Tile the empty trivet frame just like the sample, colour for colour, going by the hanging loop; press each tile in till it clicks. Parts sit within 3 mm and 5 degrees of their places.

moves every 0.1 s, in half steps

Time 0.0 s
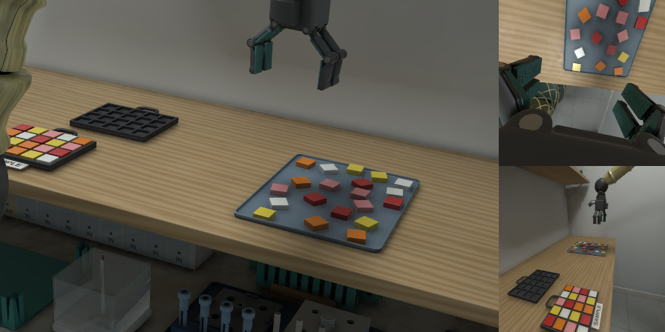C523 R521583533499600500584500446112e465466444

hold
B500500506
B500500521
R498500502 B500500537
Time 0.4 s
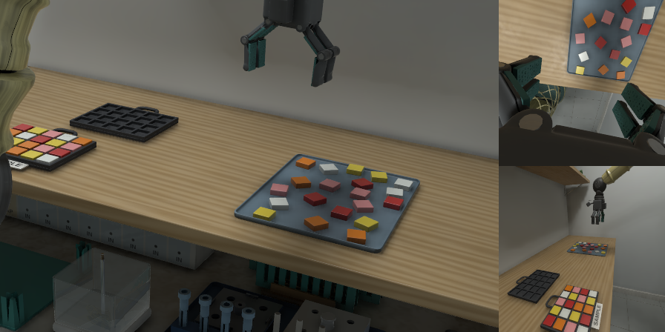C523 R517583539499600500586501449112e465466447

R496500506 B500500545
B500500541
B500500527
R502498496
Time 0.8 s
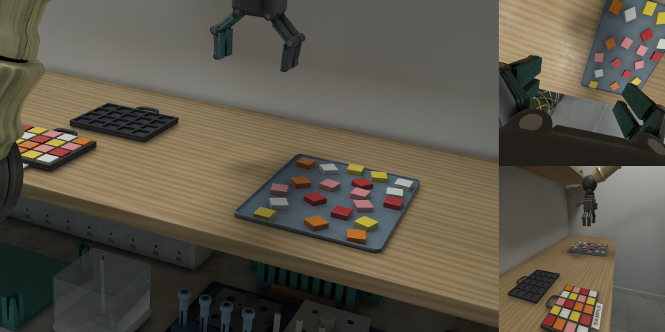C523 R505583555500600499591500458112e463466458

hold
R502500496
hold
hold
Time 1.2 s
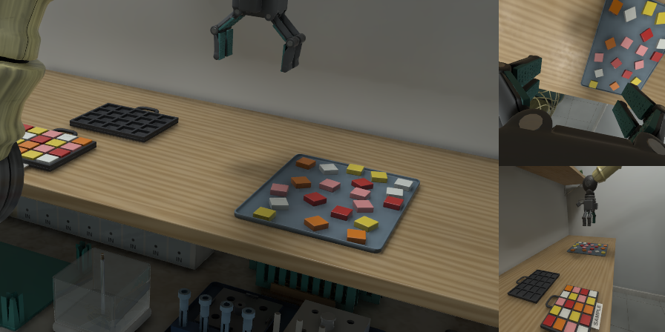C523 R506583554500600500591500458112e463466458

R511500491500498500500
R529500480500496500500
R548500466500494500500
R561500457500494500500
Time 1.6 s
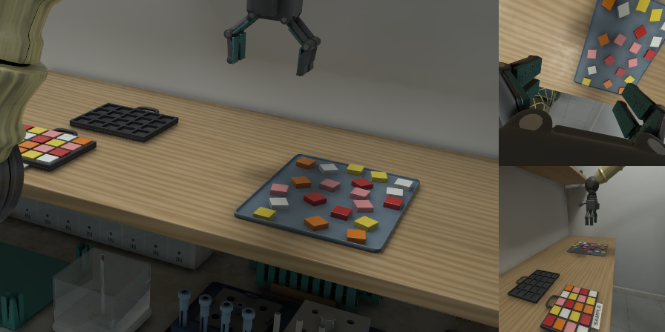C523 R514583549500600500592500461112e466467455

R574502448500492500500
R582506442500492500500
R588512437500494500500
R586514440500494498500
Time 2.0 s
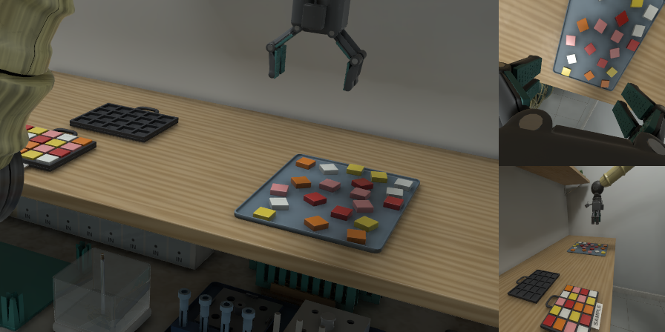C523 R532585536499600500594501466112e477469446

R572516449500492498500
R559518460498492498500e540518473
R540518473498494498500e531514484
R525516484e516508493
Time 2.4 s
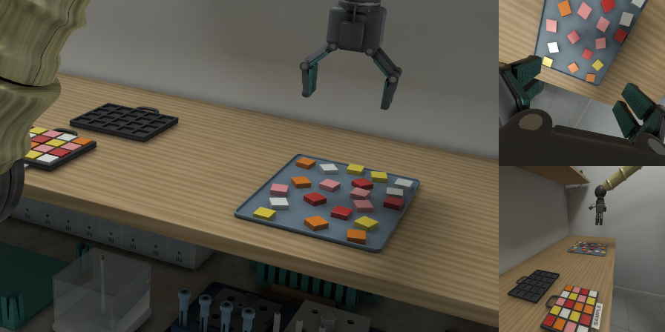C523 R543589528499600500596501471112e486473439

R510506493500498498500e504502500
R500500498
hold
hold
hold
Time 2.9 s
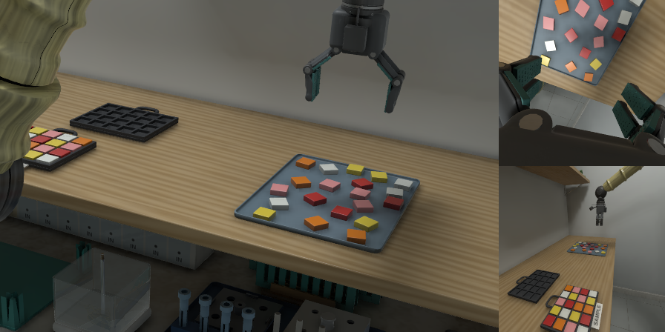C523 R544590527500600500596500472112e486473439

hold
hold
R496498502
hold
hold
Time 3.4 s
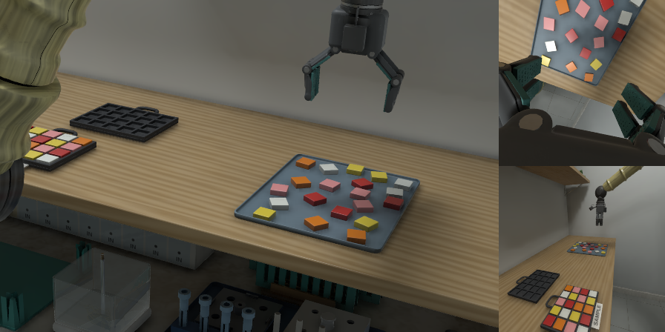C523 R544590527500600500596500472112e486473439

hold
hold
R509496509500500500460
R522496520500498500460
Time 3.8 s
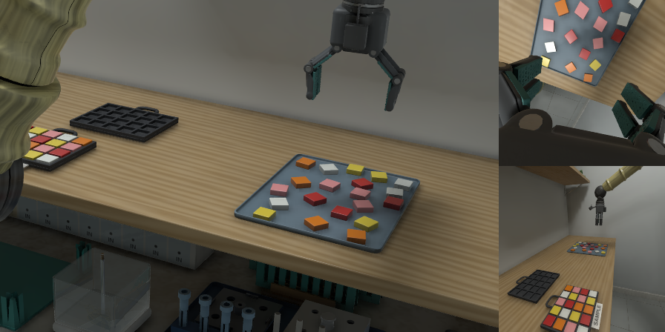C523 R545589529500600500596500472106e486474440

R534514532500498500460
R543538539500498500460
R547558545500496500466
R550568549500496500500
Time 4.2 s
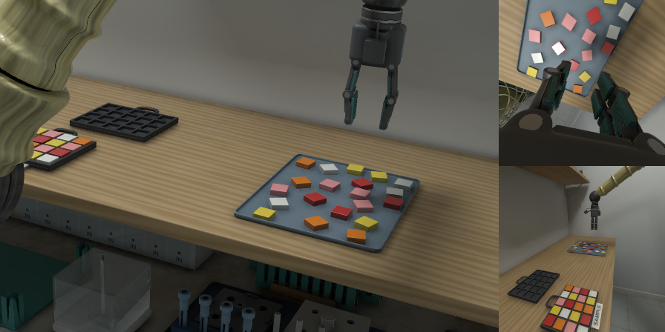C523 R555598537499600499597500474042e494480449

R552574550502496500500
R552578548502496500500
R550580547502496498500
R547578545
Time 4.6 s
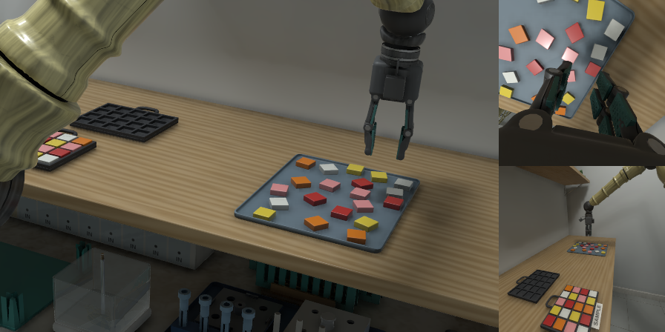C523 R566616548499600499597501477041e506492463

R541568539502496498500e541558543
R533556534e537550533
R524538522502498500500e524536524
R515522515e513522517
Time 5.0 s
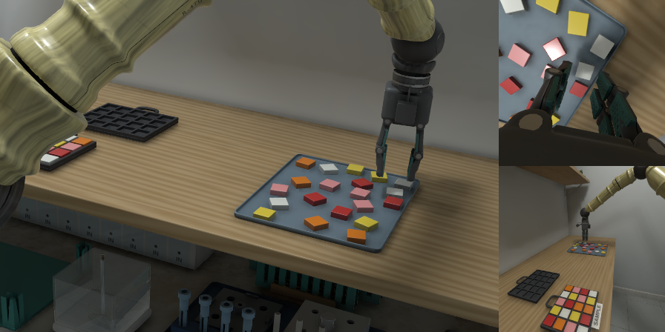C523 R572626553499600499598501479041e513503471

R507510508500498498500e507512508
R500502502e502502502
Re498498498
hold
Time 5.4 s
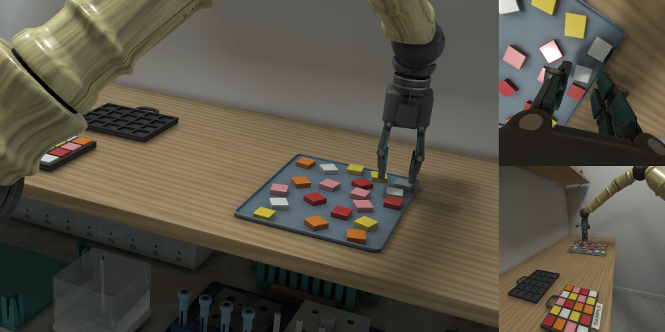C523 R573628554500600499598500479041e514504473

hold
R500506502
R500516502
R500524502
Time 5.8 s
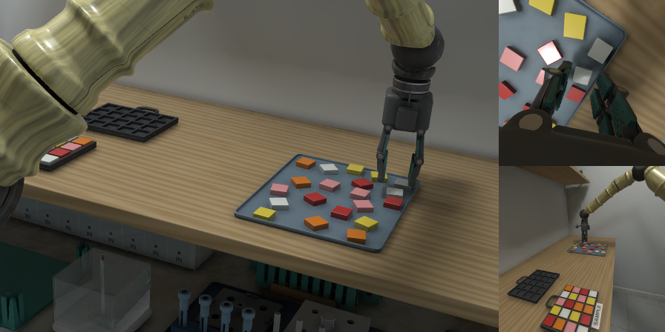C523 R573630555500600499598500479041e514505473

R500526500
R498528500
R498524500
R498514500
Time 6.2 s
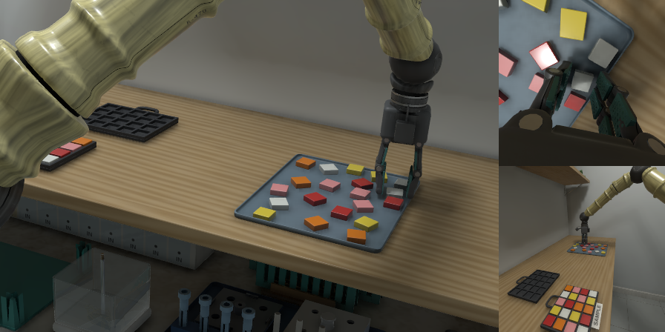C523 R573636555500600499598500479041e515508475

hold
hold
R500498500502500500479
hold
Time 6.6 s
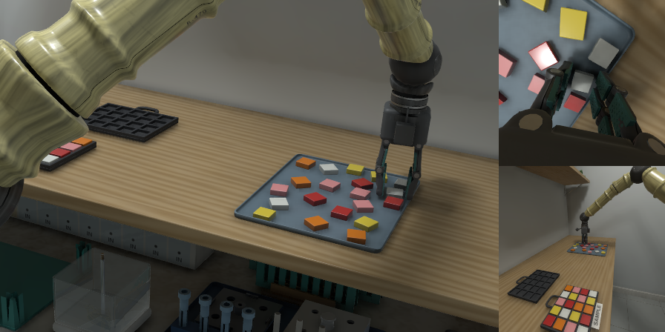C523 R573636555500600500598500479039e516508475

R500500500500500500500
R498498500
hold
hold
hold
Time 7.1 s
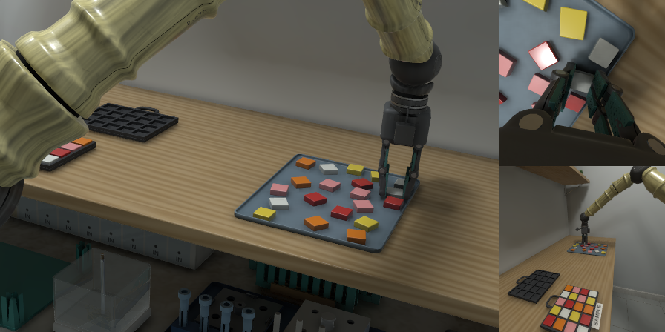C523 R573636554500600500598500479030e516508475

R498482500
R496468502
R479468510
R455478517500502500500
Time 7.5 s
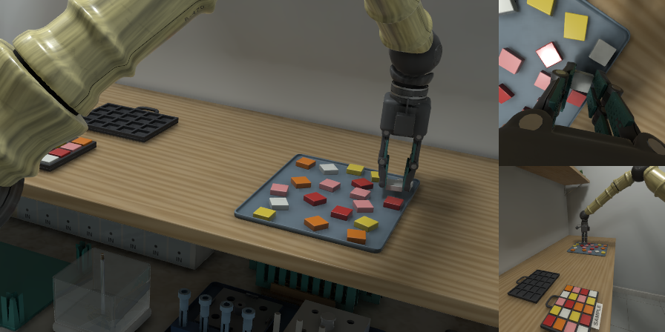C523 R572631555500600500598500479030e514505474

R432484529
R414484536500504500500
R405484541
R399486543500504500500
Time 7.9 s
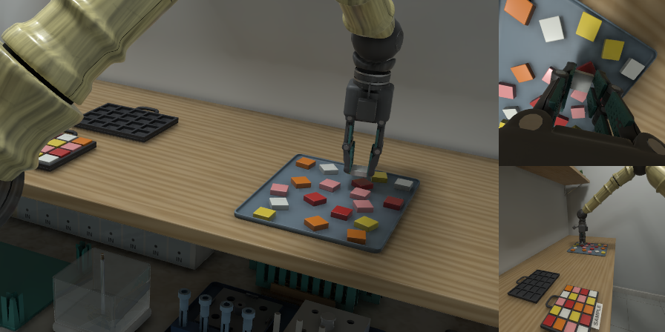C523 R557628562500600500597500477030e504499479

R399490541
R397492542500502502500e454478529
R397492544500502502500e454480529
R399494543500504502500e448482534
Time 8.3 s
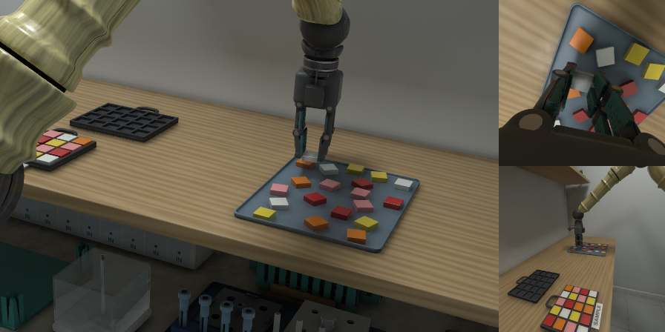C523 R533626572500600500597500475030e493493487

R399494543e446484536
R399494543500504500500e444486534
R399494541
R397496544500502502500
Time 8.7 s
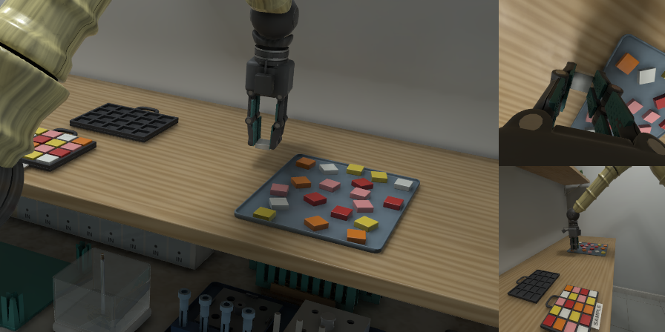C523 R511625581500600500596500472030e480490495

R397496544500504502500
R399498543
R399498543500504500500
R399498541
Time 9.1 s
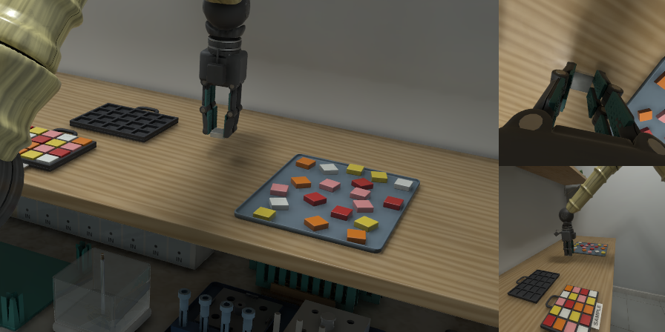C523 R489624591500600499595500470030e466488503

R399500541500502502500
R399500543500504502500
R397500544
R397500544502502500500
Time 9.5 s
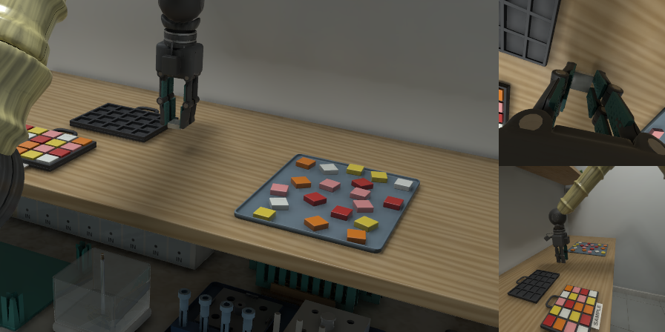C523 R467625601500600499595500467030e452489510

R399502543502504500500
R399504541
R399504543500504502500
R399504543e446518530
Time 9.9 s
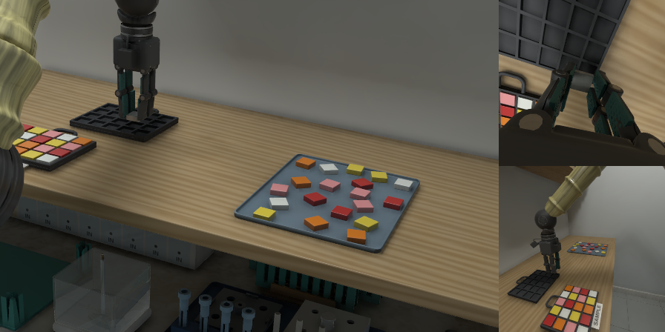C523 R444625610500600500594500465030e437491517

R401506543500502500500e444520530
R401506541500504500500e446522528
R412508536e472522524
R428508529502502502500e502522522
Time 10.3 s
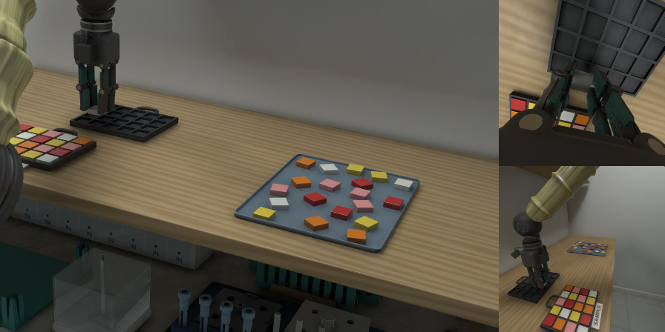C523 R423626619500600499593499463030e427496523

R451508522502502502500e513518515
R469504512e511512511
R484502505e506506506
Re502502502
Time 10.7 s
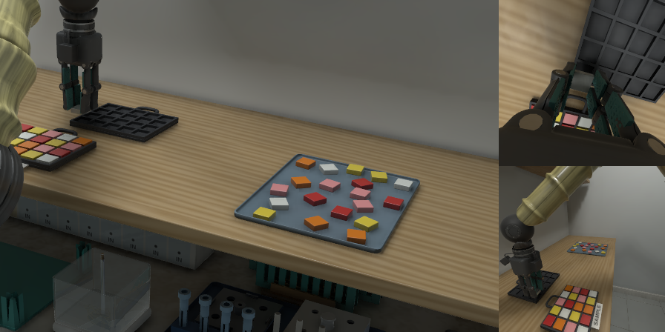C523 R416628622500600500592500462030e428499526

hold
R500498500
R500500500500502500500
R502506506
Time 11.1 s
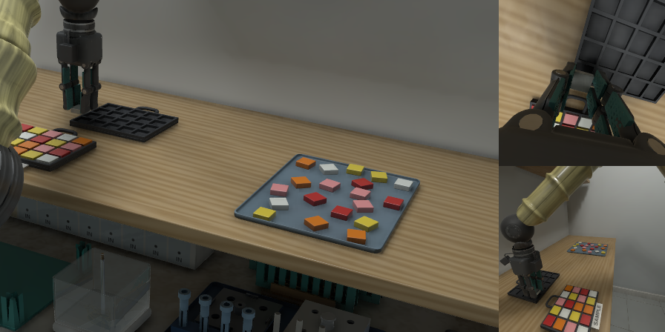C523 R416628622500600500592500461030e428499526

R505514510500504500500
R505520508
R500520502
R500518498
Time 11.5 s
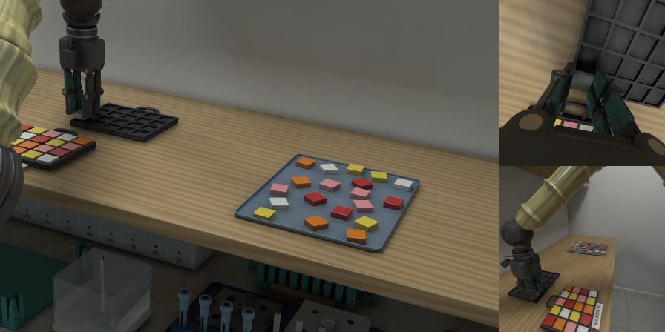C523 R416632624499600500592500460030e428501528

R500516498500500500515
R500510500500500500507
hold
hold
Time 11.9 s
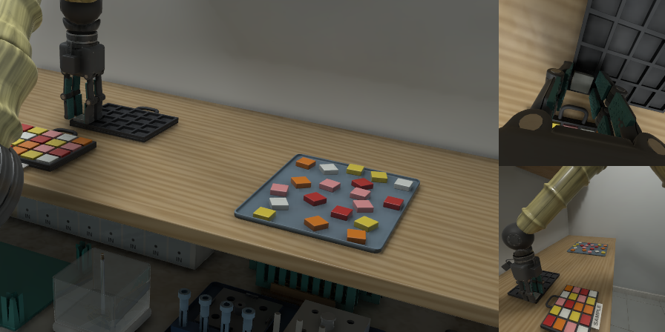C523 R417634624499600500591500460037e428502529

R498496500
R500488500
R500482500
R500484500
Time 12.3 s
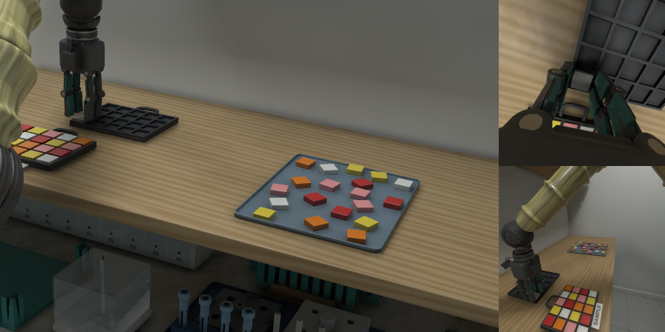C523 R417632624500600500591500460037e428501528

hold
hold
R500502500500500500476
hold
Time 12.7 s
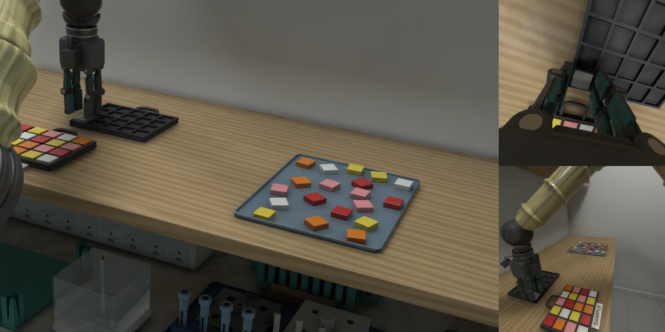C523 R417631624499600500591500460033e428501528

hold
hold
hold
R500510500
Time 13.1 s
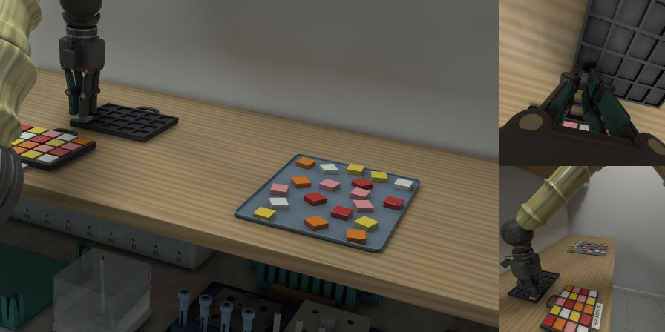C523 R417631624500600500591500460013e428501528

R500522500
R498518500
hold
hold
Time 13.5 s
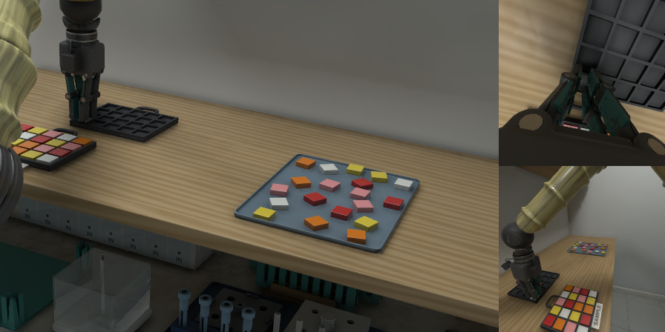C523 R417633624500600500591500460013e428502529

R500492498
R502480498500498500525
R517472491500490500500
R539474481500480500500
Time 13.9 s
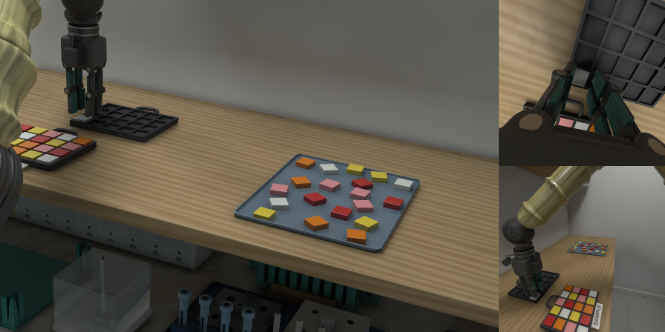C523 R419629622500600500594500465036e429500527

R562478469500476500500
R579480462500474500500
R589482455500472500500e585476460
R595486451500472500500
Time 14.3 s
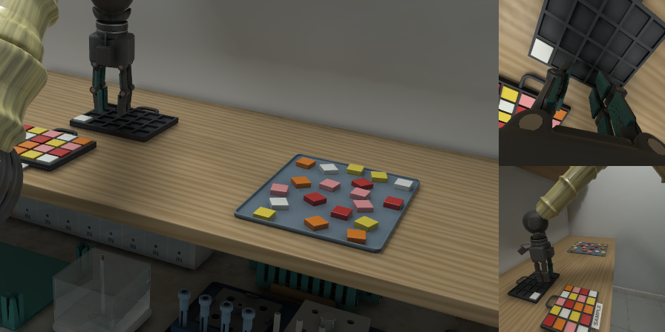C523 R436625614500600500599500484038e444495520

R597490451498472500500
R595490451498472500500
R595492453500474500500
R597494453500474498500
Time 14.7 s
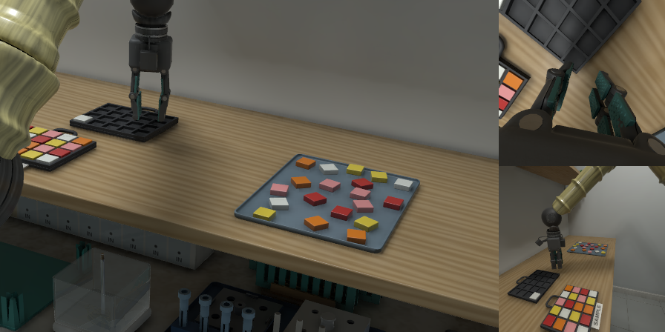C523 R458624603499600500600501505038e462492510

R597496451498472498500
R595496451498472500500e581502450
R597498453500474500500e582506448
R597500453500474498500e574508446
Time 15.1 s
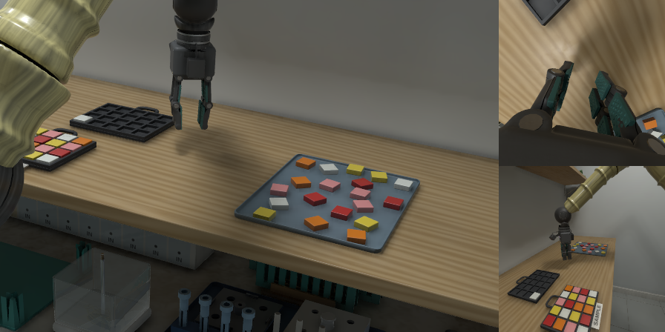C523 R479623592499600500597501525038e480492498

R595500453500472498500
R595500451500472498500
R597502451498474500500
R597504451498474500500
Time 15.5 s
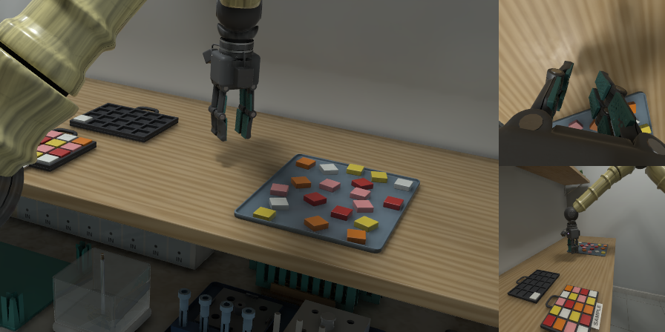C523 R500624582499600499589501545038e495495486

R597504453500472498500
R595504453500472498500e564524441
R595504451500474498500e564528441
R595508453500474498500e558530442
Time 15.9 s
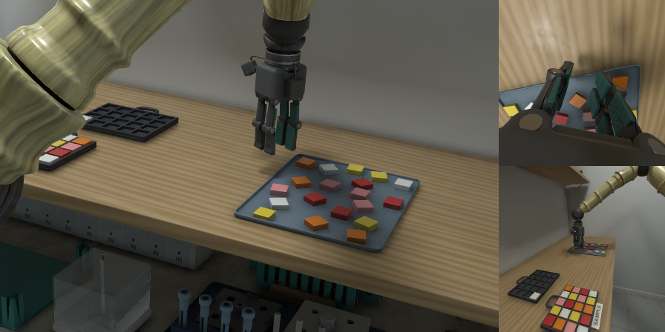C523 R521625571500600500578500562038e510500473

R595510453500472498500
R591510453500472500500
R581512458500474500500
R568514467498474498500
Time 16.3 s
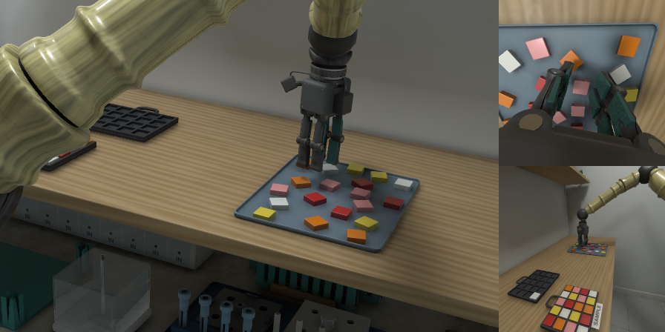C523 R540628561499600500563500577038e521507461

R547512479498480498500
R527506486500486498500
R511502491
hold
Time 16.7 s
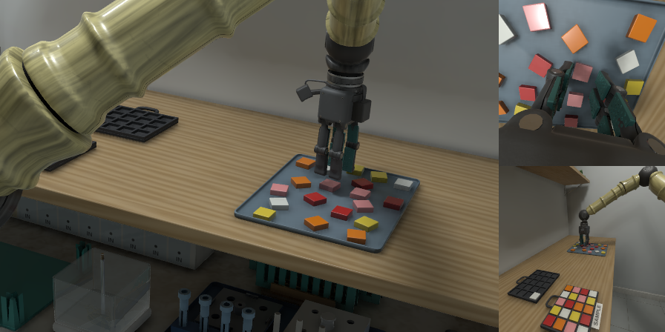C523 R545629559500600500556500583038e525511457

hold
hold
R496514500
R492530501500502500500e507512512
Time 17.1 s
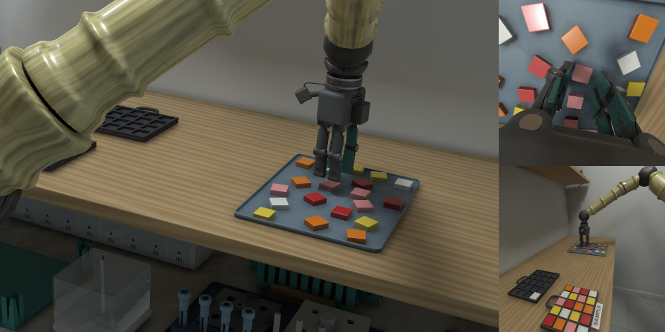C523 R545632559500600500557500582038e525511457

R494532502e509514509
R498524502
R498512500
hold
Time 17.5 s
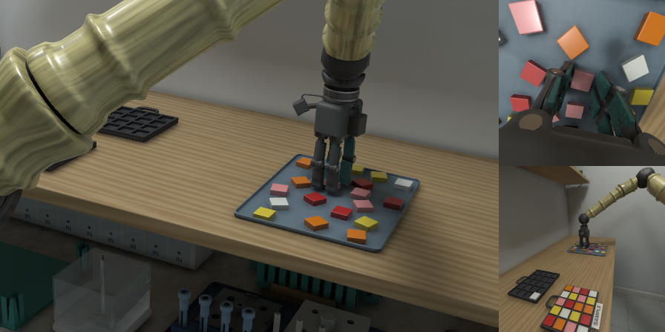C523 R544636559500600500557500582038e526513459

hold
R500498500500500500483
hold
hold
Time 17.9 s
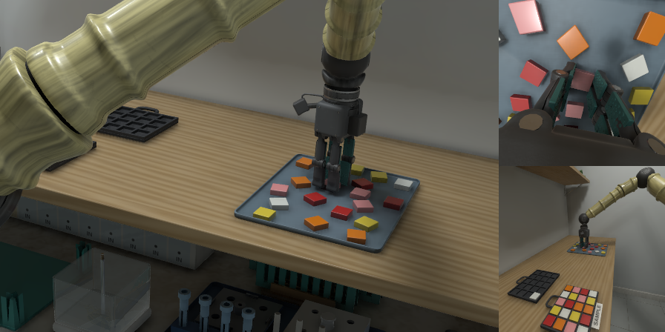C523 R544636559500600500557500582030e526513459

hold
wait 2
R498482500
R496466500500502500500
R479468510500510500500
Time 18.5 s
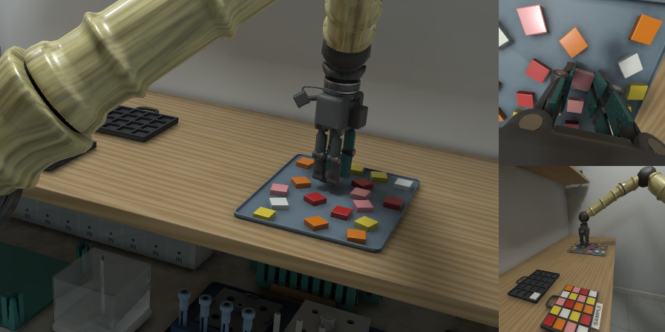C523 R544632559500600500558500581030e525512458

R460478523500518500500
R439484537500524500500
R423484544500526500500e459470549
R411486549500526500500e454472558
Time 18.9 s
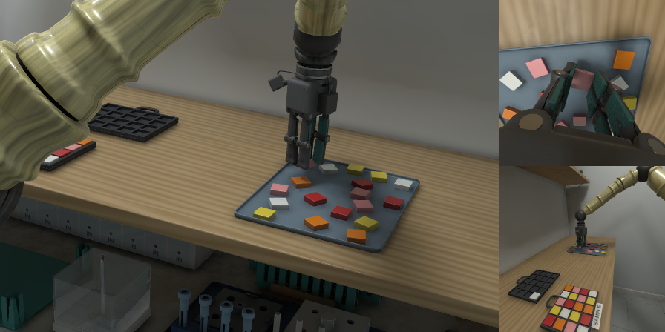C523 R530628567500600500572500569030e518505466

R408490553500526500500e448472562
R406492555500528502500e444474562
R406492555500528502500e442478562
R406494553500528500500e440480563
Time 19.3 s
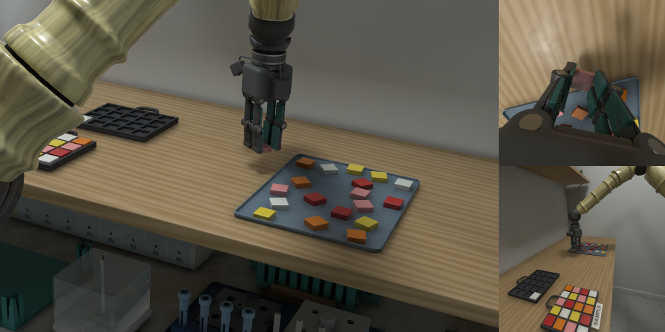C523 R510627579500600499585500553030e505500480

R406496553500528500500
R406496553500526502500
R406496553502526502500
R408498553502526500500
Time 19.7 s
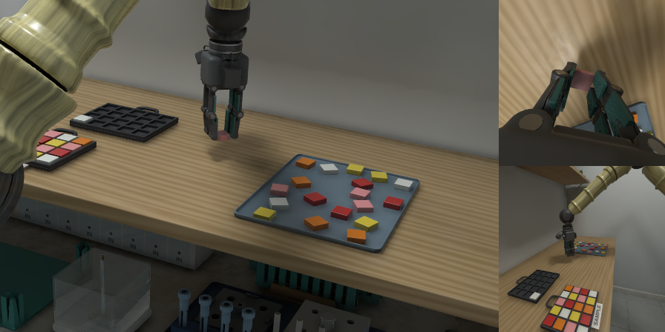C523 R489626591500600499594500534030e491496493

R406498553500528500500
R404500555500528500500e432498555
R406500555500526502500
R408500553500526502500
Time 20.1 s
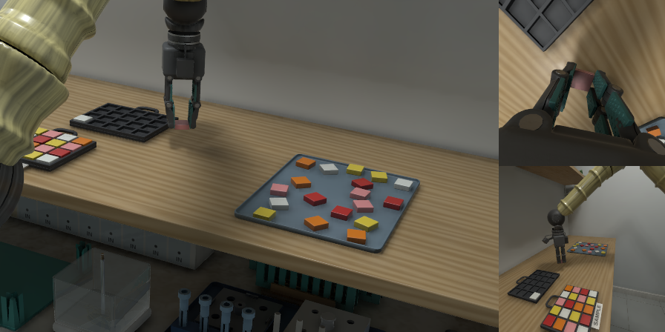C523 R469626603500600499599500514030e475495506

R408502553502528500500
R406502553502528500500
R406502553502526500500
R408504553500526500500
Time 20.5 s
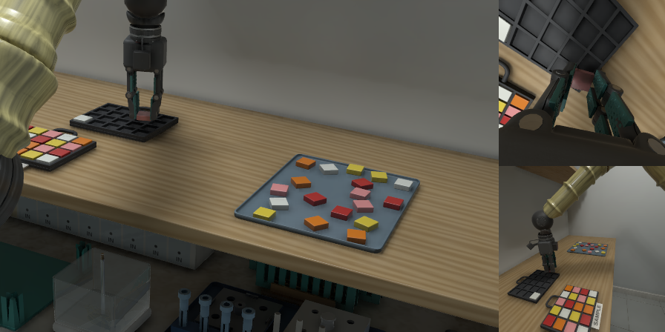C523 R448626614500600499600500494030e457496517

R408506553500526502500
R408508553500526502500e433524541
R409508551502528500500e431526539
R419508546502528500500e434524535
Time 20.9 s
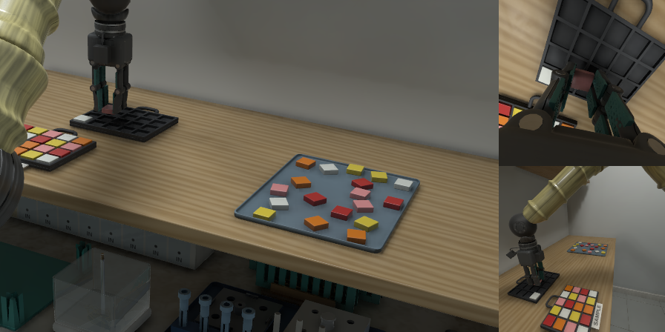C523 R429628626500600499596500473030e441502526

R433510537502526500500
R456510525502520500500
R471506516500514502500
R487500509
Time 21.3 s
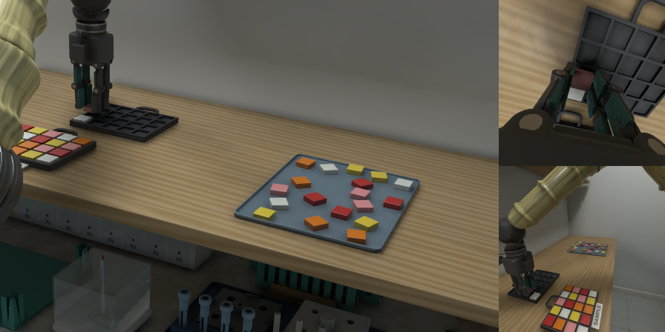C523 R420630631499600499592500460030e431505531

R496500502500502500500
hold
hold
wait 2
R502500500
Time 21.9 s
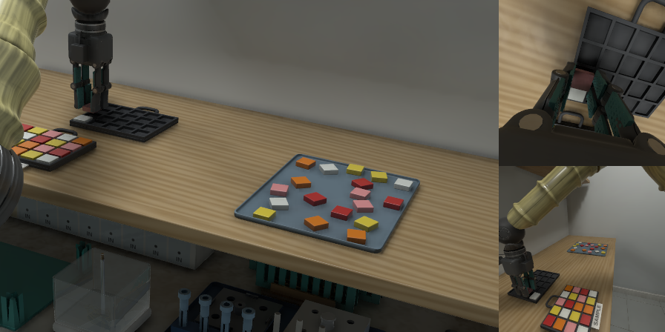C523 R419630631500600499592500460030e431506531

R502500498
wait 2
R500500500
hold
R500504500
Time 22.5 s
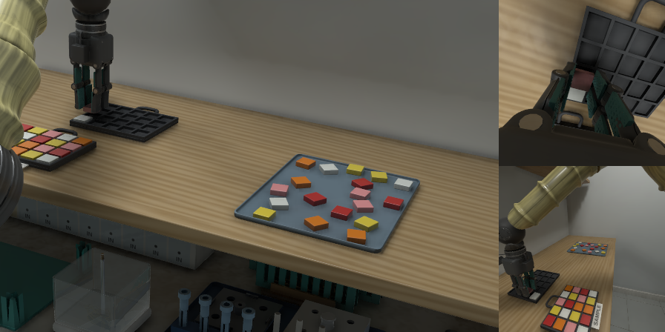C523 R420630631500600499592500460030e431506531

R500512502
R500518502
R500520500
R500514500502500500514
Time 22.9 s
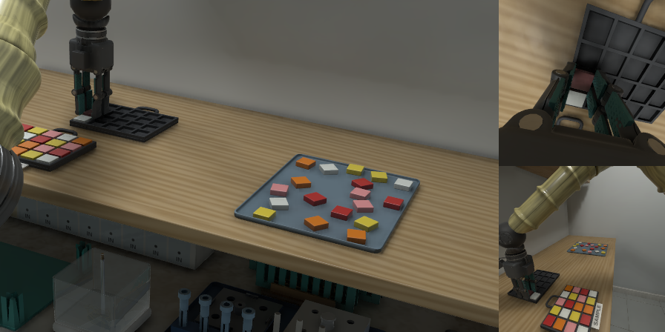C523 R420634631500600499592500460030e431507533

R500506500502500500507
hold
hold
R500494500
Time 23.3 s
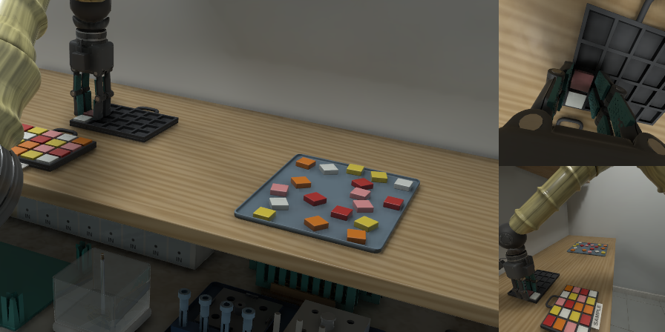C523 R420634631500600500592500460037e431508533

R500482504
R502478504500500500476
hold
hold
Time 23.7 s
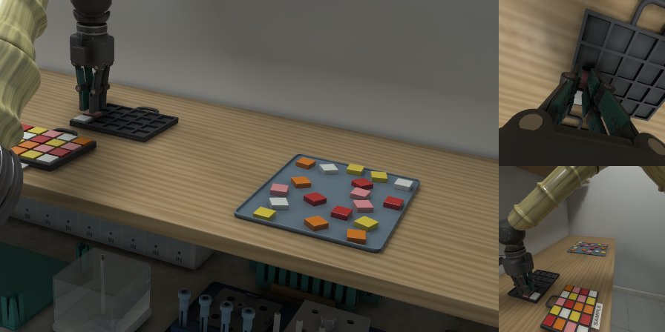C523 R420631632500600500592500460013e431506532

hold
R500506500
R500516500
R500520500
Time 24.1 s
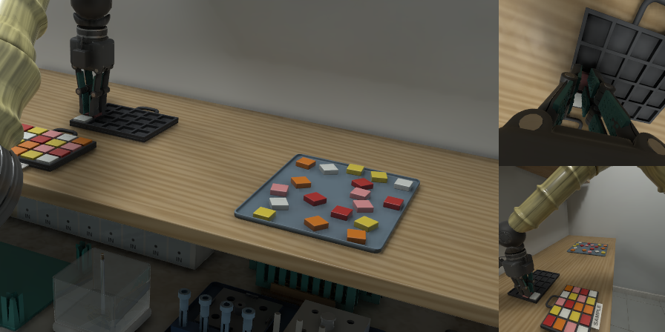C523 R420633632500600500592500460013e431507533

hold
hold
R500494500
R502480498500500500529
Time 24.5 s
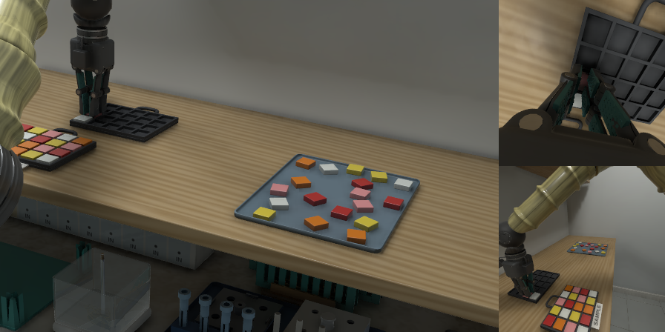C523 R420633632500600500592500460013e431507533

R517472489500506500500
R534472475500512500500
R558476464500516500500
R573480455500518500500
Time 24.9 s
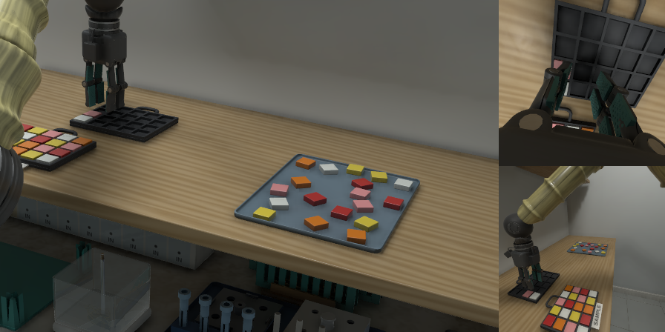C523 R430627626500600500587500452042e434502528

R582482446500520500500
R588486443500520500500
R590488441498518500500e549470460
R590492441498518500500
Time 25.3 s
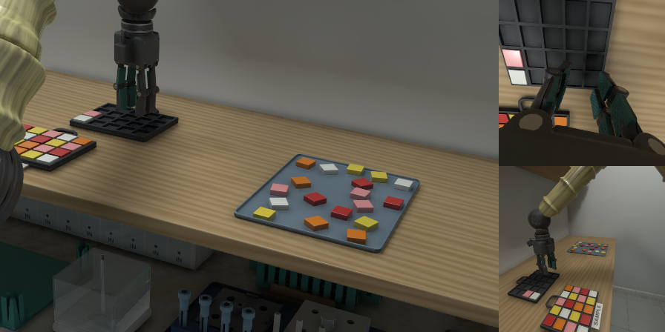C523 R449624613499600500580501440042e443494519

R592494443500518500500
R590496443500518500500
R590496441498518498500
R590498441498518498500
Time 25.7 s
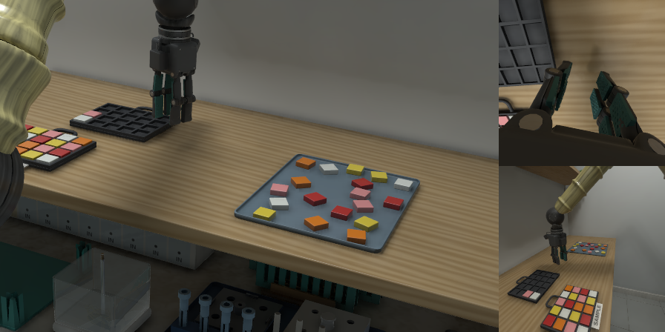C523 R469624601499600500571500429042e452489510

R590500443500518500500
R590500443500520500500
R590500441498520500500e542490465
R590502441498518498500e544492467
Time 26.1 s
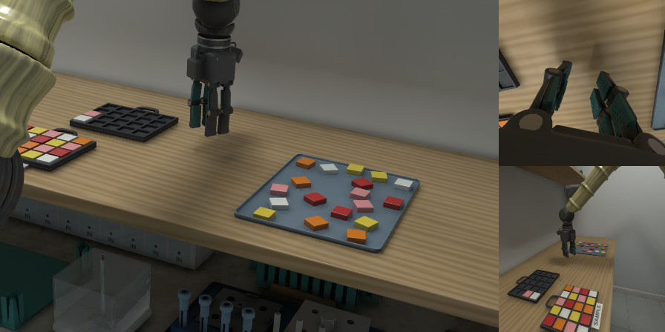C523 R488624588499600500559501420042e461486503

R592504441500518498500
R590506443500518498500
R588506443500518500500
R588508443498518500500
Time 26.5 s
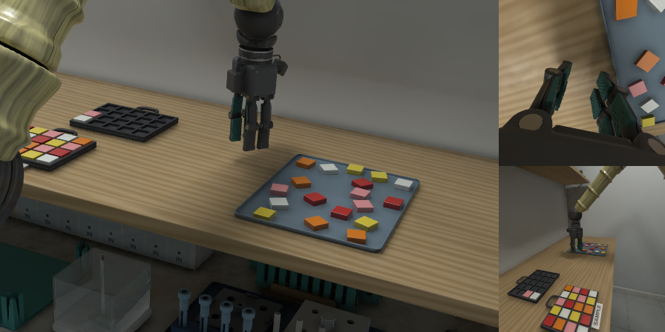C523 R508625575499600501548501412042e471485495

R590510441498518500500
R588512443500518498500
R577512450500520498500
R561512459500518498500
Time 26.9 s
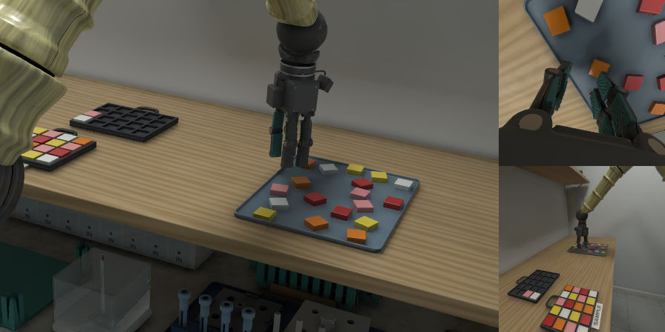C523 R526628564499600500535501406042e480486490

R544512473500514498500
R527510482500510498500e516508495
R512504493e508504497
hold
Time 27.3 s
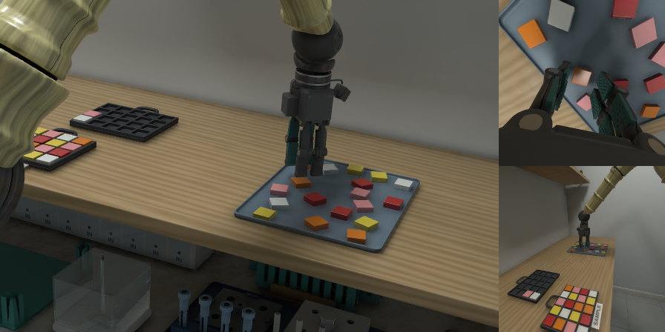C523 R531630561500600501529501404042e483488488

hold
R498500500
hold
hold
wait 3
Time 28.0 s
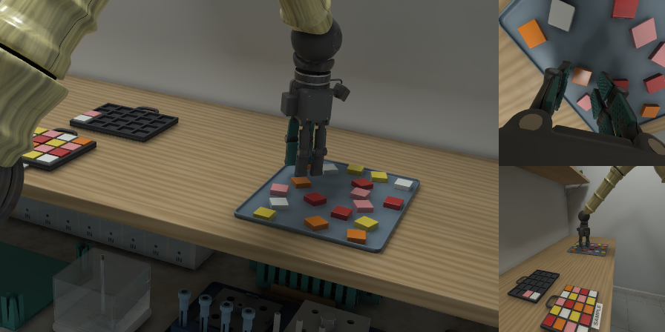C523 R531630561500600500529500404042e483487489

R498514500
R500530500
R500532502
R500522502
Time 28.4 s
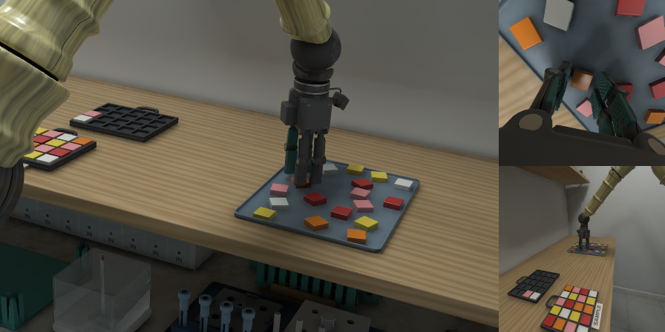C523 R531634561500600500529500404042e484490491

R498510500
hold
hold
R500500500500500500479
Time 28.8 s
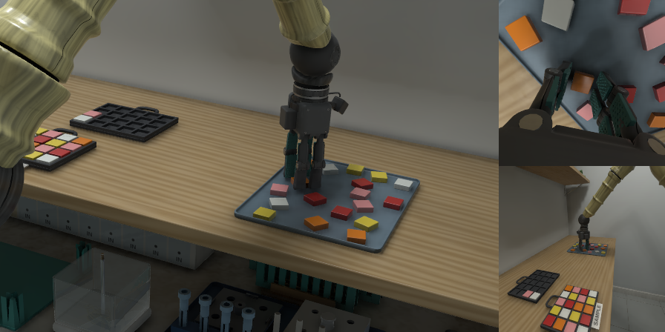C523 R531636561500600500529500404042e485490492

hold
hold
hold
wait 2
R500482498
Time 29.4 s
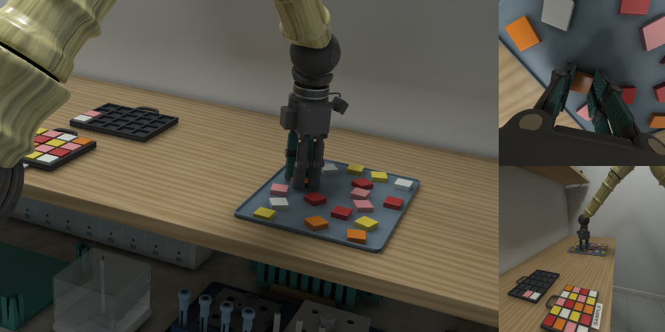C523 R531636561500600500529500404030e485491492

R496466500
R481468511500494500500
R462478527498486500500
R443484544498482500500
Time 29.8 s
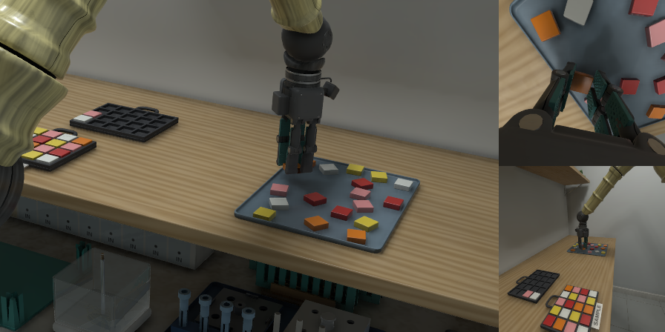C523 R526630565500600500536500407030e481488491

R428484553500482500500
R418486560500482500500
R412488565500482502500
R412492565500482502500e468504528
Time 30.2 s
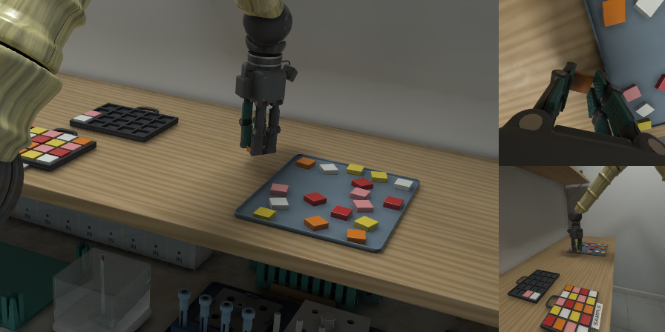C523 R508627578500600499548500412030e472487497

R414494562500482500500e468504528
R412496565502482500500
R410496565502482502500
R410496565500482502500
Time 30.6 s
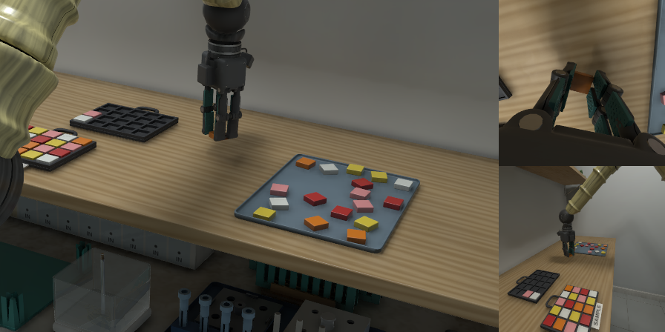C523 R491626590500600500558500419030e464488504

R412498565500482500500
R412500565502482500500
R410500565502480502500
R412500565500480502500
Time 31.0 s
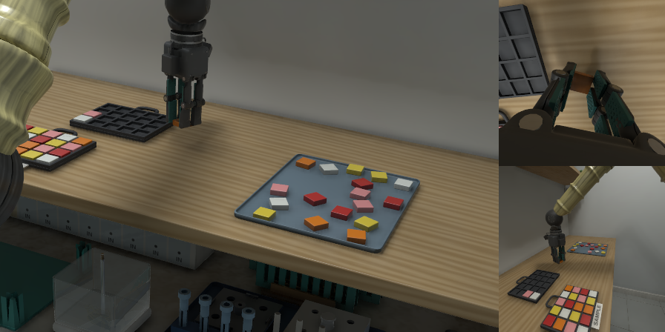C523 R470626606499600500571500429030e455492513

R412502565500482500500
R412502565500482500500
R412502563502482500500e467528537
R414504562502482500500
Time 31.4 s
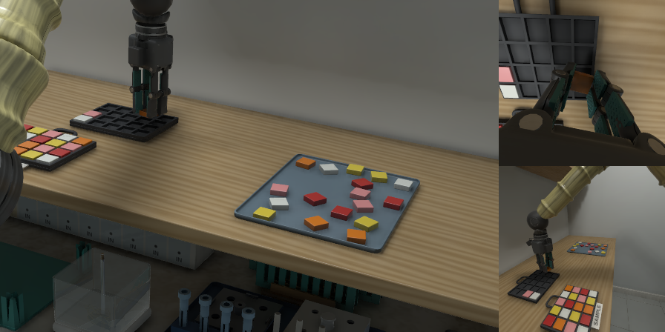C523 R451627620500600499580500440030e446498522

R414506564500482502500
R410508565500482502500
R414510562502482500500
R426510554502482500500
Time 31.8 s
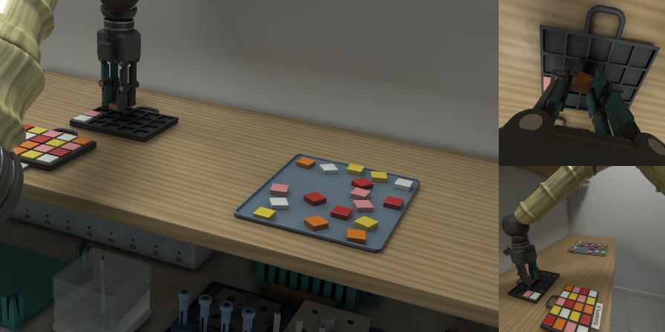C523 R432628634500600499587500451030e437506531

R437510545502482500500
R456508531502486502500
R473508520500490502500
R489502509
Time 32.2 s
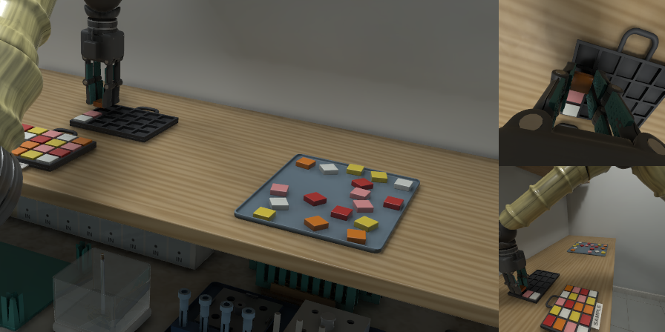C523 R424630640499600499592500460030e433512536

R496500502500498500500
hold
hold
R500510500
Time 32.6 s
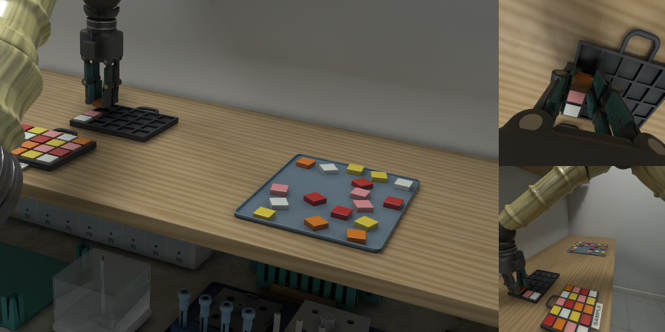C523 R423630640499600499592500460030e432513536

R500518500
R500520500
R500514500502500500514
R500506500502500500507
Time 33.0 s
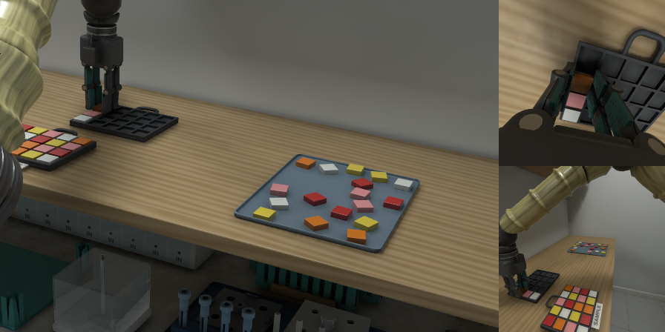C523 R423633641499600500592501460035e432514537

hold
R500504500
R500498498
R500488498
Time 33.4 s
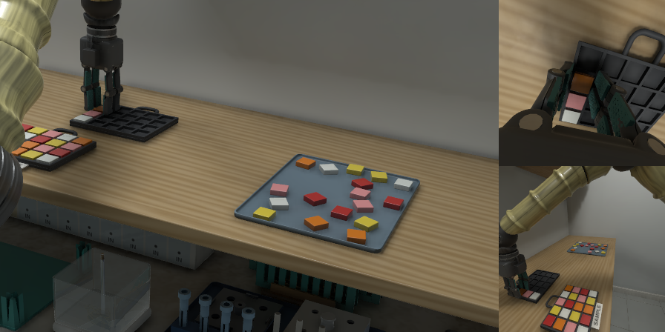C523 R424634640499600500592501460037e432514537

R500478498
R500482498
hold
hold
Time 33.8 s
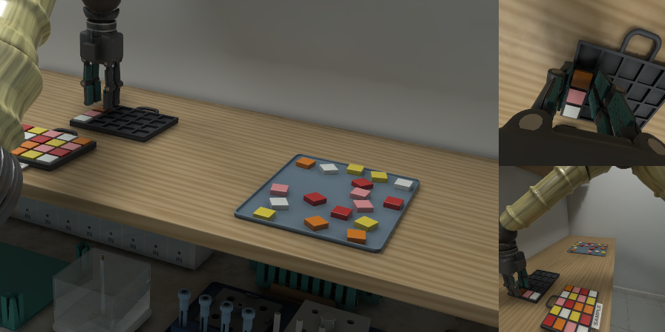C523 R424631640499600500592501460037e432512536

R500500500498500500476
hold
R498500500
hold
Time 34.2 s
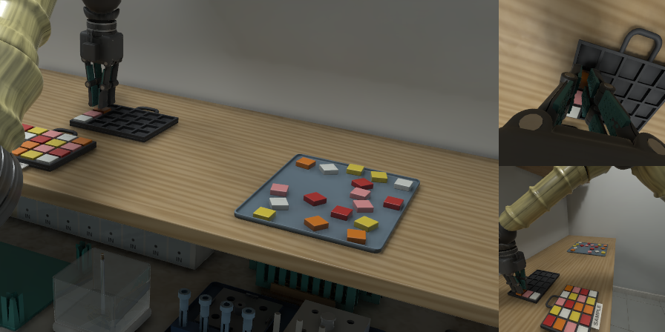C523 R423631640499600499592500460013e432513537

R500502500
R500510500
R500520500
R500516500
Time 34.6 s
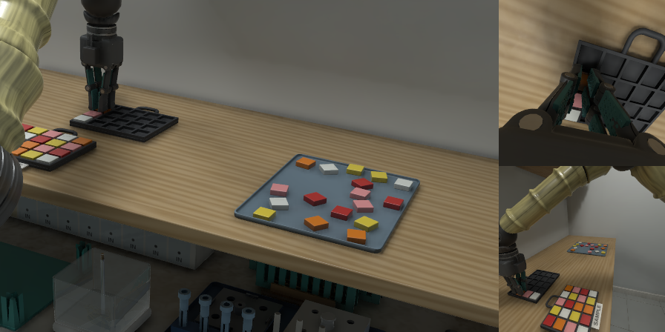C523 R423633640499600499592500460013e432514537

hold
R500506500
hold
R500504500
R500492500
R502480498500500500529
R515472485502504500500e515476483
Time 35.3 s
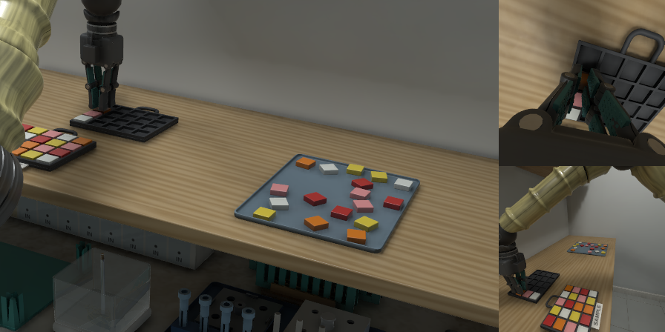C523 R424632640499600499592500460016e432513537

R534474469500508500500
R557478454500510500500
R570480443500510500500
R577482432500510500500
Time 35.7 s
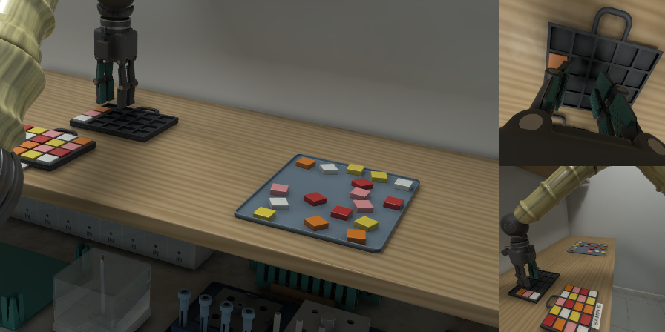C523 R434627631500600500589500454042e439504529

R581484428498512500500
R585488428498512500500
R587492427500512500500
R585494428500512500500
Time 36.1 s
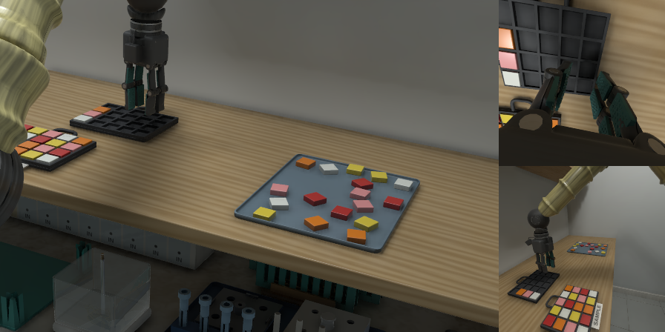C523 R453624615499600501584501446042e448495518

R585494428498512498500
R583496428498510498500e547474452
R585498428498510500500e551476452
R587498427498512500500e545478453
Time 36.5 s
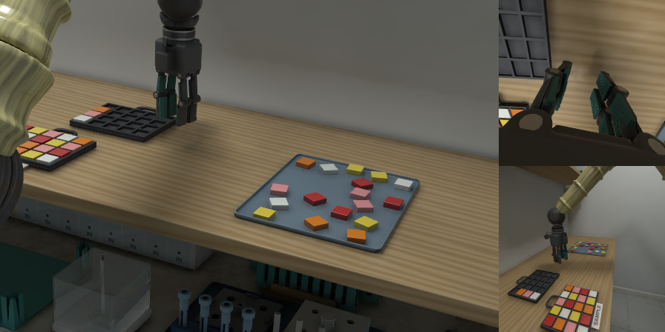C523 R471624599499600500580501440042e458488508

R585498428498512500500
R583500428500512498500
R583500428500512498500
R585502428498512500500
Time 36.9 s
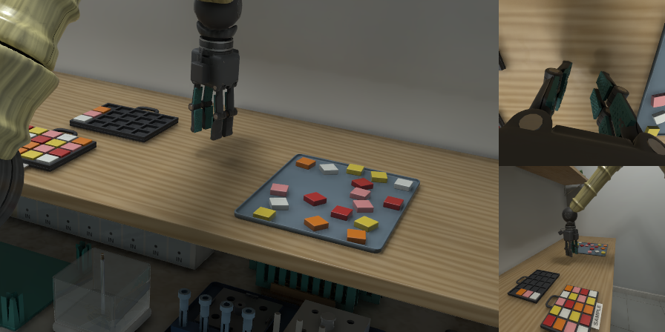C523 R490624583499600500574501432042e467484497

R585502428498510500500
R585504428500510498500
R583504428500512498500e543496453
R583506430498512500500
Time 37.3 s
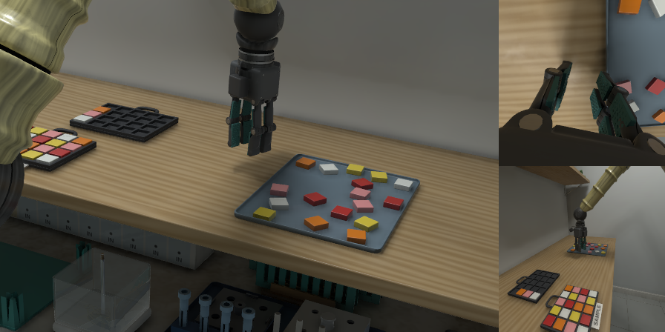C523 R508624568499600500568501427042e477483486

R585510430498512500500
R585510430500510498500
R579510430500510498500
R570512437500512500500
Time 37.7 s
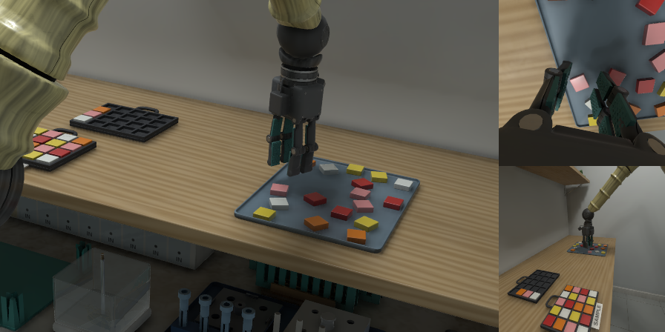C523 R524627554499600500562501422042e487484477

R558514450498512500500
R542510465498508498500
R524506478500506498500
R511502491
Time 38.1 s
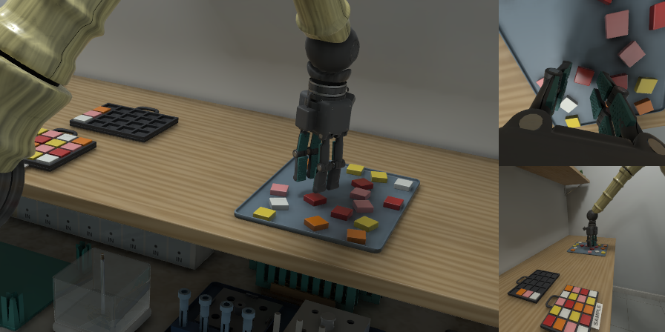C523 R536629544499600500556501417042e491485473

hold
hold
hold
hold
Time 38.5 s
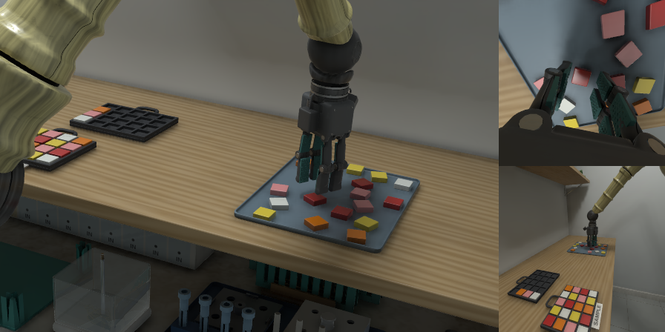C523 R537630543499600500556501417042e491485473

hold
R498516500500498500500
R496530500500496500500
R496532500
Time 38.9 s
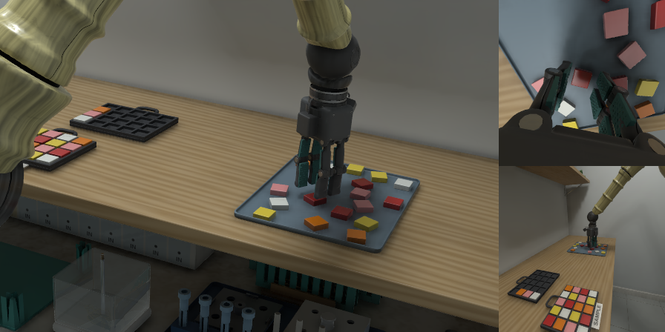C523 R536633543499600500557501418042e492486474

R498522500
R498510500e508506501
Re506502498
hold
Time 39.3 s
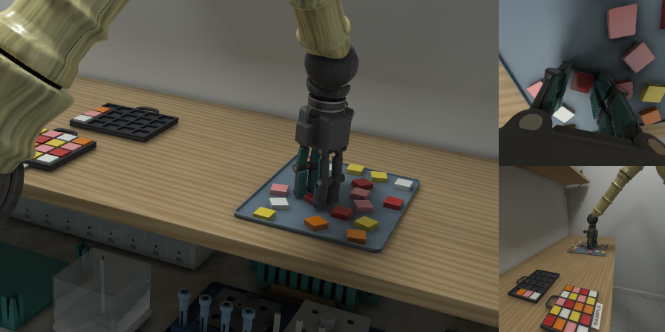C523 R536636543499600500557501418042e494488475

R500500500500500500479
hold
hold
hold
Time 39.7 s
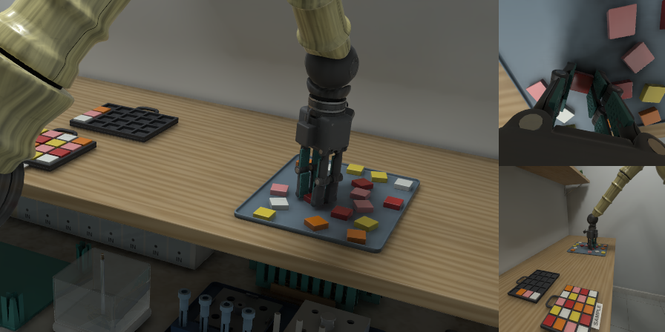C523 R536636543499600500557501418030e494488475

R498498500
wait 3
R500482500
R496468502
R481468515500496500500
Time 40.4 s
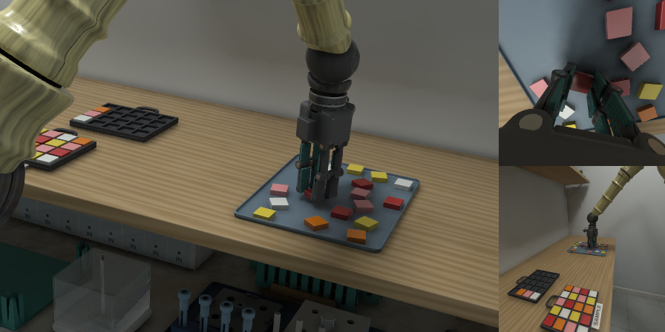C523 R536633544499600500557501418030e493486474

R464478533498492500500
R448486552498490500500
R432486563500490500500
R423486572500488500500e465496539
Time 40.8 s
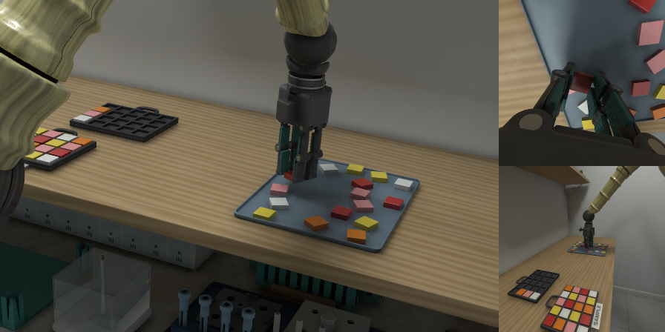C523 R526629554499600499563500422030e486484480

R419488576500488500500e465500543
R418492580502490500500e463504547
R418494580502490500500
R417494578500488502500
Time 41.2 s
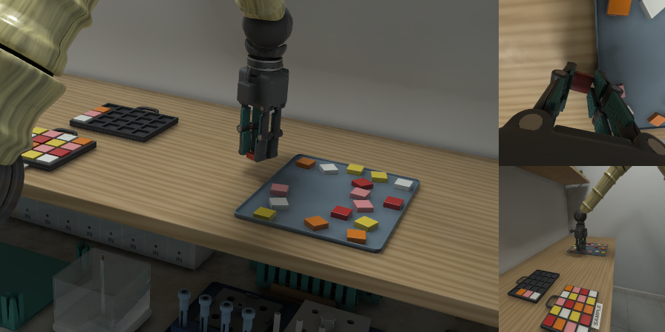C523 R508627571500600499569499427030e477485490

R417494578500488502500
R417498576502490500500
R417498578502490500500
R417498578500488500500
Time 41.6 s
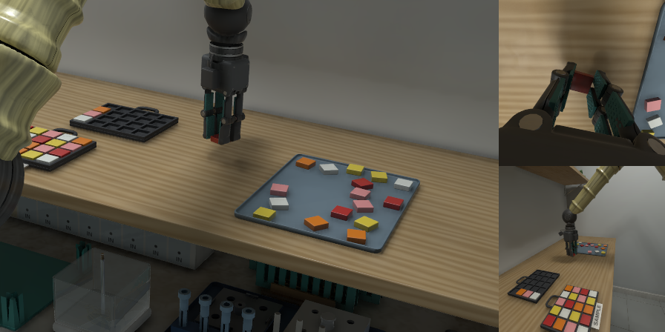C523 R490626588500600499575500433030e467487501

R417500578500488502500
R419500578502490502500e469524544
R419500578502490500500e467526545
R419500578502488500500e461528549
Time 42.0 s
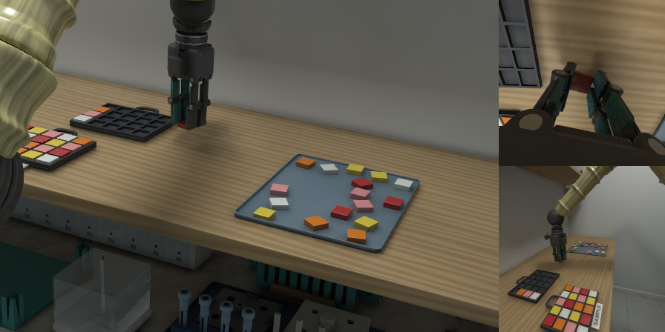C523 R472626605500600499580500440030e459493512

R417502578502488500500e459530549
R417502578500490500500
R417504578500490502500
R419504578502488502500
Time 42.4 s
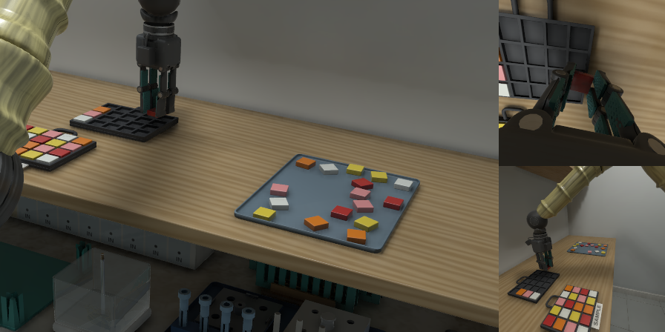C523 R454627622500600499585500447030e449501524

R419506578502488500500
R417508576502490500500
R419510576502490500500
R431510567502490500500
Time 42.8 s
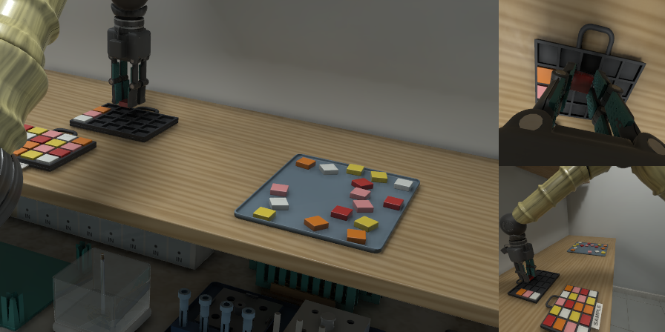C523 R437628639500600499589500454030e439511535

R442508554502490502500
R459508537502490502500
R476506524
R491502513500498500500
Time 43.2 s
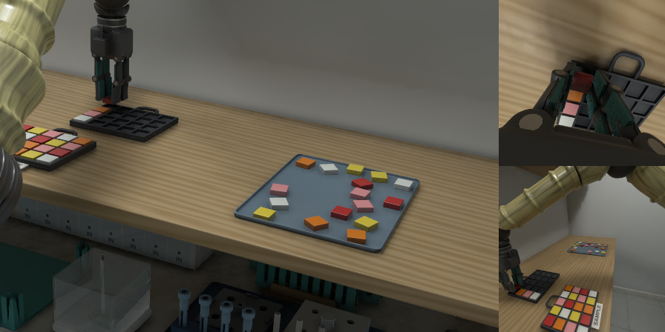C523 R427630648499600500592500460030e434519540

hold
hold
R500500498
hold
hold
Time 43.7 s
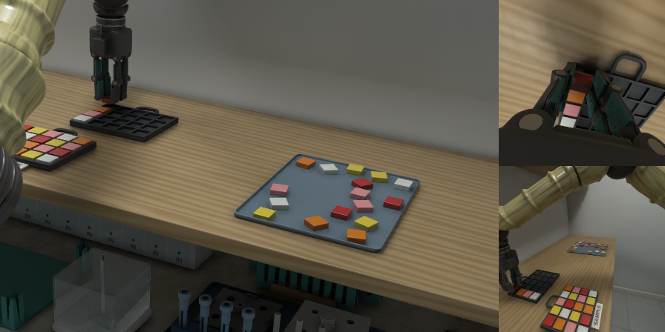C523 R427630649499600499592500460030e434520541

R500508500
R500516500
R500520500
R500516500502500500514
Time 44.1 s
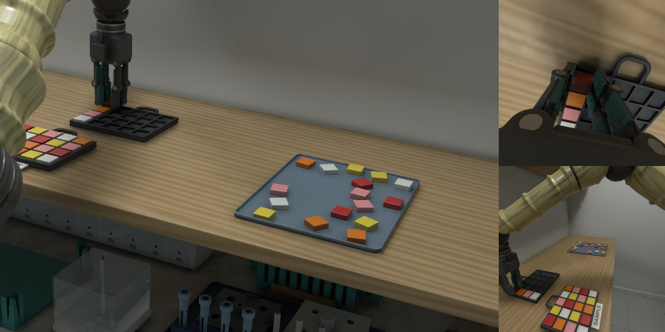C523 R427634649499600499592500460030e434521542

R500508500502500500507
R500506500
hold
R500498500
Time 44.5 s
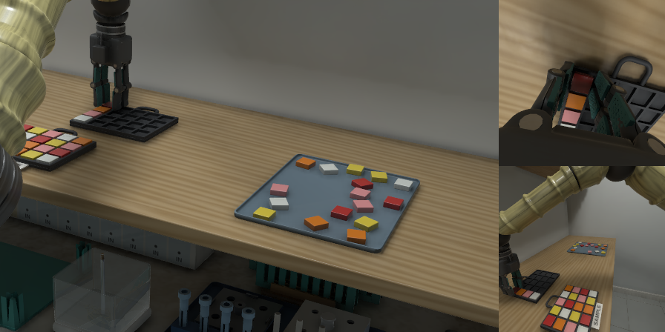C523 R427634649500600500592500460037e434521542

R500488498
R500480500500500500476
R500482500
hold
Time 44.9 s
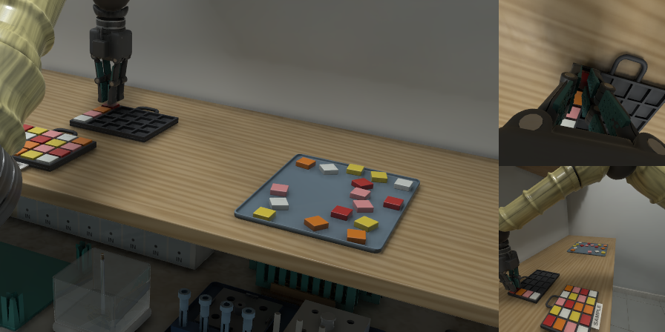C523 R427631649500600500592500460013e434520541

hold
R498502500
R498512498
R500520498
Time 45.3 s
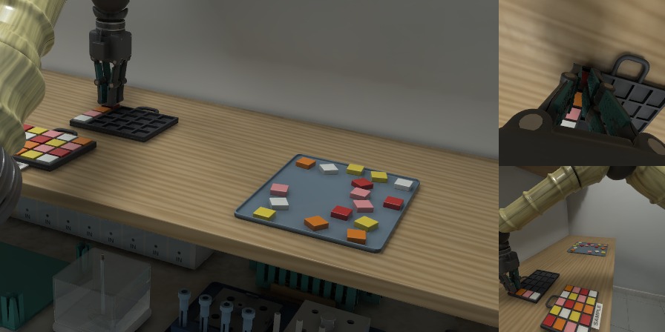C523 R427633648499600500592500460013e434520541

R500516500
R500508500
hold
hold
R500494500
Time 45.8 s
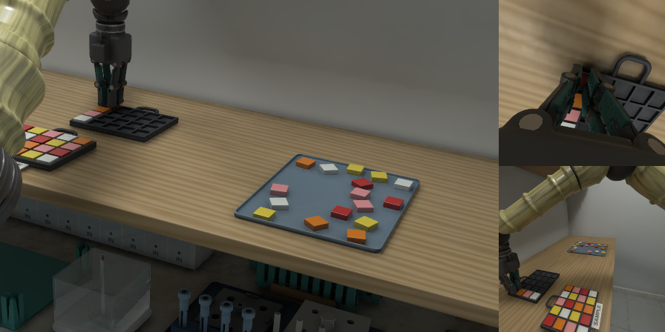C523 R427633648500600500592500460012e434521542

R504482498500500500526
R517474489
R534474473e530470478
R555478460
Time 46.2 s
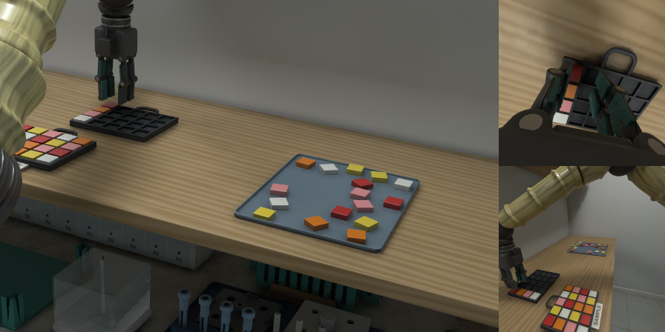C523 R432629645500600500592500460038e436517539

R572480449
R580484442
R582486440
R586488440
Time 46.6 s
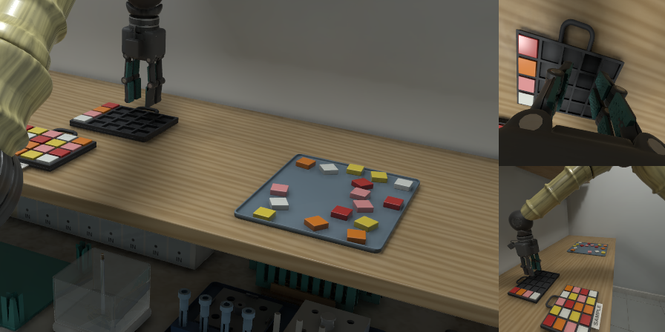C523 R450626632500600500592501460038e447507530

R588490437
R588492437
R586494438
R586494438e557476454
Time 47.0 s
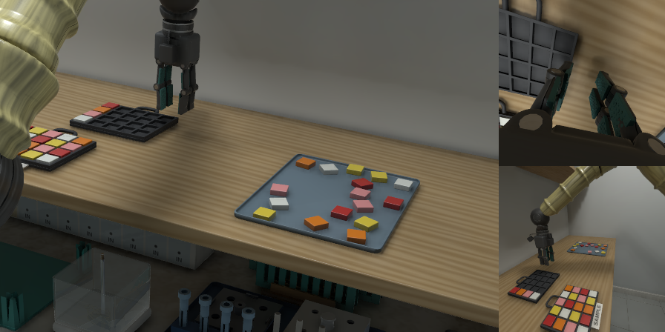C523 R469624618499600500592501460038e459500520

R586496438
R586496438
R588496437
R586496438
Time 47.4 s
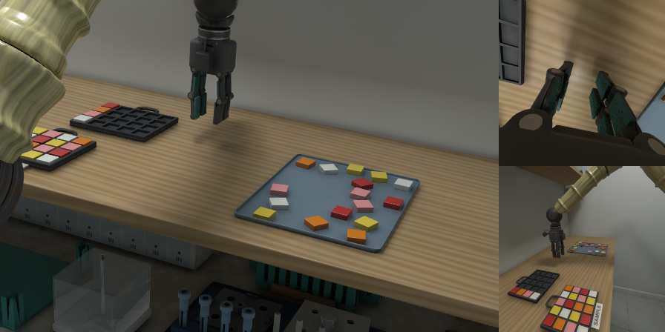C523 R488623605499600500592501460038e471496509

R586498438
R586500438
R586500438e553494452
R588500437e552496450
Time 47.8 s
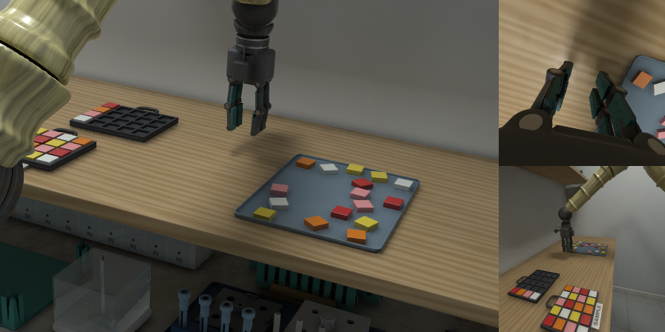C523 R504623593499600500592501460038e482493499

R586502438e549500452
R588502437e547500450
R584500440e545502453
R586502438e545504453
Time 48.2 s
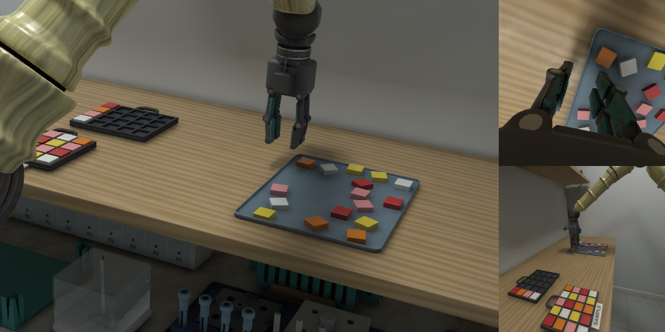C523 R525624577499600500592501460038e493494488

R586504438500502498500e543506453
R586504438
R586504438
R586506438
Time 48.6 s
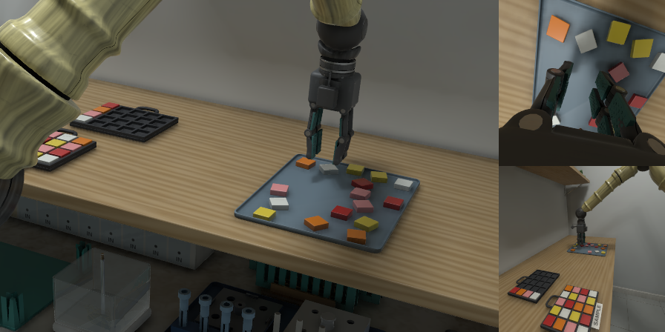C523 R544625564499600500591501460038e502495477

R586508440498500500500
R586508438
R582508440e541520455
R572510447e537520459
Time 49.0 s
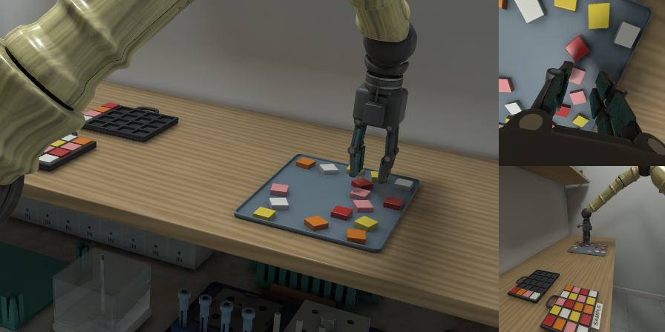C523 R563627550499600500591501460038e512499467

R561510457e528518472
R542510471e519514483
R525506482
R511502489
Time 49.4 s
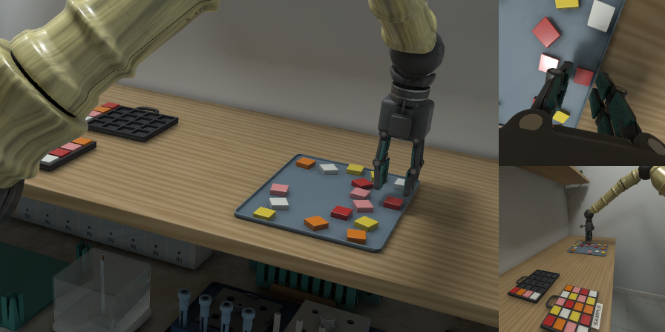C523 R571629544499600500591501459038e517503462

hold
hold
hold
hold
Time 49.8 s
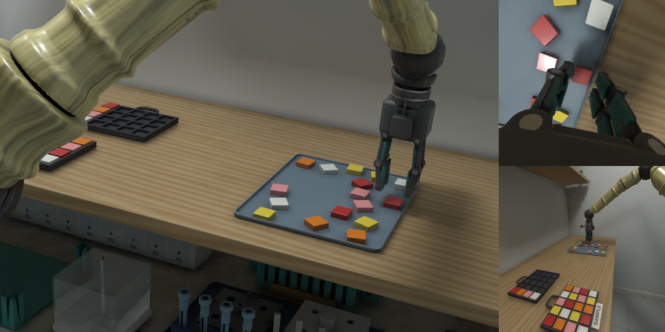C523 R571629544499600500591500459038e517503462

R500514500
R500530502500502500500
R498532502
R498522500
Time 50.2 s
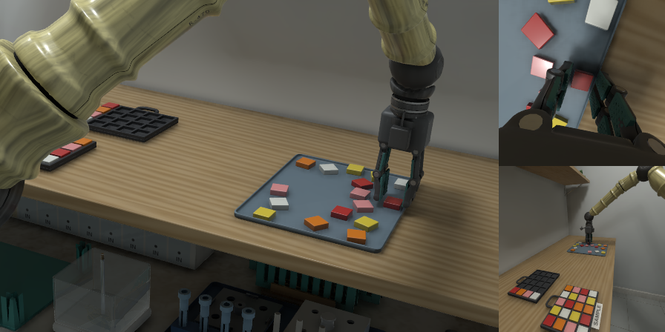C523 R571635544499600499591501459038e518505464

R498510498
hold
hold
R500498500500500500482
hold
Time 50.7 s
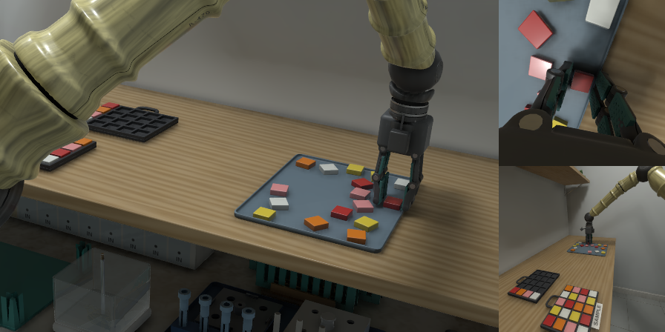C523 R571636544499600499591501459038e518505464

hold
hold
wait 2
R498482500
R494468502
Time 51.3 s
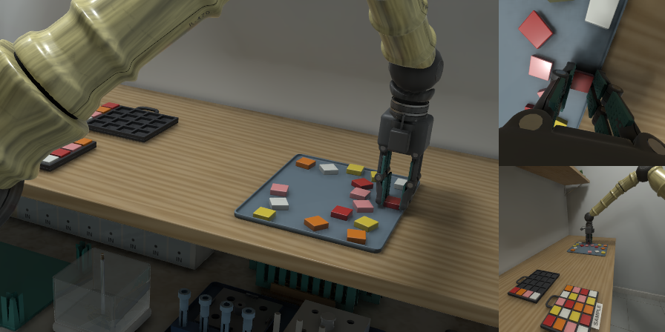C523 R571635544499600500591501459030e518505464

R479468510
R459478521
R438484533
R421486540e466474525
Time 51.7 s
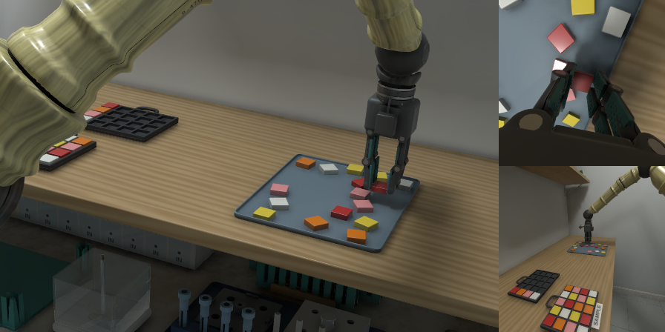C523 R563630548499600500591500459030e513500466

R411486545e462476529
R405488547500498500500e458476533
R405492549e457478537
R405494549e457480539
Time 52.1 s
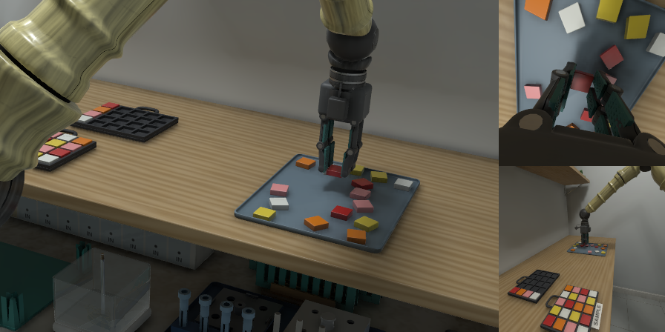C523 R544627559500600499591500459030e503494473

R405494547e457482539
R405494549e457484539
R405496549
R405496549
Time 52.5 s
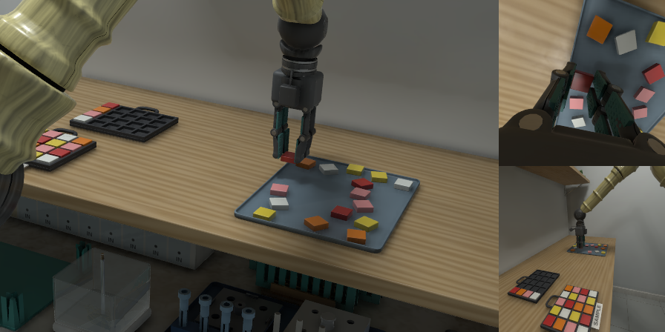C523 R523626569500600499591500459030e493491482

R405496547
R405498547
R405498549
R405500549e457498537
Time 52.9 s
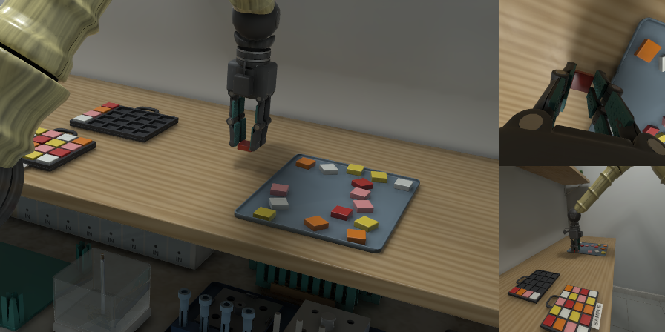C523 R505626578500600499591500459030e481488492

R405500549
R407500549
R405500549500498502500
R405500547
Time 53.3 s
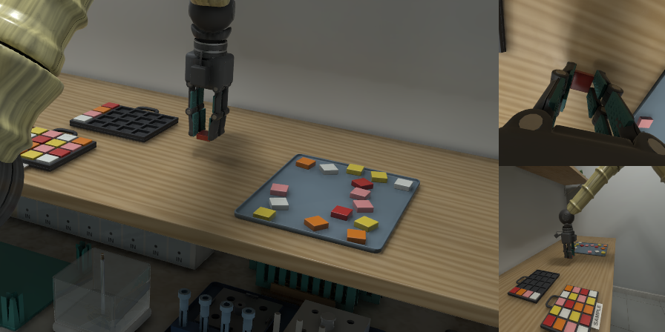C523 R482626591500600499592500460030e470489501

R405502547
R405502549
R405504549
R405504547
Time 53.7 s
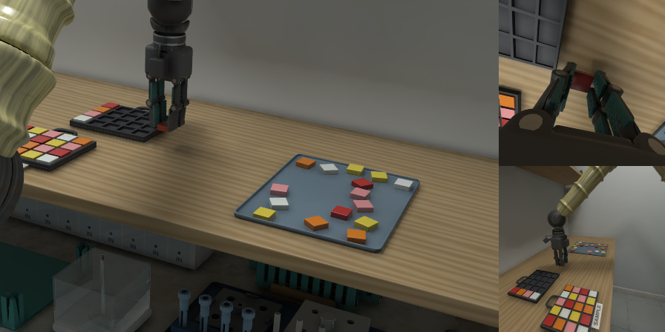C523 R462627601500600499592500460030e457490510

R405504547e448514536
R407504547e450516536
R407508549e448520536
R409510547e446522536
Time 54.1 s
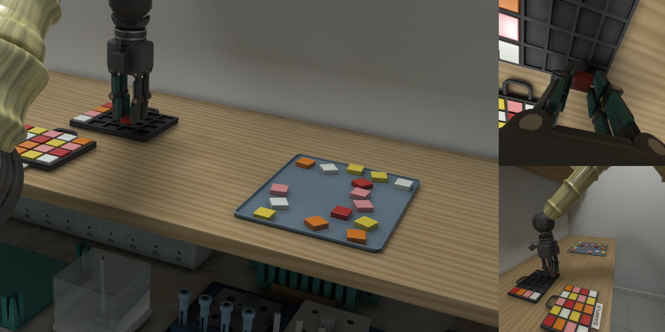C523 R441628612500600499592500460030e445494519

R417508542e452520532
R432508533
R454508523
R471506514
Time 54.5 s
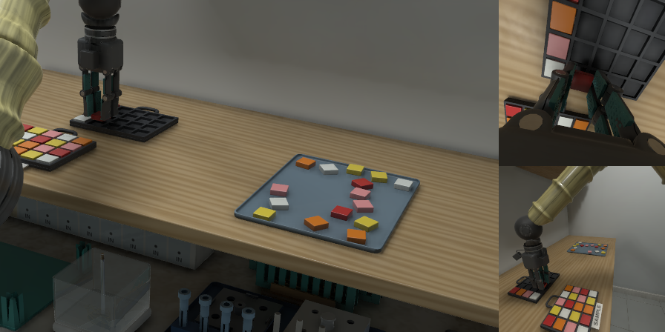C523 R426630619500600499592500460030e436498525

R486502507
hold
hold
hold
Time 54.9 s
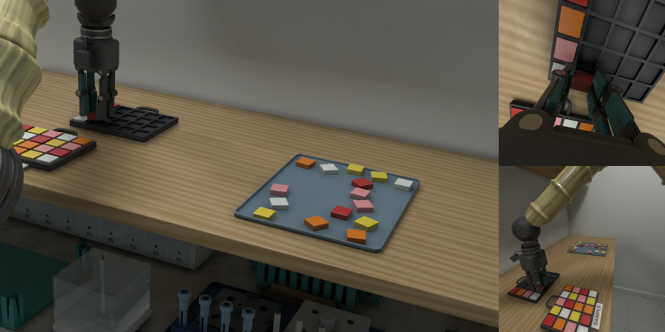C523 R425630620499600499592500460030e435499525

R500506500
R500514500
R500516500
R500512500500498500514
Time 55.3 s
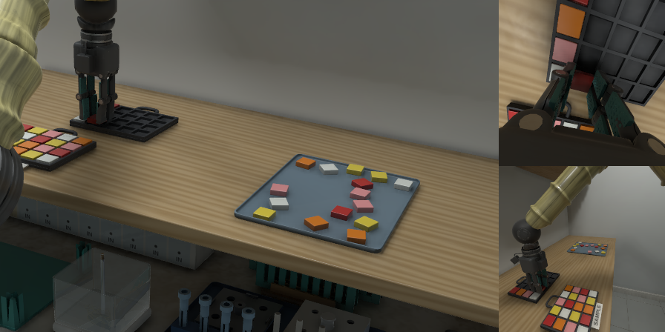C523 R425632620499600499592500460030e435500526

R500506500500498500507
hold
hold
R502500500
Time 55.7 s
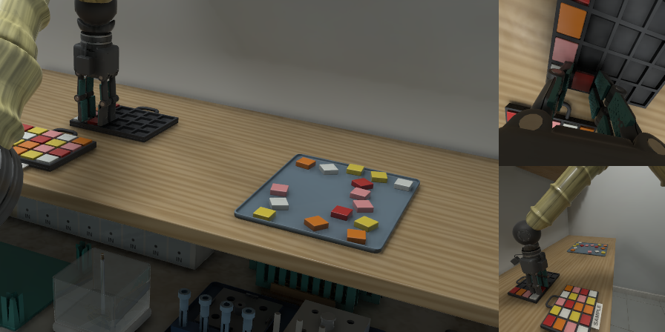C523 R425633620499600499592501461037e435500527

R502492500
R500486500500502498476
R498488500
R498494498500500500500
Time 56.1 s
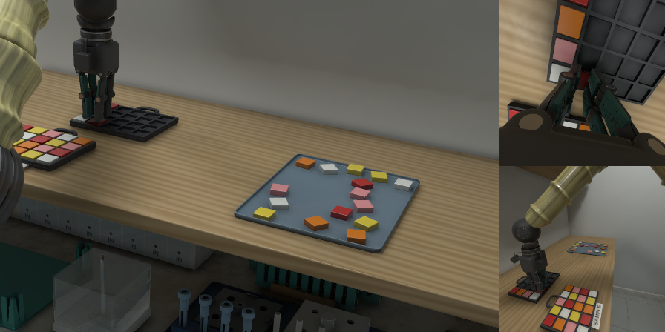C523 R425631620500600500592500460013e434499526

R502500500
R502502500
R500512500
R498520500
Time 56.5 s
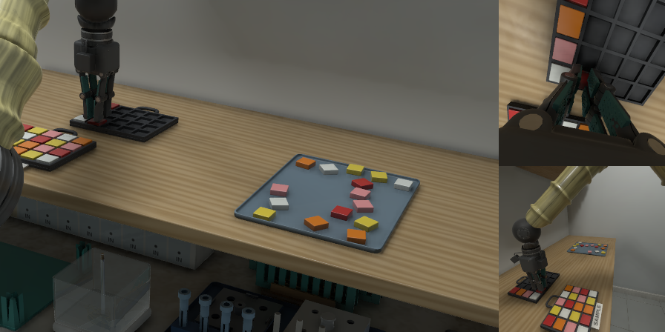C523 R425632620499600500592500461013e435500526

R500516500
hold
hold
R500492500
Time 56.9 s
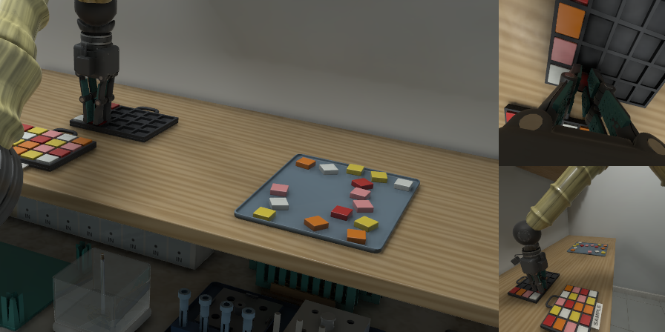C523 R425633620500600499592500460013e435500527

R502480498500500500528
R513472485
R528474468
R547476450
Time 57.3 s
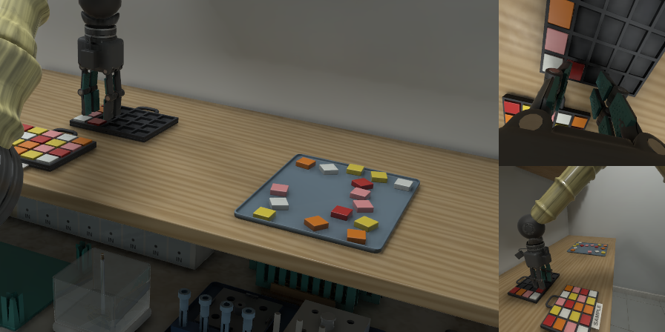C523 R429628615500600500592500460041e436496523

R560478437500502500500
R565482429
R569486425e550464444
R573490423
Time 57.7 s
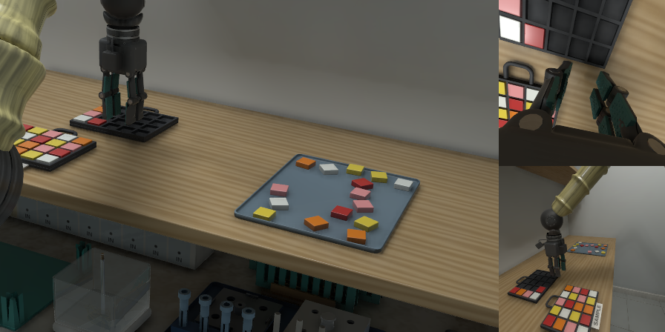C523 R443625600500600500591501460041e445488511

R573492423498502500500
R571492423
R571494423
R572496421
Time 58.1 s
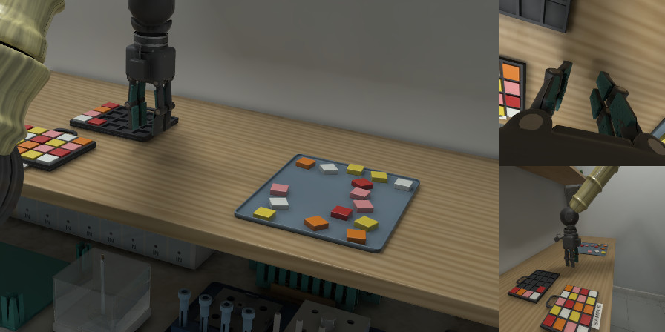C523 R459623583499600500591501459041e455481499

R572498421
R571500423500502498500
R571500423e544486445
R573500423498502500500e548488442
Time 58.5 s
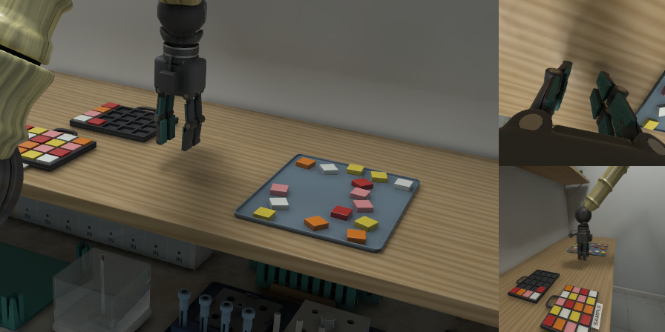C523 R475623566499600500591501458041e465477486

R573502423498502500500e542490445
R573504423e538492445
R571504423e536494443
R573506423e536496443
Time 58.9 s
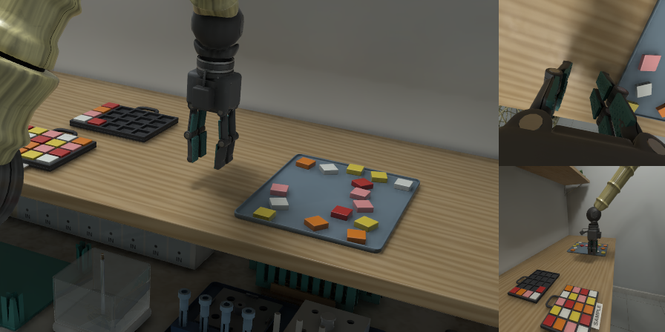C523 R490624549499600500590501457041e474475473

R573508423498502498500e534498445
R571510423e534500447
R569512427e532502450
R561512435500502498500e529504458
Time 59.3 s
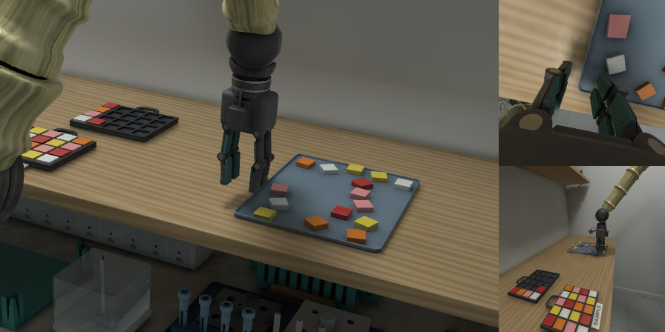C523 R506627532499600500590501456041e483476460

R550512446e524504468
R535510461e515504481
R522508476e507504491
R509504489e500502500
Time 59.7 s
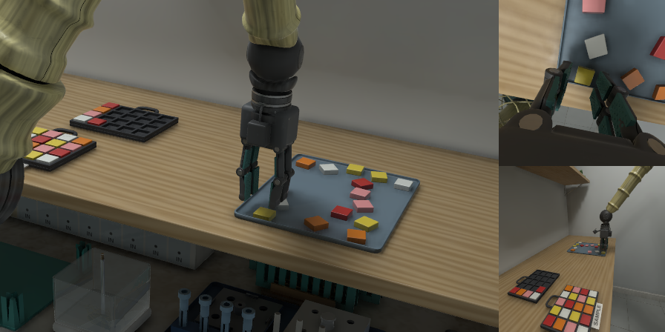C523 R513629525499600500590501456041e488477454

Re498500504
hold
R500500502
hold
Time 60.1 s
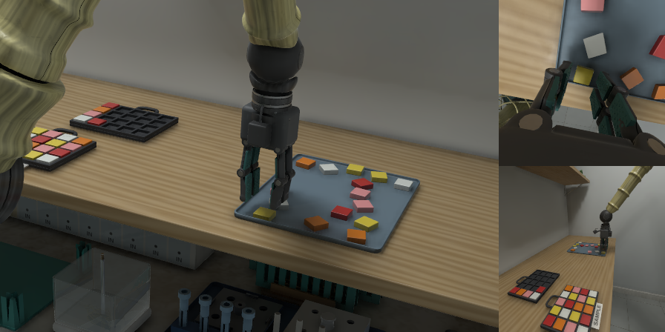C523 R513629525500600500590500456041e488477455

hold
R502514502
R504528502
R504532502
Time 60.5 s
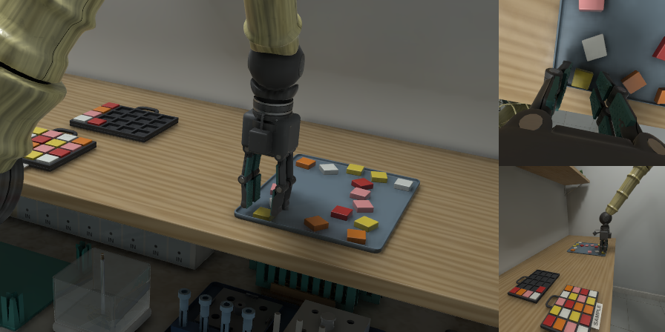C523 R513633525500600500590500456041e489478457

R500524500
R498510500500498500500
hold
hold
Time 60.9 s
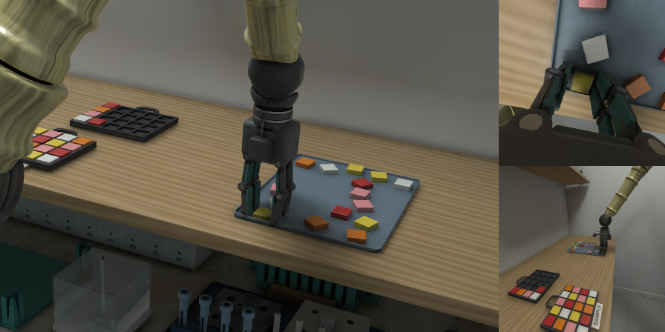C523 R513636525500600500590500457041e490479460

R500500498500500500479
hold
hold
hold
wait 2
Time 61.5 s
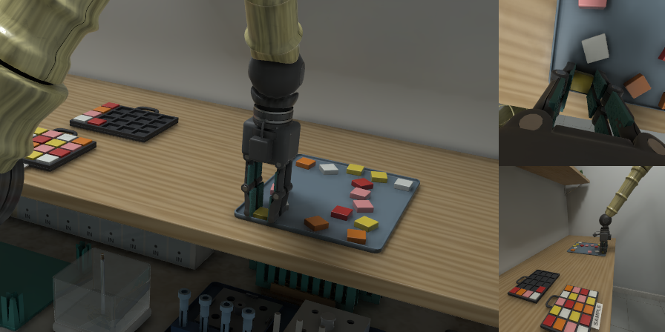C523 R514636525500600500590500457030e490479459

R498482500
R496468504
R485468517
R470478534
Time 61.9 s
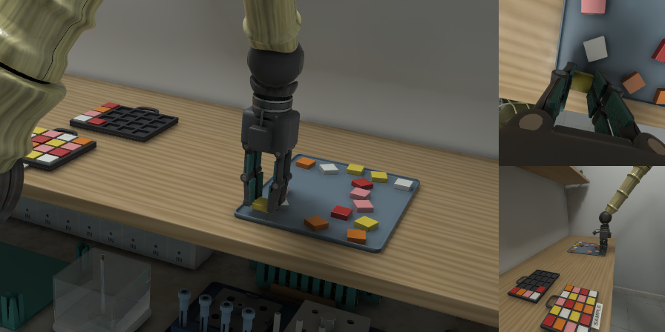C523 R512631526500600500590500456030e488477457

R456484555
R443486570
R434486579
R430488581502498502500
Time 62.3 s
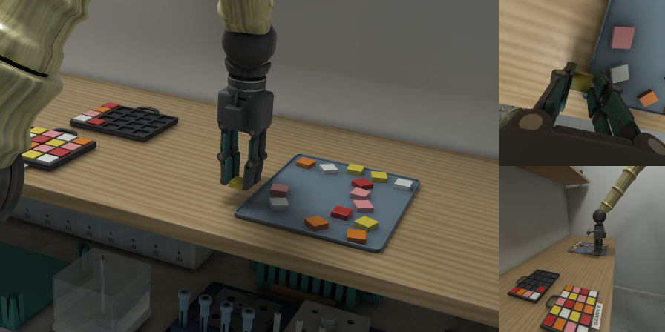C523 R501628540500600499590499457030e480476468

R430492583e472506554
R432494583e472510556
R430496585e468512558
R430494585500498500500e464512559
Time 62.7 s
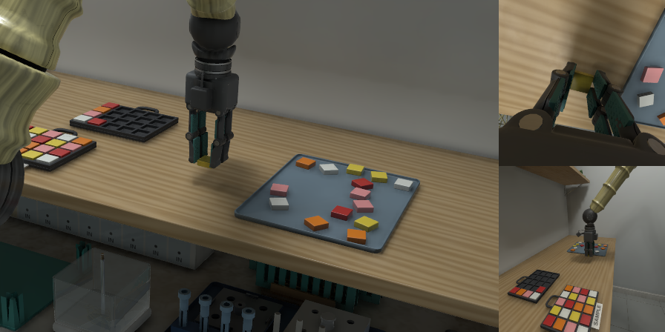C523 R486626559500600499590500457030e472478481

R430496583
R430498583
R430500585502498502500
R430500583
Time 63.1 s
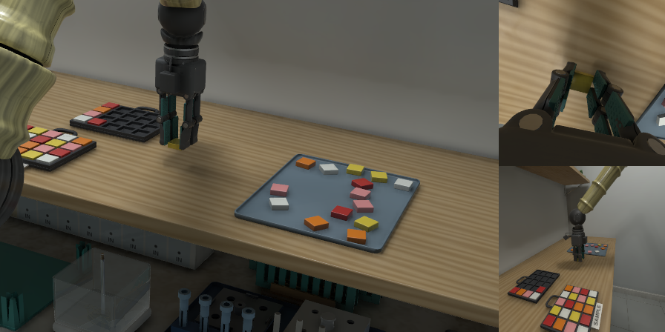C523 R470626577500600499591500459030e463481494

R432500583
R432500583
R430502585
R430504585502498500500e464532557
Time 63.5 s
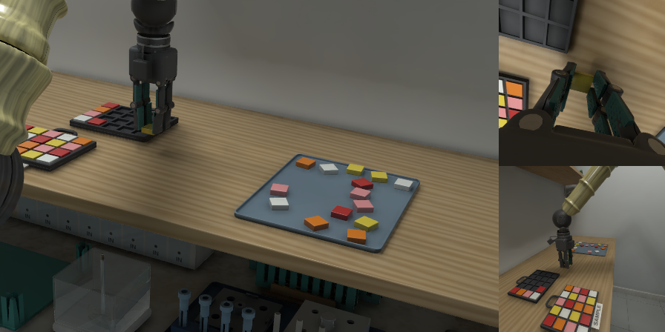C523 R457626593500600499591500459030e453487507

R430504585
R432504583
R430508583
R432510581500498500500
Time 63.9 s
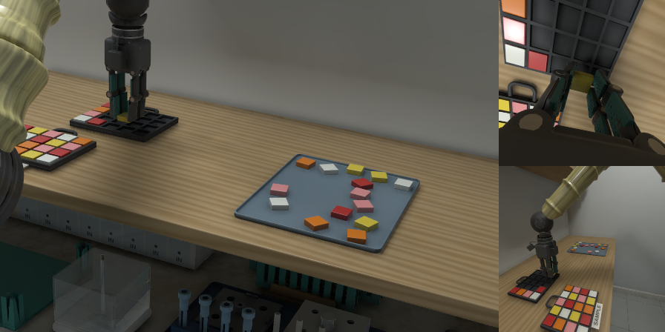C523 R440627614500600499591500459030e444495520

R441510570
R452510558
R465508541
R478506526
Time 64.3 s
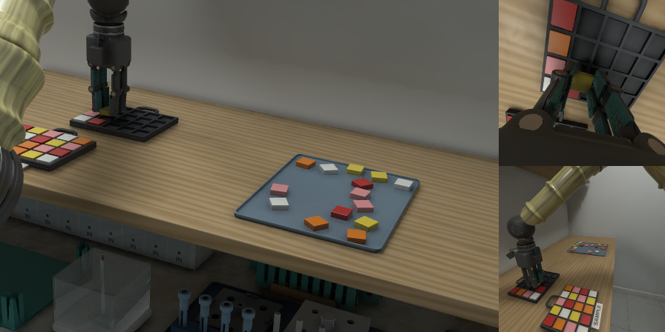C523 R429630627500600499592500460030e437503528

R491502513
hold
hold
R500500498
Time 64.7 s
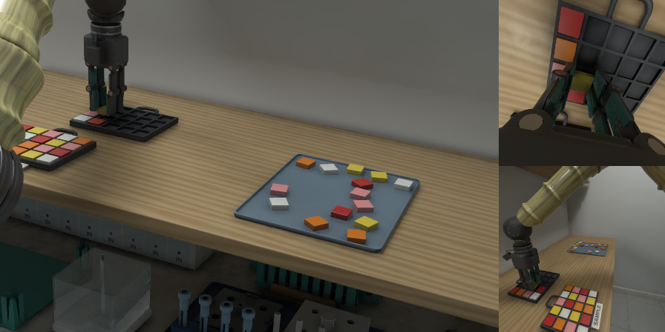C523 R428630628500600499592500460030e436504530

hold
hold
R500508500
R500516502
R500518502
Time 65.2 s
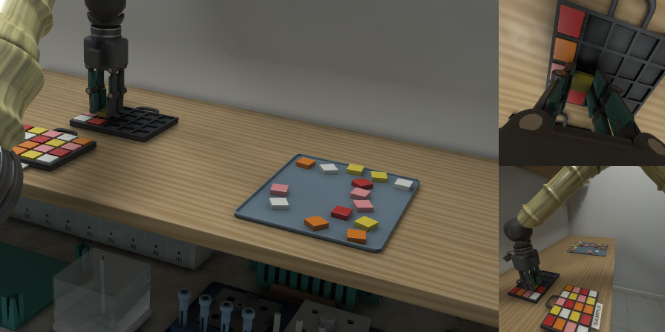C523 R428632628500600499592500460030e436505530

R500512500500500500514
R500506498500500500507
hold
hold
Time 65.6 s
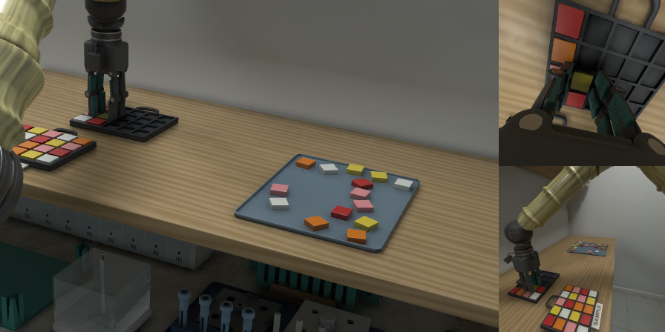C523 R428633628500600499592500460037e436506531

R500500500
R500494500
R500486500500500500476
hold
hold
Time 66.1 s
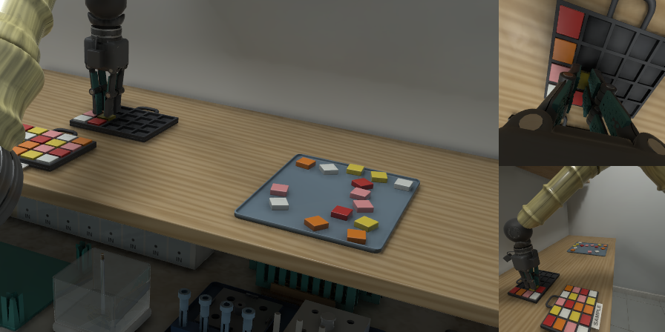C523 R428631628500600500592500460013e436505530

R498500500
R498500500
R500510498
R500520500
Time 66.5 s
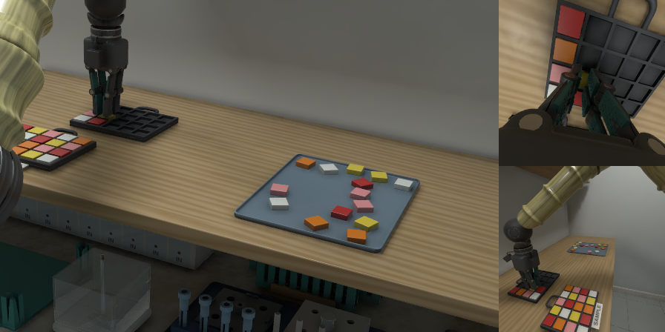C523 R428632628500600499592500460013e436505530

R500516500
R500508500
hold
hold
R500494500
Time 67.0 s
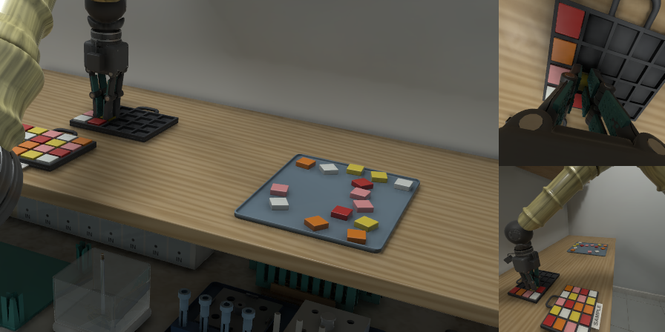C523 R428633628500600500592500460013e436506531

R502480498500498500528
R513472485500496500500e521480480
R528474470500492500500e532474472
R549476452500490500500
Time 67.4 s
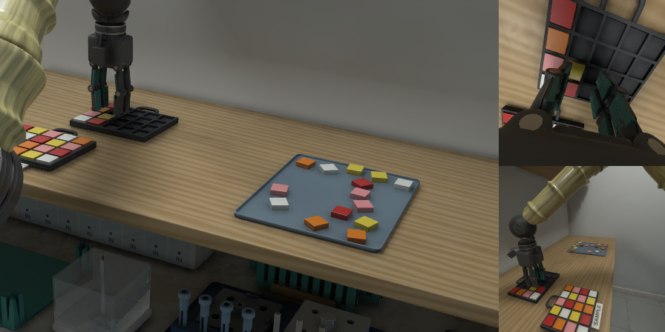C523 R433628624500600500593500464041e440502527

R562478439500490500500
R569480431500488500500
R573486426500488500500
R575490426498490500500
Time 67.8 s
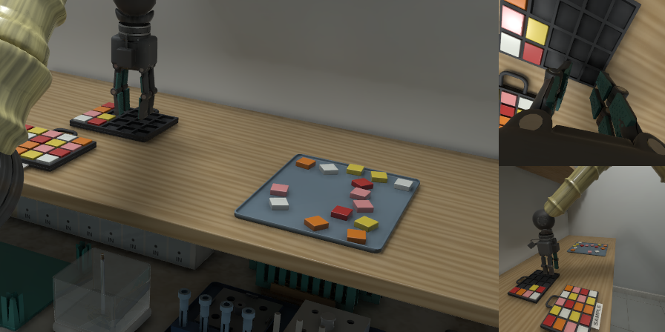C523 R448625609500600500596500472041e450493516

R575492424498490500500
R575494424498488500500
R575494424500488500500e560476441
R575496424500490498500e560480439
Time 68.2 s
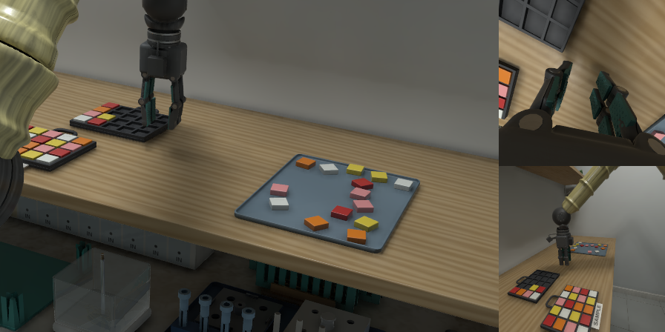C523 R464624592499600501598501481041e463487503

R575496424498490498500e556484440
R575500424498488500500e554488440
R575500426498488500500e552488440
R575502426498490498500e550490440
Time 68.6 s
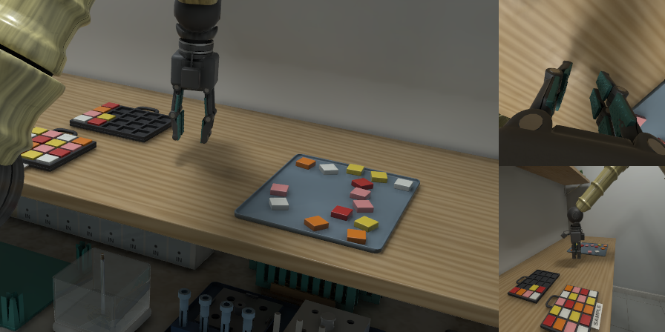C523 R480624576499600500599501489041e476484489

R575502426500490498500e550492438
R575504424500488500500
R575502424498488500500
R575506426498488498500
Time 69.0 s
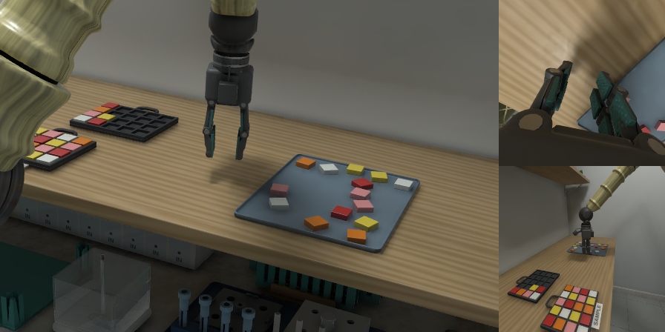C523 R497625559499600500600501498041e487483475

R573508426498490498500
R575510424500490498500
R573510426500488498500e545512433
R564512437498488500500
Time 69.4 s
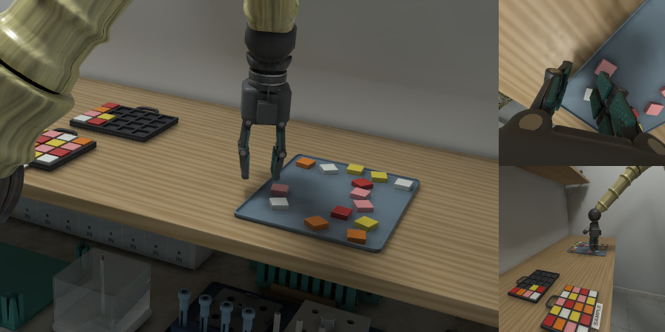C523 R513627543499600500600501506041e497484460

R552512450498490500500
R535512463498492498500
R522508476500494498500
R509504489
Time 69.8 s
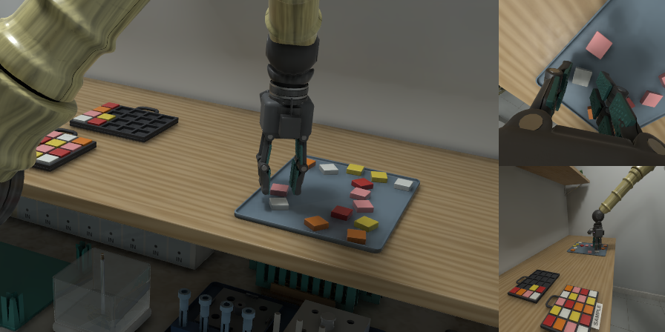C523 R520629536499600500599501512041e503487452

hold
hold
hold
R498514500
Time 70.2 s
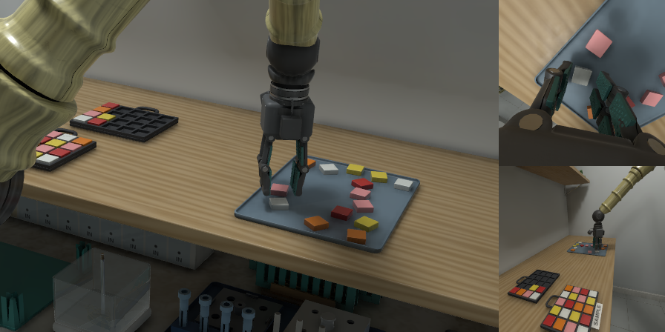C523 R520630536500600500599500512041e503487452

R498528500
R498530502
R498522500
R498512500500498500500
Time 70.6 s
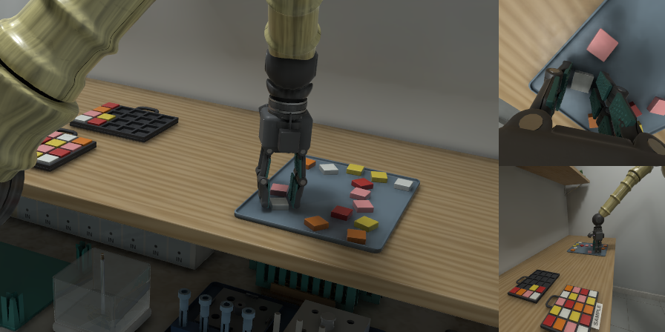C523 R520636536499600500599501512041e504489456

hold
hold
R500498500500500500479
hold
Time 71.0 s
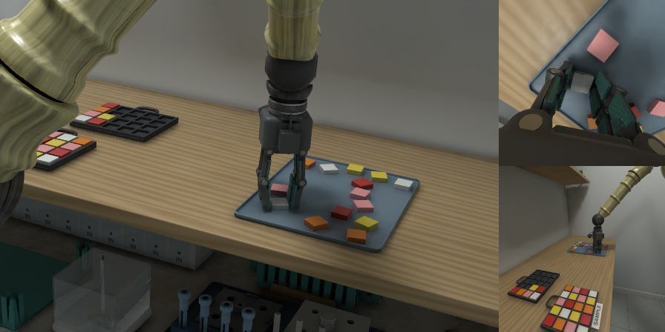C523 R520636536499600500599501513031e505489456

hold
hold
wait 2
R498484500
R496468502500502498500
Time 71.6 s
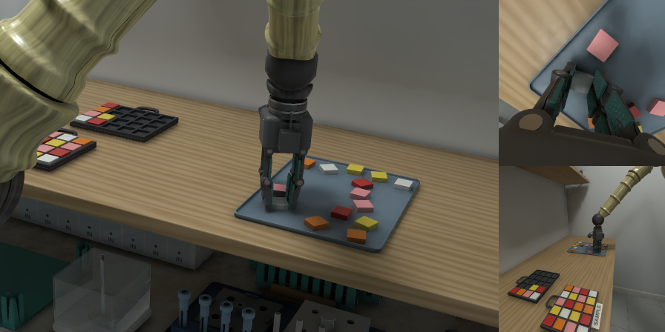C523 R520635536499600500599501513030e504489456

R485468515500504498500
R468476532500508500500e483492519
R454484554498510500500
R441486567500512500500
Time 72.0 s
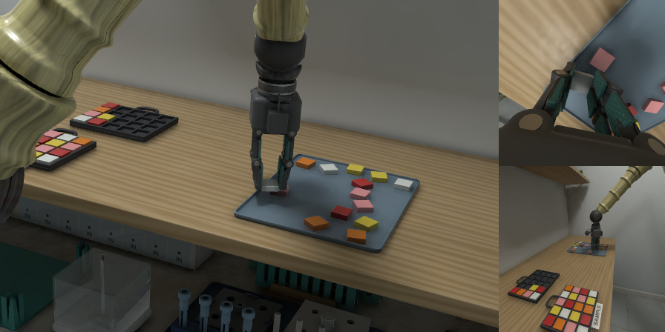C523 R514629543500600499600500507030e499486460

R431488577500512500500
R428488581502510502500
R428492581502510502500
R430494579502512502500e459504565
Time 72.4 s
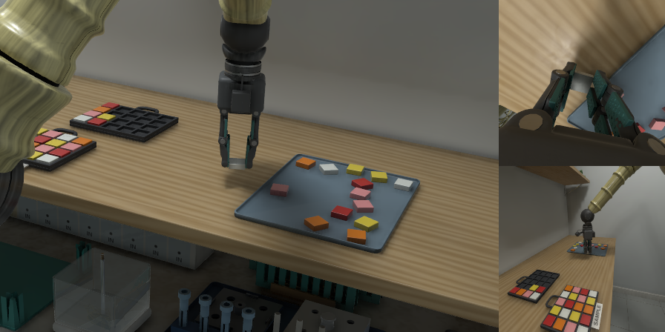C523 R499627560500600499600500499030e489484475

R428494581500512500500e459506565
R428496581500512500500
R428498583502510500500
R428498581502510502500
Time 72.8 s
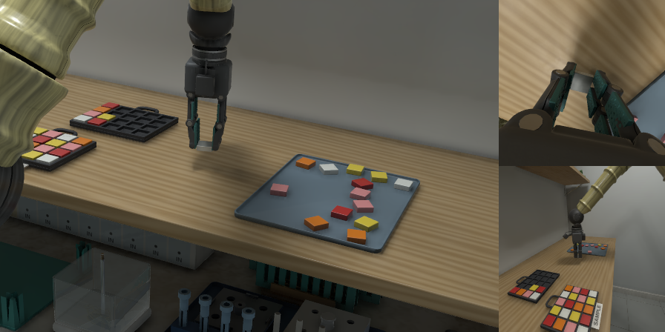C523 R483626578500600499600500490030e478486491

R428498581502512502500
R430500581502512500500
R430500579500512500500
R428500581500510500500
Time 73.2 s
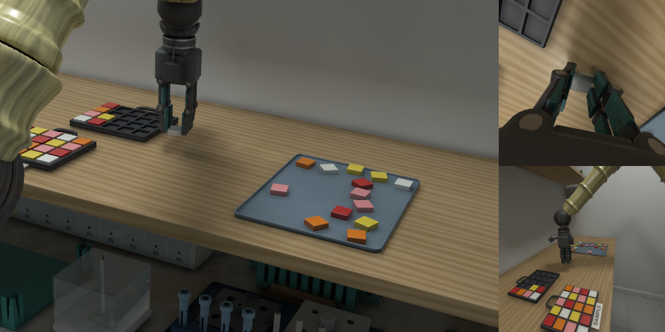C523 R468626596500600499598500481030e466490505

R428502581502510500500e454528558
R428504581502512502500
R430506579502512502500
R430506581502512500500
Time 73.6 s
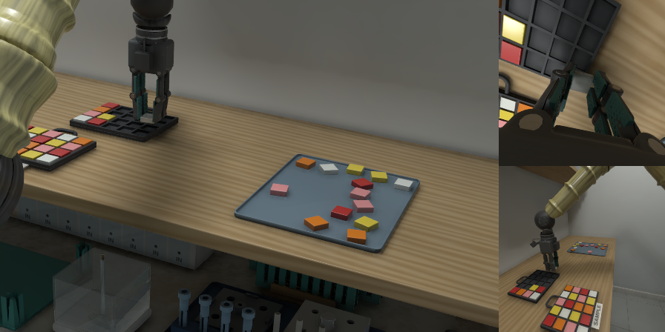C523 R452627614499600499596500473030e455497518

R428506581502512500500
R430508579500510500500
R439510569500510500500
R450512558502510500500
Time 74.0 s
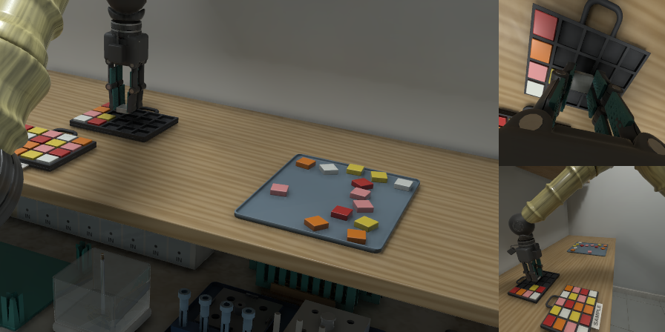C523 R437629630500600498594500465030e443506530

R465508539502508500500
R478506524502506500500
R491504511
hold
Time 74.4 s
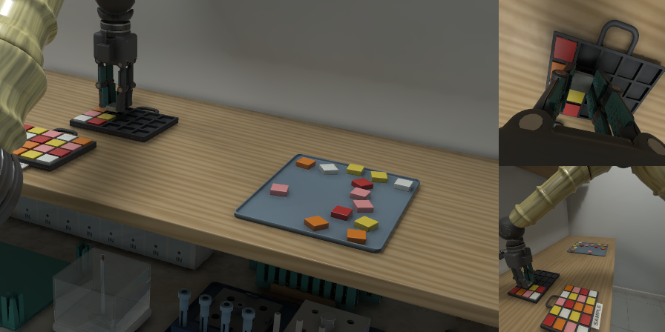C523 R432630637500600499592500461030e438510534

R500498500
hold
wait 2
R500506500
R502514500
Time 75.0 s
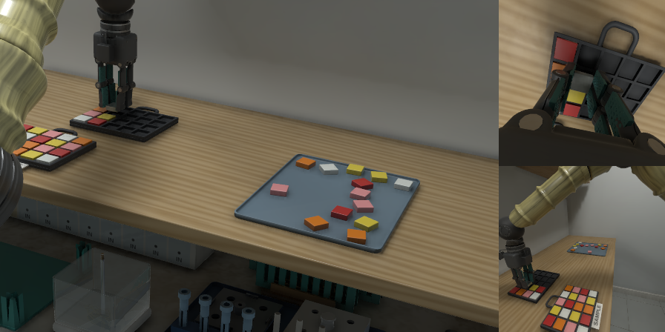C523 R432631637500600500592500461030e438510534

R502516502
R500512502500502500514
R498506500500502500507
hold
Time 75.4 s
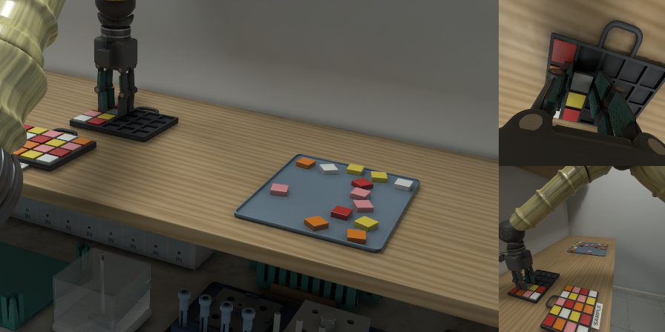C523 R432633637500600499592500460043e438512535

hold
R502500498
R502492498
R500486498
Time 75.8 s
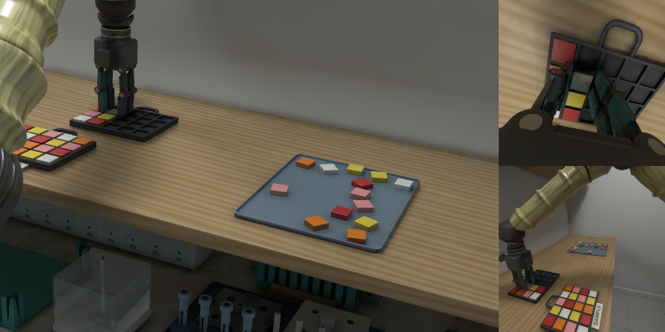C523 R432633637500600499592500460037e438511535

R498486500
hold
hold
R500500500500500500476
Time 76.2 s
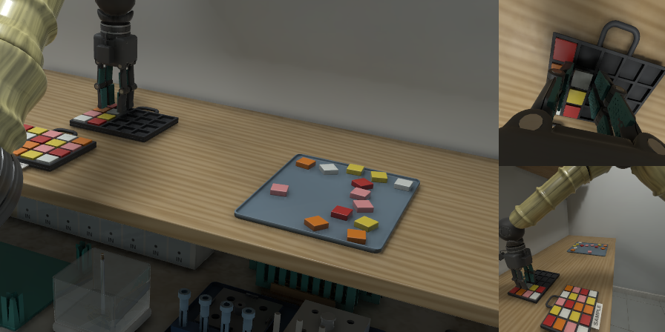C523 R432631637500600499592500460037e438511534

hold
hold
hold
R500502500
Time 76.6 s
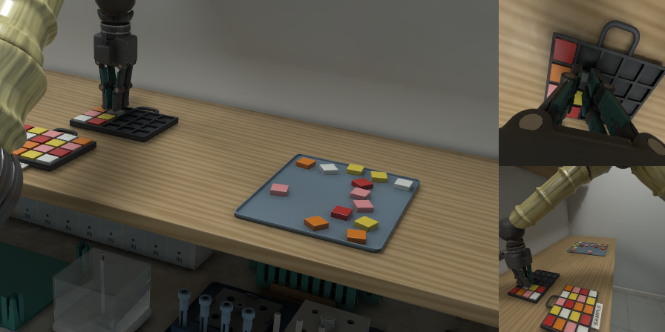C523 R432631637500600499592500460013e438511534

R500512500
R500520500
R500516500
hold
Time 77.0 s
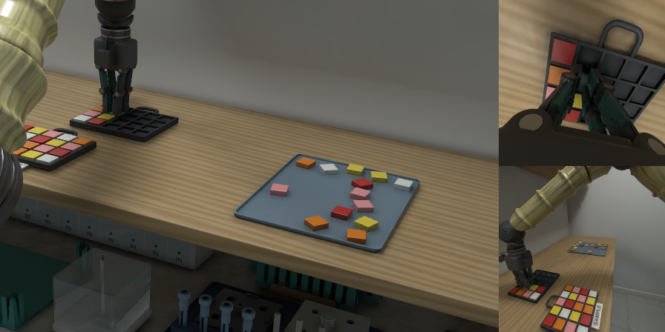C523 R432633637500600500592500460013e438512535

hold
R500492498
R502480496500500500522
R515474485500502500500
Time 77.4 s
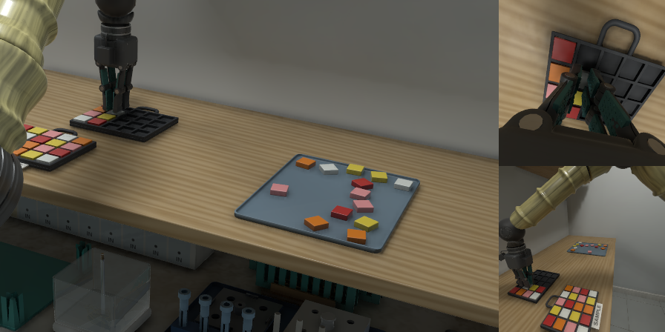C523 R432631636500600500592500460017e438511534

R532474470500504500500e528470474
R553478454500504500500e539462463
R566482441500506502500
R573484430500506500500
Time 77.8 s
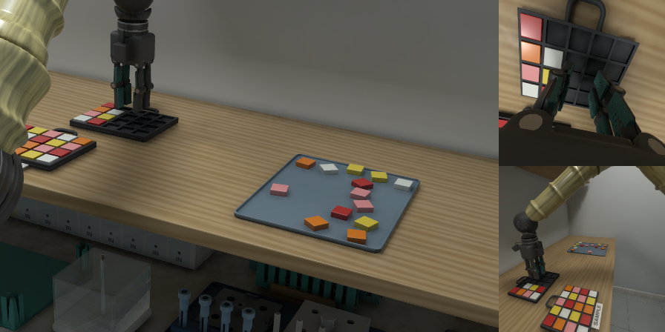C523 R444627625499600500590501456035e445503527

R577484428500506500500
R579488426498506500500
R581492426498506500500
R579494426498506500500
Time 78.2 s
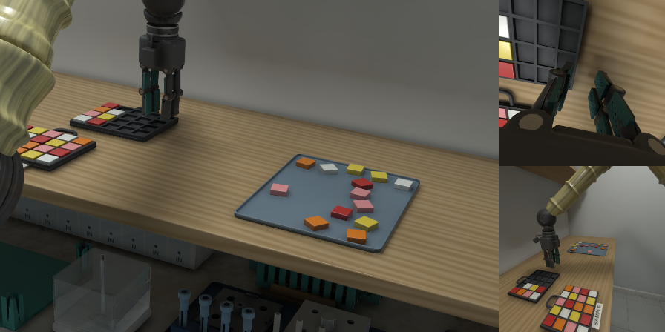C523 R462625609499600500588501452035e455494515

R579494426500506500500
R581494428500506498500e546476446
R581496428498506498500
R581496426498506500500
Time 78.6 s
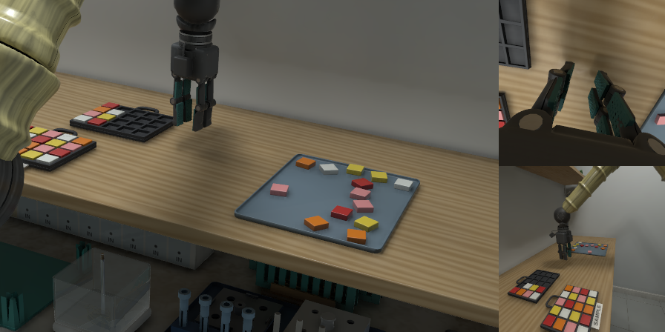C523 R479624593499600500586501449035e465488503

R579498426498506500500
R579498426500506498500
R579500426500506498500
R579498426498506500500
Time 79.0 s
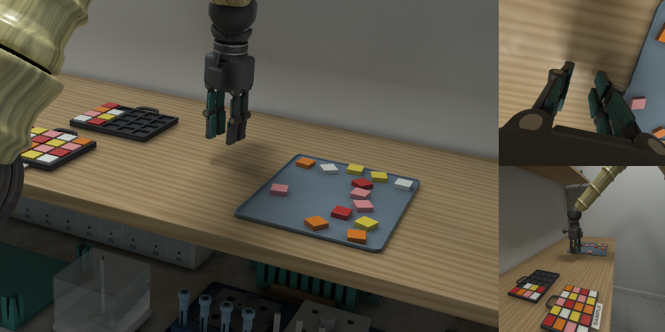C523 R496624577499600500583501445035e474485491

R579500426498506500500e546494446
R579502428500506500500
R579502426500506498500
R581502428498506498500
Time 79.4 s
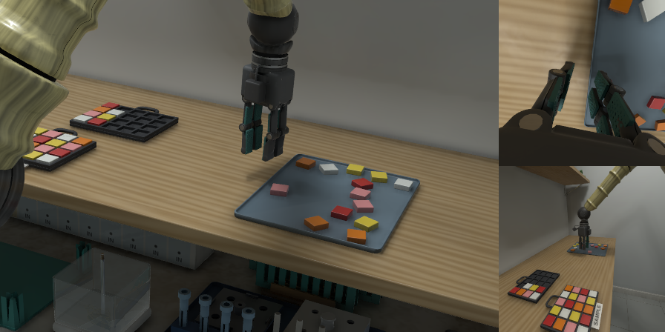C523 R514624561499600501581501441035e484483479

R579504426498506498500
R579504426498506500500
R581504426500506500500e540504445
R581506428500506498500e540508447
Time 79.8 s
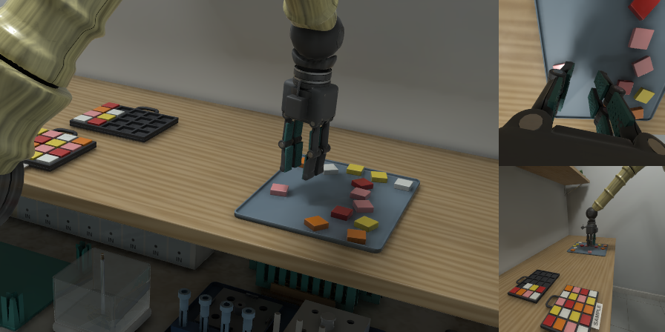C523 R532625545499600501578501437035e493484467

R579508428498506498500e536508449
R579510426498506498500
R577510428500508498500
R568510437500506500500
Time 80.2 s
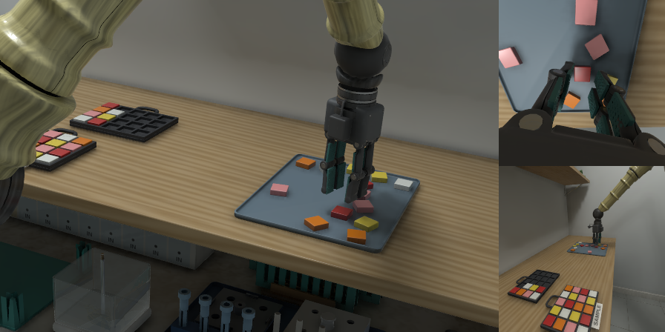C523 R548627529499600501575501434035e501486456

R556510448498506500500
R540510465
R523506480500504498500
R509502491500502498500
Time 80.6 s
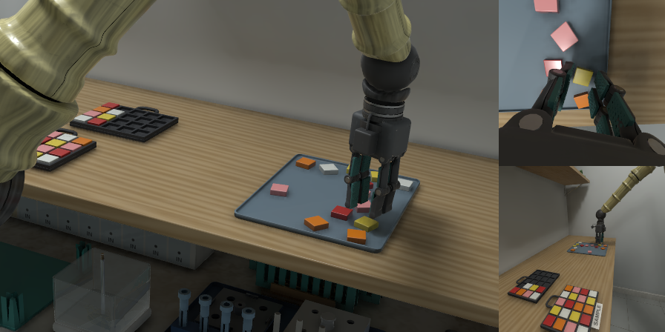C523 R556630522499600500573501431035e505488451

hold
hold
hold
hold
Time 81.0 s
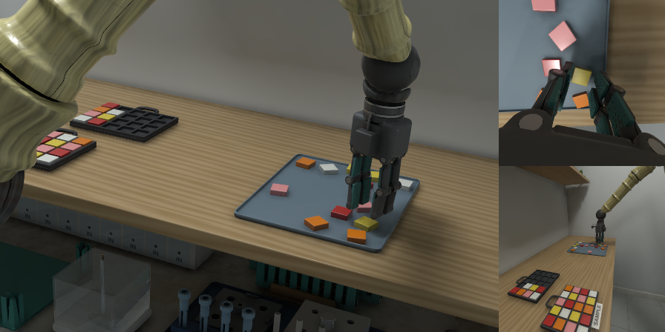C523 R556630522499600500573500431035e505488451

R498514500
R498530500
R498532500
R498522500
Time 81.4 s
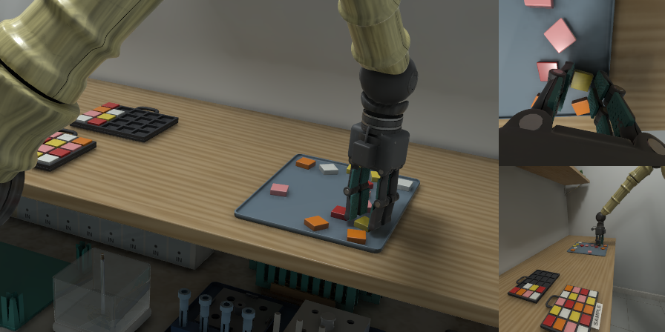C523 R556635522499600500573500431035e507490454

R498508500e508506499
hold
R500500500
R500500500500500500486
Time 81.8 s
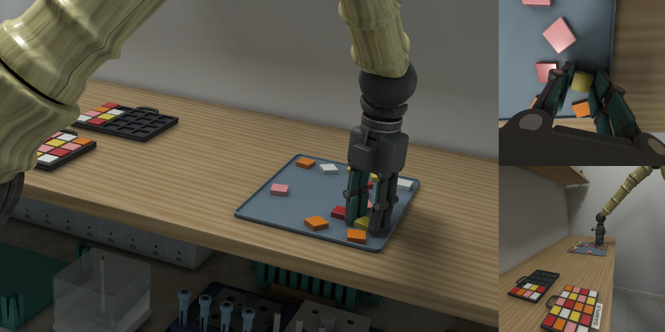C523 R556636522499600500573500431035e508491453

hold
hold
hold
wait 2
R498482500
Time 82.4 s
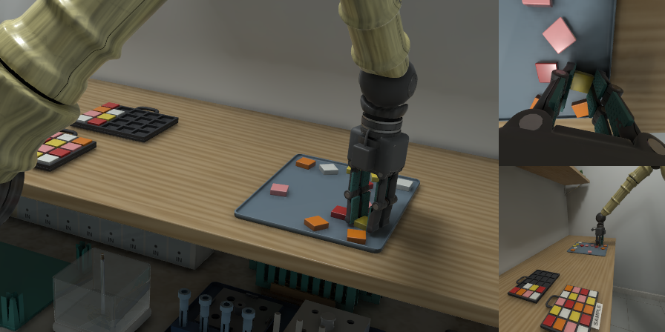C523 R556636522499600500573501431030e508491453

R496468502
R483468515
R466478533500496500500
R450486552498494500500
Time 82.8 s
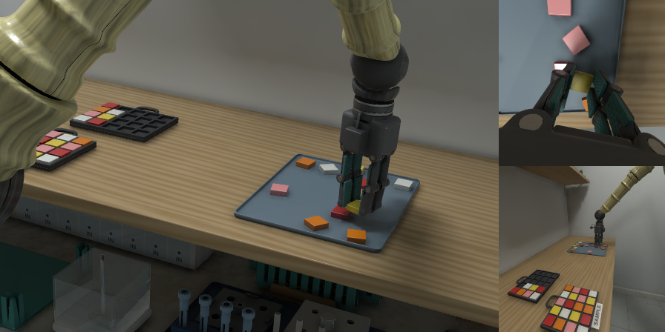C523 R551630527499600500574500433030e504488454

R435486567500494500500
R425488574500494500500e469490546
R421488576500494500500e469494546
R421492578500494500500
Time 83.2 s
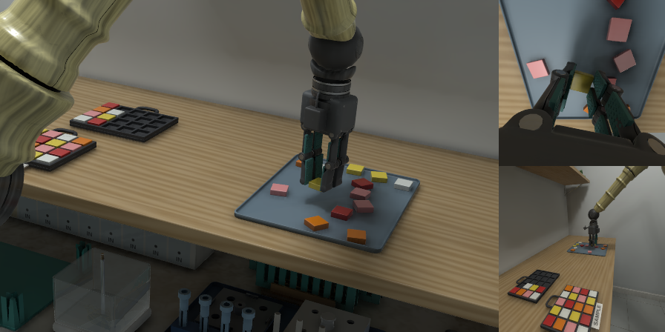C523 R535627543500600499577499436030e497486465

R422494580502494502500
R422494580502494502500
R423494578500494502500
R421496578500494500500
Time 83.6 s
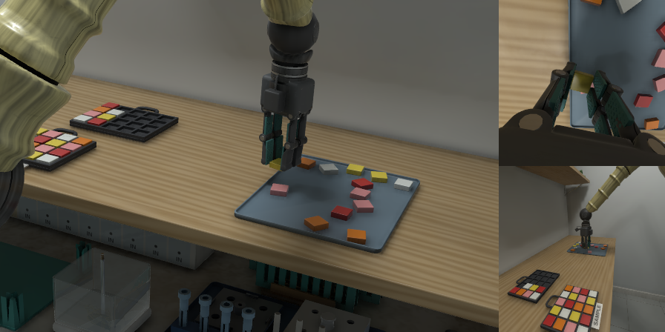C523 R519626560500600499580500440030e488485478

R421498578502494500500
R421496578502494500500e470508550
R421496578500494502500e472510550
R424498580502494502500e466512555
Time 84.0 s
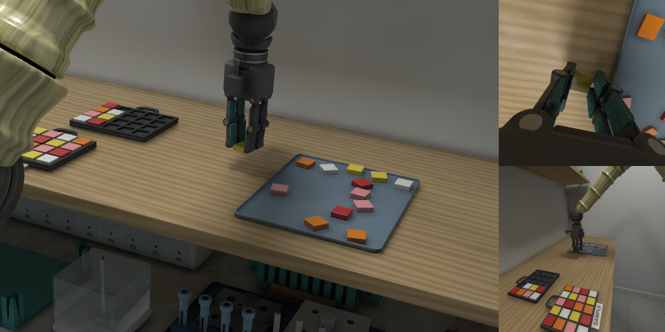C523 R502626577500600499582500443030e480486490

R422500580502494500500e462514555
R422500580502494500500e460516555
R421500578500494502500e460520555
R421500578500494502500e460522553
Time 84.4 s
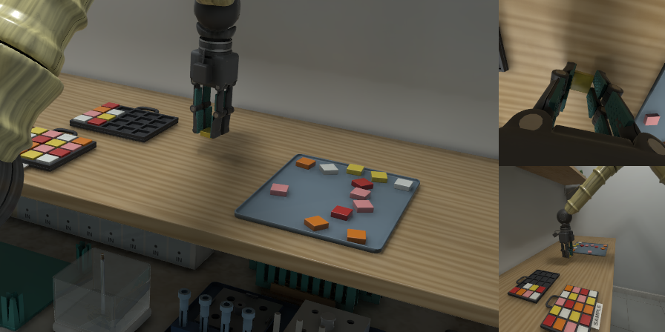C523 R485626595499600499585500447030e471490502

R423502578502494500500e460524553
R422502580502494500500
R422502580502494500500
R423502578500492500500
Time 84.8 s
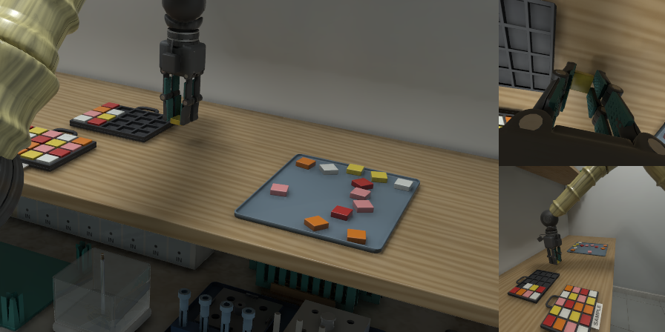C523 R470626610500600499587500451030e461496514

R421504578
R421504578502494502500
R422506580502494500500
R423506578502494500500
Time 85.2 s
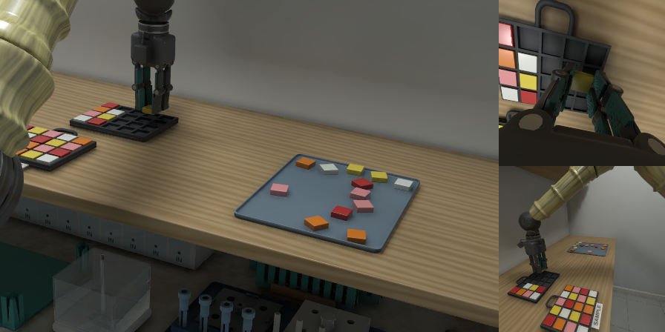C523 R451628629500600499589500455030e450504526

R425508576502494500500e463548549
R435510567502494500500
R446510556502494502500
R461508539
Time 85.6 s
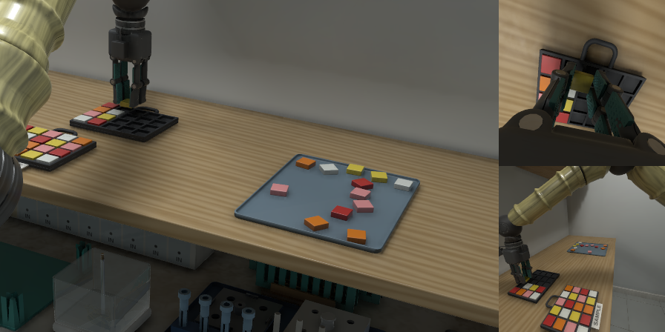C523 R438630643499600499591500459030e443514536

R476504524500496500500
R489502511
hold
R500500500502500500500
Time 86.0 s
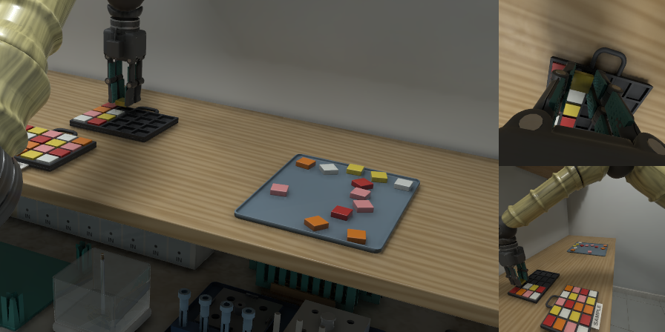C523 R435630645500600499592500461030e441517538

hold
hold
R500506498
R500514498
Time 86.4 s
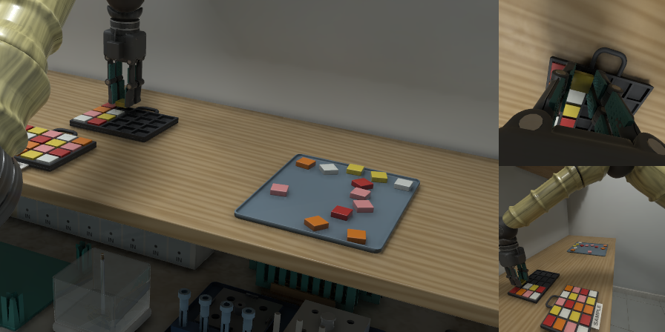C523 R435631645500600500592500461030e441517538

R500516498
R500512500500500500514
R500506500500500500507
hold
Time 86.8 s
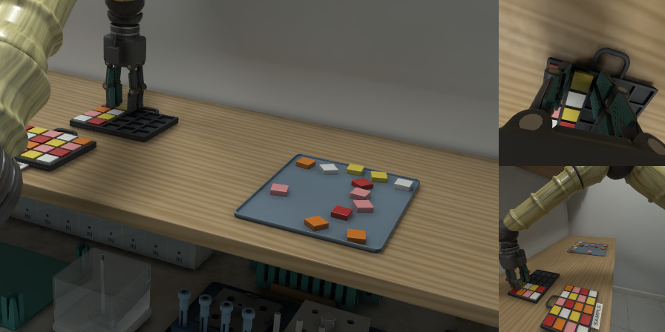C523 R435633645500600500592500461042e441518539

hold
R500500500
R500492500
R500486500500500500476
R500488500
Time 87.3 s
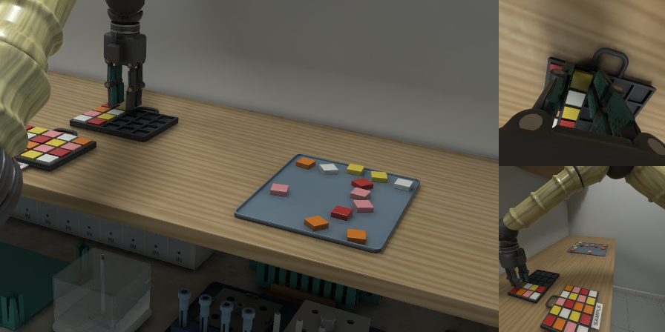C523 R435632645500600500592500461033e441518539

hold
hold
hold
R498510500
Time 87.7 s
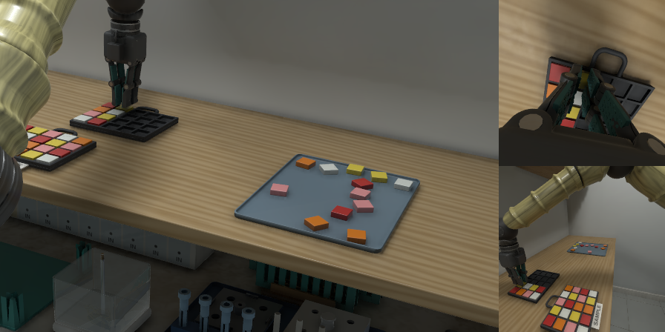C523 R435632645500600500592500461013e441517538

R498520500
R500516500
hold
hold
R500494500
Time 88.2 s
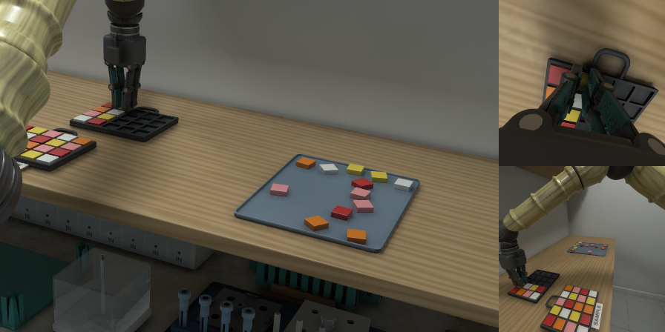C523 R435633645500600500592500461013e441519539

R502480496500500500529
R513472483500504500500
R527474464500508500500
R544478445500510500500
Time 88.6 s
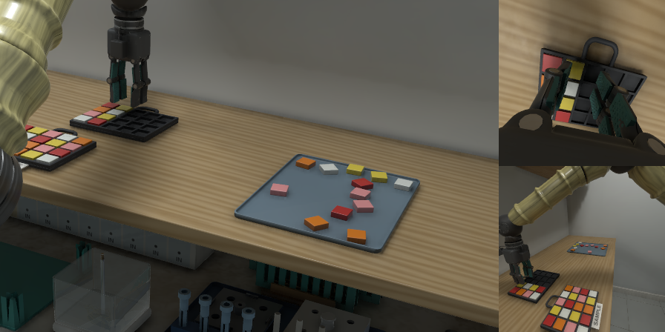C523 R439629640500600500590500457041e442513536

R557480430500512500500
R566482419500512500500
R566484415498512500500
R568488413498512500500e544450443
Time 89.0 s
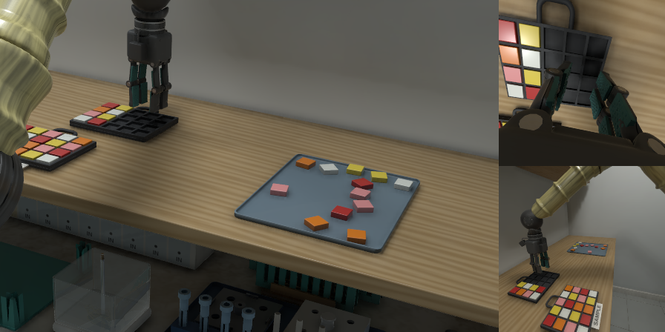C523 R453625622500600500586501449041e449501524

R570492413498512500500
R572492413498510500500
R570494413498510500500
R566494415500512500500
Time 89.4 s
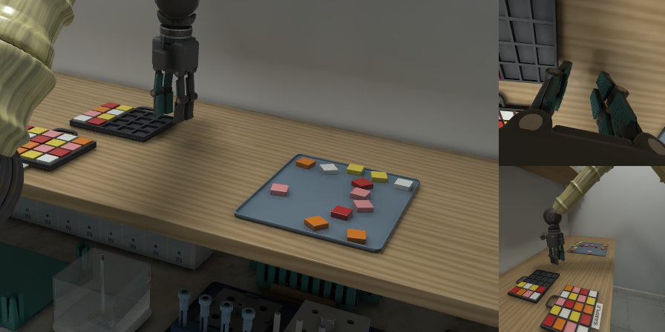C523 R468624603499600500582501442041e458491511

R568496413500512500500
R570496413498512498500
R570498415498512498500
R568500415498512500500e536478443
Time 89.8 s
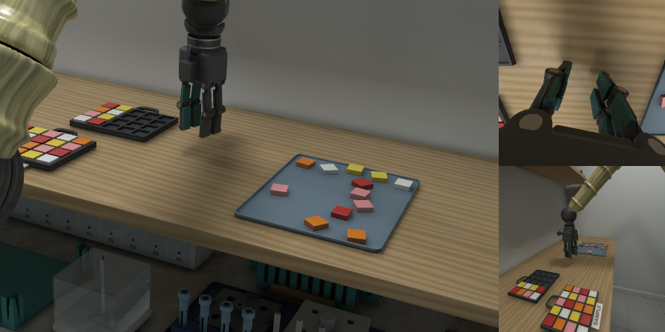C523 R483623584499600501576501435041e464484499

R568500413498512500500e540480441
R570502413498510500500
R568500415498510498500
R568502415498512498500
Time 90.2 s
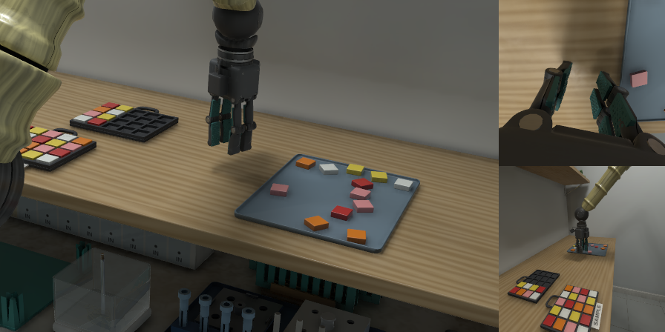C523 R497624568499600500571501430041e473480486

R568502413500512500500
R570504413500512500500
R570506413498512498500
R568506415498512498500e530494448
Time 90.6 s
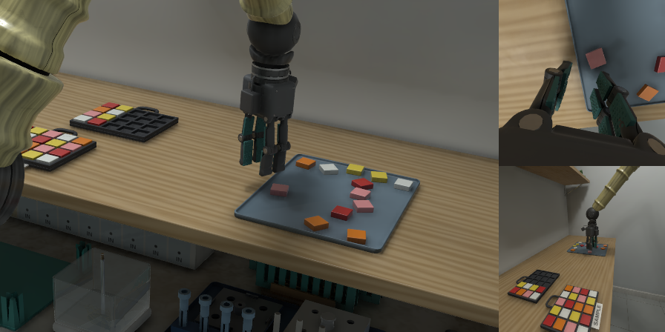C523 R514625546499600500563501423041e479478474

R568506417498510498500
R570508413498510500500
R568512415500512500500
R557512428500512498500
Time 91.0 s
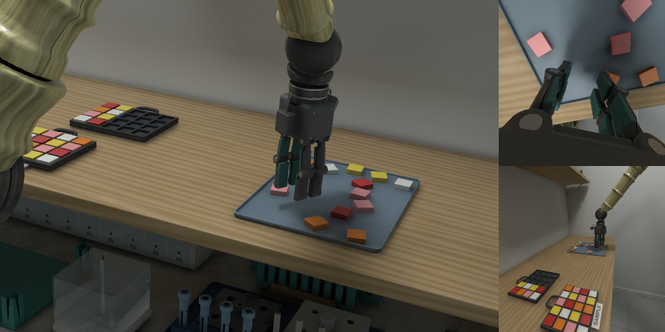C523 R528627528499600501557502418041e487478461

R548512440498512498500
R533508459498508498500
R522506474498506498500
R509504487
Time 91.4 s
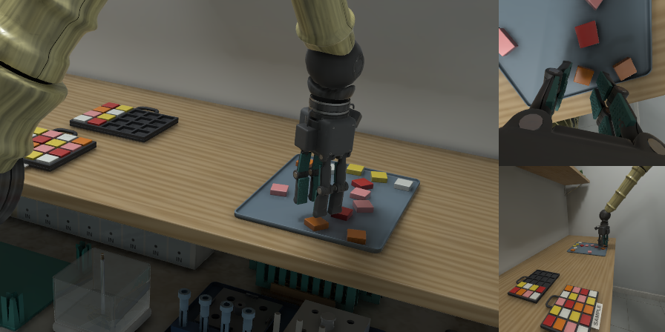C523 R535629520499600500552500414041e490479457

R502500498
R500498500500500500500
hold
R500502500
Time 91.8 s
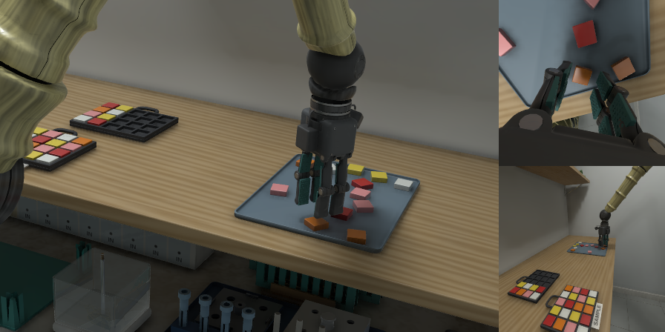C523 R535629519499600500551500414041e490479457

R500516502
R500528502
R500530500
R500524498e513512507
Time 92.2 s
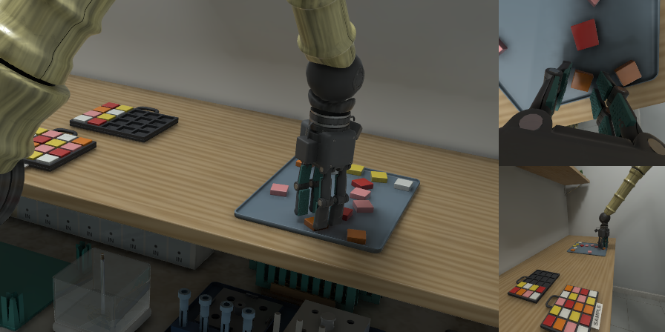C523 R535635520499600500551500414041e492481460

Re508508499
R498502500
hold
R498500500500500500479
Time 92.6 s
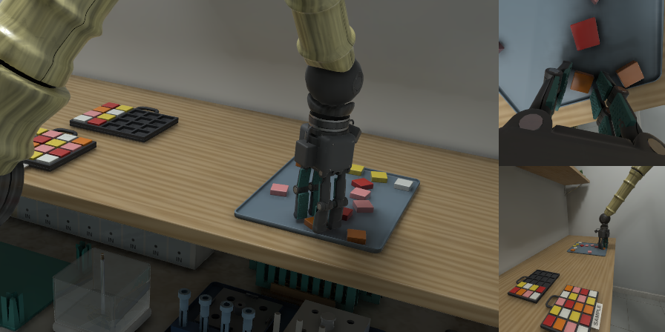C523 R535636520499600500552500414041e493482460

hold
R500498500
hold
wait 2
R498482500
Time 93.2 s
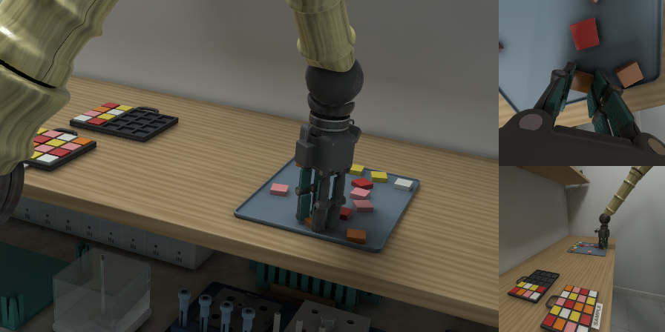C523 R535636520499600500552500414030e493482460

R496468502
R483468513500496500500
R468478530500492500500
R451484550500488500500
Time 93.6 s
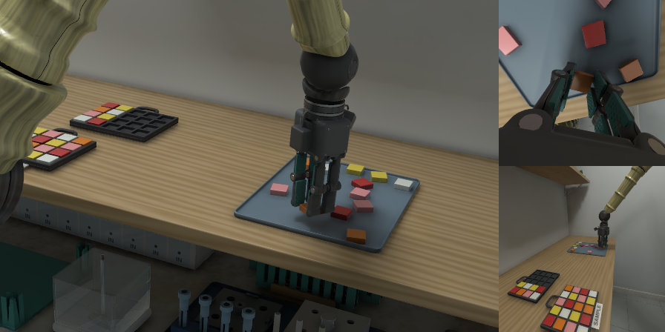C523 R533630521499600500553501415030e489479459

R436486561500488500500
R427488566500488500500e469492538
R425490570500488500500e471496540
R425492572500488500500e471498542
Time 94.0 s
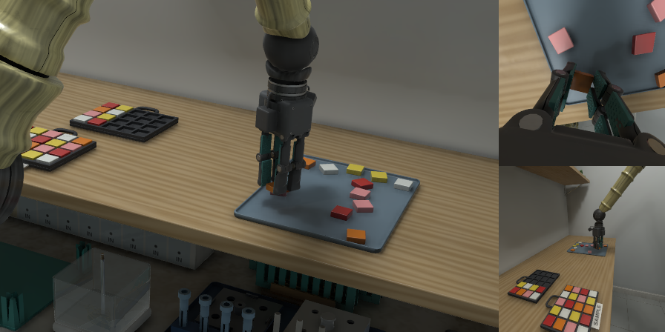C523 R517627537500600499562500421030e482477468

R423492574500488502500e471500542
R421494574502486502500e469502544
R423496572502486502500e469504544
R425496572502488500500e471506544
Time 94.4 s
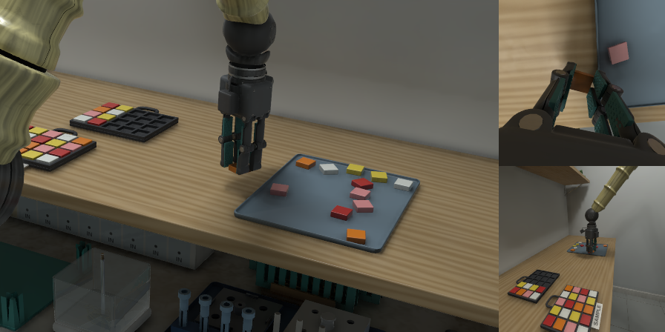C523 R500626553500600500569500428030e474477478

R423498572500488500500
R423498572500488502500
R423500572502488502500
R425500572502488502500
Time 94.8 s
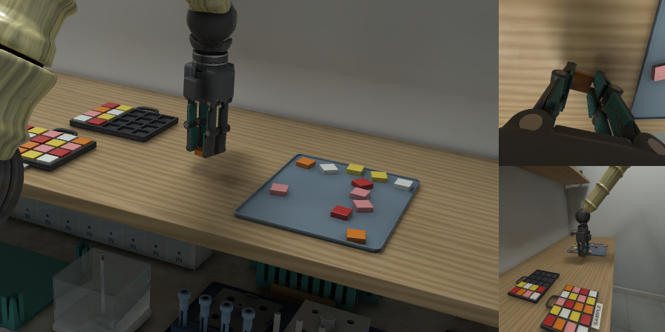C523 R484626568500600499575500434030e466479489

R423500572500488500500
R421500574500486500500
R423500574502486500500
R425502572502488502500
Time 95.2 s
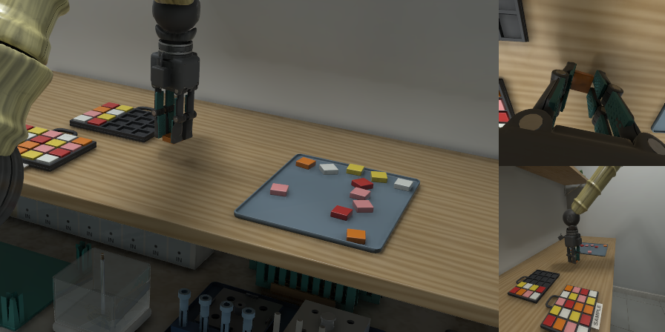C523 R467626584500600499581499442030e457483500

R425504572502488502500e473526546
R423506572500488500500e471528548
R423506572500488500500
R423506572502488502500
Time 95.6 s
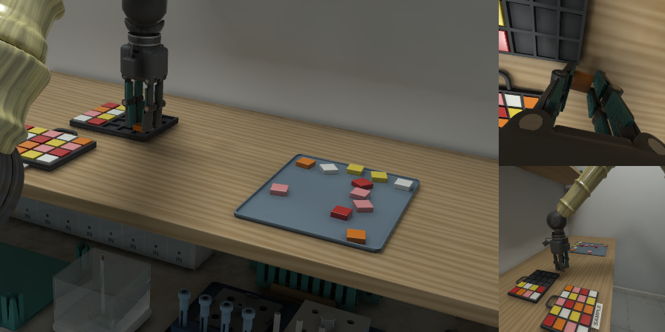C523 R451627600500600499586499450030e450489511

R427508570502488502500
R436510561502488500500
R446510550500488500500
R462508535500490500500
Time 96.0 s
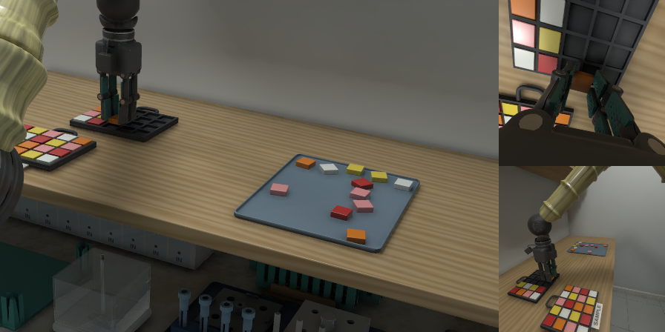C523 R436629614500600499591500458030e443495520

R478506524502494500500
R489504511
hold
hold
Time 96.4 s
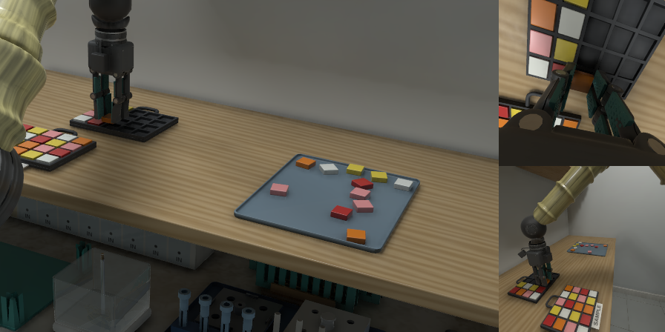C523 R433630617500600500592500460030e441497523

hold
hold
hold
R500506498500498500500
R500514498
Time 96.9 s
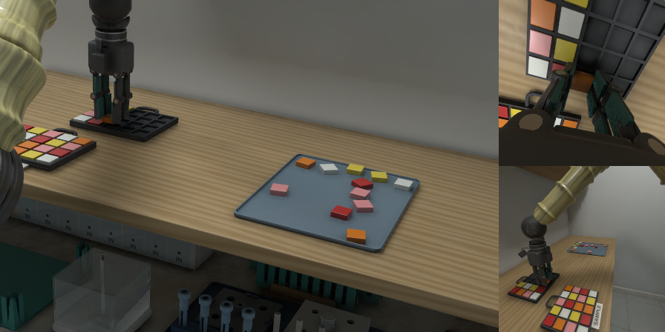C523 R433631617500600500592500461030e441498523

R500516500
R500512500500500500515
R500506500500500500507
hold
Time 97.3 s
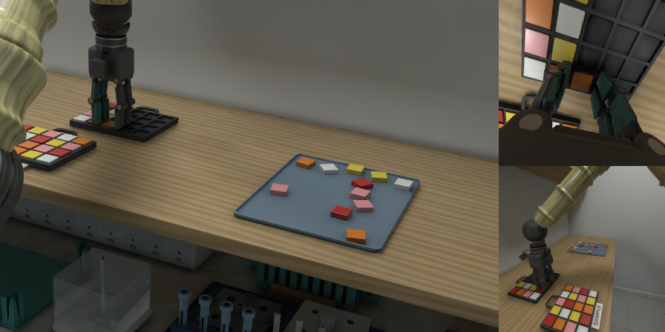C523 R433633617500600500592500461040e441499524

hold
hold
R500492500
R500486500500500500476
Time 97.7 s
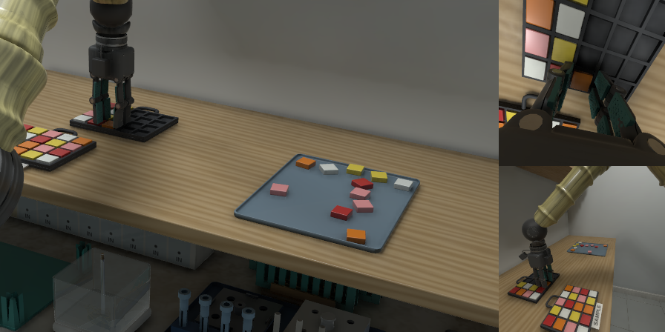C523 R433632617500600500592500461033e441499524

R498488500
hold
R500498500
R500500500
R500510498
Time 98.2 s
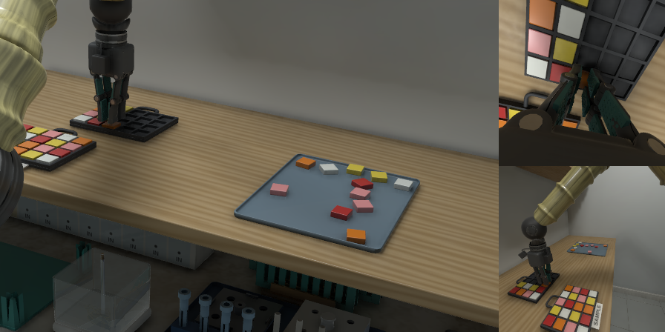C523 R433631617500600500592500461013e441498523

R500520500
R500518500
hold
hold
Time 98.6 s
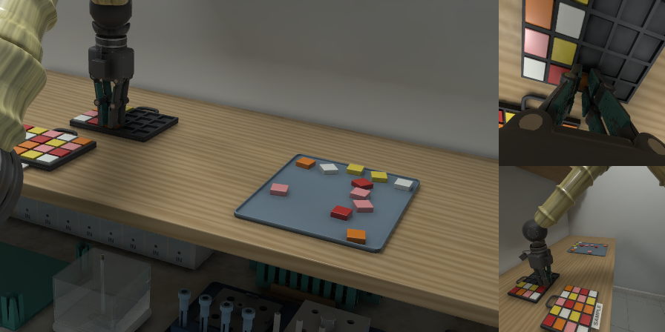C523 R433633617500600500592500461013e441499524

R500492500
R502480498500500500528
R515472485500498500500
R532474470
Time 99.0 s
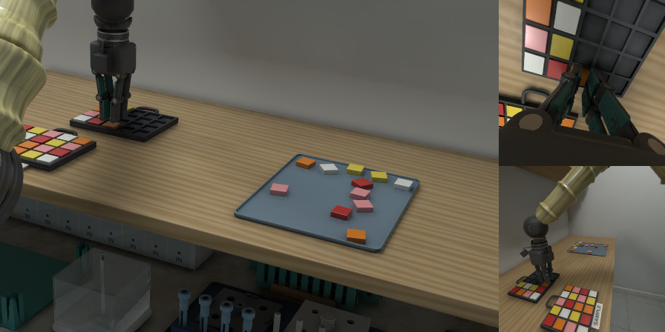C523 R435629614500600500592500462013e442497522

R553478452500496500500e545470459
R566482441500494500500
R575484432500494500500
R577486428500496500500
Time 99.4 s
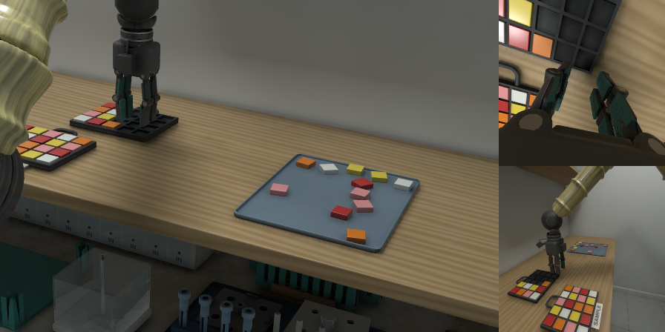C523 R450626601500600500594500465041e453490512

R579488428498496500500
R583490426498494500500
R583492426
R581494426500496500500
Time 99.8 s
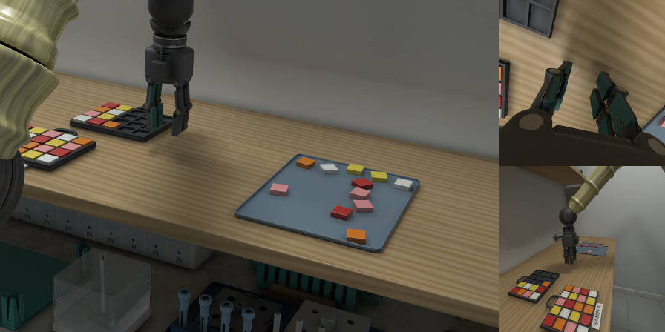C523 R468624585499600500595501468041e464484499

R581494426498494498500e556486440
R583496426498494498500
R583498428498496500500
R581500426498496500500
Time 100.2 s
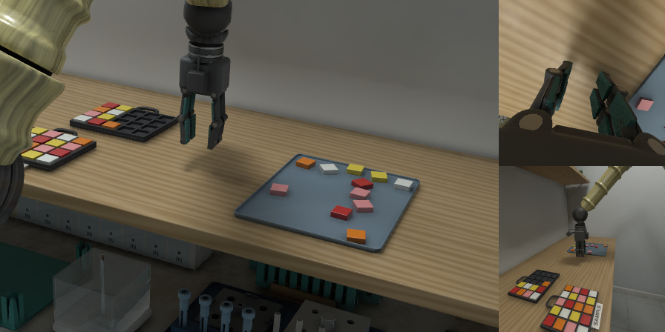C523 R483623571499600500596501472041e477482485

R581498428500494498500
R579500428500494498500
R581500426e545500433
R583502426498496498500
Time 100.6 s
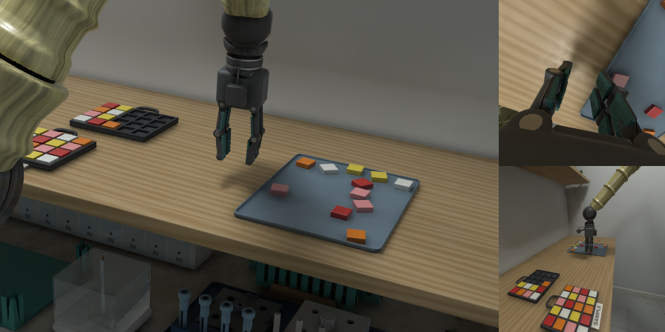C523 R503624553499600500597501476041e487481470

R583502426498494498500
R579502428500494498500
R581502428500496498500
R583504428498496500500e541514433
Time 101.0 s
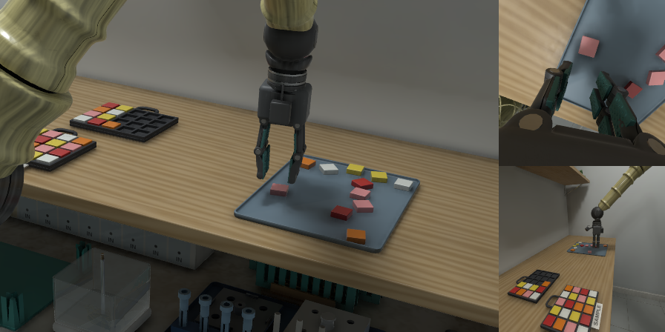C523 R521624537499600500598501480041e496482455

R581506428498494500500e543518433
R581508428e535516433
R581508426500496498500e532518438
R579508428498494498500e530520440
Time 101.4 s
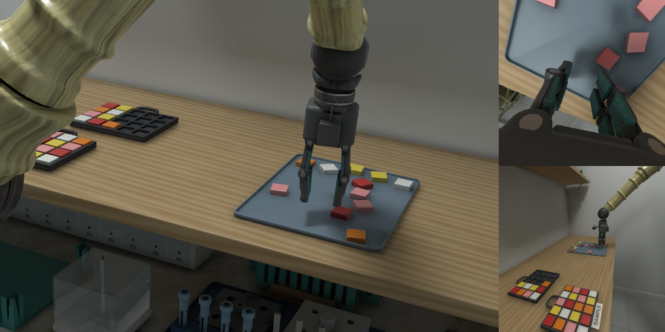C523 R538626521499600500599501484041e505487439

R570510439498494498500e526518450
R558512450e521516462
R542510465500498498500e514512475
R524506478500498498500e507508487
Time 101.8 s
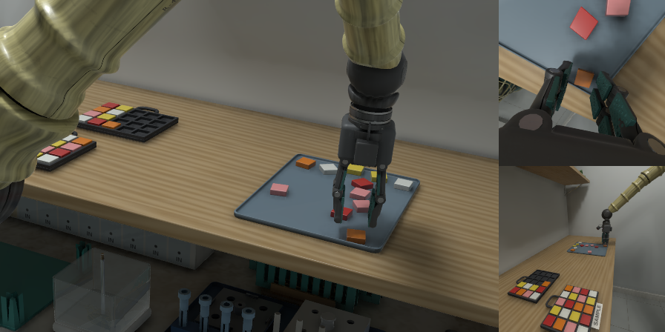C523 R549629511499600500599501486041e511491429

R509502489498498498500e502502498
R502500498
hold
hold
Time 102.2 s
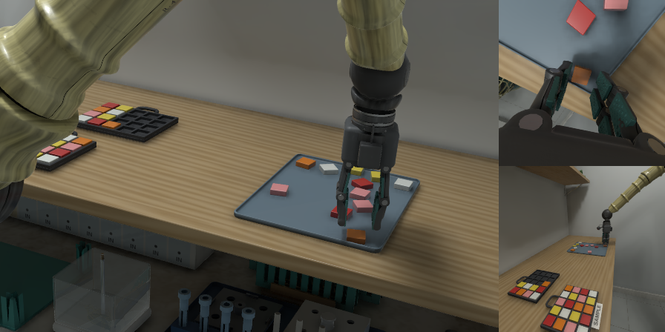C523 R550629510499600499599501487041e511491429

R498514500
R496528500
R498532502
R498522500
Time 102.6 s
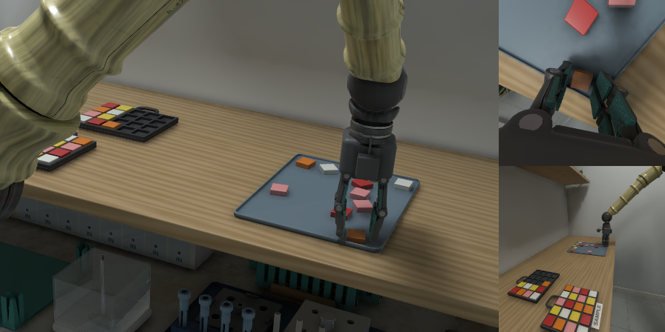C523 R550634510499600499599501487041e513493432

R498510500
hold
hold
R500498500500500500480
hold
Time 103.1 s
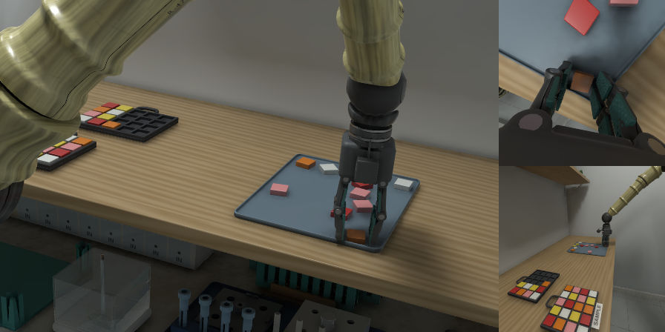C523 R550636510499600499599501487039e513493433

hold
R498500500
hold
hold
R498482500
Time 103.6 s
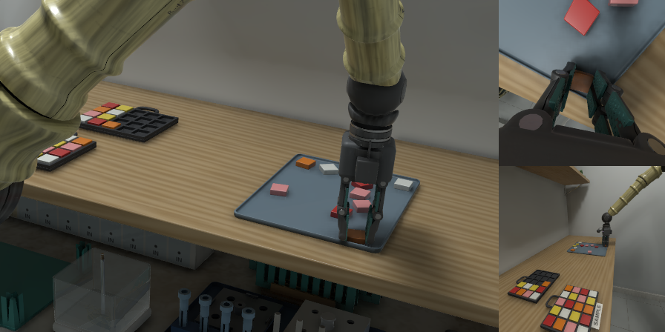C523 R550635510499600499599501487030e513493433

R496468502
R483468515500502500500
R466480533500504500500e485486519
R448486554500506500500e481484538
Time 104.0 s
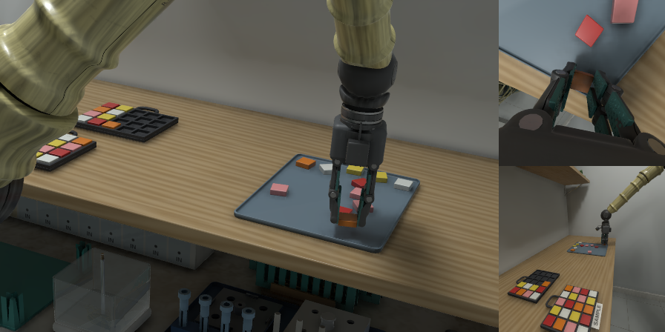C523 R545630515499600499599500485030e510490433

R435486567e474482554
R425486574500504500500e470480562
R421488578502506500500e469482566
R420492580e467486569
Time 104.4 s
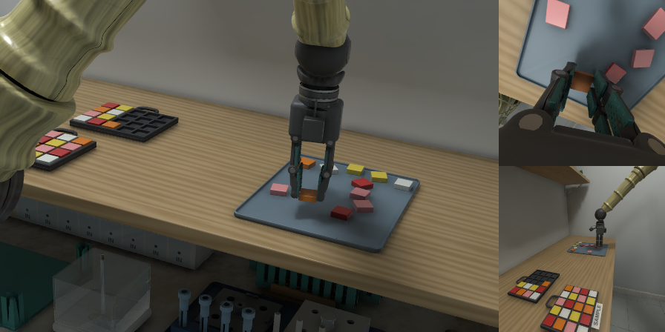C523 R529627531500600499598500481030e503486447

R419494578500504502500e467490569
R419492578500506502500e465492569
R422494580502506502500e465494567
R422496580502504500500e463496569
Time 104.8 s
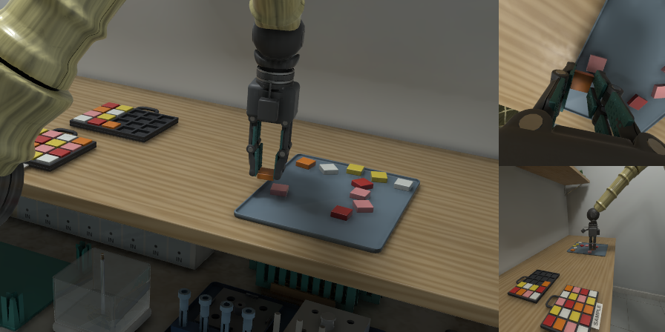C523 R514626546500600499598500478030e495484463

R422496580502504500500
R422498580500506502500
R421498578500506502500
R421498578502504500500
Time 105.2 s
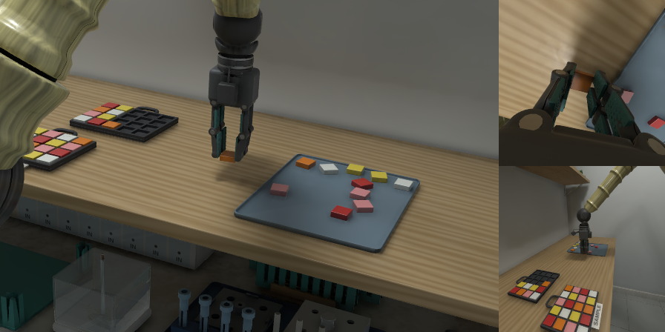C523 R495626566500600499597500474030e485483479

R421498578502504500500
R422500580502506502500e458512561
R422500580502506502500e460516561
R424502580500504500500e456516561
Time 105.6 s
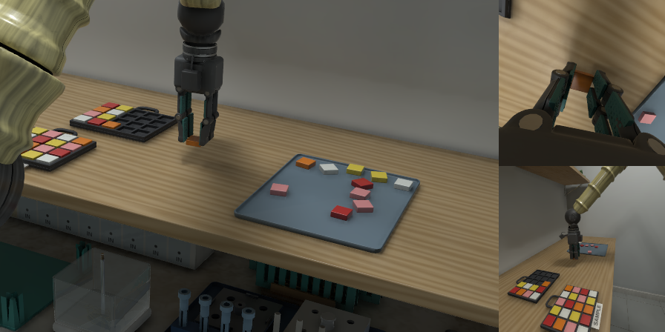C523 R478626583500600499595500470030e474485493

R420502580500504500500
R419502578502506500500
R421502578502506502500
R423504578502504502500
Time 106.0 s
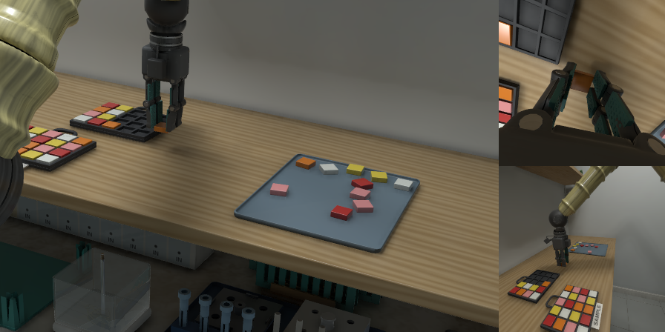C523 R461626600500600499594500466030e462490507

R424506580502504500500
R422506580502504500500
R421508578500506500500e454536554
R433510567500506500500e459536549
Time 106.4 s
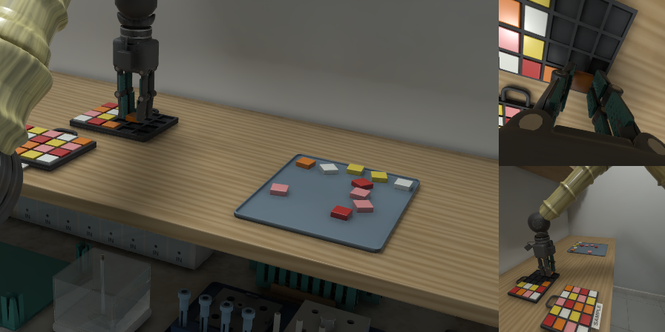C523 R444628617500600499593500463030e451497520

R446510556502504500500
R461506539502504502500
R476504524
R491504511
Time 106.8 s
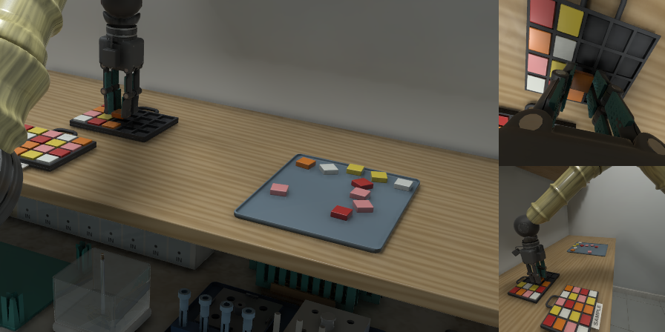C523 R437630625499600499592500461030e445502527

hold
hold
hold
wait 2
R500506500
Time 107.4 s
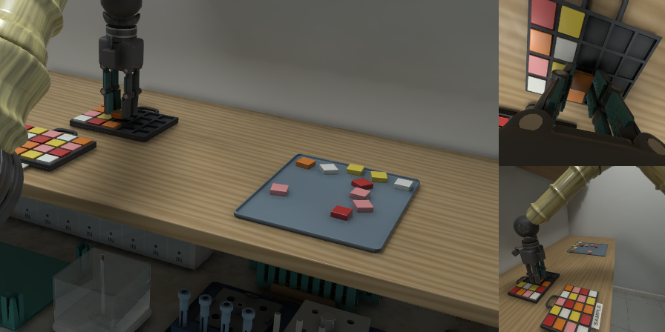C523 R437630625499600500592501461030e445503527

R500514500
R500518500
R500514500500500500514
R498508500500500500507
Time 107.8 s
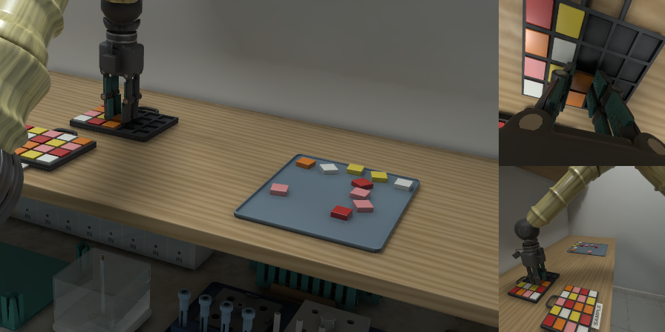C523 R437633625499600499592501461030e445504528

hold
hold
R500500500
R500492500
R500486500500500500476
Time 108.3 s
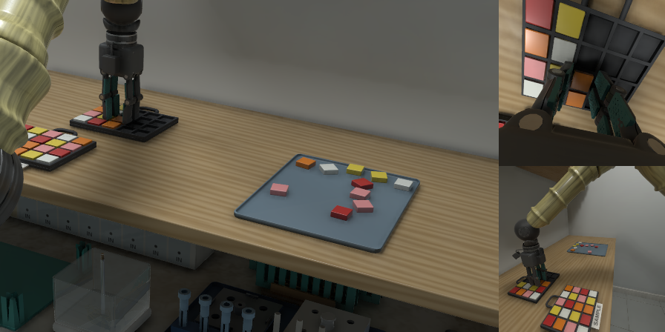C523 R437633625499600499592501461037e445504528

R500488498
hold
R500498500
R500500502
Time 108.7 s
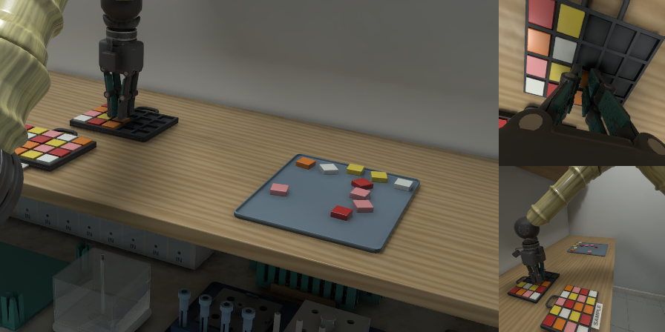C523 R437631625499600500592501461013e445503527

R500510500
R500520500
R500516500
hold
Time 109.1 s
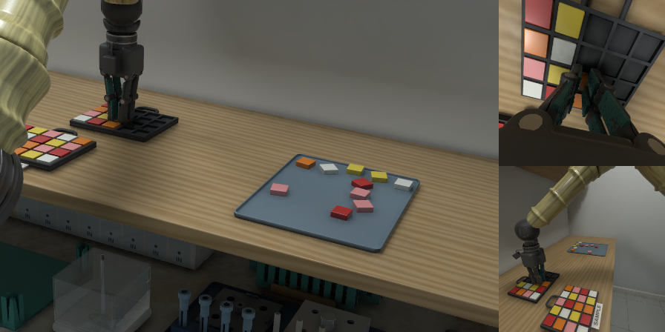C523 R437633625499600500592501461012e445504528

R498506500
hold
R500504500500500500500
R500492500
R502480498500500500529
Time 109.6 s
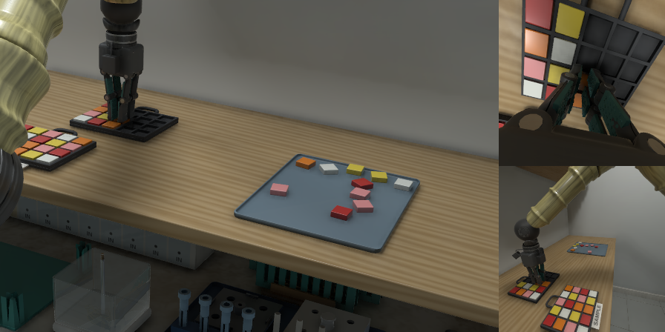C523 R437632625500600500592500461013e444504528

R515472485
R532474472
R553478456
R566482443500502500500
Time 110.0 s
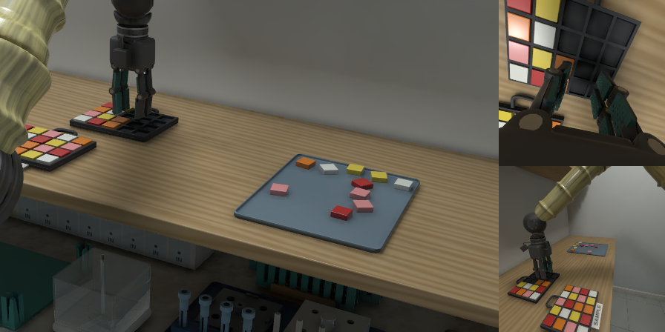C523 R445627617500600500592500461042e448498522

R575482434e552466448
R581484430
R583488430
R581492430498502500500
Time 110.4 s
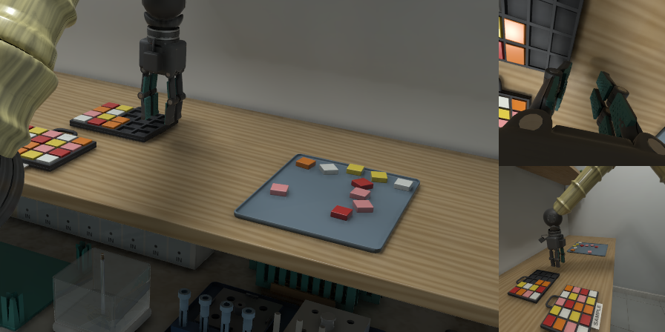C523 R463624602499600500592501460042e460491510

R581494430
R583494430
R581496430
R583496428e550486442
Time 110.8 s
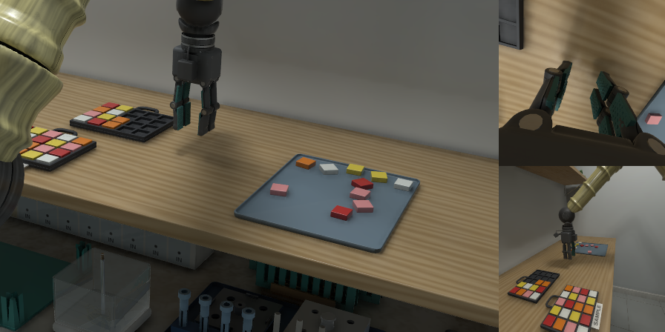C523 R481623587499600500591501459042e470487498

R581498430500502498500e550488442
R583498430
R581500430
R581502430498502500500
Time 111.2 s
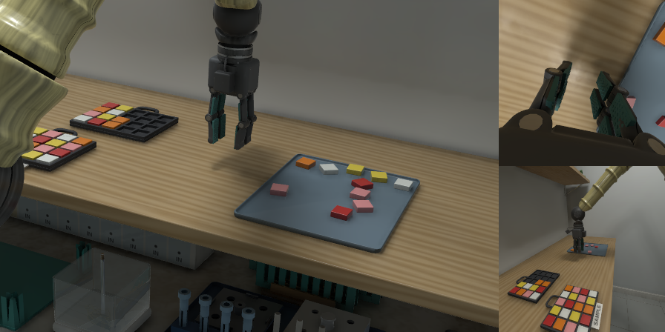C523 R499623571499600500591501458042e481484485

R583502430
R583502430
R581504430e542502443
R581506430e542506443
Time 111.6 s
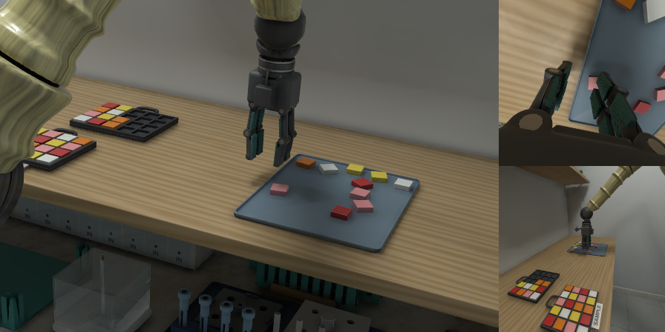C523 R514624558499600500591501458042e491485472

R581506430500502498500e538506443
R581506430e538508445
R581508430e538510447
R579512432e537514451
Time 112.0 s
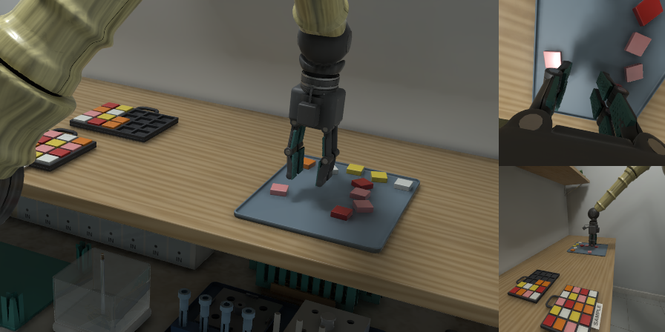C523 R535626541499600500590501457042e500487459

R570514441498502498500e531514458
R559512452e524512468
R540508465e515508481
R522506478e509506489
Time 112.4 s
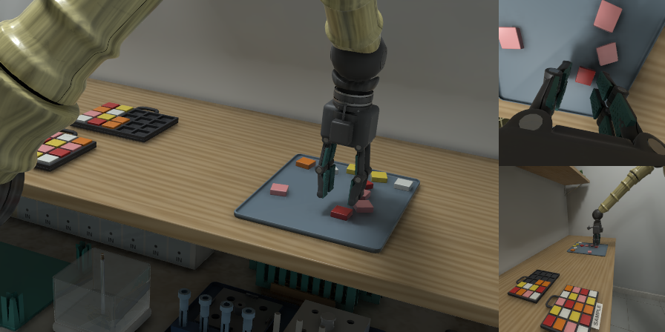C523 R546629531499600500590500456042e507490451

R511504489e504502498
Re500500502
hold
hold
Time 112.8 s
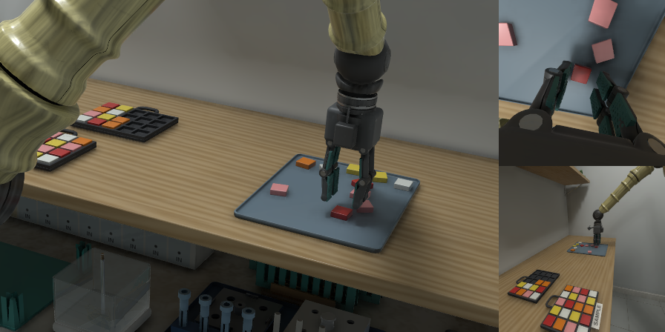C523 R547630530500600500590500456042e507490451

hold
R496514502500502500500
R496530502
R498532502500502500500
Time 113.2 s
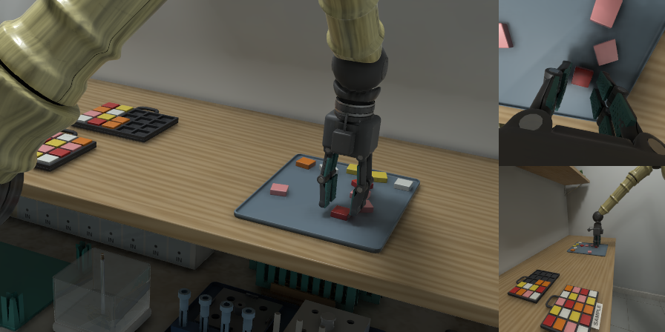C523 R546634530500600499589500455042e508491453

R498522500
R498510498
hold
hold
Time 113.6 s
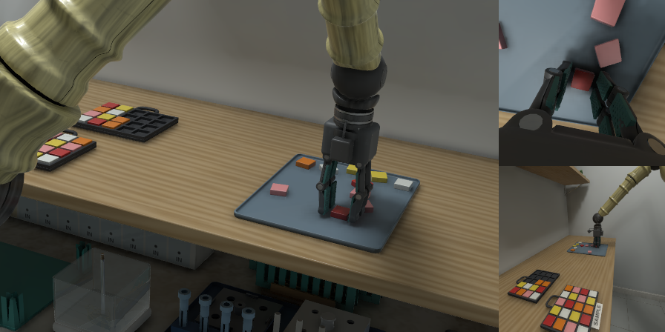C523 R546636530500600499589500455042e509492455

R500498500500500500479
hold
hold
hold
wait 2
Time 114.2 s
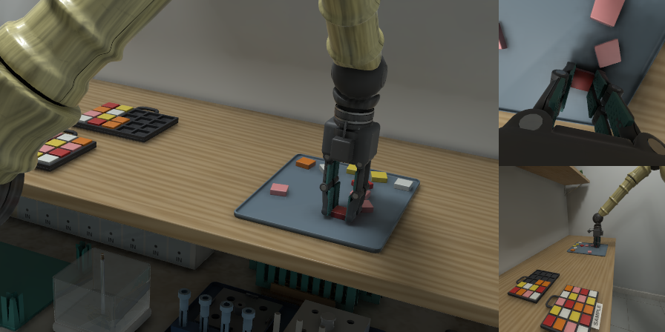C523 R546636530500600499589500455030e509492454

R498482500
R496468504
R481468515
R466478531500498500500
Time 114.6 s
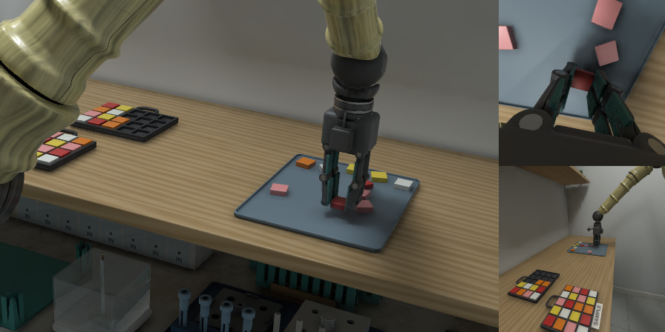C523 R545631532500600500589500455030e506490454

R448484550
R434486563
R425486572e468490550
R419488574500498502500
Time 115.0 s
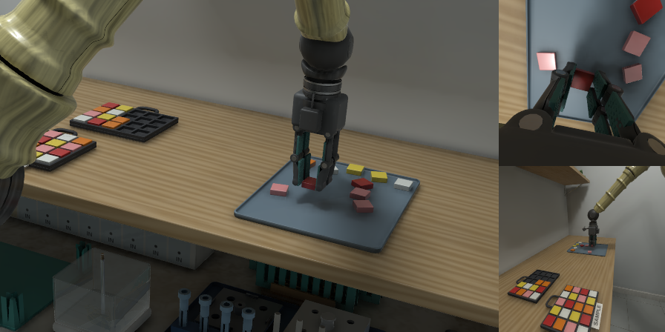C523 R532628544500600499590500456030e499487463

R419492576
R421494576
R419494578502498500500
R419494576e462502557
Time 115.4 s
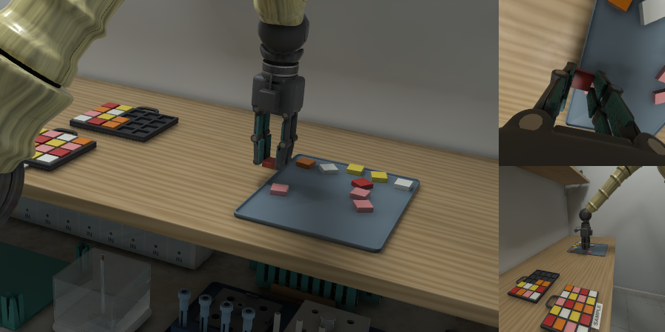C523 R514626561500600499590500457030e490486477

R419496574e464504557
R421498576e462506557
R419500576
R419500576500498502500
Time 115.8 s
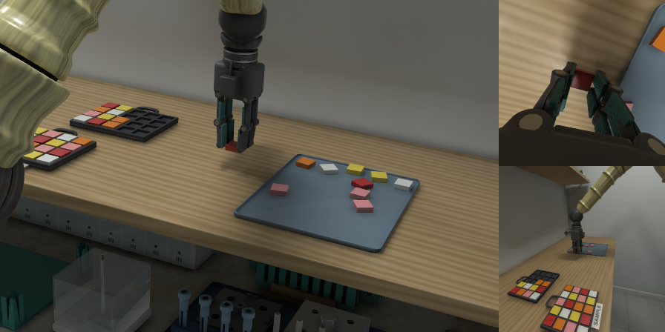C523 R497626578500600499590500457030e481487490

R421498574
R421498576502498500500
R419502576502498500500
R419502576e458522555
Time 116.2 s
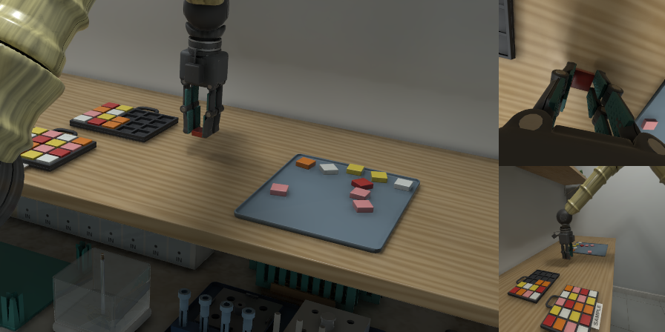C523 R480626594500600499591500459030e470490503

R421504576e460524553
R423502574
R419504574502498500500
R419504576
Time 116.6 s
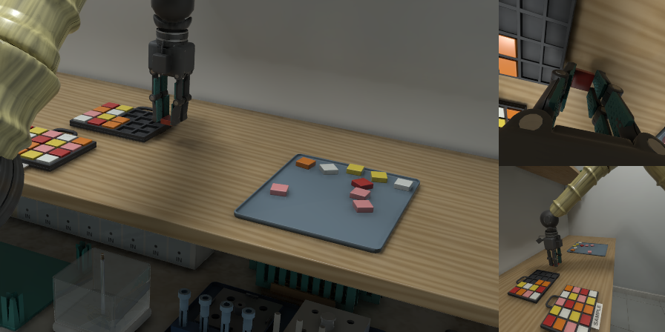C523 R462627611500600499591500459030e460496515

R421508576
R423508574500498502500
R431510565
R444510554
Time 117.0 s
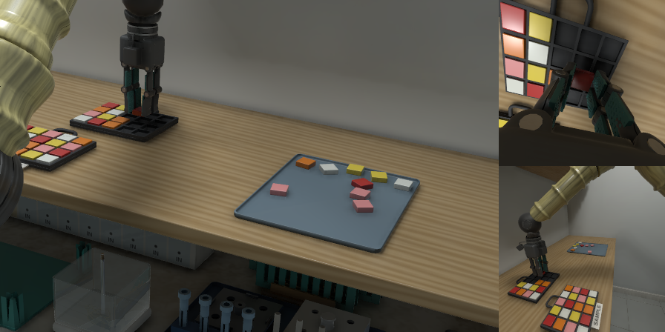C523 R446629626499600499592500460030e449504527

R461508537
R476506522e491516515
R489502511502498500500e500508506
hold
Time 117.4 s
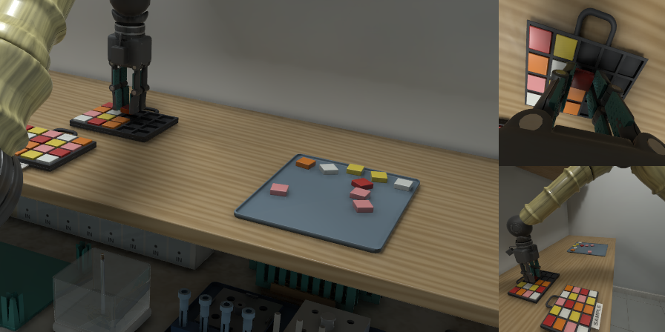C523 R440630632500600499592500461030e446508531

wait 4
R500500498
hold
hold
hold
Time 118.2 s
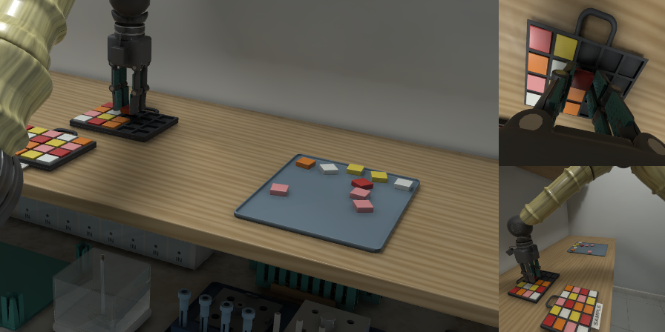C523 R440630632500600500592500461030e446508531

R500508500
R500514500
R500516500
R500512500500500500515
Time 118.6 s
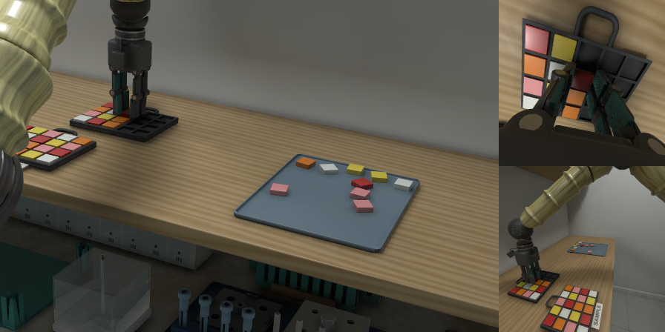C523 R440633632499600500592500461030e446509532

R498506500500500500507
hold
hold
R500500500
R502492502
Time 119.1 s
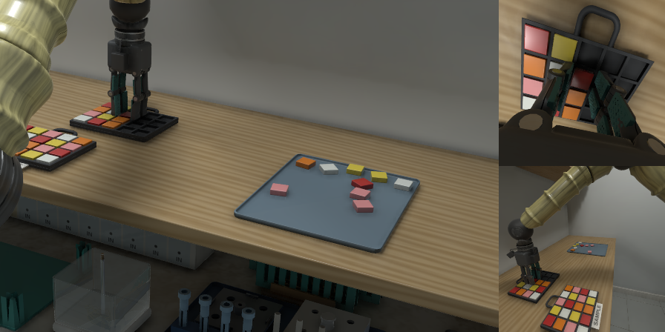C523 R440633632499600500592500461037e446509532

R502484506500500500476
hold
hold
hold
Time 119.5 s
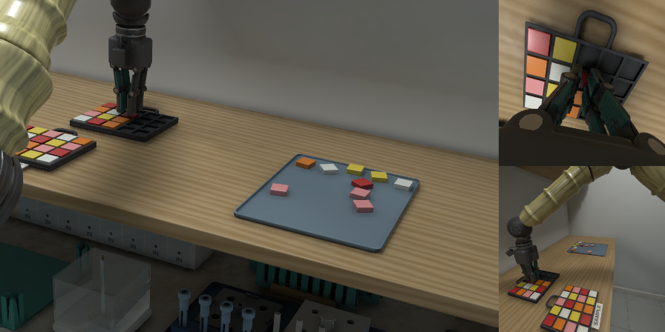C523 R440631633499600500592500461013e446509531

hold
R500510500
R500520500
R500516500
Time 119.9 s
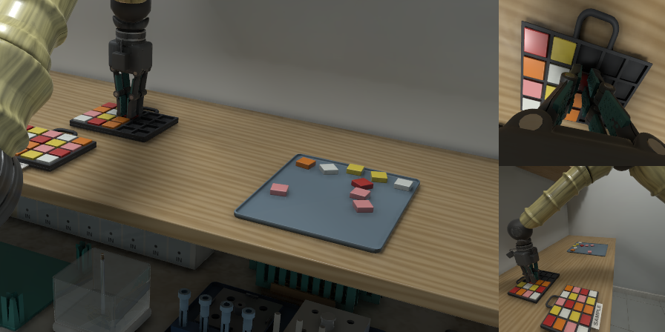C523 R440633633499600500592500461013e446510532

hold
hold
R500492500
R502480498500500500529
R513472485500498500500
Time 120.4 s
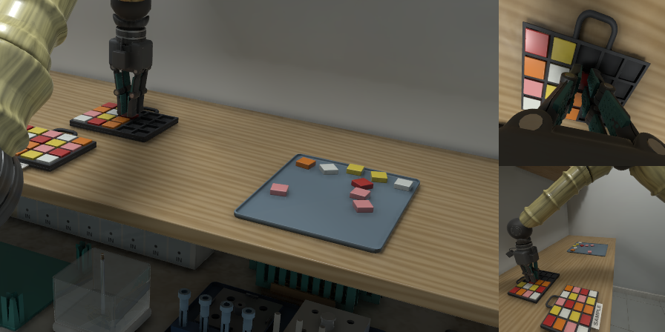C523 R441632633500600500592500461013e446509532

R526472470
R545476453500496500500
R560478441500494500500
R567480433500494500500
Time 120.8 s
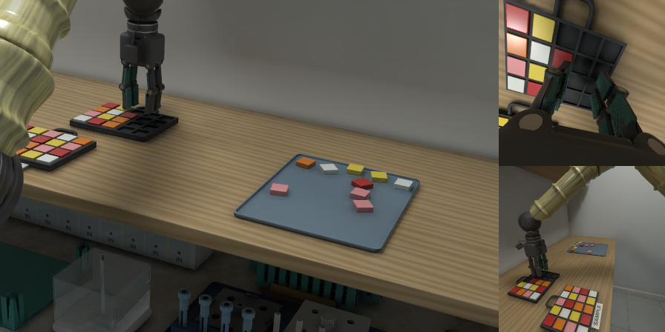C523 R449626624500600500593500464041e452501524

R569484429500496500500e554464444
R573490424498496500500e558468444
R575492426498496500500
R573492426498496500500
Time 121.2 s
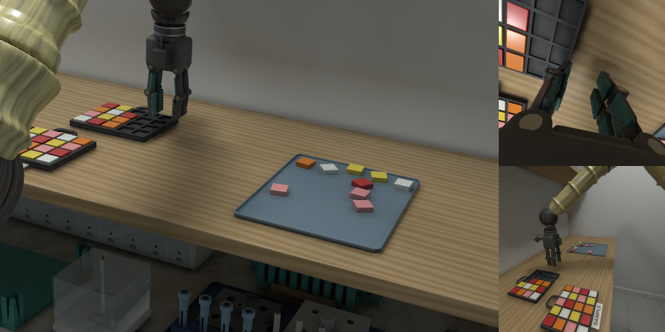C523 R465624608499600500594501467041e464494511

R571496427500494500500
R571496427500494500500
R573498424498496498500
R571500429498496498500e548486444
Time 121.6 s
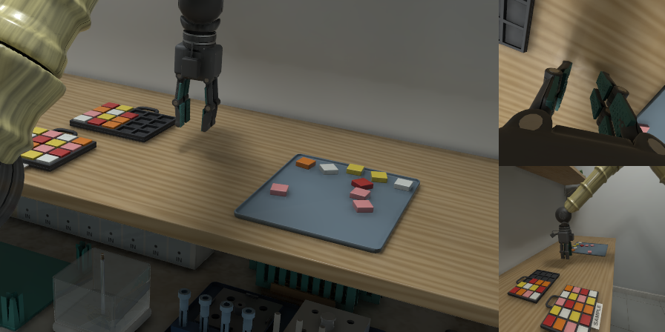C523 R481623591499600500596501471041e474489498

R573502428498494498500e552490442
R573502426500494500500
R571504425500496500500
R573504426498496500500
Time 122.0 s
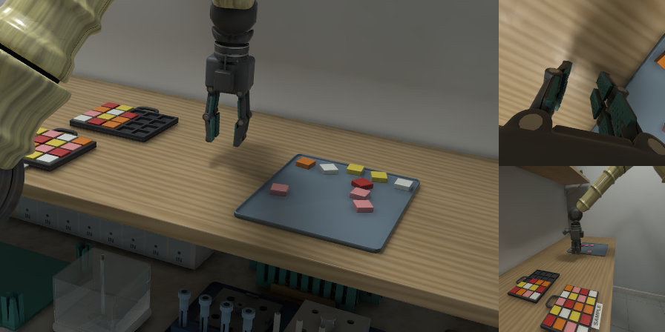C523 R497624575499600500597501475041e485487485

R573508426498496500500
R573510428500496498500
R569512429500494498500
R560512437498494498500e539508451
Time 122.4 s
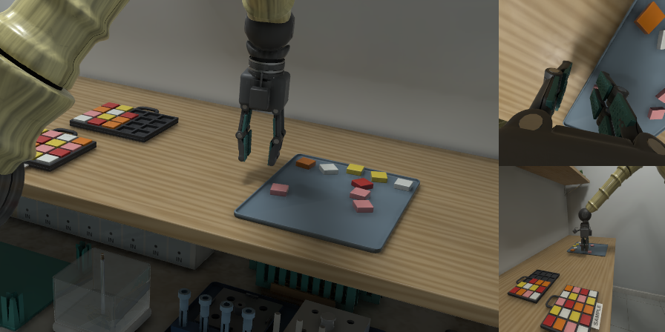C523 R512626559499600500598501478041e494487472

R548514448498496500500
R536514465
R522508478500498498500
R507502491
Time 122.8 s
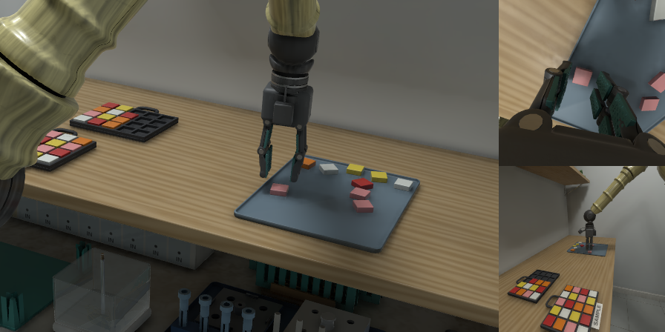C523 R521629551499600500598501481041e500489466

hold
R500500500
hold
R500502500
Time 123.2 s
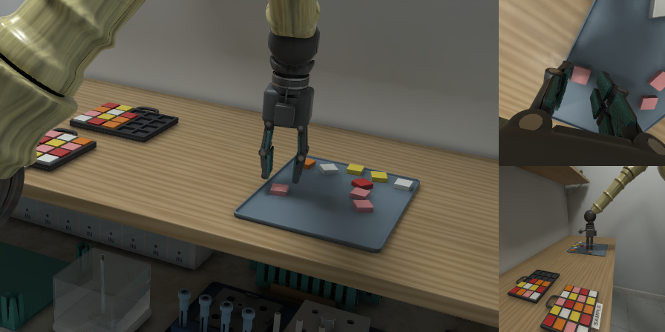C523 R521629551500600500598500481041e500488465

R498514500
R496528500
R498530500
R500522500
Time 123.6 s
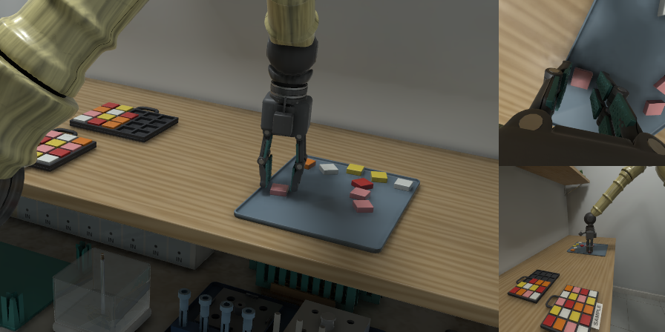C523 R521634551500600500598500481041e501490468

R498512500
hold
hold
R500498500500500500479
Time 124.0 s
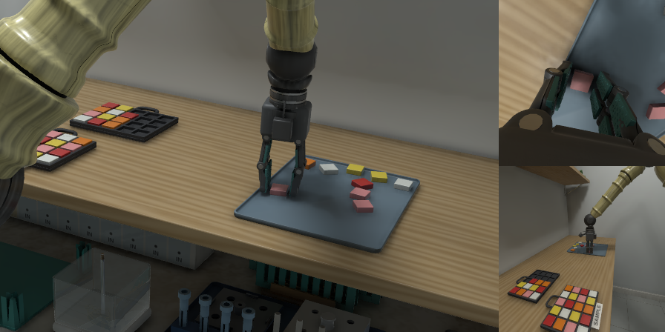C523 R521636551500600500598500481041e501491470

hold
hold
hold
hold
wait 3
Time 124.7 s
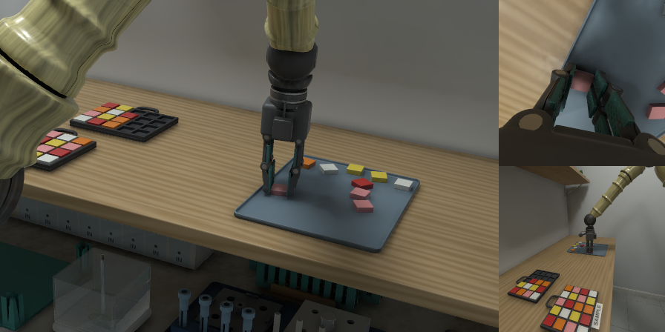C523 R521636551500600500598500481030e501491469

R498500502
hold
hold
hold
R500482500
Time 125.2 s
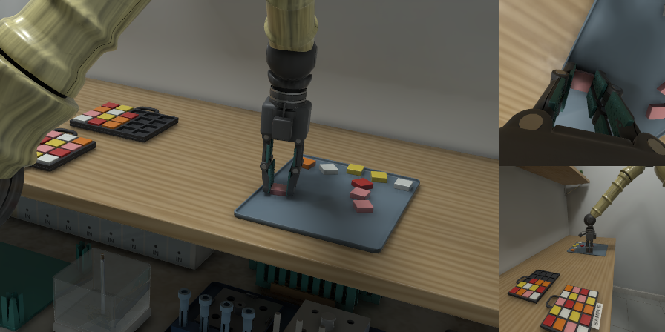C523 R521636551500600500598500481030e501491470

R496468502
R485468515500502500500
R470478532
R456484553498504500500
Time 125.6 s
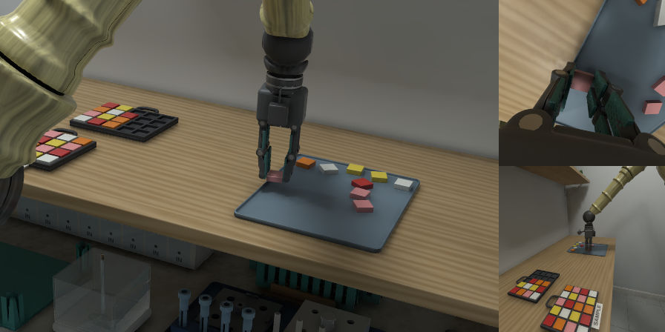C523 R518630554500600500598500480030e498488470

R443484566500506500500e469498548
R433486575
R432488579502504500500
R432494579500506502500
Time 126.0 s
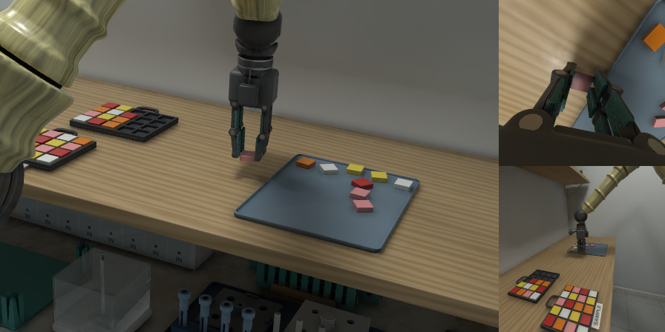C523 R504627570500600499597500476030e489488482

R432494581500506502500
R430496579
R430496581502504500500e458514559
R430496581502506500500e460518559
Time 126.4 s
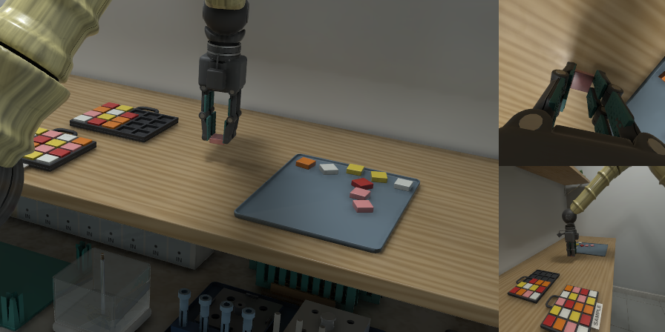C523 R489626588500600499596500473030e480491496

R430498581
R432500579502504500500
R432500579500506500500
R430502581500506500500
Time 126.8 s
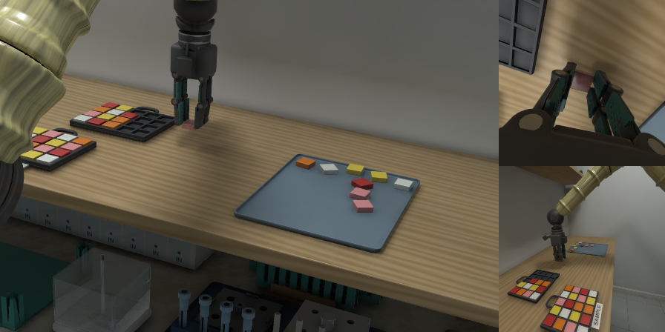C523 R474626605500600499595500469030e469495510

R432504579502504500500
R432504579502504502500
R432504579502506502500e460540555
R432508581502506500500e458544555
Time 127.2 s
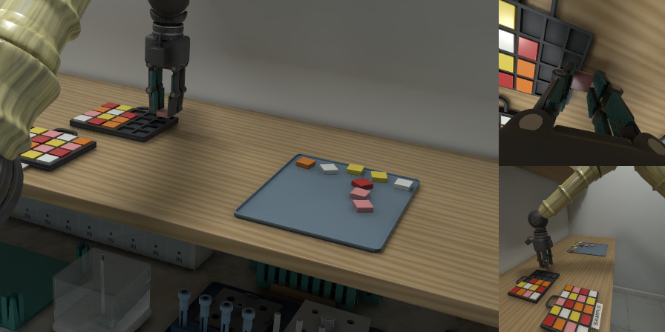C523 R459627623499600499594500465030e459503522

R434510579502504500500
R441510568502504500500
R452510556502504500500
R465508539502504500500
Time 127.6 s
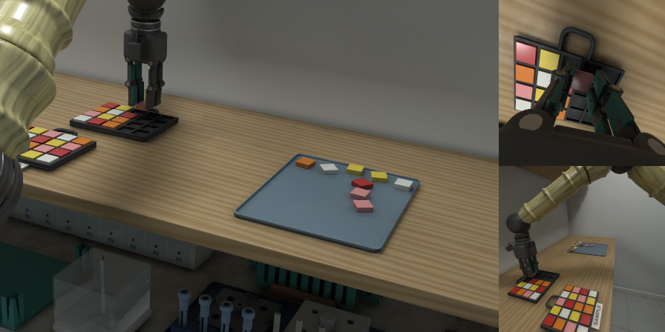C523 R447629638500600499593500462030e450512533

R478508524
R491504511
hold
R500498500
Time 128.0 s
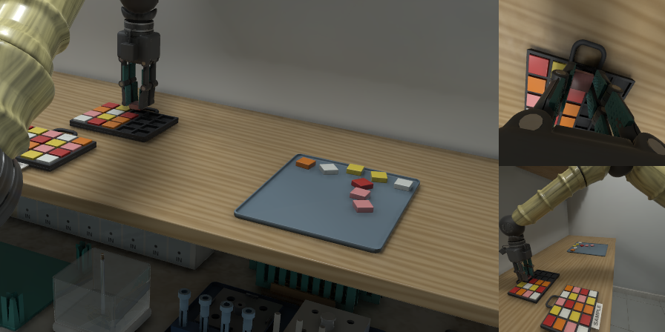C523 R444630641500600500592500461030e447515535

R500498500
R500500500
R500508500
R500514498
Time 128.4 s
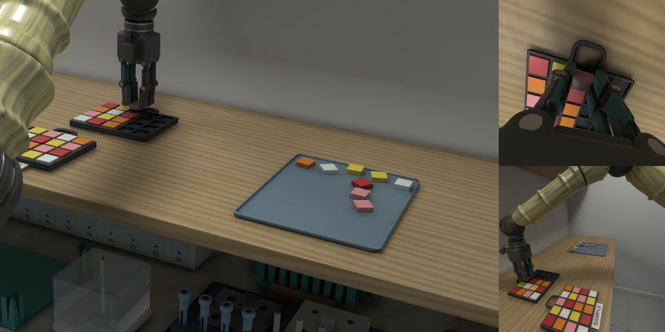C523 R444630641500600500592500461030e447515536

R500516498500502500500
R500512500500502500514
R500506500500500500507
R500502500
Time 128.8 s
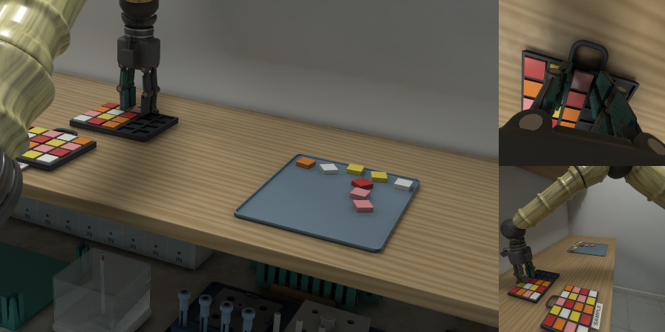C523 R444633641500600500592500461044e447516536

hold
R500498500
R500492500
R500484500500500500476
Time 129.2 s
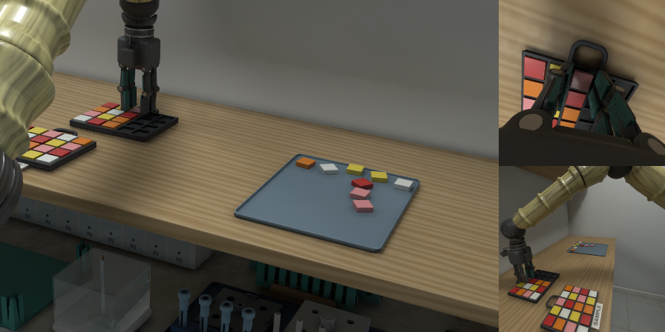C523 R444633641500600500592500461037e447516536

R500486500
hold
hold
R500502500
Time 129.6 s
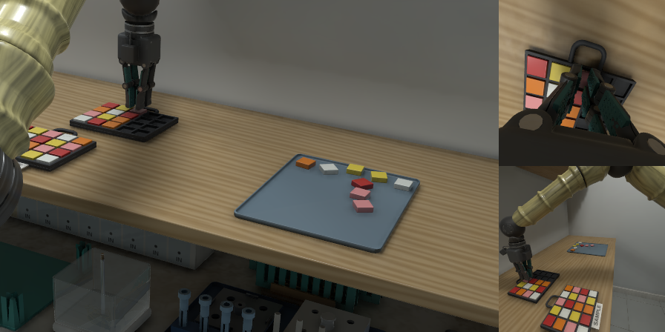C523 R444631641500600500592500461013e447515536

R500510500
R498520500
R498518500
R500506500
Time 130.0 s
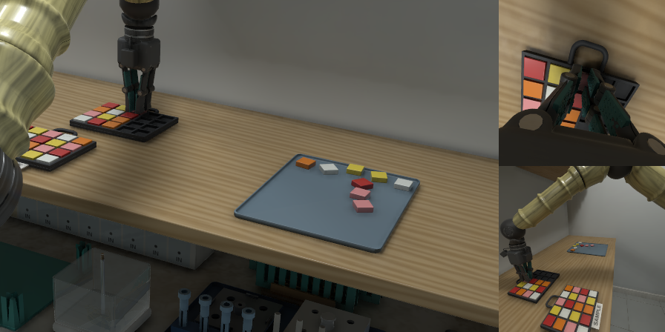C523 R444633641500600500592500461013e447517537

hold
hold
R500492500
R502478498500500500529
R515472487500496500500
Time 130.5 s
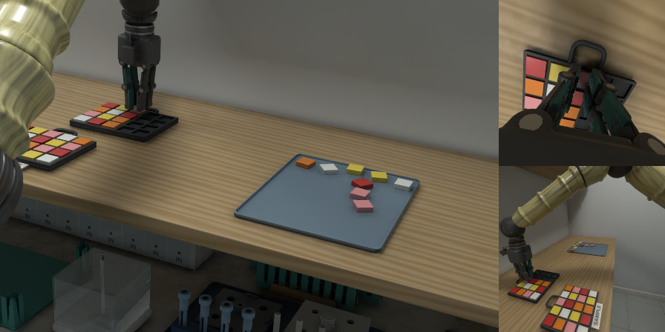C523 R444631641500600500592500461027e447516536

R532474472500492500500
R551480454500490500500
R564480443500490500500e553460454
R571482435500490500500e560460449
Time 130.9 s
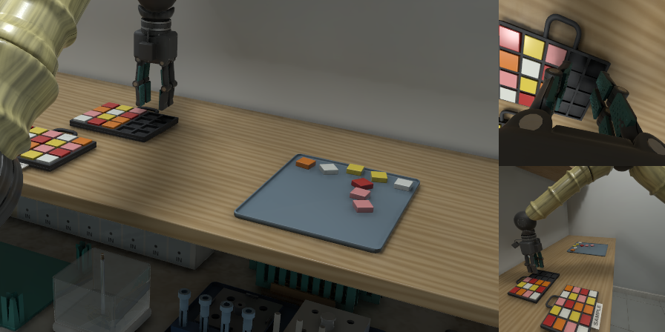C523 R454627632500600500594500467042e455508528

R575486432500490500500
R577490430498490500500
R579490428498490500500
R579492428498490500500
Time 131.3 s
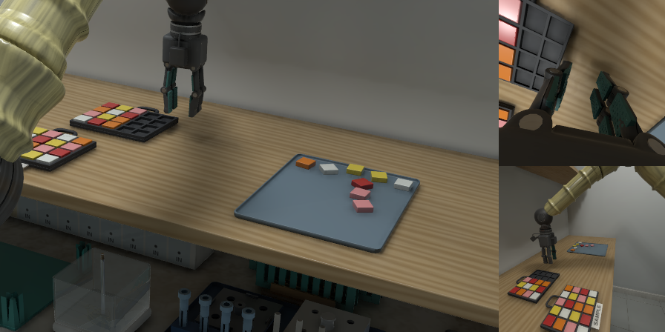C523 R473624615499600500597501475042e467500516

R579494430500490500500
R579496430500490500500e558482442
R577496430498490500500e558486442
R579496430498492498500e554488442
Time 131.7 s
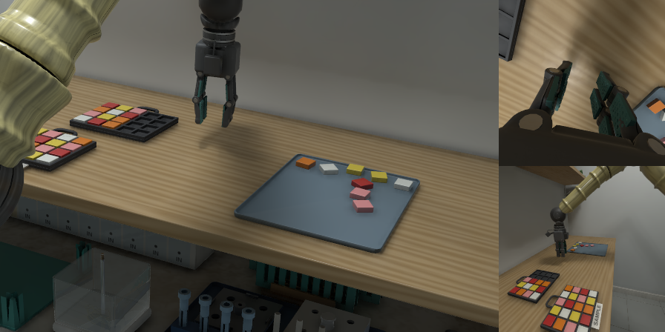C523 R490623600499600500598501483042e480496503

R579498430500492498500
R577500428500490500500
R579500428498490500500
R579502430498490498500
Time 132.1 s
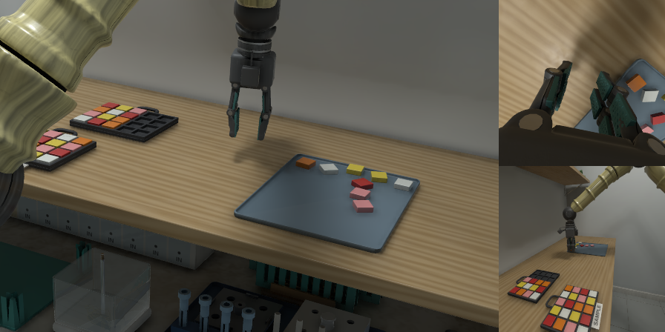C523 R507624584499600500599501490042e492494490

R577502430498490498500
R577502428498490500500e549504434
R577502428500490500500e551508432
R579504430500490498500e547508434
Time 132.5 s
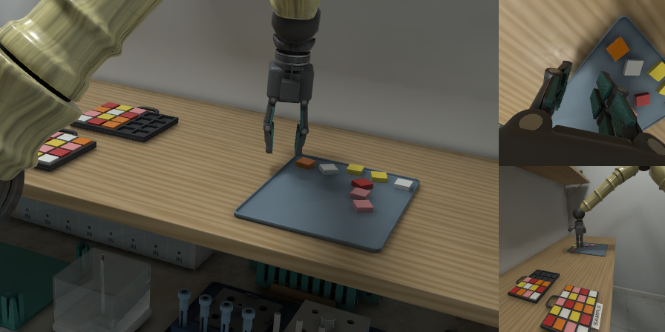C523 R524624569499600500600501498042e503495475

R577504432500490498500
R575506430498490500500
R577508428498490500500
R579510430500490498500
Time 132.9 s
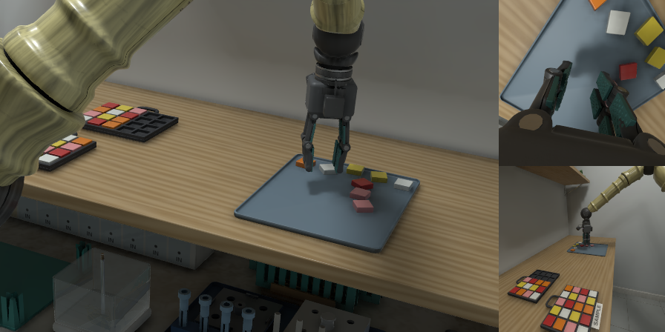C523 R541626553499600500600501505042e512498461

R575510432500490498500e536520439
R566510441498490498500e534522445
R554512450498490500500e527520458
R538510465500492500500e518512473
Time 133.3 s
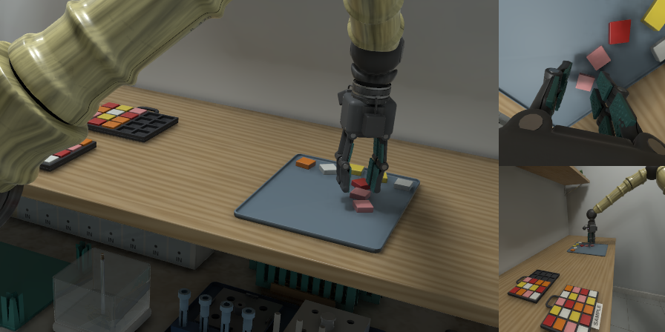C523 R555629541499600500599501513042e520502449

R523506480500496498500e509508483
R509502491
hold
hold
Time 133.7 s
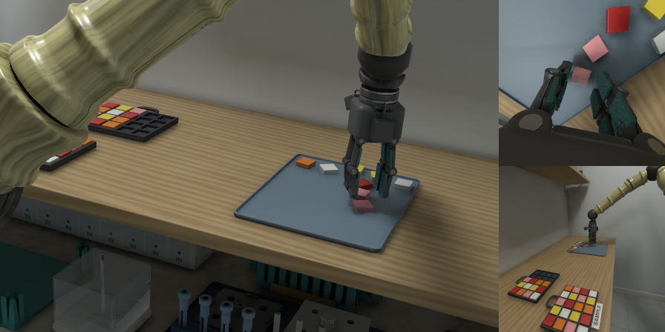C523 R557630539500600500599500514042e521503447

hold
hold
R498516500
R496530500500498500500
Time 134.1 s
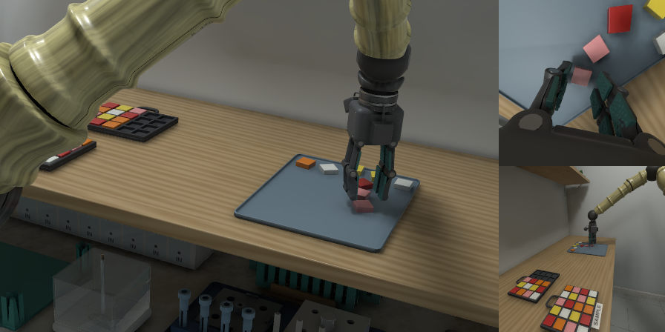C523 R557632539500600500599500514042e521504447

R498530500
R498522500
hold
R498502500
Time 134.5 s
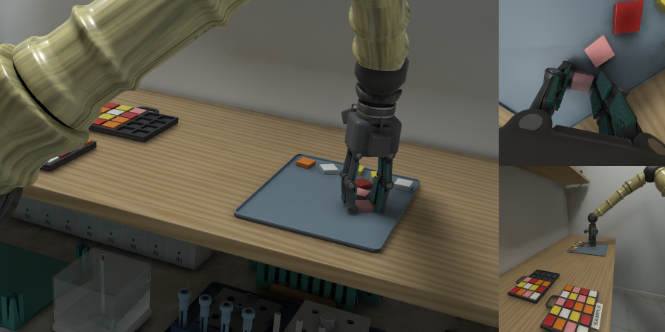C523 R557636539500600500599500515042e522506449

hold
R500500500500500500479
hold
R498498500
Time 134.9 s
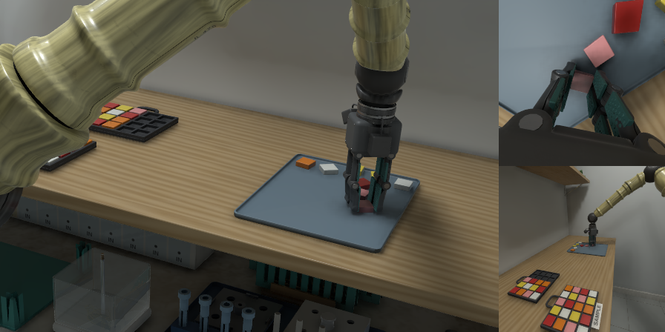C523 R557636539500600500599500515029e522506449

hold
hold
hold
R498482500
R496468502
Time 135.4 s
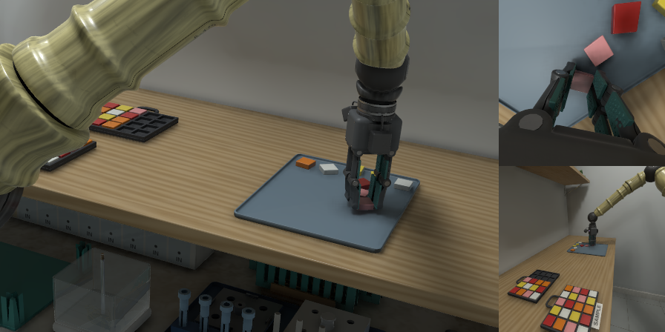C523 R557634539500600500599500515030e522505449

R481468513500504500500
R460478527500510500500
R439482543498512500500e473476536
R424484556500510500500
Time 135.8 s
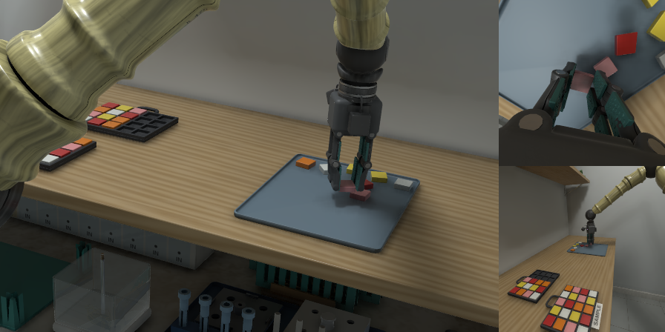C523 R547629546500600499600500508030e517500453

R414486562500510500500
R410490565500512500500
R407490567500512502500e456480561
R408492565500512502500e458486559
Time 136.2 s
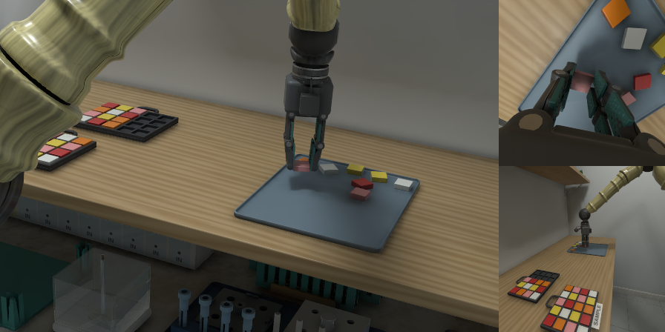C523 R527627560500600499600500499030e507495467

R408496565502512500500e454486561
R409496569502512500500
R407496569500512502500
R409498567500512502500
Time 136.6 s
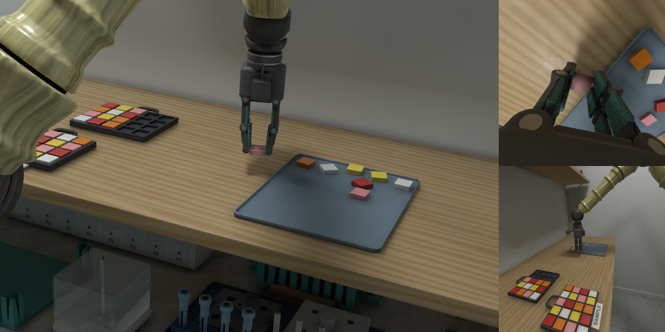C523 R508626575500600499600500490030e496492481

R408498565502512500500
R408500565502512500500
R409500567500510500500e448504558
R409500567500510502500
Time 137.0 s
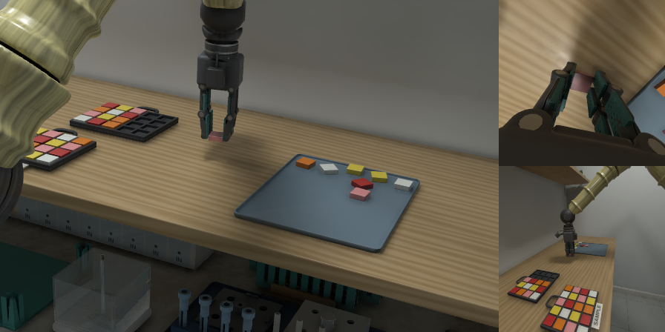C523 R488626590500600499598499482030e483492495

R410504565500512502500
R409502567502512500500
R407504567502512500500
R408504565502512502500
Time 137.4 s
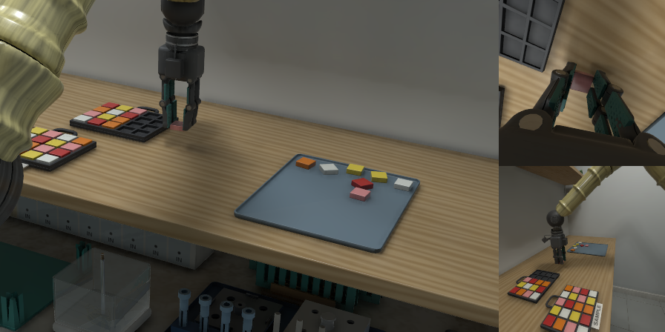C523 R468627604500600499596500473030e468494509

R410506565500512502500
R412510565500512500500e444526552
R420510558502512500500
R435510547502510500500
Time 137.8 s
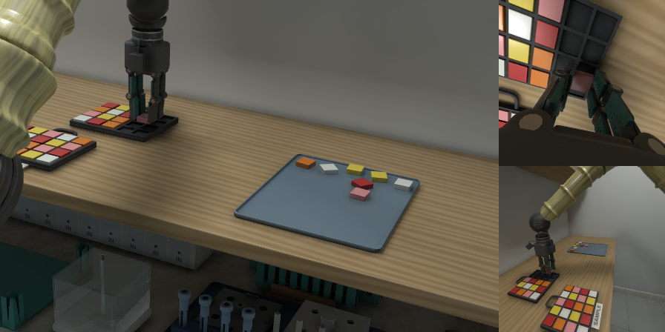C523 R450629617500600499593500464030e456499520

R456508531502508502500
R471506520500506502500
R489504509
R496500504
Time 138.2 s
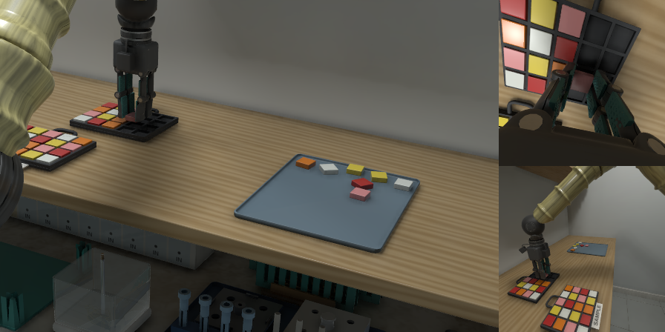C523 R445630621499600499592500461030e451502524

R500498500502500500500
hold
hold
R500508500
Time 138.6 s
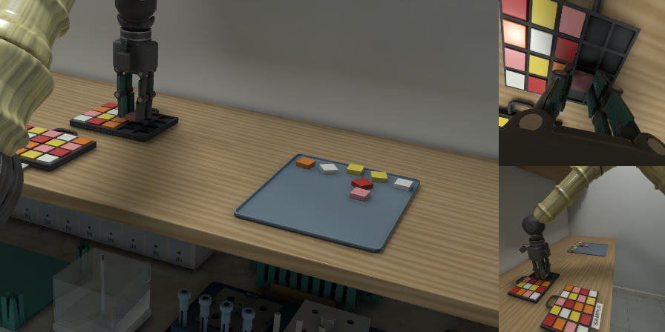C523 R445630621499600500592501461030e450501524

R500516500
R500516500
R500510500500500500514
R500504500500500500507
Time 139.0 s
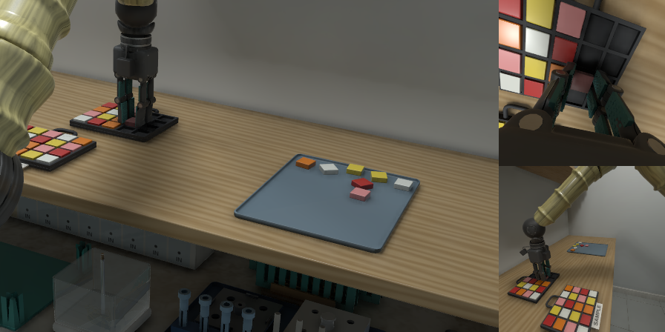C523 R445633621499600500592501461036e451503525

hold
hold
R500498500
R500492500
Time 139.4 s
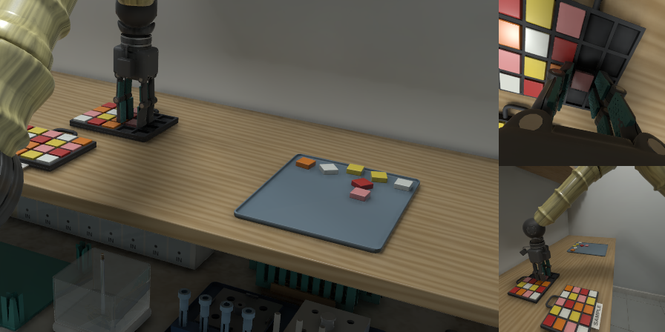C523 R445633621499600500592501461037e451503525

R500486500500500500476
R500488500
R500494500
hold
R500502500
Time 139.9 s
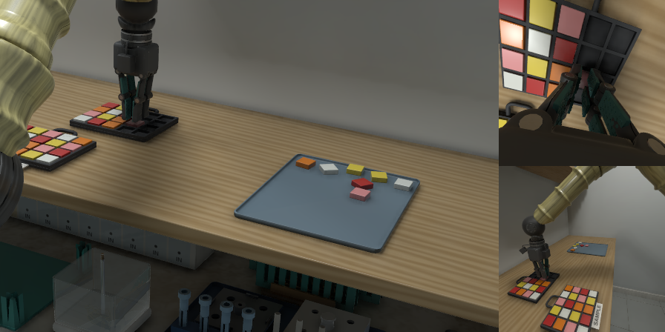C523 R445631621499600500592501461013e451502524

R500512498
R500520498
R500516500
hold
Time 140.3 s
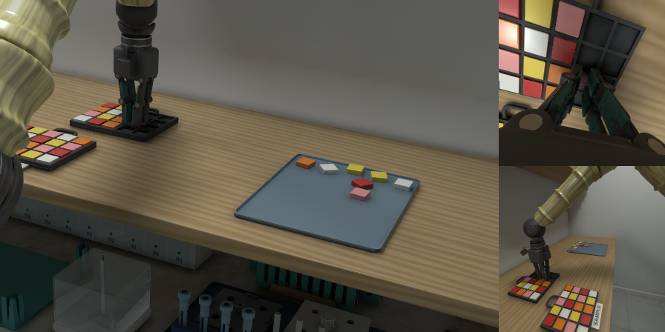C523 R445633621499600500592501461012e451503525

hold
R500492502
R502480500500502500529
R518472493500512500500
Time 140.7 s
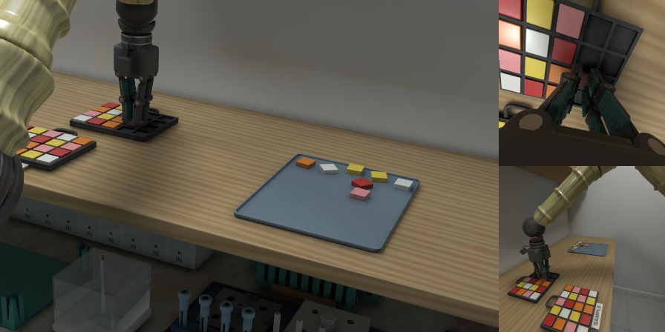C523 R445632621499600500592500460015e450502525

R539472483500524500500
R565476477500532500500
R584478472500536500500
R596482465500536500500e536480469
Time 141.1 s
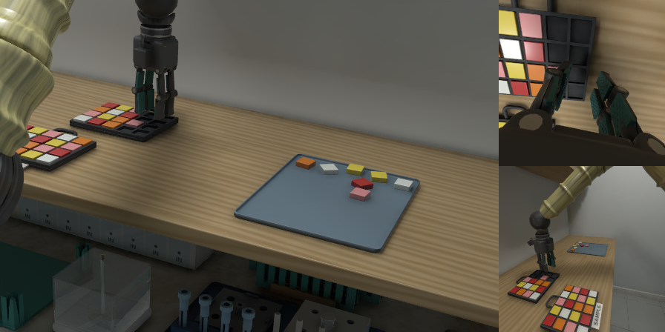C523 R458626617499600500581500441041e453497519

R600486463500534500500e540484469
R602488462500534500500e536488473
R602492462498536500500e534492475
R600494463498536498500e532494478
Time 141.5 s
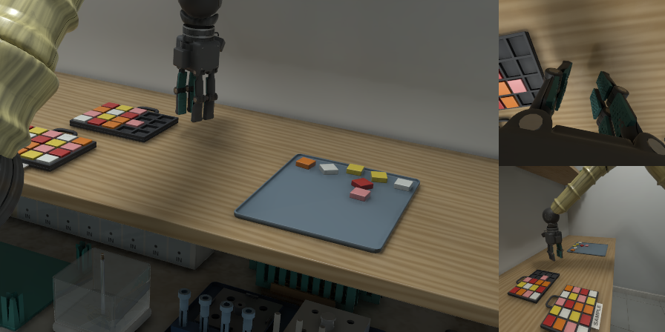C523 R480624609499600500563501422041e462494513

R602496462500534498500e533496480
R602498462500534500500
R602498462500534500500
R602500464500534498500
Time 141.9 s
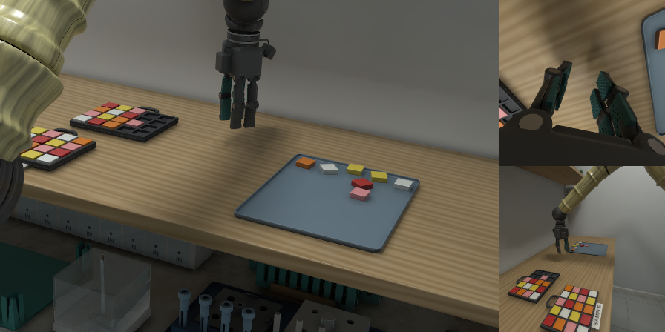C523 R502623600499600500540501409041e470494508

R602502462500536498500
R600504463500536500500
R602504462500534500500
R602506464498534498500e539518491
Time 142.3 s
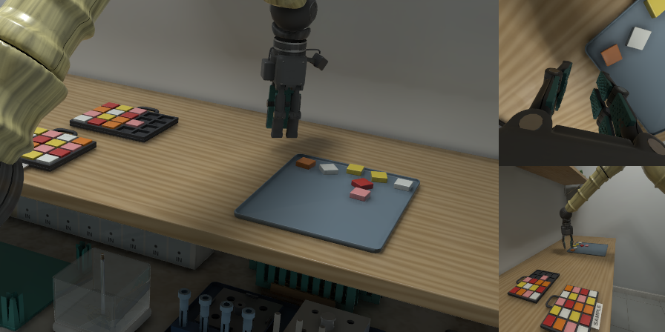C523 R525624592499600501515501401041e477496506

R602508464498534498500e539520491
R602510462500536498500
R598512463500536500500
R584514468500534500500
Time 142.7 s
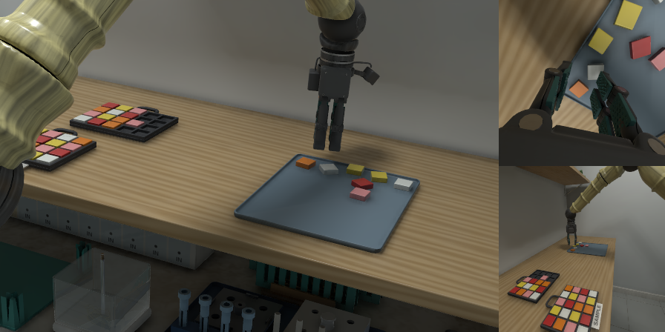C523 R546626584499600500488500401041e486501504

R572514475500532498500
R551512484500526498500
R527510490500518498500
R514504495500510498500
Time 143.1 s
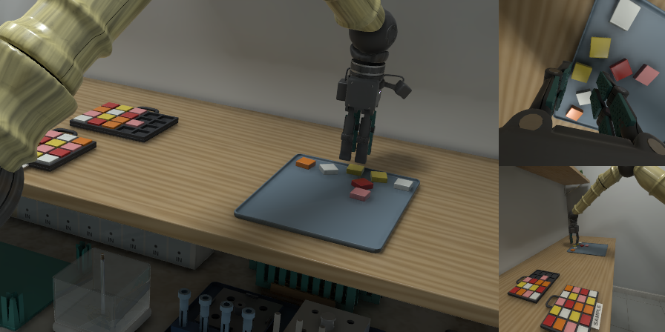C523 R558629580499600500469500405041e491505505

hold
hold
hold
hold
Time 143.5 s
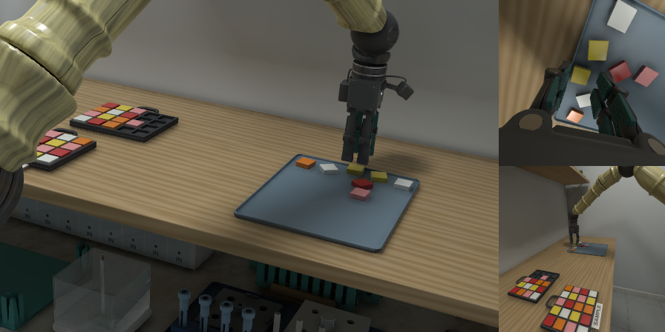C523 R559629580500600500467500406041e490505505

R502514500
R506528502500502500500
R506532502
R502524500
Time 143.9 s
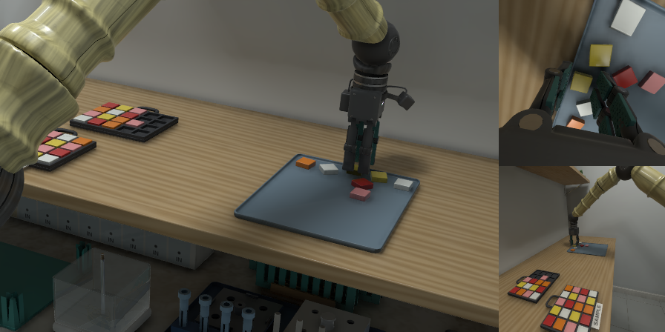C523 R560635580499600500466500406041e492508507

R498510498
hold
hold
R500500500500500500479
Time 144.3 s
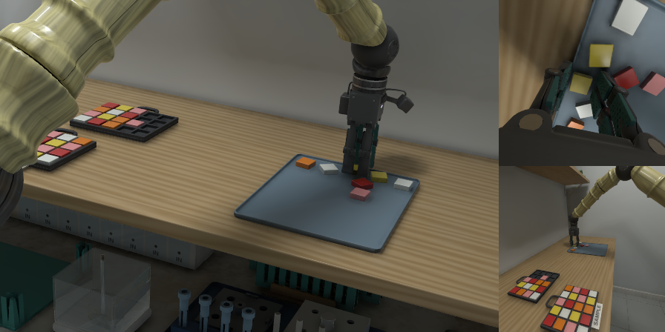C523 R560636580500600500466500406041e492509507

hold
hold
hold
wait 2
R498482500
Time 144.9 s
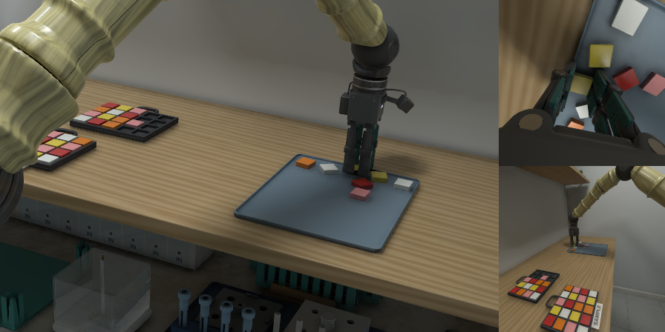C523 R560636580500600500466500406030e492509507

R494468502500498500500
R476466506500486500500
R457474511500476500500
R433482519500470500500e477472490
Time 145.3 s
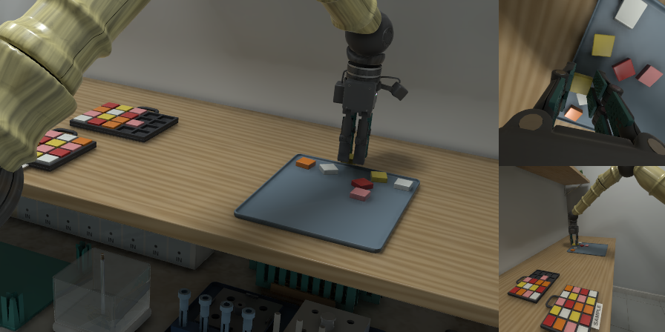C523 R555630581500600500476500403030e489505505

R414484526500466500500e471470492
R400486529500464500500
R396488530500464500500
R394490530500464500500
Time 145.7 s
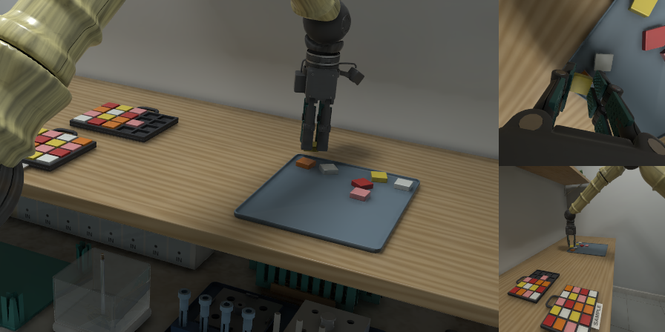C523 R535627587500600500502500400030e481498505

R394492530500466502500
R394494530500466502500
R394496530500464502500
R392498530500464500500e467490508
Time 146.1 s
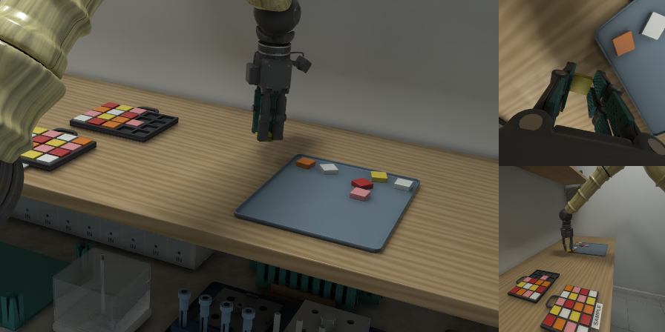C523 R512626594500600500528500404030e472494507

R394498532500466500500e467492510
R394498530500466502500e467494512
R396500530500466502500e467496514
R394502530500464500500e467498516
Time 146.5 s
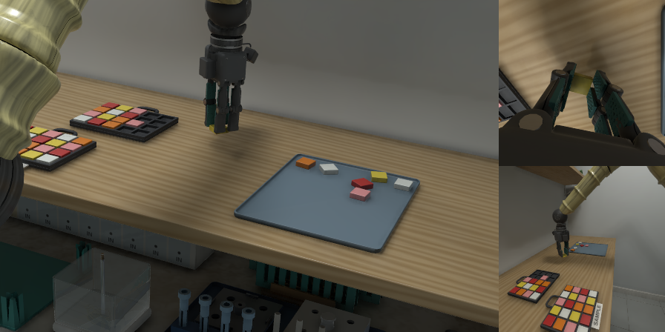C523 R489626600500600500552500415030e464492509

R394502530500464500500e467502518
R396504530500466500500e467504518
R394506530500466502500
R396506530500466502500
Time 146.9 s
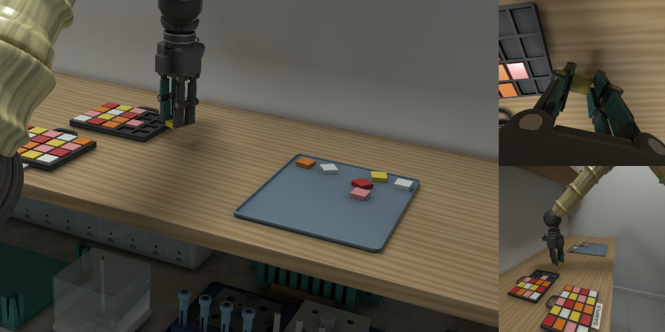C523 R466627607500600500573500432030e456493514

R398508530500464500500
R410510527500464500500
R425512522500466502500
R449510514500474502500
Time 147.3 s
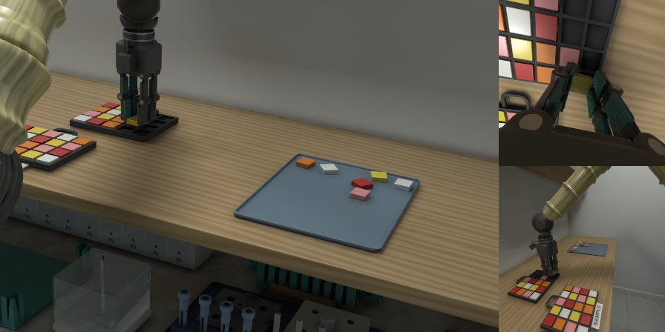C523 R446629613500600499588500453030e450496519

R467506508500482500500
R484502505
R494500502
R500500500500500502500
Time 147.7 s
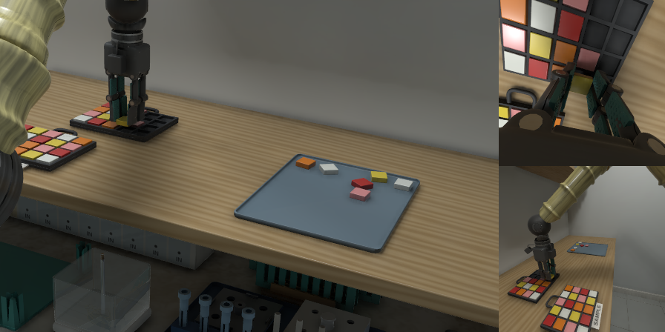C523 R442630614500600499592500460030e448497520

hold
R500500498
R500508498
R500514500
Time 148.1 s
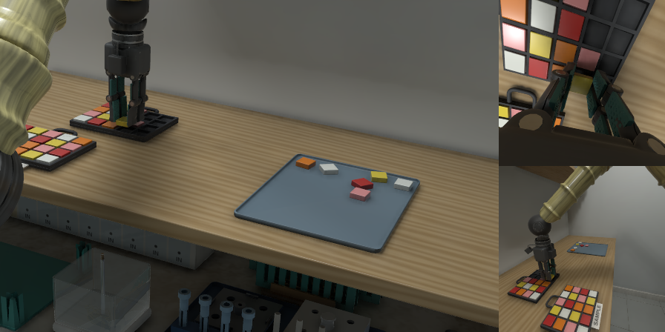C523 R442630614499600499592500461030e449497521

R500516500
R500514500502500500515
R500508500502500500507
hold
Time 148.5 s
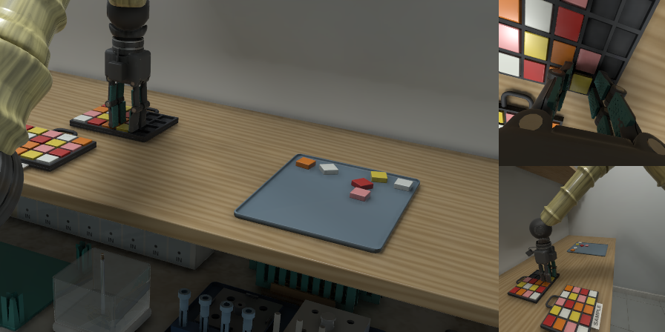C523 R442633614499600500592501461037e449498522

hold
R498498500
R498492496
R498486494500500498476
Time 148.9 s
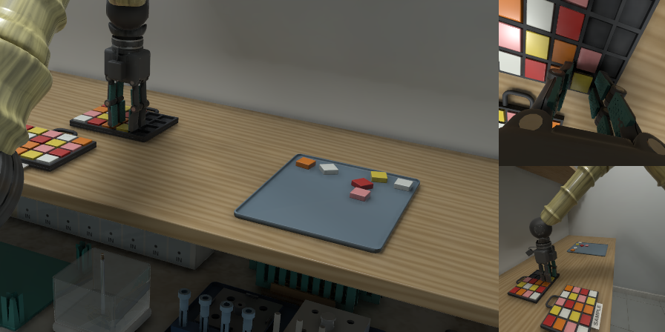C523 R442632613499600500592501461033e449498521

R498486494
hold
R500500500
R500502500
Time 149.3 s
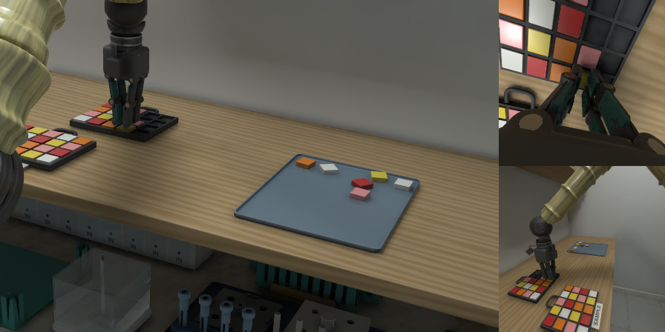C523 R441631613500600500592500461013e448497520

R500510500
R500520500
R500516500
R500506500
hold
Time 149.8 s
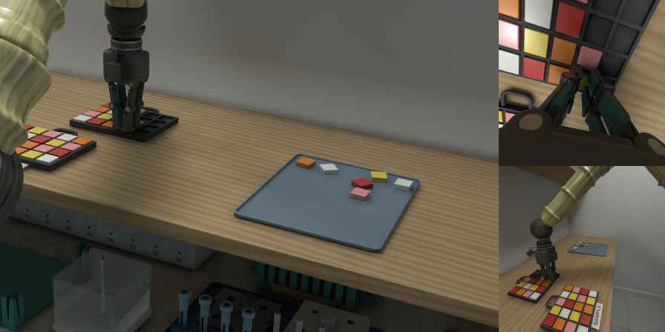C523 R441633613500600500592500461013e448498521

hold
R500492500
R502480500500498500525
R518470493500494500500e527488480
R541470485500490500500e544488473
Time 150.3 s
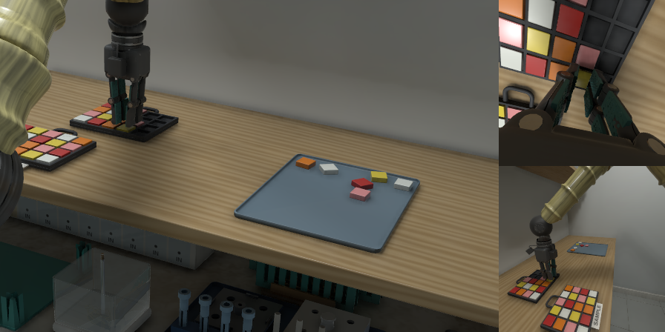C523 R443630612500600500593500463031e450496519

R569474477500486502500e556486466
R586478470500484500500e563488461
R596482465500484500500
R600486463500484500500
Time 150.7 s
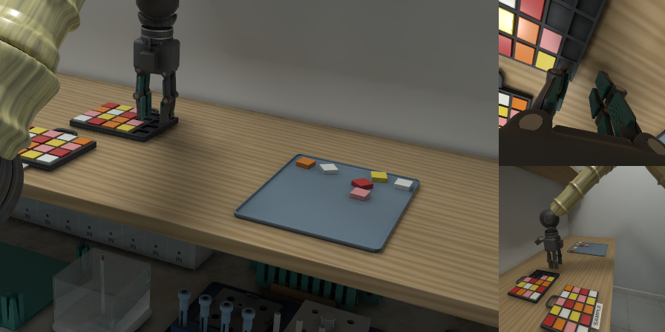C523 R460625606499600500596501473038e464494511

R606490462500482500500
R604492462498482498500
R606494462498484498500
R606498462500484500500
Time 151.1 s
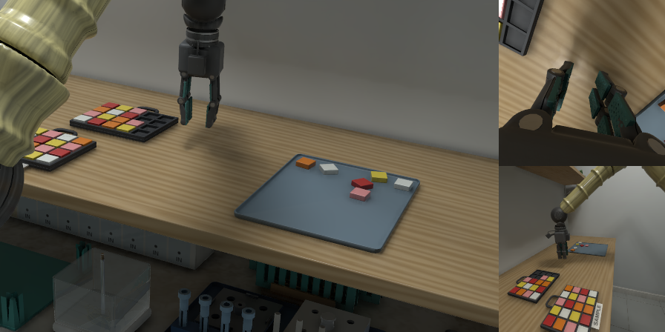C523 R483623598500600499599500486038e479494501

R606500462500484500500e573514455
R606500462500484498500e569516455
R604502464500484498500e563518457
R604504462500484498500e561520457
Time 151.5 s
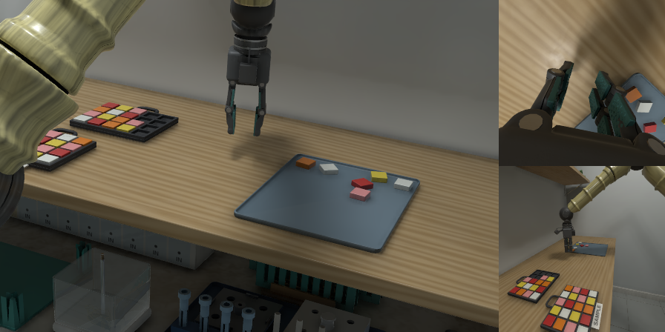C523 R506624590499600500600501498038e495497491

R604506462500484498500
R604508462500484500500
R604510462500484500500
R602512462500484498500
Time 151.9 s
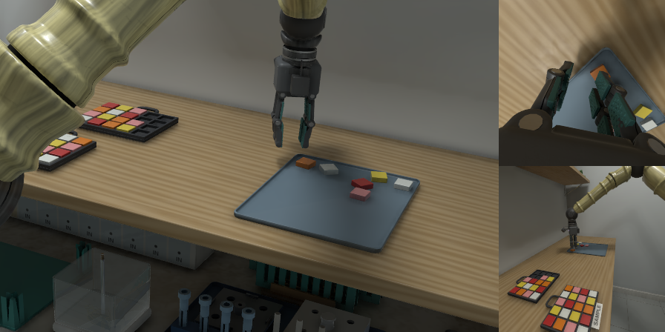C523 R529626581499600500599501511038e508503482

R588514469500484498500e548532468
R572514475500486498500e542532475
R551514482500488498500
R531510490500490498500
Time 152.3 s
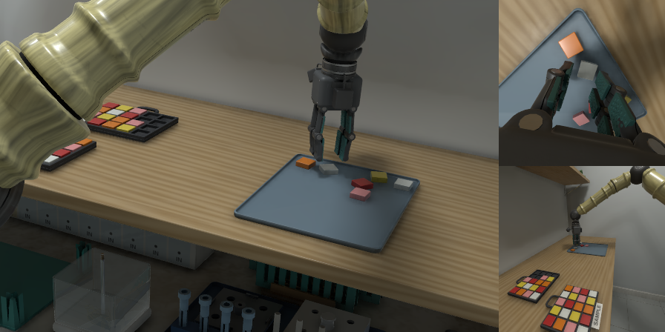C523 R545629576500600500598500522038e517509476

R512504495
hold
hold
hold
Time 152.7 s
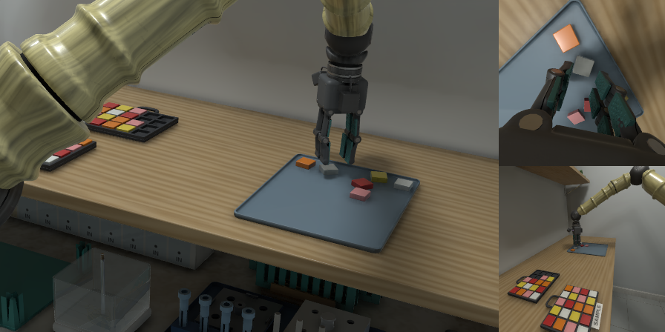C523 R547630575500600500597500524038e517510476

hold
R496514500
R494530502
R494532502
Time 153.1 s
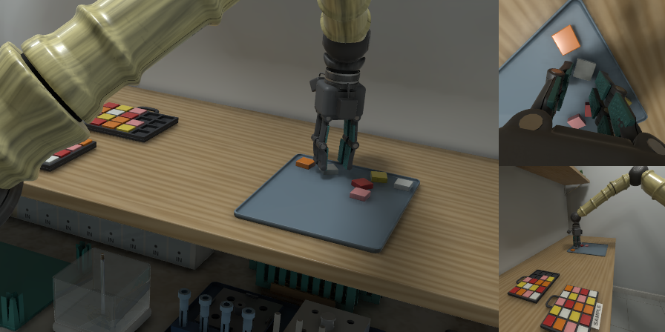C523 R546634575500600500597500524038e518511477

R498524500
hold
hold
R498498500500500500483
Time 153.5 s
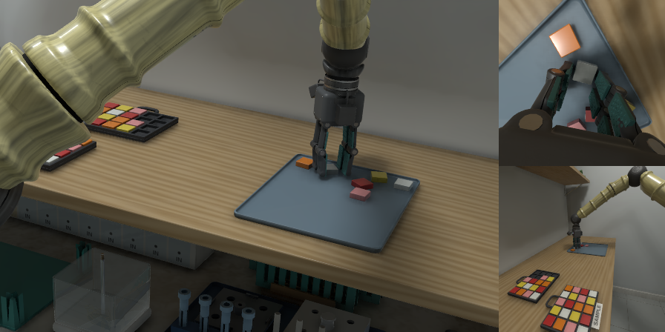C523 R546636575500600500597500524038e518512478

hold
hold
hold
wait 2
R500484500
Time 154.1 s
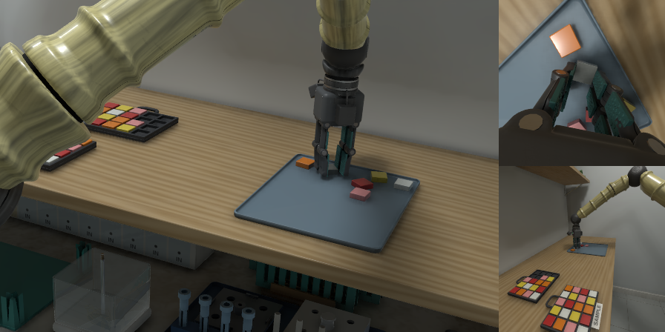C523 R546636575500600499597500524029e518512478

R496468502500502500500
R479466512500506500500
R460476523500512500500
R439482539498514500500
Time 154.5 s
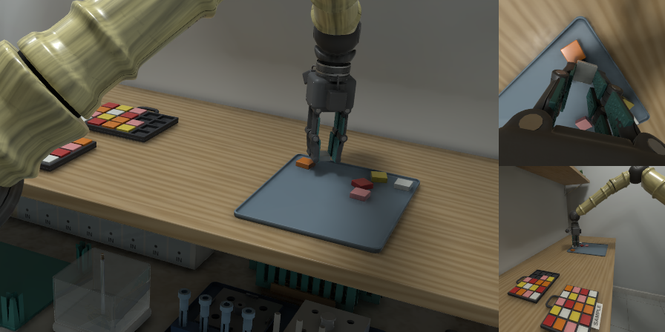C523 R540630579500600500598500518029e514509479

R421482550500516500500e459482541
R410484555500516500500
R406488555500516502500
R404492557500516502500
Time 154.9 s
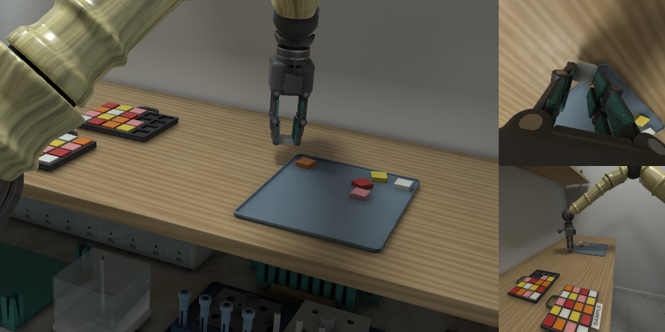C523 R521627591500600499600500505029e504505490

R404496559500516500500
R404496559500516500500e444492554
R404496559502516500500e446496552
R404498557502516502500e442496552
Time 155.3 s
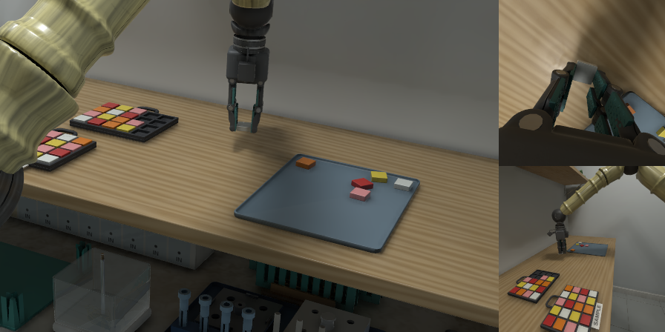C523 R500626604500600499600500493029e491503502

R404500557500516502500e440500553
R404500557500516500500e438504553
R406502557500516500500e436506551
R406502557502516500500e436510551
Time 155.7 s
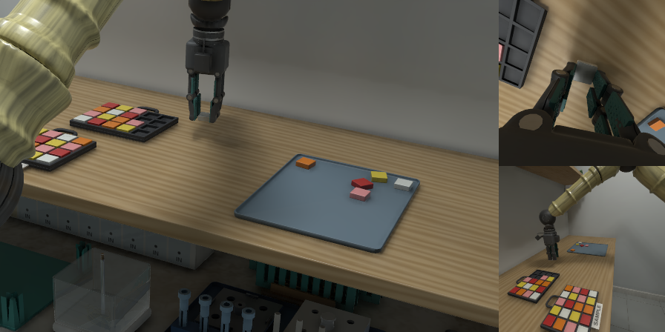C523 R480626616500600499598500481029e477503514

R404504559502516500500
R404508557500516502500
R408510557500516502500
R419510550502516500500
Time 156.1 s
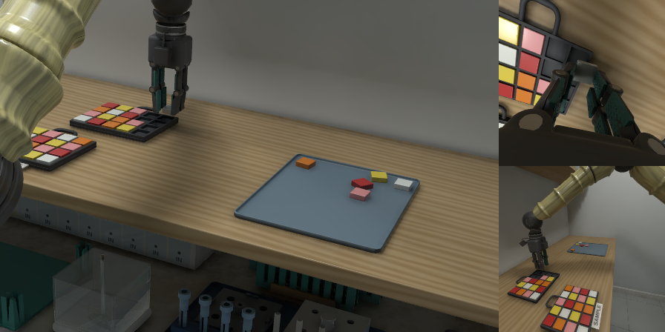C523 R460628629499600499595500469029e462507525

R433512539502516500500
R452508528500512500500
R471506518500508500500
R486504507
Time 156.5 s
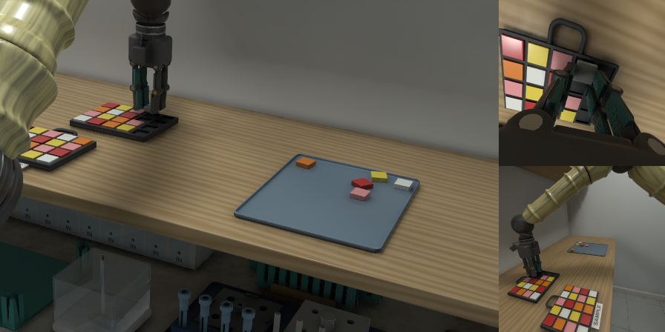C523 R450630634500600499592500461029e452510531

R496502502502502502500
hold
R500500500500500500500
hold
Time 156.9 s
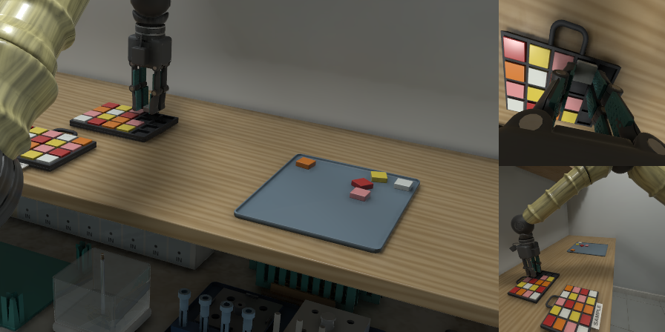C523 R450630634499600500592500461029e453510531

R500506500
R502514500
R500516500
R500512500500500500514
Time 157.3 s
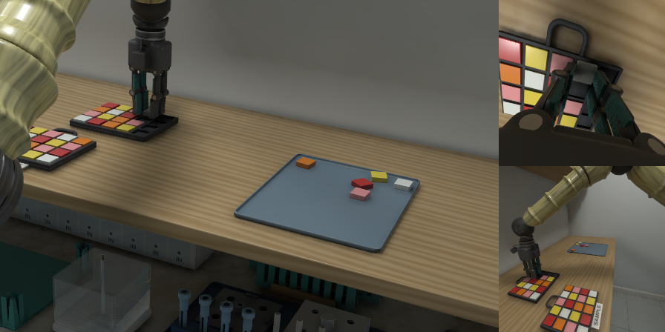C523 R450633634499600499592500461030e453512532

R500506500500500500508
hold
hold
R500500500
R500494500
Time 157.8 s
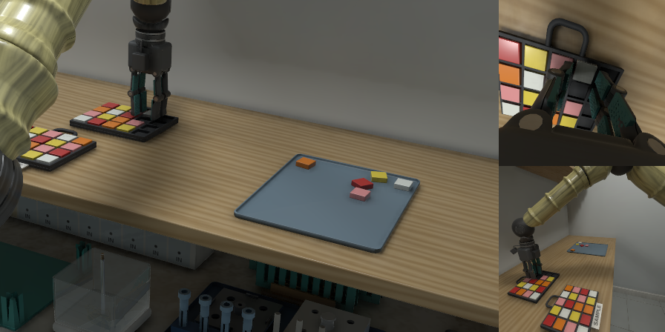C523 R450633634499600500592501461038e453512532

R500488502e506496496
R505486514
R510492523
R507500518
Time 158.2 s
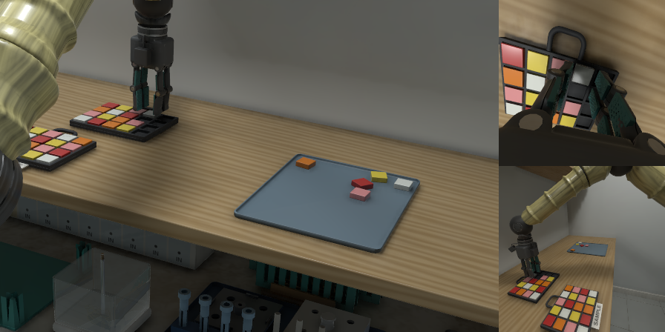C523 R452631637499600499592500461037e454513533

hold
hold
R500498500500500500476
hold
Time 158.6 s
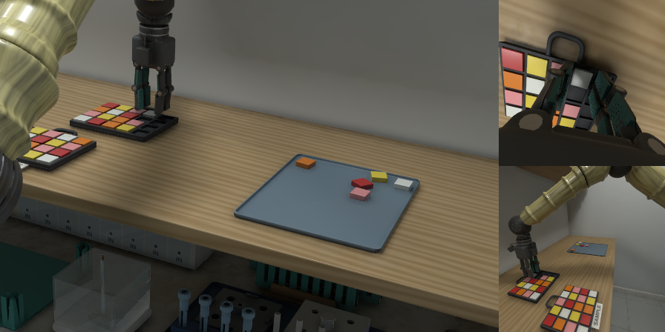C523 R452631638499600499592500461036e454514533

hold
hold
R500500498
R500512500
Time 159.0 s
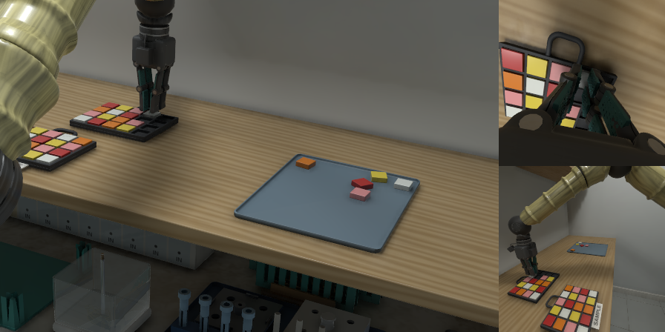C523 R452631638499600499592500461013e454514533

R500520500
R498516500
hold
hold
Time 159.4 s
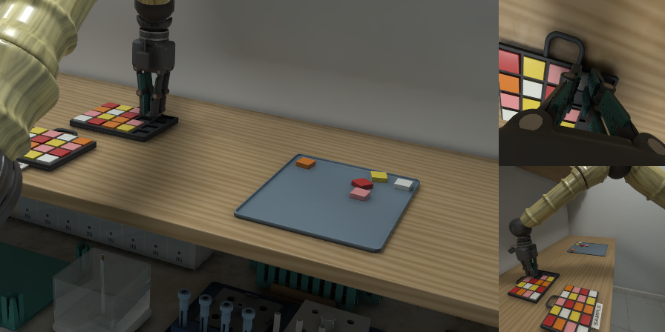C523 R452633638499600499592500461013e454515534

R500492500
R502480498500498500528
R517472491
R537472479500496500500
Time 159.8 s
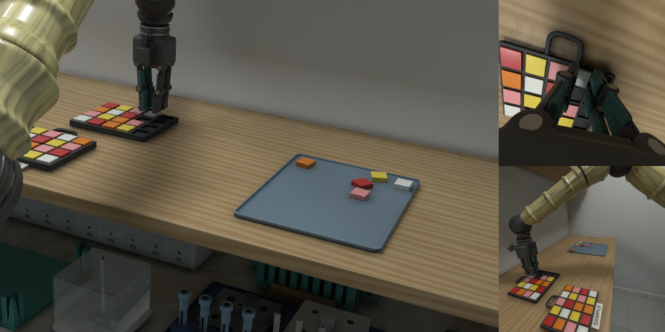C523 R453630637500600500592500462032e454513532

R560478470500494500500
R577480462500492500500
R589480455500492500500
R593484451500492500500e567482455
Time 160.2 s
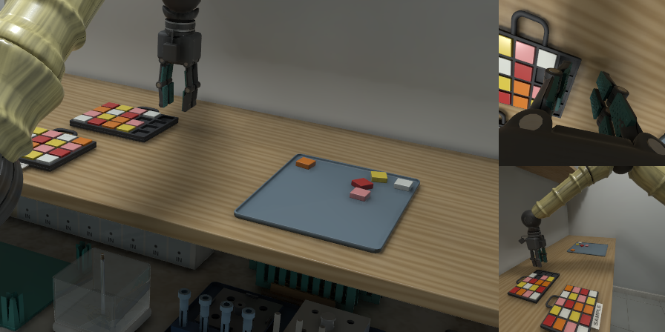C523 R469626629500600500594500467042e464508525

R595488451500492500500
R595492451500494500500
R593494451498494500500
R595494453498494500500
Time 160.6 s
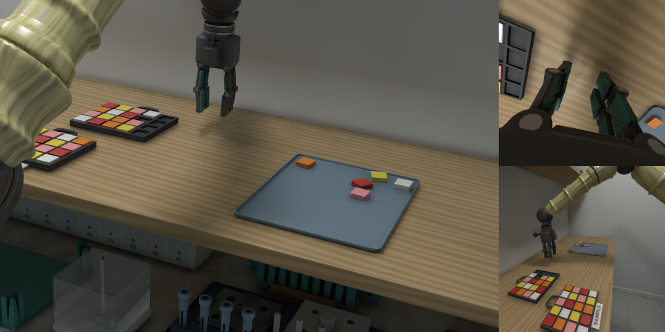C523 R490624618499600500596501472042e478505515

R595496453500492500500
R595498451500492498500e557502456
R595500451500494498500
R595500451500494500500
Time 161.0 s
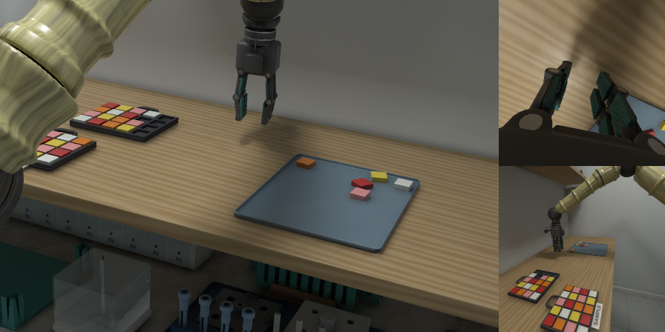C523 R510623608499600500597501477042e491506505

R595500451500494500500
R595502451500492498500
R595504451498492498500
R597504451498494498500e553518458
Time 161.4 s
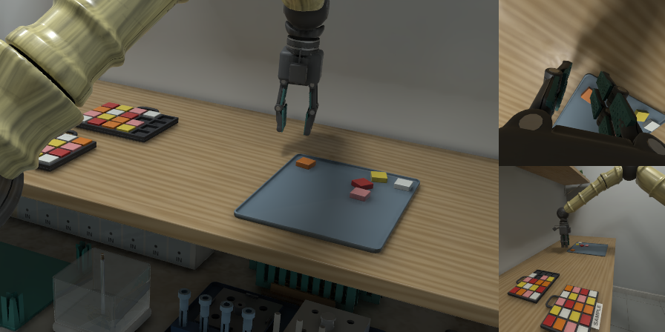C523 R529624598499600500598501482042e501508496

R595506451500494500500
R595508451500492500500
R593510453500492498500
R591510453500494498500
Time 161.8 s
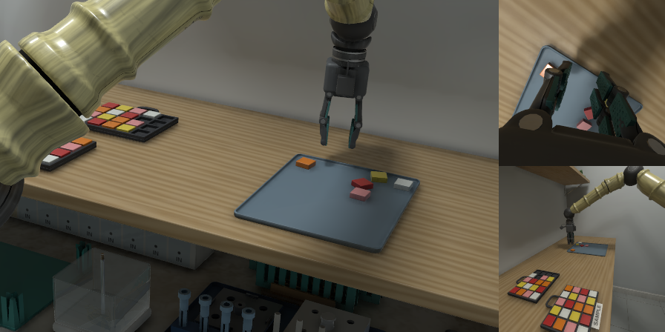C523 R552626587499600500599501488042e513512487

R579512458500494500500
R566514465500494500500
R546514477500494498500
R527508486500496498500
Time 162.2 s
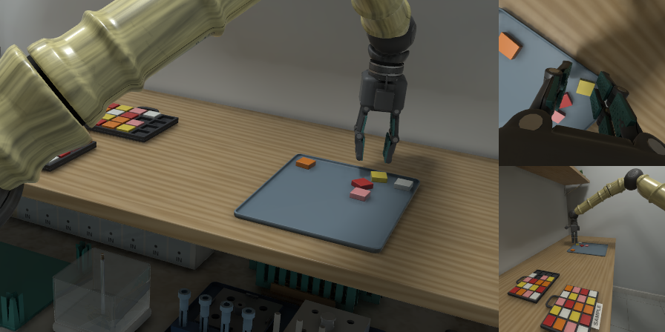C523 R567629579499600500600501493042e519517482

R512502493
hold
hold
R498498500
hold
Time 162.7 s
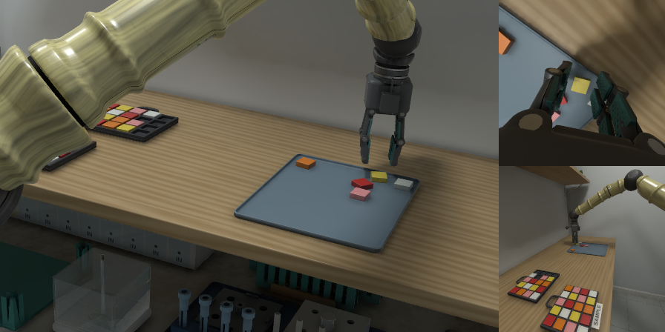C523 R569630578500600500600500493042e520518482

hold
R498498500
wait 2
R500514502e506512502
R500528502e510518505
R500532502
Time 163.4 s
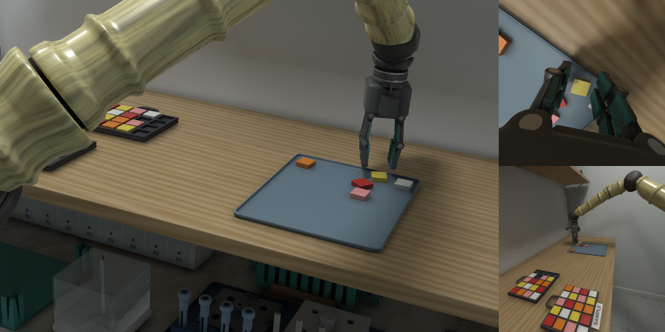C523 R569632578500600500600500493041e521520482

R500522500
R498510500
hold
hold
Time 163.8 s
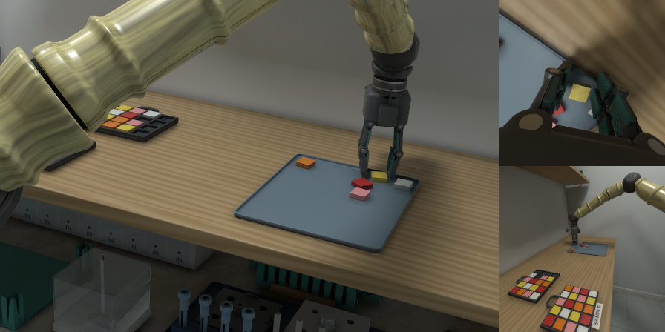C523 R569636578500600500600500493042e521521483

R498498500500500500479
hold
hold
hold
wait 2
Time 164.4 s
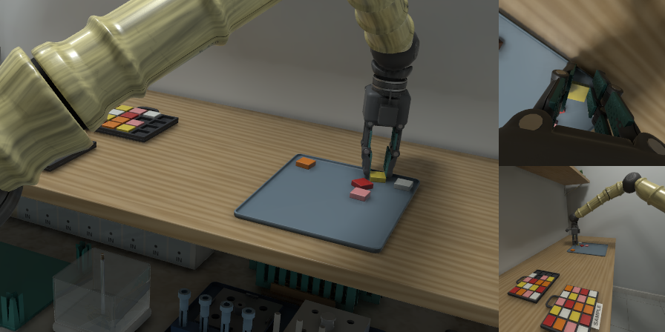C523 R569636578500600500600500493029e521521483

R500484500
R496468500
R478466508500502500500
R457476517500504500500
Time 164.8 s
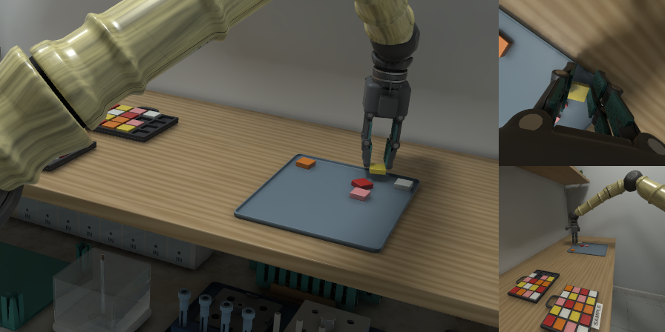C523 R567631579499600500600501493029e520518482

R436484531498506500500
R421484538498506500500
R409486543500506500500e460474529
R403488543500508500500e460476529
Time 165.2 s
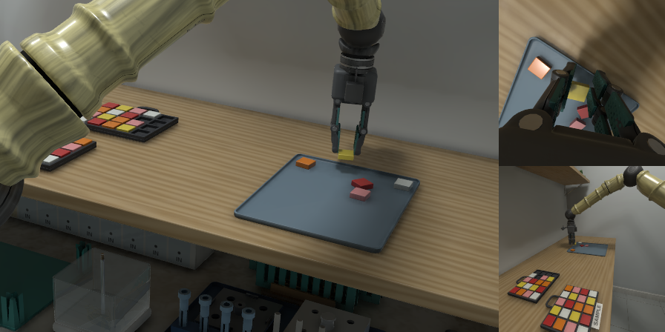C523 R551628587500600499599500488029e512512488

R403490545500508500500
R403492547500508500500
R401494545500506502500
R401494545500506502500
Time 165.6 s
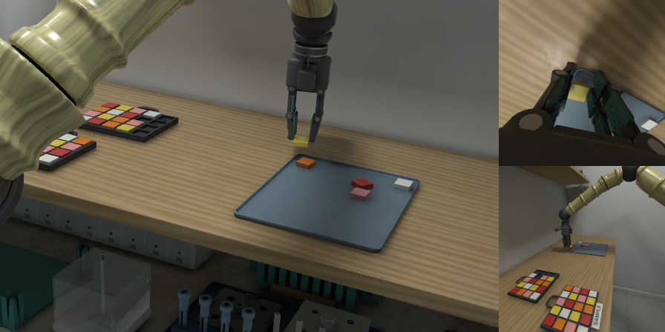C523 R530626596500600499598500482029e501508497

R403496545500506502500
R403498545500508500500e453490538
R403498545500508500500
R403498545502506500500
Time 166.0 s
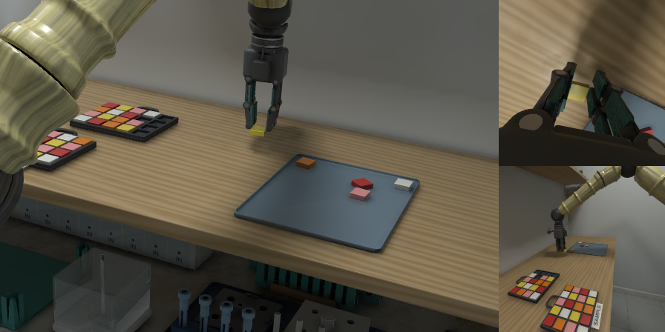C523 R509626606500600499597500477029e490505505

R403500545500506500500
R403500545500508502500
R401502545500508502500
R403504545500508500500e447504538
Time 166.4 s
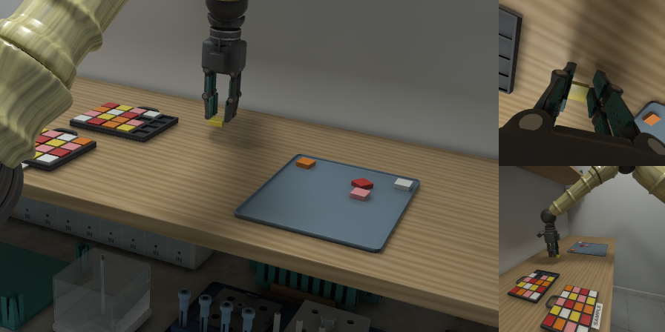C523 R488626616499600499596500472029e477504515

R403504545500506500500e447508538
R403504545502506502500e443508538
R403506545502508500500e441510538
R405508543500508500500e441514538
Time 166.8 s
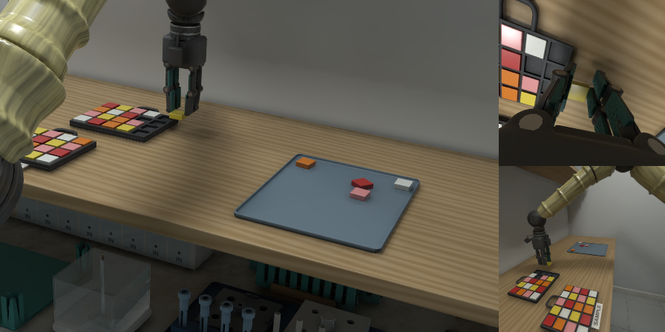C523 R467627626500600500594500466029e464506523

R417510538500506500500e446516534
R432512531500506502500
R453508521502506502500
R471506514
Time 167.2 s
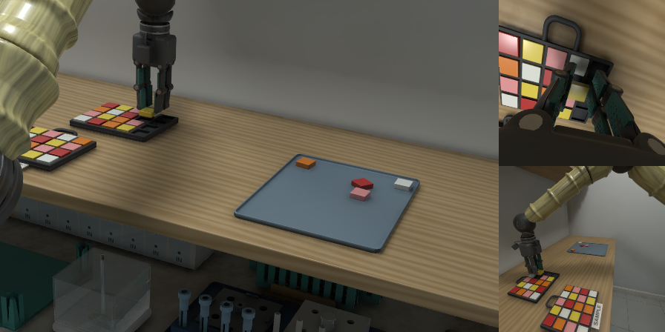C523 R452629633500600499592500462029e455510530

R484502507
R492500503500500500500
R498500500
R502500498
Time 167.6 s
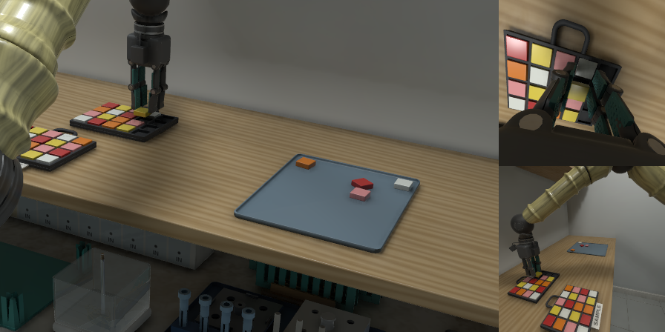C523 R450630634499600500592500461029e453510531

hold
R502506500
R500514500
R500518500
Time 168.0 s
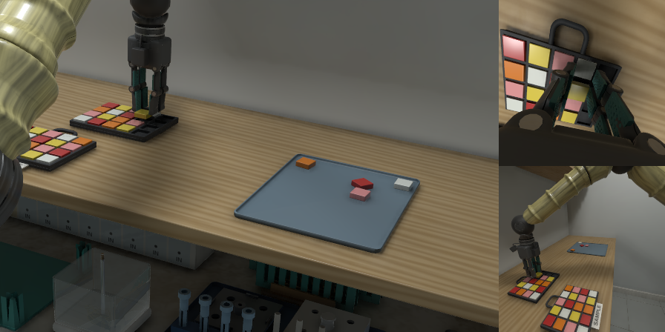C523 R450631634499600500592501462029e453511531

R500516500500500500514
R500508500500500500508
hold
hold
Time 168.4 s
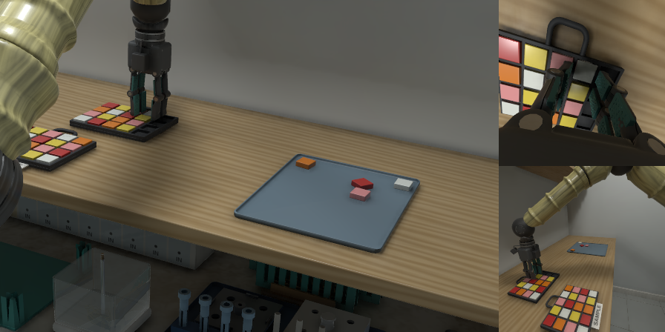C523 R450633634499600500592500462037e454512532

hold
R500492500
R498486498
R491488483
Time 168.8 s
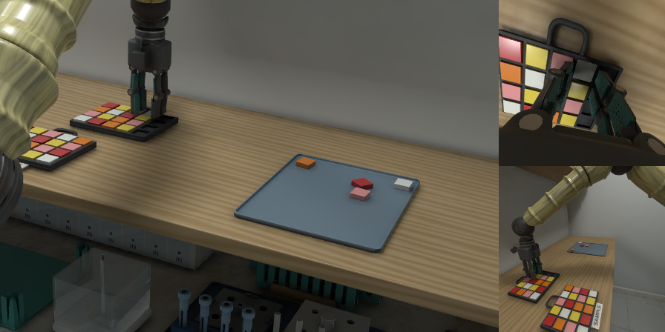C523 R450632634499600500592500461037e453511531

R486494469
R490496475
hold
hold
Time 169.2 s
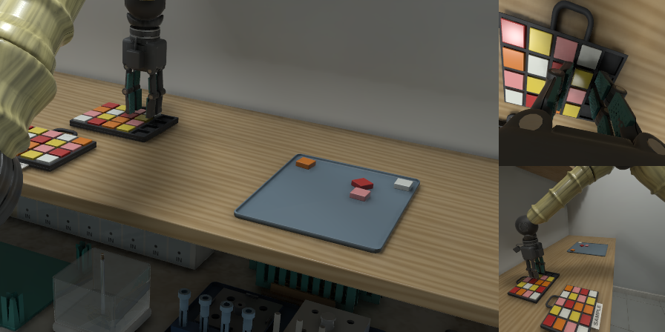C523 R448631630499600500592500462037e453507529

R500502500500500500476
hold
hold
hold
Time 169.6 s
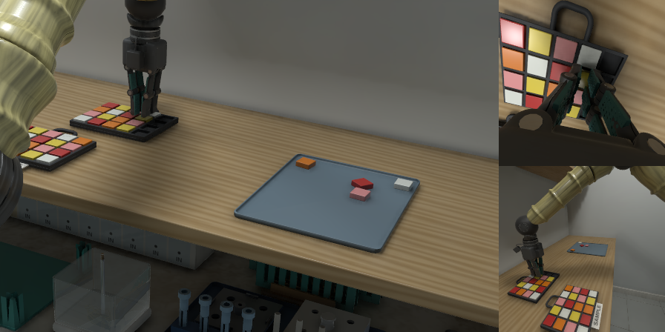C523 R448631630499600500592500462013e453507529

R500502500
R498512500
R498520500
R500516502
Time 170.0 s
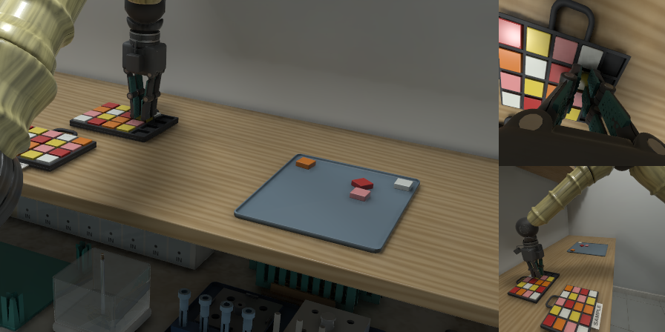C523 R448633630499600500592500462013e453509530

hold
hold
R500492500
R504478500500500500528
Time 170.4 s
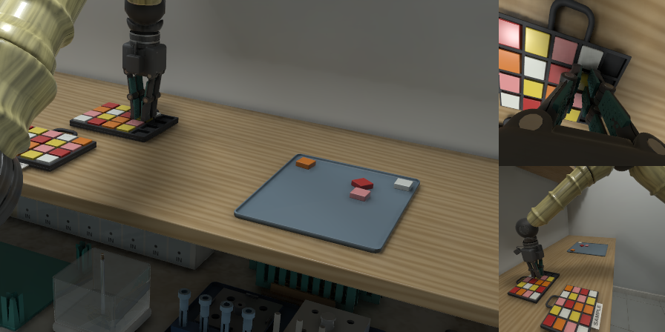C523 R448633630500600500592500461013e452508529

R519470491
R539474479
R562480469
R579480462e551480462
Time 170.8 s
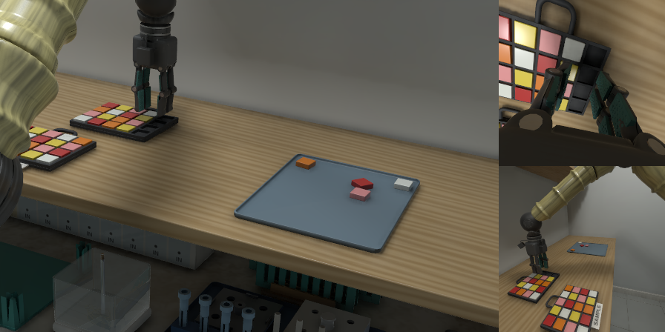C523 R456628626500600500592500461041e457504525

R593480455500502500500e561480457
R593486453e559484460
R597490455e557488460
R599492453e555490458
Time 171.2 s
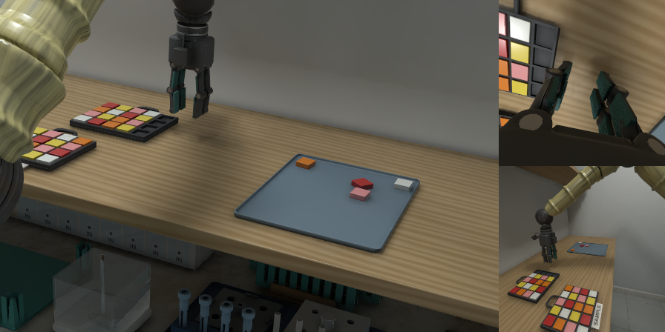C523 R477625616499600500592501461041e470501515

R599492451e555494458
R599494451e553496458
R597496453e553498460
R597496453e553500460
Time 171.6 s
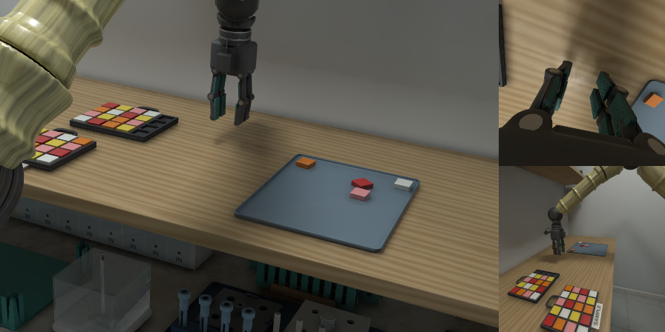C523 R498623605499600500592501461041e482500506

R597498453e551504460
R599500453e549506460
R599500453500502498500e549508460
R599500453
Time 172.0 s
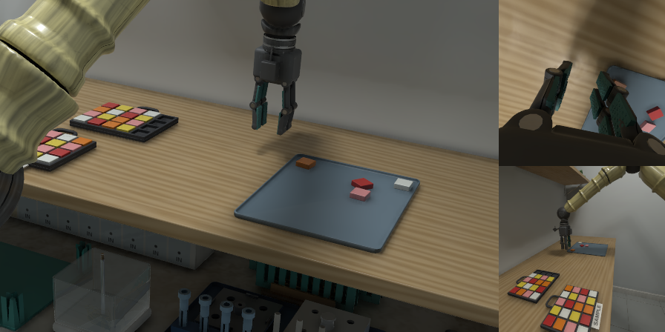C523 R520623595499600500592501460041e494501497

R597502453
R597502453
R597504453
R597504453
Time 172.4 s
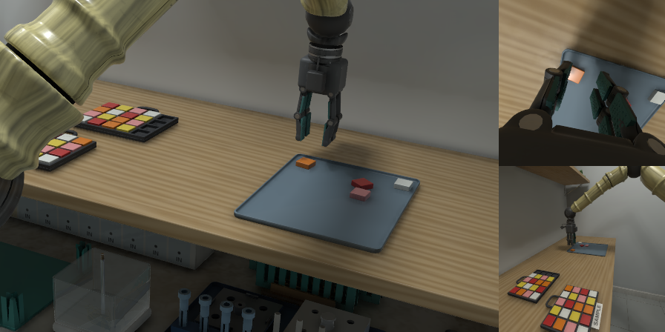C523 R541624585499600500592501460041e504504488

R597506453e549524462
R597508453
R597510453
R593512453498502500500
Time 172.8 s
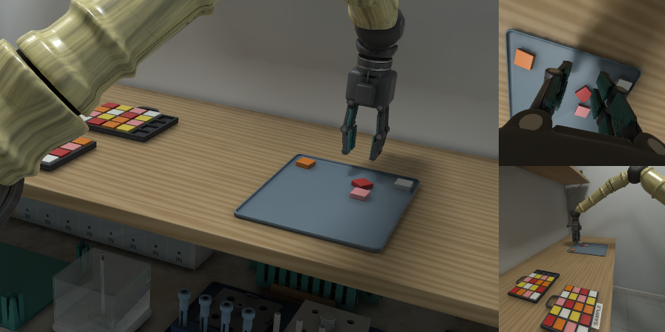C523 R563626574499600500592501460041e514509480

R581512458
R568512467
R547510479
R529506486
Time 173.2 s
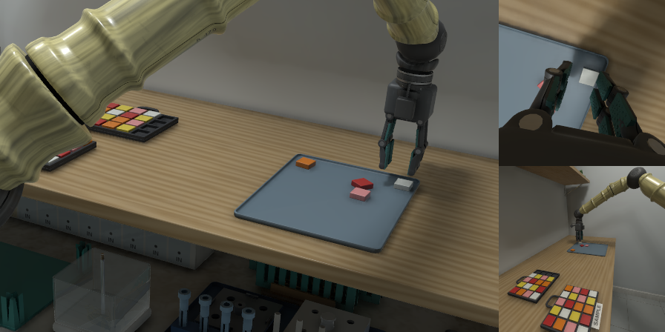C523 R578629567499600499591501459041e520515477

R512502493
hold
R500500500
Re504502494
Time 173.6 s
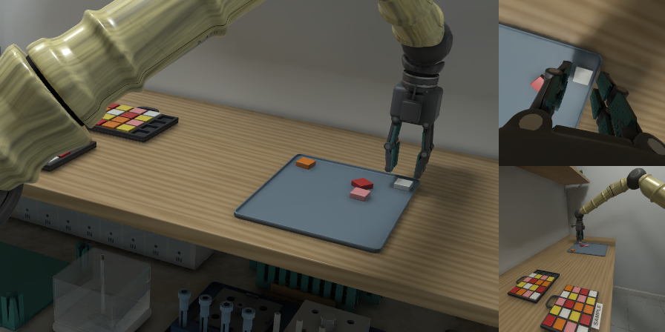C523 R579629566499600499591500459041e521516477

hold
R498498500
hold
hold
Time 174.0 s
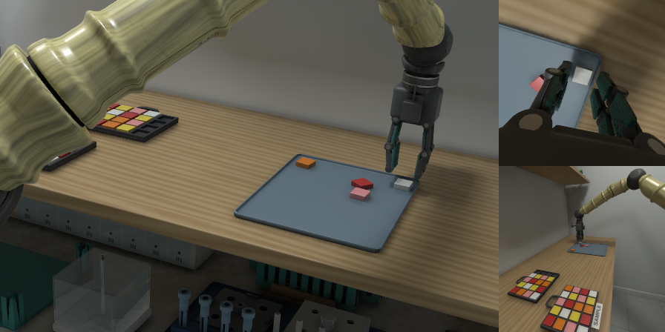C523 R580629566499600499591500459041e522516476

hold
R498498502
hold
hold
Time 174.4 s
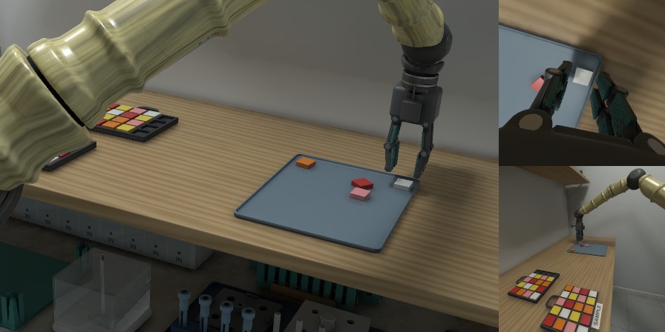C523 R579629566499600499591500459041e522516476

hold
R500514498
R500530500
R500532500
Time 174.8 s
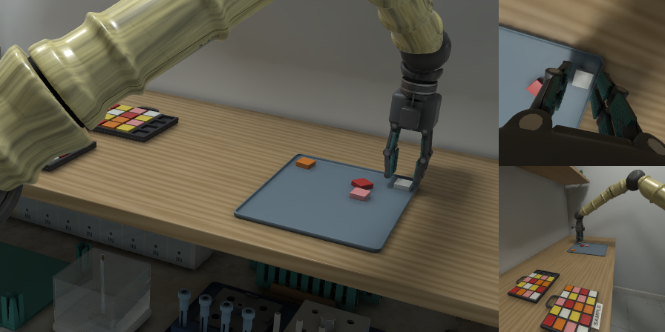C523 R579633566499600499591500459041e522518477

R498522500
R498510498
hold
hold
R498498500502502500479
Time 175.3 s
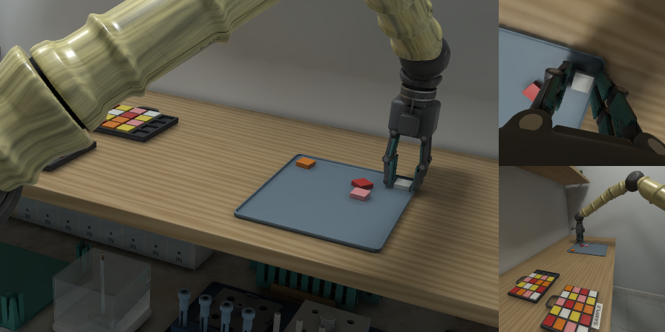C523 R580636566499600499591500459041e523519478

hold
R498498500500500500500
hold
hold
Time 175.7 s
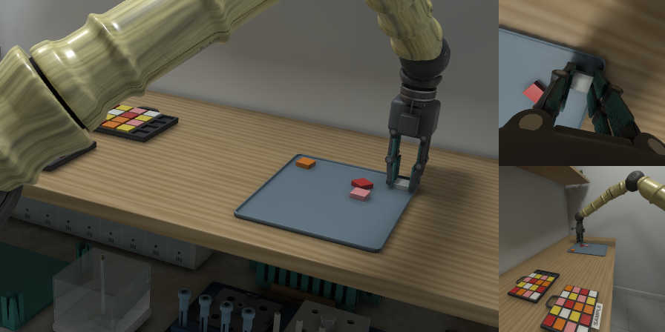C523 R579636566499600500591501459030e523519478

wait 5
R500502498
hold
hold
R500484498
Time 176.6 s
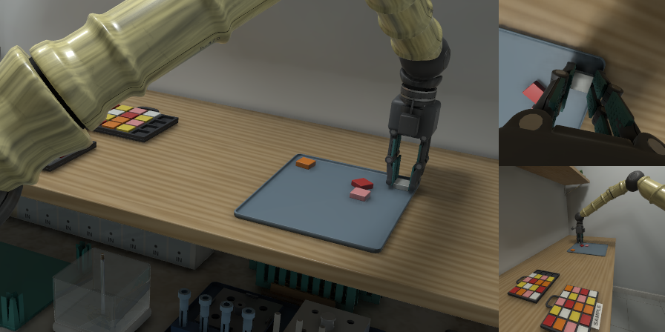C523 R580635566499600500591501459030e523519478

R496470500
R478468508
R455476515
R430480523
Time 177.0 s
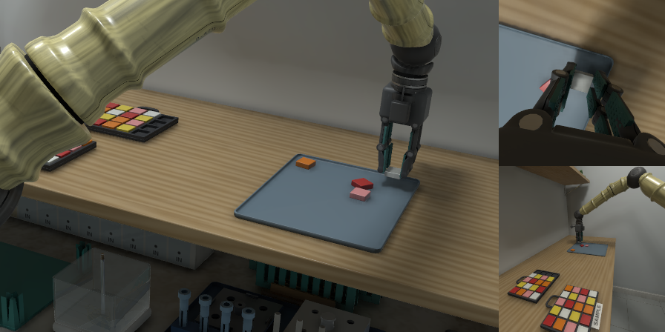C523 R573630568499600500591501459030e520514477

R412482529e465466513
R402484533e461466517
R394488536500498500500e458466523
R394490536e456466525
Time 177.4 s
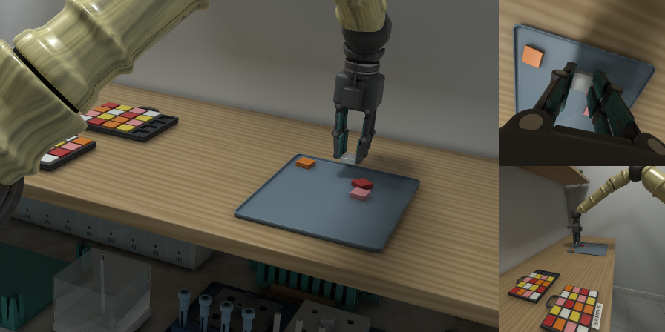C523 R552627575500600500591500459030e511506481

R394492534e456470527
R392494536e456474529
R392496536e454476531
R394496536e452478532
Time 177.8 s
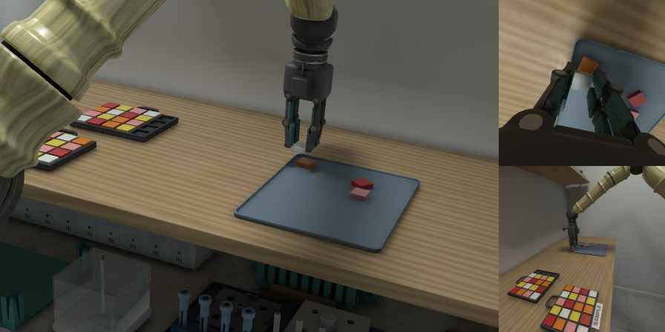C523 R529626583500600500591500459030e500500488

R392496536e450480532
R392496536500498502500
R394498536
R394500534
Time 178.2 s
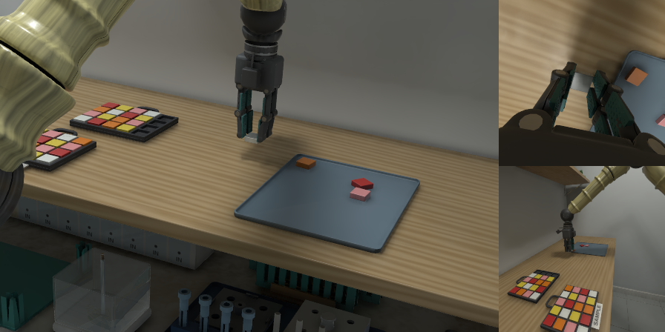C523 R506626591500600500592500460030e489496495

R394500534
R394500536e446492536
R392504536e446496536
R392506536500498500500e445498538
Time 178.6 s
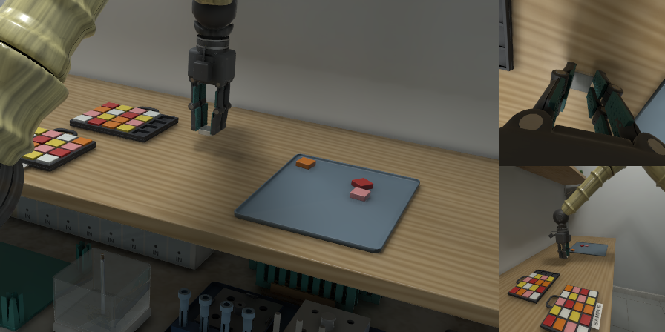C523 R485626598500600500592500460030e476494503

R394504536
R396504536
R396508534
R408510531
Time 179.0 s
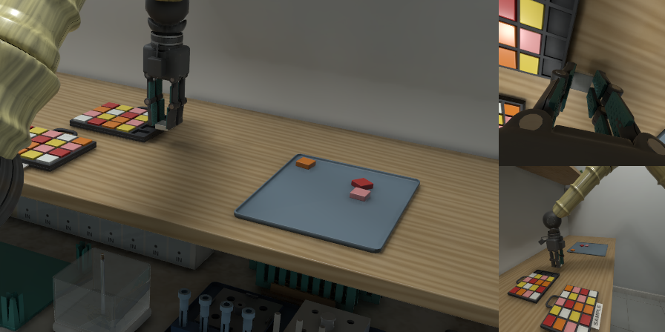C523 R460628606500600500592500461030e462494512

R424510526
R447510516
R467508510
R486502505
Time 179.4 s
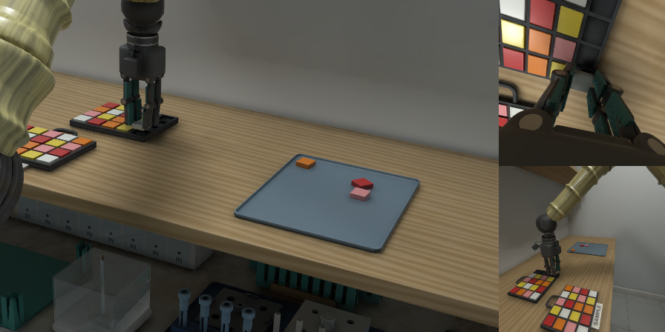C523 R450630610500600500592500461030e454495517

hold
R500498500
hold
R500502500
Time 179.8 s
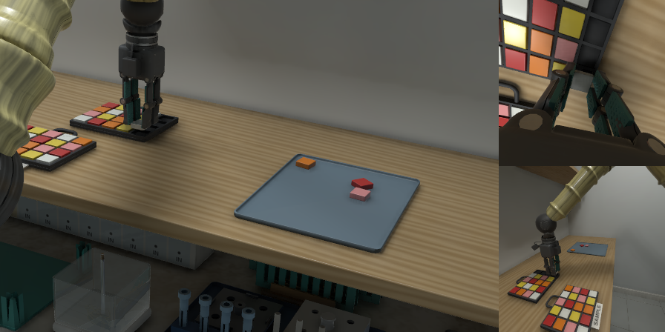C523 R450630610500600500592500461030e454495517

R500508500
R500514500
R500516500
R500514500500500500514
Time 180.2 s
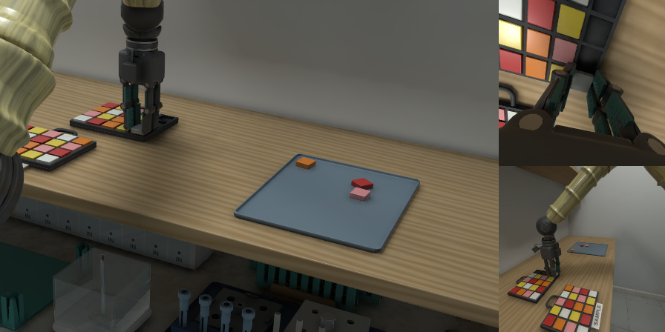C523 R450632610500600500592500461030e454496518

R500508498500500500507
Re508504499
hold
hold
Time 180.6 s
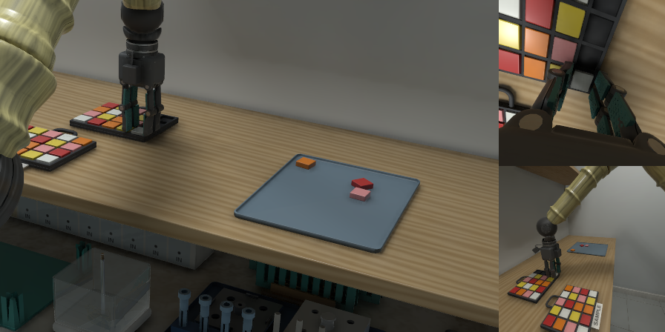C523 R450633609500600500592500461037e455497518

R500492500
R500486500500500500476
R500488500
hold
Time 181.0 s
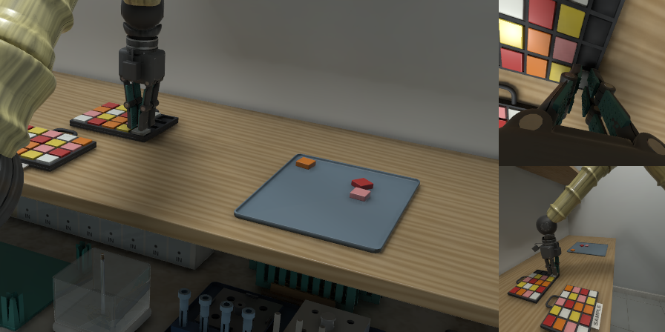C523 R450631609500600500592500461013e455496517

hold
hold
R498510500
R498520500
R500516500
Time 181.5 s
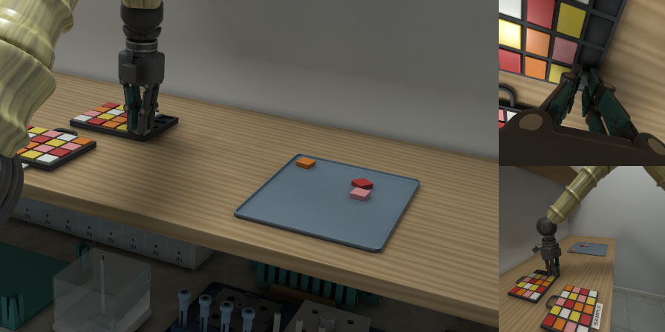C523 R450633610500600500592500461013e455497518

hold
R500506500
hold
R500504500
R500492500
R504480498500500500528
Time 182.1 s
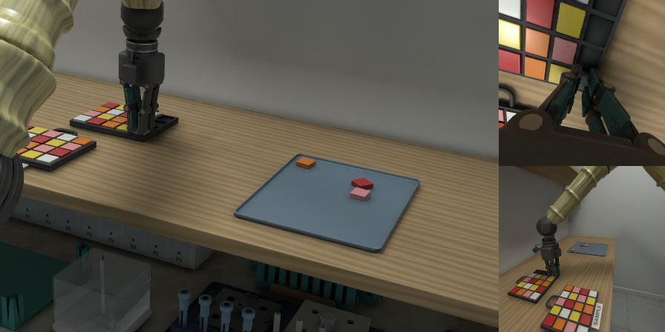C523 R450632610500600500592500461013e455497518

R517472491
R537472479
R560476468500502500500
R577480458
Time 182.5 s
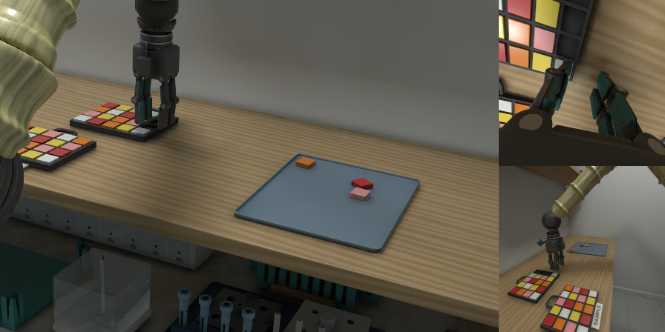C523 R459627604500600500592500460041e459493512

R589482451500502500500
R593486449e561486451
R595490449500502500500e561490451
R598492447498504500500e557492452
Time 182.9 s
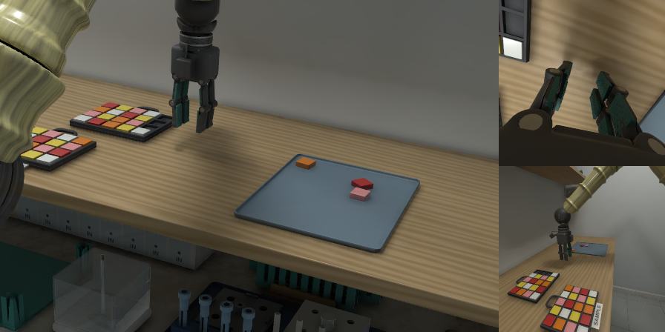C523 R480624593499600500591501459041e472490501

R594494447e551496452
R595494449500502498500e551498452
R597498449500502498500
R597498449
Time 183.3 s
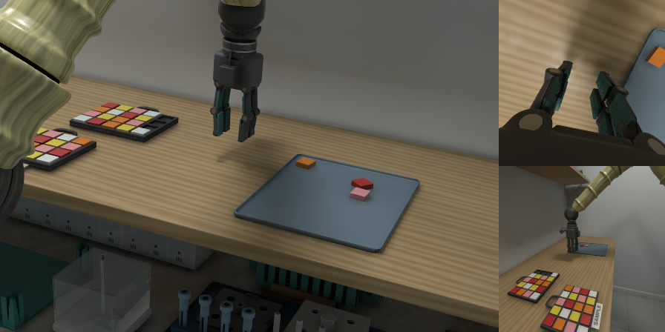C523 R498623583499600500590501457041e484489491

R597502449500502500500
R595502449
R594502447498504498500
R595504449e545512457
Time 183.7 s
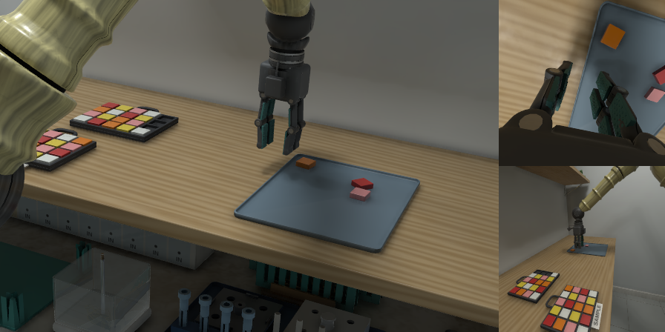C523 R522624570499600500589501455041e494491481

R593506449500502498500
R596508447
R597510449500502500500
R593512451
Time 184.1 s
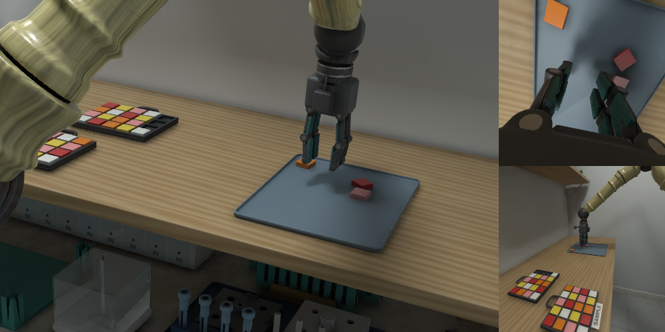C523 R543626559499600500589501454041e505495471

R581514456500502498500
R565514463500504498500e530518476
R544510475e523516484
R529508484e514510493
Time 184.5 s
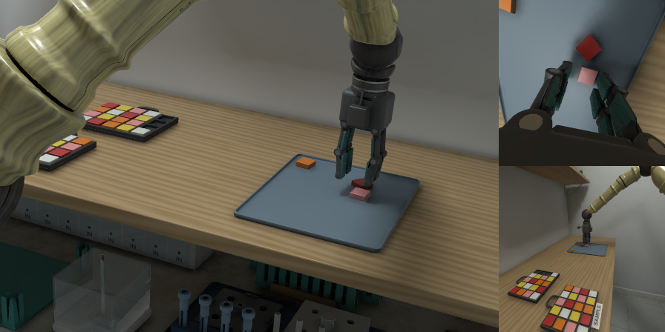C523 R556629552499600500588501453041e512499465

R512506493e504504500
Re500502502
R498498500
hold
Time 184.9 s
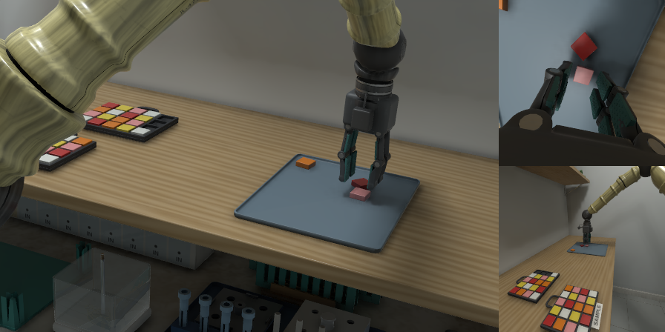C523 R557630551499600500588501453041e513500465

hold
hold
R502516502
R504530502
R502532502
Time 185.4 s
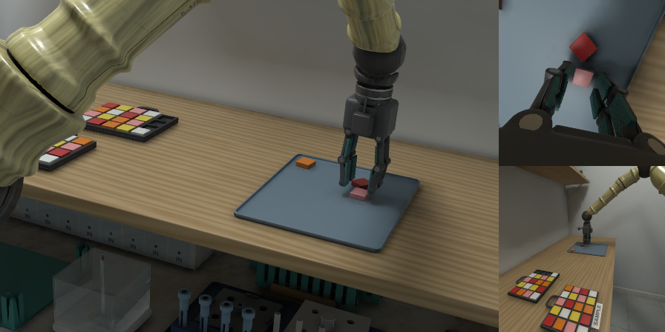C523 R557633552499600500588500453041e514502466

R500522500
hold
R498502500
hold
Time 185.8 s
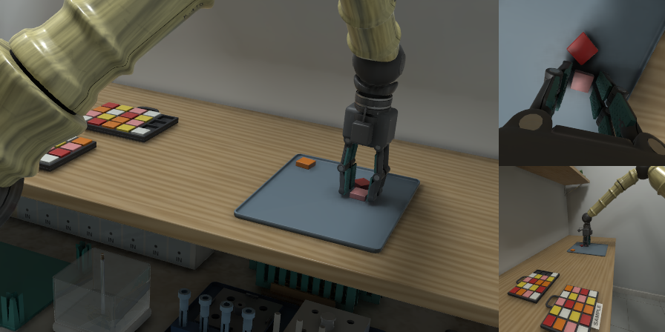C523 R557636552500600500588500453041e514503468

R500500500500500500479
hold
hold
R498498500
hold
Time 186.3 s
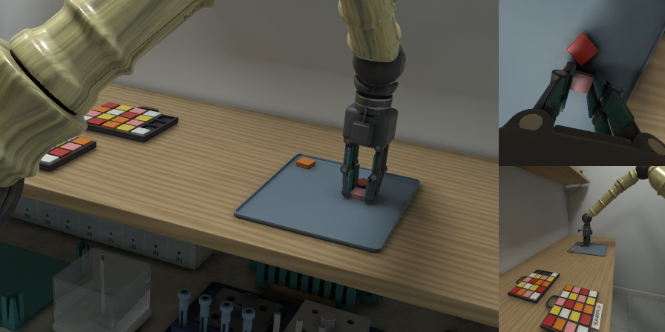C523 R557636552499600500588501453030e514503468

hold
R498482500
R496466502
R481466513
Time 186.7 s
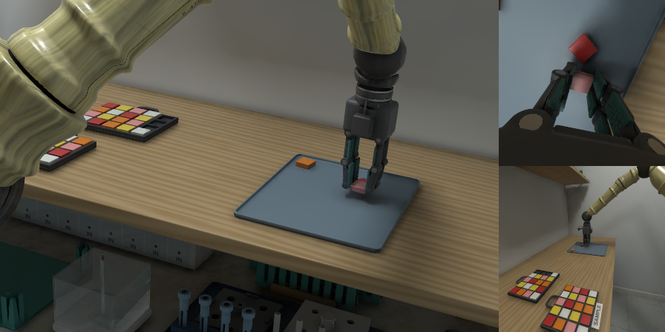C523 R557632552499600500588501453029e513501466

R462476527
R441484544498498500500e474486528
R424484556e469486536
R414486560500498500500e461484545
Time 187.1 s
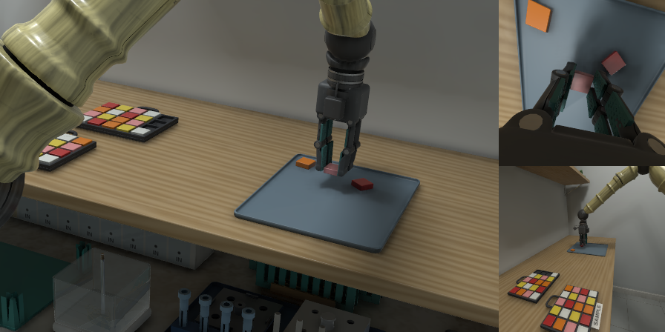C523 R546629561500600499589500453029e507498472

R410488565500498500500e459486549
R411492567500496500500
R409494567
R408494565502498502500
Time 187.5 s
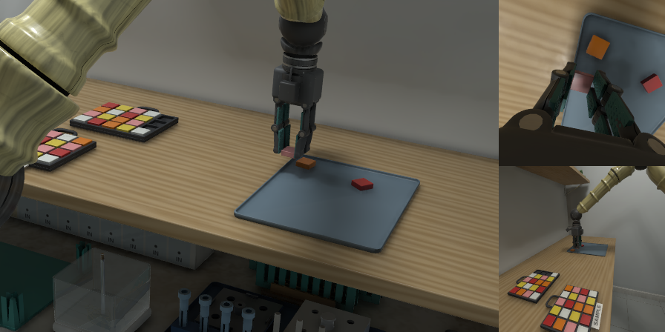C523 R526627575500600499589500455029e498495484

R409494567
R411498567500498500500
R411500567500496500500e458506551
R409500567e459508549
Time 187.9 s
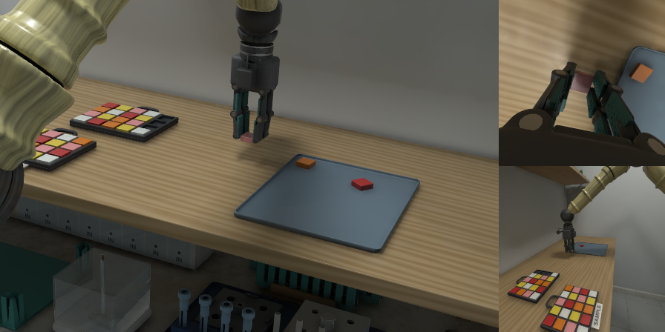C523 R507626589500600499590500457029e487495496

R408500565
R408500565502498502500
R409502567
R410506565500498500500
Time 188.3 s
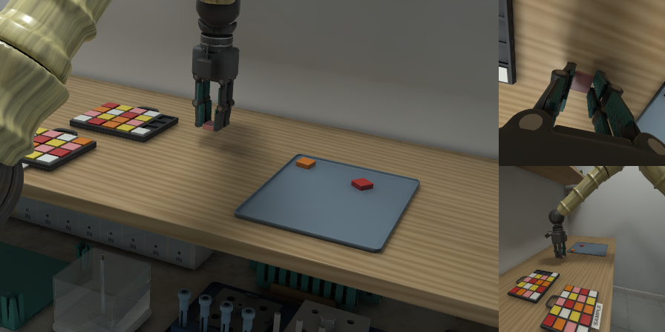C523 R485627605500600500591500458029e476497507

R410506565500496500500
R409506567e454524552
R412508565
R424510556500498502500
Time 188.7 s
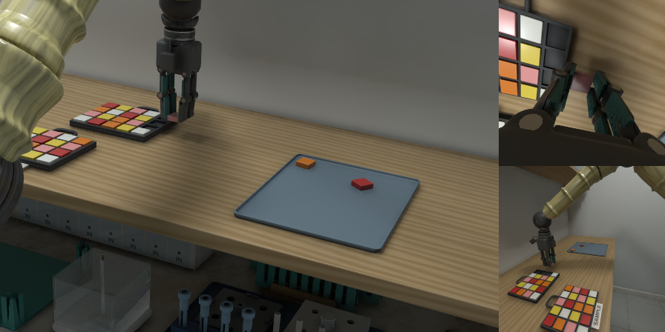C523 R465628619500600499592500460029e464502519

R437512545
R454510533502498500500
R471506520
R487502509
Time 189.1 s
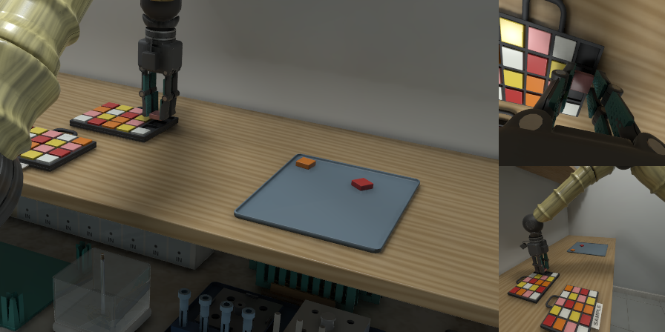C523 R457630626500600499592500461029e458506525

hold
hold
hold
R500508500
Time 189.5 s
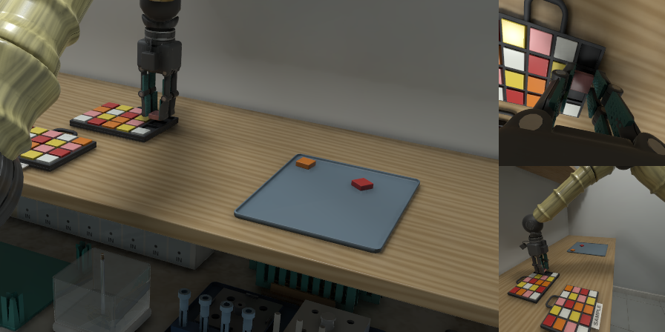C523 R457630626500600500592500461029e458506526

R500516500
R500516500
R500510500500500500514
R500504500500500500507
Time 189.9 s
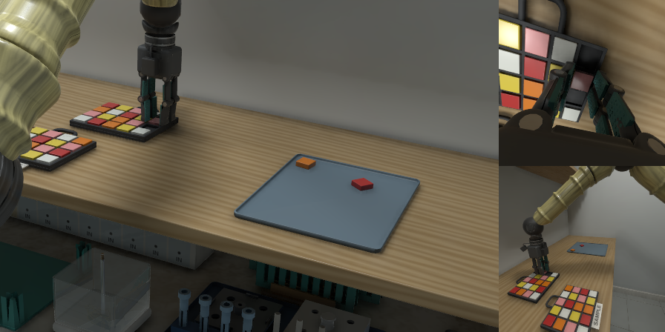C523 R457633626500600500592500461040e458507527

hold
hold
hold
R500492500
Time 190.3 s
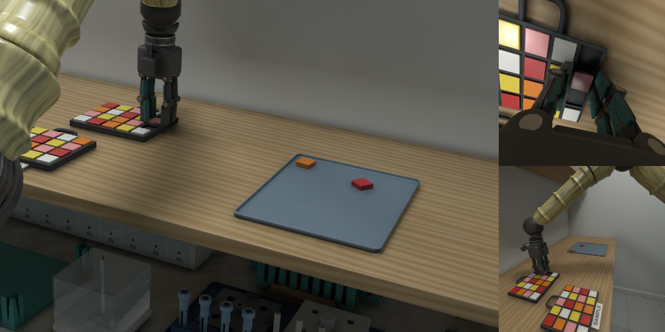C523 R457633626499600500592500461037e458507527

R500486500500500500476
R500486500
hold
R500500500
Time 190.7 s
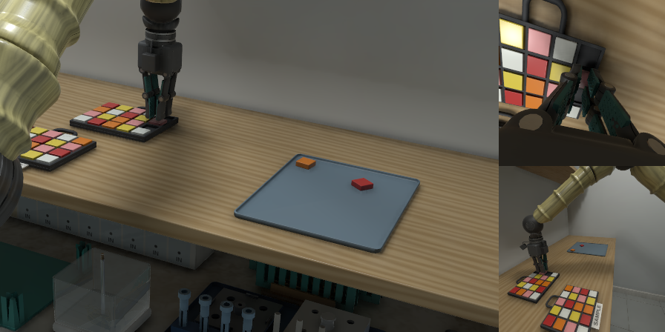C523 R457631626499600500592500461013e458506526

R500502500
R500512500
R500520500
R498516500
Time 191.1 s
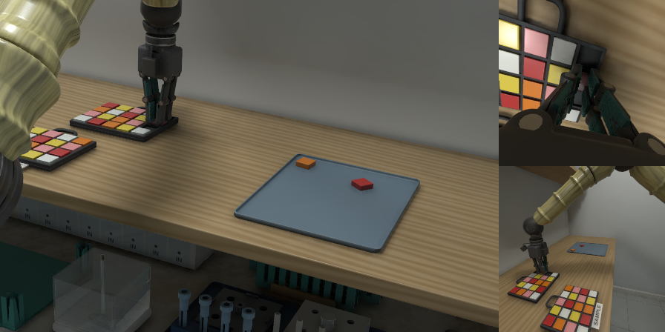C523 R457633626499600500592500461013e458508527

hold
hold
R500492500
R502480498500500500528
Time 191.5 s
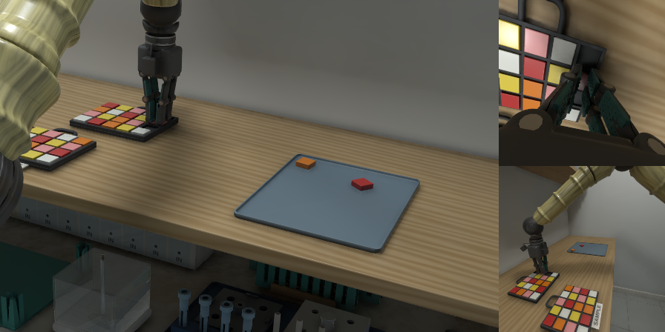C523 R457632626500600500592500461013e458507527

R517472489500504500500
R534472477500510500500
R558474464500514500500e534476465
R575478454500514500500
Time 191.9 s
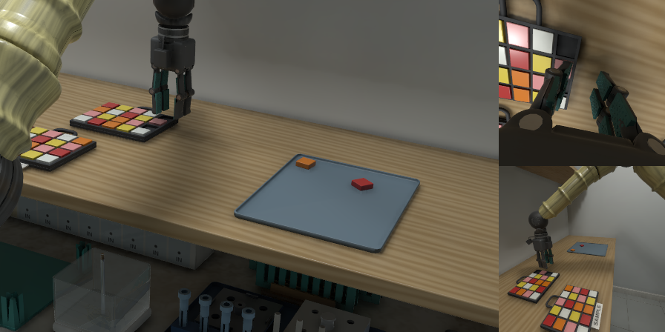C523 R466627620500600500589500454041e461503521

R586482448500514500500
R590486445500516500500
R590490443500516500500
R590490445500514500500
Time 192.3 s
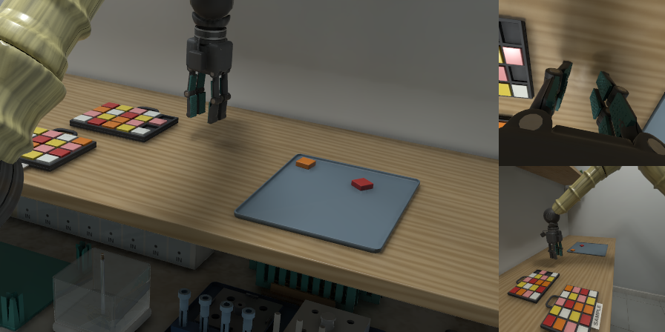C523 R486624608499600500583501444041e471498511

R592494443498514500500
R592496443498516500500e547492458
R590498443500516500500e547494458
R592498445500514498500e541496461
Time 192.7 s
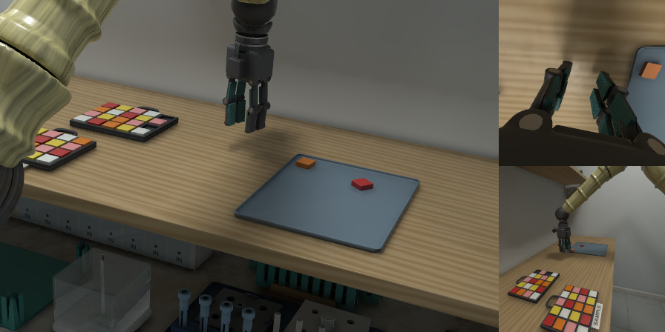C523 R506624596499600500576501435041e481495502

R592500445498514498500
R590502443498514500500
R592504443500514500500
R592504443500516498500
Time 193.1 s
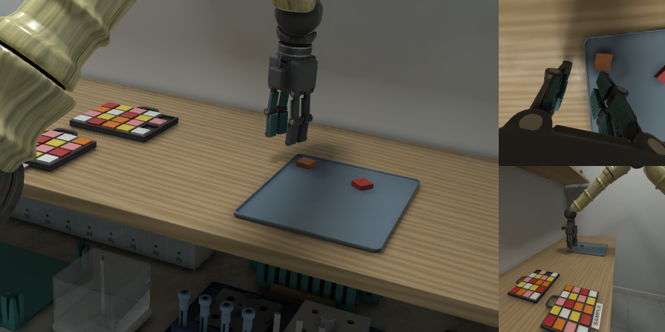C523 R526624583499600500569501427041e490496493

R590506443500516498500
R590508445500514498500e544510465
R592510445500514500500
R590512445500516500500
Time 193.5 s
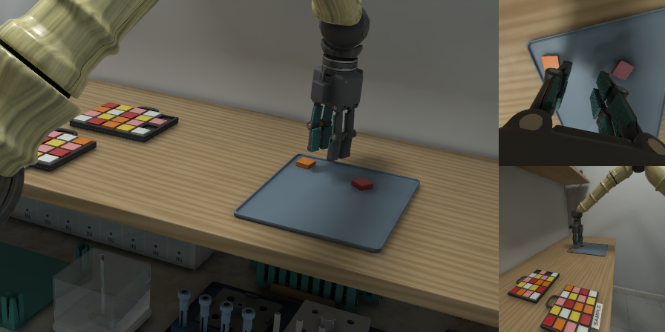C523 R546626571499600501560501420041e500498485

R579514452498516498500
R561512461498514498500
R544510473500512498500
R527508482500508500500
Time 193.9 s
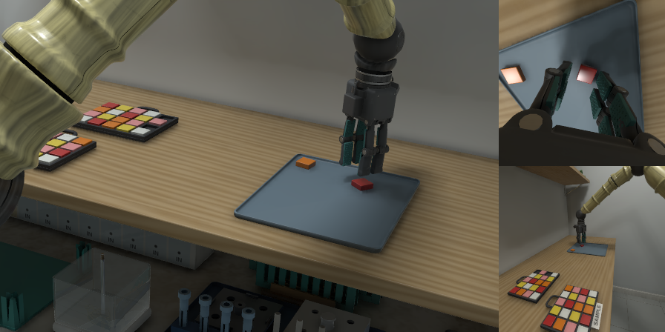C523 R559629564499600500552501414041e505500482

R512506493
hold
R498498500500500498500
hold
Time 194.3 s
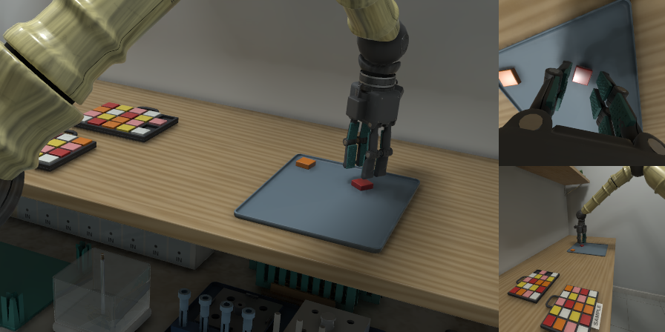C523 R560630563499600500551500414041e506501482

R498500500
R500516500
R502530500
R500530500
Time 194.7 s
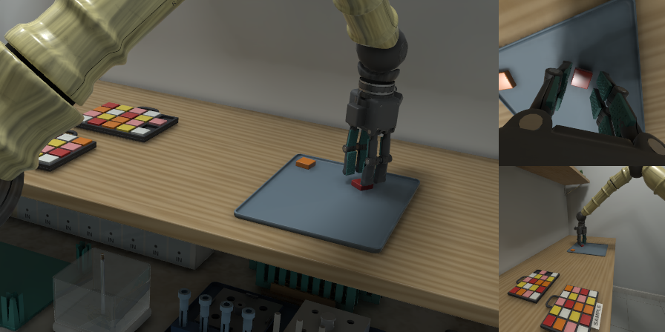C523 R560634563499600500551500414041e506503483

R500522502
R498510500
hold
hold
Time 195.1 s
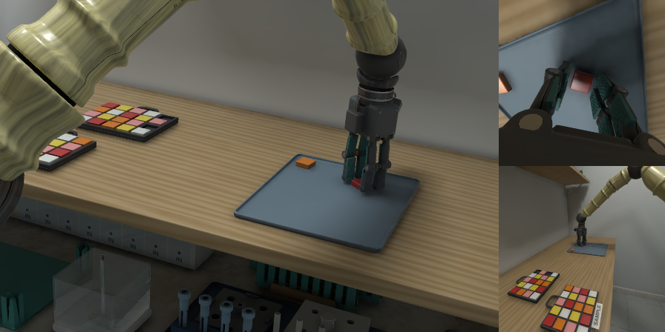C523 R560636563500600500551500414041e507504484

R498498500500500500479
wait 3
R500500500
hold
hold
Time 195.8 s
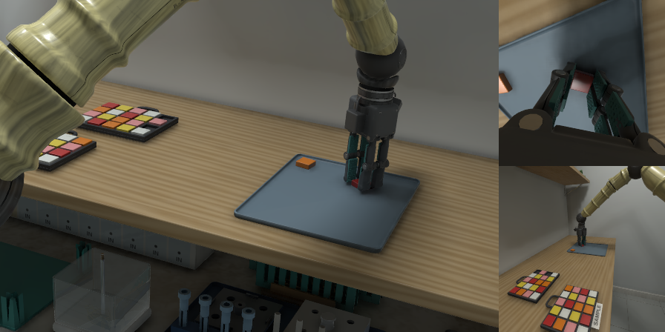C523 R560636563499600500551500414030e507504484

R500482500e501494488
R496468500
R479466510500494500500
R459474521500490500500
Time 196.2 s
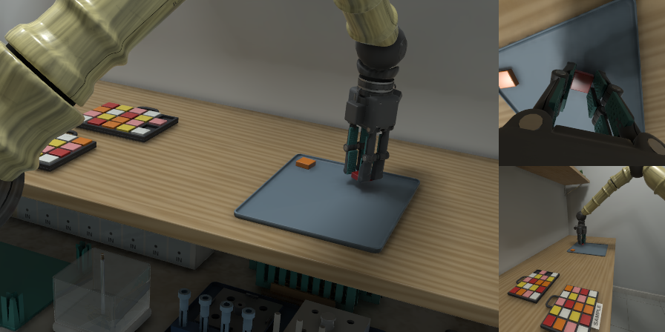C523 R558631564499600500552501415030e506502482

R438482533500486500500
R421486540500486500500
R411486545500486500500
R405488547500484500500e462484525
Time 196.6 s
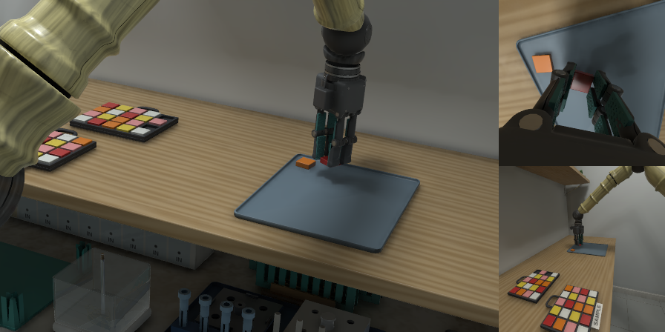C523 R543628572500600500561500421030e498497487

R403490549500484500500e464488525
R403492549500486502500
R403494549500486502500
R403496549500484500500
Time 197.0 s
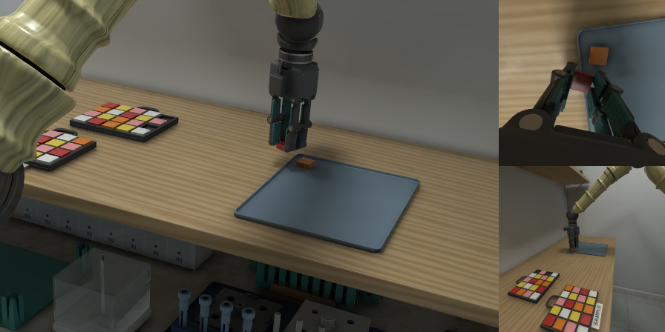C523 R522626583500600500570500428030e489495493

R403498549500484500500
R405498547500486502500
R403500547500486502500e464500533
R405500549500486500500e464502533
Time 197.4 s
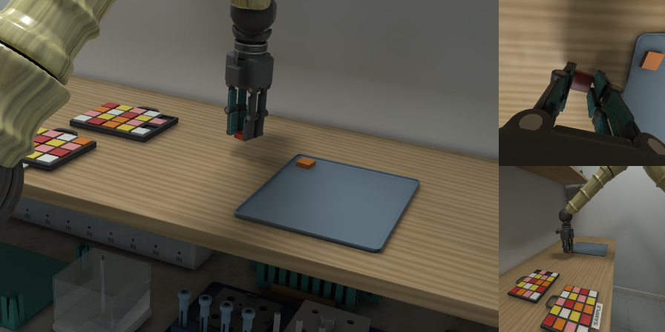C523 R501626593499600499577500437030e480494501

R405502549500484500500
R403502549500484502500
R403504549502486502500
R403506547502486500500
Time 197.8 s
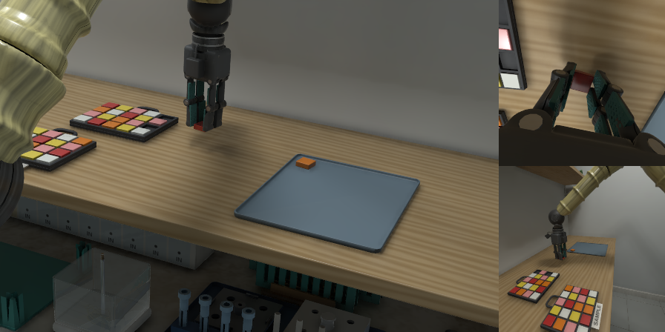C523 R480627604499600499584500446030e470495509

R405508547500486500500
R407508547500484500500
R419510542500484502500e470518532
R432510535502486502500e478518528
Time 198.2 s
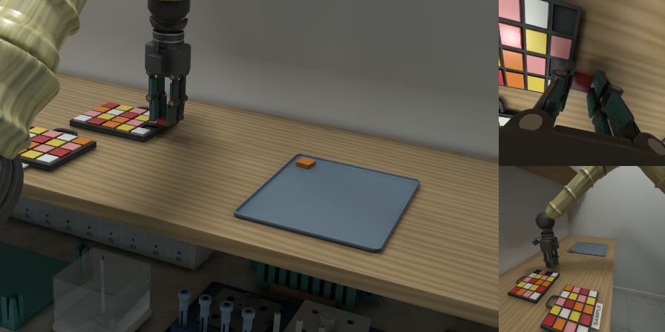C523 R460629614500600499590500456030e460499518

R454508523502490502500e485514519
R469506514500492500500e491508511
R486504507500496500500
R496502502
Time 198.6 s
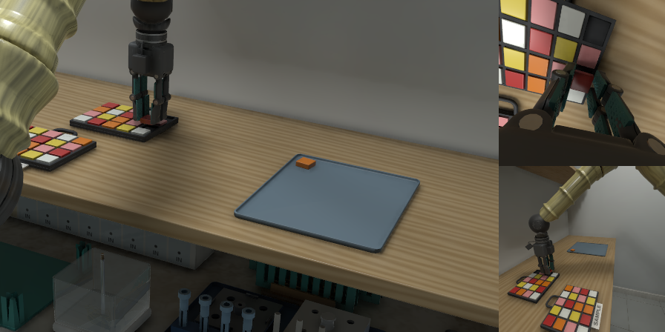C523 R453630618500600499592500461030e457501521

hold
R500498498
hold
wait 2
R502500498
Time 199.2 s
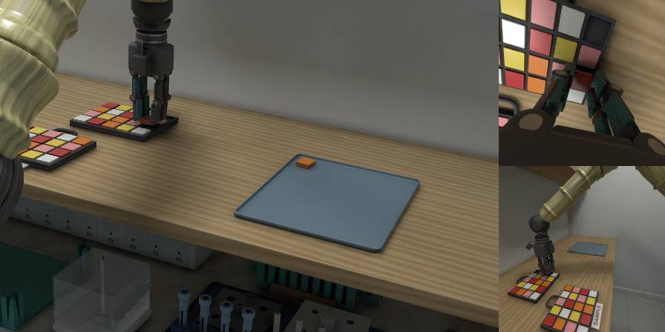C523 R453630618499600500592500461030e458501521

hold
hold
hold
R498506500
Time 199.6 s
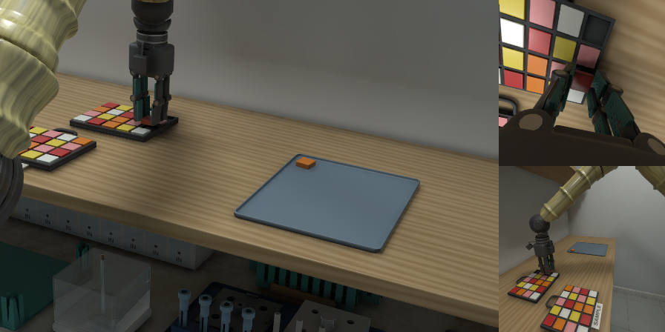C523 R453630618499600500592500461030e458501521

R498514500
R500516500
R500512500500500500515
R500506500500500500507
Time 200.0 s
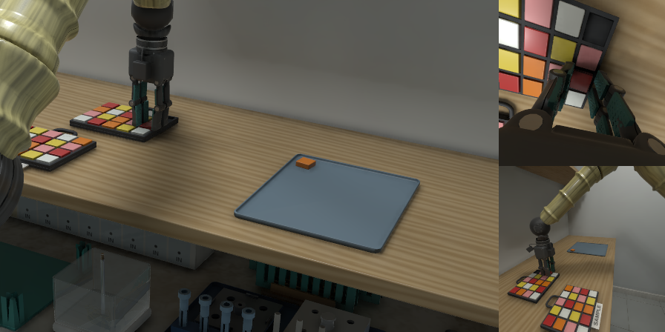C523 R453633618499600499592500461041e458502522

hold
hold
R500500500
R500494500
R500486500500500500476
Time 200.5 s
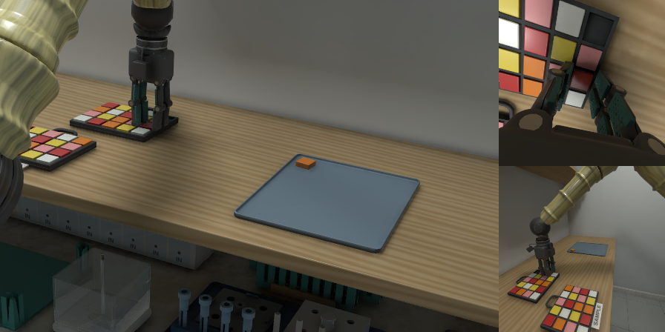C523 R453633618499600499592500461037e458502522

R500486502
hold
hold
R500504498
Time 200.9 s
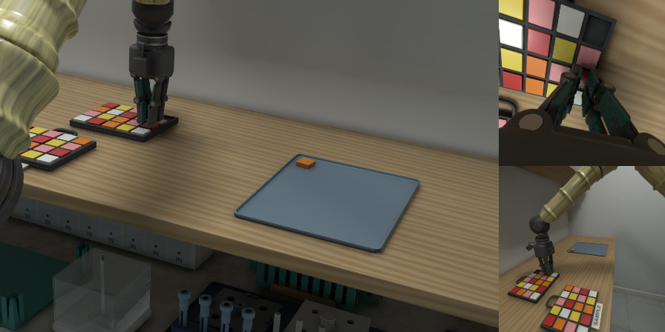C523 R453631618499600499592501461013e458501522

R500512498
R500520500
R498516502
hold
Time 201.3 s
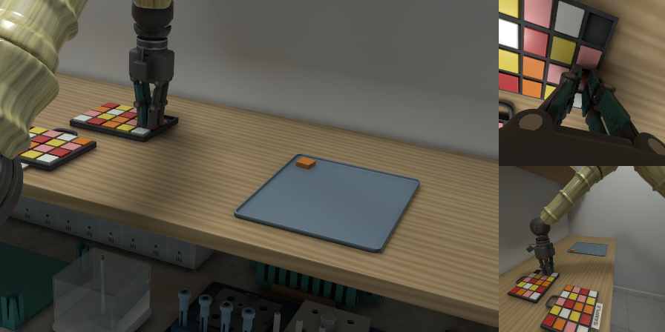C523 R453633618499600500592500461013e458502523

hold
R500494500
R502480500500500500528
R518470493500502500500
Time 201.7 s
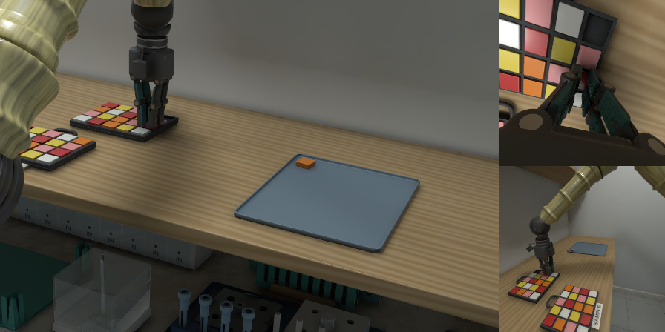C523 R454632618500600499592500461014e457501522

R539468483500504500500
R564472473500504500500
R584476466500506500500
R595480461500506500500e559488458
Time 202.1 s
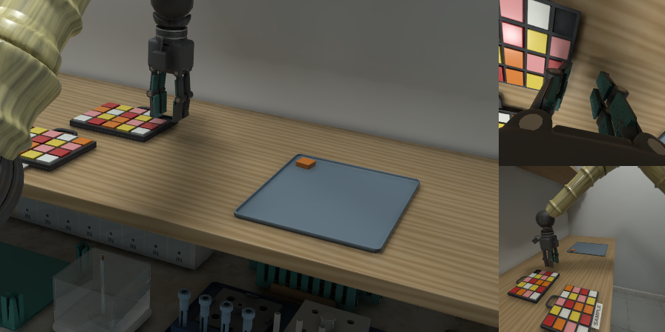C523 R466626613500600500591500458041e464497515

R601486459500506500500
R603492458500506500500
R603494458500506500500
R603496458
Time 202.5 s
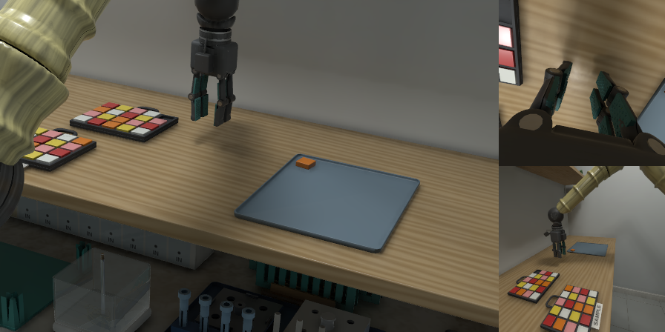C523 R489624603499600500589501454041e477496506

R605500458498504498500
R605504458498506498500e554510466
R601506459500506500500
R605510458500506500500
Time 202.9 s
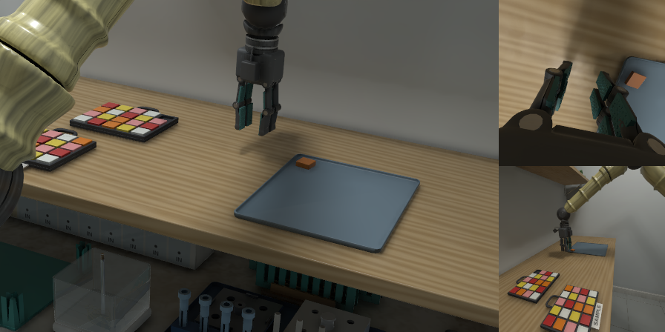C523 R512624594499600500587501451041e489498498

R601514460500506498500
R588516466500506498500
R570516471500506498500
R549514478
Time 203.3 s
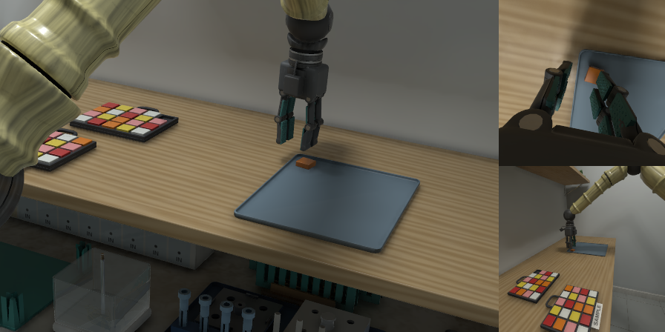C523 R531628586499600500585501447041e498502493

R529512488500502500500
R514506495500502500500
hold
hold
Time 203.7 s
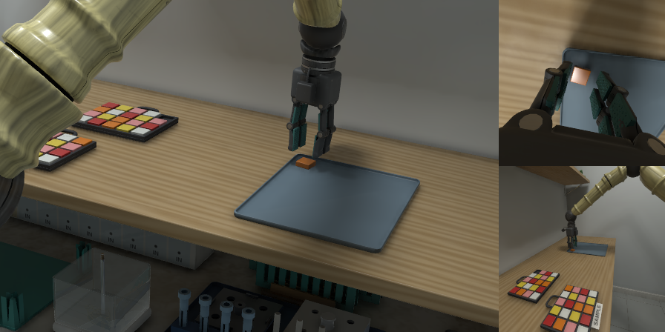C523 R535630585499600500584501446041e500503492

hold
hold
hold
R498498500
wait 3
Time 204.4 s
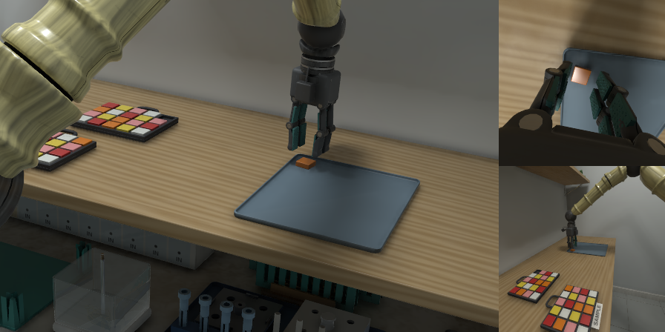C523 R535629585499600500584501446041e500503492

R496516502
R496530502e509514509
R498532502e509516509
R500522500e505510508
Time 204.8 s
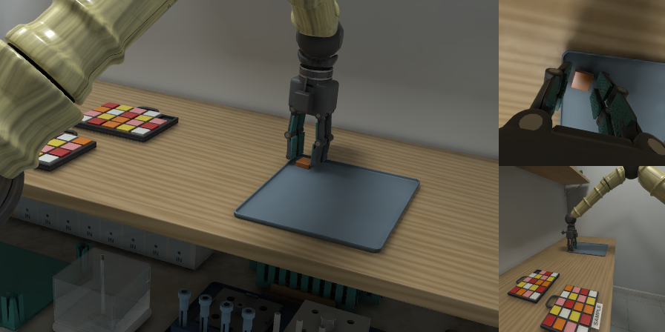C523 R535635585499600500584500446041e501505494

R498510498e502506504
Re502502500
hold
R500500500500500500479
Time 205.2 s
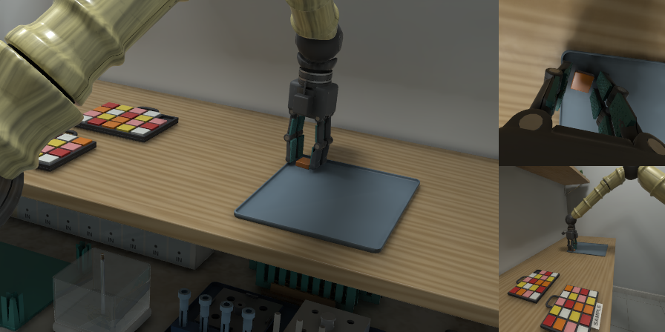C523 R535636585499600500584501446040e502506494

hold
hold
hold
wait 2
R500482500
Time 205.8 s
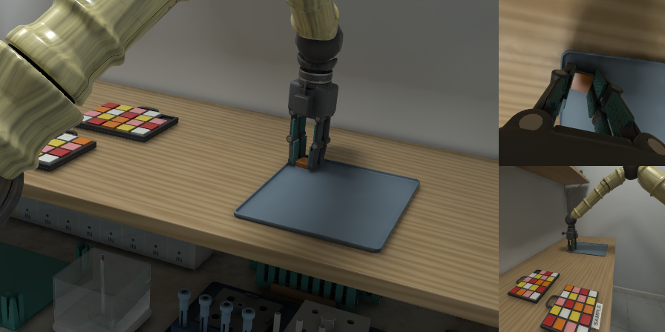C523 R535636585499600500584500446030e502506494

R496466502
R481464511500498500500
R460474525500496500500
R439482541498496500500
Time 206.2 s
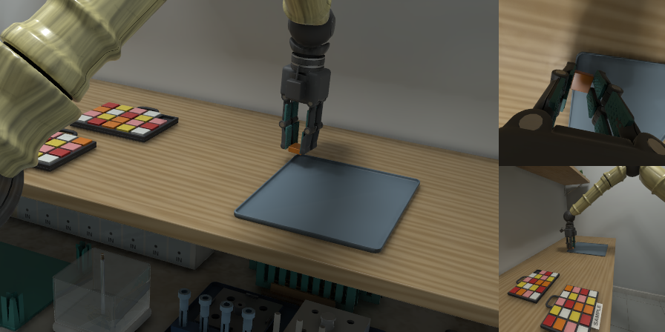C523 R529629589499600500585501447030e498503494

R422482552500494500500
R410484559500494500500e457494539
R406488559500494500500e455498541
R406494563500494500500e453502546
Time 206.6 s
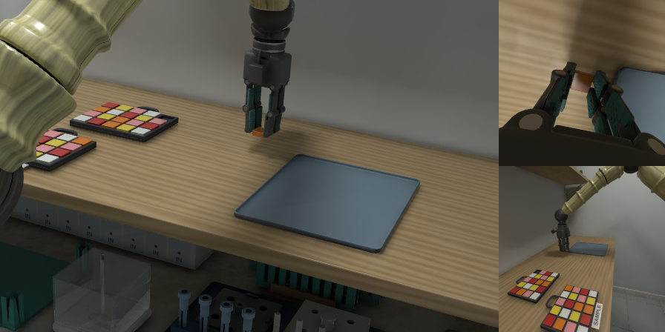C523 R510626601500600499587500451030e489501503

R406496563500494500500e451504546
R406498561500494500500e451508546
R404500561502496500500
R404502563502496502500
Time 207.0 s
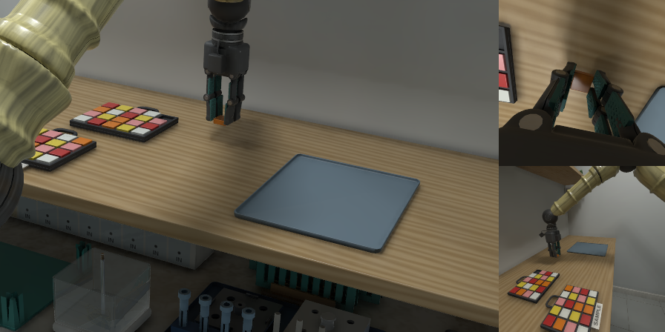C523 R489626615500600499589500454030e477503513

R404504563500494502500
R406508561500494500500
R408510561502494500500
R418510552502494500500e461524539
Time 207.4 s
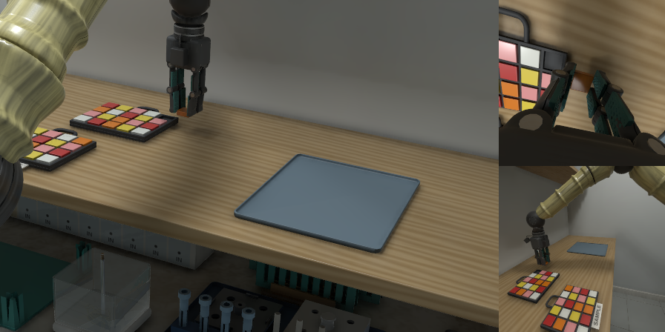C523 R472628627500600499591500458030e465508524

R433512541500494500500
R456510531
R471510520502496502500
R487504509
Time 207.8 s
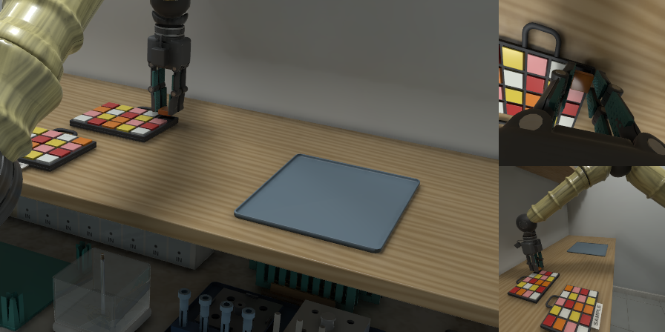C523 R460630634499600500592500462030e460512530

R494500502
hold
R500500498
hold
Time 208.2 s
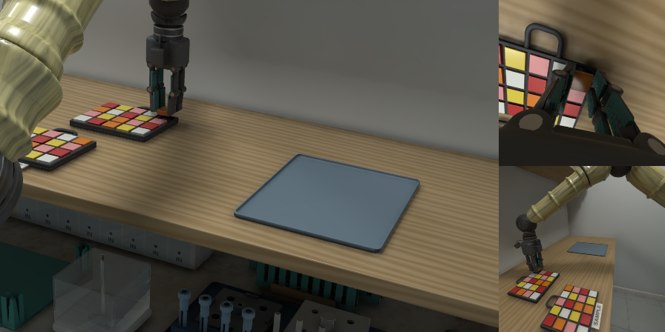C523 R460630634499600500592501462030e460512530

R502506500
R500514500
R498516500
R498514500500500498514
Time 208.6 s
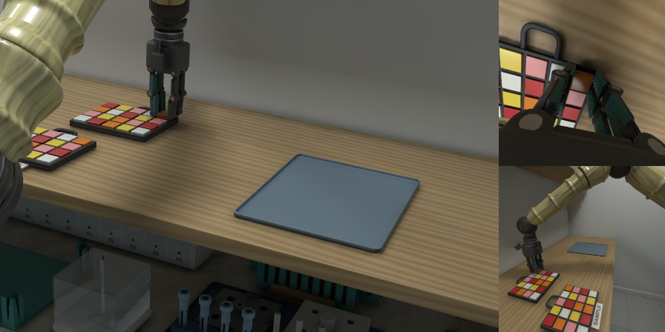C523 R460633634499600500592501462030e460513531

R500508500500500500507
hold
hold
R500500498
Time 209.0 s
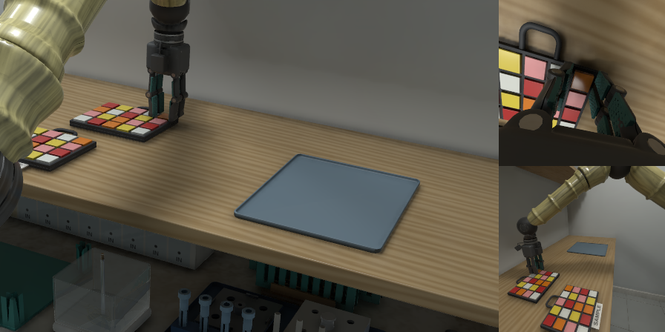C523 R460633634499600500592501462037e460514531

R500492500
R500484500
hold
hold
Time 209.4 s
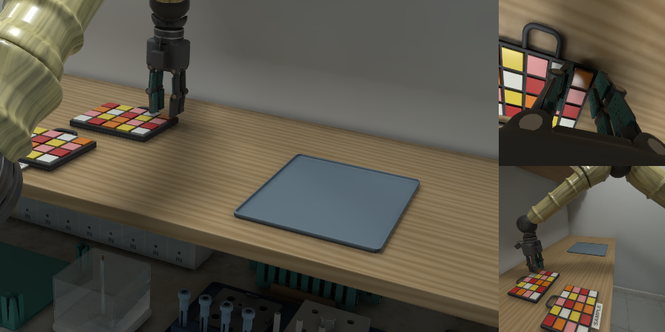C523 R460631634499600500592501462037e460513530

R500500500500500498476
hold
R498498500500500500500
hold
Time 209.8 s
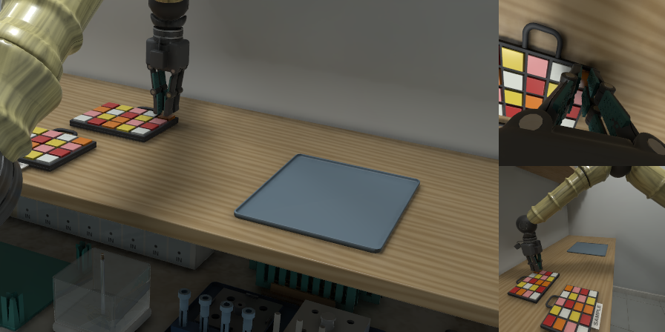C523 R460631634500600500592500462013e459513530

R500502500
R500510500
R500520500
R500516500
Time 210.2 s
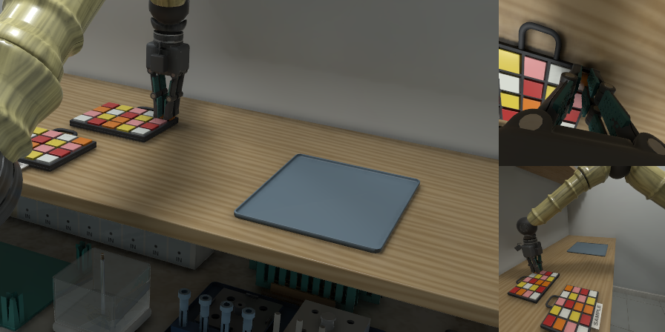C523 R460633635500600500592500462013e459514531

hold
hold
R500492500
R500478498500500500540
R493462492500500500540
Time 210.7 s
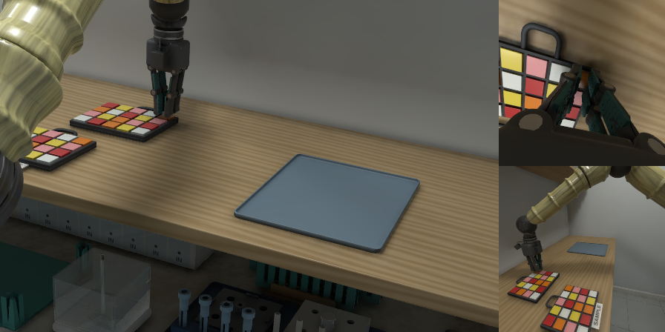C523 R460631634500600500592500462019e459513530

R487452485500500500540
R478440474500500500540
R467432462500500500540
R456428451500500500540e486438449
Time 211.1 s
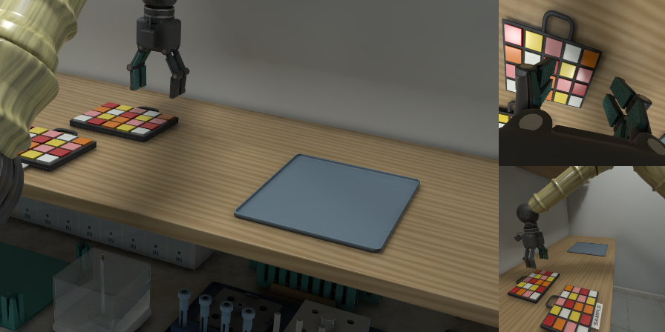C523 R454618628500600500592500462094e456503524

R450430444500500500529
R449438438
R445442436
R443446434
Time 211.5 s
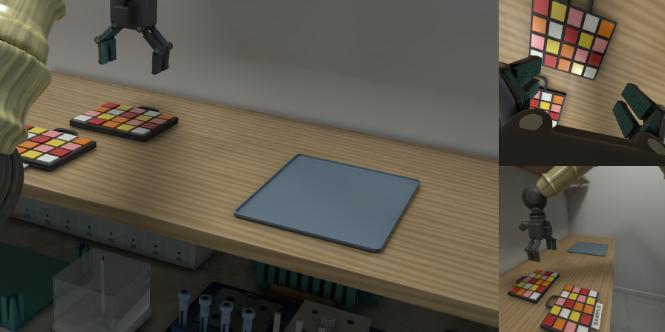C523 R443604614500600501592500462112e451489511

R443452432
R449462440
R456472449
R467484464
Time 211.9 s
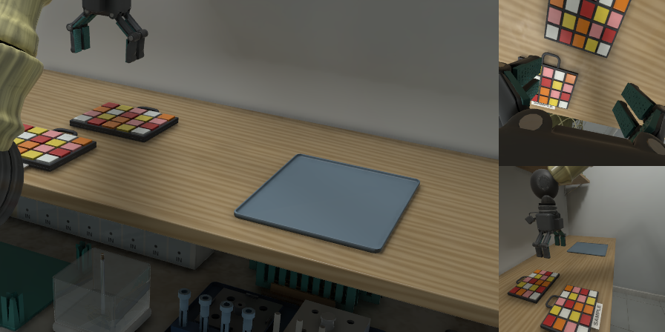C523 R434597603500600501592500462112e445479499

R478492476
hold
R498498496
R500500500498500500500
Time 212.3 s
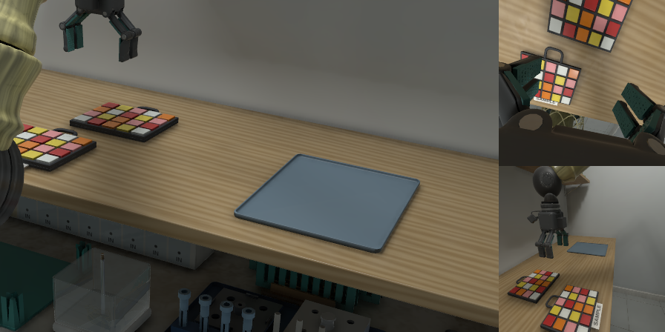C523 R431596600500600500592500462112e444477496

hold
hold
hold
hold
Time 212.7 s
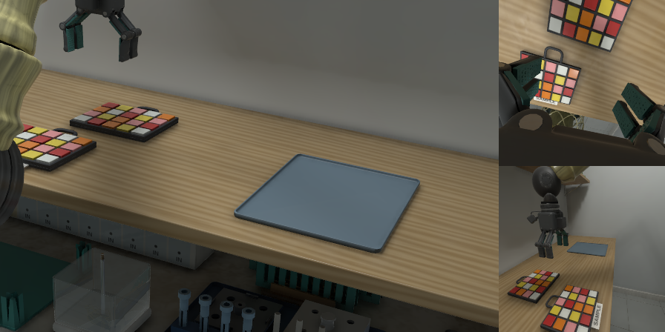C523 R431596600500600500592500462112e443477497

hold
hold
hold
hold
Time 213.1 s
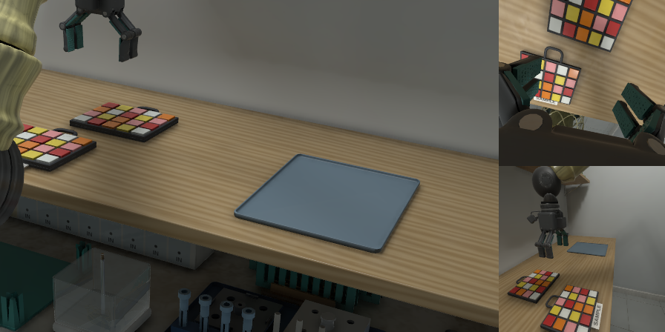C523 R431596600500600500592500462112e443477497

done
